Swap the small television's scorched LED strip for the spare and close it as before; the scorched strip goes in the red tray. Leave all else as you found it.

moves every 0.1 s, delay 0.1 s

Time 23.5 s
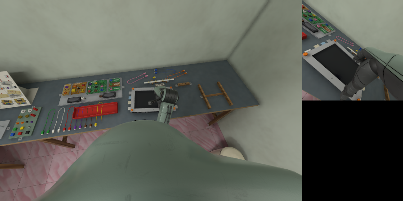C560 R512675354500600500482500598115t519487648i527625649m505626650r484626645e501664256 E490560

hold
Rm500498500
Ri497500500m500477498r500488501
Ri495500500m501448482r500451492
Ri493500499m502436455r502430465
Rm502454450r503441438
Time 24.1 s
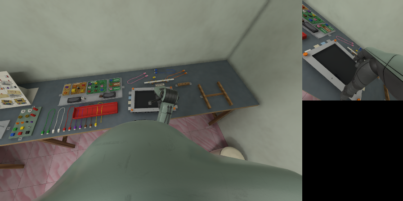C560 R512675354500600500482500598098t519487648i523624649m506585639r483591643e501664256 E490560

Rm502481465r504473445
hold
Rm500498492r500500491
Rm500499494
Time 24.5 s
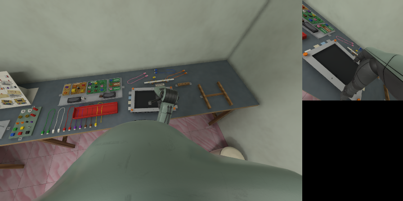C560 R512675354500600500482500598081t520487647i520621650m508553595r487548581e501664256 E490560

R500498500m500500496
R500493500e500493500
R500490500e500489499
R500493500e500491499
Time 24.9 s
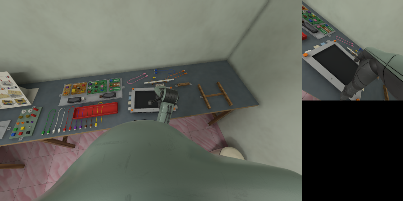C560 R512675354500600500482500598080t520487647i520621650m508552590r487548580e501665256 E490560

hold
hold
hold
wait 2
B499500495
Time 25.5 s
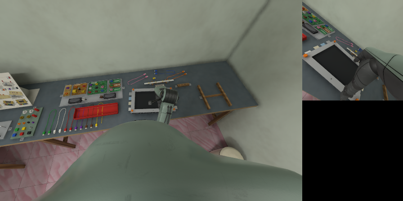C560 R512675354500600500482500598080t520487647i520621650m508553590r487548580e501664256 E490560

B496500487
B493500478
R501499499 B491500470
B489500462
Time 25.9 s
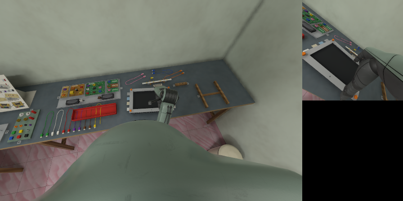C560 R513675354500600500482500598080t520487647i520621650m508553590r487548580e501664256 E490560

B486501455
R501500500 B484501449
B483501445
B482501441
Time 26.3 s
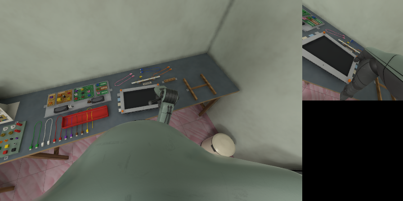C560 R513675354500600500482500598080t520487647i520621650m508553590r487548580e501664256 E490560

B481501438
B480501437
B480501436
B480501437
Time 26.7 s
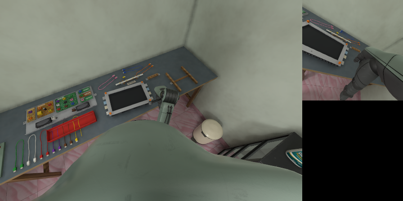C560 R513675354500600500482500598080t520487647i520621650m508553590r487548580e501664256 E490560

B481501439
B482501442
B484501446
B486501452
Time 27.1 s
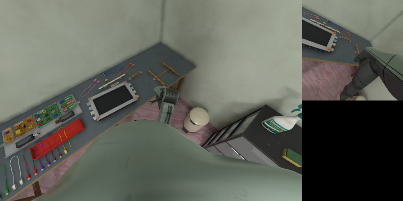C560 R513675354500600500482500598080t520487647i520621650m508553590r487548580e501664256 E490560

B487501459
B489501467
R499500500 B492500475
B495500483
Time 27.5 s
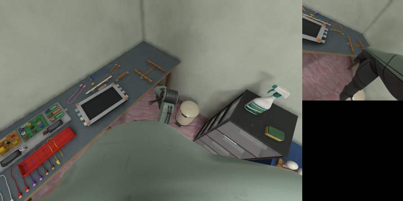C560 R513675354500600500482500598080t520487647i520621650m508553590r487548580e501664256 E490560

R498500501 B498500491
B502500494
B510500488
B519500477
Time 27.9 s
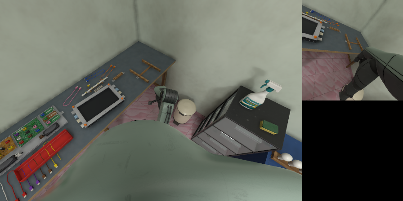C560 R512675354500600500482500598080t520487647i520621650m508553590r487548580e501664256 E490560

R501501502 B528499466
B536499456
B543498449
R501501501 B548498443
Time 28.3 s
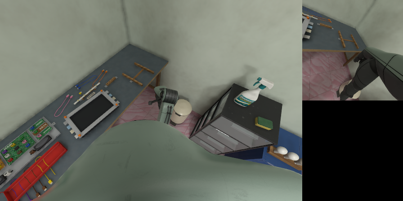C560 R513675354500600500482500598080t520487647i520621650m508553590r487548580e501664256 E490560

B550498441
B550497440
B550497439
B547498445
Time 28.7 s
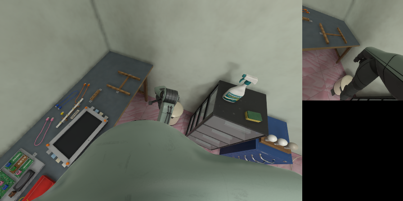C560 R513675354500600500482500598080t520487647i520621650m508553590r487548580e501664256 E490560

B542498451
B536498457
B528499467
R500499498 B519499479
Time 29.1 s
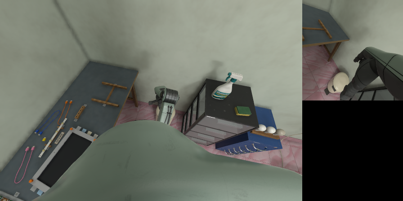C560 R513675354500600500482500598080t520487647i520621650m508553590r487548580e501664255 E490560

B509499489
R499499498
hold
R499499499
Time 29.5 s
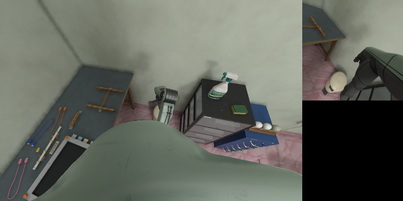C560 R513675354500600500482500598080t520487647i520621650m508553590r487548580e501664256 E490560

hold
hold
hold
hold
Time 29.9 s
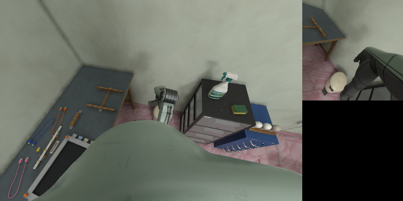C560 R512675354500600500482500598080t520487647i520621650m508553590r487548580e501664256 E490560

B500500500
E508499
E528497
E558494
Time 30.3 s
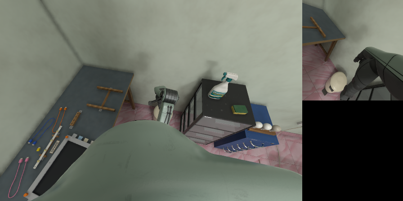C560 R513675354500600500483500599080t520487647i520621650m508553590r487548580e501664256 E490560

E590491
E618489
E639487
E650486
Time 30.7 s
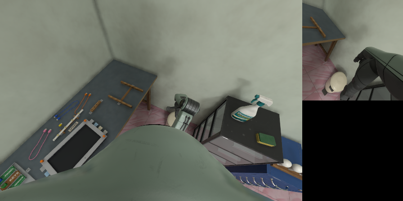C558 R552676342500600500516500599080t520487647i520621650m508553590r487548580e509665254 E509558

E652485
E644486
E625488
E599491
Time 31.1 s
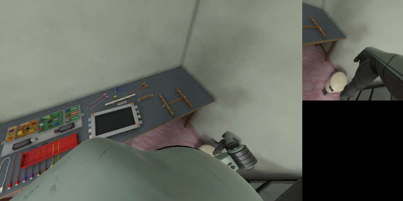C554 R608677286500600500573500568080t520487647i520621650m508553590r487548580e520666243 E547554

E565494
hold
hold
hold
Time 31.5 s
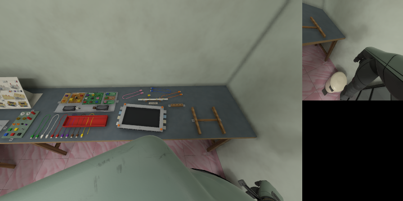C552 R621678245500600500592500539080t520487647i520621650m508553590r487548580e522666235 E567552

hold
hold
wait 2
R503501512500496500500t500503501i500497500
R506502527500490500500t500507501i500494500
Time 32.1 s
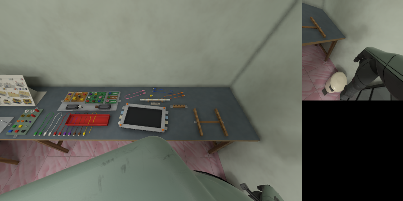C552 R621678244500600500592500538080t520487647i520620650m508553590r487548580e523666235 E568552

R508503543499485501500t500510501i500492500
R508504554499482501500t500510500i500494499
R506504560500480500500t500510500i500493499
R502504562500480500500t500510500i500492500
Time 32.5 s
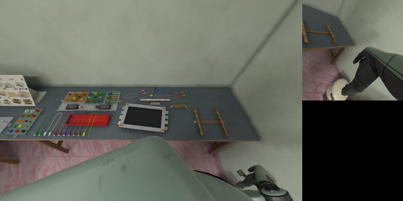C552 R624679264499600498581502559063t520499649i520610650m508553590r487548580e529666237 E568552

R497503562500480500500t500511500i500490500
R493503562501480500500t500511500i500489500
R490504562501480500500t500511500i500489500
R486504561501480500500t500510500i500489500
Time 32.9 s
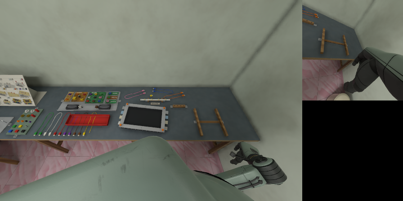C552 R623681291499600497559503581044t520512649i520597650m508553590r487548580e536664243 E568552

R482504560501481500500t500510500i500489500
R479504559501482501500t500509500i500489500
R476503557501482501500t500510500i501489500
R473503556501482500500t500510500i500494500
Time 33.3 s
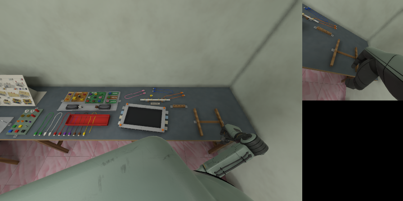C552 R614683318499600496533504594025t520524649i520584650m508553590r487548580e541661251 E568552

R470504555501482500500t500510500i500494500
R467504553501482500500t500508498i501488497m500500499r500500499
R463504550501482500500t500499500i500498500m500500499r499500500
R461503548502483501500t500501500m500499500r500500501
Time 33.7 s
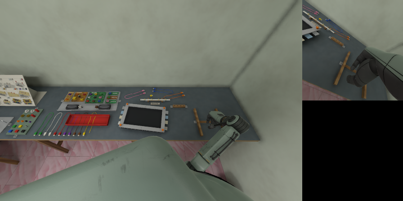C552 R601684342501600496506504600008t520536648i521572649m508553589r487548579e543659261 E568552

R459503547502483501500t501507499i501495499m500500499r500500499
R456503545501483500500t502523493i504478492m500500497r500500497
R453503542501484500500t500500501i500502500m500500501r500501500
R452504539501484501500t499493502i498511503m500500502r500500501
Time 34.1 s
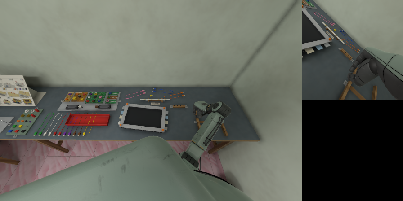C552 R582686363502600497480503598000t521547645i523562646m508552587r486548578e541656271 E568552

R450504537501484501500r500500502
R448503534502484501500
R446503531502484501500
R445504529501484501500
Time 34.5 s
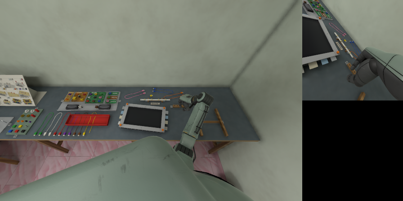C552 R559687379501600498456502590009t520536648i521576650m508553590r486548580e537653281 E568552

R444504526501485501500
R446505522501486501500
R455514517501488501500
R467524511501491501500
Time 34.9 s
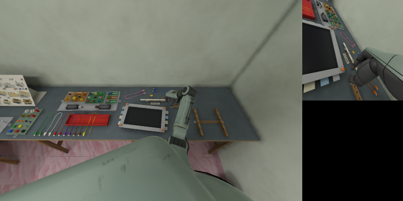C552 R535690390501600499437502578009t520536648i521576650m508553590r486548580e531650289 E568552

R482527505
R494523502501499501500
R500514500
hold
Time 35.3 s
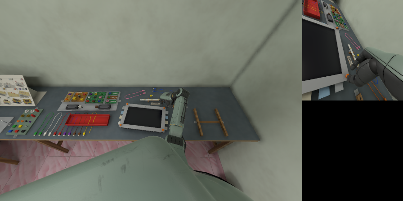C552 R528701392500600499432501574009t520536648i521576650m508553590r486548580e528649291 E568552

hold
hold
hold
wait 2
R501507499
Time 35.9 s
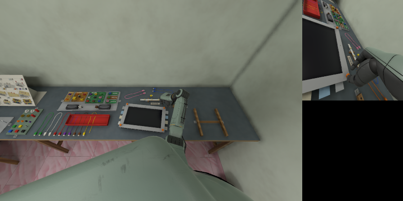C552 R528701392500600500432500574009t520536648i521576650m508553590r486548580e528649291 E568552

R502513499
R503514499
R502511499
R501509499
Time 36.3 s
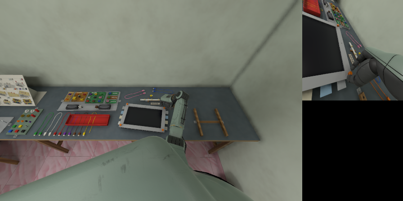C552 R529706392500600500432500574009t520536648i521576650m508553590r486548580e528649291 E568552

R500507499
R500503500
hold
hold
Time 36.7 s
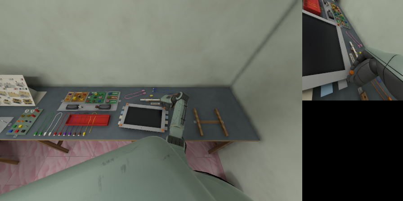C552 R530708392500600500432500574009t520536648i521576650m508553590r486548580e528649291 E568552

R500501500
R500500499t500501500i500499500
Rt500505500i501496500
R499500500i501495500
Rt500504500i501495500
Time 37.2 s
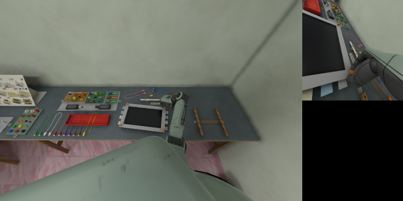C552 R530708391500600500432500574007t520537648i521575650m508553590r486548580e528649290 E568552

Rt500504500i500501500
Rt500503499i500496499
Rt500510497i501489497m500500497r500500497
Rt502515495i503482494m500499496r500500496
R500500500500502500500t502517494i503481493
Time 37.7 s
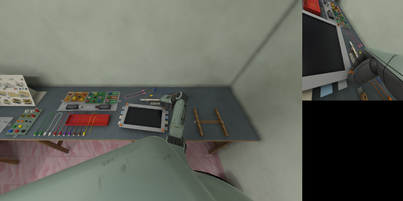C552 R529708392500600500432500574001t520542648i521571650m508553588r486549578e528649291 E568552

R501498500500510500500t502518494i503481493m500500496r500500497
R501496500500518500500t501512496i501487496m500500496r500500497
R500495500501525500500t501507498i501492498m500500496r500500497
R500495499501530499500t501509497i501490497m500500496r500501497
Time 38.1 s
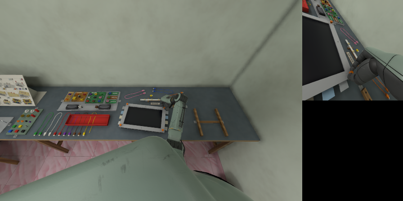C552 R529707391500600499448500586000t519542648i521571650m508552583r486549574e526652287 E568552

R500495499500531499500t501511497i502487496m500500496r500501497
R501496500500530500500t502513496i503485495m500500496r500501497
R500497500501529500500t502515495i503484494m500500497r500501497
R500498499501529499500t502518494i503482493m500501497
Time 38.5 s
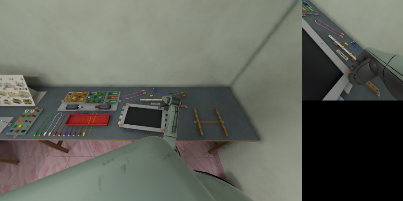C552 R530706391499600500493500600000t519542648i522570650m508552578r486550570e521657279 E568552

R500497499500529499500r500501498
R500497499500530500500t503518494m500501498r500502498
R501497499500530500500m500501499
R500501498499530499500t501510497i501489496m500501500
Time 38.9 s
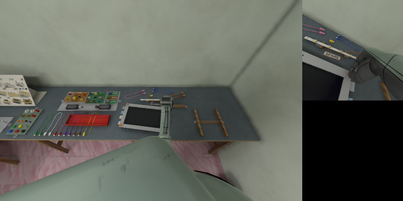C552 R530705392500600501537499593000t520550646i523563648m508553576r486552567e516659276 E568552

R500501499499530499500t502510496i502488495r500500501
R499501499499531500500t500495502i499507502m500498514r500496513
R499500499499533500500t500498502
R499499499499535500500
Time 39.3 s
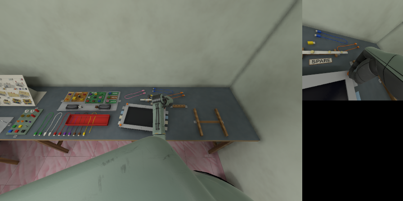C552 R530705391500600500576500566000t519548647i522566649m508552583r487549574e511656281 E568552

R500499499500528500500t500502501
R500499500500513499500t500503500
Rt501505498i501494498m500500499r500500499
R500499500499500500500t500501500i500499500m500501500r501500500
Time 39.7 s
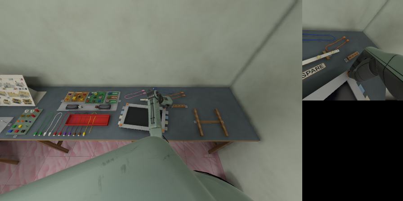C552 R530704391501600501592499538000t519549648i522570650m508552589r486548580e508652289 E568552

Rt500500501i500497501r501500500
Rr500500501
R500500500t500497500i500499500
R500498500500501500500t500492500i500504500
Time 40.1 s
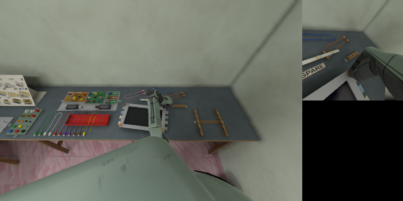C552 R530704391500600500592500538000t519550649i522567651m508553589r487548580e508652290 E568552

R500495500500502500500t500489500i499508500
R500496500t500489500i499509500
R500498500500501500500
hold
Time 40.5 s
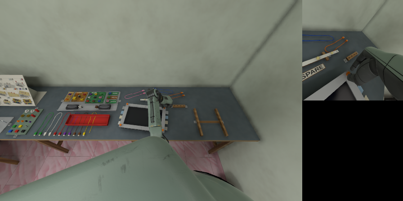C552 R530703391501600500593500536007t519538649i521575650m508553589r487548580e508651290 E568552

hold
hold
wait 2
R500506500500498500500
R499512501
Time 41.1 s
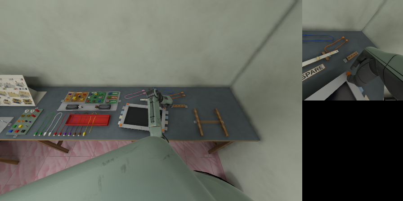C552 R530703391501600500593499536009t519536649i521577650m508553589r487548580e508651291 E568552

R500512500500499501500
R500508501t500502500i500497500
R500505500500499500500t500505500i500494500
Rt500505500
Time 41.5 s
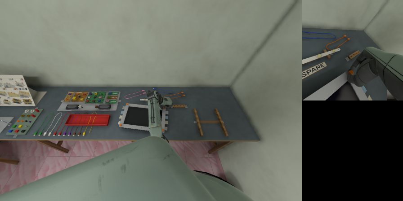C552 R529708392500600500592500538008t519537649i521575650m508553589r487548580e508651290 E568552

Rt500505500i500499500
Rt500504500
Rt500504499i501492498r500500499
Rt501513495i503482494m500499497r500500497
Rt502521492i505473490m500499496r500500496
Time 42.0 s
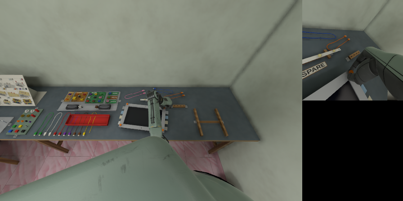C552 R529708392500600500592500539002t520542649i521573651m508553589r487548580e508651290 E568552

R500500499500499500500t502523491i505472489r500500496
R499499500500490500500m500500496r500500496
R499498500500481500500i504472488m500500496r500500497
R499497500500474501500m500500496r500500497
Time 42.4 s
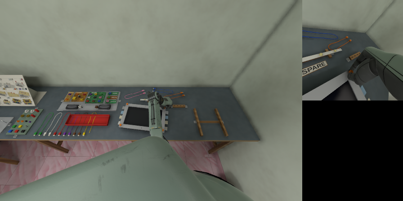C552 R530708392501600500588500548000t521544648i521573651m508552584r487548574e508652288 E568552

R499496500500469501500m500500496r500501497
R500496500501467501500
R500496501501468501500t509521492m500500496r500501497
R500496500501470500500t512521492i496478490r500501497
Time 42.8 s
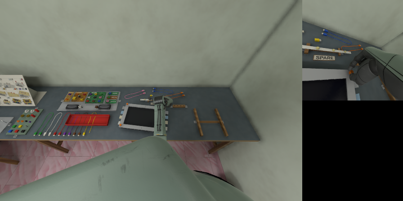C552 R529707391500600499557500582000t513545647i530567650m508552580r487549571e512657279 E568552

R500496500501470500500t514522492i496478490m500501497
R500496500501470501500
R501496500500471501500t515522491m500502499r500502499
R500496500500471501500
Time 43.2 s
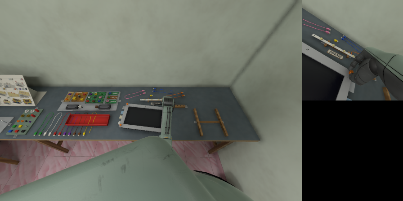C552 R529707392500600500515500599000t515544647i528568650m508553576r487550568e516659276 E568552

R500499500500470501500
R500499500500470500500
R500499500500470500500t513523491i498475489
R500498500500469501500
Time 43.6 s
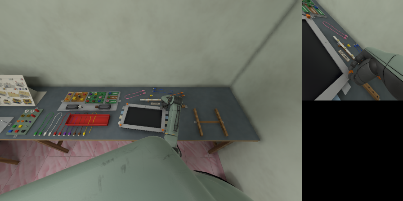C552 R529706392501600500469500595000t518543648i528569650m508554576r487552568e522656280 E568552

R500498500500467501500
R500499500500473500500
R499500500499487500500t510524491i497474488
R500500499t498517494i498483492
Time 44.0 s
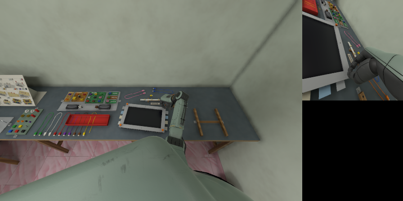C552 R529705392500600501433500574000t525549646i528561648m508554576r487552568e528650290 E568552

hold
R500500499500500500500t496495502i496505502m500498514r500496512
Rt498498503i496502502
Rt498499502i497500501
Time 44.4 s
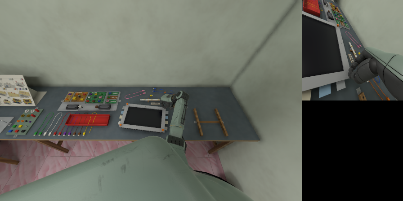C552 R529705392500600500432500574000t520548647i524564649m508552583r487549574e528649291 E568552

Rt500503501i500497500
Rt500506498i501494498m499500500
Rt502515494i503484494m500500497r500501497
Rt502518493i503482493m500499496r500500496
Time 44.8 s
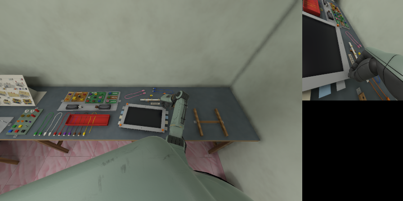C552 R529705392500600500432500574000t520548649i522563650m508552589r487548579e528649291 E568552

Rt501509497i501491497m500500496
Rt500502499i500498499m500500496r500500497
Rm500500496r500500497
R500497500t501502499i501498500r500500497
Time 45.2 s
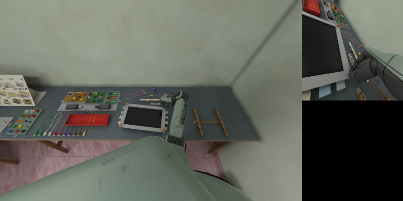C552 R529705392500600500432500574000t519548648i522563650m508552584r487548575e528649291 E568552

R500486500t500499499i500501500m500500501r500500501
R499473502500501501500t500497500i500503500m500500505r500500505
R492463509498504505500t500493500i499509500m500500507r500500507
R483459518496509510500t500490500i498511500
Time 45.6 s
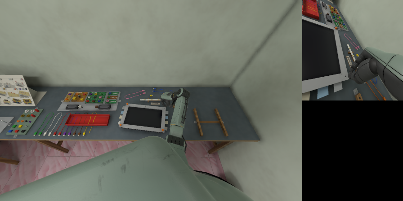C552 R529697393499600500434499575000t519546648i522565650m508552586r487548576e528649291 E568552

R474460528494514515500t500489500i498512500m500501503
R468465534492517518500
R466466537492518520500
R466466536493518520500
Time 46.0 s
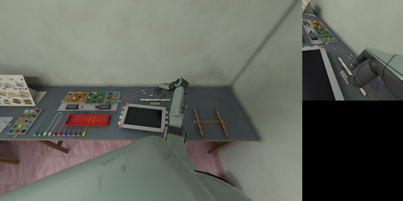C552 R515680405474596492453494588012t519534648i520578650m508553590r487548580e528641301 E568552

R465466535493519520500t500500501
R465467535493519520500
R466469534493518520500
R469471531494517518500
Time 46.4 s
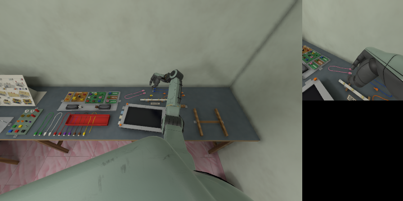C552 R499665421444583493480495598012t519534649i520578650m508553590r487548580e526632312 E568552

R476478524496514513500
R484486515497509509500
R493494507499505505500
R499498502
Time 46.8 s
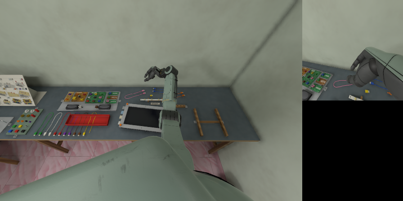C552 R489656431430571498498501600012t519534649i520578650m508553590r487548580e522626316 E568552

hold
hold
B501500500
B508500498
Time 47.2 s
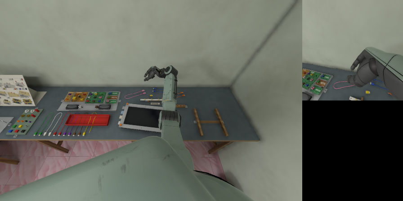C552 R489655431429571499499500600012t519534649i520578650m508553590r487548580e522627316 E568552

B519500495
B531500492
B541500489
B548499487
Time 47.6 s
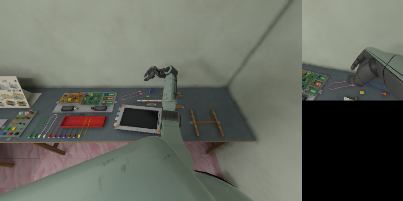C552 R489655431430571500499500600012t519534649i520578650m508553590r487548580e520627316 E568552

B552499486
B553499487
B551499488
B545500489
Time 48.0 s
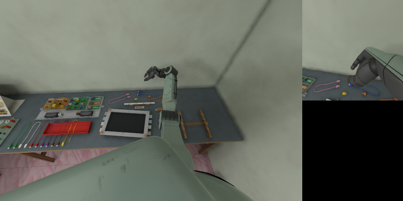C552 R489655431429571500499500600012t519534649i520578650m508553590r487548580e519627315 E568552

B537500492
B526500493
B514500495
hold
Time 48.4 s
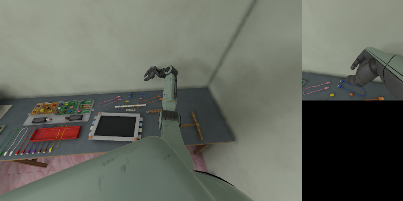C552 R488656431429570499499500600012t519534649i520578650m508553590r487548580e520627315 E568552

hold
hold
hold
hold
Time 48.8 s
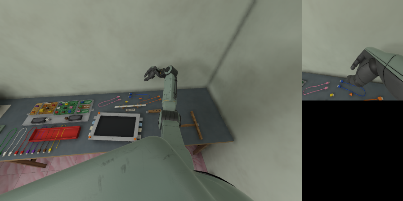C552 R489655431429571500499500600012t519534649i520578650m508553590r487548580e522627316 E568552

hold
hold
hold
R500501500
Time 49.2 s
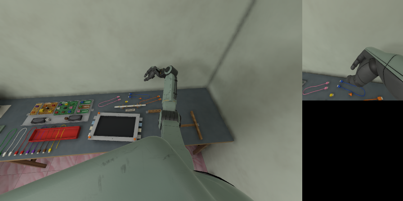C552 R489655431429571500499500600012t519534649i520578650m508553590r487548580e522627316 E568552

R501505500e500505500
R501509500e500511500
R500514500e500516500
R499518500e500519500
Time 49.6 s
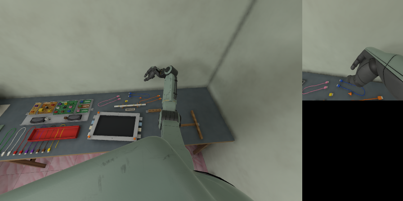C552 R489655431429571500499500600012t519534649i520578650m508553590r487548580e522626316 E568552

R500523500e500521500
R500527500e500522499
R500525500e500522499
R500521499e500521500
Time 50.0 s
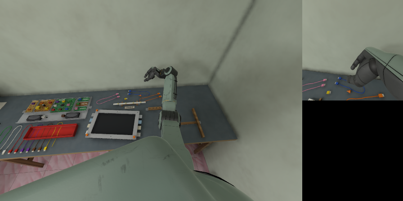C552 R489657431429571499499500600012t519534649i520578650m508553590r487548580e522626316 E568552

R500519499e500520500
R500520500e500520500
R500521500e500521500
R500519500e500521500
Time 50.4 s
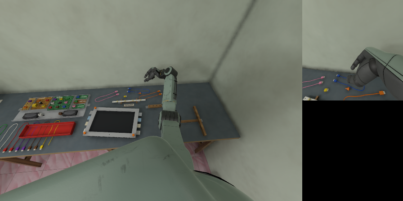C552 R489657431429571500499500600012t519534649i520578650m508553590r487548580e522626316 E568552

R500519500e500521500
R500520500e500521500
R500521499e500521500
R500520500e500520500
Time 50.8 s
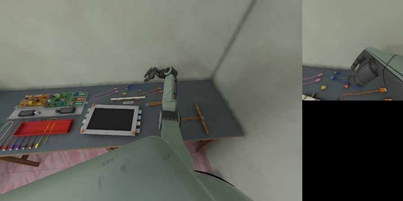C552 R489657431429571499499500600012t519534649i520578650m508553590r487548580e522626316 E568552

R500521500e500520500
R500519500e500520500
R500519499e500520500
R500519500e500520500
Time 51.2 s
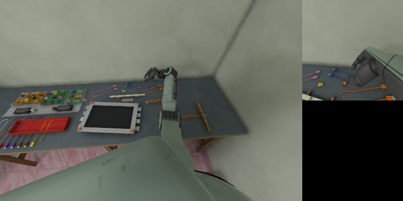C552 R488657431429571499499500600012t519534649i520578650m508553590r487548580e522626316 E568552

R500520500e500521500
R500521500e500521500
R500520500e500520500
R500518500e500520500
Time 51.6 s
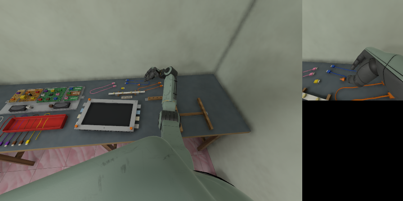C552 R488657431429571499499500600012t519534649i520578650m508553590r487548580e522626316 E568552

R500513499e500520500
R500509499e500514500
Re500506500
R500501500
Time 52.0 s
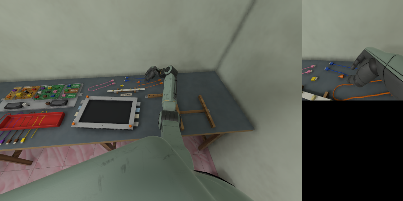C552 R488655431429571500499500600012t519534649i520578650m508553590r487548580e522627316 E568552

hold
hold
R490505500500497500500t500501500
R479509500500493500500
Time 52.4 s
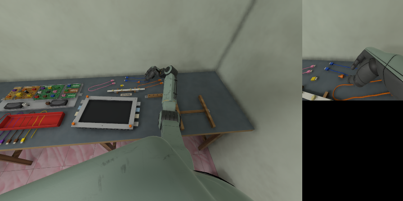C552 R488656431429571499499500600012t519534649i520578650m508553590r487548580e522627316 E568552

R472511501500492500500
R473513501500493500500
R481515500500495500500
R489515499
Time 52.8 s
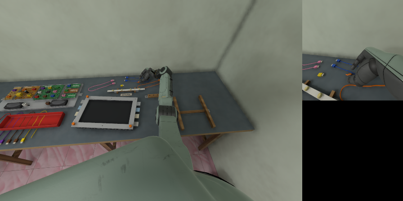C552 R477661431430571491487500599011t519535649i520578650m508553590r487548580e518622320 E568552

R496513499
R499511499
hold
R500504500i500499500
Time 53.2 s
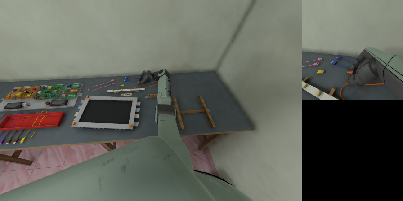C552 R475666431430570490486500599011t520535649i520578650m508553590r487548580e517620321 E568552

Rt499502500i500498500
Rt499505500i501495500
Rt499506500i501495500
Rt498506500i500494500
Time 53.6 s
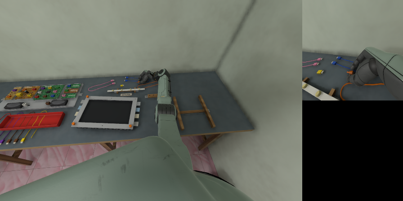C552 R475666431430571491486500599008t521537649i521576650m508553590r487548580e517620322 E568552

Rt498506500i500494500
Rt498507499i500494500
Rt498507499i501492499
Rt498506498i501493498m500500499r500500499
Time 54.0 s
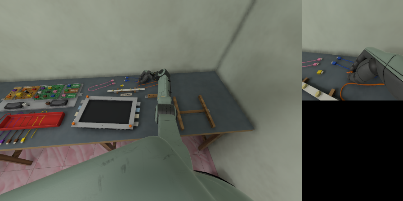C552 R475666431430570491487500599002t521541650i521572651m508553590r487548580e517620322 E568552

Rt499511497i502488497m500500497r500500497
Rt499516495i502484495m500499496r500500496
Rm500500496r500500496
Rm500500496r500500496
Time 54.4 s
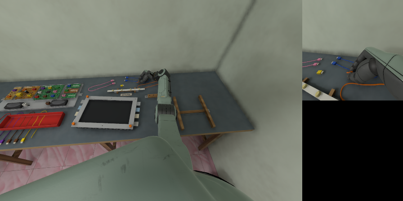C552 R475666431430570491487499599000t521542649i521570651m508552587r487548577e517620322 E568552

Rm500500496r500500497
Rm500500496r500500497
Rm500500496r500501497
hold
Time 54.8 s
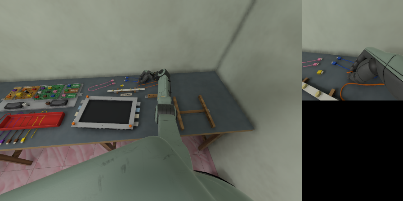C552 R475666431430570491487499599000t521543649i521570651m508553582r487548572e517620322 E568552

Rm500500496r500501497
R500502499
R500494499
R500485499m500501498r500501498
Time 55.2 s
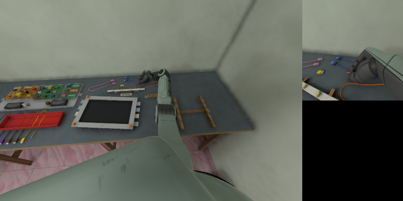C552 R475665431430571491487500599000t520543649i521570651m508553577r487550569e517620321 E568552

R500476499t501513496i502487496
R500474499t501511497i502488496r500502499
R500476500t501512497
R500481500i502487496
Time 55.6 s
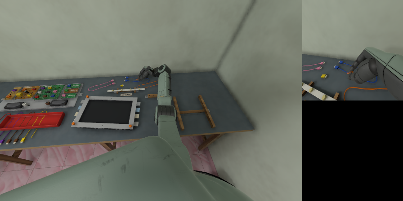C552 R475656431430571491487500599000t519542649i521570651m508554576r487551567e517622321 E568552

R500489500t501510497i501492497
R500496500t502510497i501493498m500500501r500499501
Rm500499502r500499502
Rm500499503r500499502
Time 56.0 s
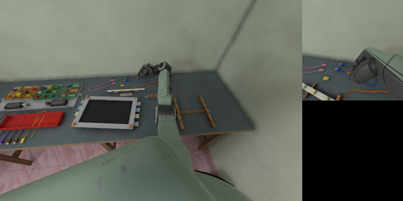C552 R475651431430571490487500599001t518542649i521571651m508554576r487551568e517621321 E568552

Rt502508498i502491498r500500502
hold
hold
hold
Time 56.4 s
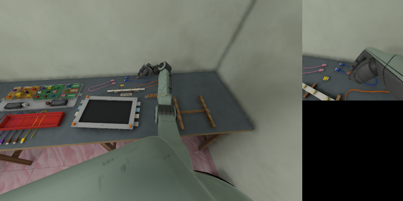C552 R475652431430571490486500599000t519542649i522571652m508553579r487551570e517621321 E568552

R500498500
R500492500e500492500
R500484500e500483500
R500477499e500479500
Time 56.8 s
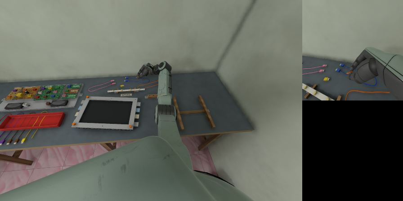C552 R475651431430571490486500599000t519542649i522570652m508553579r487551570e517622321 E568552

R500474499e500479500
R500476500e500479500
R500479500e500479500
R500481500e500480500
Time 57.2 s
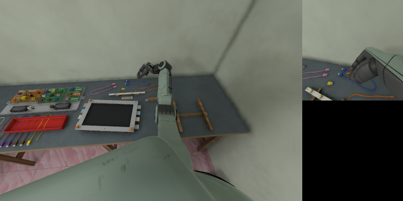C552 R475650431430571491487500599000t519542649i522570652m508553579r487551570e517622321 E568552

R500481500e500481500
R500482499e500482500
R500486499e500481499
R500493500e500487499
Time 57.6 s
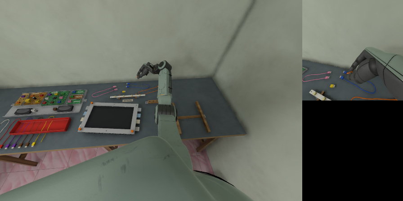C552 R475650431430571490486500599000t519542649i522570652m508553579r487551570e517622321 E568552

hold
hold
hold
hold
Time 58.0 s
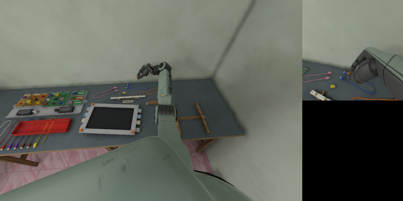C552 R475652431430571490486500599000t519542649i522570652m508553579r487551570e517621321 E568552

R507501492503499493500
R514503484507498485500
R517504479509498481500t502510497
R518505478509497479500t502511497i501490497
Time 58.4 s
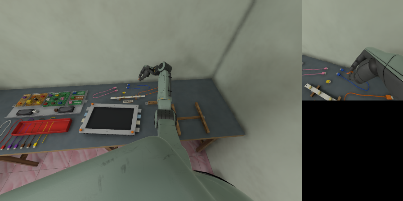C552 R479653426441581495485495599000t519542649i522570652m508553579r487551570e516626317 E568552

R519506478509497478500t502512497i501488496m500501499r500500499
R519506478509497478500t502513496i501487495m500501498r500500498
R519507477509496478500t502514496i502486496
R519507477509496478500t502516495i502486495m500500498r500501498
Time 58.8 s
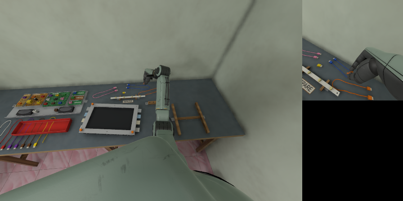C552 R489656417471595506478487597000t519542650i521570651m508554578r487551569e514638307 E568552

R519508477509497479500
R519508477509497478500
R519509477509497478500t502515495
R519509477509497478500
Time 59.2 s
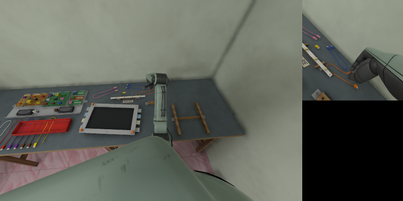C552 R499659408502598520468481593000t519543649i521570651m508554576r487552568e512648295 E568552

R519509477509497478500
R519509478509497478500
R519510478509497478500
R519512478509497479500
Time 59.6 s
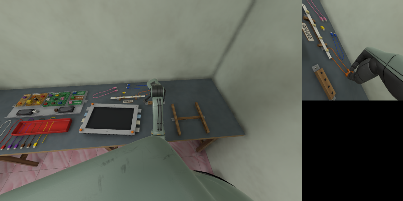C552 R509663399532588535458480589000t519543649i521570651m508554576r487552568e510657280 E568552

R516517480508498481500
R513522484507498485500
R508525491504499491500
R504526497
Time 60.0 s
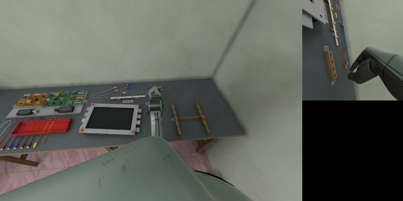C552 R516670391551573546450482585000t519543649i521570651m508554576r487552568e510663263 E568552

R501524500
R500520500
R500512500
hold
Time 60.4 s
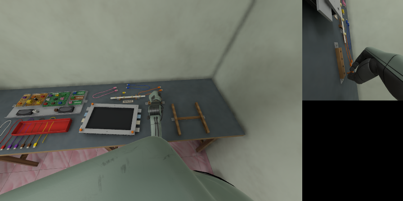C552 R517680391553572546450483585000t519543649i521570651m508554576r487552568e510665258 E568552

hold
hold
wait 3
R500502501497500499500
R501503502495500499500
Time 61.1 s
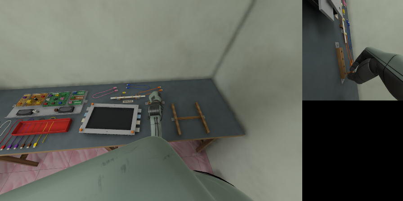C552 R517680391553572545450483585000t519543649i521570651m508554576r487552568e510665258 E568552

R501503502496500500500
R501503500498500500500
R500504499
R500504499
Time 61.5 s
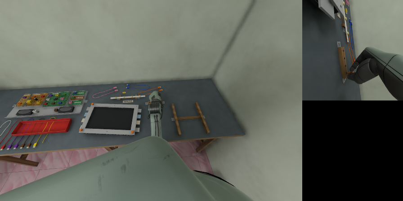C552 R517682391553574542450488586000t519543649i521570651m508554576r487552568e510664261 E568552

R500502500
hold
hold
R500500500
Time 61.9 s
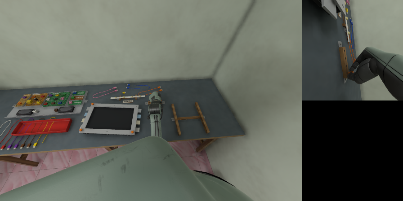C552 R517683391553574542450488586000t519543649i521570651m508554576r487552568e510664260 E568552

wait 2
R500502500
R500504500t501511497i502489497
R500503500500501500500t500504499i500496499
R500501500501501501500t500499500i500501500
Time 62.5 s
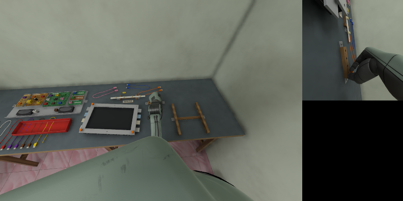C552 R517684391553574541450488586000t519543649i521570651m508554576r487552568e510664260 E568552

R500500500501501501500
Rt500499500
Ri500501500
Rt500498500i499503500
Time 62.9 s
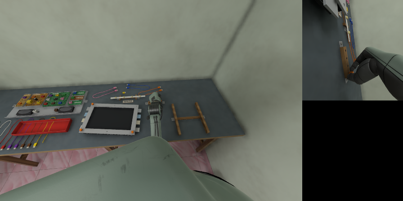C552 R517684391553574541451487586003t519540650i521572651m508554576r487552568e510664260 E568552

Rt501494499i499506499m500499503r500498503
R500499500t500493499i499506499m500497505r500499506
R500493500t500495499m500499509r500499506
R500487500500499500500t500498500i500501500m500501506r500499507
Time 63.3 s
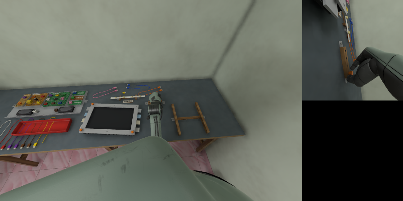C552 R517684391553574541451487586011t519535649i520577650m508552580r487550572e510664260 E568552

R500485500m500500504r500499506
R500485499499499499500t500501500m500500503r500498505
R500486499
R500488500m500500503
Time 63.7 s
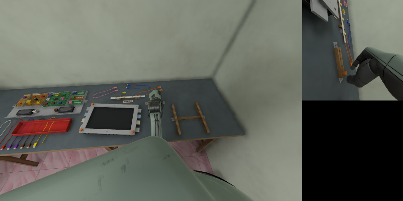C552 R517677391553574542450488586012t519534649i521578650m508552586r487549579e510664261 E568552

R500492500m499500503
hold
hold
Rm500501500
R500496500e500496501
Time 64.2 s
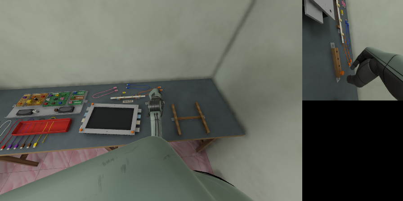C552 R517675391553574542450488586011t519535649i521578650m508552589r487548580e510663263 E568552

R500490500e500490501
R500483500e500483501
R500478500e500479501
R500474500e500478502
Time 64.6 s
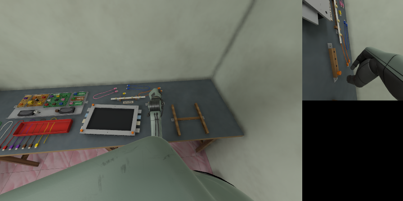C552 R517674391553574542450488586011t519535649i521578650m508553589r487548580e510663263 E568552

R500475500e500479502
R500479500e500480501
R500481500e500480500
R500481500e500480500
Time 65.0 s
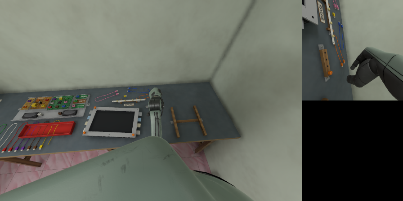C552 R517673391553574542450488586011t519535649i521578650m508553589r487548580e510663264 E568552

R500481499e500480500
R500480499e500480500
R500480500e500480500
R500480500e500480501
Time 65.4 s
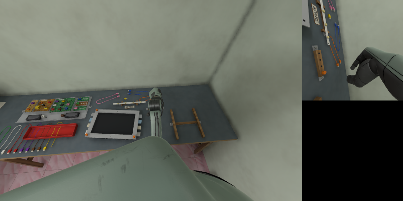C552 R517673391553574542450488586011t519535649i521578650m508553589r487548580e510663263 E568552

R500481500e500480500
R500483500e500480499
R500488500e500482498
hold
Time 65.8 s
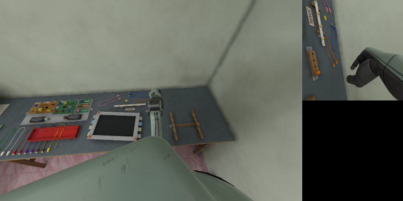C552 R517673391553574542450488586011t519535649i521578650m508553589r487548580e510663263 E568552

hold
hold
hold
hold
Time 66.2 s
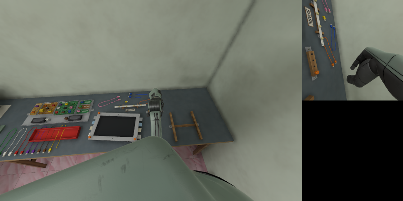C552 R517675391553574542450488586011t519535649i521578650m508553589r487548580e510663263 E568552

hold
Rt500496501i500506501m500500504
Rt500483503i500520503m499502521
Rt500466502i502534501m498524547
Rt500460498i506535498m500561553
Rt501469496i506525496m499562535
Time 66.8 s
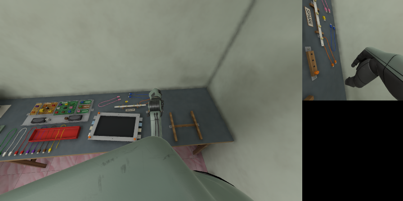C552 R517675391553574542450488586040t519517652i521598653m507556614r487548580e510663263 E568552

Ri508514497m502545512
Rm502522501
Rm502510500
R501500499499500500500t500501501i501496501m501498500
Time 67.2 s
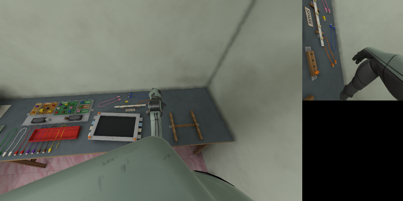C552 R517675391553574542450488586115t520487648i530624649m508621650r487548580e510663263 E568552

R505502492497500503500t499505501i500492501m500491500
R510504484493500506500t500508502i500490501m500489500
R515507471489500510500t500511501i500490500m500489500
R517510461485499513500t500510501i500490500m500490500
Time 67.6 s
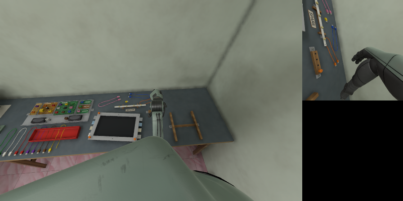C552 R519676387550578538450490586106t519491648i531616650m508616650r487548580e511664262 E568552

R514513454484498515500t500508500i500490500m500489500
R509514450484496516500i500489500m500489500
R504514449486494517500t500503498i500489500m500489500
R500515449487493517500t500505499i500489500m500489500
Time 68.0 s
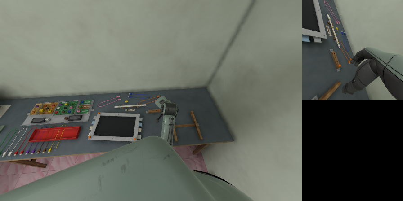C552 R524682367530593520448498585081t520502650i531603650m508603650r487548580e514665256 E568552

R497515451489492516500t500508500i500490500m500489500
R495513455491492515500t500510500i500490500m500489500
R495510465494493512500t500511500i500489500m500489500
R496508476496495508500t500511500i500489500m500489500
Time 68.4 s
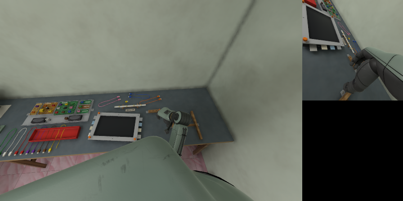C552 R522688346504600508438497579059t520510649i531590650m508588650r487548580e515666247 E568552

R498504488497497504500t500511500i500494500m500494500
R499502497t500511500i500495500m500496500
Rt500511500
R500500500t500511500
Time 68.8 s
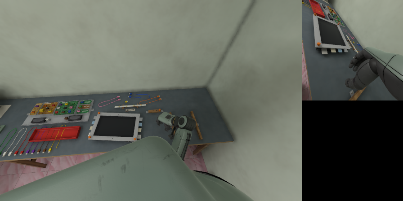C552 R521690339497600504435495576036t520524649i531579650m508579650r487548580e515667244 E568552

Rt500503499i500497499m500497499
Rt500501500i500499500m500500499
Rt500502500 B498500500
Rt500504500i500499500m500499500 B490500502
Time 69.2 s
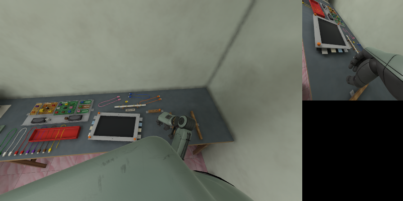C552 R521690339497600504435495576025t520532648i531576650m508576650r487548580e515667244 E568552

Rt500501500i500501500m500500501 B478500505
Rt500501500i500501500 B466500508
Ri500501500m500501500 B456499511
B450499512
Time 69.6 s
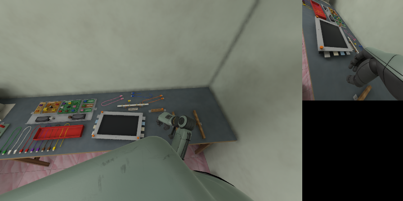C552 R520690339496600504435495576023t520534649i531577650m508577650r487548580e514667243 E568552

B446499511
B446499510
B449499510
B455500509
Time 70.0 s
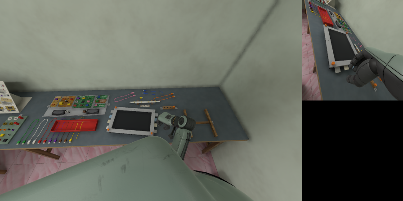C552 R521690339497600504435495576023t520535649i531577650m508577650r487548580e515667244 E568552

B463500507
B473500506
B485500504
hold
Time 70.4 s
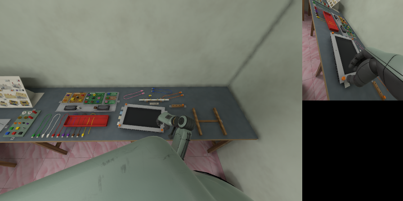C552 R521690339497600504435495576023t520535649i531577650m508577650r487548580e516667244 E568552

hold
hold
hold
hold
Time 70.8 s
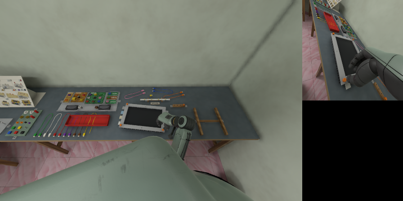C552 R520690339497600504435495576023t520535649i531577650m508577650r487548580e514667244 E568552

hold
hold
hold
R503511501
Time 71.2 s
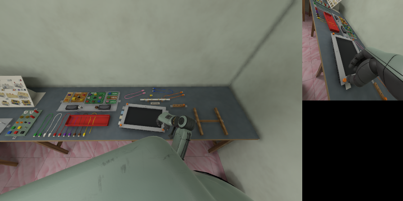C552 R521690339497600504435495576023t520535649i531577650m508577650r487548580e515667244 E568552

R506521501500501500500
R507524501500502500500
R507521501
R504512501
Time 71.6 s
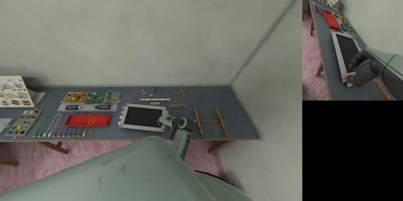C552 R523697339496600504436495577023t520535649i531577650m508577650r487548580e514667242 E568552

hold
R500500500
hold
hold
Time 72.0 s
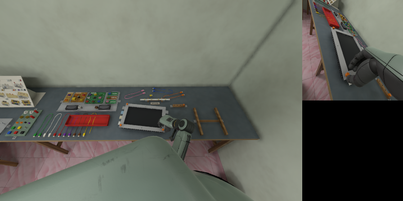C552 R524701340497600504436495577023t520535649i531577650m508577650r487548580e514667242 E568552

hold
hold
R499508499
R499516498
R500517498
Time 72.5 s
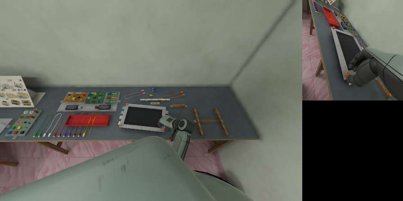C552 R524702339497600504436495577023t520535649i531577650m508577650r487548580e514667241 E568552

R500512499t500502500i500498500m500498500
R500506500t500505500i500495500m500495500
Ri500494500
R500500500t499505500i500494500m500495500
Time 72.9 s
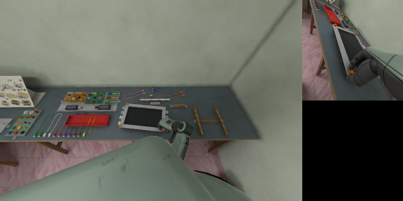C552 R524708339497600504436495577019t520537649i531575650m508575650r487548580e513667240 E568552

Rt499504500i500494500m500499500
Rt500504500i500494500m500501500
Rt500505500i500494500m500501500
Rt500505500i500499500
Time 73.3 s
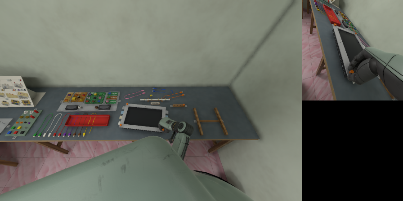C552 R524708339497600504436495577009t519542649i531568651m508573650r487548580e513667240 E568552

Rt500503499i499496499m500497499
Rt501510496i498493497m500493497r500501497
Rt502515494i498490496m499491496r500500496
hold
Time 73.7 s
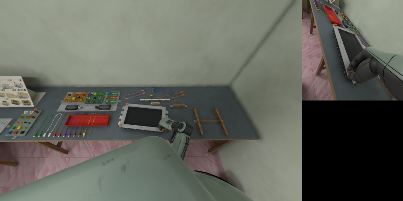C552 R524708339497600504436495577006t519544649i531566651m508573650r487548579e513667240 E568552

R500500500500502500500t502516495r500500497
R500498501501510500500r500500497
R500497500501519500500r500500497
R500497500500525500500r500501497
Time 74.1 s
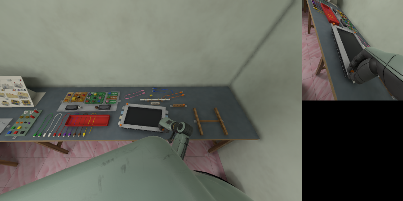C552 R523708339497600504441495581004t518544648i531564650m508572649r487549574e512667238 E568552

R500497500500529500500t503517494i498492497m500491496r500501497
R500496500501530500500t503519493i497491497m500489496r500501497
R500497500501528500500t503521492i497490496m500488495r500501497
R500497499501526499500t503520492
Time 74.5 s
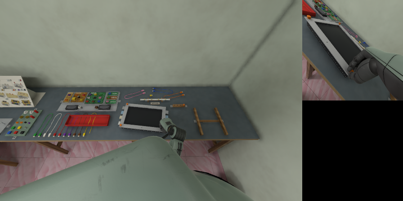C552 R523707339498600504480495598003t519546648i531563650m508572650r487549570e509667227 E568552

R500497499501525499500t503521492i497490496m499487494r500501498
R500497500501520500500r500502499
R501497500500510500500
R501497499
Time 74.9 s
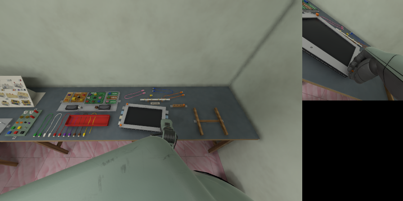C552 R523707339500600505516495599002t519546648i530564650m508572650r487551568e509666221 E568552

hold
hold
R500497499500511500500
R500497499500522500500
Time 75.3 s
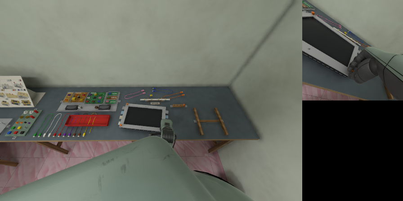C552 R523707339500600505518495598002t520547648i530564650m507572650r487552568e509666221 E568552

R500497499500525499500
R500497499500527499500
R500498499500529500500
R501497499499527500500
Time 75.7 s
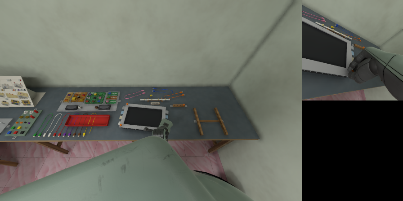C552 R523707339502600505552494585002t520547648i530564650m507572650r487552568e512666223 E568552

R501497499499516499500
R501498499499506499500t502520492i498489496
hold
R501498498500500500500
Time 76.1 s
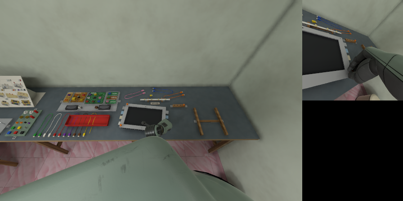C552 R523707339504600504573494568002t520547648i530564650m507572650r487552568e512667228 E568552

hold
hold
R501499498499501500500t501515494i498493497m500490495
Rt500505498i499498499m500497498
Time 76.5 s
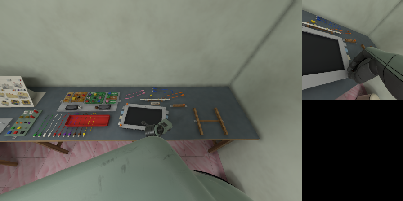C552 R523707339504600504573494568002t520547648i531563650m508572650r487552568e512667228 E568552

R501500498500501500500t500499500i500501500m500501500
hold
Ri500501500m500501500
R501500499499501500500t500499500i500501500
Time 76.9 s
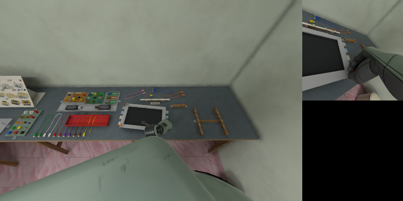C552 R523706339504600505574494567005t520544648i531564650m508574650r487552568e512667229 E568552

R501497499498507501500t500497500i500503500m500503500
R501493499498513502500t500493500i499509500m500506500r500498503
R501491500498517502500t500492500i500515499m500507499r500497507
R501491501498519502500i500514499m500504499r500497508
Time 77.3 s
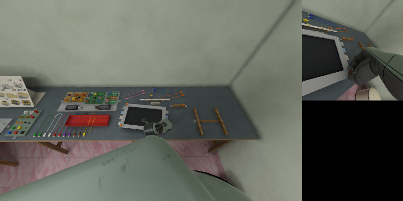C552 R523705339503600503581496558012t519541648i531569650m508577651r487552568e512667233 E568552

R501492501498517502500i500505500m500500499r500499507
R500493501498514502500i499498500m500498500r500500505
R500496500499508501500m500497500r500500503
R500498500499503500500i500498500m500497500
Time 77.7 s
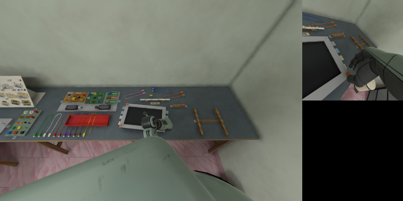C552 R523701339500600501593500536025t519536648i531579650m508580649r487549578e510667242 E568552

Rr500500501
R500500500
hold
Rt500495501i499507502m500496498
Rt500480503i497523504m499482483
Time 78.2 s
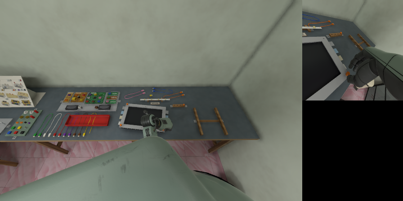C552 R523701339500600500594500533022t519536648i531577650m508577649r487549579e510667244 E568552

Rt500464502i496537502m499476463
Rt500462499i492536497m500484453
Rt500471496i493524495m501494460
Ri493511496m501500479
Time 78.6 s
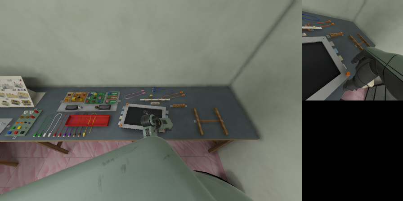C552 R523701339500600500594500533062t519502651i526614652m507553612r487549579e510667244 E568552

Rm501500491
hold
Rt500501501i499498501
Rt500505501i500494501
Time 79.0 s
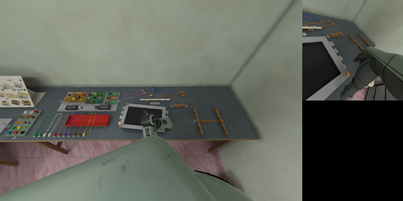C552 R523701339500600500594500533081t519487648i519622649m508553590r487549579e510667244 E568552

Rt500509501i500491501
Rt500511501i500490500
Rt500509500i500490499
Rt500506499i500490500
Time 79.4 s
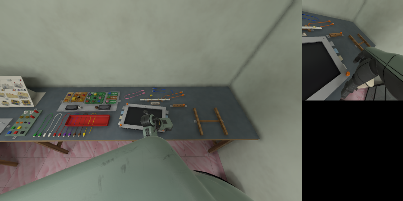C552 R523701339500600500594500533068t519496650i519612650m508553589r487549579e510667244 E568552

Rt500505499i500490500
Rt500507500i500490500
Rt500509500i500489500
Rt500510500i500489500
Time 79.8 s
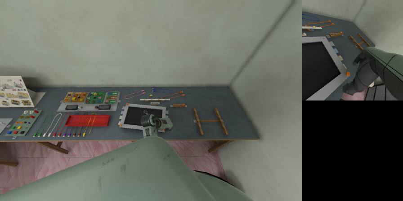C552 R523701339500600500594500533052t519505649i519599650m508553589r487549579e510667244 E568552

Rt500510500i500489500
Rt500510500i500490500
Rt500510500i501489500
Rt500510500i500494500
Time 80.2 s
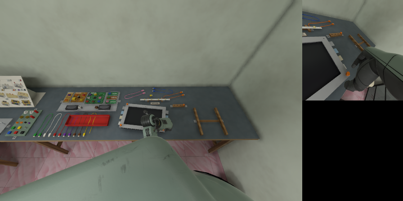C552 R523701339500600500594500533033t519517649i520586650m508553589r487549579e510667244 E568552

Rt500511500i501494500
Rt500511500
Rt500502499
Rt501508498i501490498m500500498r500500498
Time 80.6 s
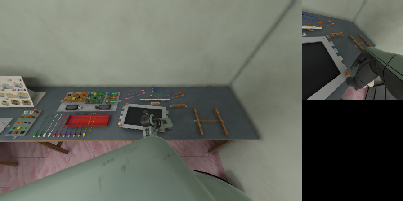C552 R523701339500600500594500533016t519530649i521577650m508553589r487549579e510667244 E568552

Rt500503500i500499500m500499500r500499500
Ri499502500m500500501
Rt500500501i500502500r500500501
Rt500501500i500502500
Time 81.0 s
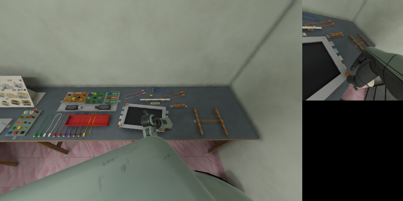C552 R523701339500600500594500533010t520535649i521574650m508552589r487548579e510667244 E568552

hold
hold
R501507501
R501514502
R500515501
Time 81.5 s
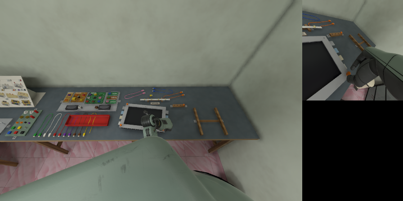C552 R524703340500600500594500533010t520535649i521576650m508553590r487549579e510667244 E568552

R500511501t500502500
R500506500t500505500i500497500
Rt500505500
Rt500505500i500496500
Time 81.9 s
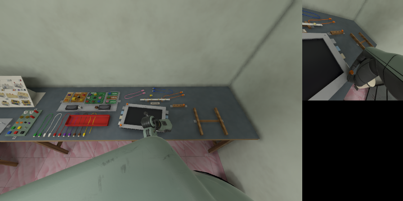C552 R523707340500600500594500533006t520538649i521575650m508553590r487549579e510667243 E568552

Rt500504500i501496500
Rt499500500i500501500
Rt500506498i501494498m500499498r500500499
Rt501513496i502488496m500499496r500500496
R500500500500498500500t502517494i503484494
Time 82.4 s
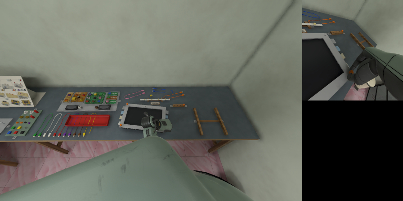C552 R523707340500600500594500533002t520541649i521572650m508552589r487549579e510667243 E568552

R500498500500490500500m500500496r500500496
R501496500500481500500t501516495i502484495m500500496r500500497
R501496500501472500500m500500496r500500497
R500495500501467500500m500500496r500501497
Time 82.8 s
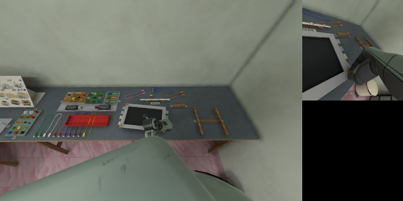C552 R524707340500600499585500552000t520542648i522571650m508552583r487549574e511667238 E568552

R500495499501476500500t502517494m500500496r500501497
R500497500501490500500
R500500500m500500496r500501497
R500501500
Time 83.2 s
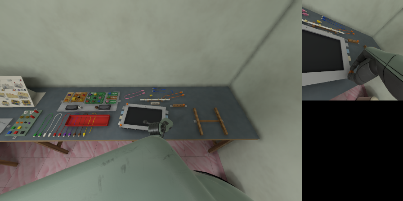C552 R524705340500600500567500574000t520543648i521571650m508552579r487550570e511667231 E568552

hold
Rm500502499r500501498
hold
R500501500
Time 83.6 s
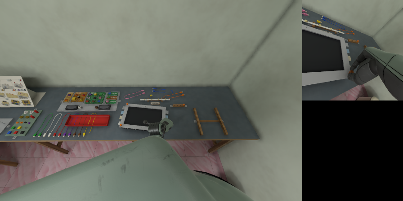C552 R524705340500600500567500574001t520543648i521571650m508554576r487551568e511667231 E568552

hold
hold
R500492499
R502484502
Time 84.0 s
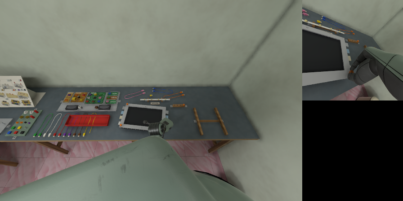C552 R524705340500600500567500574001t520543648i521571650m508554576r487551567e512667231 E568552

R509482514500497500500
R518484527500493500500
R527492538500490501500
R532499546500489500500
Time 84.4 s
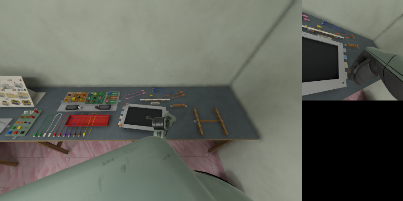C552 R529698348500600500562500579001t519543648i521571650m508554576r487551567e511667238 E568552

R534501549500489500500
R535502549501488500500
R535502548501488499500
R534502548501488499500
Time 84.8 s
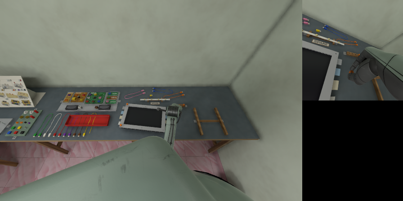C552 R544699369499600499547501588001t519543648i521571650m508554576r487551567e516665257 E568552

R534501549501488500500t503516495
R534502548501489500500
R531502544502490500500
R528502540502490500500
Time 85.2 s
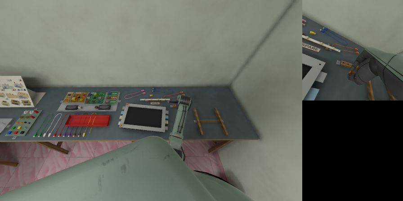C552 R559700391499600499530501595001t520543648i521571650m508554576r487551567e526657278 E568552

R524506534501491499500
R519514527501494499500
R514521522501495500500
R509523514
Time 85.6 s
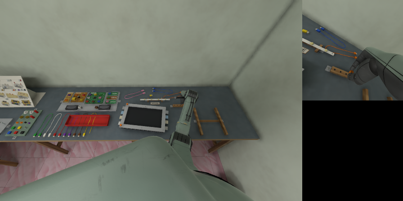C552 R569704405500600499518501598001t520543648i521571650m508554576r487551567e535645294 E568552

R503522505501499500500
R499516500
R499506500
R499501500501500499500
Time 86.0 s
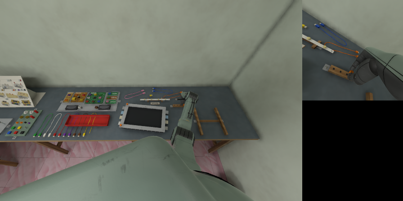C552 R571712407499600499516501599001t520543648i521571650m508554576r487551567e538641299 E568552

hold
hold
hold
hold
R499504500
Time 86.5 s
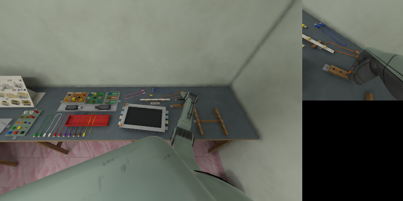C552 R571712407500600500516500599001t520543648i521571650m508554576r487551567e538641298 E568552

R498508500
R499509501
R500507501
R500504500
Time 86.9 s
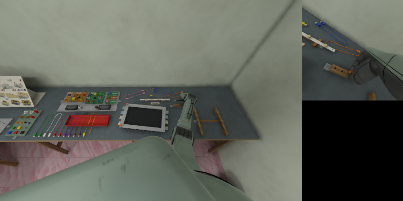C552 R571715408500600500516500599001t520543648i521571650m508554576r487551567e538641299 E568552

hold
hold
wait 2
R500499500
hold
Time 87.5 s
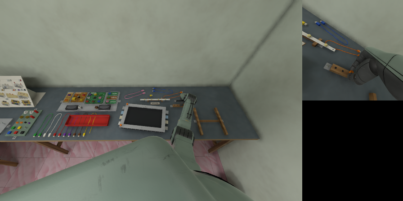C552 R571716408500600500516500599001t520543648i521571650m508554576r487551567e538640299 E568552

hold
hold
R500502500
R500505500
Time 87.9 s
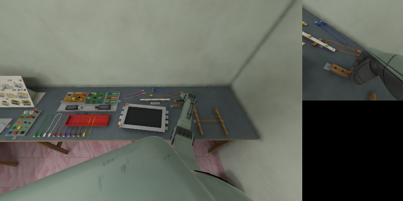C552 R571716408500600500516500599001t520543648i521571650m508554576r487551567e538640299 E568552

R500505500
R500503500t503512497i502488496
R500501500500501500500t501504499i501496499
R500499500500502500500t499500500i500501500
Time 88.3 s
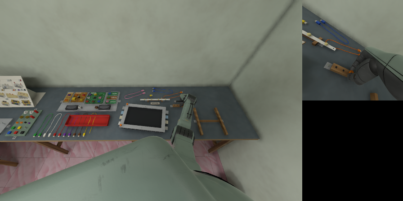C552 R571717408500600500517500599001t520542649i522571650m508554576r487551567e538640300 E568552

Rt500500499
R500500500t500499500i500501500
hold
R500498500t500497500i499502500
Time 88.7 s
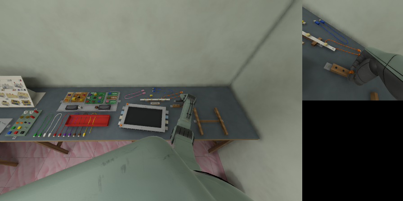C552 R571717408500600500518500598004t520540648i522573650m508554576r487551567e538640300 E568552

R500491500
R500482500500499500500m500500501r500500501
R500472499500498500500t500498500m500501504r500498506
R501467499m500498508r500497509
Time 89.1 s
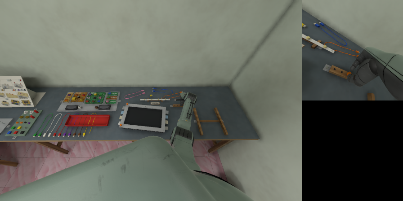C552 R571712408500600500517500599008t520538648i521575650m508554577r487551567e537641299 E568552

R501472500m500496507r500498509
R500480500m499499507r500499506
R499490500m499500506r500500504
Rm500501504
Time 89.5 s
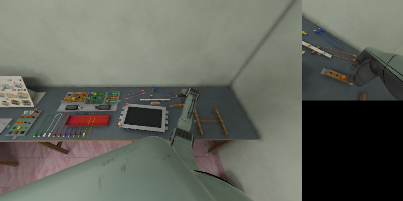C552 R571700408500600500516500599008t519537648i521575650m508552586r487548578e537642297 E568552

R500500500m500500503
hold
Ri500501500
Rt500494502i500508502m500500505
Rt499480503i499524503m499505524
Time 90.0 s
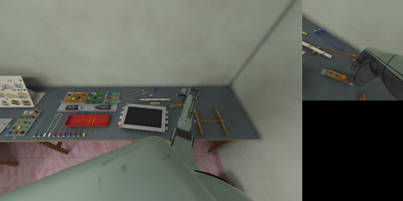C552 R571700408500600500516500599008t519537648i521576650m508552590r487548579e537642298 E568552

Rt500463501i506537501m497529549
Rt500460498i508537498m497563552
Rt501470496i509526496m500561532
Ri505512497m503544509
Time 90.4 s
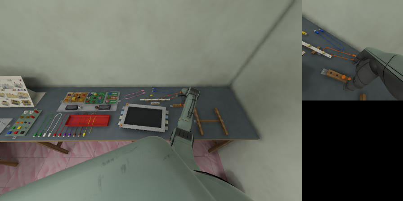C552 R571700408500600500516500599075t519502651i525613652m505580641r487548579e537642298 E568552

Rm503519500
hold
hold
hold
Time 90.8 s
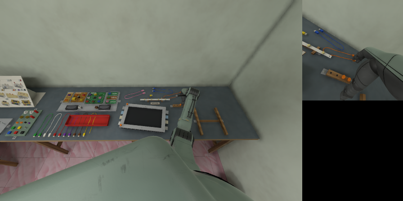C552 R571700408500600500516500599115t520488647i530625649m508625650r487548579e537642298 E568552

hold
R488500500500496500500t500506501i501497501m500498500
R475499499500492500500t500510501i501493501m500495500
R460499498501488500500t500512501i500490500m500492500
R449498498501484501500t499511500i500490499m500490500
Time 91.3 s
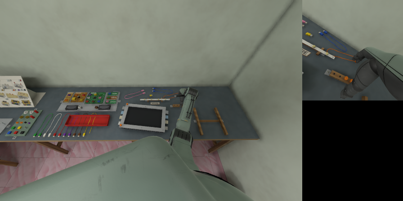C552 R565700407500600500510500599110t520493648i531621650m508623650r487548579e535643297 E568552

R443498497500482501500t500510500i500491499m500489500
R442498497500481501500t500510500i500490500m500489500
R441499497500481501500t500511500i500490500m500489500
R441498498501481501500t500511500i500489500m500489500
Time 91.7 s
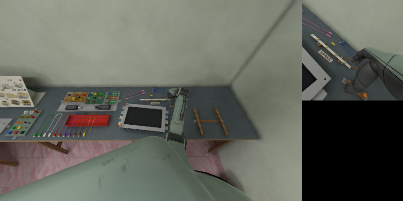C552 R541700406500600501484499599083t520507649i531608650m508610650r487548579e528647294 E568552

R440498498501481501500t500511500i500489500m500489500
R440498497500481501500t500510500i500489500m500489500
R441498497500481501500t500509500i500489500m500489500
R441498498501481502500t500508500i500489500m500489500
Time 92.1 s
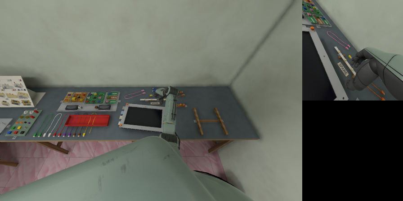C552 R515699405499600502456498590055t520520649i531594650m508596650r487548579e520648294 E568552

R442498498501481502500t500509500i500489500m500489500
R441498498500481501500t500509500i500490500m500490500
R441498498500481501500t500504500i500496500m500495500
R441498497501481501500t500503500i500497500m500495500
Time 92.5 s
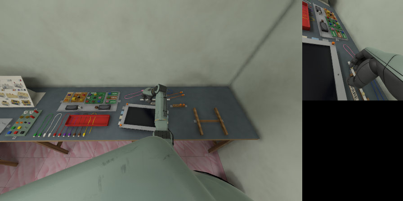C552 R488698404497600502432497573031t520531649i531580650m508582650r487548579e512645299 E568552

R441498497501482501500t500500499i500499500m500499500
R442498497500482501500t500506499i500497500m500497499r500500499
R444497498500482501500t500502500i500499500m500499500r500500501
R449499498501484501500t500504499i500499499m500498499r500500499
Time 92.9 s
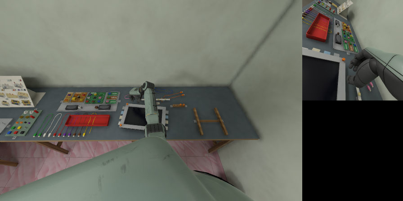C552 R462697403496600502414496550024t520534648i531577650m508578650r487548579e503639306 E568552

R465505499501489501500t500498500i500501500m500500501r500500501
R481510499500494501500t500502500i500499500m500499500
R494508499500497501500t500508499i499496500m500496499r500500498
Rt501515496i499492498m500493497r500500496
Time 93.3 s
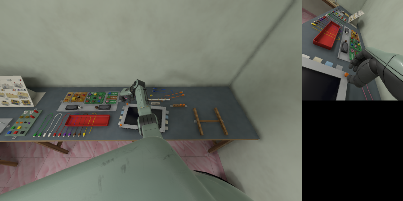C552 R445699402496600502406495534022t520536648i531576650m508577650r487548580e496630313 E568552

R501500500t500497501i500502501m500501501r500500501
Ri501505501r500500502
hold
hold
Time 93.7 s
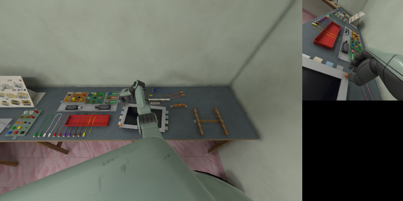C552 R445700403495600502406494533017t520539648i530575650m508575650r487548579e495629313 E568552

hold
R502503499
R502506499
R502507499
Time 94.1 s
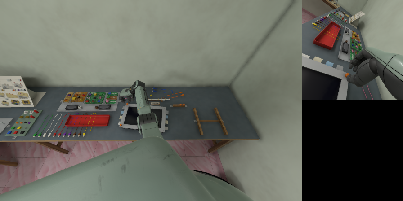C552 R445701402495600502406494533022t520536649i531577650m508577650r487548579e495629313 E568552

R501505500
R500503500
hold
hold
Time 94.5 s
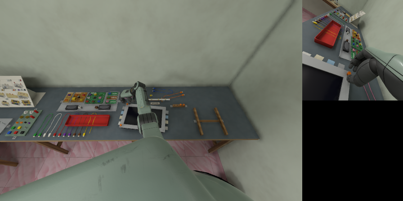C552 R445703402495600502406494533022t520536649i531577650m508577650r487548579e495629314 E568552

R500505499
R501510499
R501510500
R501507500t500502500i500498500m500498500
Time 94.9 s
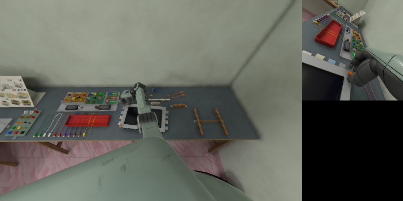C552 R446706402495600502406495533022t520536649i531577650m508577650r487548579e495628314 E568552

Rt500506500i500495500m500494500
R500501499
Rt500505500i500495500m500494500
Rt500505500i500495500m500499499
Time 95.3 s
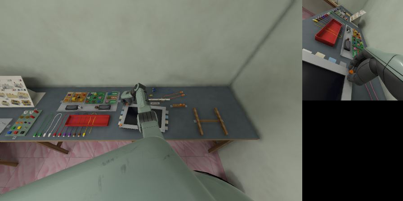C552 R446707402495600502406494533014t520540649i531573650m508572651r487548579e495627315 E568552

Rt500505500i500495500
Rt500505500i500494500
Rt500504499i499498499m500497499
Rt501512495i498495497m500492497r500500498
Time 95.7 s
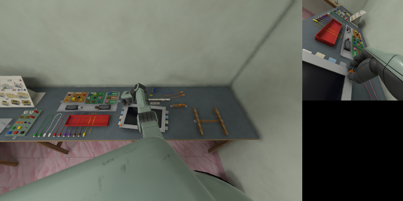C552 R446707402495600502406494533007t520544649i531569651m508572650r487548579e495628315 E568552

Rt502520492i498491496m500489495r500500496
R500501500500502500500t502522491i498489496m499488495
R500500500500508500500t502521492r500500496
R500498500500514500500r500500497
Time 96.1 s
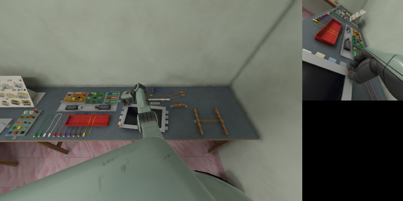C552 R446707402495600502406495534004t520546648i531567649m508571649r487548576e495628314 E568552

R500498499500520500500m500489495r500500497
R500498499500525500500r500501497
R500497499501527500500
R500497500501527500500r500501497
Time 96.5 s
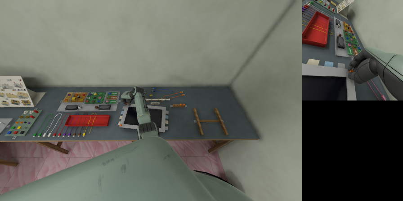C552 R446707402496600502420495560003t519546648i531567650m507570650r487549572e495640303 E568552

R499496500501526500500
R499496500501526499500r500501497
R500496500501526499500
R500496500501526500500
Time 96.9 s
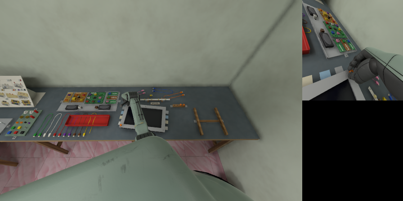C552 R445707401497600504450495587003t519546648i531567650m508570650r487550569e493647293 E568552

R500497499500526500500t503520492r500501499
R499497499500526500500
R500497499500526500500
R500497499500527499500
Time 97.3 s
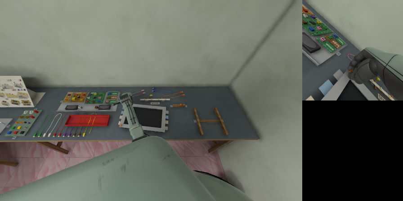C552 R445707401499600505488495599003t520546648i531567650m508570650r487551567e488648290 E568552

R500497499500528499500
R500497499501524499500
R500497499501512499500
hold
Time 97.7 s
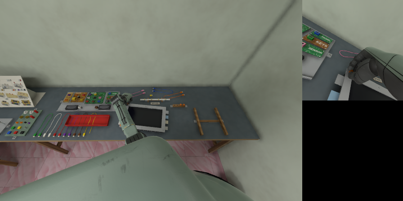C552 R445707401501600505528494596003t520546648i531567650m508570650r487551567e481644292 E568552

hold
R501497499499512500500
R500496499499523500500t502518493
R499496499500526500500i498491496m500491495
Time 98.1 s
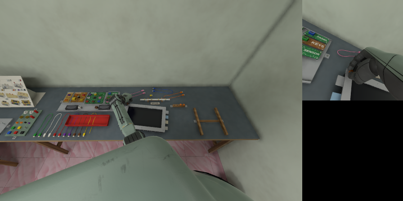C552 R445707401502600505537495593003t520546648i531567650m508570650r487551567e478642294 E568552

R500495499500525500500i498491497m500491496
R501494499500516499500t502517494
R501495499500506499500i497492497
hold
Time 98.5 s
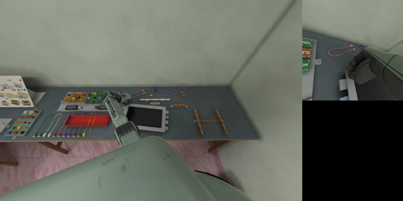C552 R445706401503600504566495575004t520546648i532568650m508570650r487551567e471631301 E568552

hold
R501497499500490500500
R501497499500479500500
R502499498500476500500
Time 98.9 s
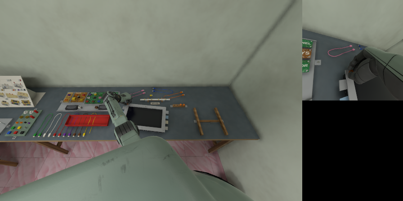C552 R445705402503600504562494578004t520546648i531568650m508570650r487551567e472633300 E568552

R502500498500473500500
R501502499500470500500
R501501500500473500500
R501501499500485501500
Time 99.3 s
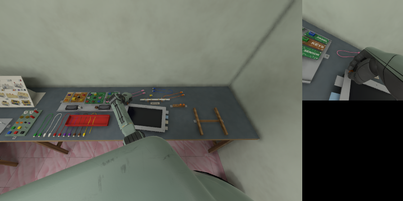C552 R445705402502600505526494596004t520546648i531568650m508570650r487551567e481644293 E568552

hold
R500501499500499500500
hold
hold
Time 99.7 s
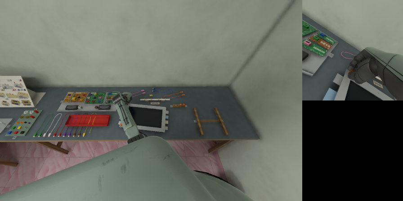C552 R445705402501600506513494599004t520546648i531568650m508570650r487551567e484646291 E568552

R501491499
R504481499
R520479501
R540484502
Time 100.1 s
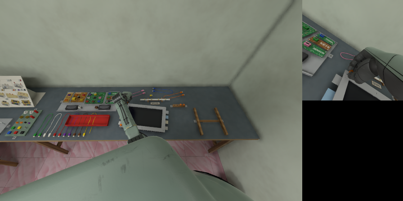C552 R446701401501600506513494599004t520546648i531568650m508570650r487551567e484647290 E568552

R555492503
R561498503
R563501503500501500500
R563502503
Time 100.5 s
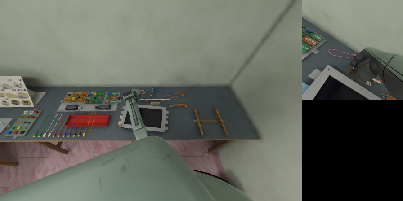C552 R468697403501600505513494599004t520546648i531568650m508570650r487551567e494651288 E568552

R563502503500501500500
R563502502
R563501503
R563501503500501499500
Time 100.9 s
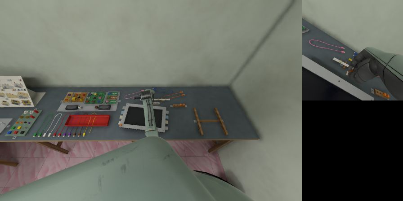C552 R496698404500600506514494599004t520546648i531568650m508570650r487551567e506654285 E568552

R563501503
R563502503
R563502503500501500500
R563501503
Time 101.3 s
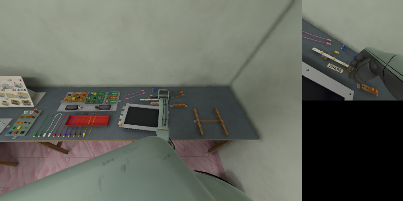C552 R524698405501600505515495599004t520546648i531568650m508570650r487551567e516653287 E568552

R563501503
R561503503
R552514502
R539525501
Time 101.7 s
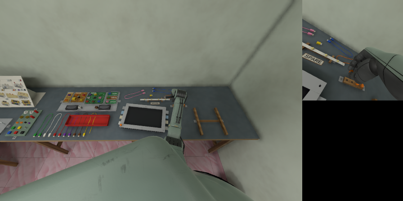C552 R552699407500600505515495599004t520546648i531568650m508570650r487551567e528649291 E568552

R521529500
R506525500500501499500
R500514500
hold
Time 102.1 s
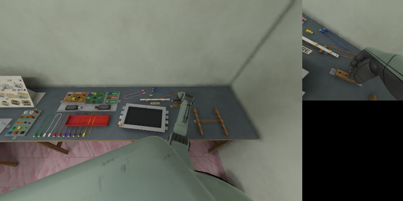C552 R563711407500600505516495599004t520546648i531568650m508570650r487551567e533646293 E568552

hold
hold
hold
hold
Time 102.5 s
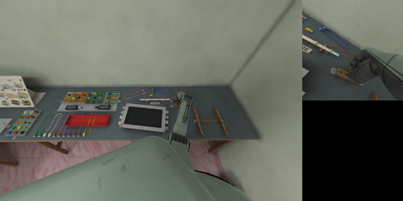C552 R563712407501600505516495599004t520546648i531568650m508570650r487551567e533647293 E568552

hold
R499504499
R499508499
R499509499
R500507500
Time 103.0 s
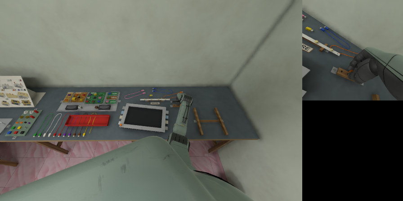C552 R563714407501600505516495599004t520546648i531568650m508570650r487551567e533647293 E568552

R500504500
hold
hold
hold
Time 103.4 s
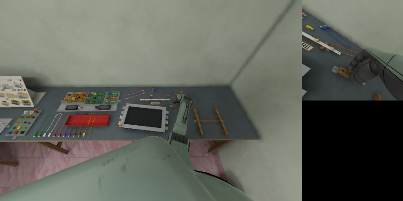C552 R563715407501600505516495599004t520546648i531568650m508570650r487551567e533646293 E568552

R500503500
R500505500
R500504500
R500503500t501513495i499494498m500493497
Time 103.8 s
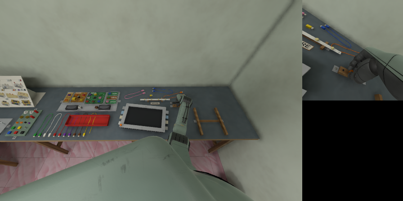C552 R563717407501600505516495599004t520546648i531568650m508570650r487551567e533646294 E568552

R500501500500501501500t500504498i500498499m500498499
R500500499500502501500t500499500i500501500m500501500
hold
Ri499501500m500501500
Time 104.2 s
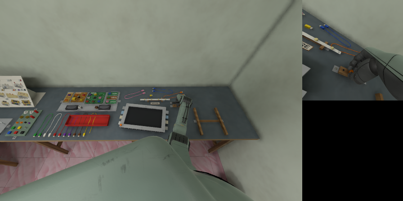C552 R563717407500600505518495598007t520544648i531569650m508571650r487551567e533646294 E568552

Rt500499500i500501500m500501500
R500498500t500497500i500503500m500503500
R500487500500499500500t500492500i500507500m500507500r500499504
R499474500500498500500t500492500i499507500m500507500r500498506
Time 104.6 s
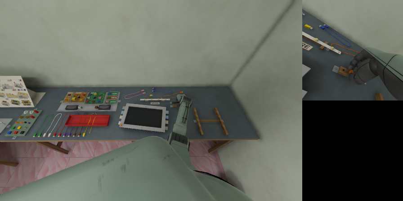C552 R563716407500600505518495598011t520542648i531571650m508574650r487551567e533646294 E568552

R494462497500496500500m500503500r500499507
R485457493500493500500i500501500m500499500r500499507
R467471484500484500500r500499506
R450489477499476500500
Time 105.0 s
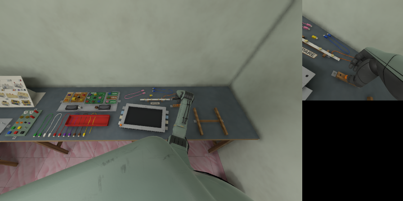C552 R558700405500600506509494599023t520535648i531577650m508578650r487549576e531649291 E568552

R441499473499473500500r500499502
R440500473500473500500r500500501
R440500472499472501500r500500501
R440500472499472501500
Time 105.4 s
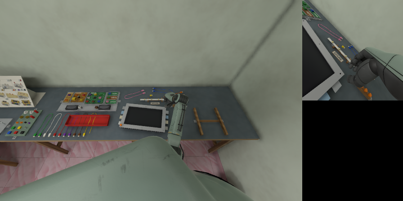C552 R533699393500600506469494595023t520535648i531577650m508577650r487548579e525655281 E568552

R440500473499472501500
R440500473499472501500
R440500473499472501500
R440500473499473501500
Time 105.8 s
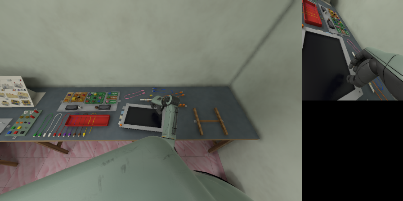C552 R507698381498600505433495574023t520535648i531577650m508577650r487548580e519658276 E568552

R440500472499473501500
R440500472499472501500
R440500473499472501500
R440499473499472501500
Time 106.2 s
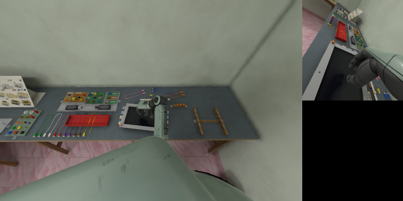C552 R480698369496600503409495540023t520535648i531577650m508577650r487548580e512659275 E568552

R440499473499472501500
R441500473499473501500
R441499473499473501500
R446500475499475501500
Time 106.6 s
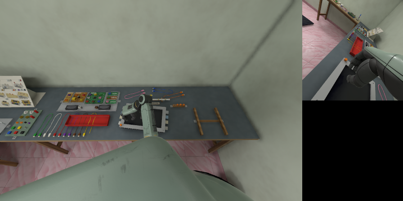C552 R454697357496600501400496499023t520535648i531577650m508577650r487548580e504658278 E568552

R461507482499482501500
R477512490499490501500
R490508495
R498502499500499501500
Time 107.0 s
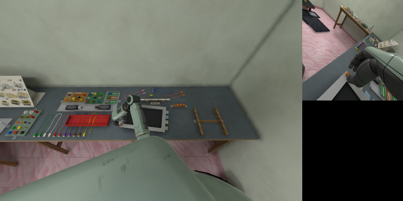C552 R440700350495600499403495476023t520535648i531577650m508577650r487548580e497655281 E568552

hold
hold
hold
hold
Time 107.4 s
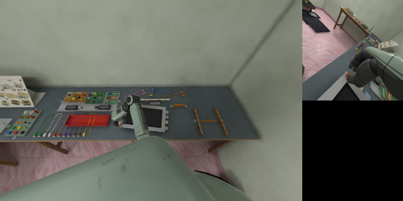C552 R439700350495600499403495476023t520535648i531577650m508577650r487548580e497655282 E568552

hold
R500509500
R500517501
R500517501
R500512501i500499500m500498500
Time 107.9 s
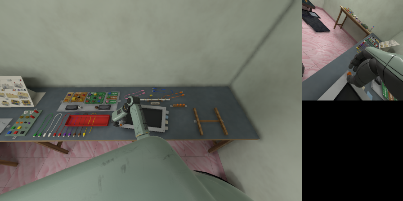C552 R439704350495600499403495476023t520535648i531577650m508577650r487548580e497655282 E568552

R501506500t500504500i500496500m500495500
R501502499i500496500
Ri500495500m500495500
Rt500504500i500495500m500495500
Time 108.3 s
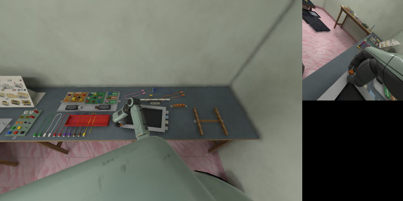C552 R440707351495600499403495476017t519537648i531574650m508573650r487548580e497655282 E568552

Ri500495500m501500500
Rt500504500i500495500
Rt500504500i500497500
Rt500504500i499500500
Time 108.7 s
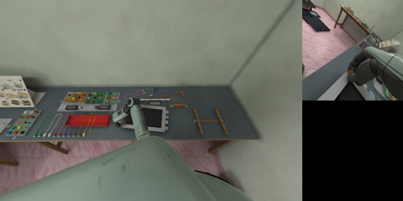C552 R440707350495600499403495476011t519540649i531569650m508572650r487548580e497655282 E568552

Rt500505500
Rt500505500
Rt500505500
Rt501505499i500495499m499496499
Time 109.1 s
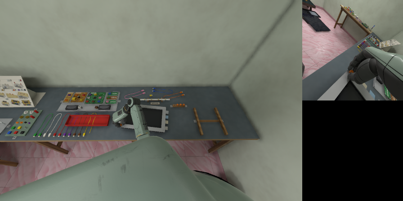C552 R440707350495600499403495476008t519544649i530570651m509573650r487548580e497655282 E568552

Rt501513495i499491497m499492497r500500497
Rt502521492i498487495m499489495r500500496
Rt503522491m499489495
R499501500500501500500i498488495r500500497
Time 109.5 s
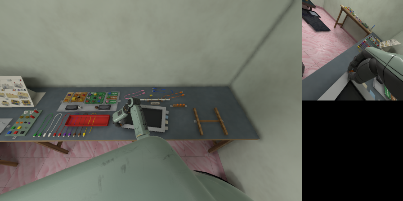C552 R440707350495600499403495476004t519545648i531567650m508571650r487549576e497655281 E568552

R499500500500509500500i498489496r500500497
R499498499500520500500m500489495r500500497
R500498498500530501500r500501497
R500497498500536501500t502520492m500488495r500501497
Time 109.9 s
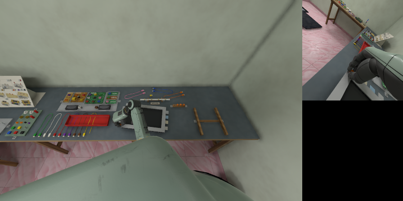C552 R440707350495600500400495497002t520547648i531565649m507571650r487549573e498658276 E568552

R500497499501536500500
R500497499501534500500r500501497
R500497499501533500500
R500497499501531500500
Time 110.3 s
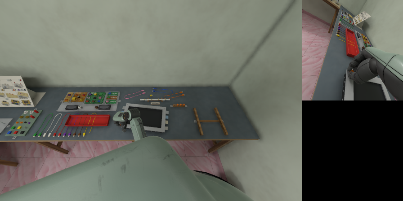C552 R440707350496600502413495549002t520547648i531565649m508571650r487550569e502664261 E568552

R500497499501529500500r500502498
R500497500501529500500
R500498500501528500500
R500498500501528500500
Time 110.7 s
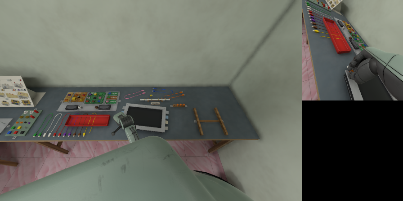C552 R439707350497600504444495582002t520547648i531565649m508571650r487552567e503666251 E568552

R500498499500528499500
R500497499500528499500
R500497500500528500500
R501497500500527500500
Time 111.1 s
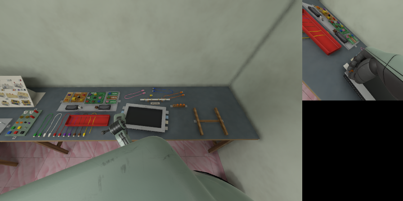C552 R439707349499600505483495598002t520547648i531565649m508571650r487552567e501666249 E568552

R501497500501517499500
R501497500501506499500
hold
hold
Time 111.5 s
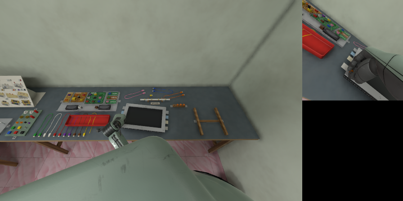C552 R439706349500600506504494600002t520547648i531565649m508571650r487552567e498665251 E568552

R502498501500486500500t501519493
R502498501500474500500
R503498500500470500500t501518494i497491497
R502498500500470500500t501517494
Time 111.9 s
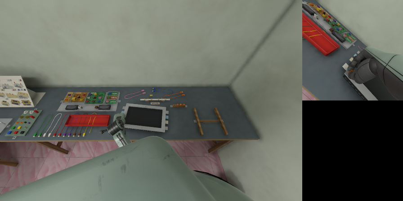C552 R439706350499600505479495598002t520546648i531565649m508571650r487552567e500665250 E568552

R501499501500471500500i497492497m500489494
R501499501500471500500
R502499501500471501500
R502499501500472501500
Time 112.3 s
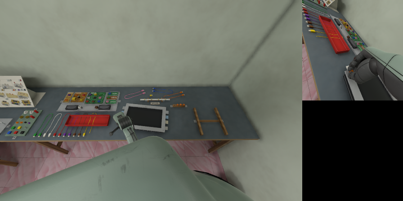C552 R439706350498600504440495580003t520546648i531566650m508571650r487552567e503666251 E568552

R501499501500481501500
hold
hold
R501499500501499500500
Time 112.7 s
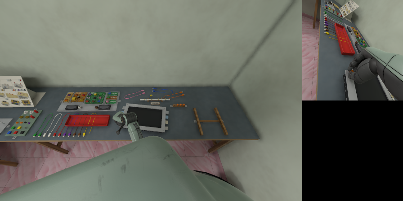C552 R439706350496600503424495565003t520546648i531566650m508571650r487552567e503665255 E568552

hold
hold
R500489501
R503480502500501500500
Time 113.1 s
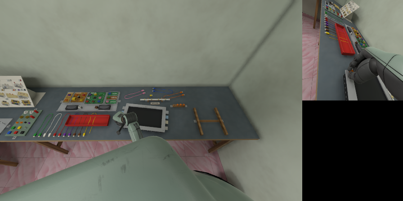C552 R440705350496600504423495564003t520546648i531566650m508571650r487552567e503665255 E568552

R518479508500505500500
R534484516499509500500
R547492523499512500500t500516494m500490496
R554498527500513500500
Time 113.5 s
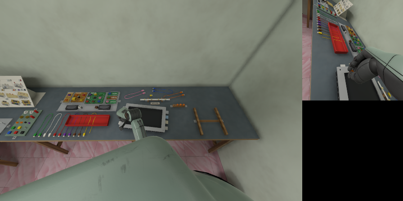C552 R450697355496600504430494571003t520546648i531566650m508571650r487552567e504665256 E568552

R556502527500514499500
R556502527500515499500
R555502527500515499500
R555501528500514499500
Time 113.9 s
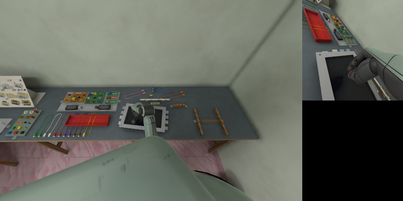C552 R475697367497600504447495585003t519546648i531565650m509571650r487552567e508664259 E568552

R556501528501514499500
R556502528501514499500
R555501528500514499500
R556501527500515499500
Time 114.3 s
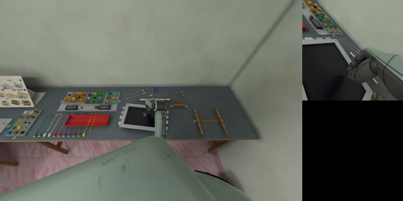C552 R500698379498600505466495594003t519546648i531565650m509571650r487552567e512663265 E568552

R556501528501515499500
R556501528501515499500
R556501528500514499500
R555502528500514500500
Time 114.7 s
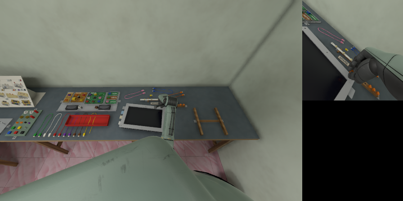C552 R525699392499600505488495599003t519546648i531565650m509571650r487552567e518659275 E568552

R555502528501515499500
R553503527501514499500
R545513523501512499500
R534525517501509499500
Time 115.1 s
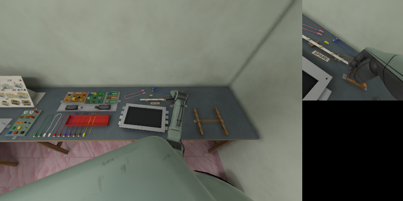C552 R549700404499600505510495599003t519546648i531565650m509571650r487552567e526652287 E568552

R518529509501505499500
R506525504
R499514501
R498504500
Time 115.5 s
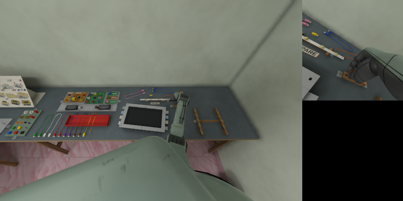C552 R556712407500600505516495599003t519546648i531565650m509571650r487552567e529648292 E568552

hold
hold
hold
Rm499489495
hold
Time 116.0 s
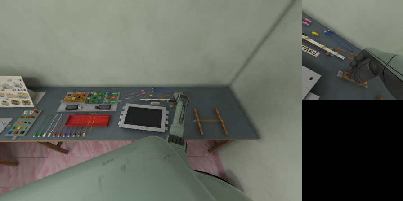C552 R556712407501600506516494599003t519546648i531565650m509571650r487552567e529648292 E568552

hold
R500504499
R500508498m500488494
R500508498
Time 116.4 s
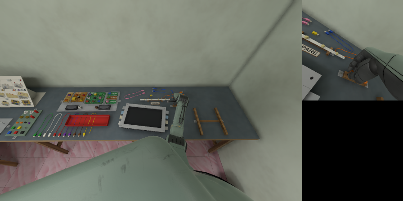C552 R556713407501600506516494599003t519546648i530565650m508571650r487552567e529648292 E568552

R500506499
R500504500t501517494i498493497m499489495
hold
hold
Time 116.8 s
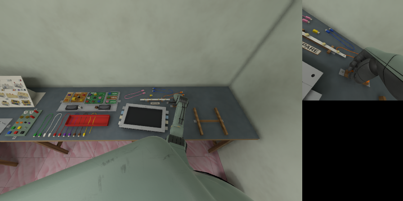C552 R556716407500600506516494599003t519546648i530565650m508571650r487552567e529649292 E568552

hold
R500502500
R500505500
R500505500
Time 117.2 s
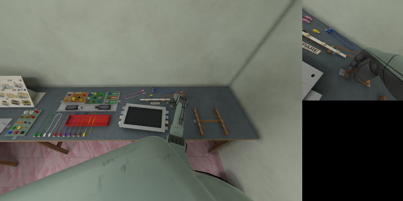C552 R556716407501600506516494599003t519546648i530565649m508571650r487552567e529648292 E568552

Rt501513496i499494498m500491496
R500500499499502500500t500504499i500498500m500497499
Rt500499500i500501500m500501500
R500500500500501500500
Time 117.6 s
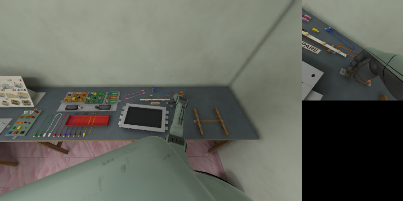C552 R556717406501600505518495598004t519545649i531566650m508571650r487552567e529648292 E568552

Rt500499500i499501500m500501500
Ri499501500m500501500
R500498500t500497500i500503500m500503500
R501488500t500492500i500510500m500507500r500498504
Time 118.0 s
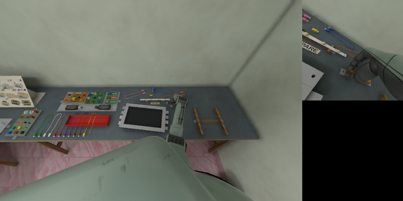C552 R556717407501600505518495598008t519544649i530567650m507574650r487552567e529648292 E568552

R501474500500498500500t500492500i500512500m501508500r500498506
R500460500i500507500m501504500r500499506
R500453500m501500500r500499507
R499459500t501499500m500497500r500499506
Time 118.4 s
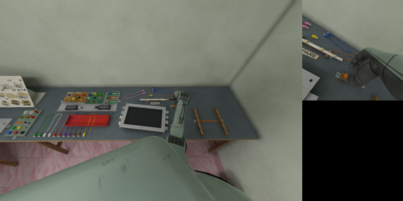C552 R556704407501600506516494599024t519536649i530578650m508581650r487550573e529649291 E568552

R500471500m500497500r500498505
R500485500
hold
Rr500500501
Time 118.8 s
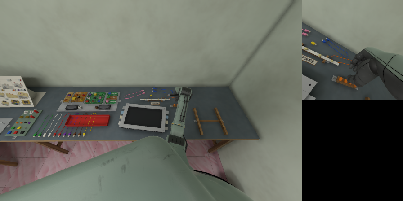C552 R556693406501600505516495599023t520535649i530578650m508578650r487548579e529649292 E568552

hold
R500500499500501501500
R498501496500509507500
R496501492500518514500
R496502490500524519500
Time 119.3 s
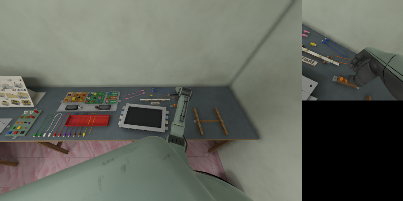C552 R555693406496600505522496597023t520535649i530578650m508577650r487548580e529649291 E568552

R496503489500526521500
R497502489500527521500
R499501489499528521500
R500502489499529521500
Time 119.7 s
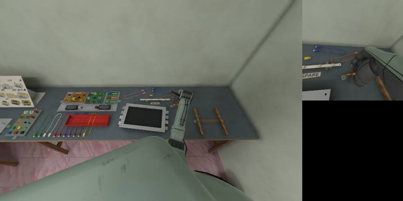C552 R552694402469594512557508582023t520535649i530578650m508577650r487548580e529652287 E568552

R501501490500528520500
R502501489499528520500
R503500490499529519500i500499500
R504502489499530519500
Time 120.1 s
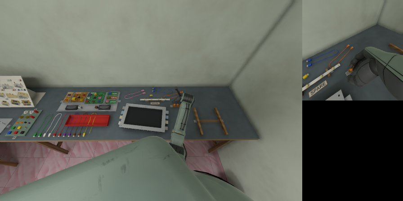C552 R552694397450581530581531550023t520535649i530578650m508577650r487548580e528655282 E568552

R505502488499530519500
R506501488499529518500
R507502487499529518500
R508502486499530517500
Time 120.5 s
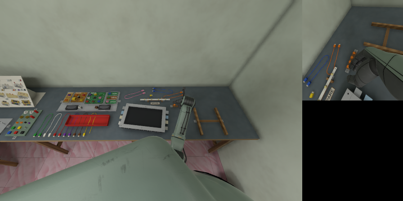C552 R554694393448567553582556511023t520535649i530577650m508577650r487548580e527657277 E568552

R508504484498531517500
R508503484498531517500
R508504482499531516500
R509505481499531516500
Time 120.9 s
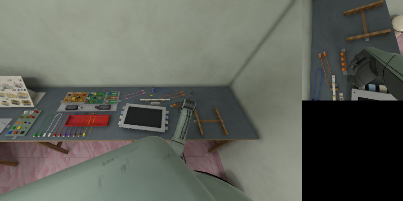C552 R558694387462556574561575475023t520535649i530577650m508577650r487548580e526659272 E568552

R509505480498531516500
R508505478498531515500
R507505478498530514500i500501500
R506505479498527512500t500504499i500499500m500498499r500500499
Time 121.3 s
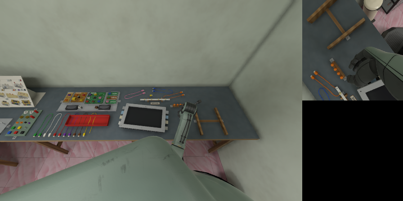C552 R563696379489551585523585452023t520535649i530577650m508577650r487548580e524661267 E568552

R504504483498523510500t500501500i501500500m500499500r499500500
R502502490499513506500t500504499i500498500m500497499r500500499
R501501497t500499500i500500501m500500501r500500501
Rm500501500
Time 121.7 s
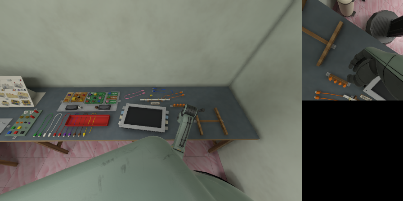C552 R566698371510553584494585448020t520537648i531576650m508576650r486548579e524662264 E568552

Rt500498501i500501500
hold
B496500500
B488500500
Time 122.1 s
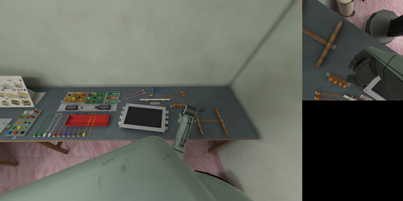C552 R566698371509553584494585447022t520536649i531577650m508577650r486548580e524662264 E568552

B479500500
B471500501
B463500501
B456500501
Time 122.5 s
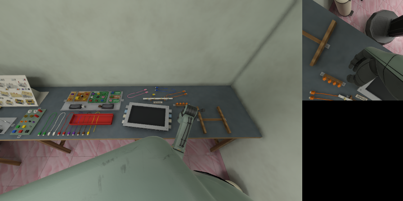C552 R566698371509553584494585447022t520536649i531577650m508577650r486548580e525662264 E568552

B451500500
B447500500
B443500500
B441500500
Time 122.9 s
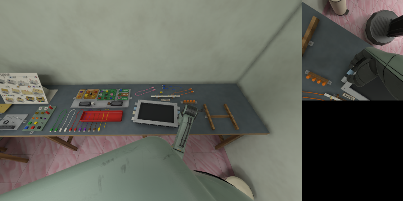C552 R566698371509553584494585447022t520536649i531577650m508577650r486548580e526662265 E568552

B440500500
B440500500
B441500500
B443500500
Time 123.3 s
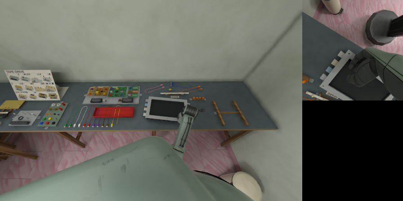C552 R566698371509553584494585447022t520536649i531577650m508577650r486548580e527662265 E568552

B447500500
B452500500
B458500500
B465500500
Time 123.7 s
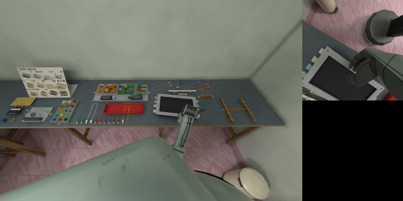C552 R566698371509553584494585448022t520536649i531577650m508577650r486548580e526662265 E568552

B473500500
B481500500
B489500500
hold
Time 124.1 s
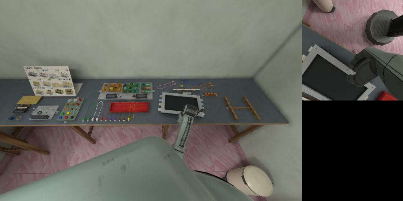C552 R566698371510553584494585448022t520536649i531577650m508577650r486548580e525662264 E568552

hold
R503509500
R504516500500501500500
R503517499
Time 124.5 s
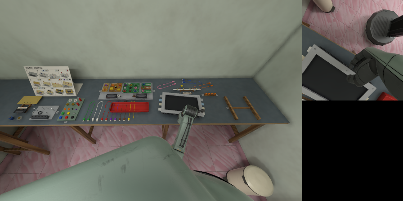C552 R566701371509553584494585447022t520536649i531577650m508577650r486548580e523662263 E568552

R503514499
R502508500
hold
R500500500
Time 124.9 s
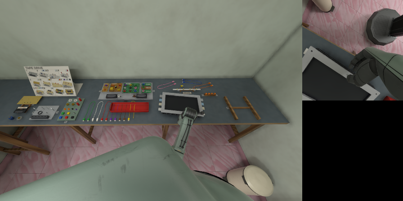C552 R567706371510553584494585448022t520536649i531577650m508577650r486548580e524663263 E568552

hold
hold
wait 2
R498500500
hold
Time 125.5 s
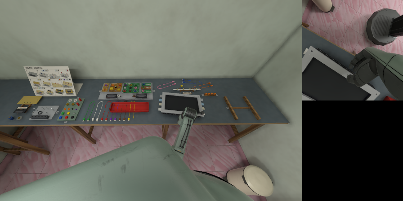C552 R568706371510553584494585447022t520536649i531577650m508577650r486548580e524663263 E568552

hold
hold
R500508504
R500516508
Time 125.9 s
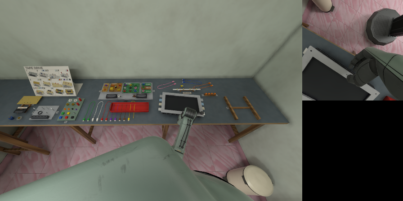C552 R567706371510553584494585448022t520536649i531577650m508577650r486548580e523663263 E568552

R501514512
R502506514
R501496509502500500500
R501488503505500500500t500501500i500498500m500499500
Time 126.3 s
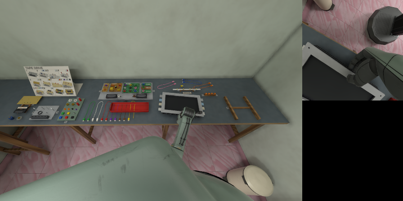C552 R567711376510553584494585448022t520536649i531577650m508577650r486548580e525661266 E568552

R500486499509500499500t500504499r500500499
R500486500514500498500t500507498i500497499m500497499r500500497
R500488502517500498500t500507498i499497499m500496499r500500496
R500492503518500498500t500507499i499496499m500497499r500500496
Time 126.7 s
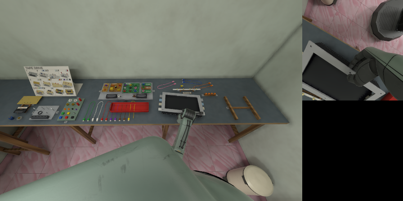C552 R568705377511541591495591459017t520540648i531575650m508576650r486548579e523663261 E568552

R500496505517500498500t500505499m499497499r500500496
R501499505515500498500i500497499r500500497
R501501503509500499500t501504499i500497499m500497499r500500497
R501503500t501505498i500497499m500497499r500501497
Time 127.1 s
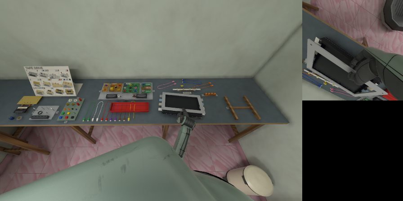C552 R568702380512517598498599483007t520546646i530572649m508573648r486548574e519665253 E568552

Rt501505498i500497499m500497499r500501497
Rt500505498i500496499m500497499r500501497
Rt500505499m500497499
Rr500501498
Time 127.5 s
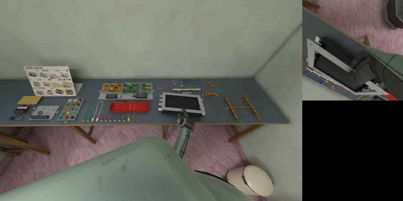C552 R568702380512514598498599486002t520549645i530570648m508571648r486549570e519666252 E568552

Rm500497499
Rt501506498i499496499m500496499r500502499
R500500500501500499500r500501499
R499497500507500499500i499495499r500501499
R499493500513500499500t500507498
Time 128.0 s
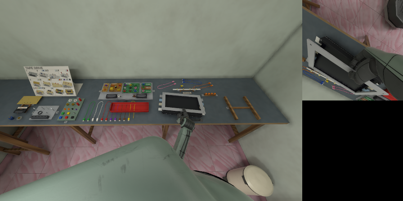C552 R568702380512514598498599486001t520549646i530570649m508570648r486551568e519666251 E568552

R499488500515500498500
R500484500515500498500
R500480499512500498500t501509497m499496499
R500480498509500499500
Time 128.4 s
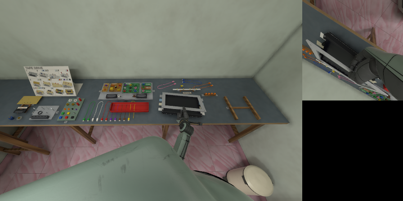C552 R568697380512493599501600507003t520548647i530570649m508570648r486552567e517666246 E568552

R501487497
R501495499502500500500
hold
hold
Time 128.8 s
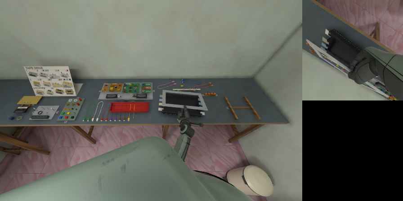C552 R568691380512485598501599515003t520547647i530569649m507569648r486552567e516667244 E568552

hold
hold
R499499499
hold
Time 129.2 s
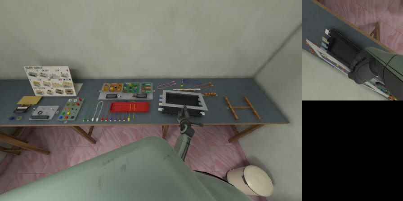C552 R568691380512485598501599515003t520547647i530569649m507569648r486552567e516667244 E568552

hold
hold
R501500499t501511496
B505500500
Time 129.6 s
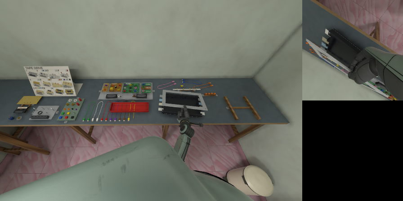C552 R568691380512485598501599515003t520547647i530569649m507569648r486552567e516667244 E568552

B513500500
R501500501501500500500 B520500499
B526500498
B532500498
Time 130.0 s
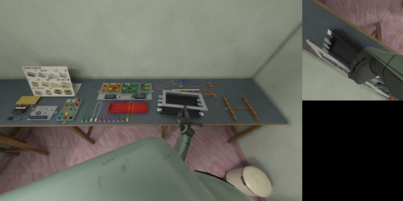C552 R568690380512485598502599515003t520547647i530569649m507569648r486552567e516667244 E568552

B538500498
B543500497
B547500497
B552500496
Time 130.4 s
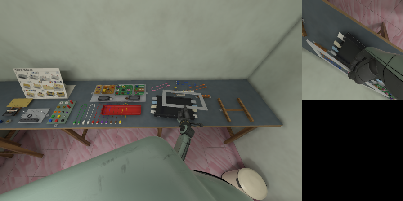C552 R568690380512484598502599516003t520548647i530569649m507569648r486552567e516667244 E568552

B556500496
B558500496
B560500496
B562500496
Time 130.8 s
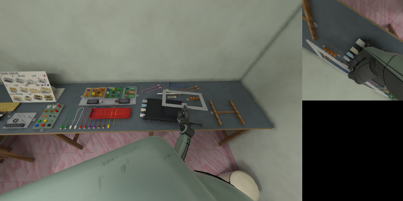C552 R568691380512484598501599515003t520547647i530569649m507569648r486552567e516667244 E568552

B563500496
B563500496
B562500496
B561500496
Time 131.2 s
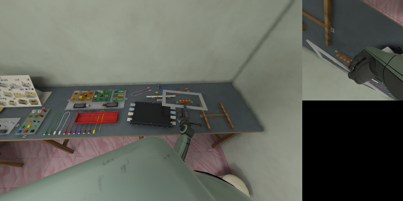C552 R568691380512484598501599515003t520547647i530569649m507569648r486552567e515667244 E568552

B559500496
B556500497
B553500497
B550500497
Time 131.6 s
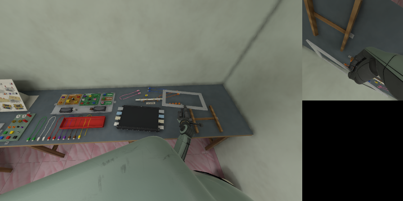C552 R568691380512485598501599515003t520547647i530569649m507569648r486552567e515667244 E568552

B545500497
B539500497
B533500498
B528500498
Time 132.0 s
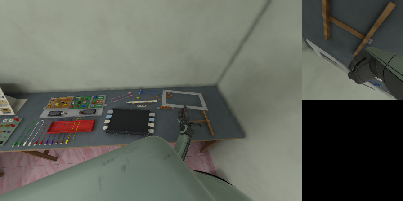C552 R568691379512485598501599515003t520548647i530569649m507569648r486552567e515667244 E568552

B522500499
B515500499
B508500500
hold
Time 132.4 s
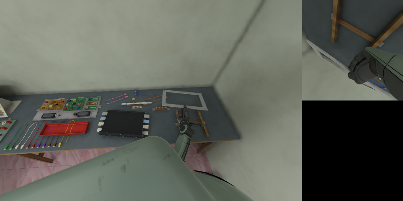C552 R568691379512485598501599515003t520547647i530569649m507569648r486552567e515667243 E568552

hold
hold
hold
hold
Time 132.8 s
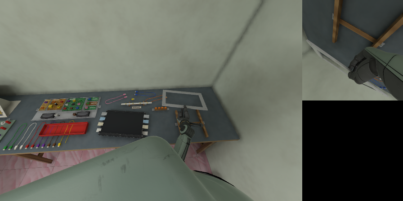C552 R568691380512484598502599516003t520548647i530569649m507569648r486552567e516667244 E568552

hold
hold
R504501488500499500500
R511503474500497500500
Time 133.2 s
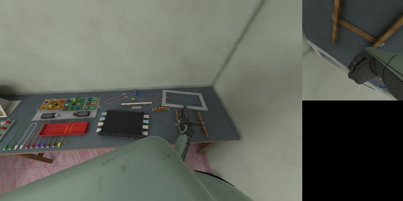C552 R568691380512484598501599515003t520547647i530569649m507569648r486552567e516667244 E568552

R517504461501496500500t500512496m501497499
R521505453501495499500
R521505450501494499500
R521505451501494500500
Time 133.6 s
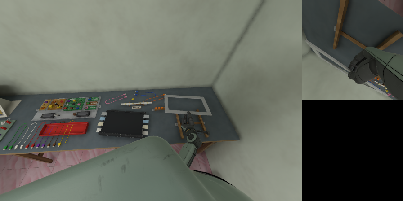C552 R574693364506485599501599515003t520548647i530569649m508570649r486552567e512667237 E568552

R521506451501495500500
R521506452501495499500
R517512460501495499500
R512520472500497500500
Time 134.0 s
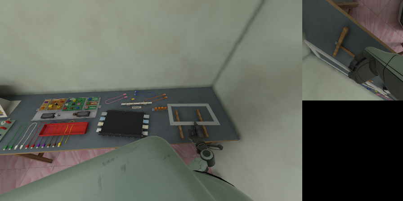C552 R583695341497484599500599516002t520548647i530569649m509570649r486552567e508667234 E568552

R507524485500499500500
R503522495
R500516500494500500500
R500509501487500500500t501510497
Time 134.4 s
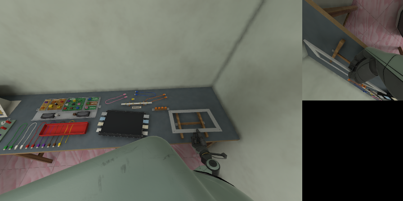C552 R586705333494484599500599516002t520548647i530569649m509570649r486552567e510667235 E568552

R500505500483500499500t500504499i500498500m500499500
R500505500481500499500t500499500i500499500m500501500
R500505500481500499500t500498500i500500499
R501506500482500499500t499500500i500499499m500499500
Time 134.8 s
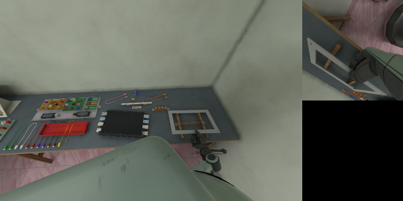C552 R586709334494508599500600492003t520549647i530570650m509571649r486552567e511667236 E568552

R501506499482500499500t499500500m500499500
R500506499482500498500t500499500i500501500m500501500
R499507500482500499500t500497500i500502500m500503500
R500506501482500499500t500499500i499501500m500502500
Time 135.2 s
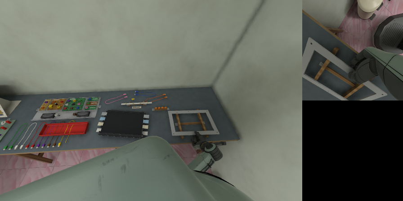C552 R587713333494535593503594465004t519547647i531571649m509571649r486552567e515667239 E568552

R500504502481500499500t500496500i499504500m500504500
R500502504482500499500t500496500i500502500m500501500r500499503
R500502505483499499500t500493501i500506501m500504500r500498504
R499502503485499499500m500502500r500498506
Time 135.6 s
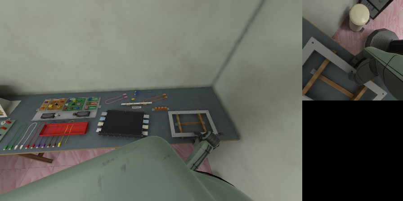C552 R587716333496560580504580440012t519544647i530575649m509575649r486551568e522666246 E568552

R500501495489500500500t500492501i500508500m500505500r500499506
R501500486494500500500t500496500i501502500m499501500r500499506
R501496480499500500500t500495500i501502500m499503500r500499505
R501491477503500500500t500499500m500500501r500499504
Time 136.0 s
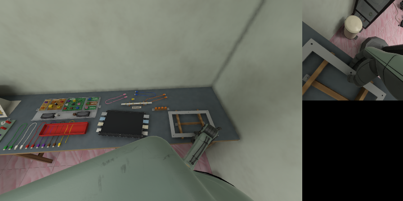C552 R587717330496573569505569428025t519536648i530582650m509579649r486549576e525665250 E568552

R501480478509500501500i500497500m500499500
R501468484515500501500t501502500i500499500m500499500
R501466488516500501500t501499500m500499500
R500472491513500501500t500501500i500497500m500498500
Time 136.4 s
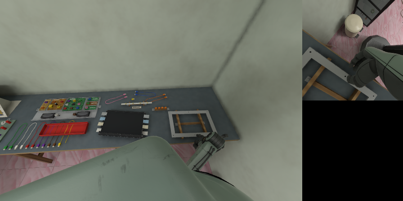C552 R587708322495563577504578437025t519535648i531580650m508578650r486548579e520667243 E568552

R500484495507500500500t500502500i500498500m500499500
R500495499503500500500t501508498i499496499m500496498r500501497
Rt500500501i500498500m500499500r500500501
R500500501t500502500i500498500m500498500r500500501
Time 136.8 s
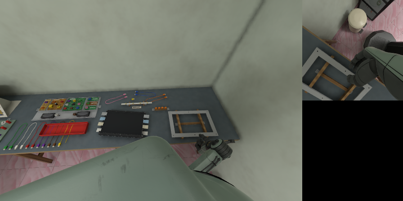C552 R587700319495553585504585447020t520538648i531577650m508577649r486548579e517667240 E568552

Rt499496501i500501500m500502501
Ri500501500m500501500
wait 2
Ri500499500
hold
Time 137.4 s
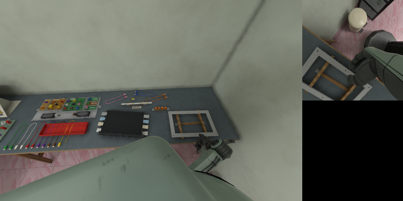C552 R587700320495553585503585447022t519536649i531577650m508577649r486548580e517667240 E568552

R501500500
R502501500
hold
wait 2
R493500510500494500500
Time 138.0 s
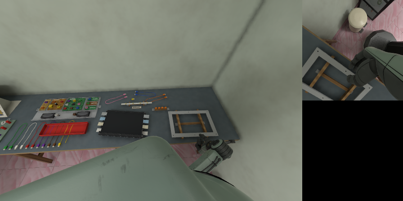C552 R588700320495553585503585447021t519536649i531576650m508577649r486548580e517667240 E568552

R485501522500488500500
R477502533500483500500
R470503541500478500500
R464503543500476501500
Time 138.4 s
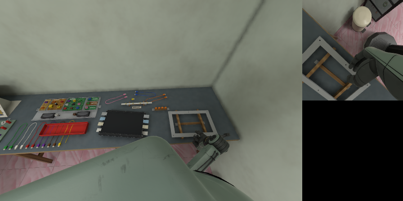C552 R581700328481553583512585449021t519536649i531576650m508577649r486548580e520667243 E568552

R459503543500475501500i500501500m500501500
R456503541500475500500i500500501m500500501
R454503538501475500500
R452502535501476501500i500499500m500499500
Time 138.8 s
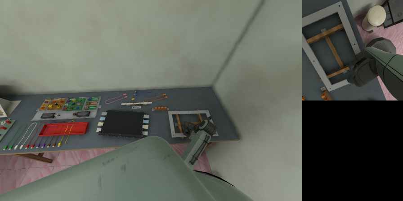C552 R562702347452553570530585456022t519536649i531577650m508577650r486548580e524665252 E568552

R450502533500476501500
R448503530500476500500
R447503528501476500500
R445502525501477501500
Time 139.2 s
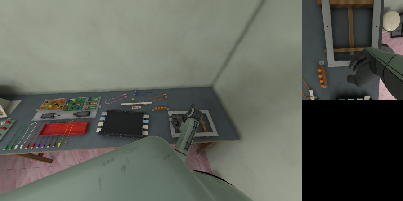C552 R539703361430553548543585470021t519536649i531576650m508576650r486548580e525662263 E568552

R444502522500477501500
R444503518500478500500
R448502514501480500500
R459502509501485501500
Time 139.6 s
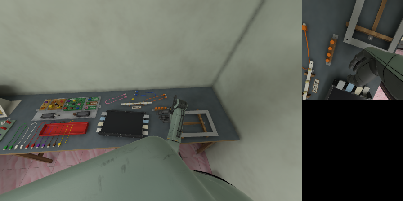C552 R514704369417552520550585487021t519536649i531576650m508576650r486548580e522659275 E568552

R473501506500490501500
R487500502500495500500
hold
hold
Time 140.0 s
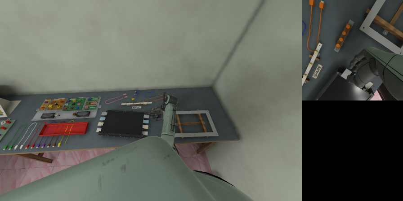C552 R500705372415552506552586496021t519536649i531576650m508576650r486548580e519656281 E568552

hold
hold
hold
hold
R497511501
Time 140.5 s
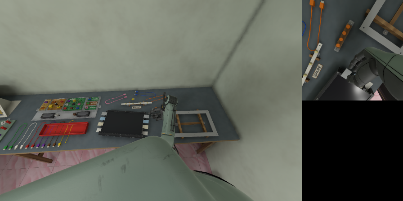C552 R500705372415552506551586496021t519536649i531576650m508576650r486548580e519656280 E568552

R493522502
R486520502
R481511502500500501500t500501500i500499500m500499500
R484503501500500504500t500503500i500498500
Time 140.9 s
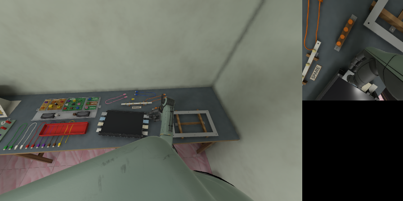C552 R496712372414551506551586496021t519536649i531576650m508576650r486548580e518656280 E568552

R490498501501500508500t501510498i500495499m500496499r500500497
R496495500501500513500t500502500i500499500m500498500r501500500
R502493500501500516500t500505499i499497499m500497499r500500499
R504492500501500516500t501512496i499493497m499493497r500500498
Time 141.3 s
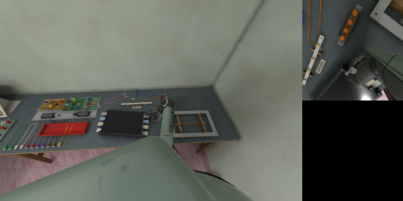C552 R492711373408538506537593497014t520541648i531574650m508574650r487548579e518656281 E568552

R504493499501500515500t502516494i499491497m499492496r500500496
R503498499501500509500t502519492i499489496m499490495
R502502500t502518492i498489496m500490496r500500497
Rr500500497
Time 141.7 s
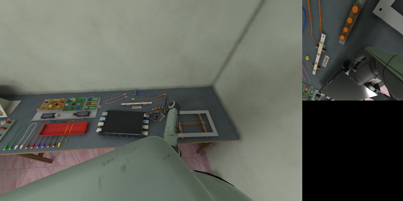C552 R493709373402521507521598498000t521551645i530569648m507570647r487548575e522655282 E568552

Rt502518492i498488496m500489496r500500497
Rt502519492i498487496r500501497
Rm499489495r500501497
Rt502521491i498487495m499488495r500501497
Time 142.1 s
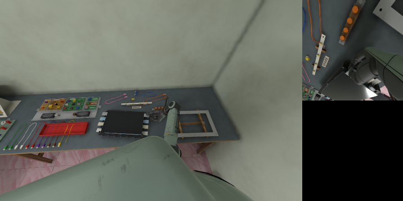C552 R493709373403521507521598498000t521551645i530568649m509569648r487549571e522655282 E568552

Ri498486495
R500500500500500501500r499501498
R500498500501500507500
R501495499501500512500
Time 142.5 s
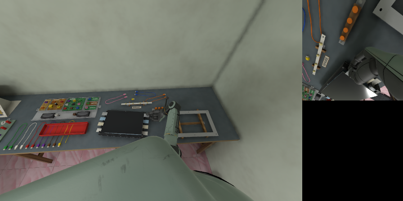C552 R493709373402519507519598498000t521550645i530568649m509568648r486550568e522655282 E568552

R501493499501500515500t502522490r500501499
R500493500501500516500
R500494500501500515500
R499493500501500515500
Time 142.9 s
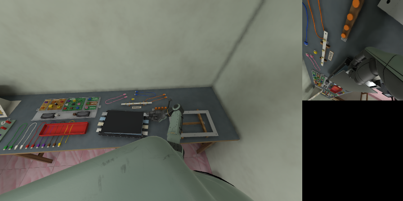C552 R493705373400497507497600500000t521549646i530567649m509567648r486551567e526653285 E568552

R499493499501500516500
R499492500501500516500t503525489i498488495
R499490500501500516500
R500487500501500515500
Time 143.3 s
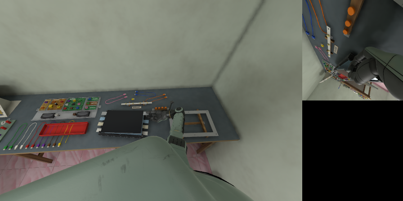C552 R492701373404473507473596501001t520547647i530566648m509568648r486551567e530649290 E568552

R501484500501500512500i499490496
R501483499501500509500
R500489498500500506500
R499496498499500505500t505529487i498491497
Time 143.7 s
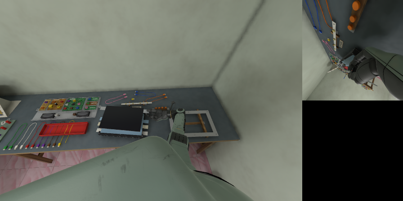C552 R493694373408460506460592504002t519546647i531565648m509569648r486551567e532646294 E568552

hold
R500498499
R500498498499500503500
R502498498
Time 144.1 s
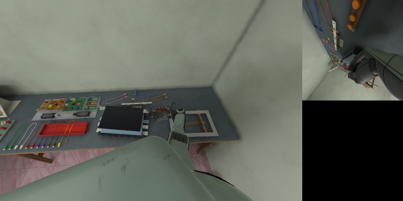C552 R493694373409459506459591503003t520546648i531566649m509570648r486551567e533646294 E568552

R513498499499503503500
R527499500499507503500
R544500499499510503500
R556499497499513502500
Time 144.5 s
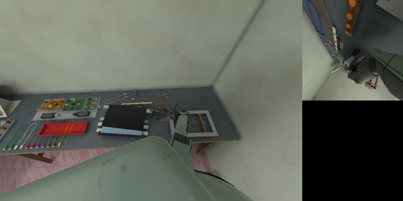C552 R502694373410458513459591505003t520546648i531566649m509570648r486551567e535646293 E568552

R562499494499515502500
R562500491499515502500
R561500488499515502500t506529487
R561499485499515502500
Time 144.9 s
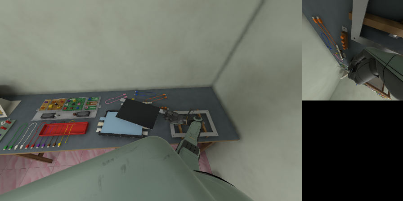C552 R530695372415460533462592513003t520546648i531565649m509570648r486551567e544649284 E568552

R561500481499515502500
R560499479499515502500
R558499475500515502500
R557500472500516502500
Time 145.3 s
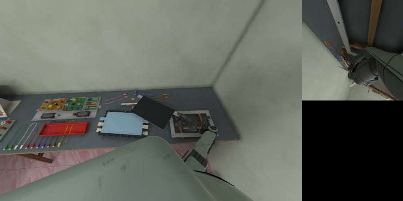C552 R557695364424462553467592520003t520546648i531566649m509570648r486551567e550651273 E568552

R555500470500516502500
R554500467500515502500
R552500464500515502500
R550500461500515502500
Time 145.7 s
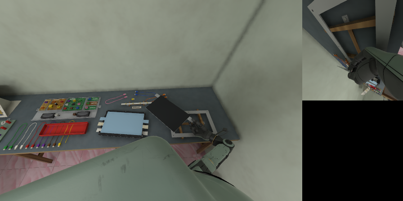C552 R583696351438463570474593526003t520546648i531566649m509570648r486551567e554654262 E568552

R548500458501516501500
R545500456501516501500
R543500453501515502500t507529486i498492496
R540501453501515502500
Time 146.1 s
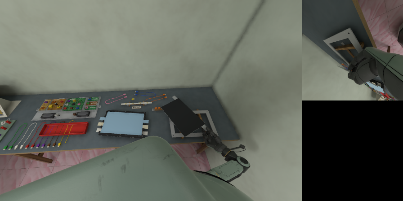C552 R605697332456465583482594530003t520546648i531566649m509570648r486551567e555656251 E568552

R532509458500513501500
R524517466499510500500
R513523481496506500500
R504526494493502499500
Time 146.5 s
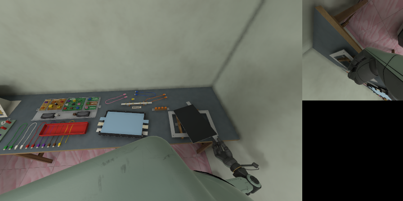C552 R619702316471469590489595529002t521547647i530566648m509570648r486551567e556656243 E568552

R499521499489500497500t506529486
R499514500485499496500
R499510500483499495500i498489496m498488495
R500509500483500495500
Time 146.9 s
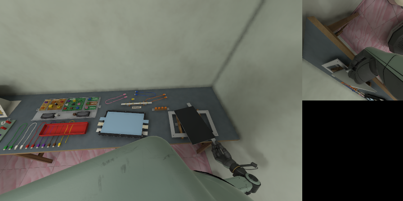C552 R619712315470489595494599510000t522550646i531568649m509568648r486551567e555657243 E568552

R499510500484500495500
R500509501486499496500t505524488i497487495
R500505501492499498500
hold
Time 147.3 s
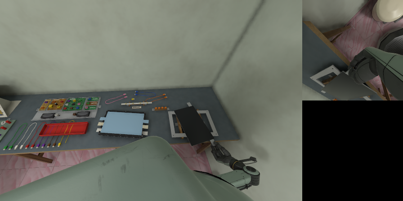C552 R619717315469513594501599487000t521551645i530568649m508569649r486551567e551659244 E568552

R499500500500500500500
hold
hold
R500501500500500499500t504517492i499490496m499490495
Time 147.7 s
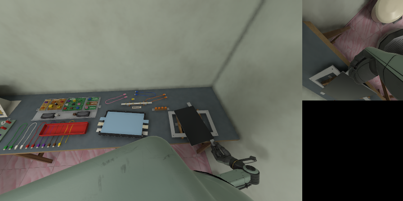C552 R619717315470514594502599486000t521551645i530568649m508569649r486551567e550659245 E568552

R500500500500500500500t501506498i500497499m500497499
Rt500500499i500501500m500501500
R500500500t500499500
Ri499501500m500501500
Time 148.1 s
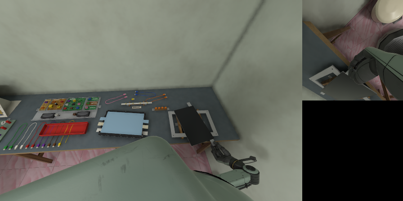C552 R619717315470514594502599486001t521549645i530570649m508570650r486551567e550659245 E568552

R500500498m500501500
R503500489t500498500i500503500m500503500
R507499479t500497500i500504500m500504500
R509494474499500500500t500496500i500503500
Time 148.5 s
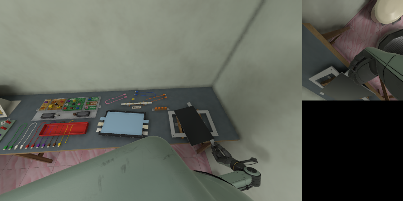C552 R620717311469514594502599486005t521548646i530572649m508573650r486551567e550659244 E568552

R508486476498500499500t500495501i500501500r500499504
R503472487497499497500t499494502i501501500m500501500r500499506
R497460501496497496500t499494502r500499507
R485466521495493496500t499495502i501502501r500499507
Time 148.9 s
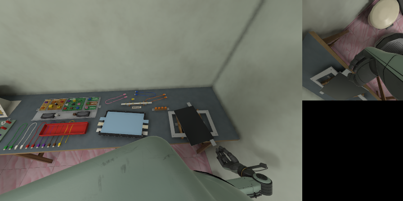C552 R622708304469518593505598483014t520542647i530574649m508575650r486550572e550659242 E568552

R473482539496489497500t500496501r500499506
R465495548497486497500r500499504
R461500548498485497500t500499500r500499502
R458501545498485497500r500499501
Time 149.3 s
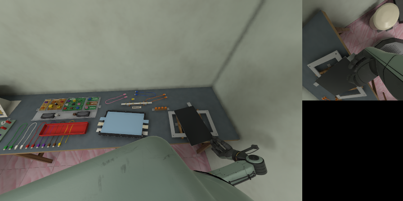C552 R609702320455526585514596478020t520537648i531576650m508575650r486549579e546660247 E568552

R456500543498485497500
R454500540498485497500t500499500
R452501537498486497500
R450502534498486497500
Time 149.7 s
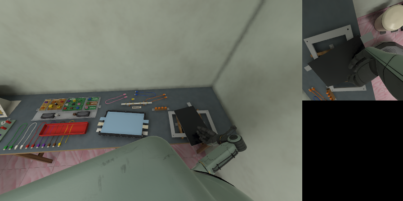C552 R588702338438532572524595478020t520537648i531576650m508575650r486548579e541661254 E568552

R448502532498485497500
R446501529498485497500
R445501526498486497500
R444501523498486497500
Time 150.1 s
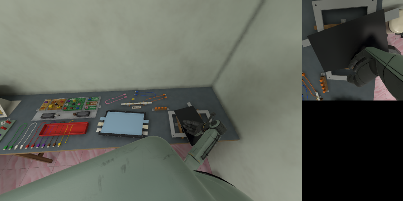C552 R564703351426538555533593481020t520536648i531576650m508576650r486548579e535661259 E568552

R443501520498485497500
R442500517498485497500
R441501514497485497500
R441501510497485497500
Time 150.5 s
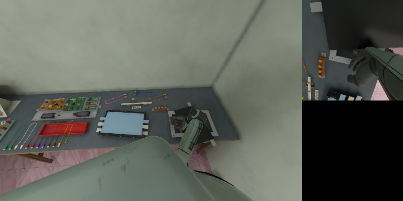C552 R538704359418544536542590486020t520536648i531576650m508576650r486548579e529662264 E568552

R440501507498485497500
R441501504498486497500
R444501501498487497500
R456500499498489498500
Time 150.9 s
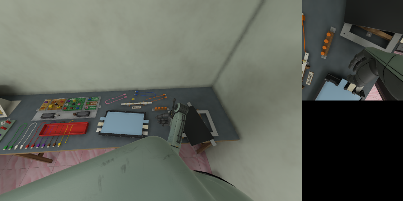C552 R511705361414549515549587493020t520536648i531576650m508576650r486548579e522661268 E568552

R470500498499492499500
R485500499
R496500499500499500500
hold
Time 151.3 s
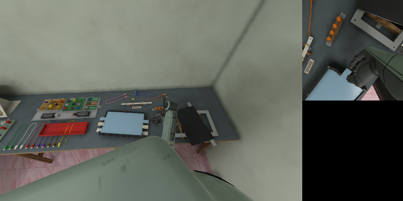C552 R500705360414551506551586496020t520536648i531576650m508576650r486548579e517661269 E568552

R500500500
hold
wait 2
R497511500
R493521501
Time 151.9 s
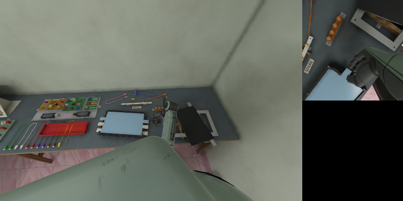C552 R500705360414551506551586496020t520536648i531576650m508576650r486548579e517661269 E568552

R486519501
R482511502500500501500t500501500i500499500
R484504501500500504500t500502500i500498500m500499500
R489498501501500508500t500507499i499495499m500496499r500501498
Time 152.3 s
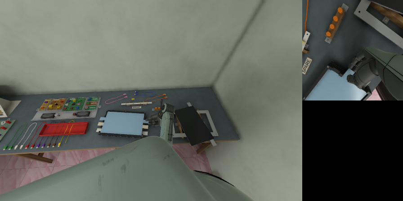C552 R494713360414551505550586496020t520536648i531576650m508576650r486548579e516661269 E568552

R496495500501500513500t501512497i499493498m500494498r500500496
R502493500501501516500t501512497i499493498m500494498
R505493500501501517500t501511497i499494498m499494498r500500497
R504494500501500515500t500505499i500497499r500500497
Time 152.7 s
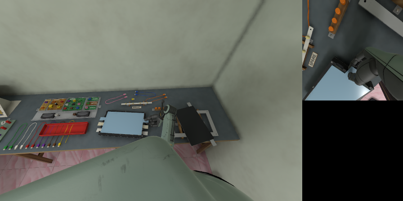C552 R491710361406534506534594497003t521547646i530569649m508570648r486548576e518661269 E568552

R503499500501500509500t500505498i500496499m500496499r500501497
R502503500t501506498r500501497
R501503499t501507498i499495499m500496499r500501497
Ri499495499r500501497
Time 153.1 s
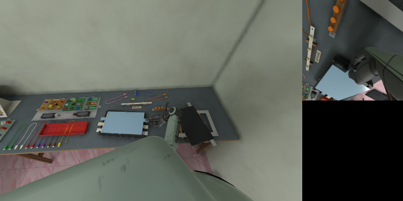C552 R492709361402520507520598498000t521550645i530567648m508567648r486549572e520661270 E568552

Rt500508498m499495499r500501497
Rt500509497i499494498r500501497
Rm500494498r500501498
Ri499493498r500501499
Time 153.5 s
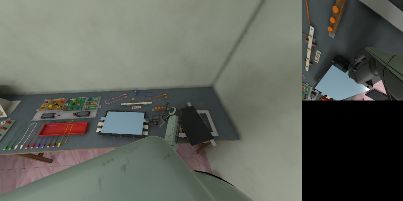C552 R492709360402520507520598498000t520550646i530566649m507567648r486551568e520661270 E568552

R499500500500500501500t501510496
R500498500501500506500
R500495500501500512500
R501494500501500515500
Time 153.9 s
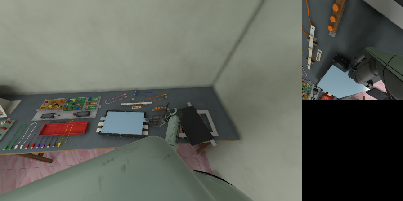C552 R492708360401514507514599499000t521550646i530566649m508566648r486551567e521661270 E568552

R501493500501500516500
R500493500501500516500
R499493500501500516500
R500491500501500515500
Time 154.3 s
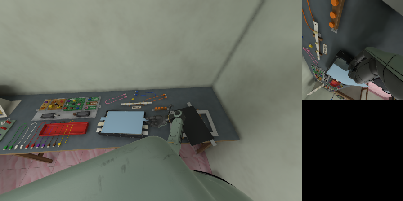C552 R492704360401489507489599500000t520549647i530566649m508566648r486552567e524659273 E568552

R500490500501500513500
R500490500501500509500
R501489500t501514495i499495498
R500486499500500502500
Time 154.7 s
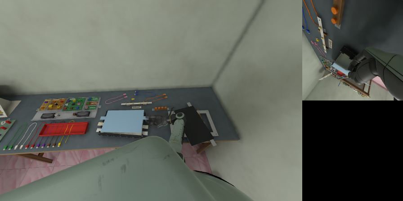C552 R492699361404473507473596502000t520548647i530565649m508566648r486552567e526658275 E568552

R500484499
R500489500
R500496500
hold
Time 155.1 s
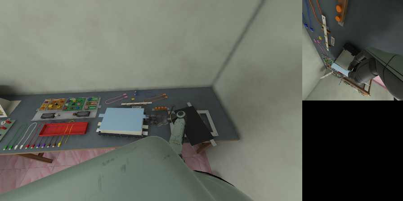C552 R492694361404473507473596502000t520548647i530565649m508566648r486552567e526659274 E568552

hold
R513500500500503501500
R527501501500507501500
R542502500500511501500
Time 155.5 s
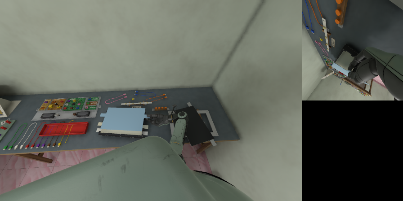C552 R496694361404472510472596503000t520548647i530565649m508566648r486552567e527659273 E568552

R553502499500514501500
R559502496500515500500
R560502493500516500500
R560501489500516501500t502515494
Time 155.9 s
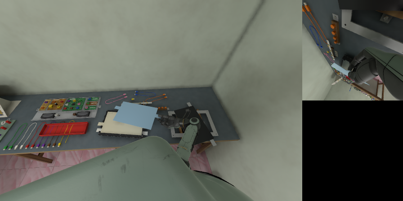C552 R520695361409473530474596508000t520548647i530565649m508566648r486552567e532659268 E568552

R560501486500516501500
R559502483500517500500
R558503480500517500500
R556502476500516501500
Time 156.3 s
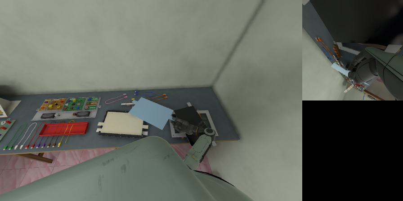C552 R547696355419473552477596514000t520548647i530565649m508566648r486552567e537660261 E568552

R555501474500516501500
R553502471500517501500
R551502468501517500500
R549502464501517500500
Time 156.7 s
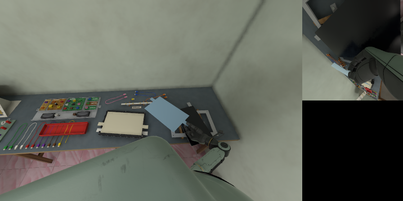C552 R572697343435472571481596520000t520548647i530565649m508566648r486552567e540661253 E568552

R548502462500516501500
R546502460500516501500
R543503458500517500500
R539505456500517500500
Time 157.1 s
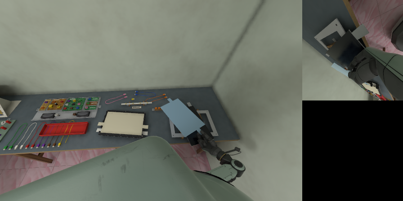C552 R594698327454472585486596524000t520548647i530565649m508566648r486552567e541662246 E568552

R534508458500515500500
R521519472499509500500
R509528488496504499500
R503525497491502497500
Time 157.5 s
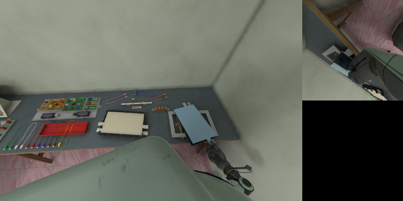C552 R607705312470474592491597524000t520548647i530565649m508566648r486552567e541663240 E568552

R501518499486500496500
R499512500484500495500
R499508500483500494500
R500507500484500495500
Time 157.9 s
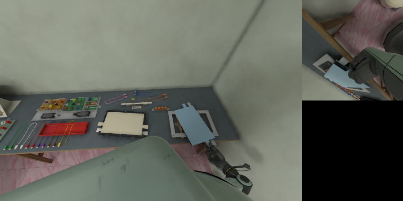C552 R607713312470496595498600503000t521550646i530566649m508566648r486552567e540663240 E568552

R501507500486500496500
R500504501492500497500
R500501500
hold
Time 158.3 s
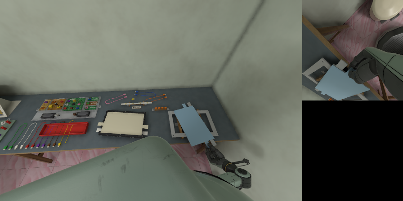C552 R607717311470514594504599487000t521550646i530566649m508566648r486552567e536664241 E568552

hold
R500500500499500501500t502509497i499496499m500496499
R500499500499500502500t501503499i500499500m500499500
Rt500499500i500501500m500500499
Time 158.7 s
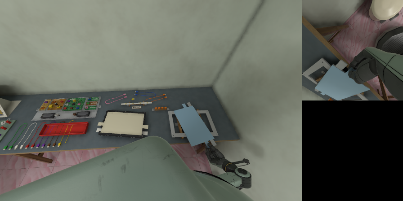C552 R607717311470514594503599486000t521550646i530566649m508566649r486552567e536664241 E568552

R500500501m500500499
Rt500499500m500501500
R501500498i500501500m500501500
R503500489t500497500i500503500m500503500
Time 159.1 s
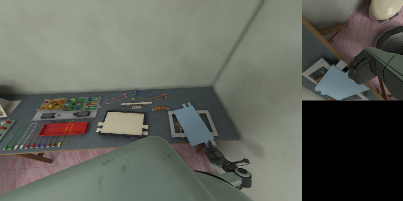C552 R607717311470514594502599486000t521548646i530567649m509568649r486552567e537664242 E568552

R506499479t500493501i500507500m500507500r500499503
R508494474499500500500t499491502r500499506
R508486476498500499500t499492502i501505501r500499506
R503470488497499497500m500502501r500499507
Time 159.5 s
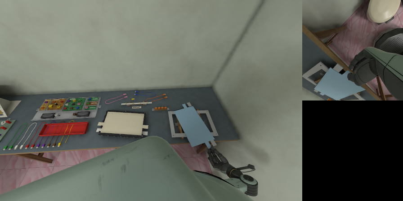C552 R610715302470515594502599485014t520541648i530574649m509575649r486550572e538664240 E568552

R496458503495496496500r500499506
R482467524495491496500t500498500r500498505
R469485540497486496500
R462496546498484497500
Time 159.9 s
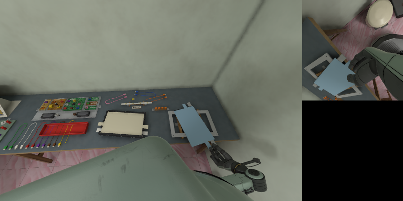C552 R605701307463523590510597479019t520537649i531575650m509576650r486548579e536664241 E568552

R459500545497484497500
R455502543497484496500
R453502540498484496500
R451501536498483497500
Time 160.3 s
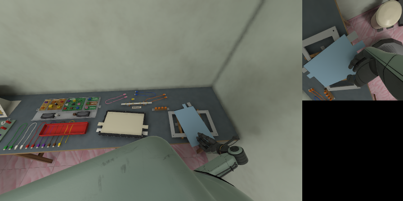C552 R585702326444530577521595478020t520536649i531575650m509576650r486548579e532664246 E568552

R449502534498483497500
R447502531498484496500
R445502528497484496500
R443502524497484497500
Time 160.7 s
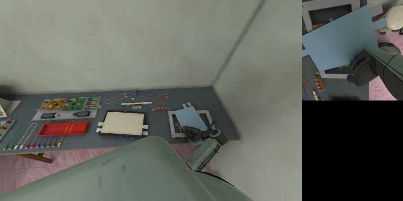C552 R562703339429537560532593481020t520536649i531575650m509576650r486548579e528665250 E568552

R443501521498484497500
R442501517498483497500
R441502514497483497500
R440502511497484496500
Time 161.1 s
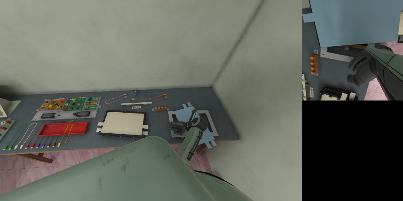C552 R536704347418543538541590486020t520536649i531575650m509576650r486548579e523665254 E568552

R439501507497484496500
R441501503497484497500
R446502500498485497500
R458502498498488498500
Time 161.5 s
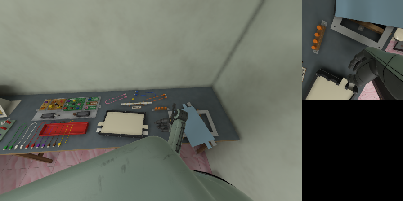C552 R509705349415550515549587493020t520536649i531575650m509576650r486548579e518665257 E568552

R472500498499492499500
R487500499
hold
hold
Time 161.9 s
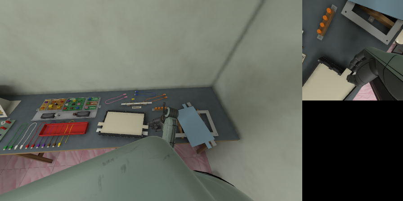C552 R499705348415552506552586496020t520536649i531575650m509576650r486548579e516665258 E568552

hold
hold
hold
hold
R497511500
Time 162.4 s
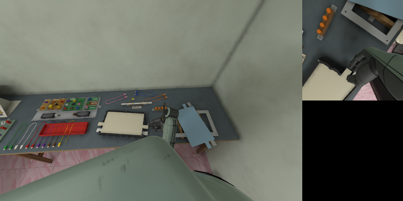C552 R499705348414551506551586497020t520536649i531575650m509576650r486548579e516665258 E568552

R493521500
R486520500
R482512501500500501500
R484504501500500504500t500501500m500499500
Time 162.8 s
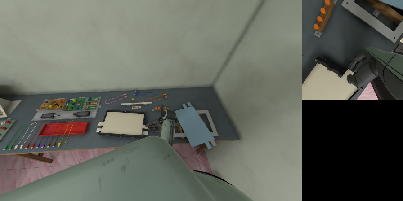C552 R494713348414551506551586496020t520536649i531575650m509576650r486548579e515665257 E568552

R488498501500500508500i500498500m500498500
R496495501501500512500t500503499i499497499
R503493500501500516500t501510497i499494498m499495498r500501497
R505493499501500517500t501517495i499492497m499492496r500500496
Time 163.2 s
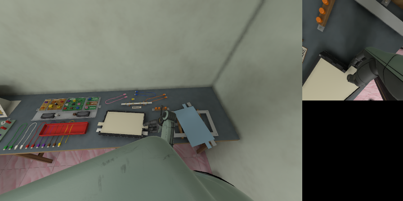C552 R490711348408538506538593497016t520538648i531574650m509574650r486548579e515665257 E568552

R504494500501500515500t501516495i499492497
R502499500501500509500t501514495i499493498m500494497r500500497
R502503500t501511496i499493498m500494498r500500497
R501503500r500501497
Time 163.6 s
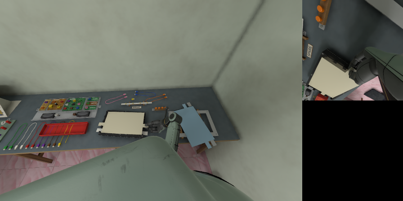C552 R491709348402520506520598498000t520551644i530568648m508569647r486548575e517664258 E568552

R500501500t502512495i499491497m499493497r500501497
Rt502513495m499492497r500501497
Ri498491497r500501497
Rt502514494r500501497
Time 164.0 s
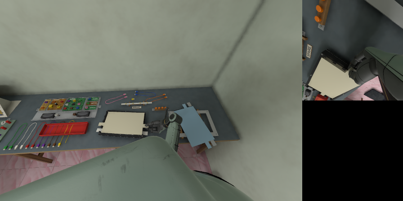C552 R491710348402521506521598498000t521551645i531567648m507567647r486550571e517664258 E568552

Rt502515494i498491497m500492497
R500499500500500501500r500501498
R500497500500500507500i499490497r500501499
R501495500501500512500
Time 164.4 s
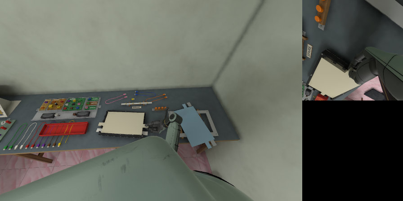C552 R491709348402519506519598499000t520551645i530567648m508567648r486551568e518664258 E568552

R501495500501500515500
R500494500501500516500t502517493i498490496m499491496
R500493499501500516500
R499493499501500516500
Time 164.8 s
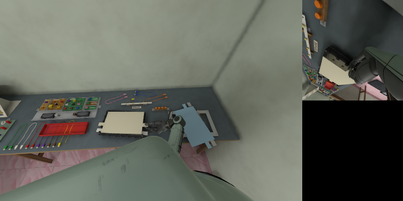C552 R491706348400496507496600500000t521550646i530566649m508566648r486551567e520664260 E568552

R499491500501500516500
R500490500501500515500
R501490500501501510500t502520492m500492497
R501489500501500506500
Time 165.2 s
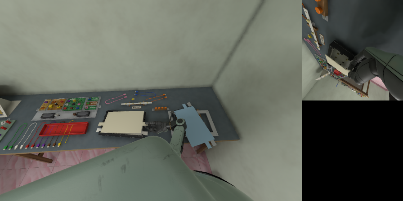C552 R491701348404474507474596501000t521548647i530566649m507566648r486551567e522663263 E568552

R500486499500500504500
R500484500500500503500
R500489500
R500496500t502522491i498491497m499493497
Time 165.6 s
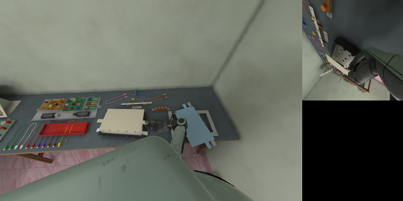C552 R491695349405470507470595502000t521548647i530566649m508566648r486551567e523663263 E568552

hold
hold
R513500500500504501500
R527500501500508501500
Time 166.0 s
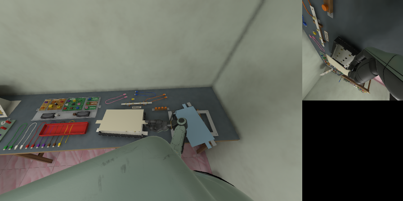C552 R492695348405469507469595502000t521548647i530567649m507566648r486551567e523663262 E568552

R543501501501512501500
R555501499501516501500
R560501496500518501500
R560501493500518501500
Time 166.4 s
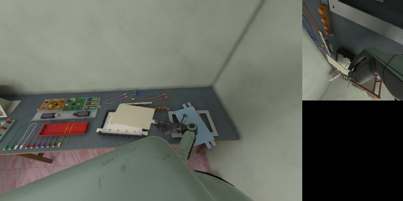C552 R513695349409469527471595508000t521548647i530567649m507566648r486551567e526663259 E568552

R560502489500518501500
R560502485500519501500
R559501481500519501500
R557501478500519501500
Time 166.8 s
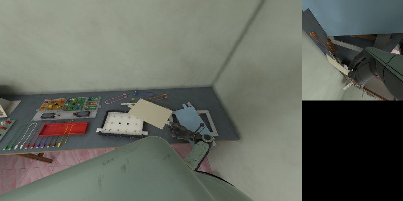C552 R540696345420470551474595516000t521548647i530567649m507566648r486551567e529664252 E568552

R555501474501519501500
R554501471501518501500t501522490m500493497
R552502468500518501500
R550502465500519501500
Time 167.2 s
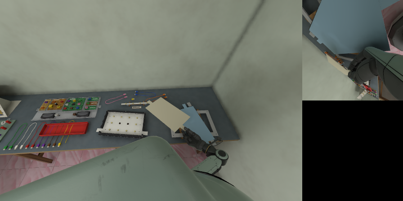C552 R566697334437470572480595522000t521548647i530567649m507566648r486551567e530665246 E568552

R547501462501519500500
R544501459501518500500
R540505459501518501500
R534510462500516500500
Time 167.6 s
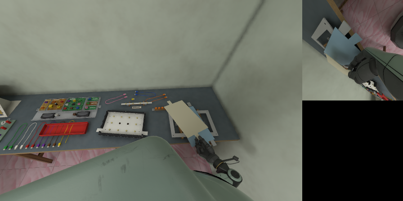C552 R587698317460471587487596526000t521548647i530567649m507566648r486551567e529665240 E568552

R521520475498510499500
R508528490496504499500
R502525498491501497500
R500516499486500495500
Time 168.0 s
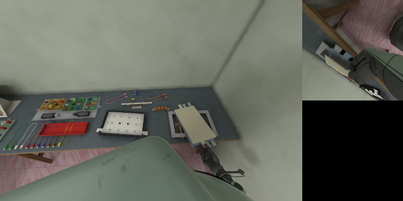C552 R596708308470476593492597522000t520549647i530566649m508567648r486551567e529665238 E568552

R499511499483500495500
R499508500483500495500
R500508500484500495500
R500507500486500495500i499489496m500491496
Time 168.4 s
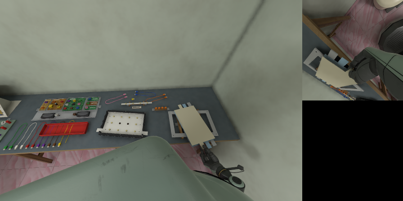C552 R596714308469502595500600497000t520551646i530566649m508567649r486551567e526666238 E568552

R500504501492500497500
R500501501
hold
R500500500500500500500
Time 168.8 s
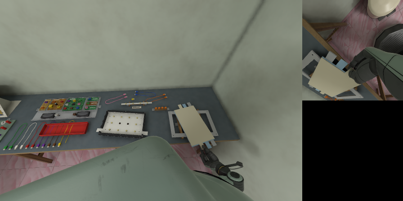C552 R596716308470513594503599487000t520551646i531566649m508566649r486551567e524666239 E568552

Rt501515494i498492497m499493497
R500500500499500501500t500505498i499497499m500498499
Rt500499500i500501500m500501500
R500500500500500501500
Ri500501500m500501500
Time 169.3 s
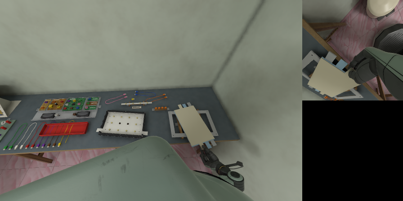C552 R596716308470514594503599486000t520550646i531567649m508567649r486551567e525666239 E568552

Rt500499500i500501500
R501500498t500497500i500503500m500503500
R504500489t500492501i500507500m500506500r500499503
R507499479t499490501m500506500r500498507
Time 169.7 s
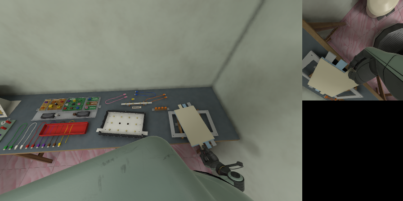C552 R596716307470514594502599486002t520548646i531569649m508569649r486551567e525666239 E568552

R508494475499500500500t499492502m500504501r501497508
R507485476498500499500i500502501m500502501r500498508
R502469488496498497500t500498501
R495458503495496496500t500498500i500501500m500501500r500500503
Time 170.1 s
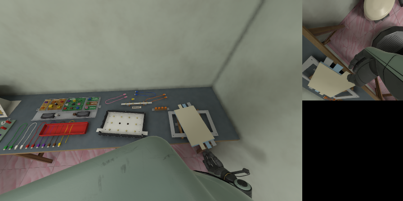C552 R599713297470515594503599485018t519538648i531575650m509575650r487548576e526666237 E568552

R481467524494490494500t500499500
R467485540495485494500t500499500i500501500m500501500
R459496545496483494500r500500501
R456500543496482494500t500499500m500501500
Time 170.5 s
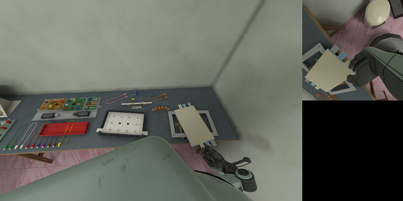C552 R591701306460526588513596477021t519536648i531576650m509576650r487548579e523666239 E568552

R452501540496482494500
R450501537496482494500i500501500
R449502533496482494500
R448502529496482495500t500499500m500501500
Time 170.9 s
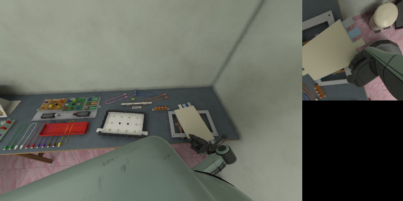C552 R569701323441537572529593476022t519535648i531577650m509577650r487548580e519667241 E568552

R446502525496483495500
R445502522495483494500
R443501519495482494500
R442501516496482495500t500499500i500501500
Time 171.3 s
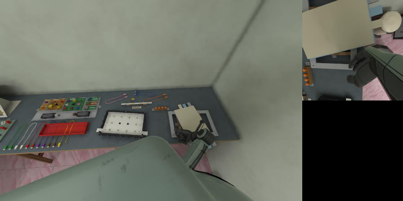C552 R545703333428547551543588479024t519535648i531577650m509578650r487548580e517667242 E568552

R442501511496483495500
R442501507496483495500
R441501504496482495500m500501500
R442502501496483495500
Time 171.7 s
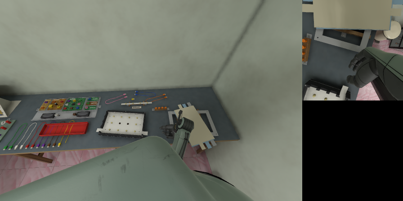C552 R519704337423557527555582486025t519534648i531578650m509578650r487548580e515667244 E568552

R452502498496486496500
R465501497497489497500
R480500498499493498500
hold
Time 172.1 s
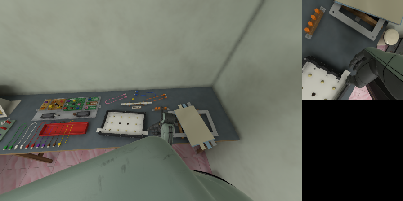C552 R499705336423564507564577494026t519534648i531578650m509579650r487548580e513666247 E568552

R499500499
hold
R500500500
hold
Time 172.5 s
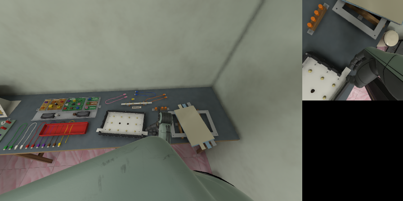C552 R497705336424564505564577496026t519534648i531578650m509579650r487548580e512666247 E568552

hold
R498511501500500498500
R494522501499500496500
R490525501499500494500
R487523501500500494500
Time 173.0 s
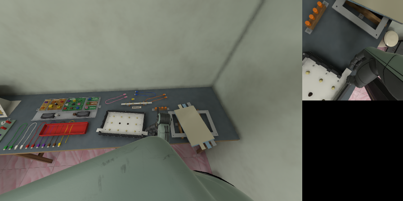C552 R495710336425566505566575495026t519534648i531578650m509579650r487548580e512667247 E568552

R483515501500501498500
R483505501501501502500t500501500i500498500m500498500
R491499500501500509500t501502500m499499500
R500498499501500515500t501507499i499495499m499497499r500501498
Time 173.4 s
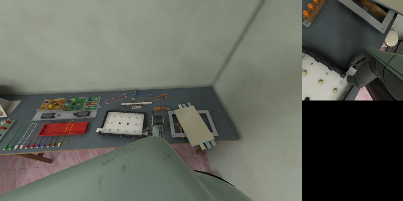C552 R489717337428569505569572495025t519534648i531578650m509578650r487548580e511667246 E568552

R505497500501500517500t501512497i499493498m499494498r500500496
R505497500501500517500t501511497m500494498
R504497500501500516500t501511497i499494498m500494498r500500496
R504498499501500514500t500505499i499497499m500497499r500500497
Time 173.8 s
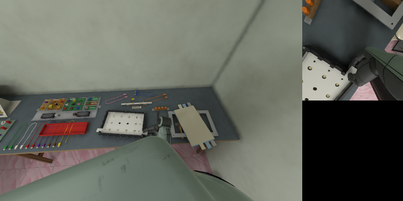C552 R489715337413549506549587496008t520545646i530572649m508573648r487548576e512667245 E568552

R504501499501500508500t500505499i499496499m500497499r500500497
R503504500501500503500t500505499i500496500m500497500r500501497
R501504500r500501497
Rt501506498i500496499m500496499r500501497
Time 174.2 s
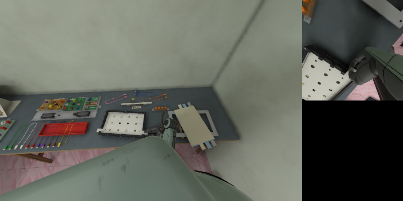C552 R490715337407537506537593497000t521550645i530568648m508569647r487549572e513667245 E568552

Rt501507498i499495499m500495499r500501497
Ri499495499
Ri499495499r500501498
Rt501508497i499494498m500495498r500502499
R500499500500500501500t501509497
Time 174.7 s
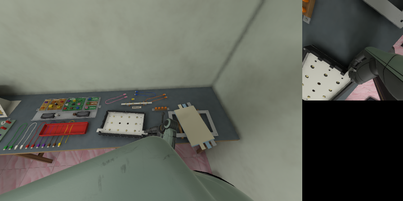C552 R490715337407537507537593498000t521550646i530567649m508567648r487551568e513667245 E568552

R501496500500500507500
R501492500501500513500
R501491500501500516500
R501490500501500517500i500494498
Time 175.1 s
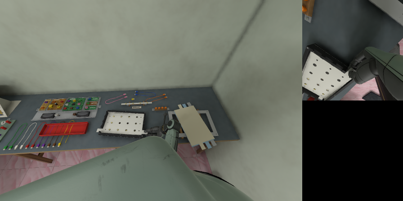C552 R490712337403524507524597498000t521550646i530566649m508567648r487552568e514667246 E568552

R501491500501500517500t501510497
R500492500501500517500
R499493499501500518500
R500492500502500518500
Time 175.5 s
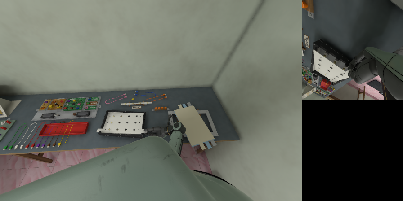C552 R490707337400498507497600500000t521550647i531566649m508566648r487552568e516666249 E568552

R501490500502500517500
R501489500501500515500t501512495i498493498m499495499
R502489499500500509500
R503488499500500504500
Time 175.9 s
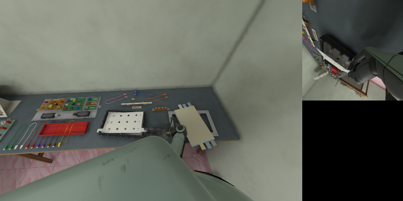C552 R490702336404474507474597502000t521548647i530567649m508566648r487552568e519666251 E568552

R501484499
R499482500
R499488500t501515495m500497499
hold
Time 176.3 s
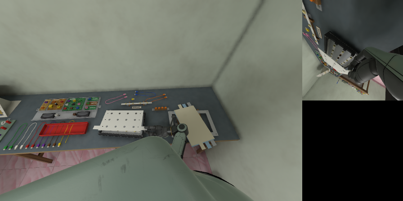C552 R490695337404473507473596502000t521548647i530566649m508565648r487552568e518666251 E568552

hold
hold
R512500501501504501500
R525500503500509501500
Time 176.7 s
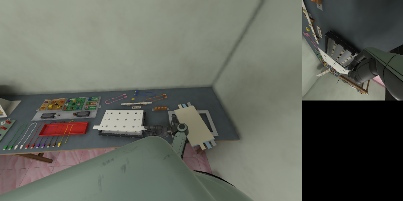C552 R491695336404472508472596502000t521548648i530566649m508565649r487552568e518666251 E568552

R539500502500513500500
R548501500500516500500
R552501497500517501500
R553501495500518501500
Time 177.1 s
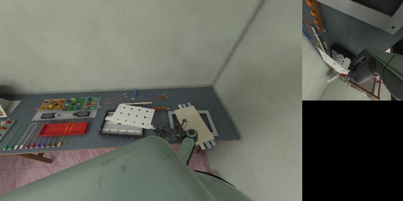C552 R509695338408472528473596507000t521549647i530566649m508565649r487552568e519666248 E568552

R552501493500518500500
R551501489500518500500
R551500485500518500500
R550500483500518500500
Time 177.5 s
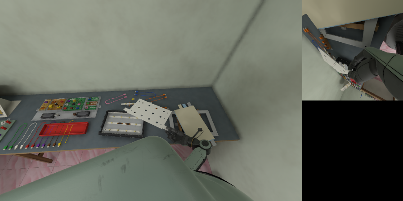C552 R533696335419473552477596514000t521549647i530566649m508565649r487552568e520666243 E568552

R549501481500518500500
R547501478500518500500
R545501474501518500500
R544501472501518501500
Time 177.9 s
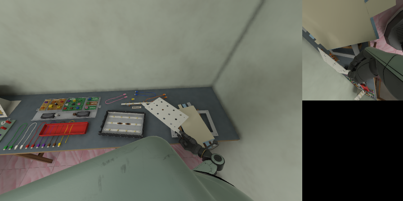C552 R556696326436474572482596519000t521549647i530566649m508565649r487552568e519667240 E568552

R543500470500518501500
R541501467500518500500
R538503465500518500500
R533506466500517500500
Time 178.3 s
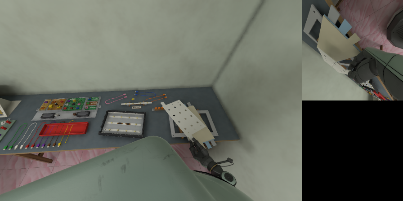C552 R575697313458474587488596523000t521549647i530566649m508565649r487552568e517667237 E568552

R522517476499511499500
R511528488497506498500
R504527496492502497500
R501520499487501496500
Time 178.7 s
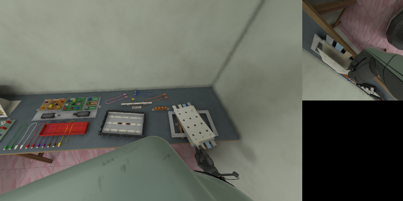C552 R584706304470478593493598521000t521549647i530566649m508565649r487552568e516667236 E568552

R500514500484500495500
R499512500483500495500t500515494i499492497m500495498
R499510500484500495500
R500509500486500496500
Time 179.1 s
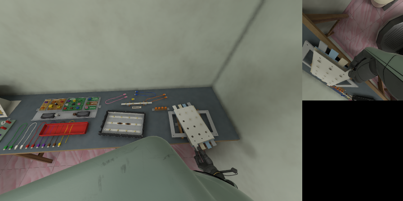C552 R584713304469503595500600497000t521550647i530566649m508566649r487552568e514667236 E568552

R501505500492500497500
hold
hold
R499500500499500501500t501510496i499494498m500495498
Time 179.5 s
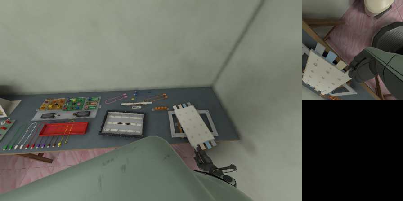C552 R584715304470514594504599487000t521551647i530566649m508566649r487552568e513667236 E568552

R499500500499501502500t500503499i500498500m500498500
Rt500499500i500501500m500501500
R500500500500500501500
Ri500501500
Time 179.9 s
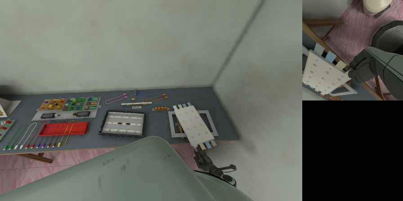C552 R584716304470514594502599486000t521549647i531567650m508567650r487552568e513667236 E568552

R501499498t500499500i500501500m500501500
R504499489t500497500i500503500m500503500
R507499479t499491501i500507500m500508500r500498503
R508495475t499490501i500507500r500499506
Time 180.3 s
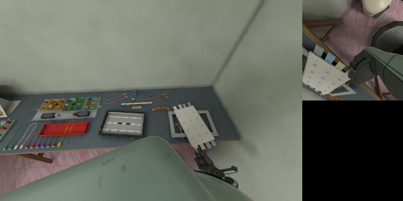C552 R585715300470514594502599486004t520547647i531569650m508570650r487552568e513667236 E568552

R508486476498500499500r500499506
R504469487496498496500t500496500r500499507
R499457503494494494500t500498500r500498505
R491466523493487492500r500498504
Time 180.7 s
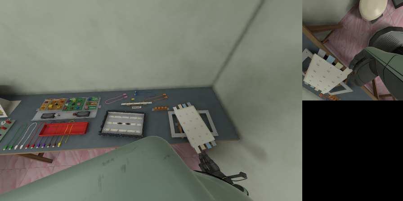C552 R588706293469519593506598482019t520538648i531575650m508576650r487550576e514667236 E568552

R485482538493481489500t500499501r500499503
R480491545494478488500
R477495545495477488500r500500501
R474496544495476487500m500499500
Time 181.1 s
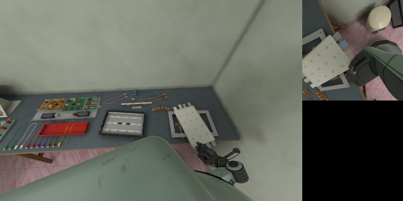C552 R580699308449535578528593476020t519537649i531575650m508576650r487548580e517667238 E568552

R472497543496476486500
R469497542497477487500
R466497541498476487500
R463497540499476486500
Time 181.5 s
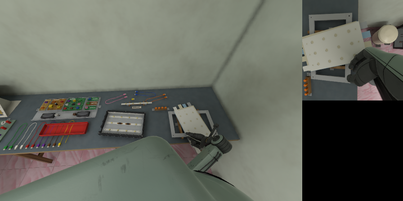C552 R566698326433552553554583486019t519537649i531575650m508575650r487548580e521666243 E568552

R460497539499476486500
R457497537500475486500
R454497535501475486500
R451497533502475486500
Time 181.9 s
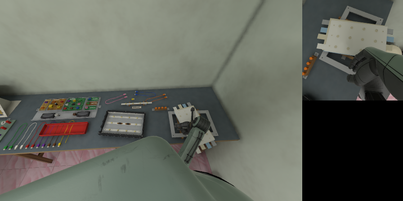C552 R548698342431568525572569509019t519537649i531575650m508575650r487548580e521666250 E568552

R448497531502475486500
R444498528503475486500
R442498526504475487500
R440498522504475487500
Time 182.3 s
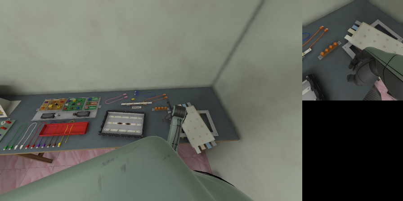C552 R524697355443582502576551541019t519537649i531575650m508575650r487548580e517665257 E568552

R439497519505475487500
R438498515506476488500
R437499511506477489500t500501500i500499500
R437499507506477489500
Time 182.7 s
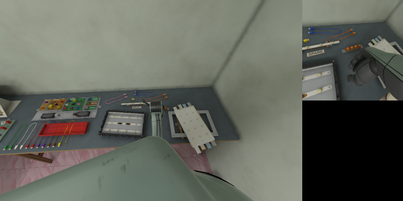C552 R498697362463592490563533571019t519537649i531575650m508575650r487548580e510664262 E568552

R437498504507477490500
R436499500507478490500
R437499496507479490500
R438499492508479491500
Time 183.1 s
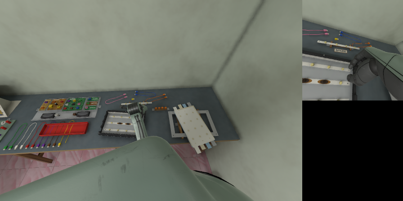C552 R470697363484598490538516591018t520538649i531575650m508575650r487548580e502663263 E568552

R440501490508480492500
R448511489507483494500
R459521489505486495500
R477525493503492498500
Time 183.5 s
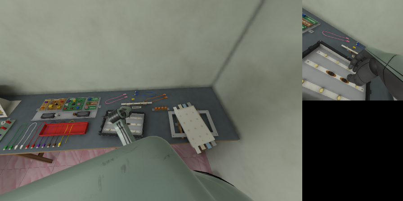C552 R446700359498600498512502599018t520538649i531575650m508575650r487548580e495663261 E568552

R492523498
R500514500500500501500
hold
R501501500
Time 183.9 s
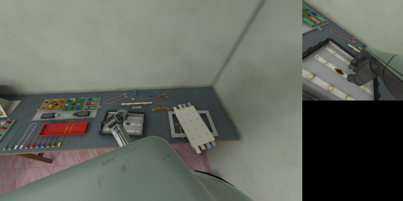C552 R441707358500600500507500600018t520538649i531575650m508575650r487548580e494663259 E568552

hold
hold
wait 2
R501511499
R501521499
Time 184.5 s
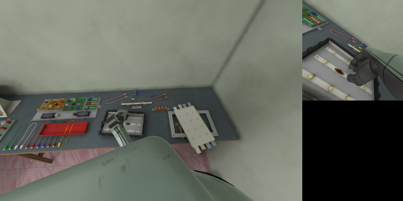C552 R442708358500600500507500600018t520538649i531575650m508575650r487548580e494663259 E568552

R500521500
R500515501
R500508500
hold
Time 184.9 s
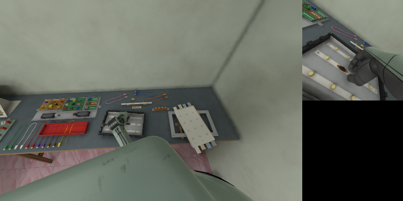C552 R442716358500600500507500600018t519538649i531575650m508575650r487548580e495663258 E568552

Rt500504500i500497500m500497500
Rt500505500i500496500m500495500
Rt500506500i500496500m500495500
Rt500507499i500496500m500495500
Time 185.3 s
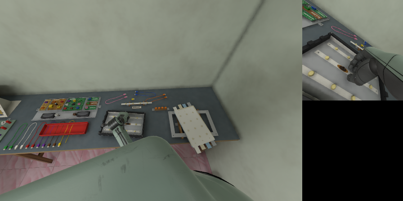C552 R441716358499600500507500600014t519539649i531572650m508573650r487548580e495663258 E568552

Rt500507499i500496500m500495500
Rt500506499i500495500m500495500
Rt500505500i500495500m500495500
Rt500505500i500495500m500499500
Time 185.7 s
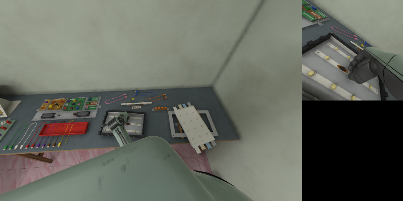C552 R441716358499600500507500600003t519545649i531567650m509567650r487548580e495663258 E568552

Rt500503500i500498500m500499499
Rt501507497i499497498m499495497r500500499
Rt502515494i498494497m499491496r500500496
Rt503520491i498491496m499488494
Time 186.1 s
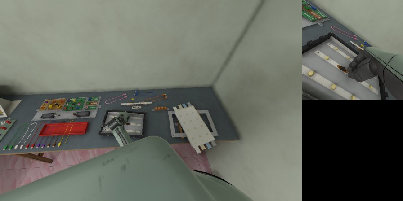C552 R442716359499600500507500600000t519549649i531563650m509566650r487548580e495663258 E568552

Rr500500496
R501500499r500500497
R500494499r500500497
R500485499m498488494r500500497
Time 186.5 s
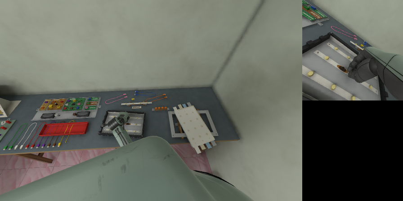C552 R442716358500600500507500600000t520549648i531563649m509566650r487548575e495663258 E568552

R500476499r500501497
R500474500
R500478501i498495497r500501497
R500487500
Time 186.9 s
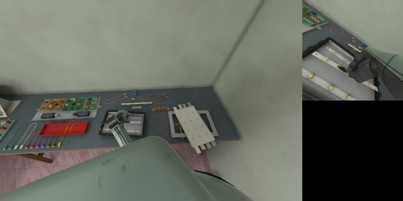C552 R442707358499600500507500600000t518550647i530560648m508567651r487549571e494663259 E568552

R500495500
Ri499494498r500501498
hold
hold
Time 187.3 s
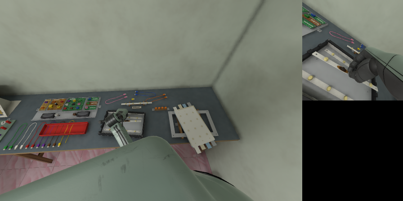C552 R442704358500600500507500600000t518550647i530560648m508567651r487550568e494663259 E568552

hold
R491498507
R482495514
R472493522
R466492527
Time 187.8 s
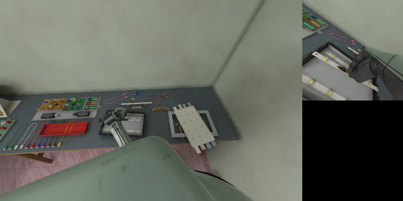C552 R438703361500600500507500600000t518550647i530560648m508567651r487551567e491661263 E568552

R463491529
R462491529
R463490528
R465490527
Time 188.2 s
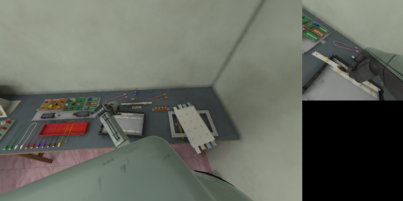C552 R422699374500600500507500600000t518550647i530560648m508567651r487551567e478652277 E568552

R472493522
R481495515
R491497507
hold
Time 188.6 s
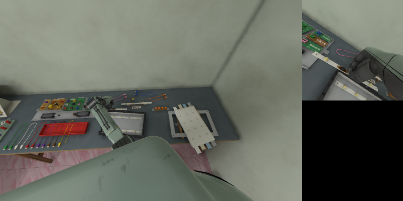C552 R410696383500600499507501600000t518550647i530560648m508567651r487551567e468641287 E568552

hold
hold
hold
B495500500
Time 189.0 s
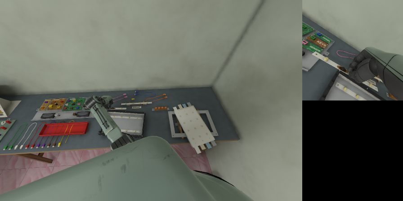C552 R409696384500600500507500600000t518550647i530560648m508567651r487551567e467641288 E568552

B487500501
B477500502
B469500503
R498500498500500499500 B461500504
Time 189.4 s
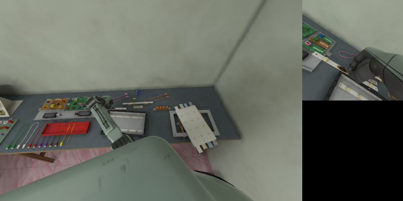C552 R408696384499600500507500600000t518550647i530560648m508567651r487551567e466641287 E568552

R499500499 B454500504
B448500505
B444500505
B442500505
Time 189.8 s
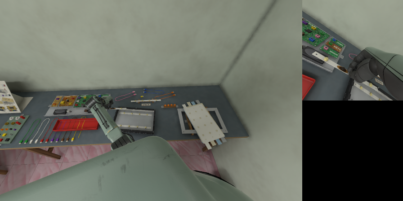C552 R409696384500600500507500600000t518550647i530560648m508567651r487551567e466641287 E568552

B441500505
B441499506
B443499506
B446500503
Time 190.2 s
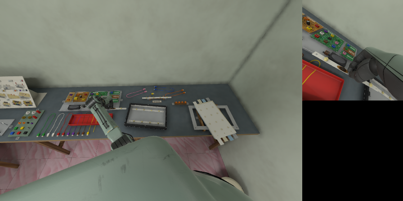C552 R409696384500600500507500600000t518550647i530560648m508567651r487551567e467641288 E568552

B451500502
B456500504
B464500504
B472500503
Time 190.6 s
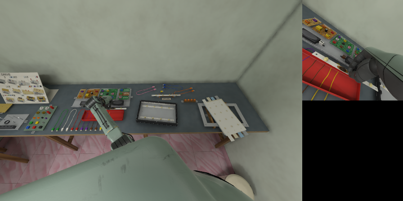C552 R409696384500600500507500600000t518550647i530560648m508567651r487551567e467641288 E568552

B481500502
B490500501
hold
hold
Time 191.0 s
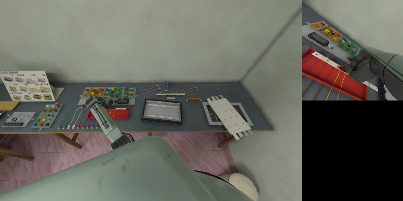C552 R409696384500600500507500600000t518550647i530560648m508567651r487551567e468641288 E568552

hold
hold
hold
R497509499
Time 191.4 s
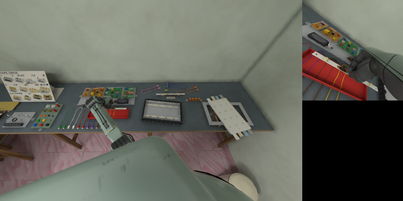C552 R409696384500600500507500600000t518550647i530560648m508567651r487551567e467641287 E568552

R496520498
R495530497
R494536497500499500500
R495536498
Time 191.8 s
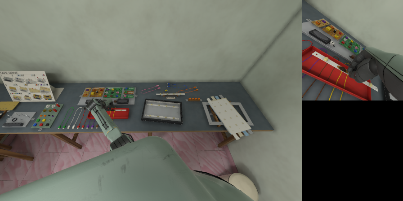C552 R407704383500600500507500600000t518550647i530560648m508567651r487551567e466640288 E568552

R498532499
R500523500
R501514500
R500507499
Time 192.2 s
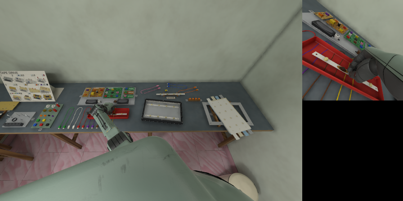C552 R406718383500600500506500600000t518550647i530560648m508567651r487551567e463637290 E568552

hold
R500499500
hold
Rr500501500
R500500500500501500500t503511495i499499499m499492495r500500503
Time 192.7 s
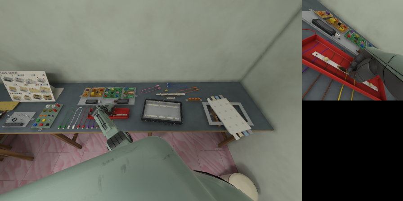C552 R406720383500600500506500600000t518550647i530560648m508567651r487551567e463636290 E568552

R500500500500502500500t502498500i501508501m500501498r500499506
Rt501488502i502513502m500507499r500496509
R500497500500501500500t501487502i501512502m500508500r500497508
R500488500r500499506
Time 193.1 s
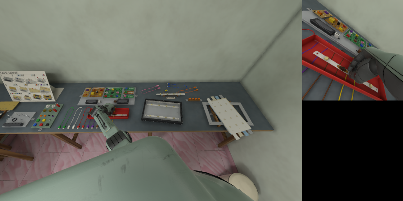C552 R406720383500600500508500600001t519547648i531567649m508569649r487549573e462636291 E568552

R500478500t500496500m500502500
R501469500r500501502
R505464501
R519469510500499500500
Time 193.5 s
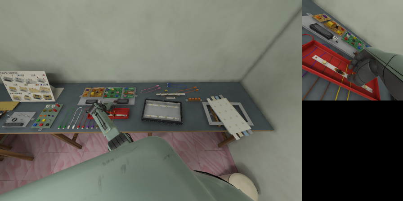C552 R406711383500600500509500600018t519538649i531574650m508575650r487548579e464639289 E568552

R535481518500497500500
R546491524500497500500
R551498526500497500500
R552500527500497500500
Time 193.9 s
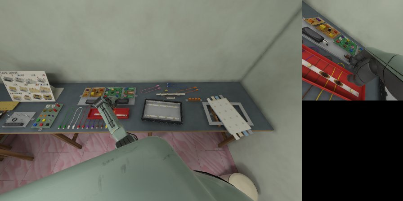C552 R420701390500600500505500600018t520538649i531574650m508575650r487548580e473643289 E568552

R551501526500497500500
R551500527500496500500
R551500527500496500500
R549500525500497500500
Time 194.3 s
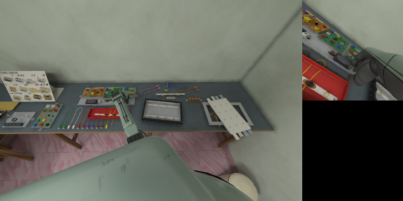C552 R443701402500600500500500600018t519538649i531574650m508575650r487548580e484645294 E568552

R544500523501498500500
R534500517501498499500
R523500511
R511500506
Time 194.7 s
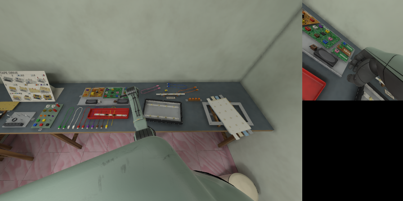C552 R462702411500600500495500600018t519538649i531574650m508575650r487548580e492643299 E568552

R502500501500500500500
hold
R500499500
hold
hold
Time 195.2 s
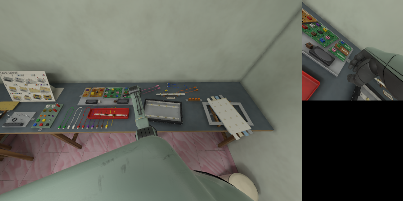C552 R465702413500600500495500600018t519538649i531574650m508575650r487548580e494642300 E568552

B502500500
B508500500
B518500499
B527500498
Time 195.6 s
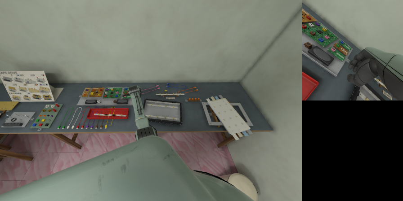C552 R465701413500600500495500600018t519538649i531574650m508575650r487548580e494642300 E568552

B535500498
B542500497
B548500497
B553500497
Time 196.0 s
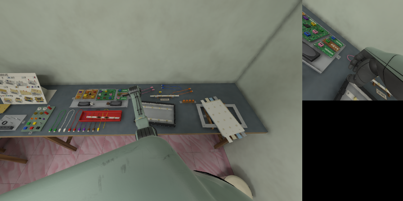C552 R465702413500600500495500600018t519538649i531574650m508575650r487548580e491642299 E568552

B556500497
B559500496
B560500496
B559500496
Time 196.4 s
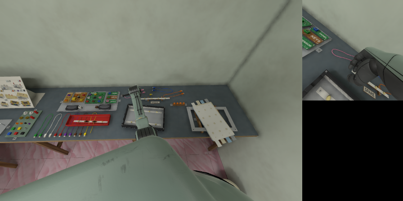C552 R465702413500600500495500600018t519538649i531574650m508575650r487548580e490642299 E568552

B557500496
B554500497
B549500497
B542500497
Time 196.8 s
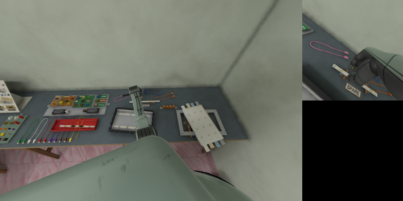C552 R464702413500600500495500600018t519538649i531574650m508575650r487548580e491642299 E568552

B535500498
B528500499
B519500499
B510500499
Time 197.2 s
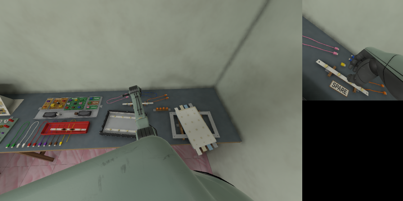C552 R464702413500600500495500600018t519538649i531574650m508575650r487548580e492642299 E568552

hold
hold
hold
hold
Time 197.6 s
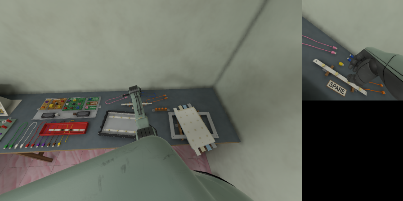C552 R465701413500600500495500600018t519538649i531574650m508575650r487548580e494642300 E568552

hold
R501509499
R501518498
R501521498
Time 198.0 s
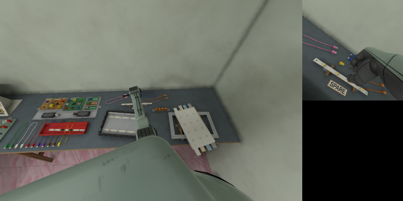C552 R465704413500600500495500600018t519538649i531574650m508575650r487548580e493642300 E568552

R501517499
R501510500
hold
hold
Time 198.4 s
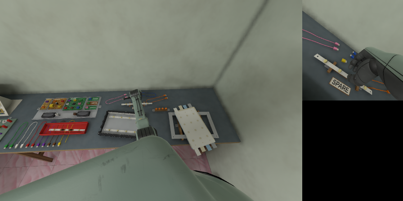C552 R465710412500600500495500600018t519538649i531574650m508575650r487548580e494642300 E568552

hold
hold
R501500500
hold
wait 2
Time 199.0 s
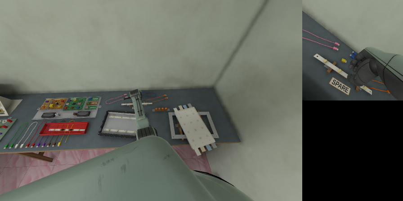C552 R465710412500600500495500600018t519538649i531574650m508575650r487548580e494642300 E568552

R500510499503500500500
R501521498505501501500
R501522497
R500515499502500500500
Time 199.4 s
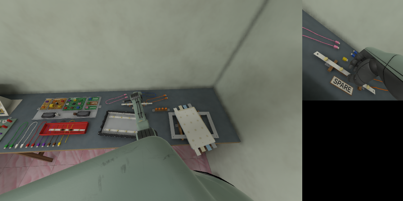C552 R465716412499600504496496600018t519538649i531574650m508575650r487548580e494644299 E568552

R500508500
hold
R499500500
Rt500502500i500497500m500498500
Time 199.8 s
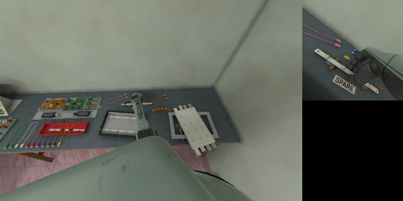C552 R465719412500600505496495600018t519538649i531574650m508575650r487548580e494644298 E568552

Rt500505500i500494500m500495500
Ri500494500m500495500
Rt500505500i500493499m500495500
Rt500499500i500499499m500495500
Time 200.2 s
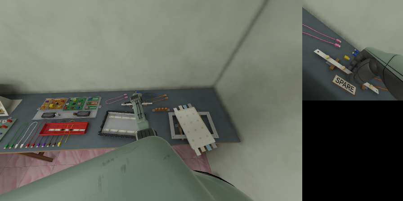C552 R465719412500600505496495600010t519541649i531570651m508571650r487548580e494643299 E568552

R501500499m500498500
Rt500506498i499497499m500499499r500500499
Rt501510497i499495499m500499498r500500497
Rt501509498r500500496
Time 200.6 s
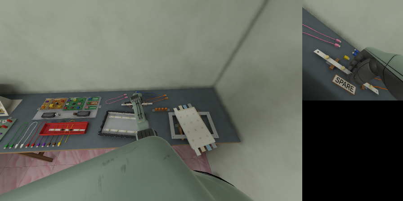C552 R465719412500600505496495600008t519541649i531568650m508569650r487549579e494644298 E568552

Rt501506499m500498499
Rr500500497
Rt500502500i500498500m499498500r500500497
Rt500503499m499498499r500500497
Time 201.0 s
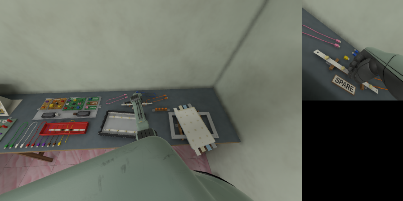C552 R465719412500600505496495600000t520548647i530564649m508567649r487549575e494644298 E568552

R501501500t500504499m500497499r500501497
R501496500i499498499r500501497
R500490500r500501497
R500480500r500501497
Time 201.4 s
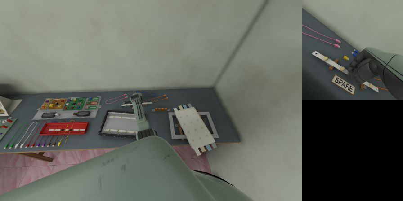C552 R466718412500600505496495600000t520549647i530563649m508567649r487550571e494644298 E568552

R500474500
R500476500r500501498
R500482500r500501499
R500490500
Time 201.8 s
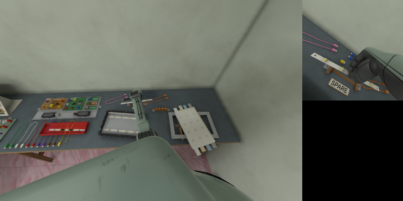C552 R465708412500600506496494600000t520549647i530563649m508567649r487551568e494645297 E568552

hold
R499500500
hold
hold
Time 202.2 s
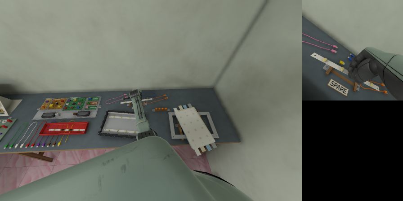C552 R465706412500600505496495600000t520549647i530563649m508567649r487551568e494645296 E568552

R501500500
hold
hold
R496499489500501500500
R491498478500503501500
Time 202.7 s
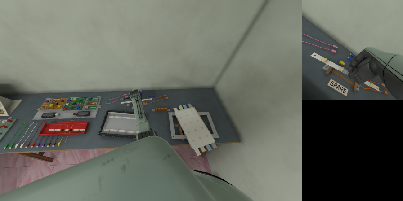C552 R465706412500600505496495600000t520549647i530563649m508567649r487551568e494645296 E568552

R485497465500504501500
R481495457500504501500
R480495453500505501500
R480495453499505501500
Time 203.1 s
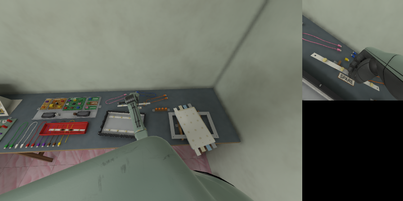C552 R459705398498600506501494600000t520549647i530563649m508567649r487551568e494653284 E568552

R480495453499505501500
R479495453499506501500
R479496452499506501500
R480497453499505501500
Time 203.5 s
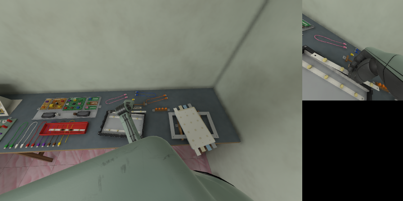C552 R450702377497600506510494599000t520549647i530563649m508567649r487551568e494660268 E568552

R482505458499504501500
R485514466499503500500
R491519480499502500500
R496520493
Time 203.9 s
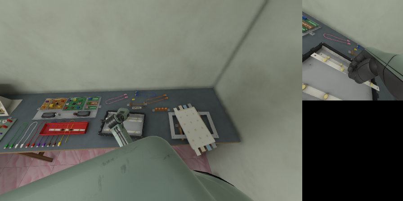C552 R443704359497600506517494598000t520549647i530563649m508567649r487551568e495664257 E568552

R499513499
hold
hold
hold
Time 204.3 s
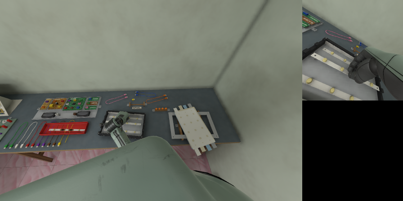C552 R442710357496600506517495598000t520549647i530563649m508567649r487551568e496664256 E568552

hold
hold
hold
R500508500500499501500
R500515500
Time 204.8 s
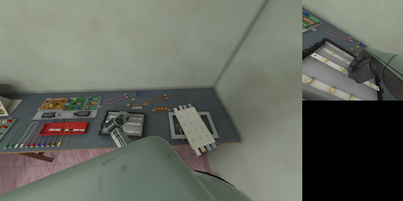C552 R442710357496600506517495598000t520549647i530563649m508567649r487551568e496664256 E568552

R501514500500500501500
R501508500
R501504500
hold
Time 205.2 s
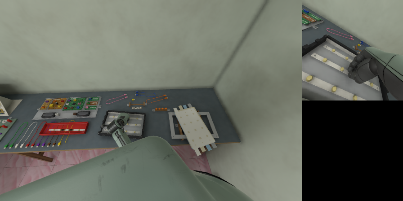C552 R442716357495600505517495598000t520549647i530563649m508567649r487551568e496664255 E568552

R500500500
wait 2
R500499500500501500500t500502499i500500499m499498499
R500499500500502500500t500498500i501504501m500501500r500499505
Rt500492501i501509501m500505500r500499506
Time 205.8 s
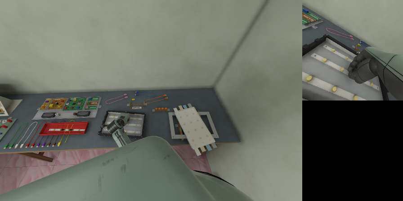C552 R442716357495600506518495598000t519548647i530563648m508567649r487551568e496664255 E568552

Rt500491502i501510502m500506501r500497509
Ri500507501r500498508
hold
Rm500501500
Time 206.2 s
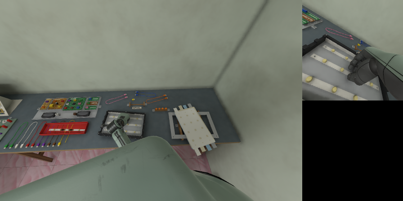C552 R442716357495600506518495598014t519540649i531573650m508573650r487548578e496664255 E568552

Rt500499500
R500498499
R500487499
R500474500
R505464502499502501500
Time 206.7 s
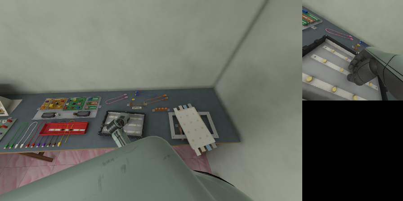C552 R442713357495600506518495598015t519539649i530574650m508573650r487548580e496664255 E568552

R513461503498504502500
R531471508496510504500
R550484512494516506500
R561494512493520509500
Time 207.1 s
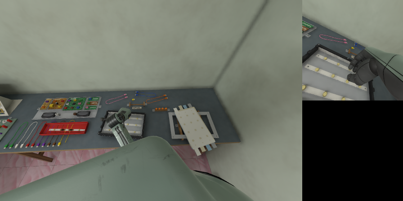C552 R449698359492600504526499596016t519539649i530574650m508573650r487548580e497664257 E568552

R565499510493521510500
R565501505494522509500
R565502501494522509500t500499500m500501500
R566502497494523510500
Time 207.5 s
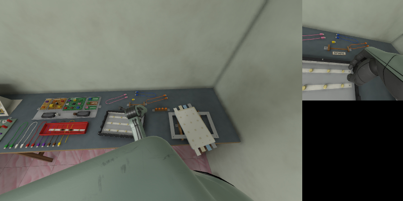C552 R476697363477597498554514583016t519539649i530574650m508574650r487548580e503664258 E568552

R567501494494524511500
R566502490495524511500
R565502485496524511500i500501500
R564503480496525512500
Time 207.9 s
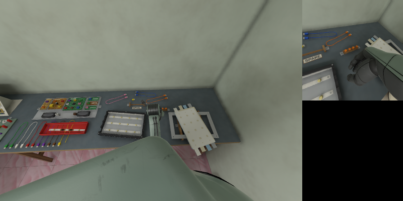C552 R504697360459591502575532557017t519538649i530574650m508574650r487548580e510665257 E568552

R562502477496526512500
R559503474497526512500
R556503471498525512500
R553503468498525513500
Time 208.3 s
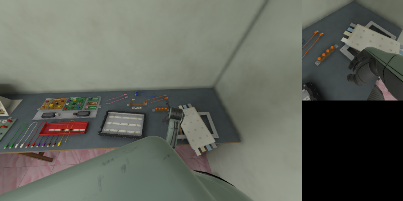C552 R531698351445582516583551523017t519538649i530575650m508574650r487548580e516666252 E568552

R550503466499525513500
R545503464500525512500
R542502463500524512500
R538503462500524512500t500499500i500501500m500501500
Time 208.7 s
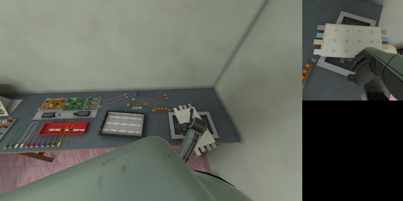C552 R554698337440570539573568492017t519538649i530575650m508574650r487548580e518666246 E568552

R535503461501524512500
R532503459502523512500
R530503457503523511500
R527503457503523511500
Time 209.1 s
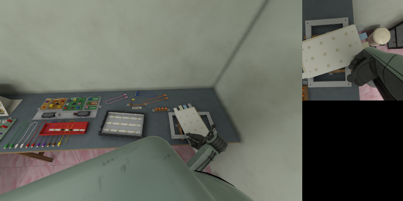C552 R570699320446557562552581471019t519537649i530575650m508575650r487548580e517667240 E568552

R523504457504523512500t500499500
R520507457505523511500
R517509458505522511500
R512514469503516508500
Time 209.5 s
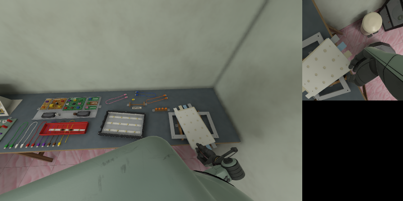C552 R582700301463543582524590464020t519536649i530575650m508575650r487548580e512667236 E568552

R506520484501508504500
R501517495500503501500
R500507499500501500500
hold
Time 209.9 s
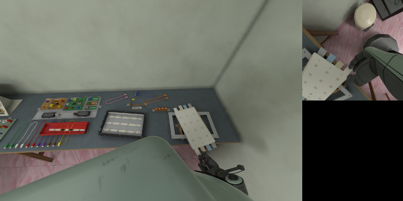C552 R585706293473537589510593464020t519536649i530575650m508575650r487548580e509667235 E568552

hold
hold
hold
hold
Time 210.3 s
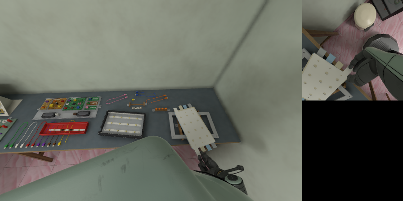C552 R585707293473537589510593464020t519536649i530575650m508575650r487548580e509667235 E568552

R502508497
R504515494
R500517502
R496515514
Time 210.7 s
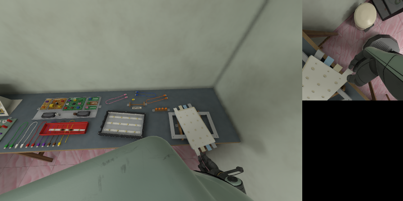C552 R586711291473537589511593465020t519536649i530575650m508575650r487548580e510667236 E568552

R494510519
R494503518500500500500t500502500i500499500
R497497509505500501500i500498500m500499500
R500494500509500503500t500503500i500497500m500498500
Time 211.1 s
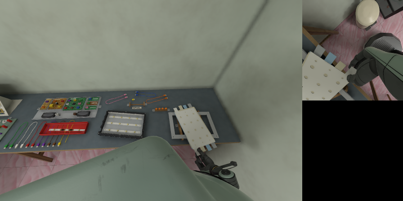C552 R584714299473536589510593466019t519537649i530575650m508575650r487548580e509667235 E568552

R501493497511500503500t500503499i500498499
R501494497510500503500t501508498i500495499m500496499r500500498
R500499498506500502500t501513496i499493498m500494498r500500496
R500504499t502516495i499492498m500492497
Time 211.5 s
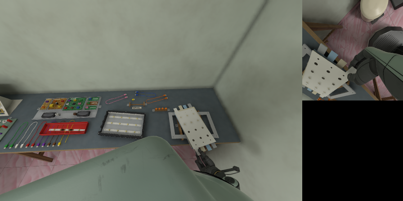C552 R584711298472521594506598480009t520543648i531571650m508572649r487548579e509667235 E568552

Rt501513496i499494498r500500496
Ri499495498r500500497
Ri499494498m499496498r500500497
R500500500r500501497
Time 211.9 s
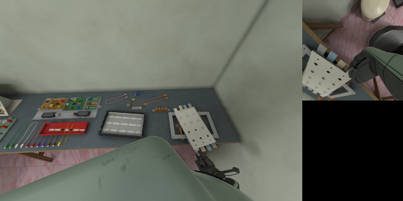C552 R584712298472521594506598480000t520551646i530567649m508568648r487548573e510667235 E568552

Rt501508497m499495498r500501497
Rr500501497
R500499500501500500500r500501497
R500496500507500502500i499494498
R500492500513500504500r500501498
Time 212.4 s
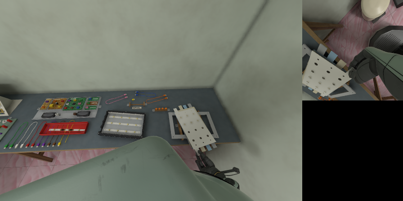C552 R584712298471519594506598482000t520551646i530567649m507567648r487550569e510667235 E568552

R501490499516500505500r500502499
R500490499518500505500
R499491500518500506500
R500491501517500505500
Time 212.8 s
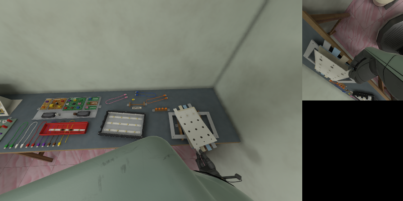C552 R584706298471492595498600508000t520550646i530567649m507567648r487552568e512667236 E568552

R501490500513500504500
R500488500508500503500
R497482503504499501500t500511496m500497499
R493478508502496500500
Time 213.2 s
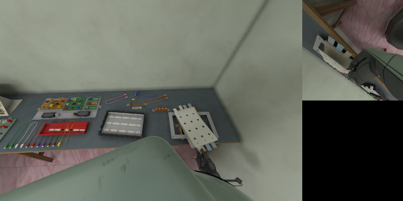C552 R584700298472475593492597524000t520549647i530567649m507567648r487552568e514667236 E568552

R482484521501490500500
R472492533500484499500
R465496538500481499500
R463497536500481499500
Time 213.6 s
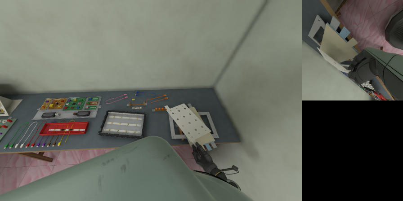C552 R574694309456475586489597523000t520549647i530567649m507567648r487552568e515667236 E568552

R460497533500481499500
R458497531500481499500
R456497528500481499500t501513495
R454497526500481499500
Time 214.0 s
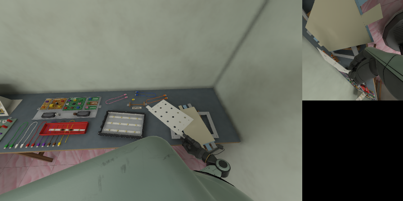C552 R555693323433476570484597518000t520549647i530567649m507567648r487552568e517667238 E568552

R452497523500481499500
R451497520500481499500
R450497517500481499500
R448497514500481500500
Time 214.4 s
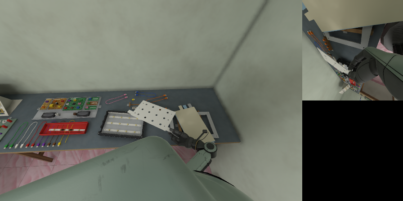C552 R533691332415477548481597513000t520549647i530567649m507567648r487552568e519667241 E568552

R447496510500481500500
R448496507500481499500
R448497504500481499500
R449499502500483499500
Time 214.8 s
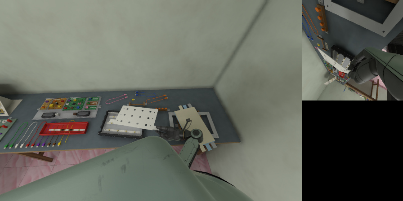C552 R509690335405478521479598506000t520549647i530567649m507567648r487552568e519666246 E568552

R459502501498489500500
R472505501497495500500
R486504500498498500500
R496502499
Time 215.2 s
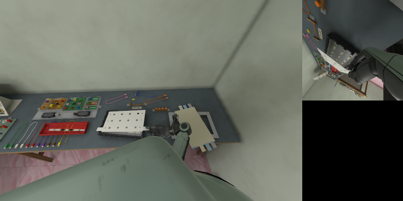C552 R493691334403479508479598500000t520549647i530567649m507567648r487552568e518666248 E568552

R500501500
hold
hold
hold
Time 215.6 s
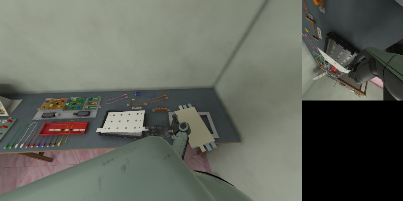C552 R492691334402479508479598500000t520549647i530567649m507567648r487552568e517666248 E568552

hold
R498503502499500502500
R496505503498500503500
R497506502
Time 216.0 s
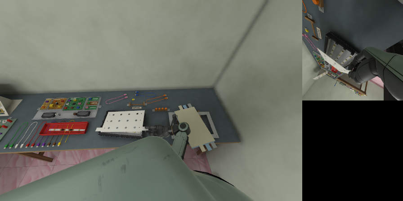C552 R492692335403478508478597499000t520549647i530567649m507567648r487552568e517666249 E568552

R498507501499501501500t500513495m500498499
R499511500
R499516500500500501500
R499516500
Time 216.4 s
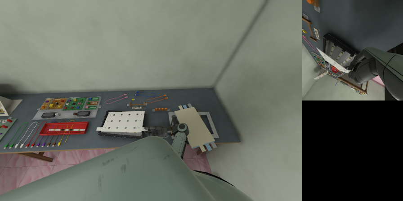C552 R491696335403476509476597498000t520549647i530567649m508567648r487552568e518666250 E568552

R499514500
R499509500
R498504500500501500500
R498502500
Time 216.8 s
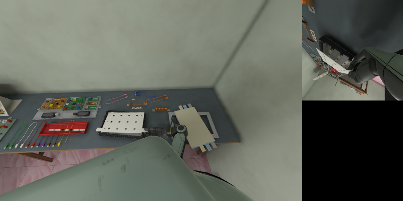C552 R490701336403476509476597498000t520549647i530567649m508567648r487552568e518666251 E568552

R498501499500502500500
R498500499500502500500
R497500500500502500500
R498501500501502500500
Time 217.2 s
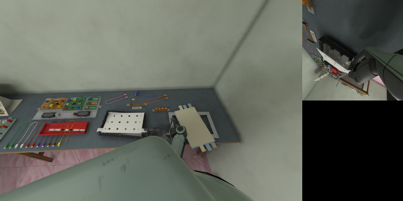C552 R489702336404476511476597498000t520549647i530567649m508567648r487552568e517666249 E568552

R499502500
R500503500503501500500
R501505500504500500500
R501507500504499500500
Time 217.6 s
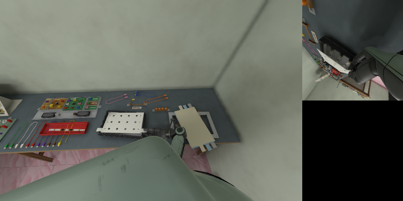C552 R489703336404476512476597502000t520549647i530567649m508567648r487552568e517666248 E568552

R500508500503499500500
R500507500501499494500
R500506500499499487500
R499504500497499484500
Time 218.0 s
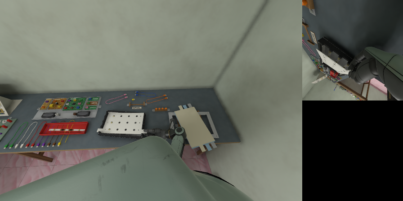C552 R489707335402483510483598504000t520550646i530567649m508567648r487552568e517666248 E568552

R499504500497500484500
R499505500498500484500
R499505500498499483500
R499504500498500483500
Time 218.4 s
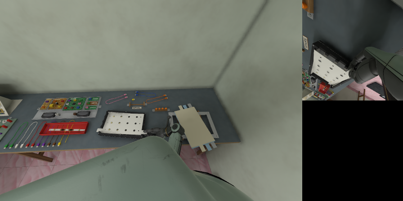C552 R489710336401508509508600500000t520551646i530567649m508567648r487552568e515667245 E568552

R499504500498500483500
R499504500498500483500
R499504500499500483500
R498505500499500484500
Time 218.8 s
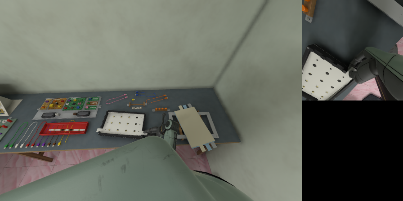C552 R489713336407535508534594497000t520552646i530567649m508568648r487552568e513667244 E568552

R498505500498500483500t500507497i499495498m500497499
R499504500498500483500t500502499i500498499m500499499
R501504501499500484500t500499500i500500499m500500499
R504503500499500486500i500500499
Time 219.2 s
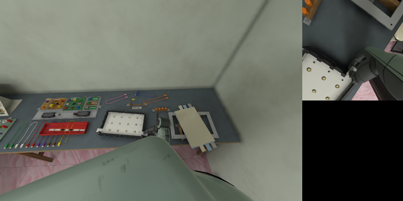C552 R489716335418557507557582495000t520551646i530569649m508569649r487552568e512667243 E568552

R509502499499500489500i500499500
R516501499500500494500t500502499i500499500m499500500
R520497498t500501499i500501500m500502500
R518484497500499505500t501499499i499504500m500504500
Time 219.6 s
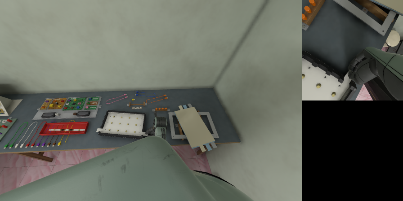C552 R494718335427568507568573494002t519549646i530569649m507570648r487552568e512667243 E568552

R513473497501499511500t500496501i500503501m501502501r500498503
R508472498501500511500t500491502i500504501m500504501r500499506
R504478498500500509500t500491502i501503500r500499506
R501488499500500506500t500492502i501503500r500499507
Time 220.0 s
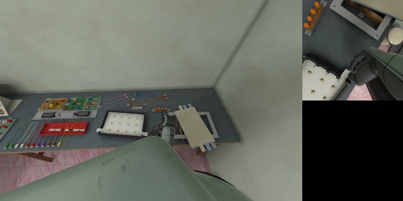C552 R499706334418557508557582495012t520543647i530573650m508574649r487551572e513667244 E568552

R500496500r500498505
Rr500498505
Rm501500500
hold
hold
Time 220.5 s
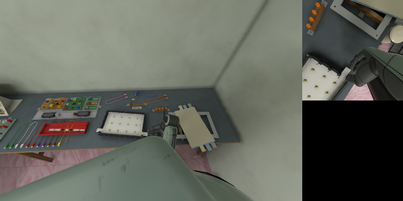C552 R499704334416554507554584495020t519537649i531576650m508575649r487548580e513667245 E568552

R511500501500503500500
R525499502501508501500
R540499502502513502500
R551499500502516502500
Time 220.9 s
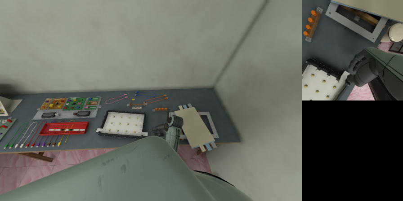C552 R507704335417553515552585492020t519537649i531576650m509575649r487548580e514667244 E568552

R556498497502518502500
R557498494502519502500
R557499490502519502500
R556499487501519502500
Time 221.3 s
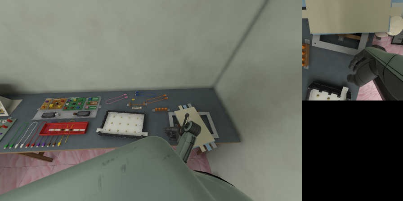C552 R532703334422549539545587481020t519537649i531576650m509575649r487548580e515667243 E568552

R556499483501519502500
R555499479502519501500
R553498475502519501500
R551498472501519502500
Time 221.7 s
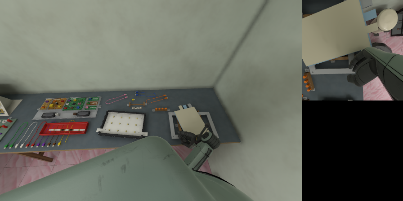C552 R557702327435545561535589472020t519537649i531576650m509575649r487548580e517667241 E568552

R549499469501519502500
R547499467502519502500
R545499463502519502500
R543499461501519502500
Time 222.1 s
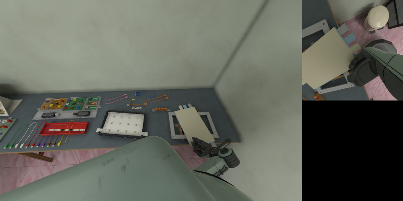C552 R579701313453540579522592466020t519537649i531576650m509575649r487548580e519667240 E568552

R538502461501518502500
R532506463501516501500
R520513475500510501500
R508518489500505501500
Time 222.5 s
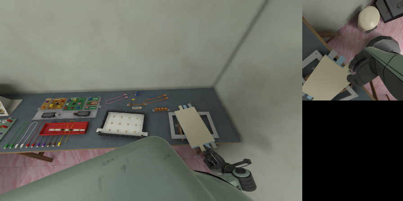C552 R596703297473537589511593465020t519537649i531576650m509575649r487548580e520667238 E568552

R502513498
R500504500
R500500500499500499500
hold
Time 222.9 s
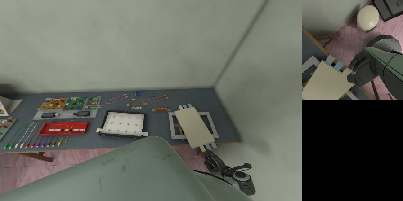C552 R597707296475537590510593464020t519537649i531576650m509575649r487548580e520667237 E568552

hold
hold
hold
R499510503
R498519507
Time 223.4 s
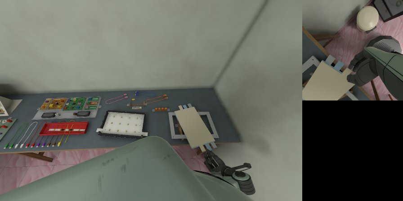C552 R597708296475538589510593464020t519537649i531576650m509575649r487548580e520667237 E568552

R497517513
R496511518
R495506519
R495502516501500500500t500501500i500499500m500499500
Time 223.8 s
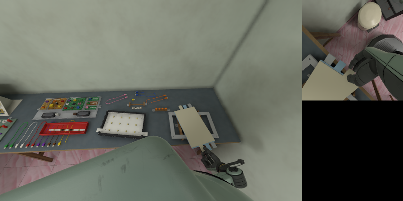C552 R595714302475537589510593464020t519537649i531576650m509575649r487548580e519667238 E568552

R498497507505500501500t500504499
R500494500509500503500t501511498i499495499m499496499r500501497
R501493497511500503500t500502500i500498500m500501500r500501500
R501494497510500502500t500501500m500499500
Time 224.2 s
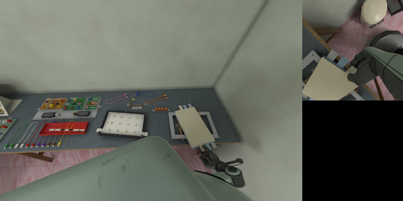C552 R594713305474528592507596473011t520543648i530573649m508574649r487549578e519667238 E568552

R500499499506500502500t501507498i499496499m500496499r500500498
R500503499t502517493i498491496m499491496
R500503499t502520492i498490496m499490495r500500496
Rt501515494i499491497m499491497r500500497
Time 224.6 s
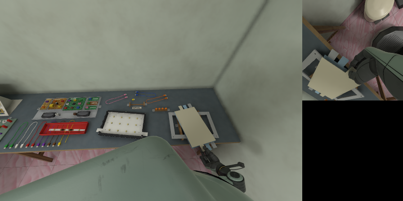C552 R595712305474521594505598480000t521552645i529569648m508569647r487549576e520667237 E568552

Rt501512496r500500497
Rr500500497
R501500500t502514494i499491497m500492496r500501497
Rt502515494m500491496r500501497
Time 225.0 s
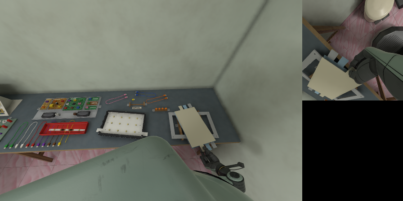C552 R594712305474521594505598480000t521552645i530568648m507568648r487549573e520667238 E568552

R500499500501500500500r500501497
R499496500507500502500i499491497r500501497
R499492500513500504500
R500490500516500505500
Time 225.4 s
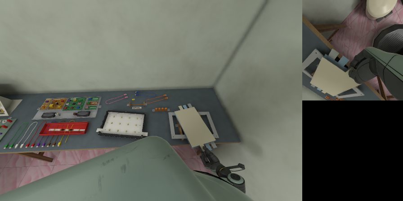C552 R594711305473513595503599487000t521552645i530568648m508568648r487551569e520667237 E568552

R500490500517500505500
R500491501517500505500
R500491501517500504500t501517493i498490497r500501499
R500490500515500504500
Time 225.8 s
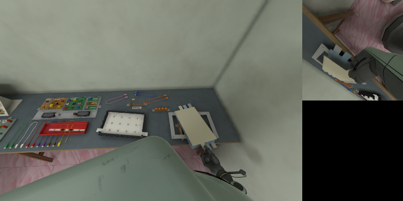C552 R594706305473487595496599513000t521551646i530567648m508567648r487551568e522666237 E568552

R500489499511500503500
R500485499507500502500t502520492i498491497m500492497
R497481502505499502500
R486484517503493501500
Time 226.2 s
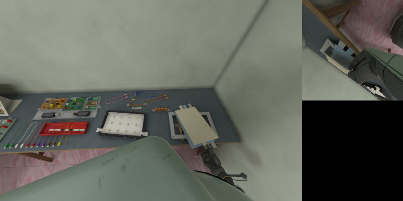C552 R594699305474472592492596527000t521549647i530567649m508568648r487552567e524666237 E568552

R475490532501486500500
R467494539501482499500
R463496538501482499500
R461496536500482499500
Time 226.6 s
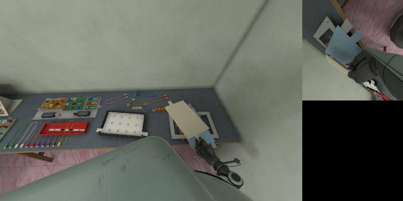C552 R582695318455471585487596526000t521549647i530567649m508567648r487552567e525666239 E568552

R459496534500481500500
R456497532500481500500
R455497530500482499500
R453497527500481499500t501521490
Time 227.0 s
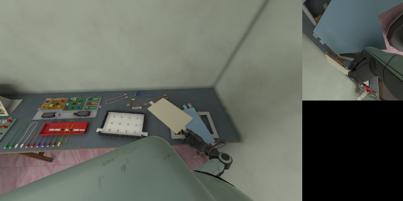C552 R562693332433472569481596520000t521549647i530567649m508568648r487552567e527665244 E568552

R451497524500481500500
R450497522500482500500
R449497519500482500500
R448497516500481500500
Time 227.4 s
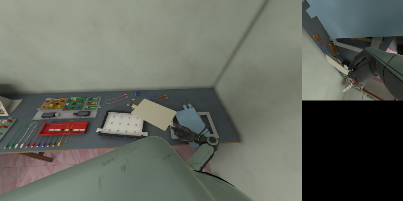C552 R540692342417473548477596514000t521549647i530567649m508567648r487552567e528665250 E568552

R447497513500481499500
R447497510500482499500
R446497507500482500500
R446498504499482500500
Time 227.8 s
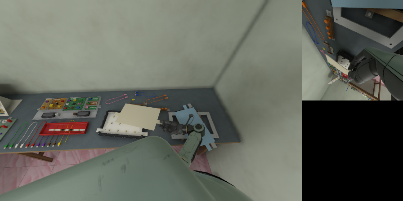C552 R516691346406475523476597506000t521549647i530567649m508567648r487552567e527664256 E568552

R448499502499484500500
R459503501498490500500
R473506500497495501500
R487505500
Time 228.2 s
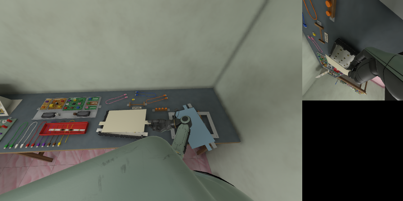C552 R495691346403476505476597499000t521549647i530567649m508567648r487552567e524663262 E568552

hold
R500500500500500500500
hold
R499500500500500501500
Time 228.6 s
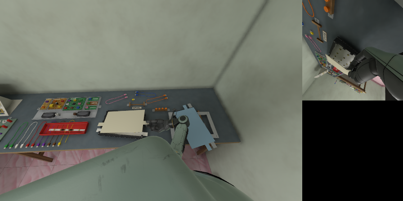C552 R493692346403476504476597497000t521549647i530567649m508567648r487552567e523663262 E568552

hold
hold
hold
R499503500499501502500
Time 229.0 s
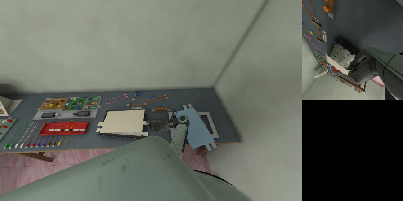C552 R493692346403476505475597497000t521549647i530567649m508567648r487552567e523663262 E568552

R497506501
R497507501
R498507501
R499511500
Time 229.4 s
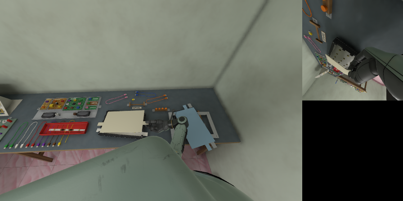C552 R492695347403475506474597496000t521549647i530567649m508567648r487552567e523663263 E568552

R499514500
R498510500499501501500
R498505500
R499502500500502500500
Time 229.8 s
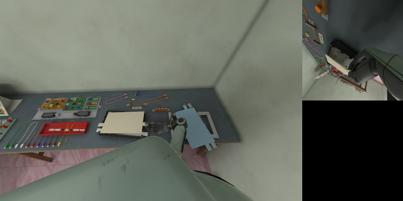C552 R491699347404474506474596496000t521549647i530567649m508567648r487552567e523663263 E568552

R499500500
R498500499500502501500t502522490m499493497
R497500499500503501500
R498500499501502501500
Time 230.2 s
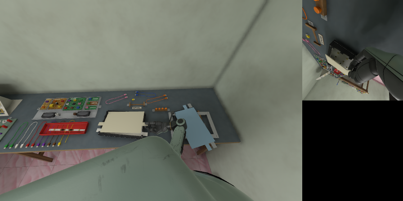C552 R491700347404475509474597496000t521549647i530567649m508567648r487552567e522663262 E568552

R499501500502502501500
R500502500503501501500
R501504500503500500500
R501506501504499500500
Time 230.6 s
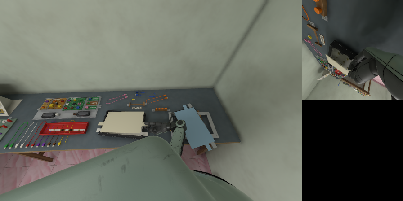C552 R490701347404474510474597500000t521549647i530567649m508567648r487552567e521664260 E568552

R500507500504499500500t502519492i499493497m500494498
R499506500501499495500t501516494i500495498m500496499
R499504500498500488500t501511496i500496499m500497500
R499503500498500484500t500503499i500498500m500499500
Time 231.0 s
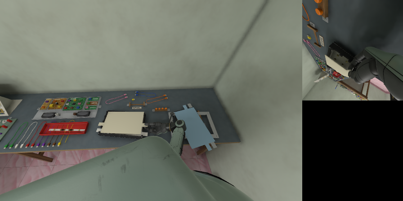C552 R490704347402481508481598502000t521550647i530568649m508568649r487552567e521664260 E568552

R498504499498500483500t500499500i499499500m500500499
R498505500498500484500t500499500i499500500
R497505501498500484500t500499500i499501500m500501500
R497505500499500483500t500499500m500501500
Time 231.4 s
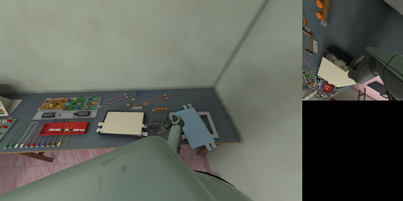C552 R490707347401507508507600499001t521548647i530568650m508568648r487552567e518665257 E568552

R496505500499500483500t500498500i500501500m500502500
R495504500498500484500t500499500
R495505500498500484500t500499500i501502500
R495508500499500484500t500499500i501505500
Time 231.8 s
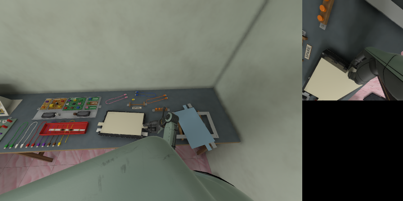C552 R488710348406532508532595497002t521547647i529565648m508570648r487552567e515665255 E568552

R496510500499500485500t500499500i501509502
R504506500499500490500i500504500
R512503498499500494500t500498500i500501500m500501500
R519500498499500496500i500499500
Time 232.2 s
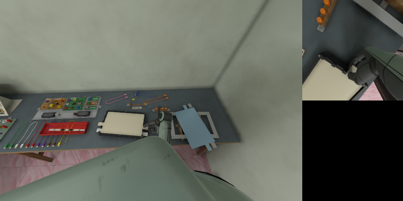C552 R490714347413549508549587496007t521545647i530573649m508571649r487552567e514665254 E568552

R522497498i500499500
R520490498500500498500t500496501i500501501m500502501r500498505
R515483497500500498500t499494501i500503500m500503501r500499506
R509479498500500498500t499494501i501503500m500504501r500499506
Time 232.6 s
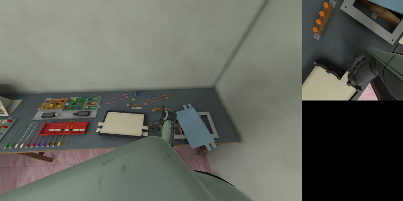C552 R498711346415553508553585495011t520542647i530573650m508572649r487550570e514665255 E568552

R504479498t499496501r500499506
R501487499t500497501r500499506
Rr500499505
Rr500499503
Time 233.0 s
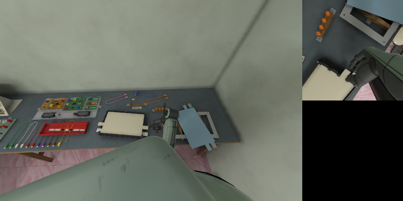C552 R500704346416554508554584495020t519537649i531575649m508576650r487549578e515665256 E568552

R500500500
hold
hold
R512499501500503500500
R526499502501507500500
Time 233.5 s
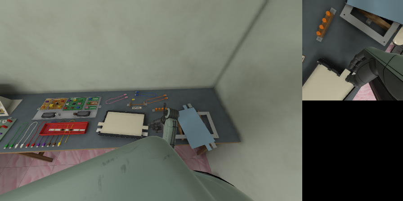C552 R501704346416554508554584495020t520536649i531575649m508576650r487548580e515665256 E568552

R540499501501511501500
R550499499501514502500
R556499497502516502500
R558499494502517502500
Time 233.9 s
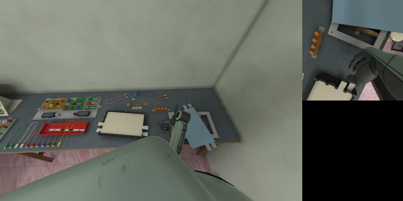C552 R520704347418552524550586487020t520536649i531575649m508576650r487548580e518665255 E568552

R558499490502517502500
R558499486501517502500
R556499482501517502500
R556499479502517501500
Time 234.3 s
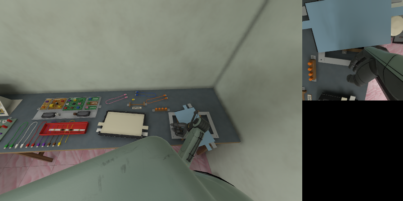C552 R546703342425548546542588477020t520536649i531575649m508576650r487548580e523665252 E568552

R554500476502516501500
R552499474501516502500
R551499471501517502500
R550499468501517501500
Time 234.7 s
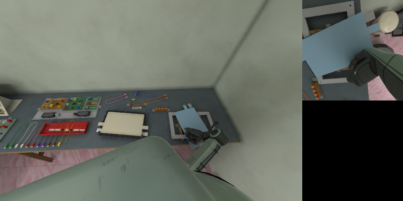C552 R571702332437544565532590470020t520536649i531575649m508576650r487548580e527665249 E568552

R547499464501516501500
R545499462502516502500
R543499459502517502500
R540499458501517501500
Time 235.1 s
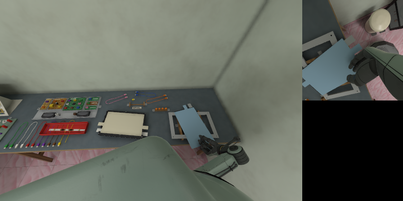C552 R592702316454540580521592466020t520536649i531575649m508576650r487548580e530665245 E568552

R535502458501515501500
R530507461501513502500
R519513474500509501500
R508517488499505500500
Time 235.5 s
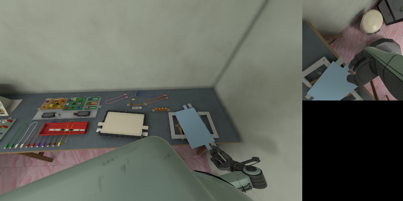C552 R608703299472537589511593465020t520536649i531575649m508576650r487548580e533665241 E568552

R501513497
hold
hold
R500500500500500500500
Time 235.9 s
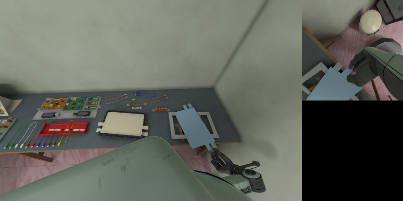C552 R609707297474538589510593464020t520536649i531575649m508576650r487548580e532665240 E568552

hold
hold
hold
R500510503
R499519507
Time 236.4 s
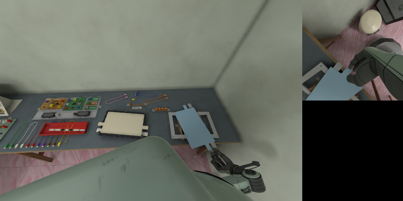C552 R609708297474537589510593464020t520536649i531575649m508576650r487548580e532665240 E568552

R497518514
R496512518
R495506518
R495501515501500500500t500502500m500499501
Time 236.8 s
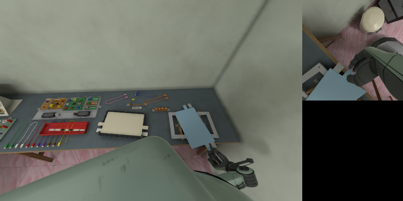C552 R608715303474537589510593464020t520536649i531575649m508576650r487548580e532665241 E568552

R497497508505500501500t500503499m500499500
R500494500509500503500t500508498i499498500m500497499r500500498
R501493497511500503500t500502500i500498501m500497500r499500500
R501494497510500503500t500502500i500497500m500496500r500500501
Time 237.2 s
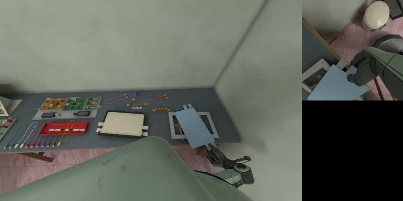C552 R606714307473530591508595471016t520540648i531575649m508575650r487548579e532665241 E568552

R500499498506500502500t500501501i500496500m500495500r500500501
R500503500t500503501i500495500m500494500
R500504500t500503500i500496500m500495500
Rt500505500i500495500m500495500
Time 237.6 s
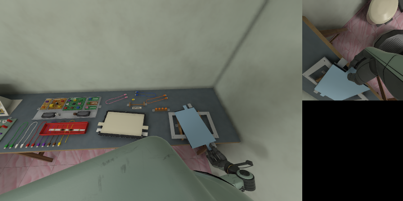C552 R607712307472520594506598480009t520542649i531571650m508569650r487548580e533665240 E568552

R501500499t500505500i500495500m500494500
Ri500495500
Rt500503500m500498499
Rt500507497i499497498m499496497r500500499
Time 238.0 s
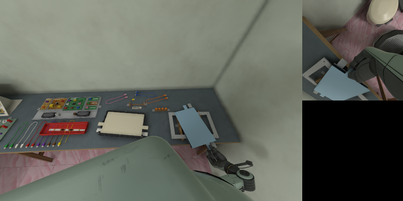C552 R607713306472521594506598480000t520546649i531565650m509564651r487548580e533665240 E568552

R499499500501500500500t501514495i499495498m499493496r500500496
R499496500506500502500t502518493i498493497m499491495
R500492500513500504500r500500496
R500490500516500505500i498492497m499491496r500500497
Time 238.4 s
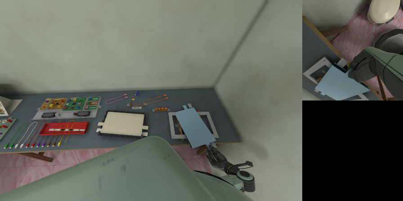C552 R607712306472517595505599484000t520548648i531564650m508564650r487548577e533665240 E568552

R500490499517500505500r500500497
R500491500517500505500r500501497
R500492501516500505500
R500491500514500504500i499493497r500501497
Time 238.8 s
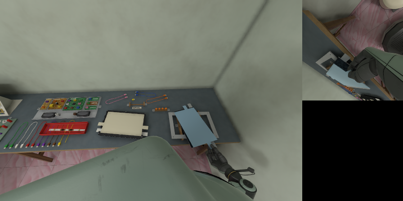C552 R606707307472490595497599510000t520548649i530563650m508563650r487549573e536664238 E568552

R500489500511500503500
R497488505506498502500r500501497
R491490513503496501500
R481492526502491500500
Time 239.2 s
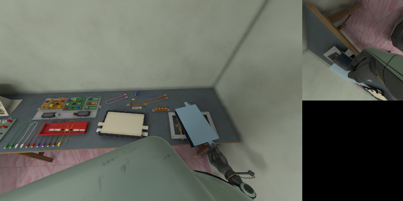C552 R606701307472474592492596525000t520547649i531563649m508563650r487550570e538663238 E568552

R471494538501486500500i498494498r500501499
R464495544500484499500
R459495544500484499500
R456495541500483500500
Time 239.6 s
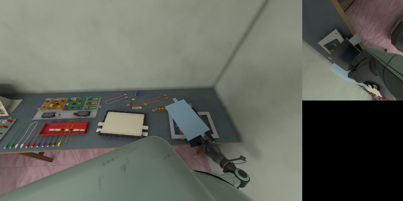C552 R594698322455473585488596524000t520547649i530563650m508563650r486551568e538663243 E568552

R454495539499483499500
R451495537499483499500
R449495534500483500500
R447495531500483500500
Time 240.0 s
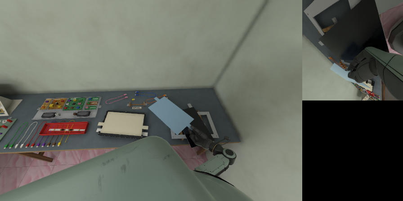C552 R572696339435474571484597520000t520547649i530563650m508563650r486551568e538663250 E568552

R446494529500483499500t501519493
R445494525500483499500
R443495522500483499500
R442495518500483499500
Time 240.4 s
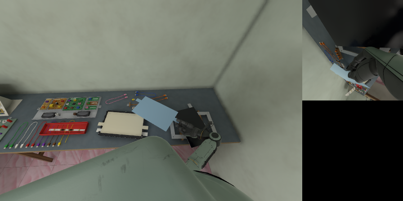C552 R548694351418475552480597515000t520547649i530564650m508563650r486551568e535662257 E568552

R441495515500483499500
R441495512499484500500
R440495508499484500500
R441496505500484499500
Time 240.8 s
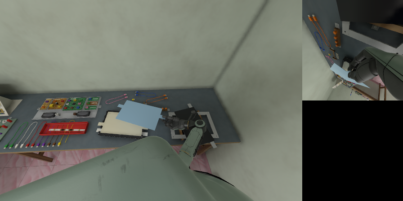C552 R521691357408476530478597509000t520547649i530564650m508563650r486551568e531661264 E568552

R445498502501486499500
R458502501502491500500
R473506501503495500500
R487505500
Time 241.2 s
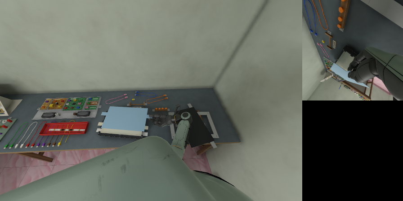C552 R498691358403477510478597506000t520547649i530564650m508563650r486551568e526661268 E568552

hold
hold
R500500500
hold
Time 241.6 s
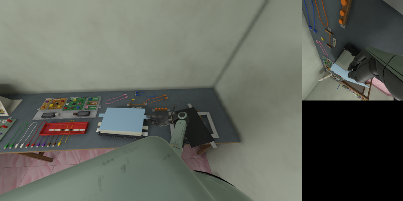C552 R494692358403478508478597507000t520547649i530564650m508563650r486551568e524661268 E568552

hold
hold
R499502500501500499500
R499504501502500498500
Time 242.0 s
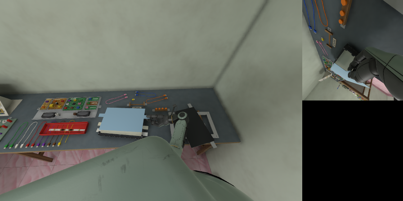C552 R494692358403478508478597507000t520547649i530564650m508563650r486551568e524661268 E568552

R499505501502501497500
R498505501502501497500
R498504501502501497500
R498505501502500497500
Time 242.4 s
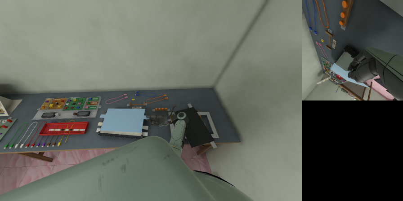C552 R494694359402482509483598510000t520547649i530564650m508563650r486551568e524661267 E568552

R498510500
R498512500
R498509501
R499504501
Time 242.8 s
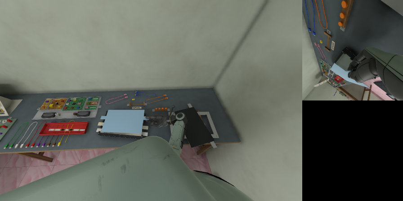C552 R493698359402485508486598512000t520547649i530564650m508563650r486551568e523661267 E568552

R499502500500499500500
R498501500500498500500
R498500500
R498500500500498500500
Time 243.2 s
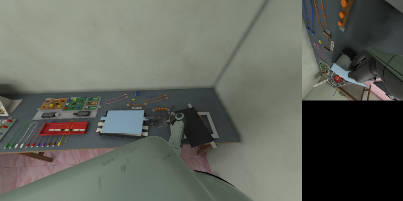C552 R492700359401485507486598512000t520547649i530564650m508563650r486551568e523661269 E568552

R498501500499498500500
R499501500
R500502500498499501500
R501504499496500501500
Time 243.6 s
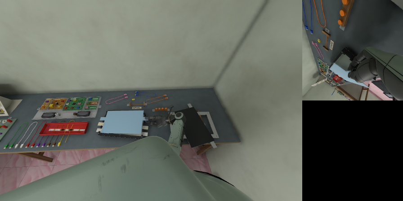C552 R491700359401485505486598510000t519547649i530564650m508563650r486551568e524660270 E568552

R500506499496500501500
R499508499496501500500t500515495i500496499m499495498
R499507500496502494500t500505498i500499499m500498499
R499506500496502488500t500499500i499500500m500501500
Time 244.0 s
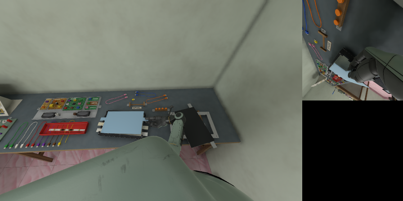C552 R491703359401485506485599505000t519547649i530564650m508563650r486551568e524660271 E568552

R498506499496501484500i499501500
R498505500497501483500t500499500i500501500m500501500
R497505500498500483500i500501500m500501500
R497505500498500483500t500497500i500503500m500503500
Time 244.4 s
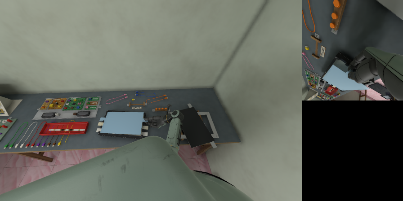C552 R491707359401508509508600499000t519545649i530565650m508565650r486551568e521661268 E568552

R496505501499500483500t500495500i500506500m500508500r500499503
R496505501499500484500t500499500i501502500m500502500r500498505
R496507500499500484500t500498500i501503500m500503500r500498506
R496508500499500485500i501504501r500499506
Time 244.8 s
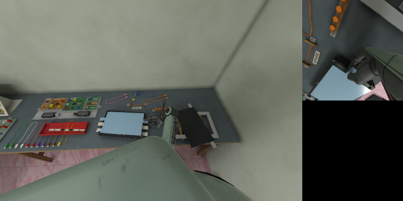C552 R490710359406533508533594497009t519542649i530568649m508570650r487550571e517662267 E568552

R502506500499500488500t500497500i500506500m500504500r500499505
R510504499499500492500t500499500i500501500m500505502r500499504
R516501498499500496500t500497500i500502500m500505501r500500503
R521498498500500498500t500499500m500502500r500500502
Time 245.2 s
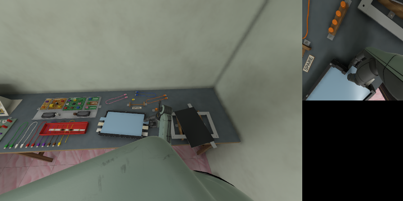C552 R491714359414550508550587496014t519540649i531573650m508572650r487548577e515662266 E568552

R521491498500500498500t500497500i500502500m500502500
R518485497499500498500t500499500
R511480498500500498500t500498500i500502500m500501500
R505479499500499498500i500501500
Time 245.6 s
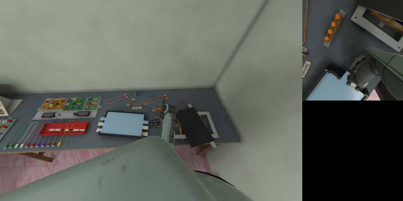C552 R500710358416553508553585495018t519538649i531575650m508575650r487548579e517662267 E568552

R501487499
R500496500
hold
hold
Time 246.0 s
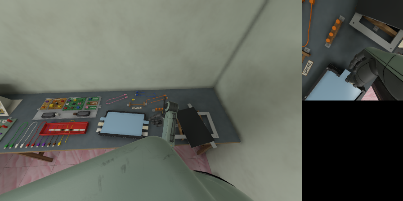C552 R501704358417555507554584495020t519537649i531576650m508575650r487548579e517662267 E568552

hold
R513499500500504501500
R529499501501508501500
R545499500502512501500
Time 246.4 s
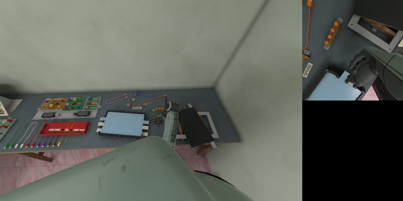C552 R506704358416554511554584493020t519537649i531576650m508575650r487548579e518662267 E568552

R557499498502515502500
R563500495502516502500
R563500492501516502500
R562499488501516502500
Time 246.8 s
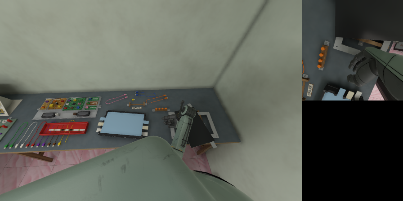C552 R531704358419551530548586484020t519537649i531576650m508575650r487548579e524662264 E568552

R562499484502517502500
R561500480502517502500
R560500476501517501500
R559499473501517501500
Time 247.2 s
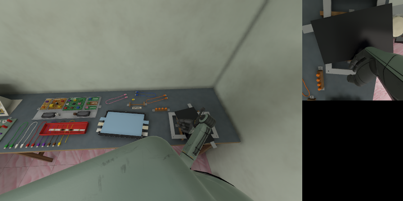C552 R559703351428547551540588476020t519537649i531576650m508575650r487548579e530662260 E568552

R557499470501516502500
R554500467502516502500
R552500465502517501500
R550499461501517501500
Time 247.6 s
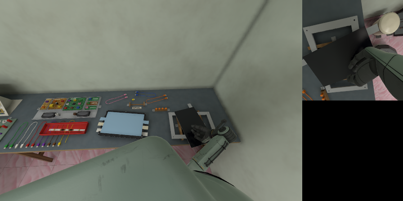C552 R585703337442543569530590469020t519537649i531576650m508575650r487548579e536662255 E568552

R548499458501516502500
R545499456501516502500
R543500454501516502500
R539501452501516501500
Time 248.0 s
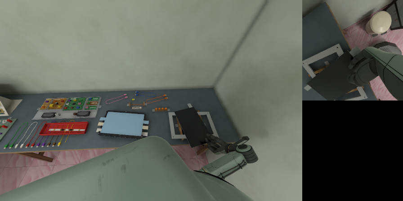C552 R606702319460540583518592465020t519537649i531576650m508575650r487548579e541662249 E568552

R534504455501514501500
R522513470501510501500
R510519487
R502514497499502500500
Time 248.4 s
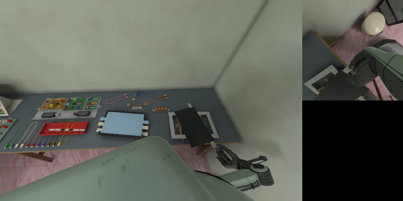C552 R620706303474537589510593465020t519537649i531576650m508575650r487548579e543662243 E568552

R500504499
hold
R500500500
hold
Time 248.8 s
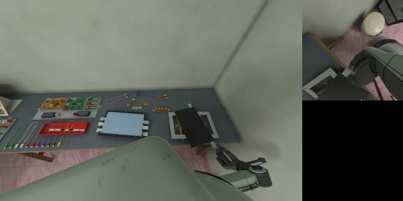C552 R620708302475537589510593464020t519537649i531576650m508575650r487548579e543662243 E568552

hold
hold
hold
R500510502
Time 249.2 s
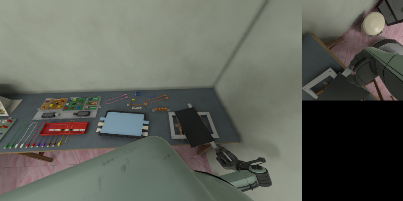C552 R620708302475538589510593464020t519537649i531576650m508575650r487548579e543662243 E568552

R499519507
R498518513
R497512517
R495506518
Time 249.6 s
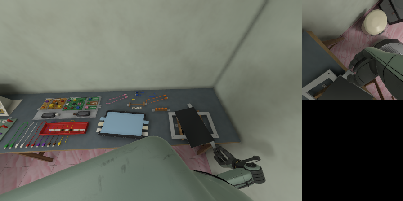C552 R619715307475537589510593464020t519537649i531576650m508575650r487548579e543662244 E568552

R495501516501500500500t501502500i500498500m500499500
R497497508505500501500t501505499m500498499
R500494500509500502500t500502500i500499500m500498500
R501493497511500503500t500503499i500498499m500498499
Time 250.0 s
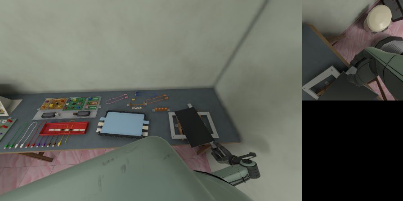C552 R618715312474533591509595469016t520539648i531575650m508575650r487548579e543662245 E568552

R501494497510500503500t501510497i499494498m500494498r500500498
R501498498506500501500t502520493i498489496m499490495r500500496
R501502499502500500500t503527489i498485495m499486494
R500502499r500500496
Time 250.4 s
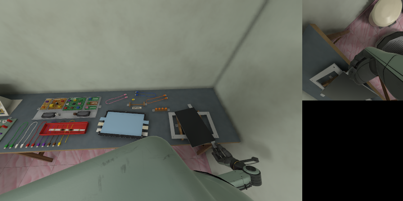C552 R618713311474521594506598480000t520550645i530570648m508570648r487548576e544661243 E568552

Rm500489495r500500497
Rt502519492i498488496m500489495r500500497
Rt502520492i498487496m499488495r500501497
R500500500t502520491r500501497
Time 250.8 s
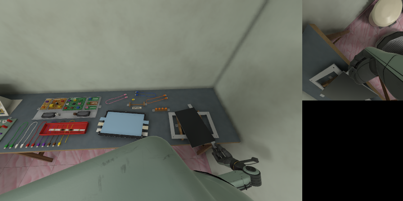C552 R618713311474521594506598480000t521551645i531569649m509569648r487548573e544661243 E568552

Rt502521491i497486495m499487494r500501497
R500499500501500501500
R499495500507500502500r500501498
R499492500513500504500
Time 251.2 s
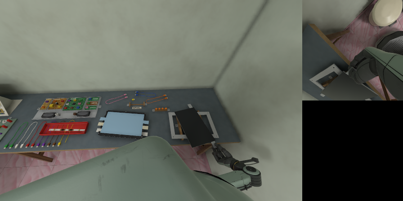C552 R618713311473519595505598482000t521551646i530569649m509569648r487550569e544661243 E568552

R499491500516500505500
R500489500518500504500t503522490r500501499
R500490500518500504500
R500491501517500505500
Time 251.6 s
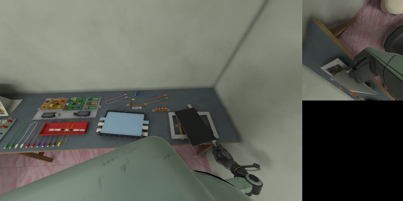C552 R618708311473493596498600507000t521550646i530568649m509568648r487551568e546661241 E568552

R500491501516500505500t502525488m499489495
R500489499514500504500
R500485498511500503500t503527487i499490496
R498482502508499503500
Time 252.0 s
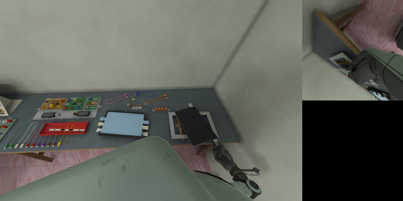C552 R618702311474471592492596528002t520547647i529566648m509569648r487551567e551659240 E568552

R487484519506494502500
R475488536504489502500
R466492545502486502500
R461494547501484501500
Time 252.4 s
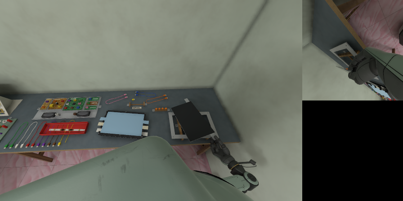C552 R610696322465466587487594532002t519547647i530566648m509570648r487551567e551659243 E568552

R458495545500484501500
R456496543500484502500
R454496541501484502500
R451495539501484501500t506528487i498492496
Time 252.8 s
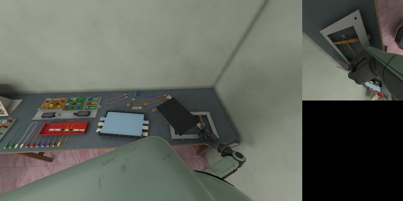C552 R591695341445468577480595526002t519547647i530566648m509570648r487551567e550658252 E568552

R449495536500484501500
R447496533500484502500
R445496530500484502500
R444495528500484502500
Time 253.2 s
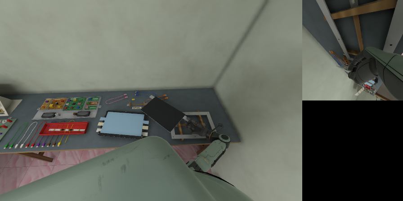C552 R567693356427469561476595519002t520547647i530567648m509570648r487551567e548657261 E568552

R443495525500484502500
R441496522500484502500
R440496518499484502500t506529486i499491497m498486494
R440496515499485502500
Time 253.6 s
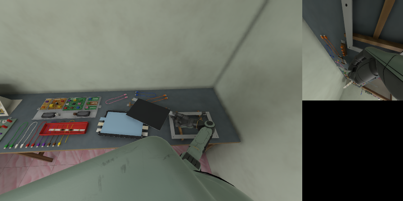C552 R541691366415470542472595511002t520547647i530567648m509570648r487551567e543655270 E568552

R439496512499485502500
R439496509499484503500
R440496506499485503500
R443498503500487502500
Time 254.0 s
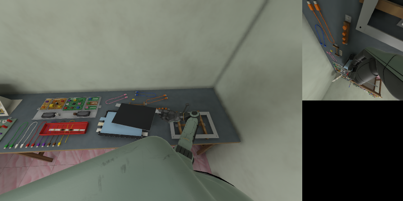C552 R514690370407470522470595503002t520547647i530567648m509571648r487551567e537654279 E568552

R456501501502491501500
R472504500503495501500
R487503500
R497501500
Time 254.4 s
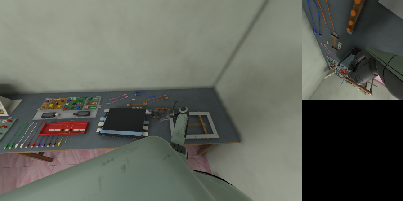C552 R497691370405471510471596502002t520547647i530567648m509571648r487551567e530654283 E568552

hold
R499499499499500503500
R499499499499500504500
hold
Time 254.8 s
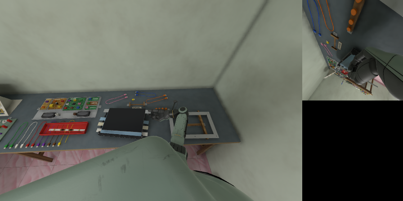C552 R496691370405471510471596502002t520547647i530567648m509570648r487551567e530654283 E568552

R500499500499500503500
hold
R499498499499500503500t507529486i498492497
R500499499
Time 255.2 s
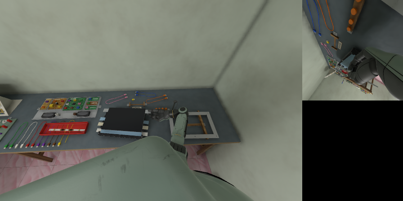C552 R496691370405470510470595502002t520547647i530567648m509570648r487551567e530653283 E568552

hold
hold
R499501500500500502500
R498503500501500502500
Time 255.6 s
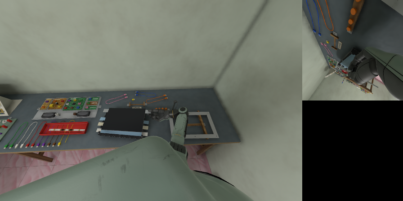C552 R497691370405470510470595501002t520547647i530567648m509570648r487551567e530653283 E568552

R497503499502500502500
R498503499502500502500
R498505499
R499505499
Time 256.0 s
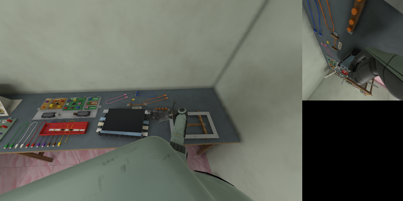C552 R496693370405470509470595505002t520547647i530567648m509570648r487551567e530653284 E568552

R499505500
R499505500
R498503499
R498501499
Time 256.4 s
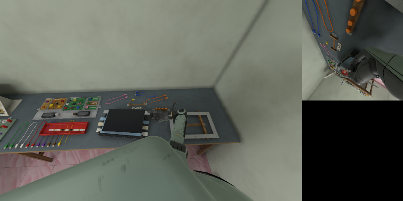C552 R495696371405470509470595505002t520547647i530567648m509570648r487551567e530652285 E568552

R497500500500498502500
R497500500500497502500
R497499501499497503500t507530485i499492498m498486495
R496499500499497503500
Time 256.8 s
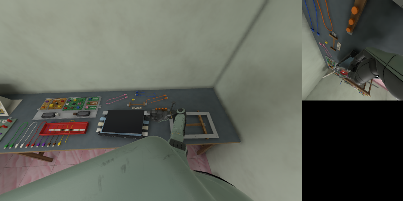C552 R494697371405470506470595504002t520547647i530567648m509570648r487551567e530651287 E568552

R496499500
R496499500499498502500
R497499499499497502500
R498500499498497502500
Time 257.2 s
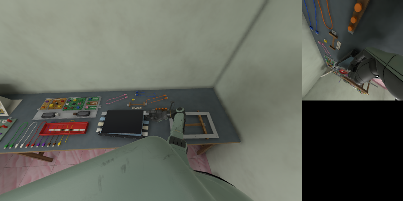C552 R492697371405470503470595503002t520548647i530567649m509571649r487551567e530649290 E568552

R500503499497498502500
R501504499496499502500
R500506498496500503500
R500507499496500502500
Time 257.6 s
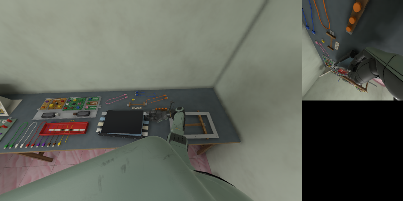C552 R493699371405470503470595498002t520548647i530567649m509571650r487551567e531647293 E568552

R500506499497501498500t507528487i499493498
R499504498499501493500
R499504497501502487500t504516494i499496499m499492497
R499504499502502484500t500502499i499499499m500500499
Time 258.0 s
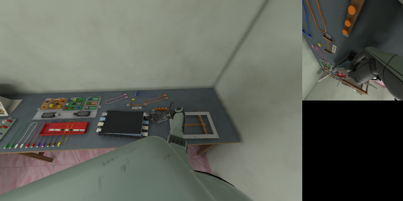C552 R492702371403478506478598497001t521549647i531568649m508570649r487551567e530648291 E568552

R498505499502502484500t499499500i500499499m500501500
R497505500501501484500t499498500i500499499m500502500
R497505500500501483500i500499500
R497505500499501483500t500498500i499500500m500502500
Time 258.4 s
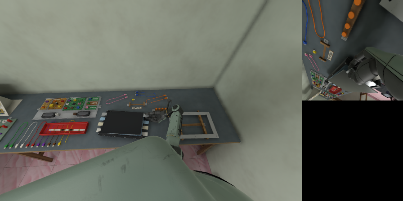C552 R492706371400505508505600499004t520547647i531569649m508571649r487551567e525655282 E568552

R496505500499500483500t500499500m500501500
R496505500499500483500m500499500
R495505500498500483500t500499500m500499500
R495507500498500484500i500498499
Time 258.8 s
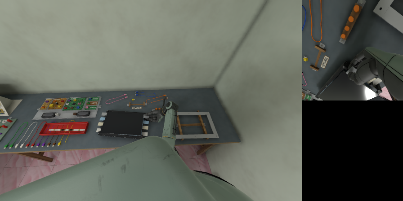C552 R491710371405531509531595497006t520546647i530571650m508572650r487551567e520657278 E568552

R497507500499500485500t500498500i500499499m500501500
R503506499499500489500t500499500
R511503499499500493500t500499500i500501499m501503500
R519500499500500495500t500499500
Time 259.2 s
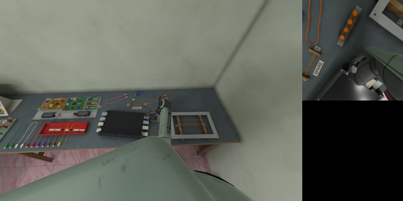C552 R492713371413549508549587495008t520545647i530571649m508573650r487551567e516658278 E568552

R523497498500500497500t500498500i500501500m500502500
R521491497500500498500
R516484498500500498500t500496501i500502501r500499503
R509480498t500495501i500503501m500501500r500498507
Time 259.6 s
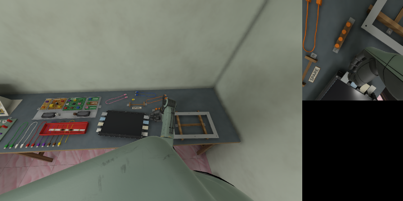C552 R500710370416553508553585495012t520543647i530572649m508575649r487551567e518658278 E568552

R504481499499499499500t500495501r500497508
R502489499t500496501r500498508
R500497500500500500500
Rr500500503
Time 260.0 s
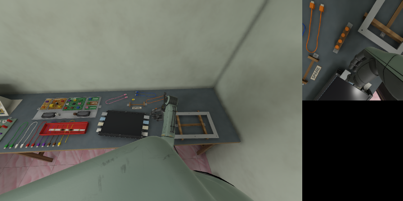C552 R503704370416554507554584495019t520537648i530575650m509576649r487548577e519657278 E568552

Ri500501500
Rr500500501
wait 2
R513500497500504500500
R527499494500510499500
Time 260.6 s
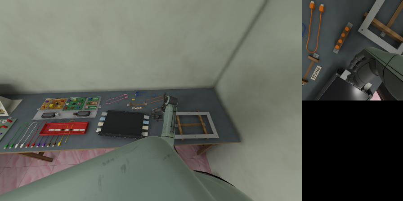C552 R502704370416554507554584495020t520536648i530576650m509576649r487548579e519657278 E568552

R541498489499516499500
R551498485499521499500
R555498480499523499500
R555498477499524499500
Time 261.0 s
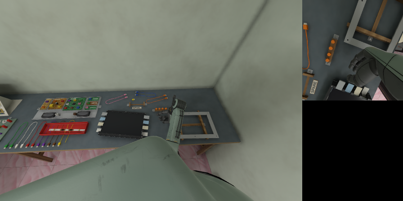C552 R520704366421556526553583482020t520536648i530576650m509576649r487548579e522660271 E568552

R554498475499525499500
R553498472498525499500
R552498468498525499500
R550498466499526498500
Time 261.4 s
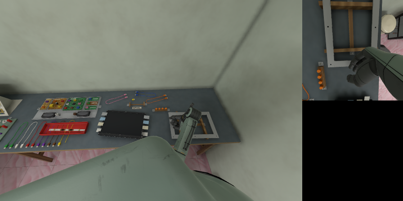C552 R545703356437557552543582462020t520536648i530576650m509576649r487548579e525663261 E568552

R547498463499526498500
R545498460498526499500
R543498458498527499500
R540499457498527498500
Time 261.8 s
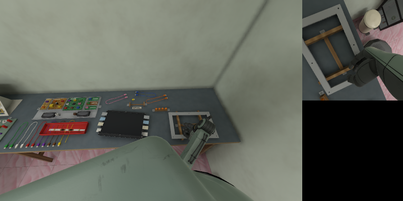C552 R567702340463559571526581447020t520536648i530576650m509576649r487548579e523665250 E568552

R535502457498526498500
R529507462499524499500
R518515479499516499500
R508520496499507499500
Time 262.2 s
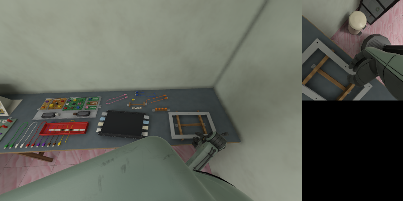C552 R584703322493561579504579439020t520536648i530576650m509576649r487548579e519667242 E568552

R502514503
hold
R499500500
hold
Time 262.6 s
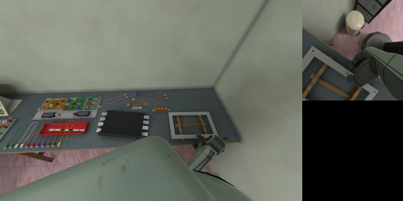C552 R587708321499561579501579439020t520536648i530576650m509576649r487548579e518667241 E568552

hold
hold
hold
R500510505496500500500t500498500i500501500m500502500
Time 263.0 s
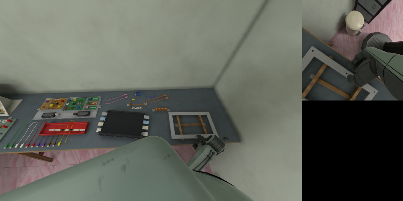C552 R586708321499562579501579438020t520536648i530576650m509576649r487548579e518667241 E568552

R500519510493500500500i500502500
R499518515493500500500
R500514517494500500500
R500508517496500500500
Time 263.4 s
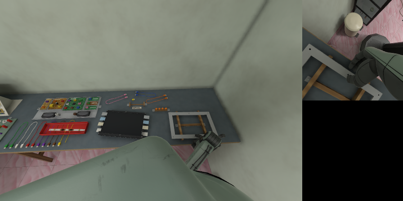C552 R586715325499568574501574432024t520535648i530577650m509578649r487548579e521666245 E568552

R499502515t500501500m500499500
R499498507506500500500
R500496500514500500500t500506499i500498500m499498500r500501499
R501494495518500500500t501510498i500496499m499496499r500500496
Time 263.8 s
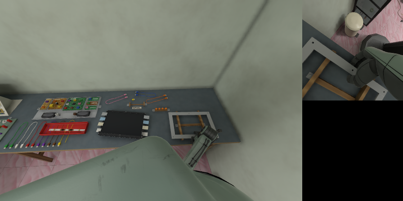C552 R586717331499568574501574432023t520535648i530578650m509577649r487548579e523666248 E568552

R500494495519500500500
R499495497518500501500t501509498i500496499m500496498r500500496
R500497497516500500500t500503499i500499500m500498499r500500497
R500500497511500500500t500503499i499498500m500498499r500500497
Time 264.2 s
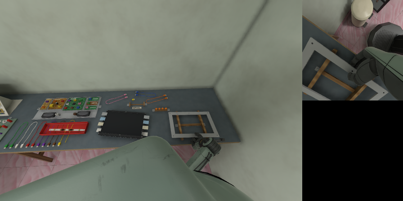C552 R586714330498545589500589455009t521545646i530574649m508574649r487548575e516667240 E568552

R500503497507500500500t500502499m500498499r500501497
Rt500505499i500496499m500495499r500501497
Ri500496499r500501497
Rt500504499r500501497
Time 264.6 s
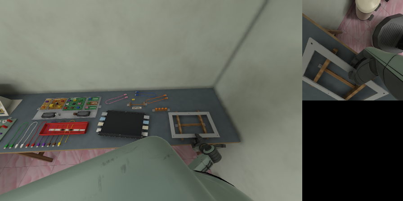C552 R586714329498534594501594466004t521549645i530572649m508572648r487549571e512667237 E568552

Rt500505499i500497500m500496499
Rr500501498
Ri500496500m500496499r500502499
R500499499501500500500t500506498i499495499m500495499
R500497499507500500500t500507498m500494498
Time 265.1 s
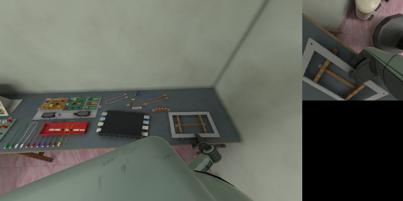C552 R586714329498534594501594466001t521550646i530570649m508570648r487551568e512667237 E568552

R500494499514500501500
R500493499517500501500t501508497
R499492499518500500500t501509497i500495498
R499491500518500500500m499495498
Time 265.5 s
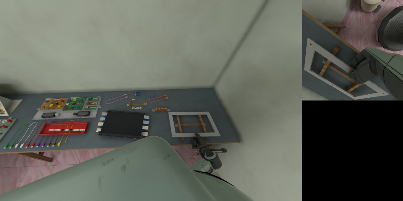C552 R586711329498517598500598483001t521549646i530569649m508569649r487552568e509667235 E568552

R500490500517500500500
R501482500515501500500i499496499
R501475499512501500500t501511496i499497499m500496499
R500473499509500500500
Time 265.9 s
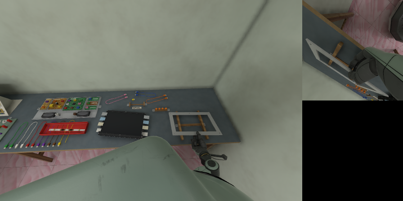C552 R586704329498492600500600508002t521547647i530568649m508569648r487552568e506667233 E568552

R499477500507499500500
R500487500
hold
R500499500501500500500
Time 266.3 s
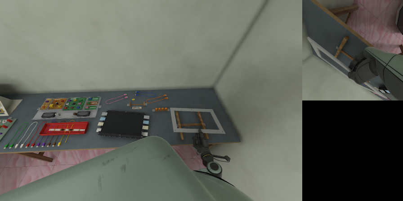C552 R586694329498482598500598518002t521547647i530569649m508568649r487552568e505667233 E568552

hold
hold
B497500499
B491500500
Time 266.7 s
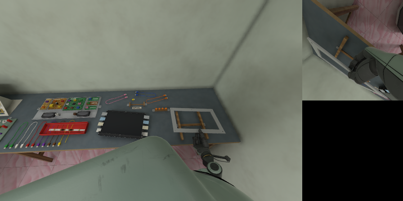C552 R586694329498482598500598518002t521547647i530569649m508569649r487552568e505667233 E568552

B483500500
R498499500501500500500 B477500501
Rt502513495 B471500501
B465500501
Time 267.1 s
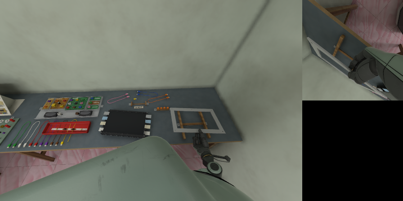C552 R586694329498482598500598518002t521547647i530569649m508569649r487552568e504667233 E568552

B460500501
B455500501
B451500501
B447500501
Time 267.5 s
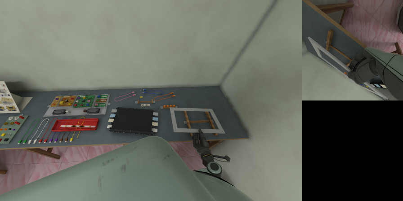C552 R586694329498482598500598518002t521548647i530569649m508569649r487552568e504667233 E568552

B443500502
B440500502
B439500501
B438500501
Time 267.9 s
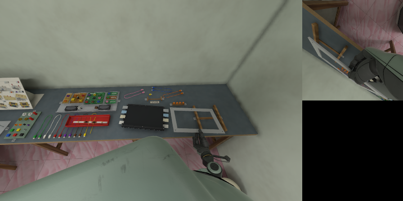C552 R586694329498482598500598518002t521548647i530569649m508569649r487552568e504667233 E568552

B437500502
B437500502
B437500502
B439500501
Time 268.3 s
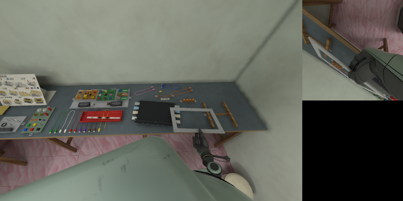C552 R586694329498482598500598518002t521548647i530569649m508569649r487552568e505667233 E568552

B442500501
B445500501
R501500500 B448500502
Rt501513495i500497500 B452500501
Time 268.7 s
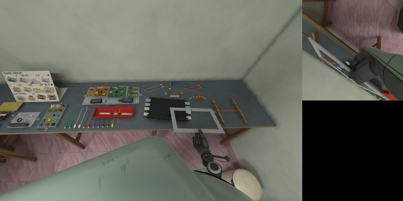C552 R586694329498481598500598519002t521548647i530569649m508569649r487552568e505667233 E568552

B457500501
B462500501
B468500501
B474500501
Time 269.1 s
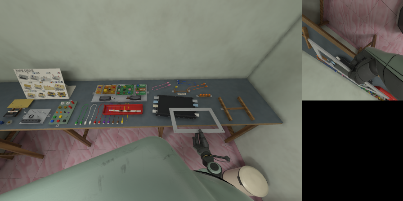C552 R587694329498481598500598519002t521548647i531569650m508569649r487552568e505667233 E568552

B480500500
B486500500
B493500500
hold
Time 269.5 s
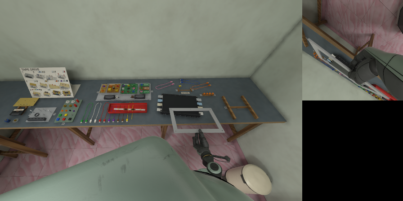C552 R587694329498481598500598519002t521548647i531569650m508569649r487552568e505667233 E568552

hold
R496500512500500500500
R489499526500501500500
R483499537499502499500
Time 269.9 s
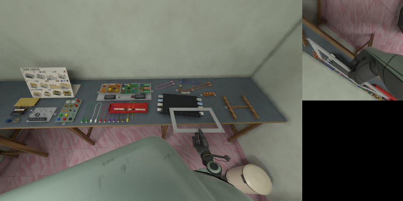C552 R585694331498482598500598518002t521548647i531569650m508569649r487552568e504667233 E568552

R480499545
R479499551498501499500
R479499552498502499500
R478499552499502499500
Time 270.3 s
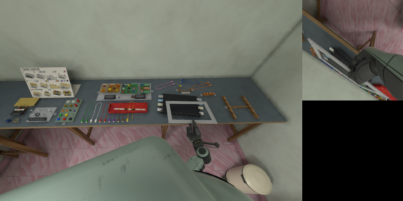C552 R578694351500484599502599516002t521548647i531569650m508569649r487552568e508667233 E568552

R477499552498502500500
R479501549498502500500
R483505542498501499500
R490510527495500500500
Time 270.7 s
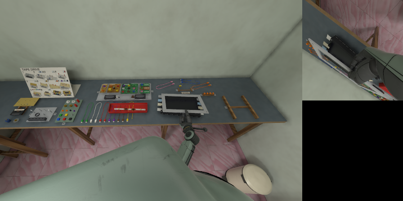C552 R568694373503486599503599514002t521548647i531570650m508569649r487552568e515667241 E568552

R497513511493500501500
R500510501494500501500
hold
hold
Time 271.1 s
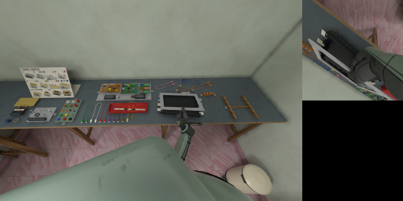C552 R566699380504494600503600506002t521548647i531570650m508569649r487552568e517666247 E568552

hold
hold
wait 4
R499499501
hold
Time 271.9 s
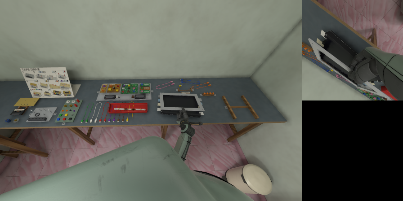C552 R566699380504495600502600505002t522548647i531570650m508569649r487552568e517666247 E568552

R499500500
hold
hold
R499500500500502499500
R499500500500504498500
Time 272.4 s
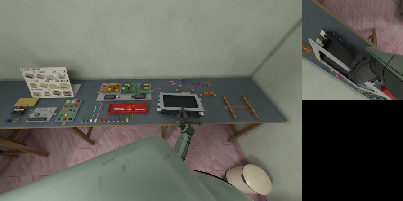C552 R565699381504495600502600505002t521548647i531570650m508569649r487552568e517666247 E568552

R499500500500505499500
R499500500500505500500t501513495m500497499
R499499500500504500500
hold
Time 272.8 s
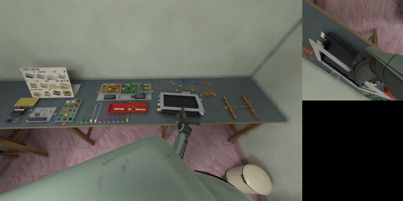C552 R565700381510495599504600504001t522548647i531570650m508569649r487552568e516666246 E568552

hold
R500500500501499500500
hold
hold
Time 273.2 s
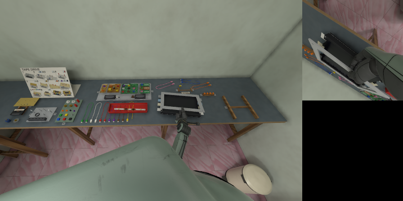C552 R565699381511495599504600504001t522549647i531570650m508569649r487552568e516666246 E568552

R500499500
hold
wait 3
R499500499500501500500
R499500499500500500500
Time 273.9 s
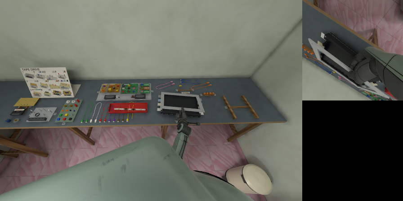C552 R565699381511495599504600505002t522549647i531570650m508569649r487552568e516667246 E568552

R500500500
R501500500501498500500
hold
R500500500500500500500
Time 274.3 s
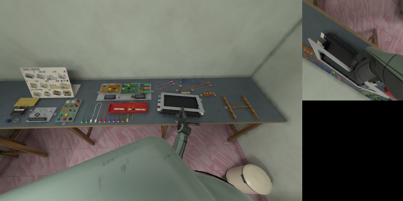C552 R565700380510495599504600505002t522549647i531570650m508569649r487552568e516667246 E568552

R499499499500501500500
R499499499500502500500
R500500500500502500500
R500500501
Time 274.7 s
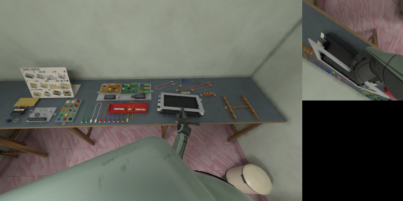C552 R565699380511495599504600504002t522549647i531570650m508569649r487552568e516667245 E568552

R500500501501499500500
hold
hold
R500499501
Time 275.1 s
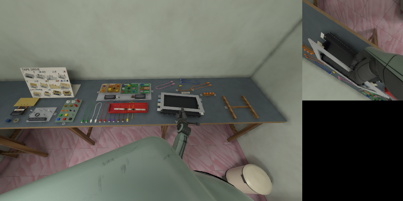C552 R565700380511495599504600505002t522549647i531570650m508569649r487552568e516667245 E568552

hold
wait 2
R500501500494500503500t500506498i499498500m500498500
R500502498487500505500t500501500i500499500m500499500
R500503497484500505500t500499500i500501500m500501500
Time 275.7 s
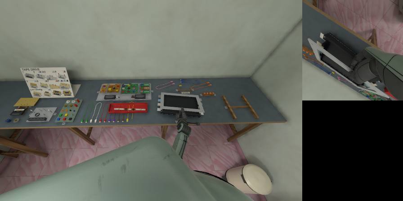C552 R565700380511499599503600501002t522549647i531570650m509569649r487552568e516666246 E568552

R500506496483500503500
R500507495483500502500t500499500i500502500m500501500
R499507495483500502500t500501500i500499500m500499500
R500508496484500502500t500498500i500501500m500501499
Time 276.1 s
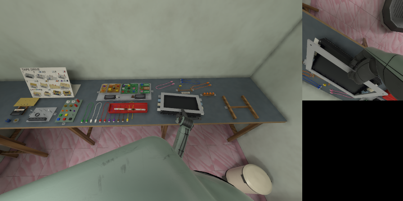C552 R565703378510524597497597476004t521547647i531571650m509571650r487552568e519665253 E568552

R500509497485500502500t500499500
R500510498487500501500t500498500i500502500
R500510498489500501500
R499510496491500501500t500498500i500505501m500501500
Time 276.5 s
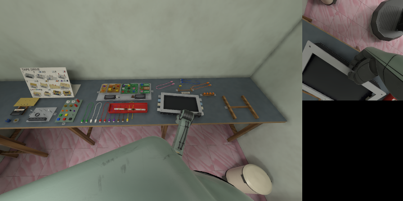C552 R565708377510545589495589455006t521546647i530570649m509572649r487552568e522663262 E568552

R498510493494500501500
R499501488t500495500i501507500m500503500r500499503
R499490482t499494501i500503500m500503501r500497507
R499474486500500500500t499494501i500501500r500497508
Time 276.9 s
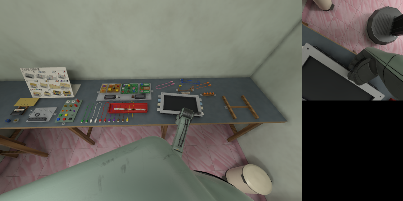C552 R564711373509553584494585447012t521543647i531575650m509573649r487552568e523663262 E568552

R499462494t499496501m500502501r500498507
R500464500t499497501r500499505
R500474501
R500486501r500500502
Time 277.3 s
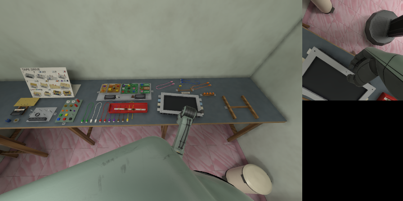C552 R564698369509553584494585447020t520537649i530577650m509576650r487548578e523663262 E568552

R500495500
hold
hold
hold
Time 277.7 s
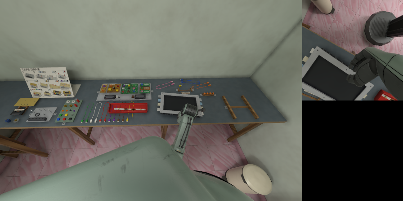C552 R564694369509553584494585447021t520536649i530577650m509576650r487548579e523663263 E568552

hold
R501498509501488495500
R502495519502476490500
R502494524502470487500
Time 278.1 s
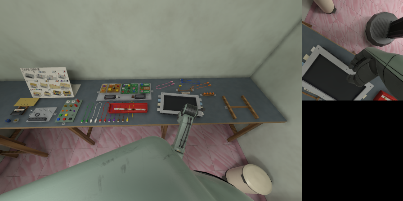C552 R564694371504552585501585448021t520536649i530577650m509576650r487548580e523663263 E568552

R502494525502467485500
R501494524502466484500
R501494522502466484500
R501494520502466483500
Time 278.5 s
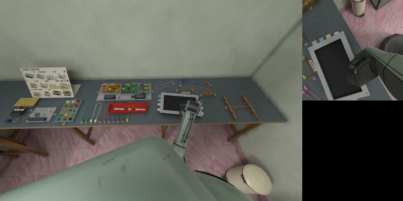C552 R563691381474552581543582461021t519536649i530577650m509576650r487548580e527660270 E568552

R501495518502467482500t500499500
R502496517502467481500
R503495516502467481500
R504496514502468480500
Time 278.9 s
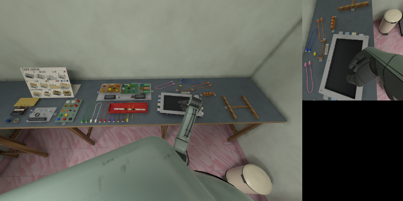C552 R563689389451561562575566495022t519535649i530577650m509576650r487548580e530657276 E568552

R506497512502468480500
R507497511501468480500
R508497510501469479500
R510497510501469478500
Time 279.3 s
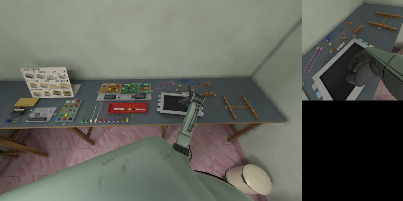C552 R565689394446576537583541537022t519535649i530577650m509576650r487548580e534653282 E568552

R512497510501469478500
R514496509501469477500
R516496509501470476500
R517496509501471476500
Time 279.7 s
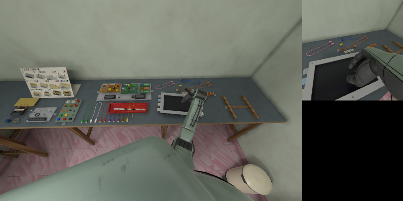C552 R571688398463592515565514575022t519535649i530577650m509576650r487548580e538649288 E568552

R518496509500471477500
R517497508500475479500
R515497507500480483500
R508498503500489490500
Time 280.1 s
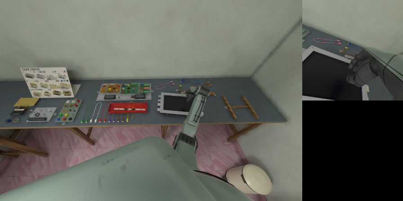C552 R580687401492600506529497596022t519535649i530577650m509576650r487548580e541645292 E568552

R503499500
hold
R500500500500500500500
hold
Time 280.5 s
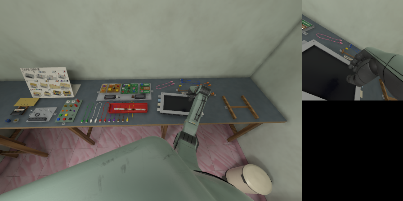C552 R583686402501600505519495598022t519535649i530577650m509576650r487548580e542644293 E568552

hold
B504500501
B511500501
B520500501
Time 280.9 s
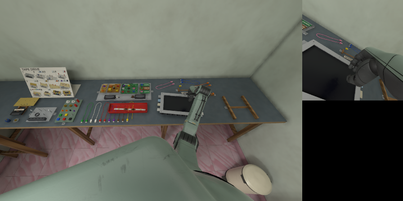C552 R583686402501600505519495598022t519535649i530577650m509576650r487548580e542644294 E568552

B529500502
B536500503
B542500503
B548500503
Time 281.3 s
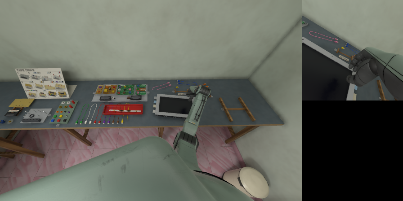C552 R583686402501600505519495598022t519535649i530577650m509576650r487548580e539644293 E568552

B553500504
B556500504
B559500504
B561500504
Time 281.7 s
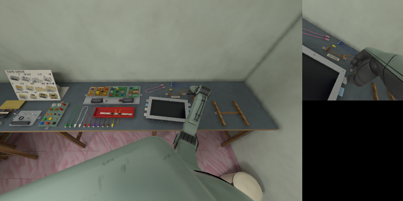C552 R583686402501600505519495598022t519535649i530577650m509576650r487548580e539643292 E568552

B561500504
B559500504
B557500504
B555501504
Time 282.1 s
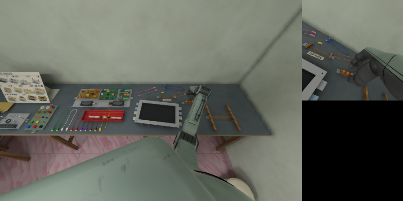C552 R582686402501600505519495598022t519535649i530577650m509576650r487548580e538643292 E568552

B551501504
B545500502
B538500500
B531500502
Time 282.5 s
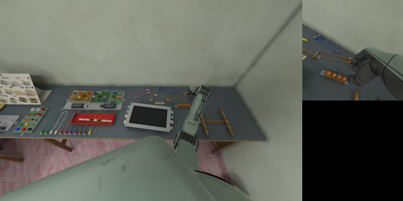C552 R582687402500600505519495598022t519535649i530577650m509576650r487548580e539643292 E568552

B524500502
B516500501
hold
hold
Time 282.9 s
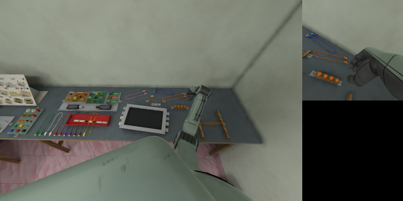C552 R582687402500600505519495598022t519535649i530577650m509576650r487548580e541643293 E568552

hold
hold
hold
hold
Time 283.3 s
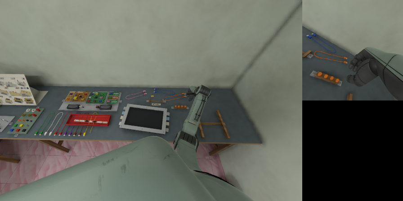C552 R583686402501600505519495598022t519535649i530577650m509576650r487548580e542643294 E568552

hold
hold
R497511499
R496522499
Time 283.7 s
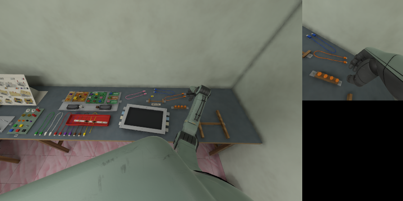C552 R583687402501600505519495598022t519535649i530577650m509576650r487548580e542644294 E568552

R495526499
R495521499
R497512499
hold
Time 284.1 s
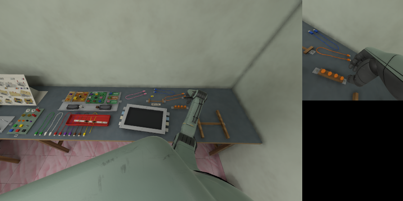C552 R580697402500600505519495598022t519535649i530577650m509576650r487548580e540645292 E568552

R500500500
hold
hold
hold
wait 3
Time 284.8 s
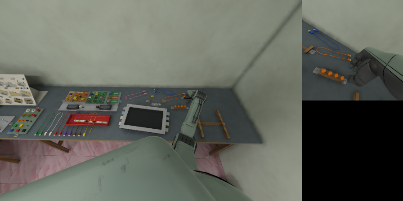C552 R580697402501600505519495598022t519535649i530577650m509576650r487548580e540645292 E568552

R501500500
hold
R501499500
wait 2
R500509500
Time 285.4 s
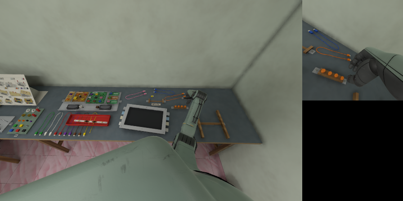C552 R581697402501600505519495598022t519535649i530577650m509576650r487548580e540645292 E568552

R500519500
R500528499500499499500
R500532499
R500529500501500500500
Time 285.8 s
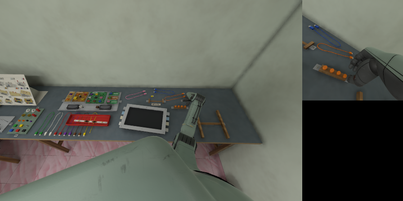C552 R581707402501600505518495598022t519535649i530577650m509576650r487548580e540645292 E568552

R500522500
R500517500
R500513500
R500506500
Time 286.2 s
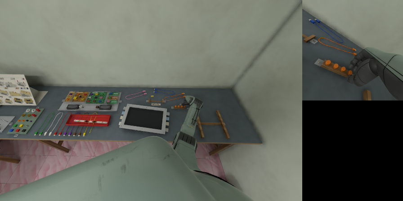C552 R581716402501600505519495598022t519535649i530577650m509576650r487548580e541644293 E568552

R500502499
hold
Rt500503500i500498500m499498500
Rt500506500i500494500m499495500
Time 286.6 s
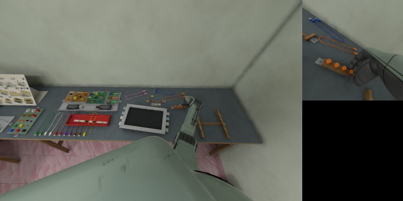C552 R581717402501600506519494598022t519535649i530576650m509576650r487548580e541644293 E568552

Rt500506500m500495500
Rt500506500i500494500m500495500
Rt500506500i500494500m500495500
Rt500503500i500496500m500495500
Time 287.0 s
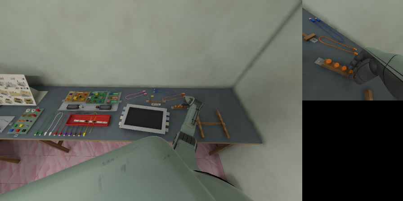C552 R581717402501600506519494598010t519542649i531570651m508570650r487548580e541644293 E568552

Rt500500499i500499499m500495500
Rt501507498i499495498m500498499
Rt501515495i499492497m500496497r500500497
Rt502518495i498491498m500496497r500500496
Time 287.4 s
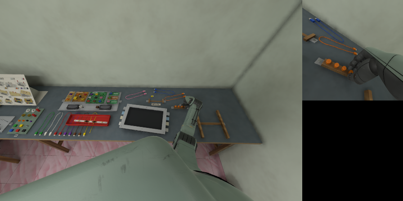C552 R581717402501600506519494598007t519542649i531569650m508567650r487548579e541644293 E568552

Ri498491497m499495497
Rt502515495r500500497
Rr500500497
Rr500500497
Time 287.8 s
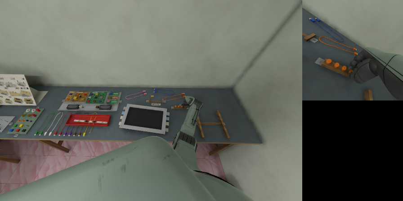C552 R581717402501600506519494598005t519544649i531569651m507568649r487548575e541644293 E568552

Rt502514496i498490497m500495498r500501497
R500498500r500501497
R500491500
R500481500r500501497
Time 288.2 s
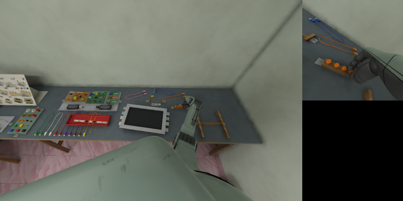C552 R581717402501600505519494598005t519544649i531569651m508567649r487549571e541644293 E568552

R499469500
R495462499500498500500t502515495i498490496r500501498
R479468494499490500500t502517494i498489496m500494497r500502499
R461480489499482500500t503519494i498488496m500493497
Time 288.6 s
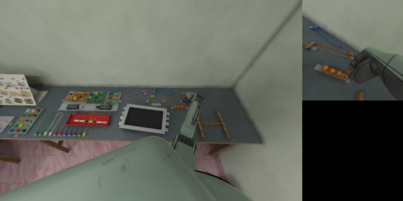C552 R579703401501600506516494599005t519544649i531568651m508567649r487551568e539646291 E568552

R450490486500478500500t503520493m500492497
R446497485499476501500i497488495
R445500485499475501500i496486494m500495497
R446501485499475501500
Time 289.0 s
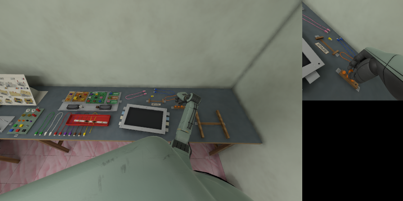C552 R557699395500600506482495598002t519546649i532569651m508565649r487552568e534651285 E568552

R448501486499476501500
R453502487500479501500
R468508491500486501500
R484514495499493501500
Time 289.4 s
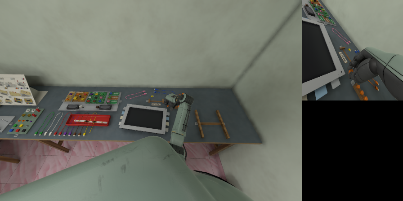C552 R536699389499600505451495587002t519546648i532569651m508565648r487552568e528654282 E568552

R494511499
R499504500500499501500
hold
Rt504518494i496485495m500496499
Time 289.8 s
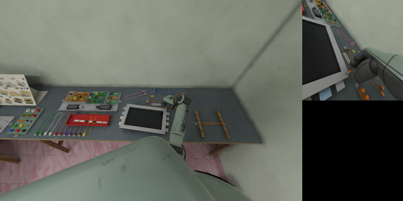C552 R533703389498600505448495585002t519546648i532569651m508565648r487552568e527655282 E568552

hold
hold
hold
R498501499
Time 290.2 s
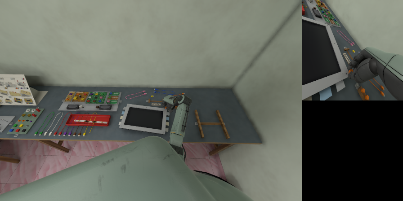C552 R533703389498600505448495585002t519546649i532569651m508566649r487552568e527655282 E568552

R496502497
R496503497
R498503499
R500504500
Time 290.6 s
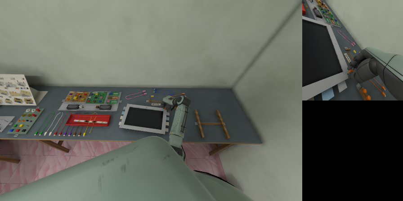C552 R532704388498600505448495585002t519546649i532569651m508566649r487552568e526655281 E568552

R501504500500501500500t505518493i495484493
R500503500500502500500
R500503500500504500500i496485494
R501503498500505500500
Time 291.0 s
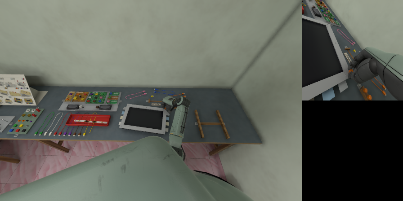C552 R532705388498600505450495586002t520546648i531570651m508565648r487552568e526656280 E568552

R501502497500504500500
R499502499500504500500
R498502500499505500500
R498501501499505500500i496484494m500498500
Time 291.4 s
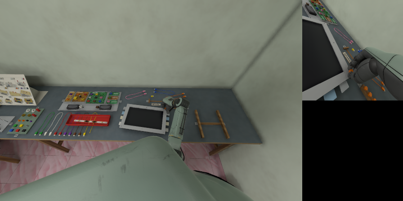C552 R532706388498600505456494590002t520546648i532570651m508564648r487552568e525657278 E568552

R499501502500504500500
R501501501500504500500
R502502499500504500500
R500502499500505500500
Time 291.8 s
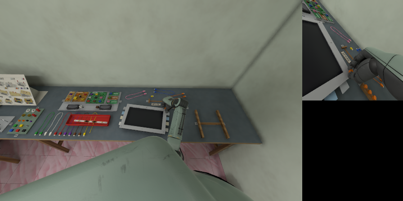C552 R532705388498600505462495593002t520546648i531570651m508565649r487552568e524657278 E568552

R499502499500505499500
R499501499500503499500
R499501499500502500500
hold
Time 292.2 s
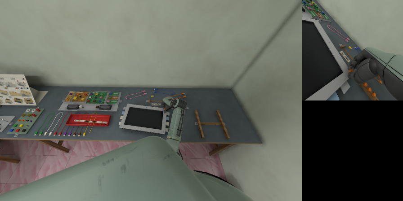C552 R532705388499600505468494595002t520546648i531570651m508565649r487552568e523658276 E568552

hold
R500503499500513500500t503518494
R499505499500526500500
R498506498499529500500
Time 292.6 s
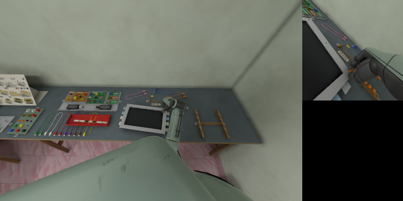C552 R532706388499600506482494598002t520546648i531570651m508564649r487552568e522659274 E568552

R498506499499528500500
R499507499500528500500
R499506499500528499500
R498506499499527499500
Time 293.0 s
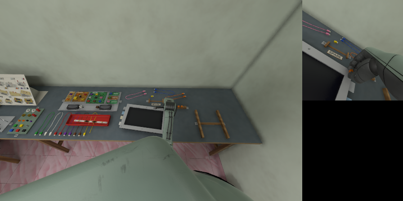C552 R532707388501600506525494597002t520546649i531570651m508564649r487552568e517661270 E568552

R499506499499525500500
R500504500499516500500
R500503500499507499500t502512496i498488496m500499500
R500503500499504499500t500504499i499497499m500499500
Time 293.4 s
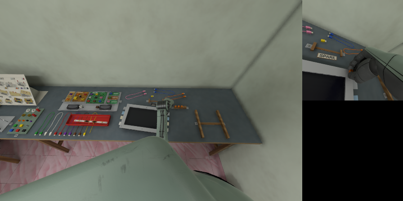C552 R531707388503600505552494585002t520546649i531570651m508564649r487552568e514661271 E568552

R500502500500504500500t500499500i500501500m500501500
R500502500500503500500
Ri499501500m500502500
Rt500499500i499501500
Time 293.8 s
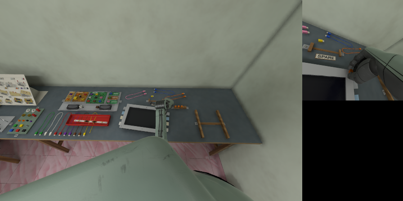C552 R531707388503600505556494583005t520544649i532572651m508565648r487552568e513661272 E568552

R500501500t500497500i499503500m500505501
R500498500499499500500t500493500i499506499m500510501r500498504
R499494500499498500500t500492499i499507498m501514501r500497507
R500489500t500494500i500504499m501511501r500497508
R500489500i501500500m500504501r500499506
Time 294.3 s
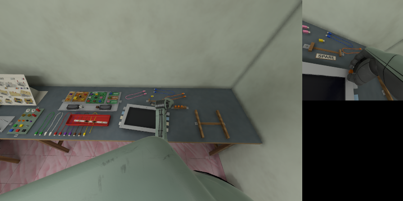C552 R531706388503600504555495584019t520538649i530578650m508575649r487550572e513660272 E568552

R500493500m500499500r500500505
Ri500498500r500500503
hold
Rm500499500
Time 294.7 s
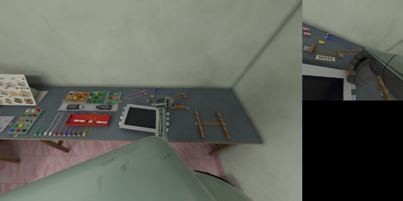C552 R531703388503600504554495584024t519535649i531578650m508578649r487549579e513660272 E568552

Rr500500501
hold
R501497500
R502488500500499500500
R507482502500498500500
R525489509500494501500
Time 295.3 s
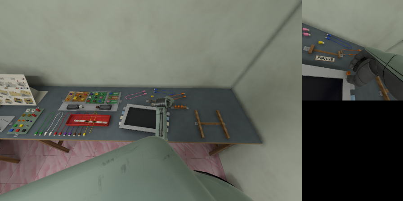C552 R532700388503600504554495584023t519535649i531577650m508577649r487549580e513660273 E568552

R542499515500489501500
R551504518500487500500
R554506518501486500500
R554507518501486500500
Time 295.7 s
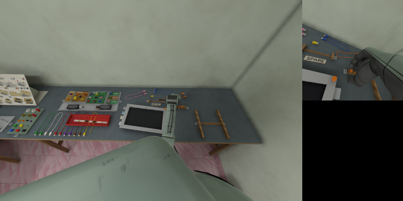C552 R547698393502600504541495591023t519535649i531577650m508577649r487549580e520657279 E568552

R552509517501487500500
R543517514501489500500
R532525510501492500500
R517529505501496499500
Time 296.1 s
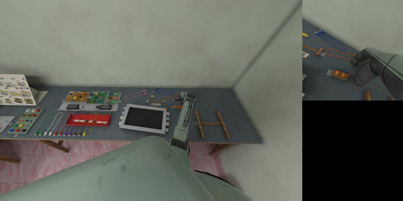C552 R569704401501600505523495597023t519535649i531577650m508577649r487549580e533650288 E568552

R504528502
R499524500
R499516499t500502500i500498500m500499500
R500508499500500500500t500505500i500495500m500496500
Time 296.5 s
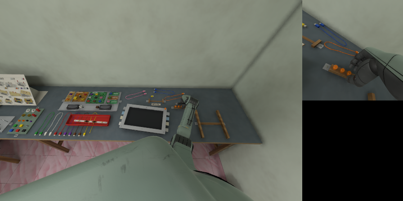C552 R573715402501600505519495598023t519535649i531577650m508577649r487549580e537647291 E568552

Rt500505500i500495500
Rt500505500i500494500m500496500
R499500500t500505500i500494500m500496500
Rt500505500i500494500m500496500
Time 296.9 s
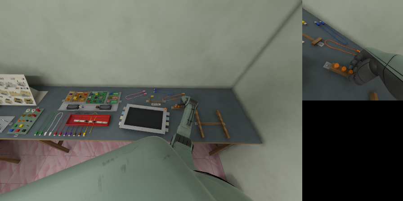C552 R573717402501600505519495598013t520540649i531572650m508573650r487549580e537647291 E568552

Rt500500499i500499499m500496500
Rt500499499m500496500
Rm500495500
Rm500495500
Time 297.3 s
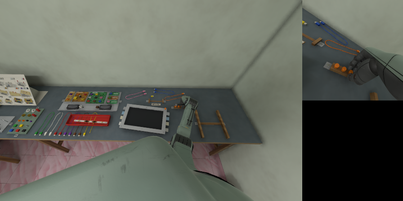C552 R573717402501600505519495598009t519540649i531570650m508568650r487549580e537647291 E568552

Rt501504499i499499500m500500499
Rt501509498i499497499m500499498r500500497
Rt501512497i499496499m500498498r500500496
Rt501511497i499494498m500496498
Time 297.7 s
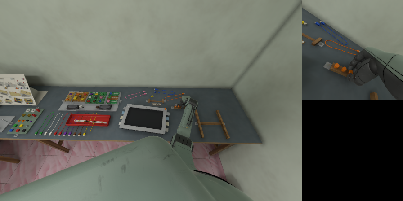C552 R573717402501600505519495598007t520541648i531570650m508567649r487549579e537647291 E568552

Rt501511497m499495498r500500497
Ri499493498r500500497
Rr500500497
R500498500i499492498r500500497
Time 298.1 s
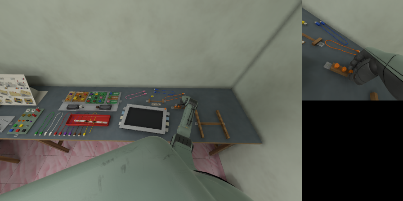C552 R573717402501600505519495598005t520543648i531570650m508565649r487549575e537647291 E568552

R500489500t500511497r500501497
R500478499
R499465498500499500500i498492497r500501497
R495461493500498500500t501512496i498491497m500496499r500501497
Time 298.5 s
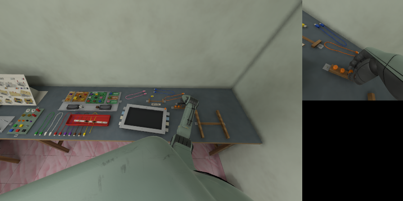C552 R573712402501600505519494598004t519544648i532569650m507565648r487550571e536647290 E568552

R485471479500493500500t502514495i497490496m500495498
R475485466500488501500t502516494i497489496m500494497r500501498
R469494457499486501500r500501499
R466498453499484500500m500495498
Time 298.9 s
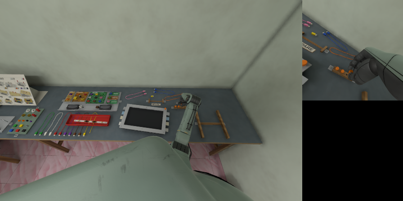C552 R567700394501600506509494599003t519544648i531569650m507564649r487551568e533653282 E568552

R465500451499483500500
R464501451499483501500
R464501451499482501500
R465501451499482501500
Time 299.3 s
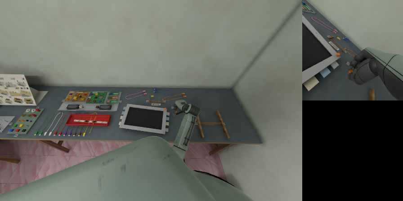C552 R552699373500600506485494599003t519544648i531569650m508564649r487551567e525662264 E568552

R465500451499483501500
R464500451499483501500
R465501452499483501500
R468502455499485501500
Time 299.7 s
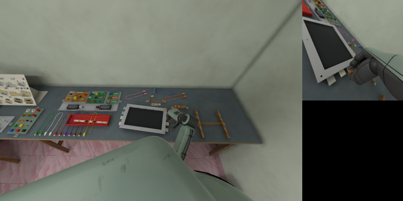C552 R536698351499600506460494591003t519544648i531569650m508564649r487551567e517666247 E568552

R477508468499489501500
R487515483498493501500
R494513493t502514496m500496499
Rt502510497i498490496m500498499
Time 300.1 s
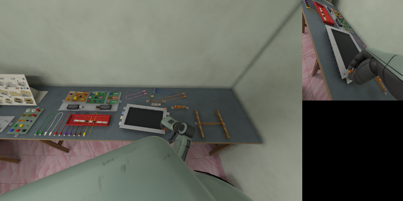C552 R526702337498600505445495583003t519544648i531569650m508564649r487551567e512667237 E568552

hold
hold
Ri498491497
hold
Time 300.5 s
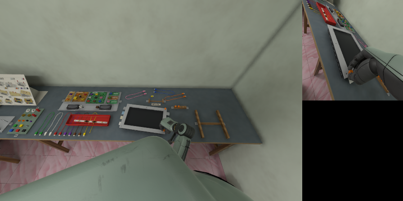C552 R525703336497600504444495583004t519543648i531569650m508564649r487551567e512667236 E568552

hold
R498501499
R497501498
R497502498
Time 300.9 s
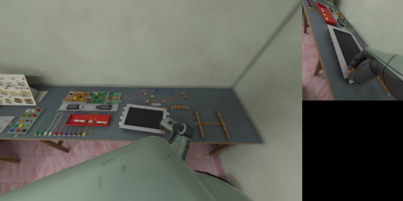C552 R525703336497600504444495583004t519544648i531569650m508564649r487551567e511667236 E568552

R499504499
R500504500
R500504500
R500504500500502500500
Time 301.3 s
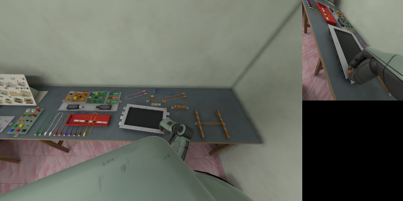C552 R524705336497600504444495583004t519544648i531569650m508564649r487551567e511667235 E568552

R500503500500504500500
R501502498500505500500t502512497i498489496m500498500
R501502498500504500500t502513496
R500502499500504500500t502515495i498488495m500496499
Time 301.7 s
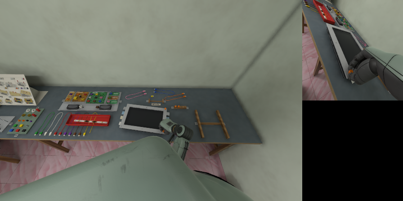C552 R524705336497600504449495586004t519544648i531569650m508564649r487551567e510667234 E568552

R498501500500505500500t503516494i497487495
R499501502500505500500t504517494i497486495m500494497
R500501502500504500500m500495498
R501501501500504500500t505516495
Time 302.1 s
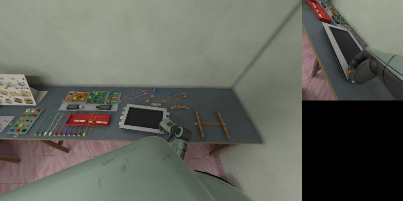C552 R524706336497600505455495589002t517545648i531569650m508563649r487551567e509667232 E568552

R502501500500505499500
R501502499500505499500
R500502499500504500500i496485494m500499499
R500501499500503500500
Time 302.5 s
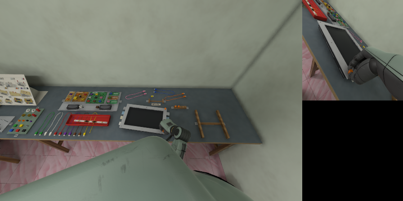C552 R524706336498600505461495592001t519545648i532569650m508561649r487551567e509667230 E568552

R500501499500503500500
hold
hold
R500503499500513500500
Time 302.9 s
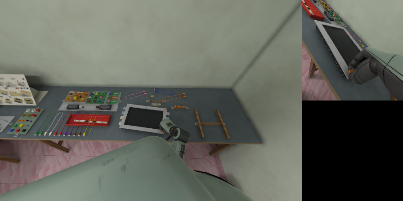C552 R524706336498600505465494593002t519544648i531569650m508563649r487551567e508667228 E568552

R500505499500525500500
R500505498500527499500
R500505499500526499500
R499506499500525500500
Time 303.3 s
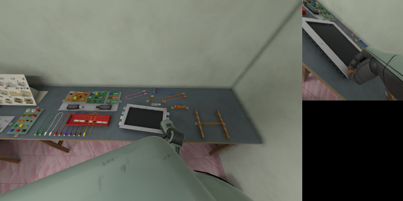C552 R524706336499600506493494600002t518544648i531569650m508562648r487551567e507666222 E568552

R499505500500524500500
R499504500500524500500
R499502500500524500500t502514495i498490497m500495498
R499500500500521499500i500499500
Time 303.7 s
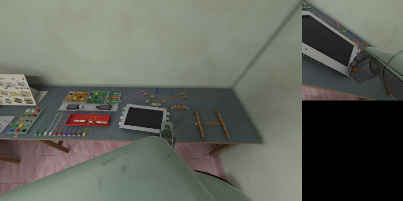C552 R524708335501600505530495595000t520553646i529560647m508562648r487551567e509665218 E568552

R500498501500512499500i500498500
R500497501500505500500t502507498i500499500r500500501
R500498501500504500500t501498500i500504500m500503499r500499504
R500498500500504500500t499486503i501511501m500512501r500497508
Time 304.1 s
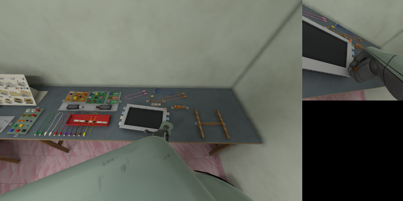C552 R524708335502600505549494587000t520555645i530561648m508561648r487551567e511666219 E568552

R500499500t498481504i501514502m500516502r500499507
R500500500t499483503r500499507
Ri500506501r500499505
R500499500t500497500i500502500r500499504
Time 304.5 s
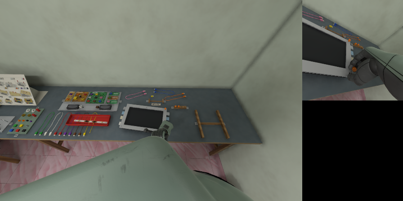C552 R524707336503600505552494585018t519538649i531575650m508576650r487549576e511666220 E568552

R500496500500498500500
R500492500
R500490499500499500500
R500491500
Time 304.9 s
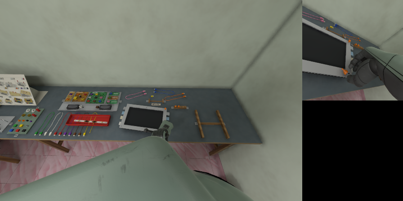C552 R524705336503600505551494586023t519535649i531577650m508577650r487548580e511666220 E568552

R500495500
hold
hold
hold
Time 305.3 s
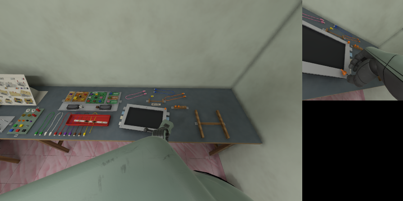C552 R524703335503600505550494586023t519535649i531577650m508577650r487548580e511666220 E568552

hold
hold
R500491500
R500482500
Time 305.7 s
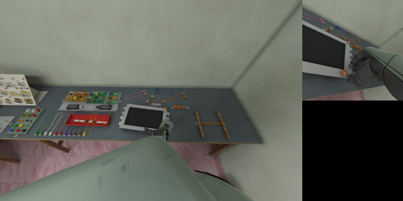C552 R524703335503600505550494586023t519535649i531577650m508577650r487548580e511666220 E568552

R500475500
R500471501
R500475501
R500483500
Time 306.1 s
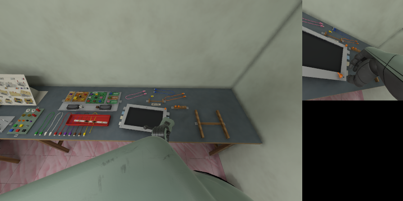C552 R524692336502600505550494586023t519535649i531577650m508577650r487548580e511666223 E568552

R500491500
R500497500
hold
hold
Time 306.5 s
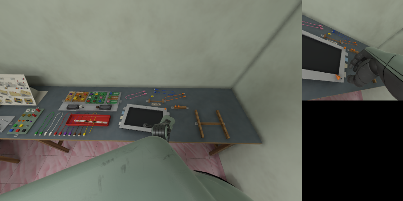C552 R524688336502600505550494586023t519535649i531577650m508577650r487548580e511667226 E568552

Rt500499501i500503501m500499499
Rt500489502i499514503m499491493
Rt500472503i497531503m498478473
Rt500461500i493538499m499477455
Rt500464496i490532495m499487452
Rm501497474
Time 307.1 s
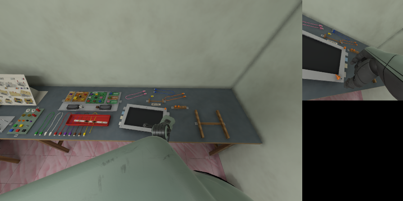C552 R524688336503600505550494586053t519509652i528608653m506555621r487548580e511667226 E568552

Rm502500487
Rm501500495
hold
hold
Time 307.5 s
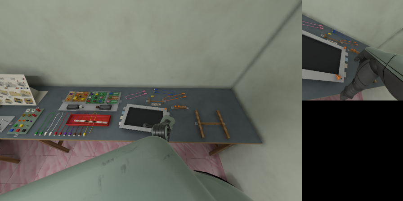C552 R524688336503600505550494586081t519488647i520625649m508552591r487548580e511667226 E568552

hold
hold
B500500496
B500500485
B500500469
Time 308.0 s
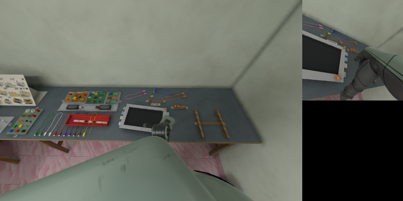C552 R524688336503600505550494586082t519487647i520625649m508552590r487548580e511667226 E568552

R501500499 B500500457
B500500453
B500500455
B500500464
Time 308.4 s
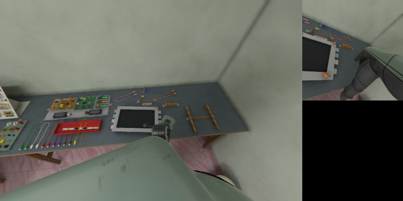C552 R524688335502600505550495586082t519487647i520625649m508552590r487548580e511667226 E568552

B500500478
hold
R499500501
hold
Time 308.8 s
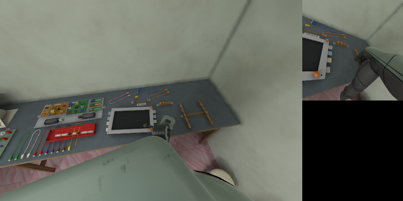C552 R524688335502600505550494586082t519487647i520625649m508552590r487548580e511667225 E568552

hold
hold
hold
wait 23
R491503501505501508500t500509501i499497501
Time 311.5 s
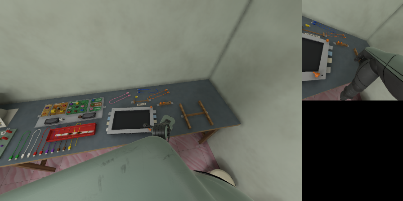C552 R524688336503600505550494586082t519487647i520625649m508552590r487548580e511667226 E568552

R482506501509501517500t500512501i499493501
R478508501511501521500t500514501i500490501
R476509501513501523500t500511500i500490500
R474510502513501524500t500511500i500491500
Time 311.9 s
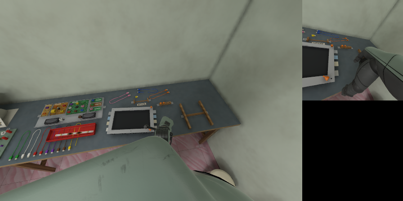C552 R516690337482597516552496585066t519499648i519617650m508552590r487548580e510666219 E568552

R474510502513502524500t500511500i500491500
R475513502513502523500t500511500i500490500
R478516501512501521500t500511500i500489500
R487520500508501514500t500511500i500489500
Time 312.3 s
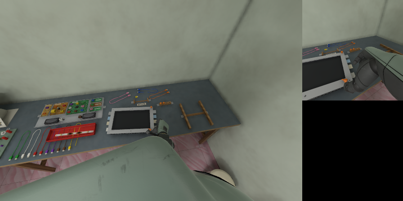C552 R503694339451581534555499583046t519513648i519605650m508552590r487548580e508663207 E568552

R495521500503501506500t500509500i500489500
R498514500t500509500i500489500
R500505500t500508500i500489500
Rt500508500i501489500
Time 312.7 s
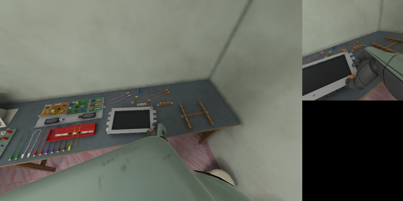C552 R499701339442571539556500583027t519525648i520591650m508552590r487548580e507662204 E568552

Rt500498500i500499500
Rt501504499i501495499m500501499r500500499
Rt500499500i500499500m500501500r499500500
Rt500503500i500496500r500500501
Rt500502501r500500501
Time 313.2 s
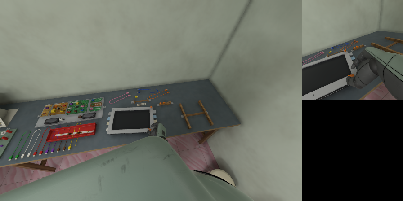C552 R499701339442571539556500583017t520531648i521582650m508553589r486548579e507662204 E568552

Rt500504500i500496500
Rt500502500r500500499
R500502500i499500500
R500509500501500501500t500502500i500498500
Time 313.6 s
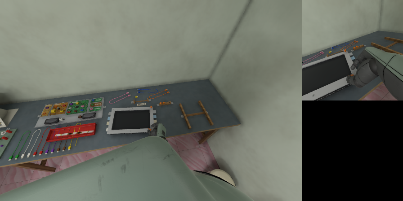C552 R499702339442571539556500583013t520534649i521578650m508553589r486548580e507662204 E568552

R499516501t500508498i501493498m500500498r500500498
R500516500t500501500i500499500m500499500r500500501
R500512500m500500501r500500501
R500506500m500500501
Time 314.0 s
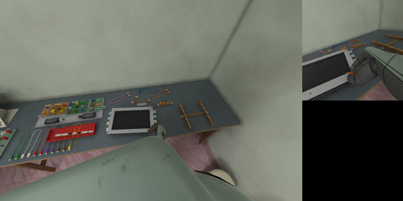C552 R499707339441570540556500583007t520537648i521575649m508552589r486548579e507662204 E568552

R500501500
hold
R500501500t500503500i500498500
Rt500505500i500496500
Rt500505500
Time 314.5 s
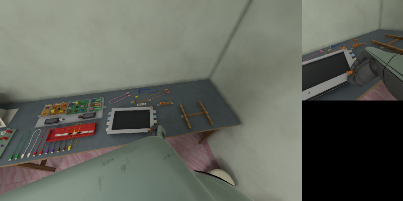C552 R499708339441570540556500583009t520536649i521576650m508552589r486548580e507662205 E568552

Rt500504500i500496500
Rt500499500i501496500
Ri501496500
Ri501495500
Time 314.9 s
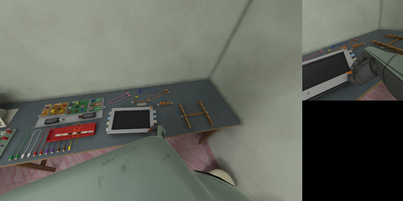C552 R499708339441570540556500583005t520538649i522572650m508552589r486548580e507662205 E568552

Rt500501500i499500500
Rt500506499i500496499m500500499r500500499
Rt501511497i501492497m500500496r500500496
Rt501512497i502489496
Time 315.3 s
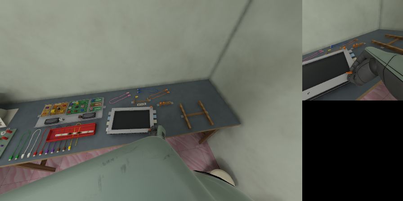C552 R499708339441570540556500583003t520539649i522570650m508553589r486548579e507662205 E568552

Rm500500496r500500496
Rt500508498i501493498m500500496r500500497
Rt500505499i500497499m500500496r500500497
Rt500507499i500495499m500500496r500501497
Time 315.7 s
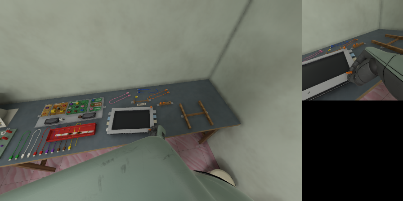C552 R499708339441570540556500583002t520539649i522569650m508553583r486548574e507662205 E568552

Rt501508498i501494498m500500496r500501497
Rt501509498i501492498r500501497
Rt501510497i501491497m500500497r500501497
Rt501509498i501492498m500501497r500501497
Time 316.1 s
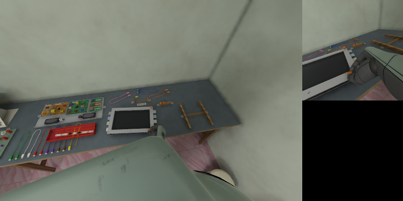C552 R499708339441570540556500583002t520540649i522569650m508553579r486550570e507662205 E568552

R500497500t501511497i502491497r500501498
R500491500t501512496i502490496r500501499
R500482501t501508498i501493498m500500499r500501499
R500474500t501505499i500496499m500500501r500501500
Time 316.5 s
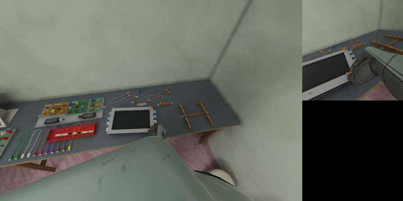C552 R499706339441570540556500583002t519540649i522569650m508554576r486551568e507662204 E568552

R500471500r500500501
R500475500m500500502r500499502
R500484500t502507498i501494498
Rt502505498i501496498
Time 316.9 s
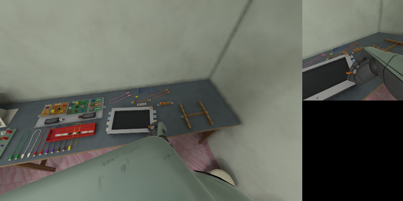C552 R499694339441570540556500583003t519540649i522570650m508554578r486551569e507662204 E568552

R500499500m500499501r500500501
Ri500496499
Rt501505499
hold
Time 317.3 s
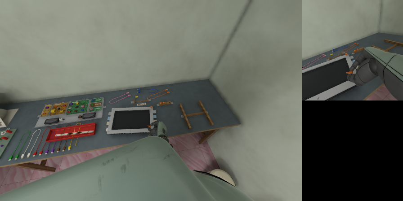C552 R499693339441570540556500583003t520540648i522570650m508553579r486551570e507662204 E568552

hold
hold
R499500501498497490500
R498499502496494480500
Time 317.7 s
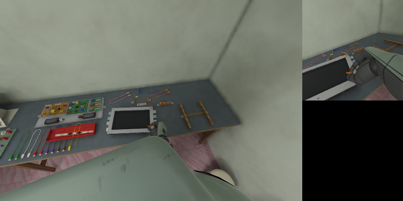C552 R499694339442572539556499583002t519540648i521570650m508553579r486551570e507662204 E568552

R498499503495493476500t501505499i501494498m500500501
R498499503494492475500
R497499502494492475500i501495499
R497500502495492475500t501506499
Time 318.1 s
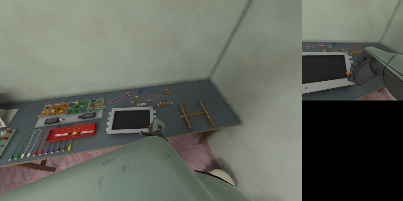C552 R500694339469591528543487589003t519539649i522569650m508553580r486551570e512664209 E568552

R497501502495492475500t501507498i501494498m500501499
R497501502495492475500t501508498i501492497m500501498r500500499
R497501502495493475500t501507498i501493498
R497502502494493475500t501508498i501493498m500500498r500501498
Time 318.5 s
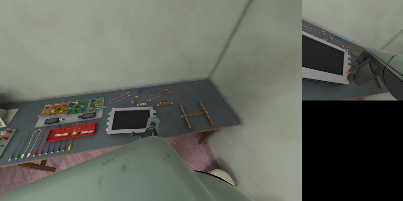C552 R500695340504598519526481595002t519540649i522569650m508554578r486551570e516665218 E568552

R497502502494492475500t501509497i501492497
R497503501495492475500t501510497i501490497m500500498
R497504501495492474500t501511497r500500499
R497504501494492475500t501510497i501491497
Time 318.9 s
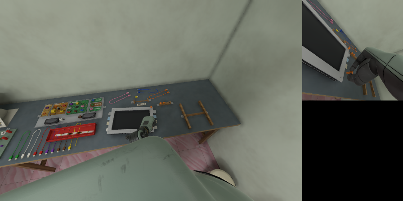C552 R500696340540591514507482598002t519540648i522569650m508554576r486552568e516666225 E568552

R498507501494493477500t502511497i502490497
R498511501495494479500t502510497i502491497
R499516500497496487500t502507498i501495498
R500519499t501505499i500496499m500500501r500500501
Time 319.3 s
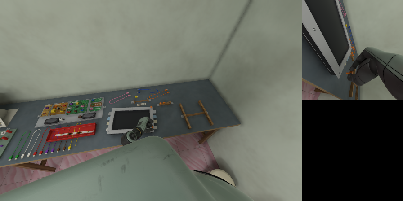C552 R501699341567573512492490599002t519540648i522569650m508554576r486551567e514667231 E568552

R500512499500499499500m500500502r500499502
R500504500m500499503
Rr500499502
hold
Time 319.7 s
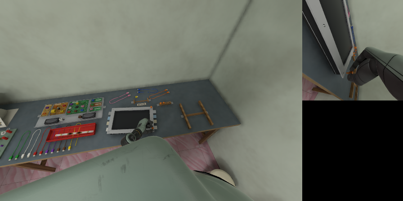C552 R501703341568572513491491599002t519540649i521570650m508553578r486551569e514667231 E568552

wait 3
R500502500
R499504500
R499505500
R500505500
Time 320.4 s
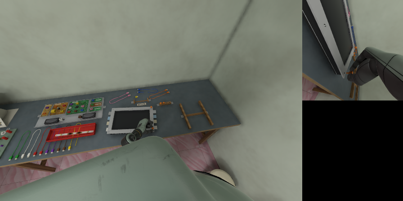C552 R500704341568572513491491599002t519540649i521570650m508553579r486550570e514667231 E568552

R500504500
R500503500
R500502500
hold
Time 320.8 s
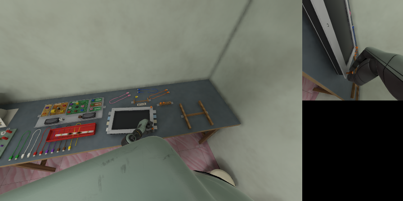C552 R500706341568572513491491599002t519540649i521570650m508553579r486550570e514667231 E568552

R500501500
hold
hold
hold
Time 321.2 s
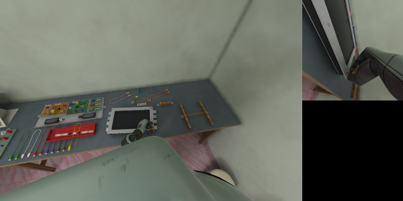C552 R500706341568572513491491599002t519540649i521569650m508553579r486550570e514667231 E568552

hold
R501501500
R501502500
R500503500t502506498i501494498m500500501
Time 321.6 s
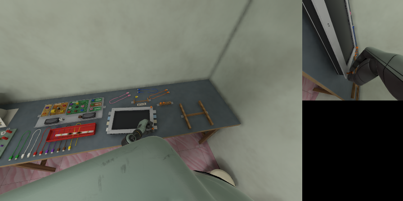C552 R500706341568572513491491599001t519540648i521569650m508553579r486550570e514667231 E568552

R500503499t502507499i501493498m500501500
R500503499t502508498i501492497m500501499r500501499
R501504500t503509498i502491497m500501498r500501498
Rt503510498i502490497m500500498
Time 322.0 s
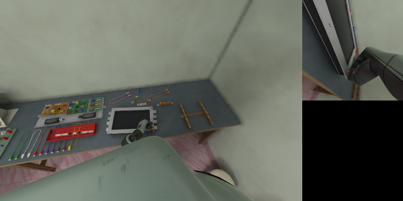C552 R500707341568572513491490599001t518541648i522569650m508554578r486551570e514667231 E568552

Rt504511497i502489496m500500498r500501498
hold
hold
hold
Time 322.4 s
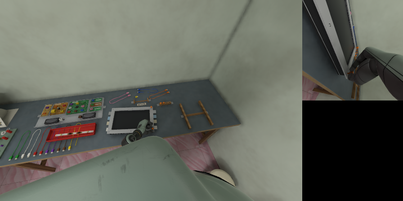C552 R500707341568572513491490599001t518542648i522569650m508554576r486552567e514667231 E568552

R501500500
R501499500
R502499500
R502499501
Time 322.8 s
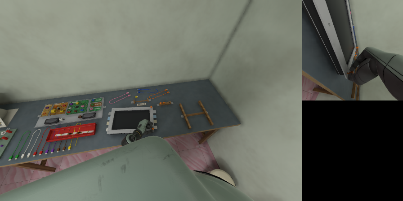C552 R500707341568572513491491599001t519542648i522569650m508554576r486552567e514667231 E568552

R502500501
R501502500t503507498i501493498m500500499
R500503500i500494499
R500503500t503508498i501493498
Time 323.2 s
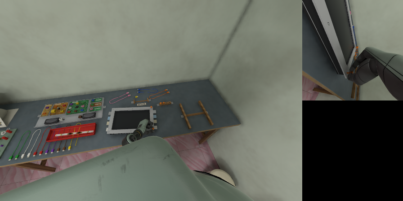C552 R501707341568572513491491599001t519541648i522569650m508554576r486552567e514667231 E568552

R500503500t503509498i501491498
R501504500t504510498i502490497
Rt504511497i502489496
R501503500
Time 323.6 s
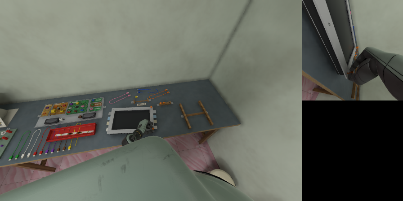C552 R501707341568572513491490599001t518542648i522569650m508554575r486552567e514667231 E568552

hold
hold
hold
R500503499
R499503498500499500500
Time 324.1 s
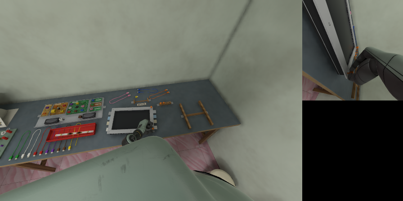C552 R501707341568572513491491599001t518542648i522569650m508554575r486552567e514667231 E568552

R499503498500493500500
R500503497500486500500
R501503496500482501500
R503503496500484501500
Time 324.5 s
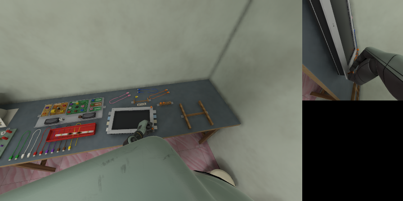C552 R500707340567572521480490598001t518542648i522569650m508554575r486552567e517667226 E568552

R503503499500497500500
R502503503500511500500
R500503505499517500500
R499503505499518500500
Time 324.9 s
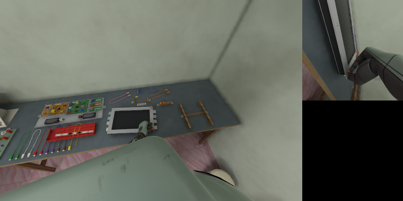C552 R500707341565572524475490596001t519542648i522569650m508554575r486552567e518666224 E568552

R499503503500519500500t506511497
R499503501500516500500
R500502499499503500500
R501502498499491500500
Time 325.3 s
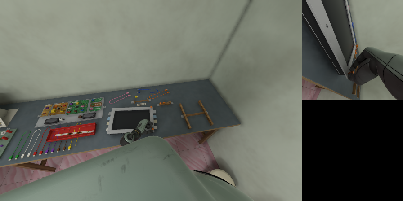C552 R500708341569572507501490599001t519542648i522569650m508554575r486552567e512667235 E568552

R501502498500491500500
hold
R501502500500499500500
hold
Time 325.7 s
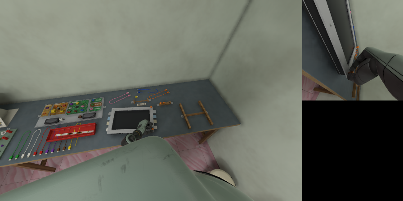C552 R500708341568572513492490599001t520542648i522569650m508554575r486552567e514667232 E568552

hold
hold
R501501500
Rt503508498i501492498
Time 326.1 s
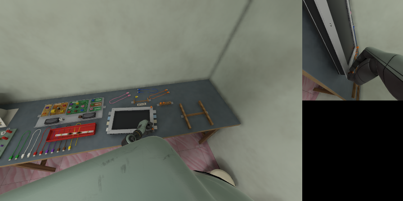C552 R500708340568572513491490599001t520542648i522569650m508554575r486552567e514667231 E568552

R500501501501501500500t500503499i500497499
R500500500t499500500i500501500
R500500500501501501500t500499500
Ri500501500
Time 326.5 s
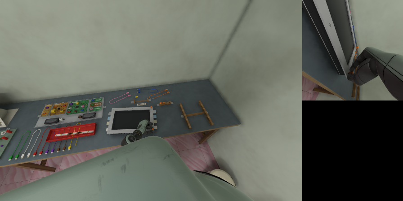C552 R500707340568572513492489599002t520540649i522570650m508554575r486552567e514667231 E568552

R501501500500500500500t501499500i500501500
R500500500t501497500i500503500
R500496500499499500500t500494500i499506500m500498503r500498503
R500490500t500496500m500499505r500497507
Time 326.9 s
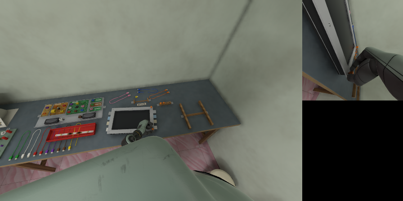C552 R500707340568572513492489599006t520538649i522573650m508554575r486552567e514667231 E568552

R501483500499499500500i499504500m500499509r500497508
R500478500m500500508r500499507
R500480500m500500504r500500505
R500485500m499500503r500500504
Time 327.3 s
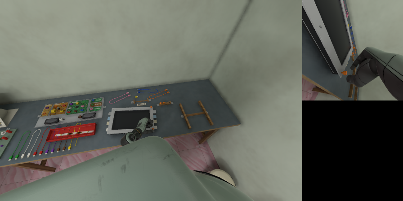C552 R500699340567573513491490599011t520535649i521578650m509552585r486549577e514667231 E568552

R500491500m499500503
hold
Rm500500503
hold
hold
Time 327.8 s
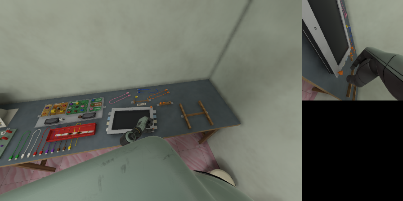C552 R500696340568572513491490599011t520535649i521578650m508552589r486549580e514667231 E568552

Rt499499500i500502500m500501501
Rt499489502i500514503m499501513
Rt499472503i502529503m498517541
Rt500462500i506538499m498544554
Rt501464496i508531496m501569542
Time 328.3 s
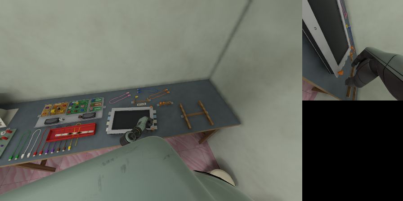C552 R500696340568572513491490599045t519516652i522600653m506559619r486549580e514667231 E568552

Ri508519496m502550519
Rm502529502
Rm501512500
hold
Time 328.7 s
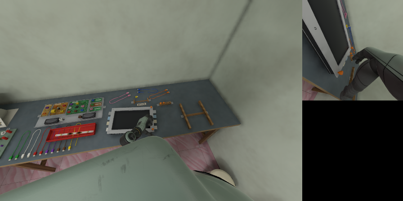C552 R500696340568572513491490599115t520487647i531625649m508620649r486549580e514667231 E568552

hold
hold
hold
R505500511500500503500t500507502i500496501m500498500
R511500524499500507500t500510502i500492501m500495500
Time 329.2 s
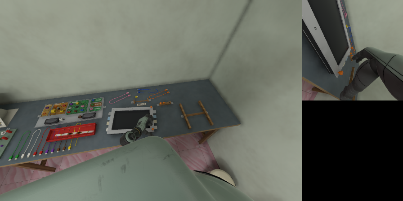C552 R501696341567573513491490599115t520487647i531625649m508626650r486549580e514667231 E568552

R516500536499501510500t500513501i500490501m500492500
R520500544499501513500t500512500i500490500m500490500
R522500548499500515500t499510500i500490500m500489500
R523499550499500515500t499509500i500490500m500489500
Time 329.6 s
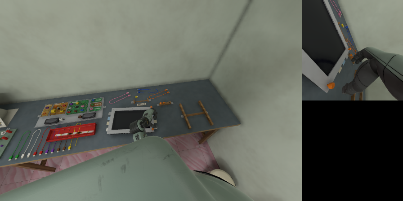C552 R508697358554583510494491599092t520502649i531612650m508616650r486549580e510667240 E568552

R523499550499500515500t500510500i500490500m500489500
R523500550500500515500t500510500i500490500m500489500
R523500550500500515500t500510500i500490500m500489500
R523500550500501515500t500509500i500489500m500489500
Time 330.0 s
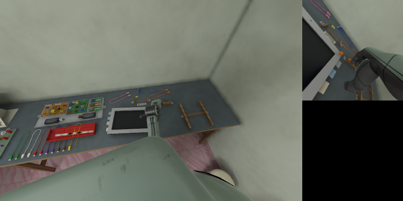C552 R517698380534594508496493600067t519514649i531599650m508602650r486549580e509664259 E568552

R523500549499501515500t500509500i500489500m500490500
R522501549499500515500t500508500i500489500m500490500
R521502546500500514500t500509500i500489500m500489500
R520503542500501513500t500510500i500494500m500489500
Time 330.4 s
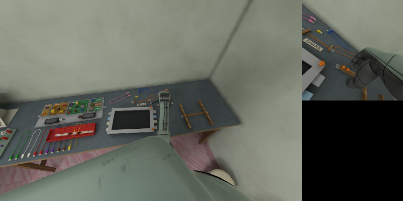C552 R526698401512599505499495600043t519525649i531585650m508588650r486549580e515657281 E568552

R514508530500501509500t500509500i500494500m500495500
R507514516501500505500t500504500m500495500
R501513506t500501499i500497499m500498499
R500506501t500505499i500496499m500496499r500500499
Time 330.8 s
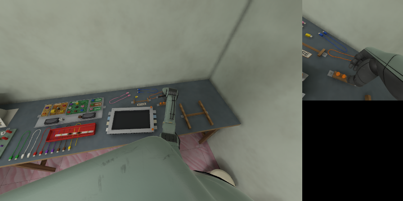C552 R531703412500600505500495600026t519534649i531578650m508579650r486549580e521648294 E568552

R499502499500500500500t500501500i500499500m500498500r500499500
Rt500503500i500498500m500499500r500500499
R500500500t500499500i500501500r500500501
hold
hold
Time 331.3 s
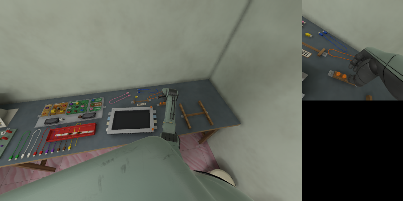C552 R531704413500600505500495600021t519536648i531576650m508577649r486548580e521648295 E568552

hold
R499510500
R499520500
R499524500
R500523500
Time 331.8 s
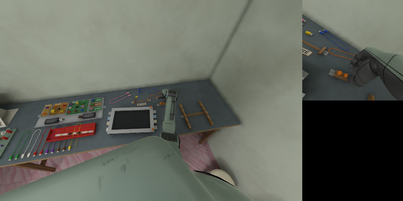C552 R531708413500600505500495600022t519535648i531577650m508577649r486548580e521647295 E568552

R500520499
R500514499
R500507500
hold
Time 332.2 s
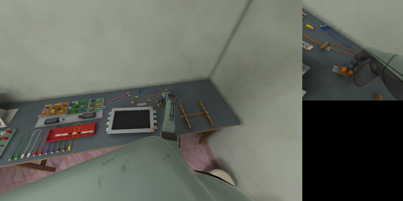C552 R531717413500600505500495600022t519535648i531577650m508577649r486548580e521647296 E568552

hold
Rt500501500i500499500m500499500
Rt500504500i500496500m500496500
hold
Rt500504500i500496500m500496500
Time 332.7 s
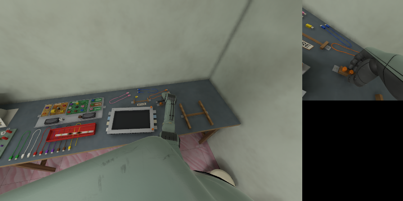C552 R531717413500600505500495600018t519538648i531574650m508575649r486548580e521647296 E568552

Rt500503500i500496500m500496500
Rt500503500i500496500m500496500
Rt500503500i500495500m500496500
Rt500504500i500495500m500496500
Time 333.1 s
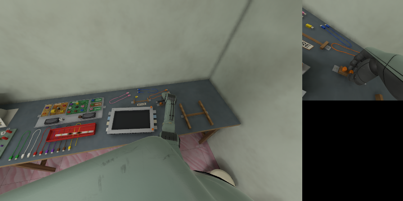C552 R531717413500600505500495600010t520541648i531570650m508570650r486548580e521647296 E568552

Rt499500500i500499500m501500500
Rt501507498i499498499m500498499r500500498
Rt501514495i498495497m499494497r500500496
Rt502519494i498492497m499491496
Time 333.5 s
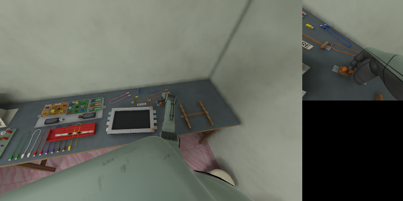C552 R531717413500600505500495600007t520542648i531568650m508569650r486548579e521647296 E568552

Rt502517494r500500496
Ri498491497m500491496r500500497
Rr500500497
Rr500501497
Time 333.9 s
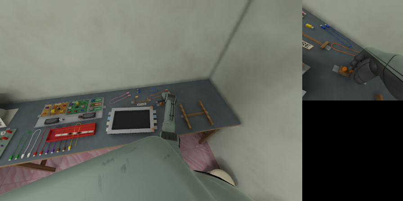C552 R531717413500600505500495600005t520544648i530568650m508569650r486548574e521647296 E568552

Rr500501497
R500498500
R500489500r500501497
R500478500
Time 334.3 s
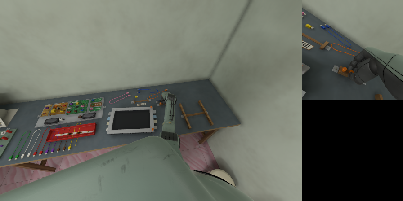C552 R531716413500600505500495600005t520544648i530568650m508569650r486549571e521647296 E568552

R496464499500498500500
R488458497500496500500t501516495r500501498
R468469493500490500500
R448486490499483500500
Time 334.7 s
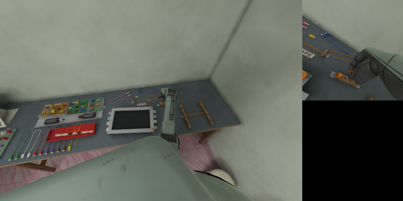C552 R527701412500600506495494600005t520544648i530568650m508569649r486551568e520648294 E568552

R438496489499479500500
R436500488500479501500
R436500487500479501500
R437500487499479501500
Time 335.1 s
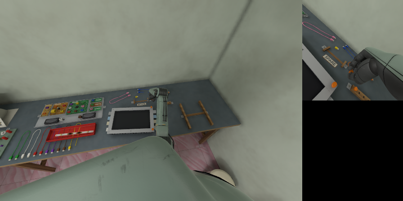C552 R500699407499600505466494594005t520544648i530568650m508569649r486551567e514650291 E568552

R436500488499479501500
R436500488500479501500
R436500488500478501500
R436499488500478501500
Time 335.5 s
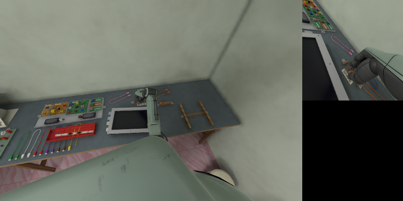C552 R472699401497600504438495578005t520544648i530568650m508569649r486551567e506650293 E568552

R437499488500479501500
R437500487500479501500
R436500487499479501500
R437499488499480500500
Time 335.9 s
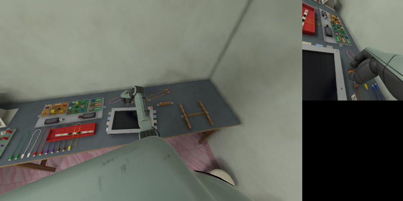C552 R444699396496600503416495554005t520544648i530568650m508569649r486551567e497645298 E568552

R440499489500480500500
R445500489500482501500
R461506492500487501500
R478513495500493501500
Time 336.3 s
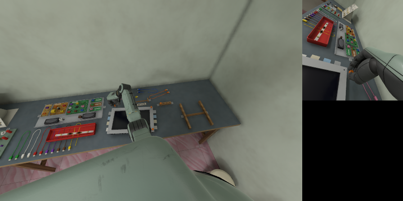C552 R419699391496600501404495528005t520544648i530568650m508569649r486551567e485634306 E568552

R492511498500497501500
hold
hold
R500500499
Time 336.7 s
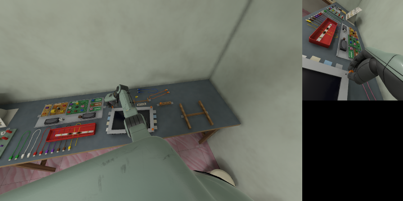C552 R415702391495600501403495524005t520544648i530568650m508569649r486551567e481628310 E568552

hold
hold
hold
R500501497
R500502494
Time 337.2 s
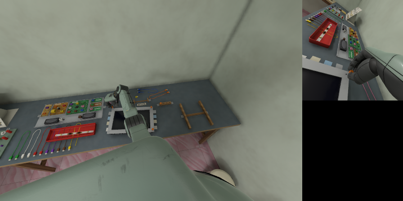C552 R415703391495600501403495524005t520544648i530568650m508569649r486551567e481628310 E568552

R500503495
R500504499t500516494i499492497r500501500
R500504500
R500504500
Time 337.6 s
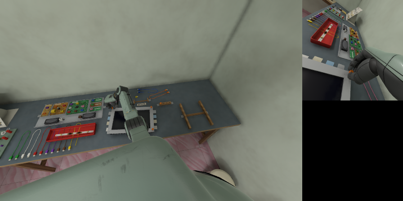C552 R415704389495600501403495524005t520544648i530568650m508569649r486551567e481630309 E568552

R500504499500502500500
R500502500500504500500
R501502499500505500500
R502502499500505500500
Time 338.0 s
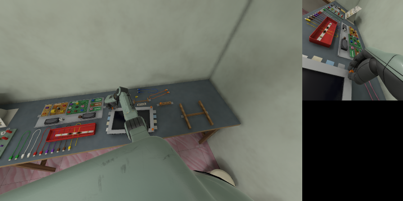C552 R415705389495600501404495527004t519544648i531567650m508569650r486552567e481631308 E568552

R500501499500504500500
R498501498500504500500
R498501500500505500500
R498501501500505500500
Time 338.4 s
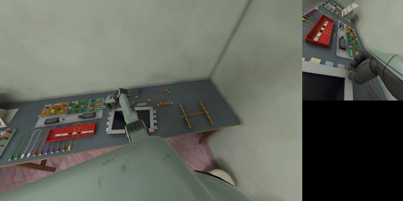C552 R415705389495600502406495534004t519544648i531567649m508569650r486552567e482634305 E568552

R499501501500504500500
R501501501500504500500
R501501500500504500500
R500501499500504500500t502516495m499490495
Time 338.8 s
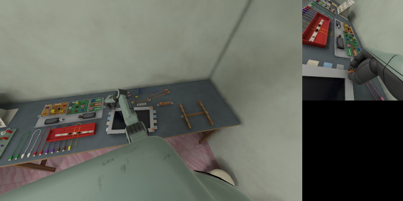C552 R415706389495600502409495540004t519544648i531567649m508569650r486552567e482636303 E568552

R500501499500504500500
R500500499500503500500
hold
hold
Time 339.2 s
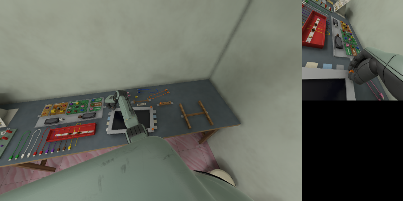C552 R415705389495600502411495545004t519544648i531567649m508568649r486552567e482638301 E568552

R499502500500508500500
R499504499500516500500
R500504498501520500500
R500504498500522500500
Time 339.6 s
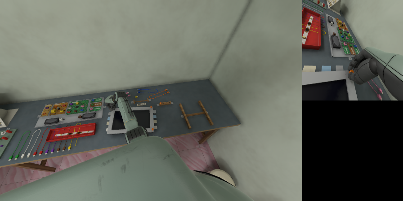C552 R415706389495600502417495556004t519544648i531567649m508568649r486552567e482641297 E568552

R499505499500522499500
R498505499500522499500
R498505499500523500500
R499505500500523500500
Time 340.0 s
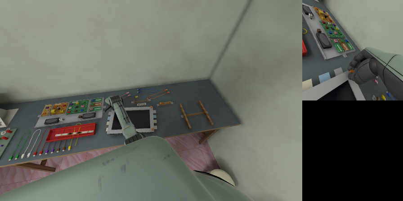C552 R415706389497600504440495580004t519544648i531567649m508568649r486552567e480646290 E568552

R500503500500521499500
R500503500500519499500
R500503500500516500500
R500503499500512500500
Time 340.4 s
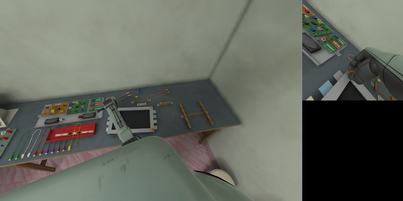C552 R415707389498600505469495595004t519544648i531567649m508568649r486552567e477646287 E568552

R500503499500506499500
R499503500500502499500
R500503500
hold
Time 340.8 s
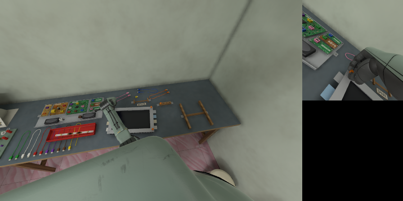C552 R414707389499600505480495598004t519544648i531567649m508568649r486552567e475646287 E568552

hold
R500502500
R500501500t502512496i499495498m500493497
R500501500500501500500t501504499i500498499m500498499
R500501500500502500500t500499500i500501500m500501500
hold
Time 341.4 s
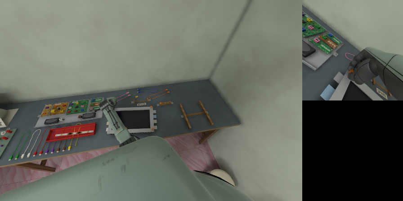C552 R414707389499600505480494598005t519544648i531567649m508568649r486552567e475646287 E568552

Rt500499500i500501500
Ri500501500m500501500
Rt500497500i500503500m500503500
R500498500500499500500t500493500i500508500m500508500r500498503
R500494500500498500500t500493500i500510500m500509500r500497507
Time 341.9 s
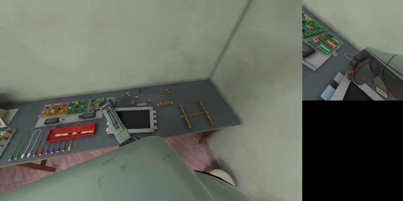C552 R414707389499600505481495598010t519541648i531570649m508571649r486552567e475646287 E568552

R500490500t500496500i499506500m500505500r500497508
R501489500i499501500m501500500r500498507
R500493500m501499500r500500505
Rm500499501r500500504
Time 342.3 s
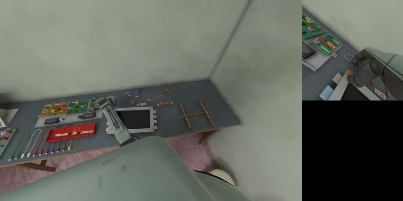C552 R414703389499600505480495598023t519535648i531578649m508578649r486548576e475646287 E568552

R500499500
hold
hold
hold
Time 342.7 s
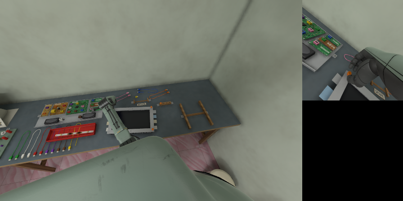C552 R415703389499600505480495598023t519535648i530577649m508577650r486548580e475646287 E568552

R503488500
R510479502
R530485507500502500500
R550496510499503500500
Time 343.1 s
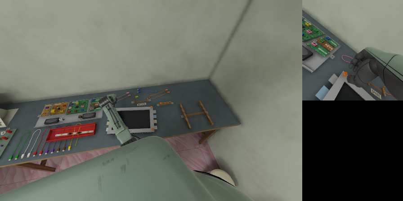C552 R418697390499600506480494598023t519535648i530577649m508577650r486548580e477647286 E568552

R560502512499503500500
R562503513500503500500
R562504513500504500500
R561504513500504500500
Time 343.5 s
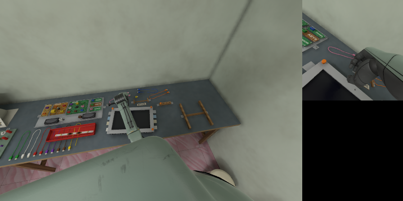C552 R444698395499600505485495599023t519535648i530577649m508577650r486548580e488651285 E568552

R561503513500503499500
R562503513500503499500
R562504513500504500500
R561503513500504500500
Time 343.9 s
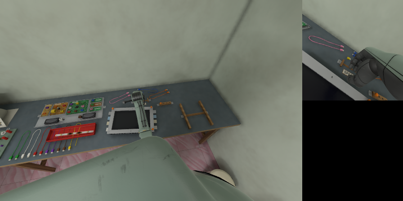C552 R472699401499600505490495599023t519535648i530577649m508577650r486548580e498654285 E568552

R561503513500503499500
R561503513500503499500
R562503513500504500500
R561504512501504500500
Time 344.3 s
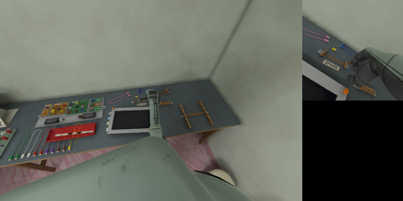C552 R500701407499600505495495600023t519535648i530577649m508577650r486548580e508653288 E568552

R557509512501503499500
R549516510500503499500
R528526506
R509532502
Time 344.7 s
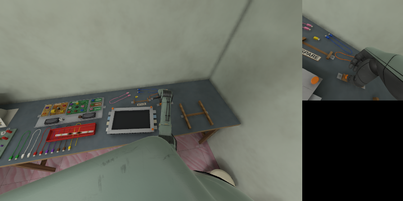C552 R523706412500600505500495600023t519535648i530577649m508577650r486548580e517650293 E568552

R500529499
R498519499m500498500
R498509500t500504501i500497501m500495500
Rm500495500
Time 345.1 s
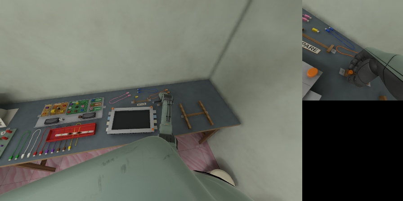C552 R524717411500600505500495600022t519535648i530577649m508576650r486548580e518649294 E568552

R500500500t500505500i500496500m500495500
Rt500506500i500494500m500495500
Rt500506500i500494500m500495500
Rt500505500i500494500m500495500
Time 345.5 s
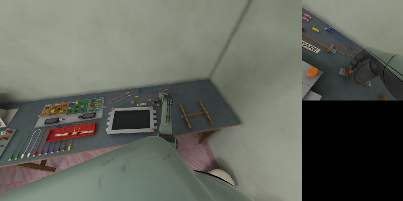C552 R524717412500600505500495600010t519542649i531571650m508570650r486548580e518649294 E568552

Rt500502499i500498499m500499499
Rt501509497i499496498m500496498r500500499
Rt502517494i499493497m500494496r500500496
Rt502521493i498490497m500491496
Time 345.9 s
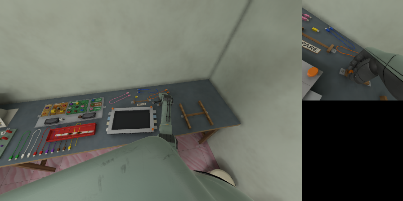C552 R524717411500600505500495600006t519543649i531569650m508568650r486548579e518649294 E568552

Rr500500496
Ri498490496r500500497
Rt502516495i498491497m499493497r500500497
Rt501513496i498492497m499494497r500501497
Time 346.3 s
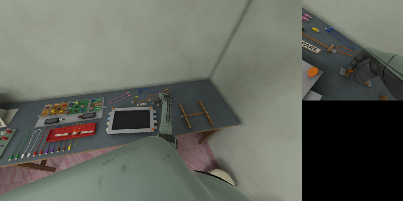C552 R524718411500600505500495600005t519544649i531569650m509567650r486548574e518649294 E568552

R500498500r500501497
R500489500r500501497
R499478499m500495498r500501497
R497465497500498500500
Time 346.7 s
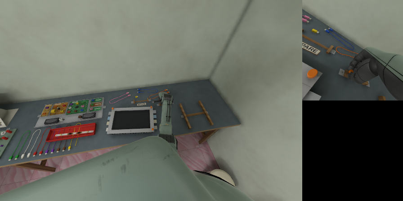C552 R524714411500600505500495600005t519544649i531569650m508567649r486550570e518649293 E568552

R491458493500495500500t501514495r500501498
R474469482500487500500t502516494i499491497m499493497r500502498
R457486471499478500500t502518493i498490496m499492496
R450496465499474500500t502519493i498489496
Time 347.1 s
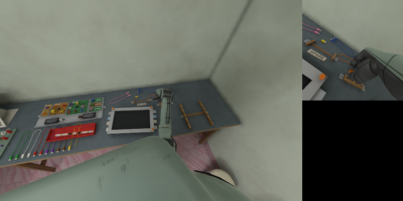C552 R515700406500600506486494599005t519544648i531569650m508567650r486552567e517652289 E568552

R448499464499473501500
R448501464499472501500t502518494
R448500464499472501500
R448500464499473501500
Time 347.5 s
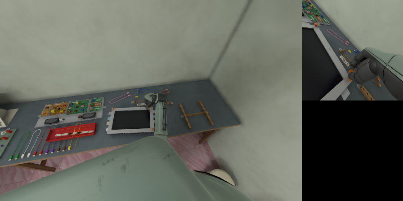C552 R493699390498600505447495585004t519545648i531569650m508567649r486552567e513657280 E568552

R447501463499472501500
R447501464499472501500
R447500464499473501500
R447500463499473501500
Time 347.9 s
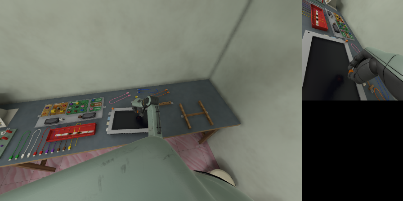C552 R469699374496600504417495556004t519545648i531569650m508567649r486552567e508659276 E568552

R447500463499472501500
R447500464499472501500
R447500465499473501500
R447501464499473501500
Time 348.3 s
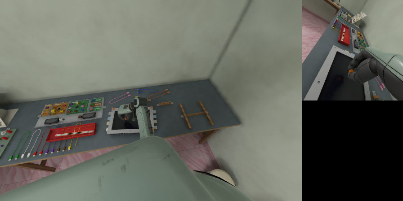C552 R446699358495600502402495518004t519545648i531569650m508567649r486552567e502659275 E568552

R448500464499473501500
R449500465499473500500
R453501467500475500500
R467508477500483501500
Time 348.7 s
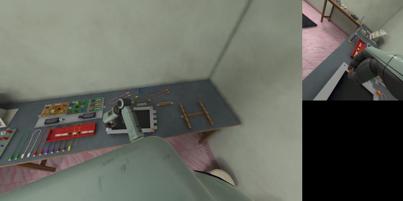C552 R424699343496600499403496478004t519545648i531569650m508567649r486552567e492656278 E568552

R482514488499491501500
R494510496
R499503499
hold
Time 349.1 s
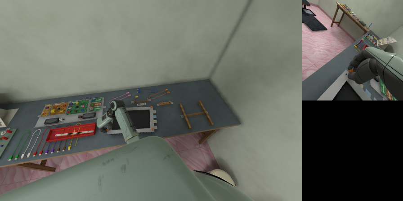C552 R417703338496600498406495466004t519545648i531569650m508567649r486552567e487654279 E568552

hold
hold
hold
hold
R502501498
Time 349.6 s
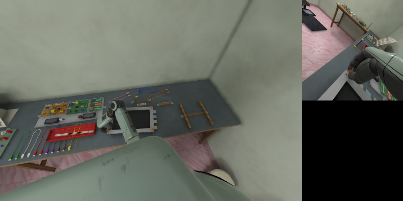C552 R417703338495600498406495466004t519545648i531569650m508567649r486552567e487654279 E568552

R504502496
R503503497
R501503499
R500503500
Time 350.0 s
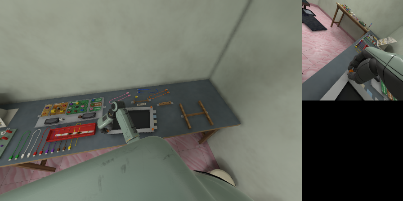C552 R418704337495600498406495466004t519545648i531569650m508567649r486552567e488655278 E568552

R500504500
R500504500500502500500
R500503500500503500500
R501501500500504500500
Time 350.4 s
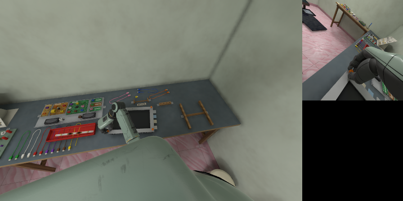C552 R418705337495600498406495467004t519545648i531569650m508567649r486552567e489655277 E568552

R502501500500505500500i498488496m500494498
R501501499500505500500
R500501498500504500500
R498501498500504500500
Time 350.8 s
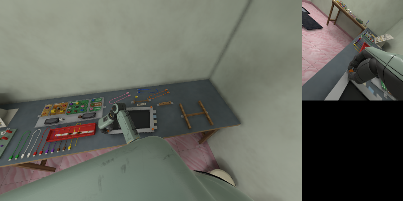C552 R418706337495600498404495474004t519545648i532569650m508567649r486552567e490657275 E568552

R498501499500505500500
R499501501500505500500
R500501501500504500500
R501501500500504500500
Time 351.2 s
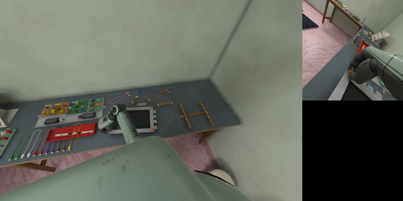C552 R417706337495600499402495481004t519545648i532569650m508567650r486552567e490658274 E568552

R501501499500504500500
R500501499500504500500
R500500499
R500500499500501500500
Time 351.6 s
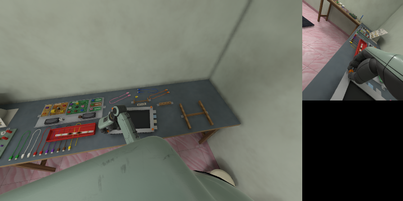C552 R418706337495600499401495487004t519545648i532569650m508567650r486552567e491659272 E568552

hold
hold
R500502499500508500500
R500503499500516500500t504517494i496488495m500492496
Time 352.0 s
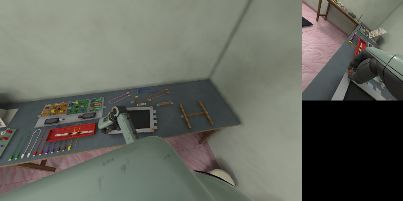C552 R418706337495600499401495488004t519545648i532569650m508567650r486552567e492659271 E568552

R501504498500520500500
R501504498500522500500
R500504498500522500500
R499503498501522500500t503518494m499494498
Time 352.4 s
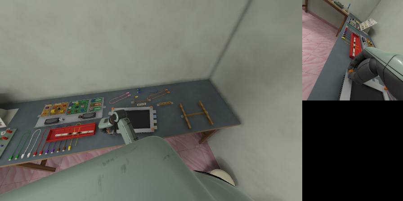C552 R418707336495600500401495516004t519545648i531569650m508566649r486552567e495662263 E568552

R499503499501523500500
R499503499500523500500
R499503499500521500500
R500502500500518500500
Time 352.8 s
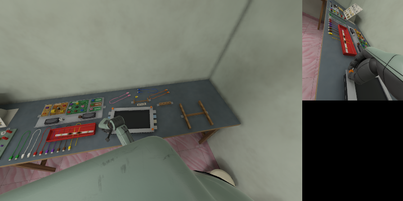C552 R417707336495600502413495549004t519545648i530569650m507566649r486552567e498664255 E568552

R500503500500515500500
R500502499500512500500
R500502499500507500500
hold
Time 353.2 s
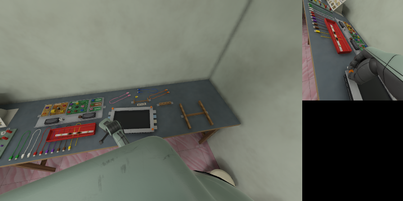C552 R417707336496600503427494568004t519545648i530569650m507566649r486552567e499665251 E568552

hold
R500502499500500499500
hold
hold
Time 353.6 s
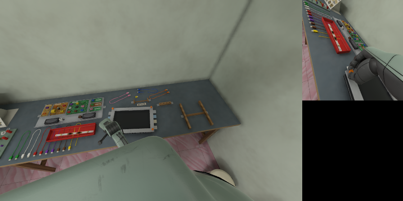C552 R417707336496600504428494569004t519545648i530569650m507566649r486552567e499665251 E568552

R500502500
R500501500t502514496i498491497m500496499
R500501500500501500500t501505499i499497499m500499500
R500501500500502500500t500499500i500501500m500500499
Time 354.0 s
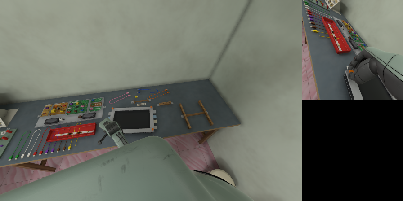C552 R417707336496600504428495569004t519544649i530569650m507566649r486552567e499665251 E568552

Rm500501500
Rt500499500
Ri500501500m500501500
R499500500t500497500i500503500m500504500
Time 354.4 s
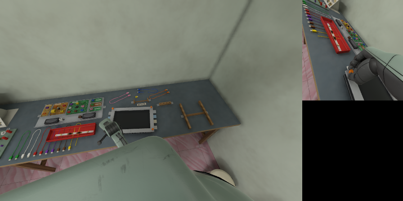C552 R418707336496600504429494571007t519542649i531571650m507567649r486552567e499665251 E568552

R499497500499499500500t500493499i500507499m500510500r500498504
R500494500500498500500t500493499i500508499m501512500r500497507
R500491500t500495500i500504500m501507501r500497508
R500489500i500500501m501502501r500499507
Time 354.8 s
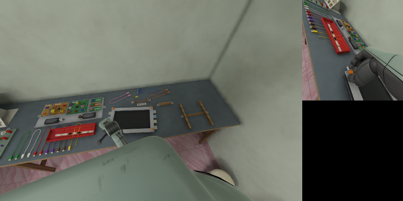C552 R417706336496600504428495570020t519537648i531577649m507576649r486550571e499665251 E568552

R500492500m500499500r500499505
Rr500500504
Rm500499500
hold
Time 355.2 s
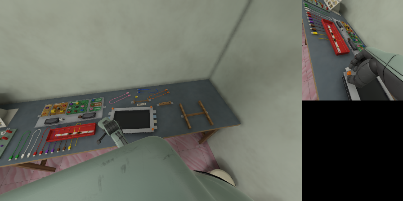C552 R417703336496600504428495569024t519535649i531577650m508577649r486548579e498665251 E568552

hold
R502492501502500507500
R503483501505501514500
R505482500506501515500
R504484500505501514500
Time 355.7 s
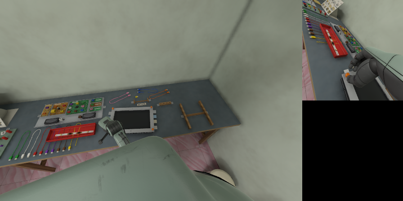C552 R418699336486599507430485569023t519535649i531577650m508577650r486549580e502666248 E568552

R502490501503501509500
hold
hold
hold
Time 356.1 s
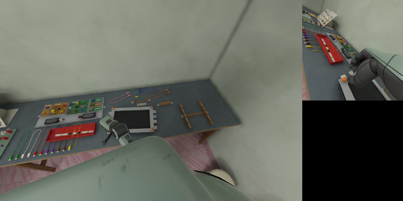C552 R418694337473595513433472569023t519535649i531577650m508577650r486549580e506667244 E568552

Rt501501500i500501500
Rt518507500i502515501m500506502r500499502
Rt546527491i504549497m500534506r500499519
Rt558548473i504573481m500571497r496531556
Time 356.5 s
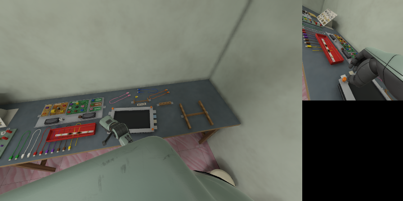C552 R418694337473595513433472569024t524536649i531581651m508578650r486548580e505667244 E568552

Rt542563455i501568471m498585479r492592555
Rt504565448i500545470m497568468r492616518
Rt492541465r496587484
Rt489521482i500505495m499508493
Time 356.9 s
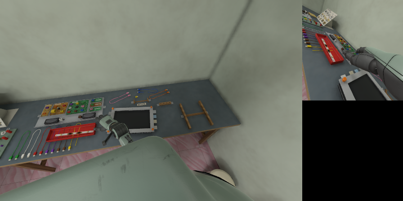C552 R418694337473596512433472569044t584602606i534663625m507670636r479631643e506667244 E568552

Rt495504497i496491509m499489509r500510491
Rt496485510i489455530m499447525r500477514
Rt487466517i488417532m500396504r504421518
Rt474451512i494408518m502392459r508388479
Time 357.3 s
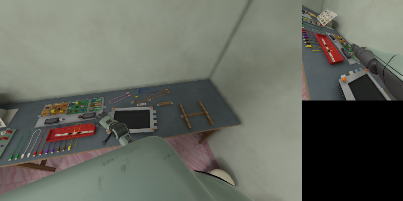C552 R418694337473596513433472569019t570620593i529655632m505661641r478662626e506667244 E568552

Rt463449497i500434501m503432440r507413440
Rt472464492i501470496m502479458r505463443
Rt484480495i500492498
Rt492494496m500500496r500500494
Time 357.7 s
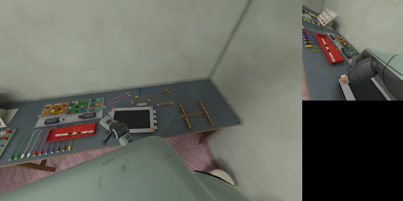C552 R418694337473596513433472569000t536560601i522564651m508553594r486548586e506667244 E568552

R500501500t498498498i500496499r500500498
R501509499t498499498i500496499
R501517499
R500519499
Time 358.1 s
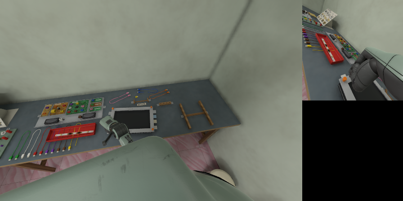C552 R418696337473596512433472569000t529553597i523559650m508553590r487548580e506667243 E568552

R500517500t499500500
R500513500
R501508500
R501506499
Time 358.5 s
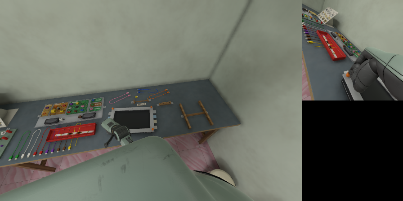C552 R418703337473596512433472569000t527553596i523557649m508553590r487548580e507667242 E568552

R501507499
R501510498
R501512498
R502514497
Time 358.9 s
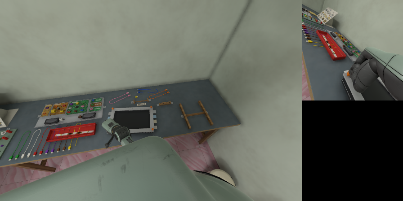C552 R418704337472595513434471569000t527553596i523560650m508553590r487548580e507667242 E568552

R502516497i501497499
R503517496i501496499
R503516496
R503516496
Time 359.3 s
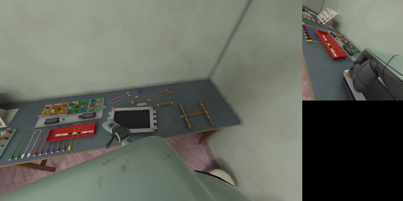C552 R418705337471595514434470569000t527553596i523559649m508553590r487548580e507667242 E568552

R503516496i500496498
R501516497i500494498
R500515499i501494498
R499511500i501496499
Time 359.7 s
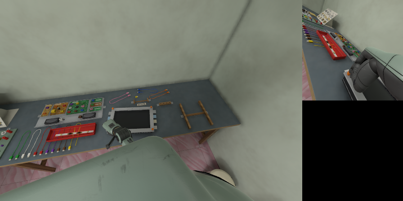C552 R418705337471595515434469569000t527553596i522561650m508553590r487548580e507667241 E568552

R499506500i501493498
R499503500
R499500500
Ri501495498
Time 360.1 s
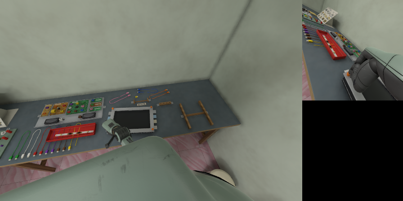C552 R418705337472595513434471569000t527553596i523557649m508553590r487548580e507667242 E568552

hold
hold
R500489500i500497499
R500478505
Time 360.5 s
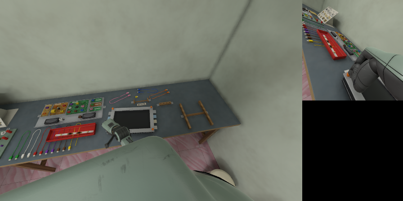C552 R418705336473596512433472569000t527553596i524553647m508553590r487548580e507667242 E568552

R499478523i500501500
R498485542i499503501
R497492555500499500500
R497498559
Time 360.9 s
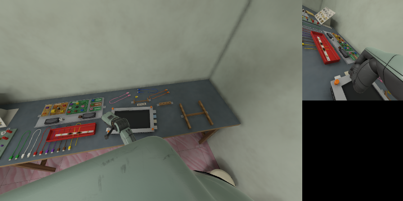C552 R418696350473595512433472569000t527552597i523556648m508553590r487548580e502666250 E568552

R497500560i500501500
R498500559
R498500556501500500500
R498501552i500502501
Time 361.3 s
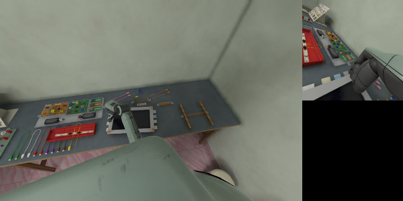C552 R417697376473596512432473568000t527552597i523556648m508553590r487548580e494659272 E568552

R499507536
R500511519
R500509506501500500500
hold
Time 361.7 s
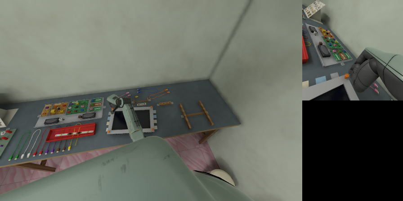C552 R416700389473596512432472568000t527553597i523558649m508553590r487548580e490651286 E568552

hold
R499500500
hold
hold
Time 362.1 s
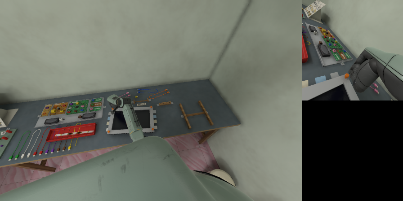C552 R416700389473595512432472568000t527553596i523558649m508553590r487548580e489651286 E568552

hold
R500505499
R500511498
R499511499
R499508500
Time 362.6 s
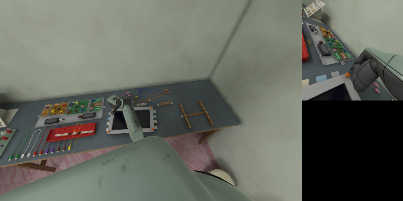C552 R416702389473596512432472568000t527553596i523558649m508553590r487548580e489651286 E568552

R500506499
R501508498i499500500
R501510498
R502512498i500498499
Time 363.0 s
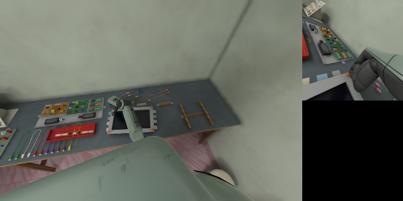C552 R415704390472595513432471568000t527553596i523560650m508553590r487548580e489651287 E568552

R502514497i500496499
R502516496
R503517495i501492497
R504518494i501492498
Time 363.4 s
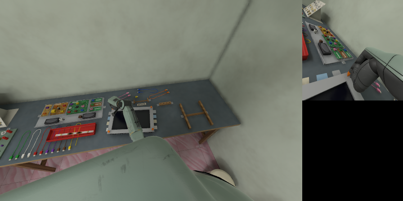C552 R415705390472595514433470568000t527553596i522563650m508553590r487548580e489651287 E568552

Ri501490497
R504518494i502487496
R503518495i502488496
R501517497
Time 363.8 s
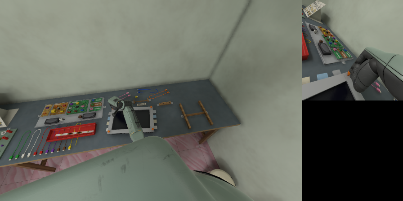C552 R416705390471595514433469567000t527553596i522563651m508553590r487548580e489651287 E568552

R500513498i502490497
R500509498i501493498
R500503499i501494498
R500500499
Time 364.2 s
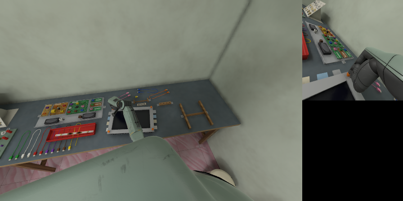C552 R416705390472595514432471568000t527553597i523557649m508553590r487548580e489651287 E568552

hold
R500500499
Ri500497499
Ri500498499
hold
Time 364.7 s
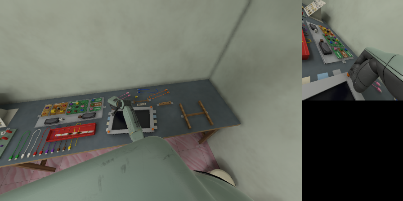C552 R416705389473595512432472568000t527552597i524555648m508553590r487548580e489651286 E568552

hold
R501487500
R506476501
R526478501500501500500i500501500
R547487502500503500500i500502501
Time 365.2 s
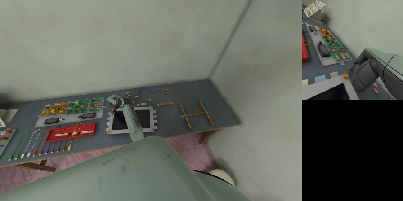C552 R418698389473595513432472568000t527552597i524554648m508553590r487548580e490651286 E568552

R559494503499503500500
R563499503499503500500
R564501503500503500500i499502501
R563501503500503500500
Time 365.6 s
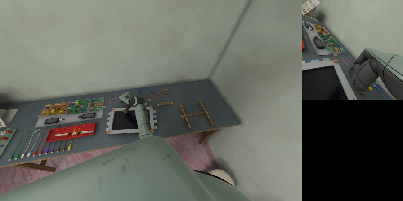C552 R444696390474595514436472571000t527552597i524557649m508553590r487548580e500656281 E568552

R563501503499503500500
R564501503499503500500
R564501503500503500500
R563501503500503499500
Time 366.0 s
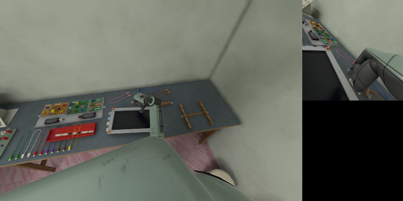C552 R472696392474595515439471574000t527553596i523558649m508553590r487548580e509658278 E568552

R561500503500503499500
R556501503499503500500
R540507502
R522512501500501499500
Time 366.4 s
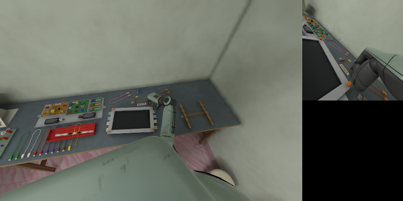C552 R498697393474595516443471577000t527553596i523558649m508553590r487548580e518657279 E568552

R508509501
R501503500
R500500500
hold
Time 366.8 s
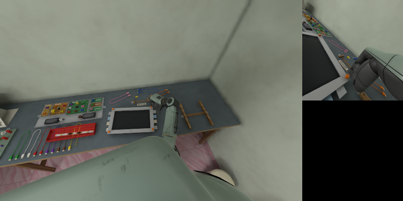C552 R501700393475595516443472577000t527553596i523558649m508553590r487548580e520657279 E568552

hold
R501505500
R501511500
R500510500
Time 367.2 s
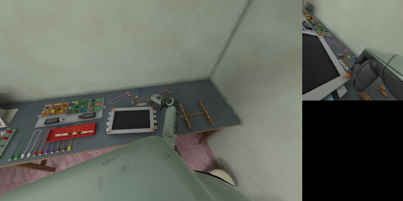C552 R501702393475595516443472577000t527553596i523558649m508553590r487548580e520657279 E568552

R500507500
R500506500
R501508499i500498499
R501510498i500498499
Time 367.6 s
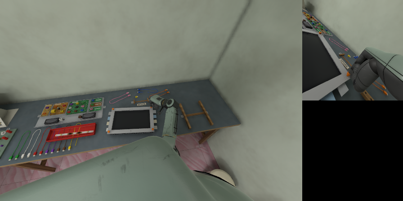C552 R501704394475595517443471577000t527553596i523560650m508553590r487548580e520657280 E568552

R501512497i500497499
R501514497i502491497
R501515496
R501517495
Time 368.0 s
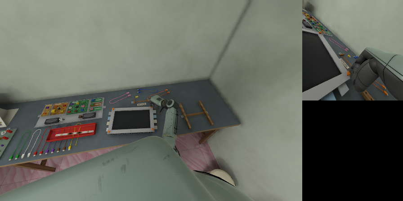C552 R502705394474595518443470577000t527553596i523563651m508553590r487548580e520657280 E568552

R501518494i501489496
R502518494i501488496
R502518494i502487496
R501518495
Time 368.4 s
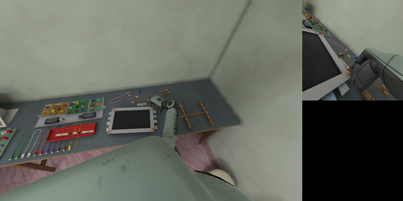C552 R502705394474595519443469576000t527553596i522564651m508553590r487548580e521657280 E568552

R499517497i502489496
R499513498i501489496
R499506500
R499502500i501493497
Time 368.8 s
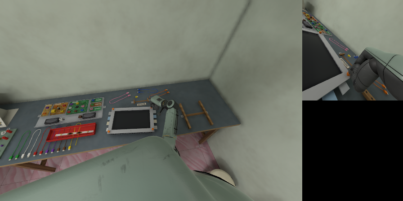C552 R502705394474595518443470577000t527552597i523557649m508553590r487548580e520657280 E568552

R500499500i501493497
hold
Ri501494498
Ri501496498
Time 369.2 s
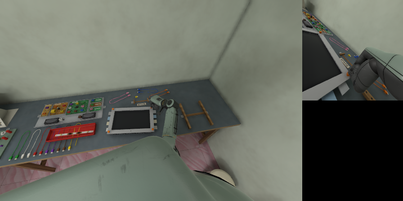C552 R501705393475595516443472577000t527551597i524554647m508553590r487548580e520657279 E568552

Ri501496498
Ri500499500
R500500500i499503502
R500498500i499504502
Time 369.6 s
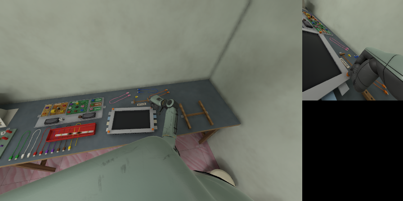C552 R502705393475595516443472577000t527553597i524551646m508553590r487548580e520657279 E568552

R500488499i499503501
R500479496500501500500i500502501
R501481482500505500500
R501487467500509500500
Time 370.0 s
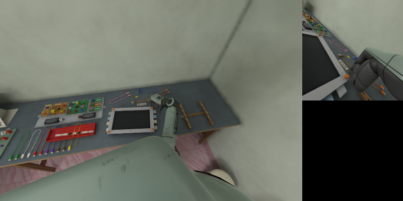C552 R502699392475595517444472578000t527553597i523557649m508553590r487548580e520657278 E568552

R501492457500510500500
R501497452500511500500
R502501450499513500500
R502501448499513501500
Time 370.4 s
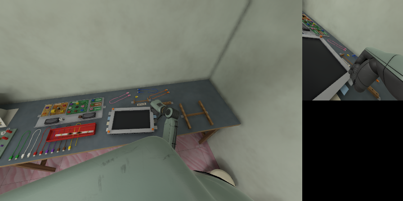C552 R503696373479595521458472586000t527553596i524557649m508553590r487548580e516665258 E568552

R501501447500513501500
R501502447500514500500
R502501447499513500500
R501505457499510500500
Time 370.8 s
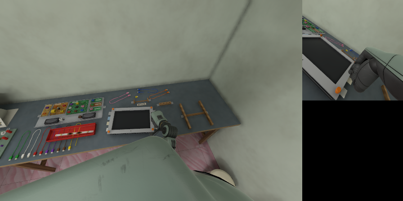C552 R504696350483595525477471593000t527553596i524557649m508553590r487548580e510667229 E568552

R500512474499507500500
R500513488
hold
hold
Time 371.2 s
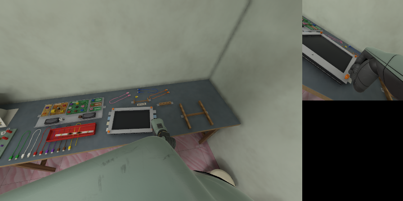C552 R504700340485595526485472595000t527553596i524557649m508553590r487548580e507665213 E568552

hold
hold
R501506500
R501512500
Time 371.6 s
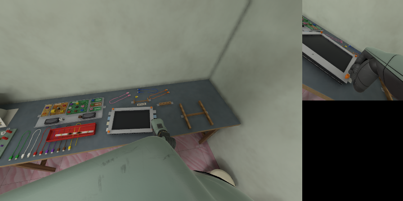C552 R504700340485596526485472595000t527553596i524557649m508553590r487548580e507665213 E568552

R501511499
R500507499
R500506499
R500508499500500499500
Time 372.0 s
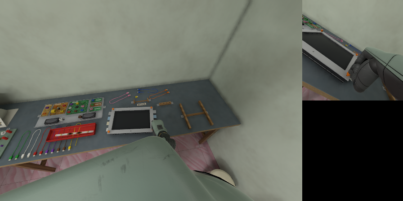C552 R504704340485595526485472595000t527553596i523558649m508553590r487548580e507664213 E568552

R500511499
R500513498i500497499
R501514496
R501516496i500496499
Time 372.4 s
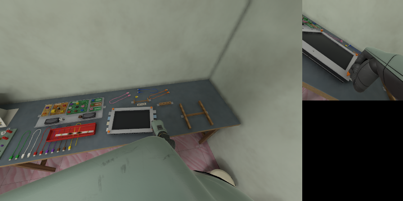C552 R504705340485595528485470594000t527553596i523561650m508553590r487548580e507664213 E568552

R500518496i500495498
R500519495i501493498
R500519494
R499518494
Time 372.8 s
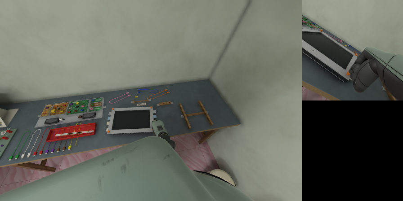C552 R505705340485595529485469594000t527553596i523561650m508553590r487548580e507664212 E568552

R499518496i501491497
R499517498
R499513499i502489496
R499508500i502488496
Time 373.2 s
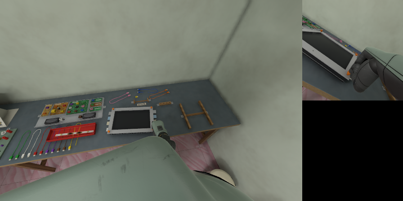C552 R505705340485595529486469594000t527553596i522562650m508553590r487548580e507664212 E568552

R499505500
R499502499
Ri501491497
hold
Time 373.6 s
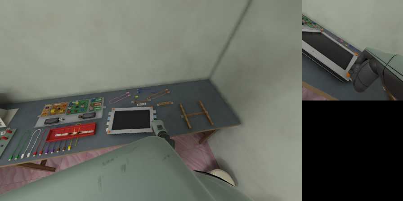C552 R504704340485595527485471595000t527553597i523556648m508553590r487548580e507664212 E568552

R500504499
Ri500496498
Ri500497499
hold
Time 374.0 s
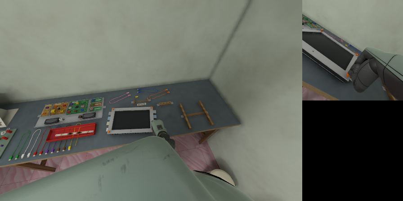C552 R504704340485595526485471595000t527553597i524553647m508553590r487548580e507664212 E568552

hold
Ri500499500
R500503500i499500500
R500499500
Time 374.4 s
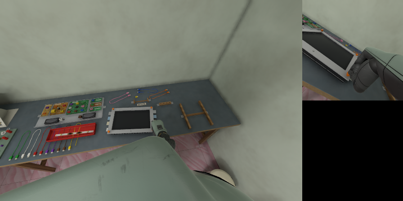C552 R504704340485595526485472595000t527552597i524555648m508553590r487548580e507664213 E568552

R500493500
R500489500i500501500
R500489500i500502501
hold
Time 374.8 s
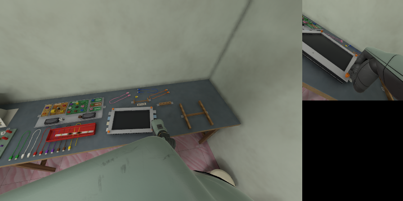C552 R504701339486596526485472595000t527552597i523556648m508553590r487548580e507664212 E568552

R500498500
hold
hold
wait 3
R500507500
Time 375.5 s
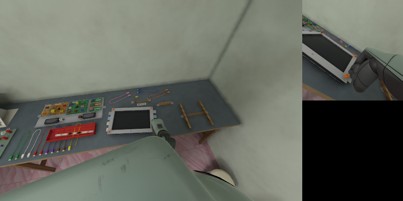C552 R504700339486596526485472595000t527552597i524557649m508553590r487548580e507664213 E568552

R499512499
R499511499
R500507500
R500506500
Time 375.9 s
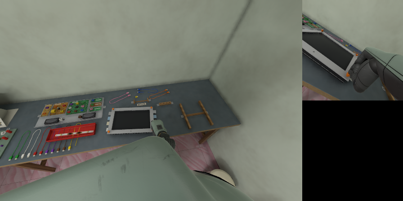C552 R504703339486596526485472595000t527553597i524557649m508553590r487548580e507664212 E568552

R500507499
R500510498i499501500
R500513498
R501515497499500500500
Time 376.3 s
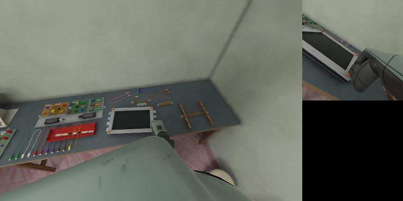C552 R504704340485595527485471595000t527553596i523559649m508553590r487548580e507664212 E568552

R501518496i500501500
R500519495i500499500
R500519495
hold
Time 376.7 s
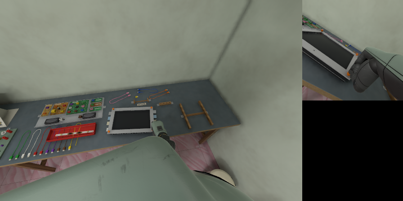C552 R504706340485595528485469594000t527553597i523558649m508553590r487548580e507664212 E568552

R500518496
R500518498
R500517500i500497499
R498517500i500496499
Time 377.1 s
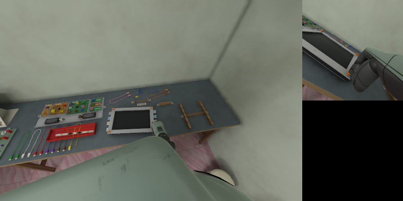C552 R504706339485594529485469594000t527553596i523560650m508553590r487548580e507664211 E568552

hold
R500518499i500497499
R502518500
R501518501i500497499
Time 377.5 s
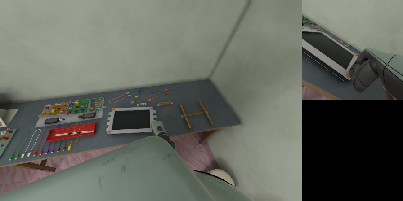C552 R504705340485594529485469594000t527553596i523559649m508553590r487548580e507664212 E568552

R499517501i500497499
R499512500i500498499
R500507498
R500503499
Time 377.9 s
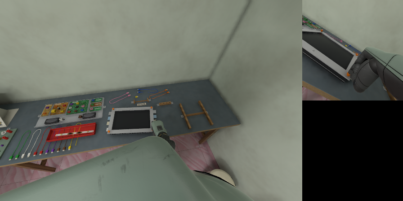C552 R504705340485595528485470594000t527553596i523557649m508553590r487548580e507664212 E568552

R500501499i500498499
R500500499i500499500
hold
Ri500499500
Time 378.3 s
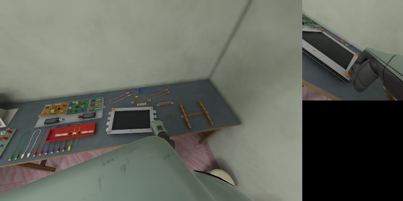C552 R504705339485595526485472595000t527553596i523557649m508553590r487548580e507664212 E568552

hold
Ri499500500
Ri500501500
R500499500
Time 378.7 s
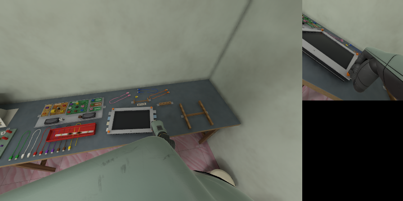C552 R504705339485595526485472595000t527553596i523557649m508553590r487548580e507664212 E568552

R500490500
R500479500
R500467501
R500459501
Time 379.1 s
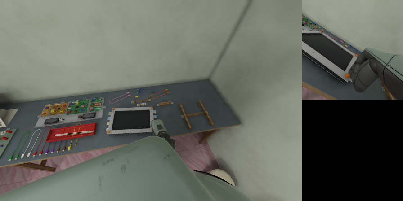C552 R504700339485595526485472595000t527552597i523556649m508553590r487548580e507664212 E568552

R500456500
R500458500
R500466500
R500477500
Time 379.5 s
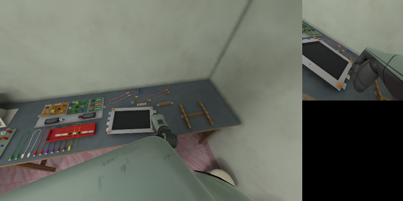C552 R504682339486595526485472595000t527552597i523556649m508553590r487548580e508665216 E568552

R500489500
hold
R500500500
hold
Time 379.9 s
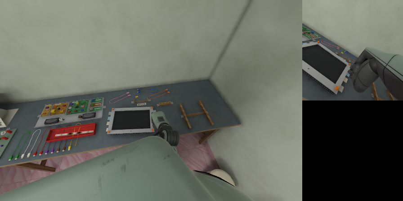C552 R504675339485595526485472595000t527552597i523556649m508553590r487548580e508666219 E568552

Ri499503501
Rt500501509i499512504m500500505r500500501
Rt498492534i498532506m499502524r500498515
Rt495463550i501552503m498526549r498509544
Rt494442540i503548499m498564552r496553562
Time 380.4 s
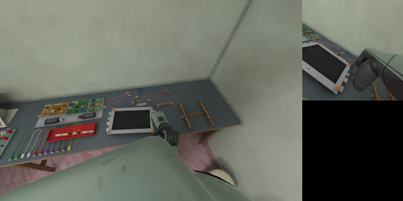C552 R504675339485595526485472595000t526550620i522578654m507552606r487546590e508666220 E568552

Rt495445517i506537495m499561533r495572547
Rt498469501m500541509r499558519
Rt499487498m500520500r502527501
Rr502514498
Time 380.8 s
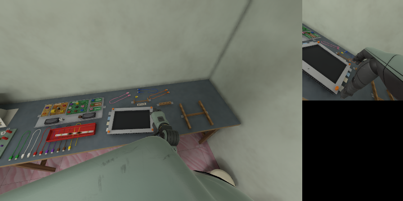C552 R504675339485595526485472595111t520490648i527623650m506618650r483615647e508666219 E568552

Ri500502499
Rr500506499
hold
hold
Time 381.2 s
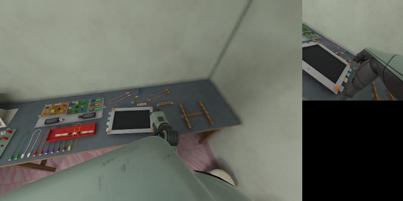C552 R504675339485595526485472595115t520487648i527621650m505626650r484626645e508666219 E568552

hold
hold
hold
hold
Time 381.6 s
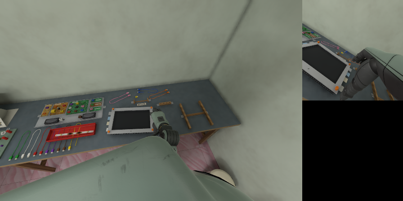C552 R504675339485595526485472595115t520487647i527620651m505626650r484626645e508666219 E568552

hold
hold
hold
hold
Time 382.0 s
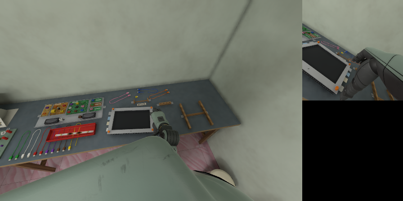C552 R504675339485595526485472595115t520487647i527620651m505626650r484626645e508666219 E568552

done
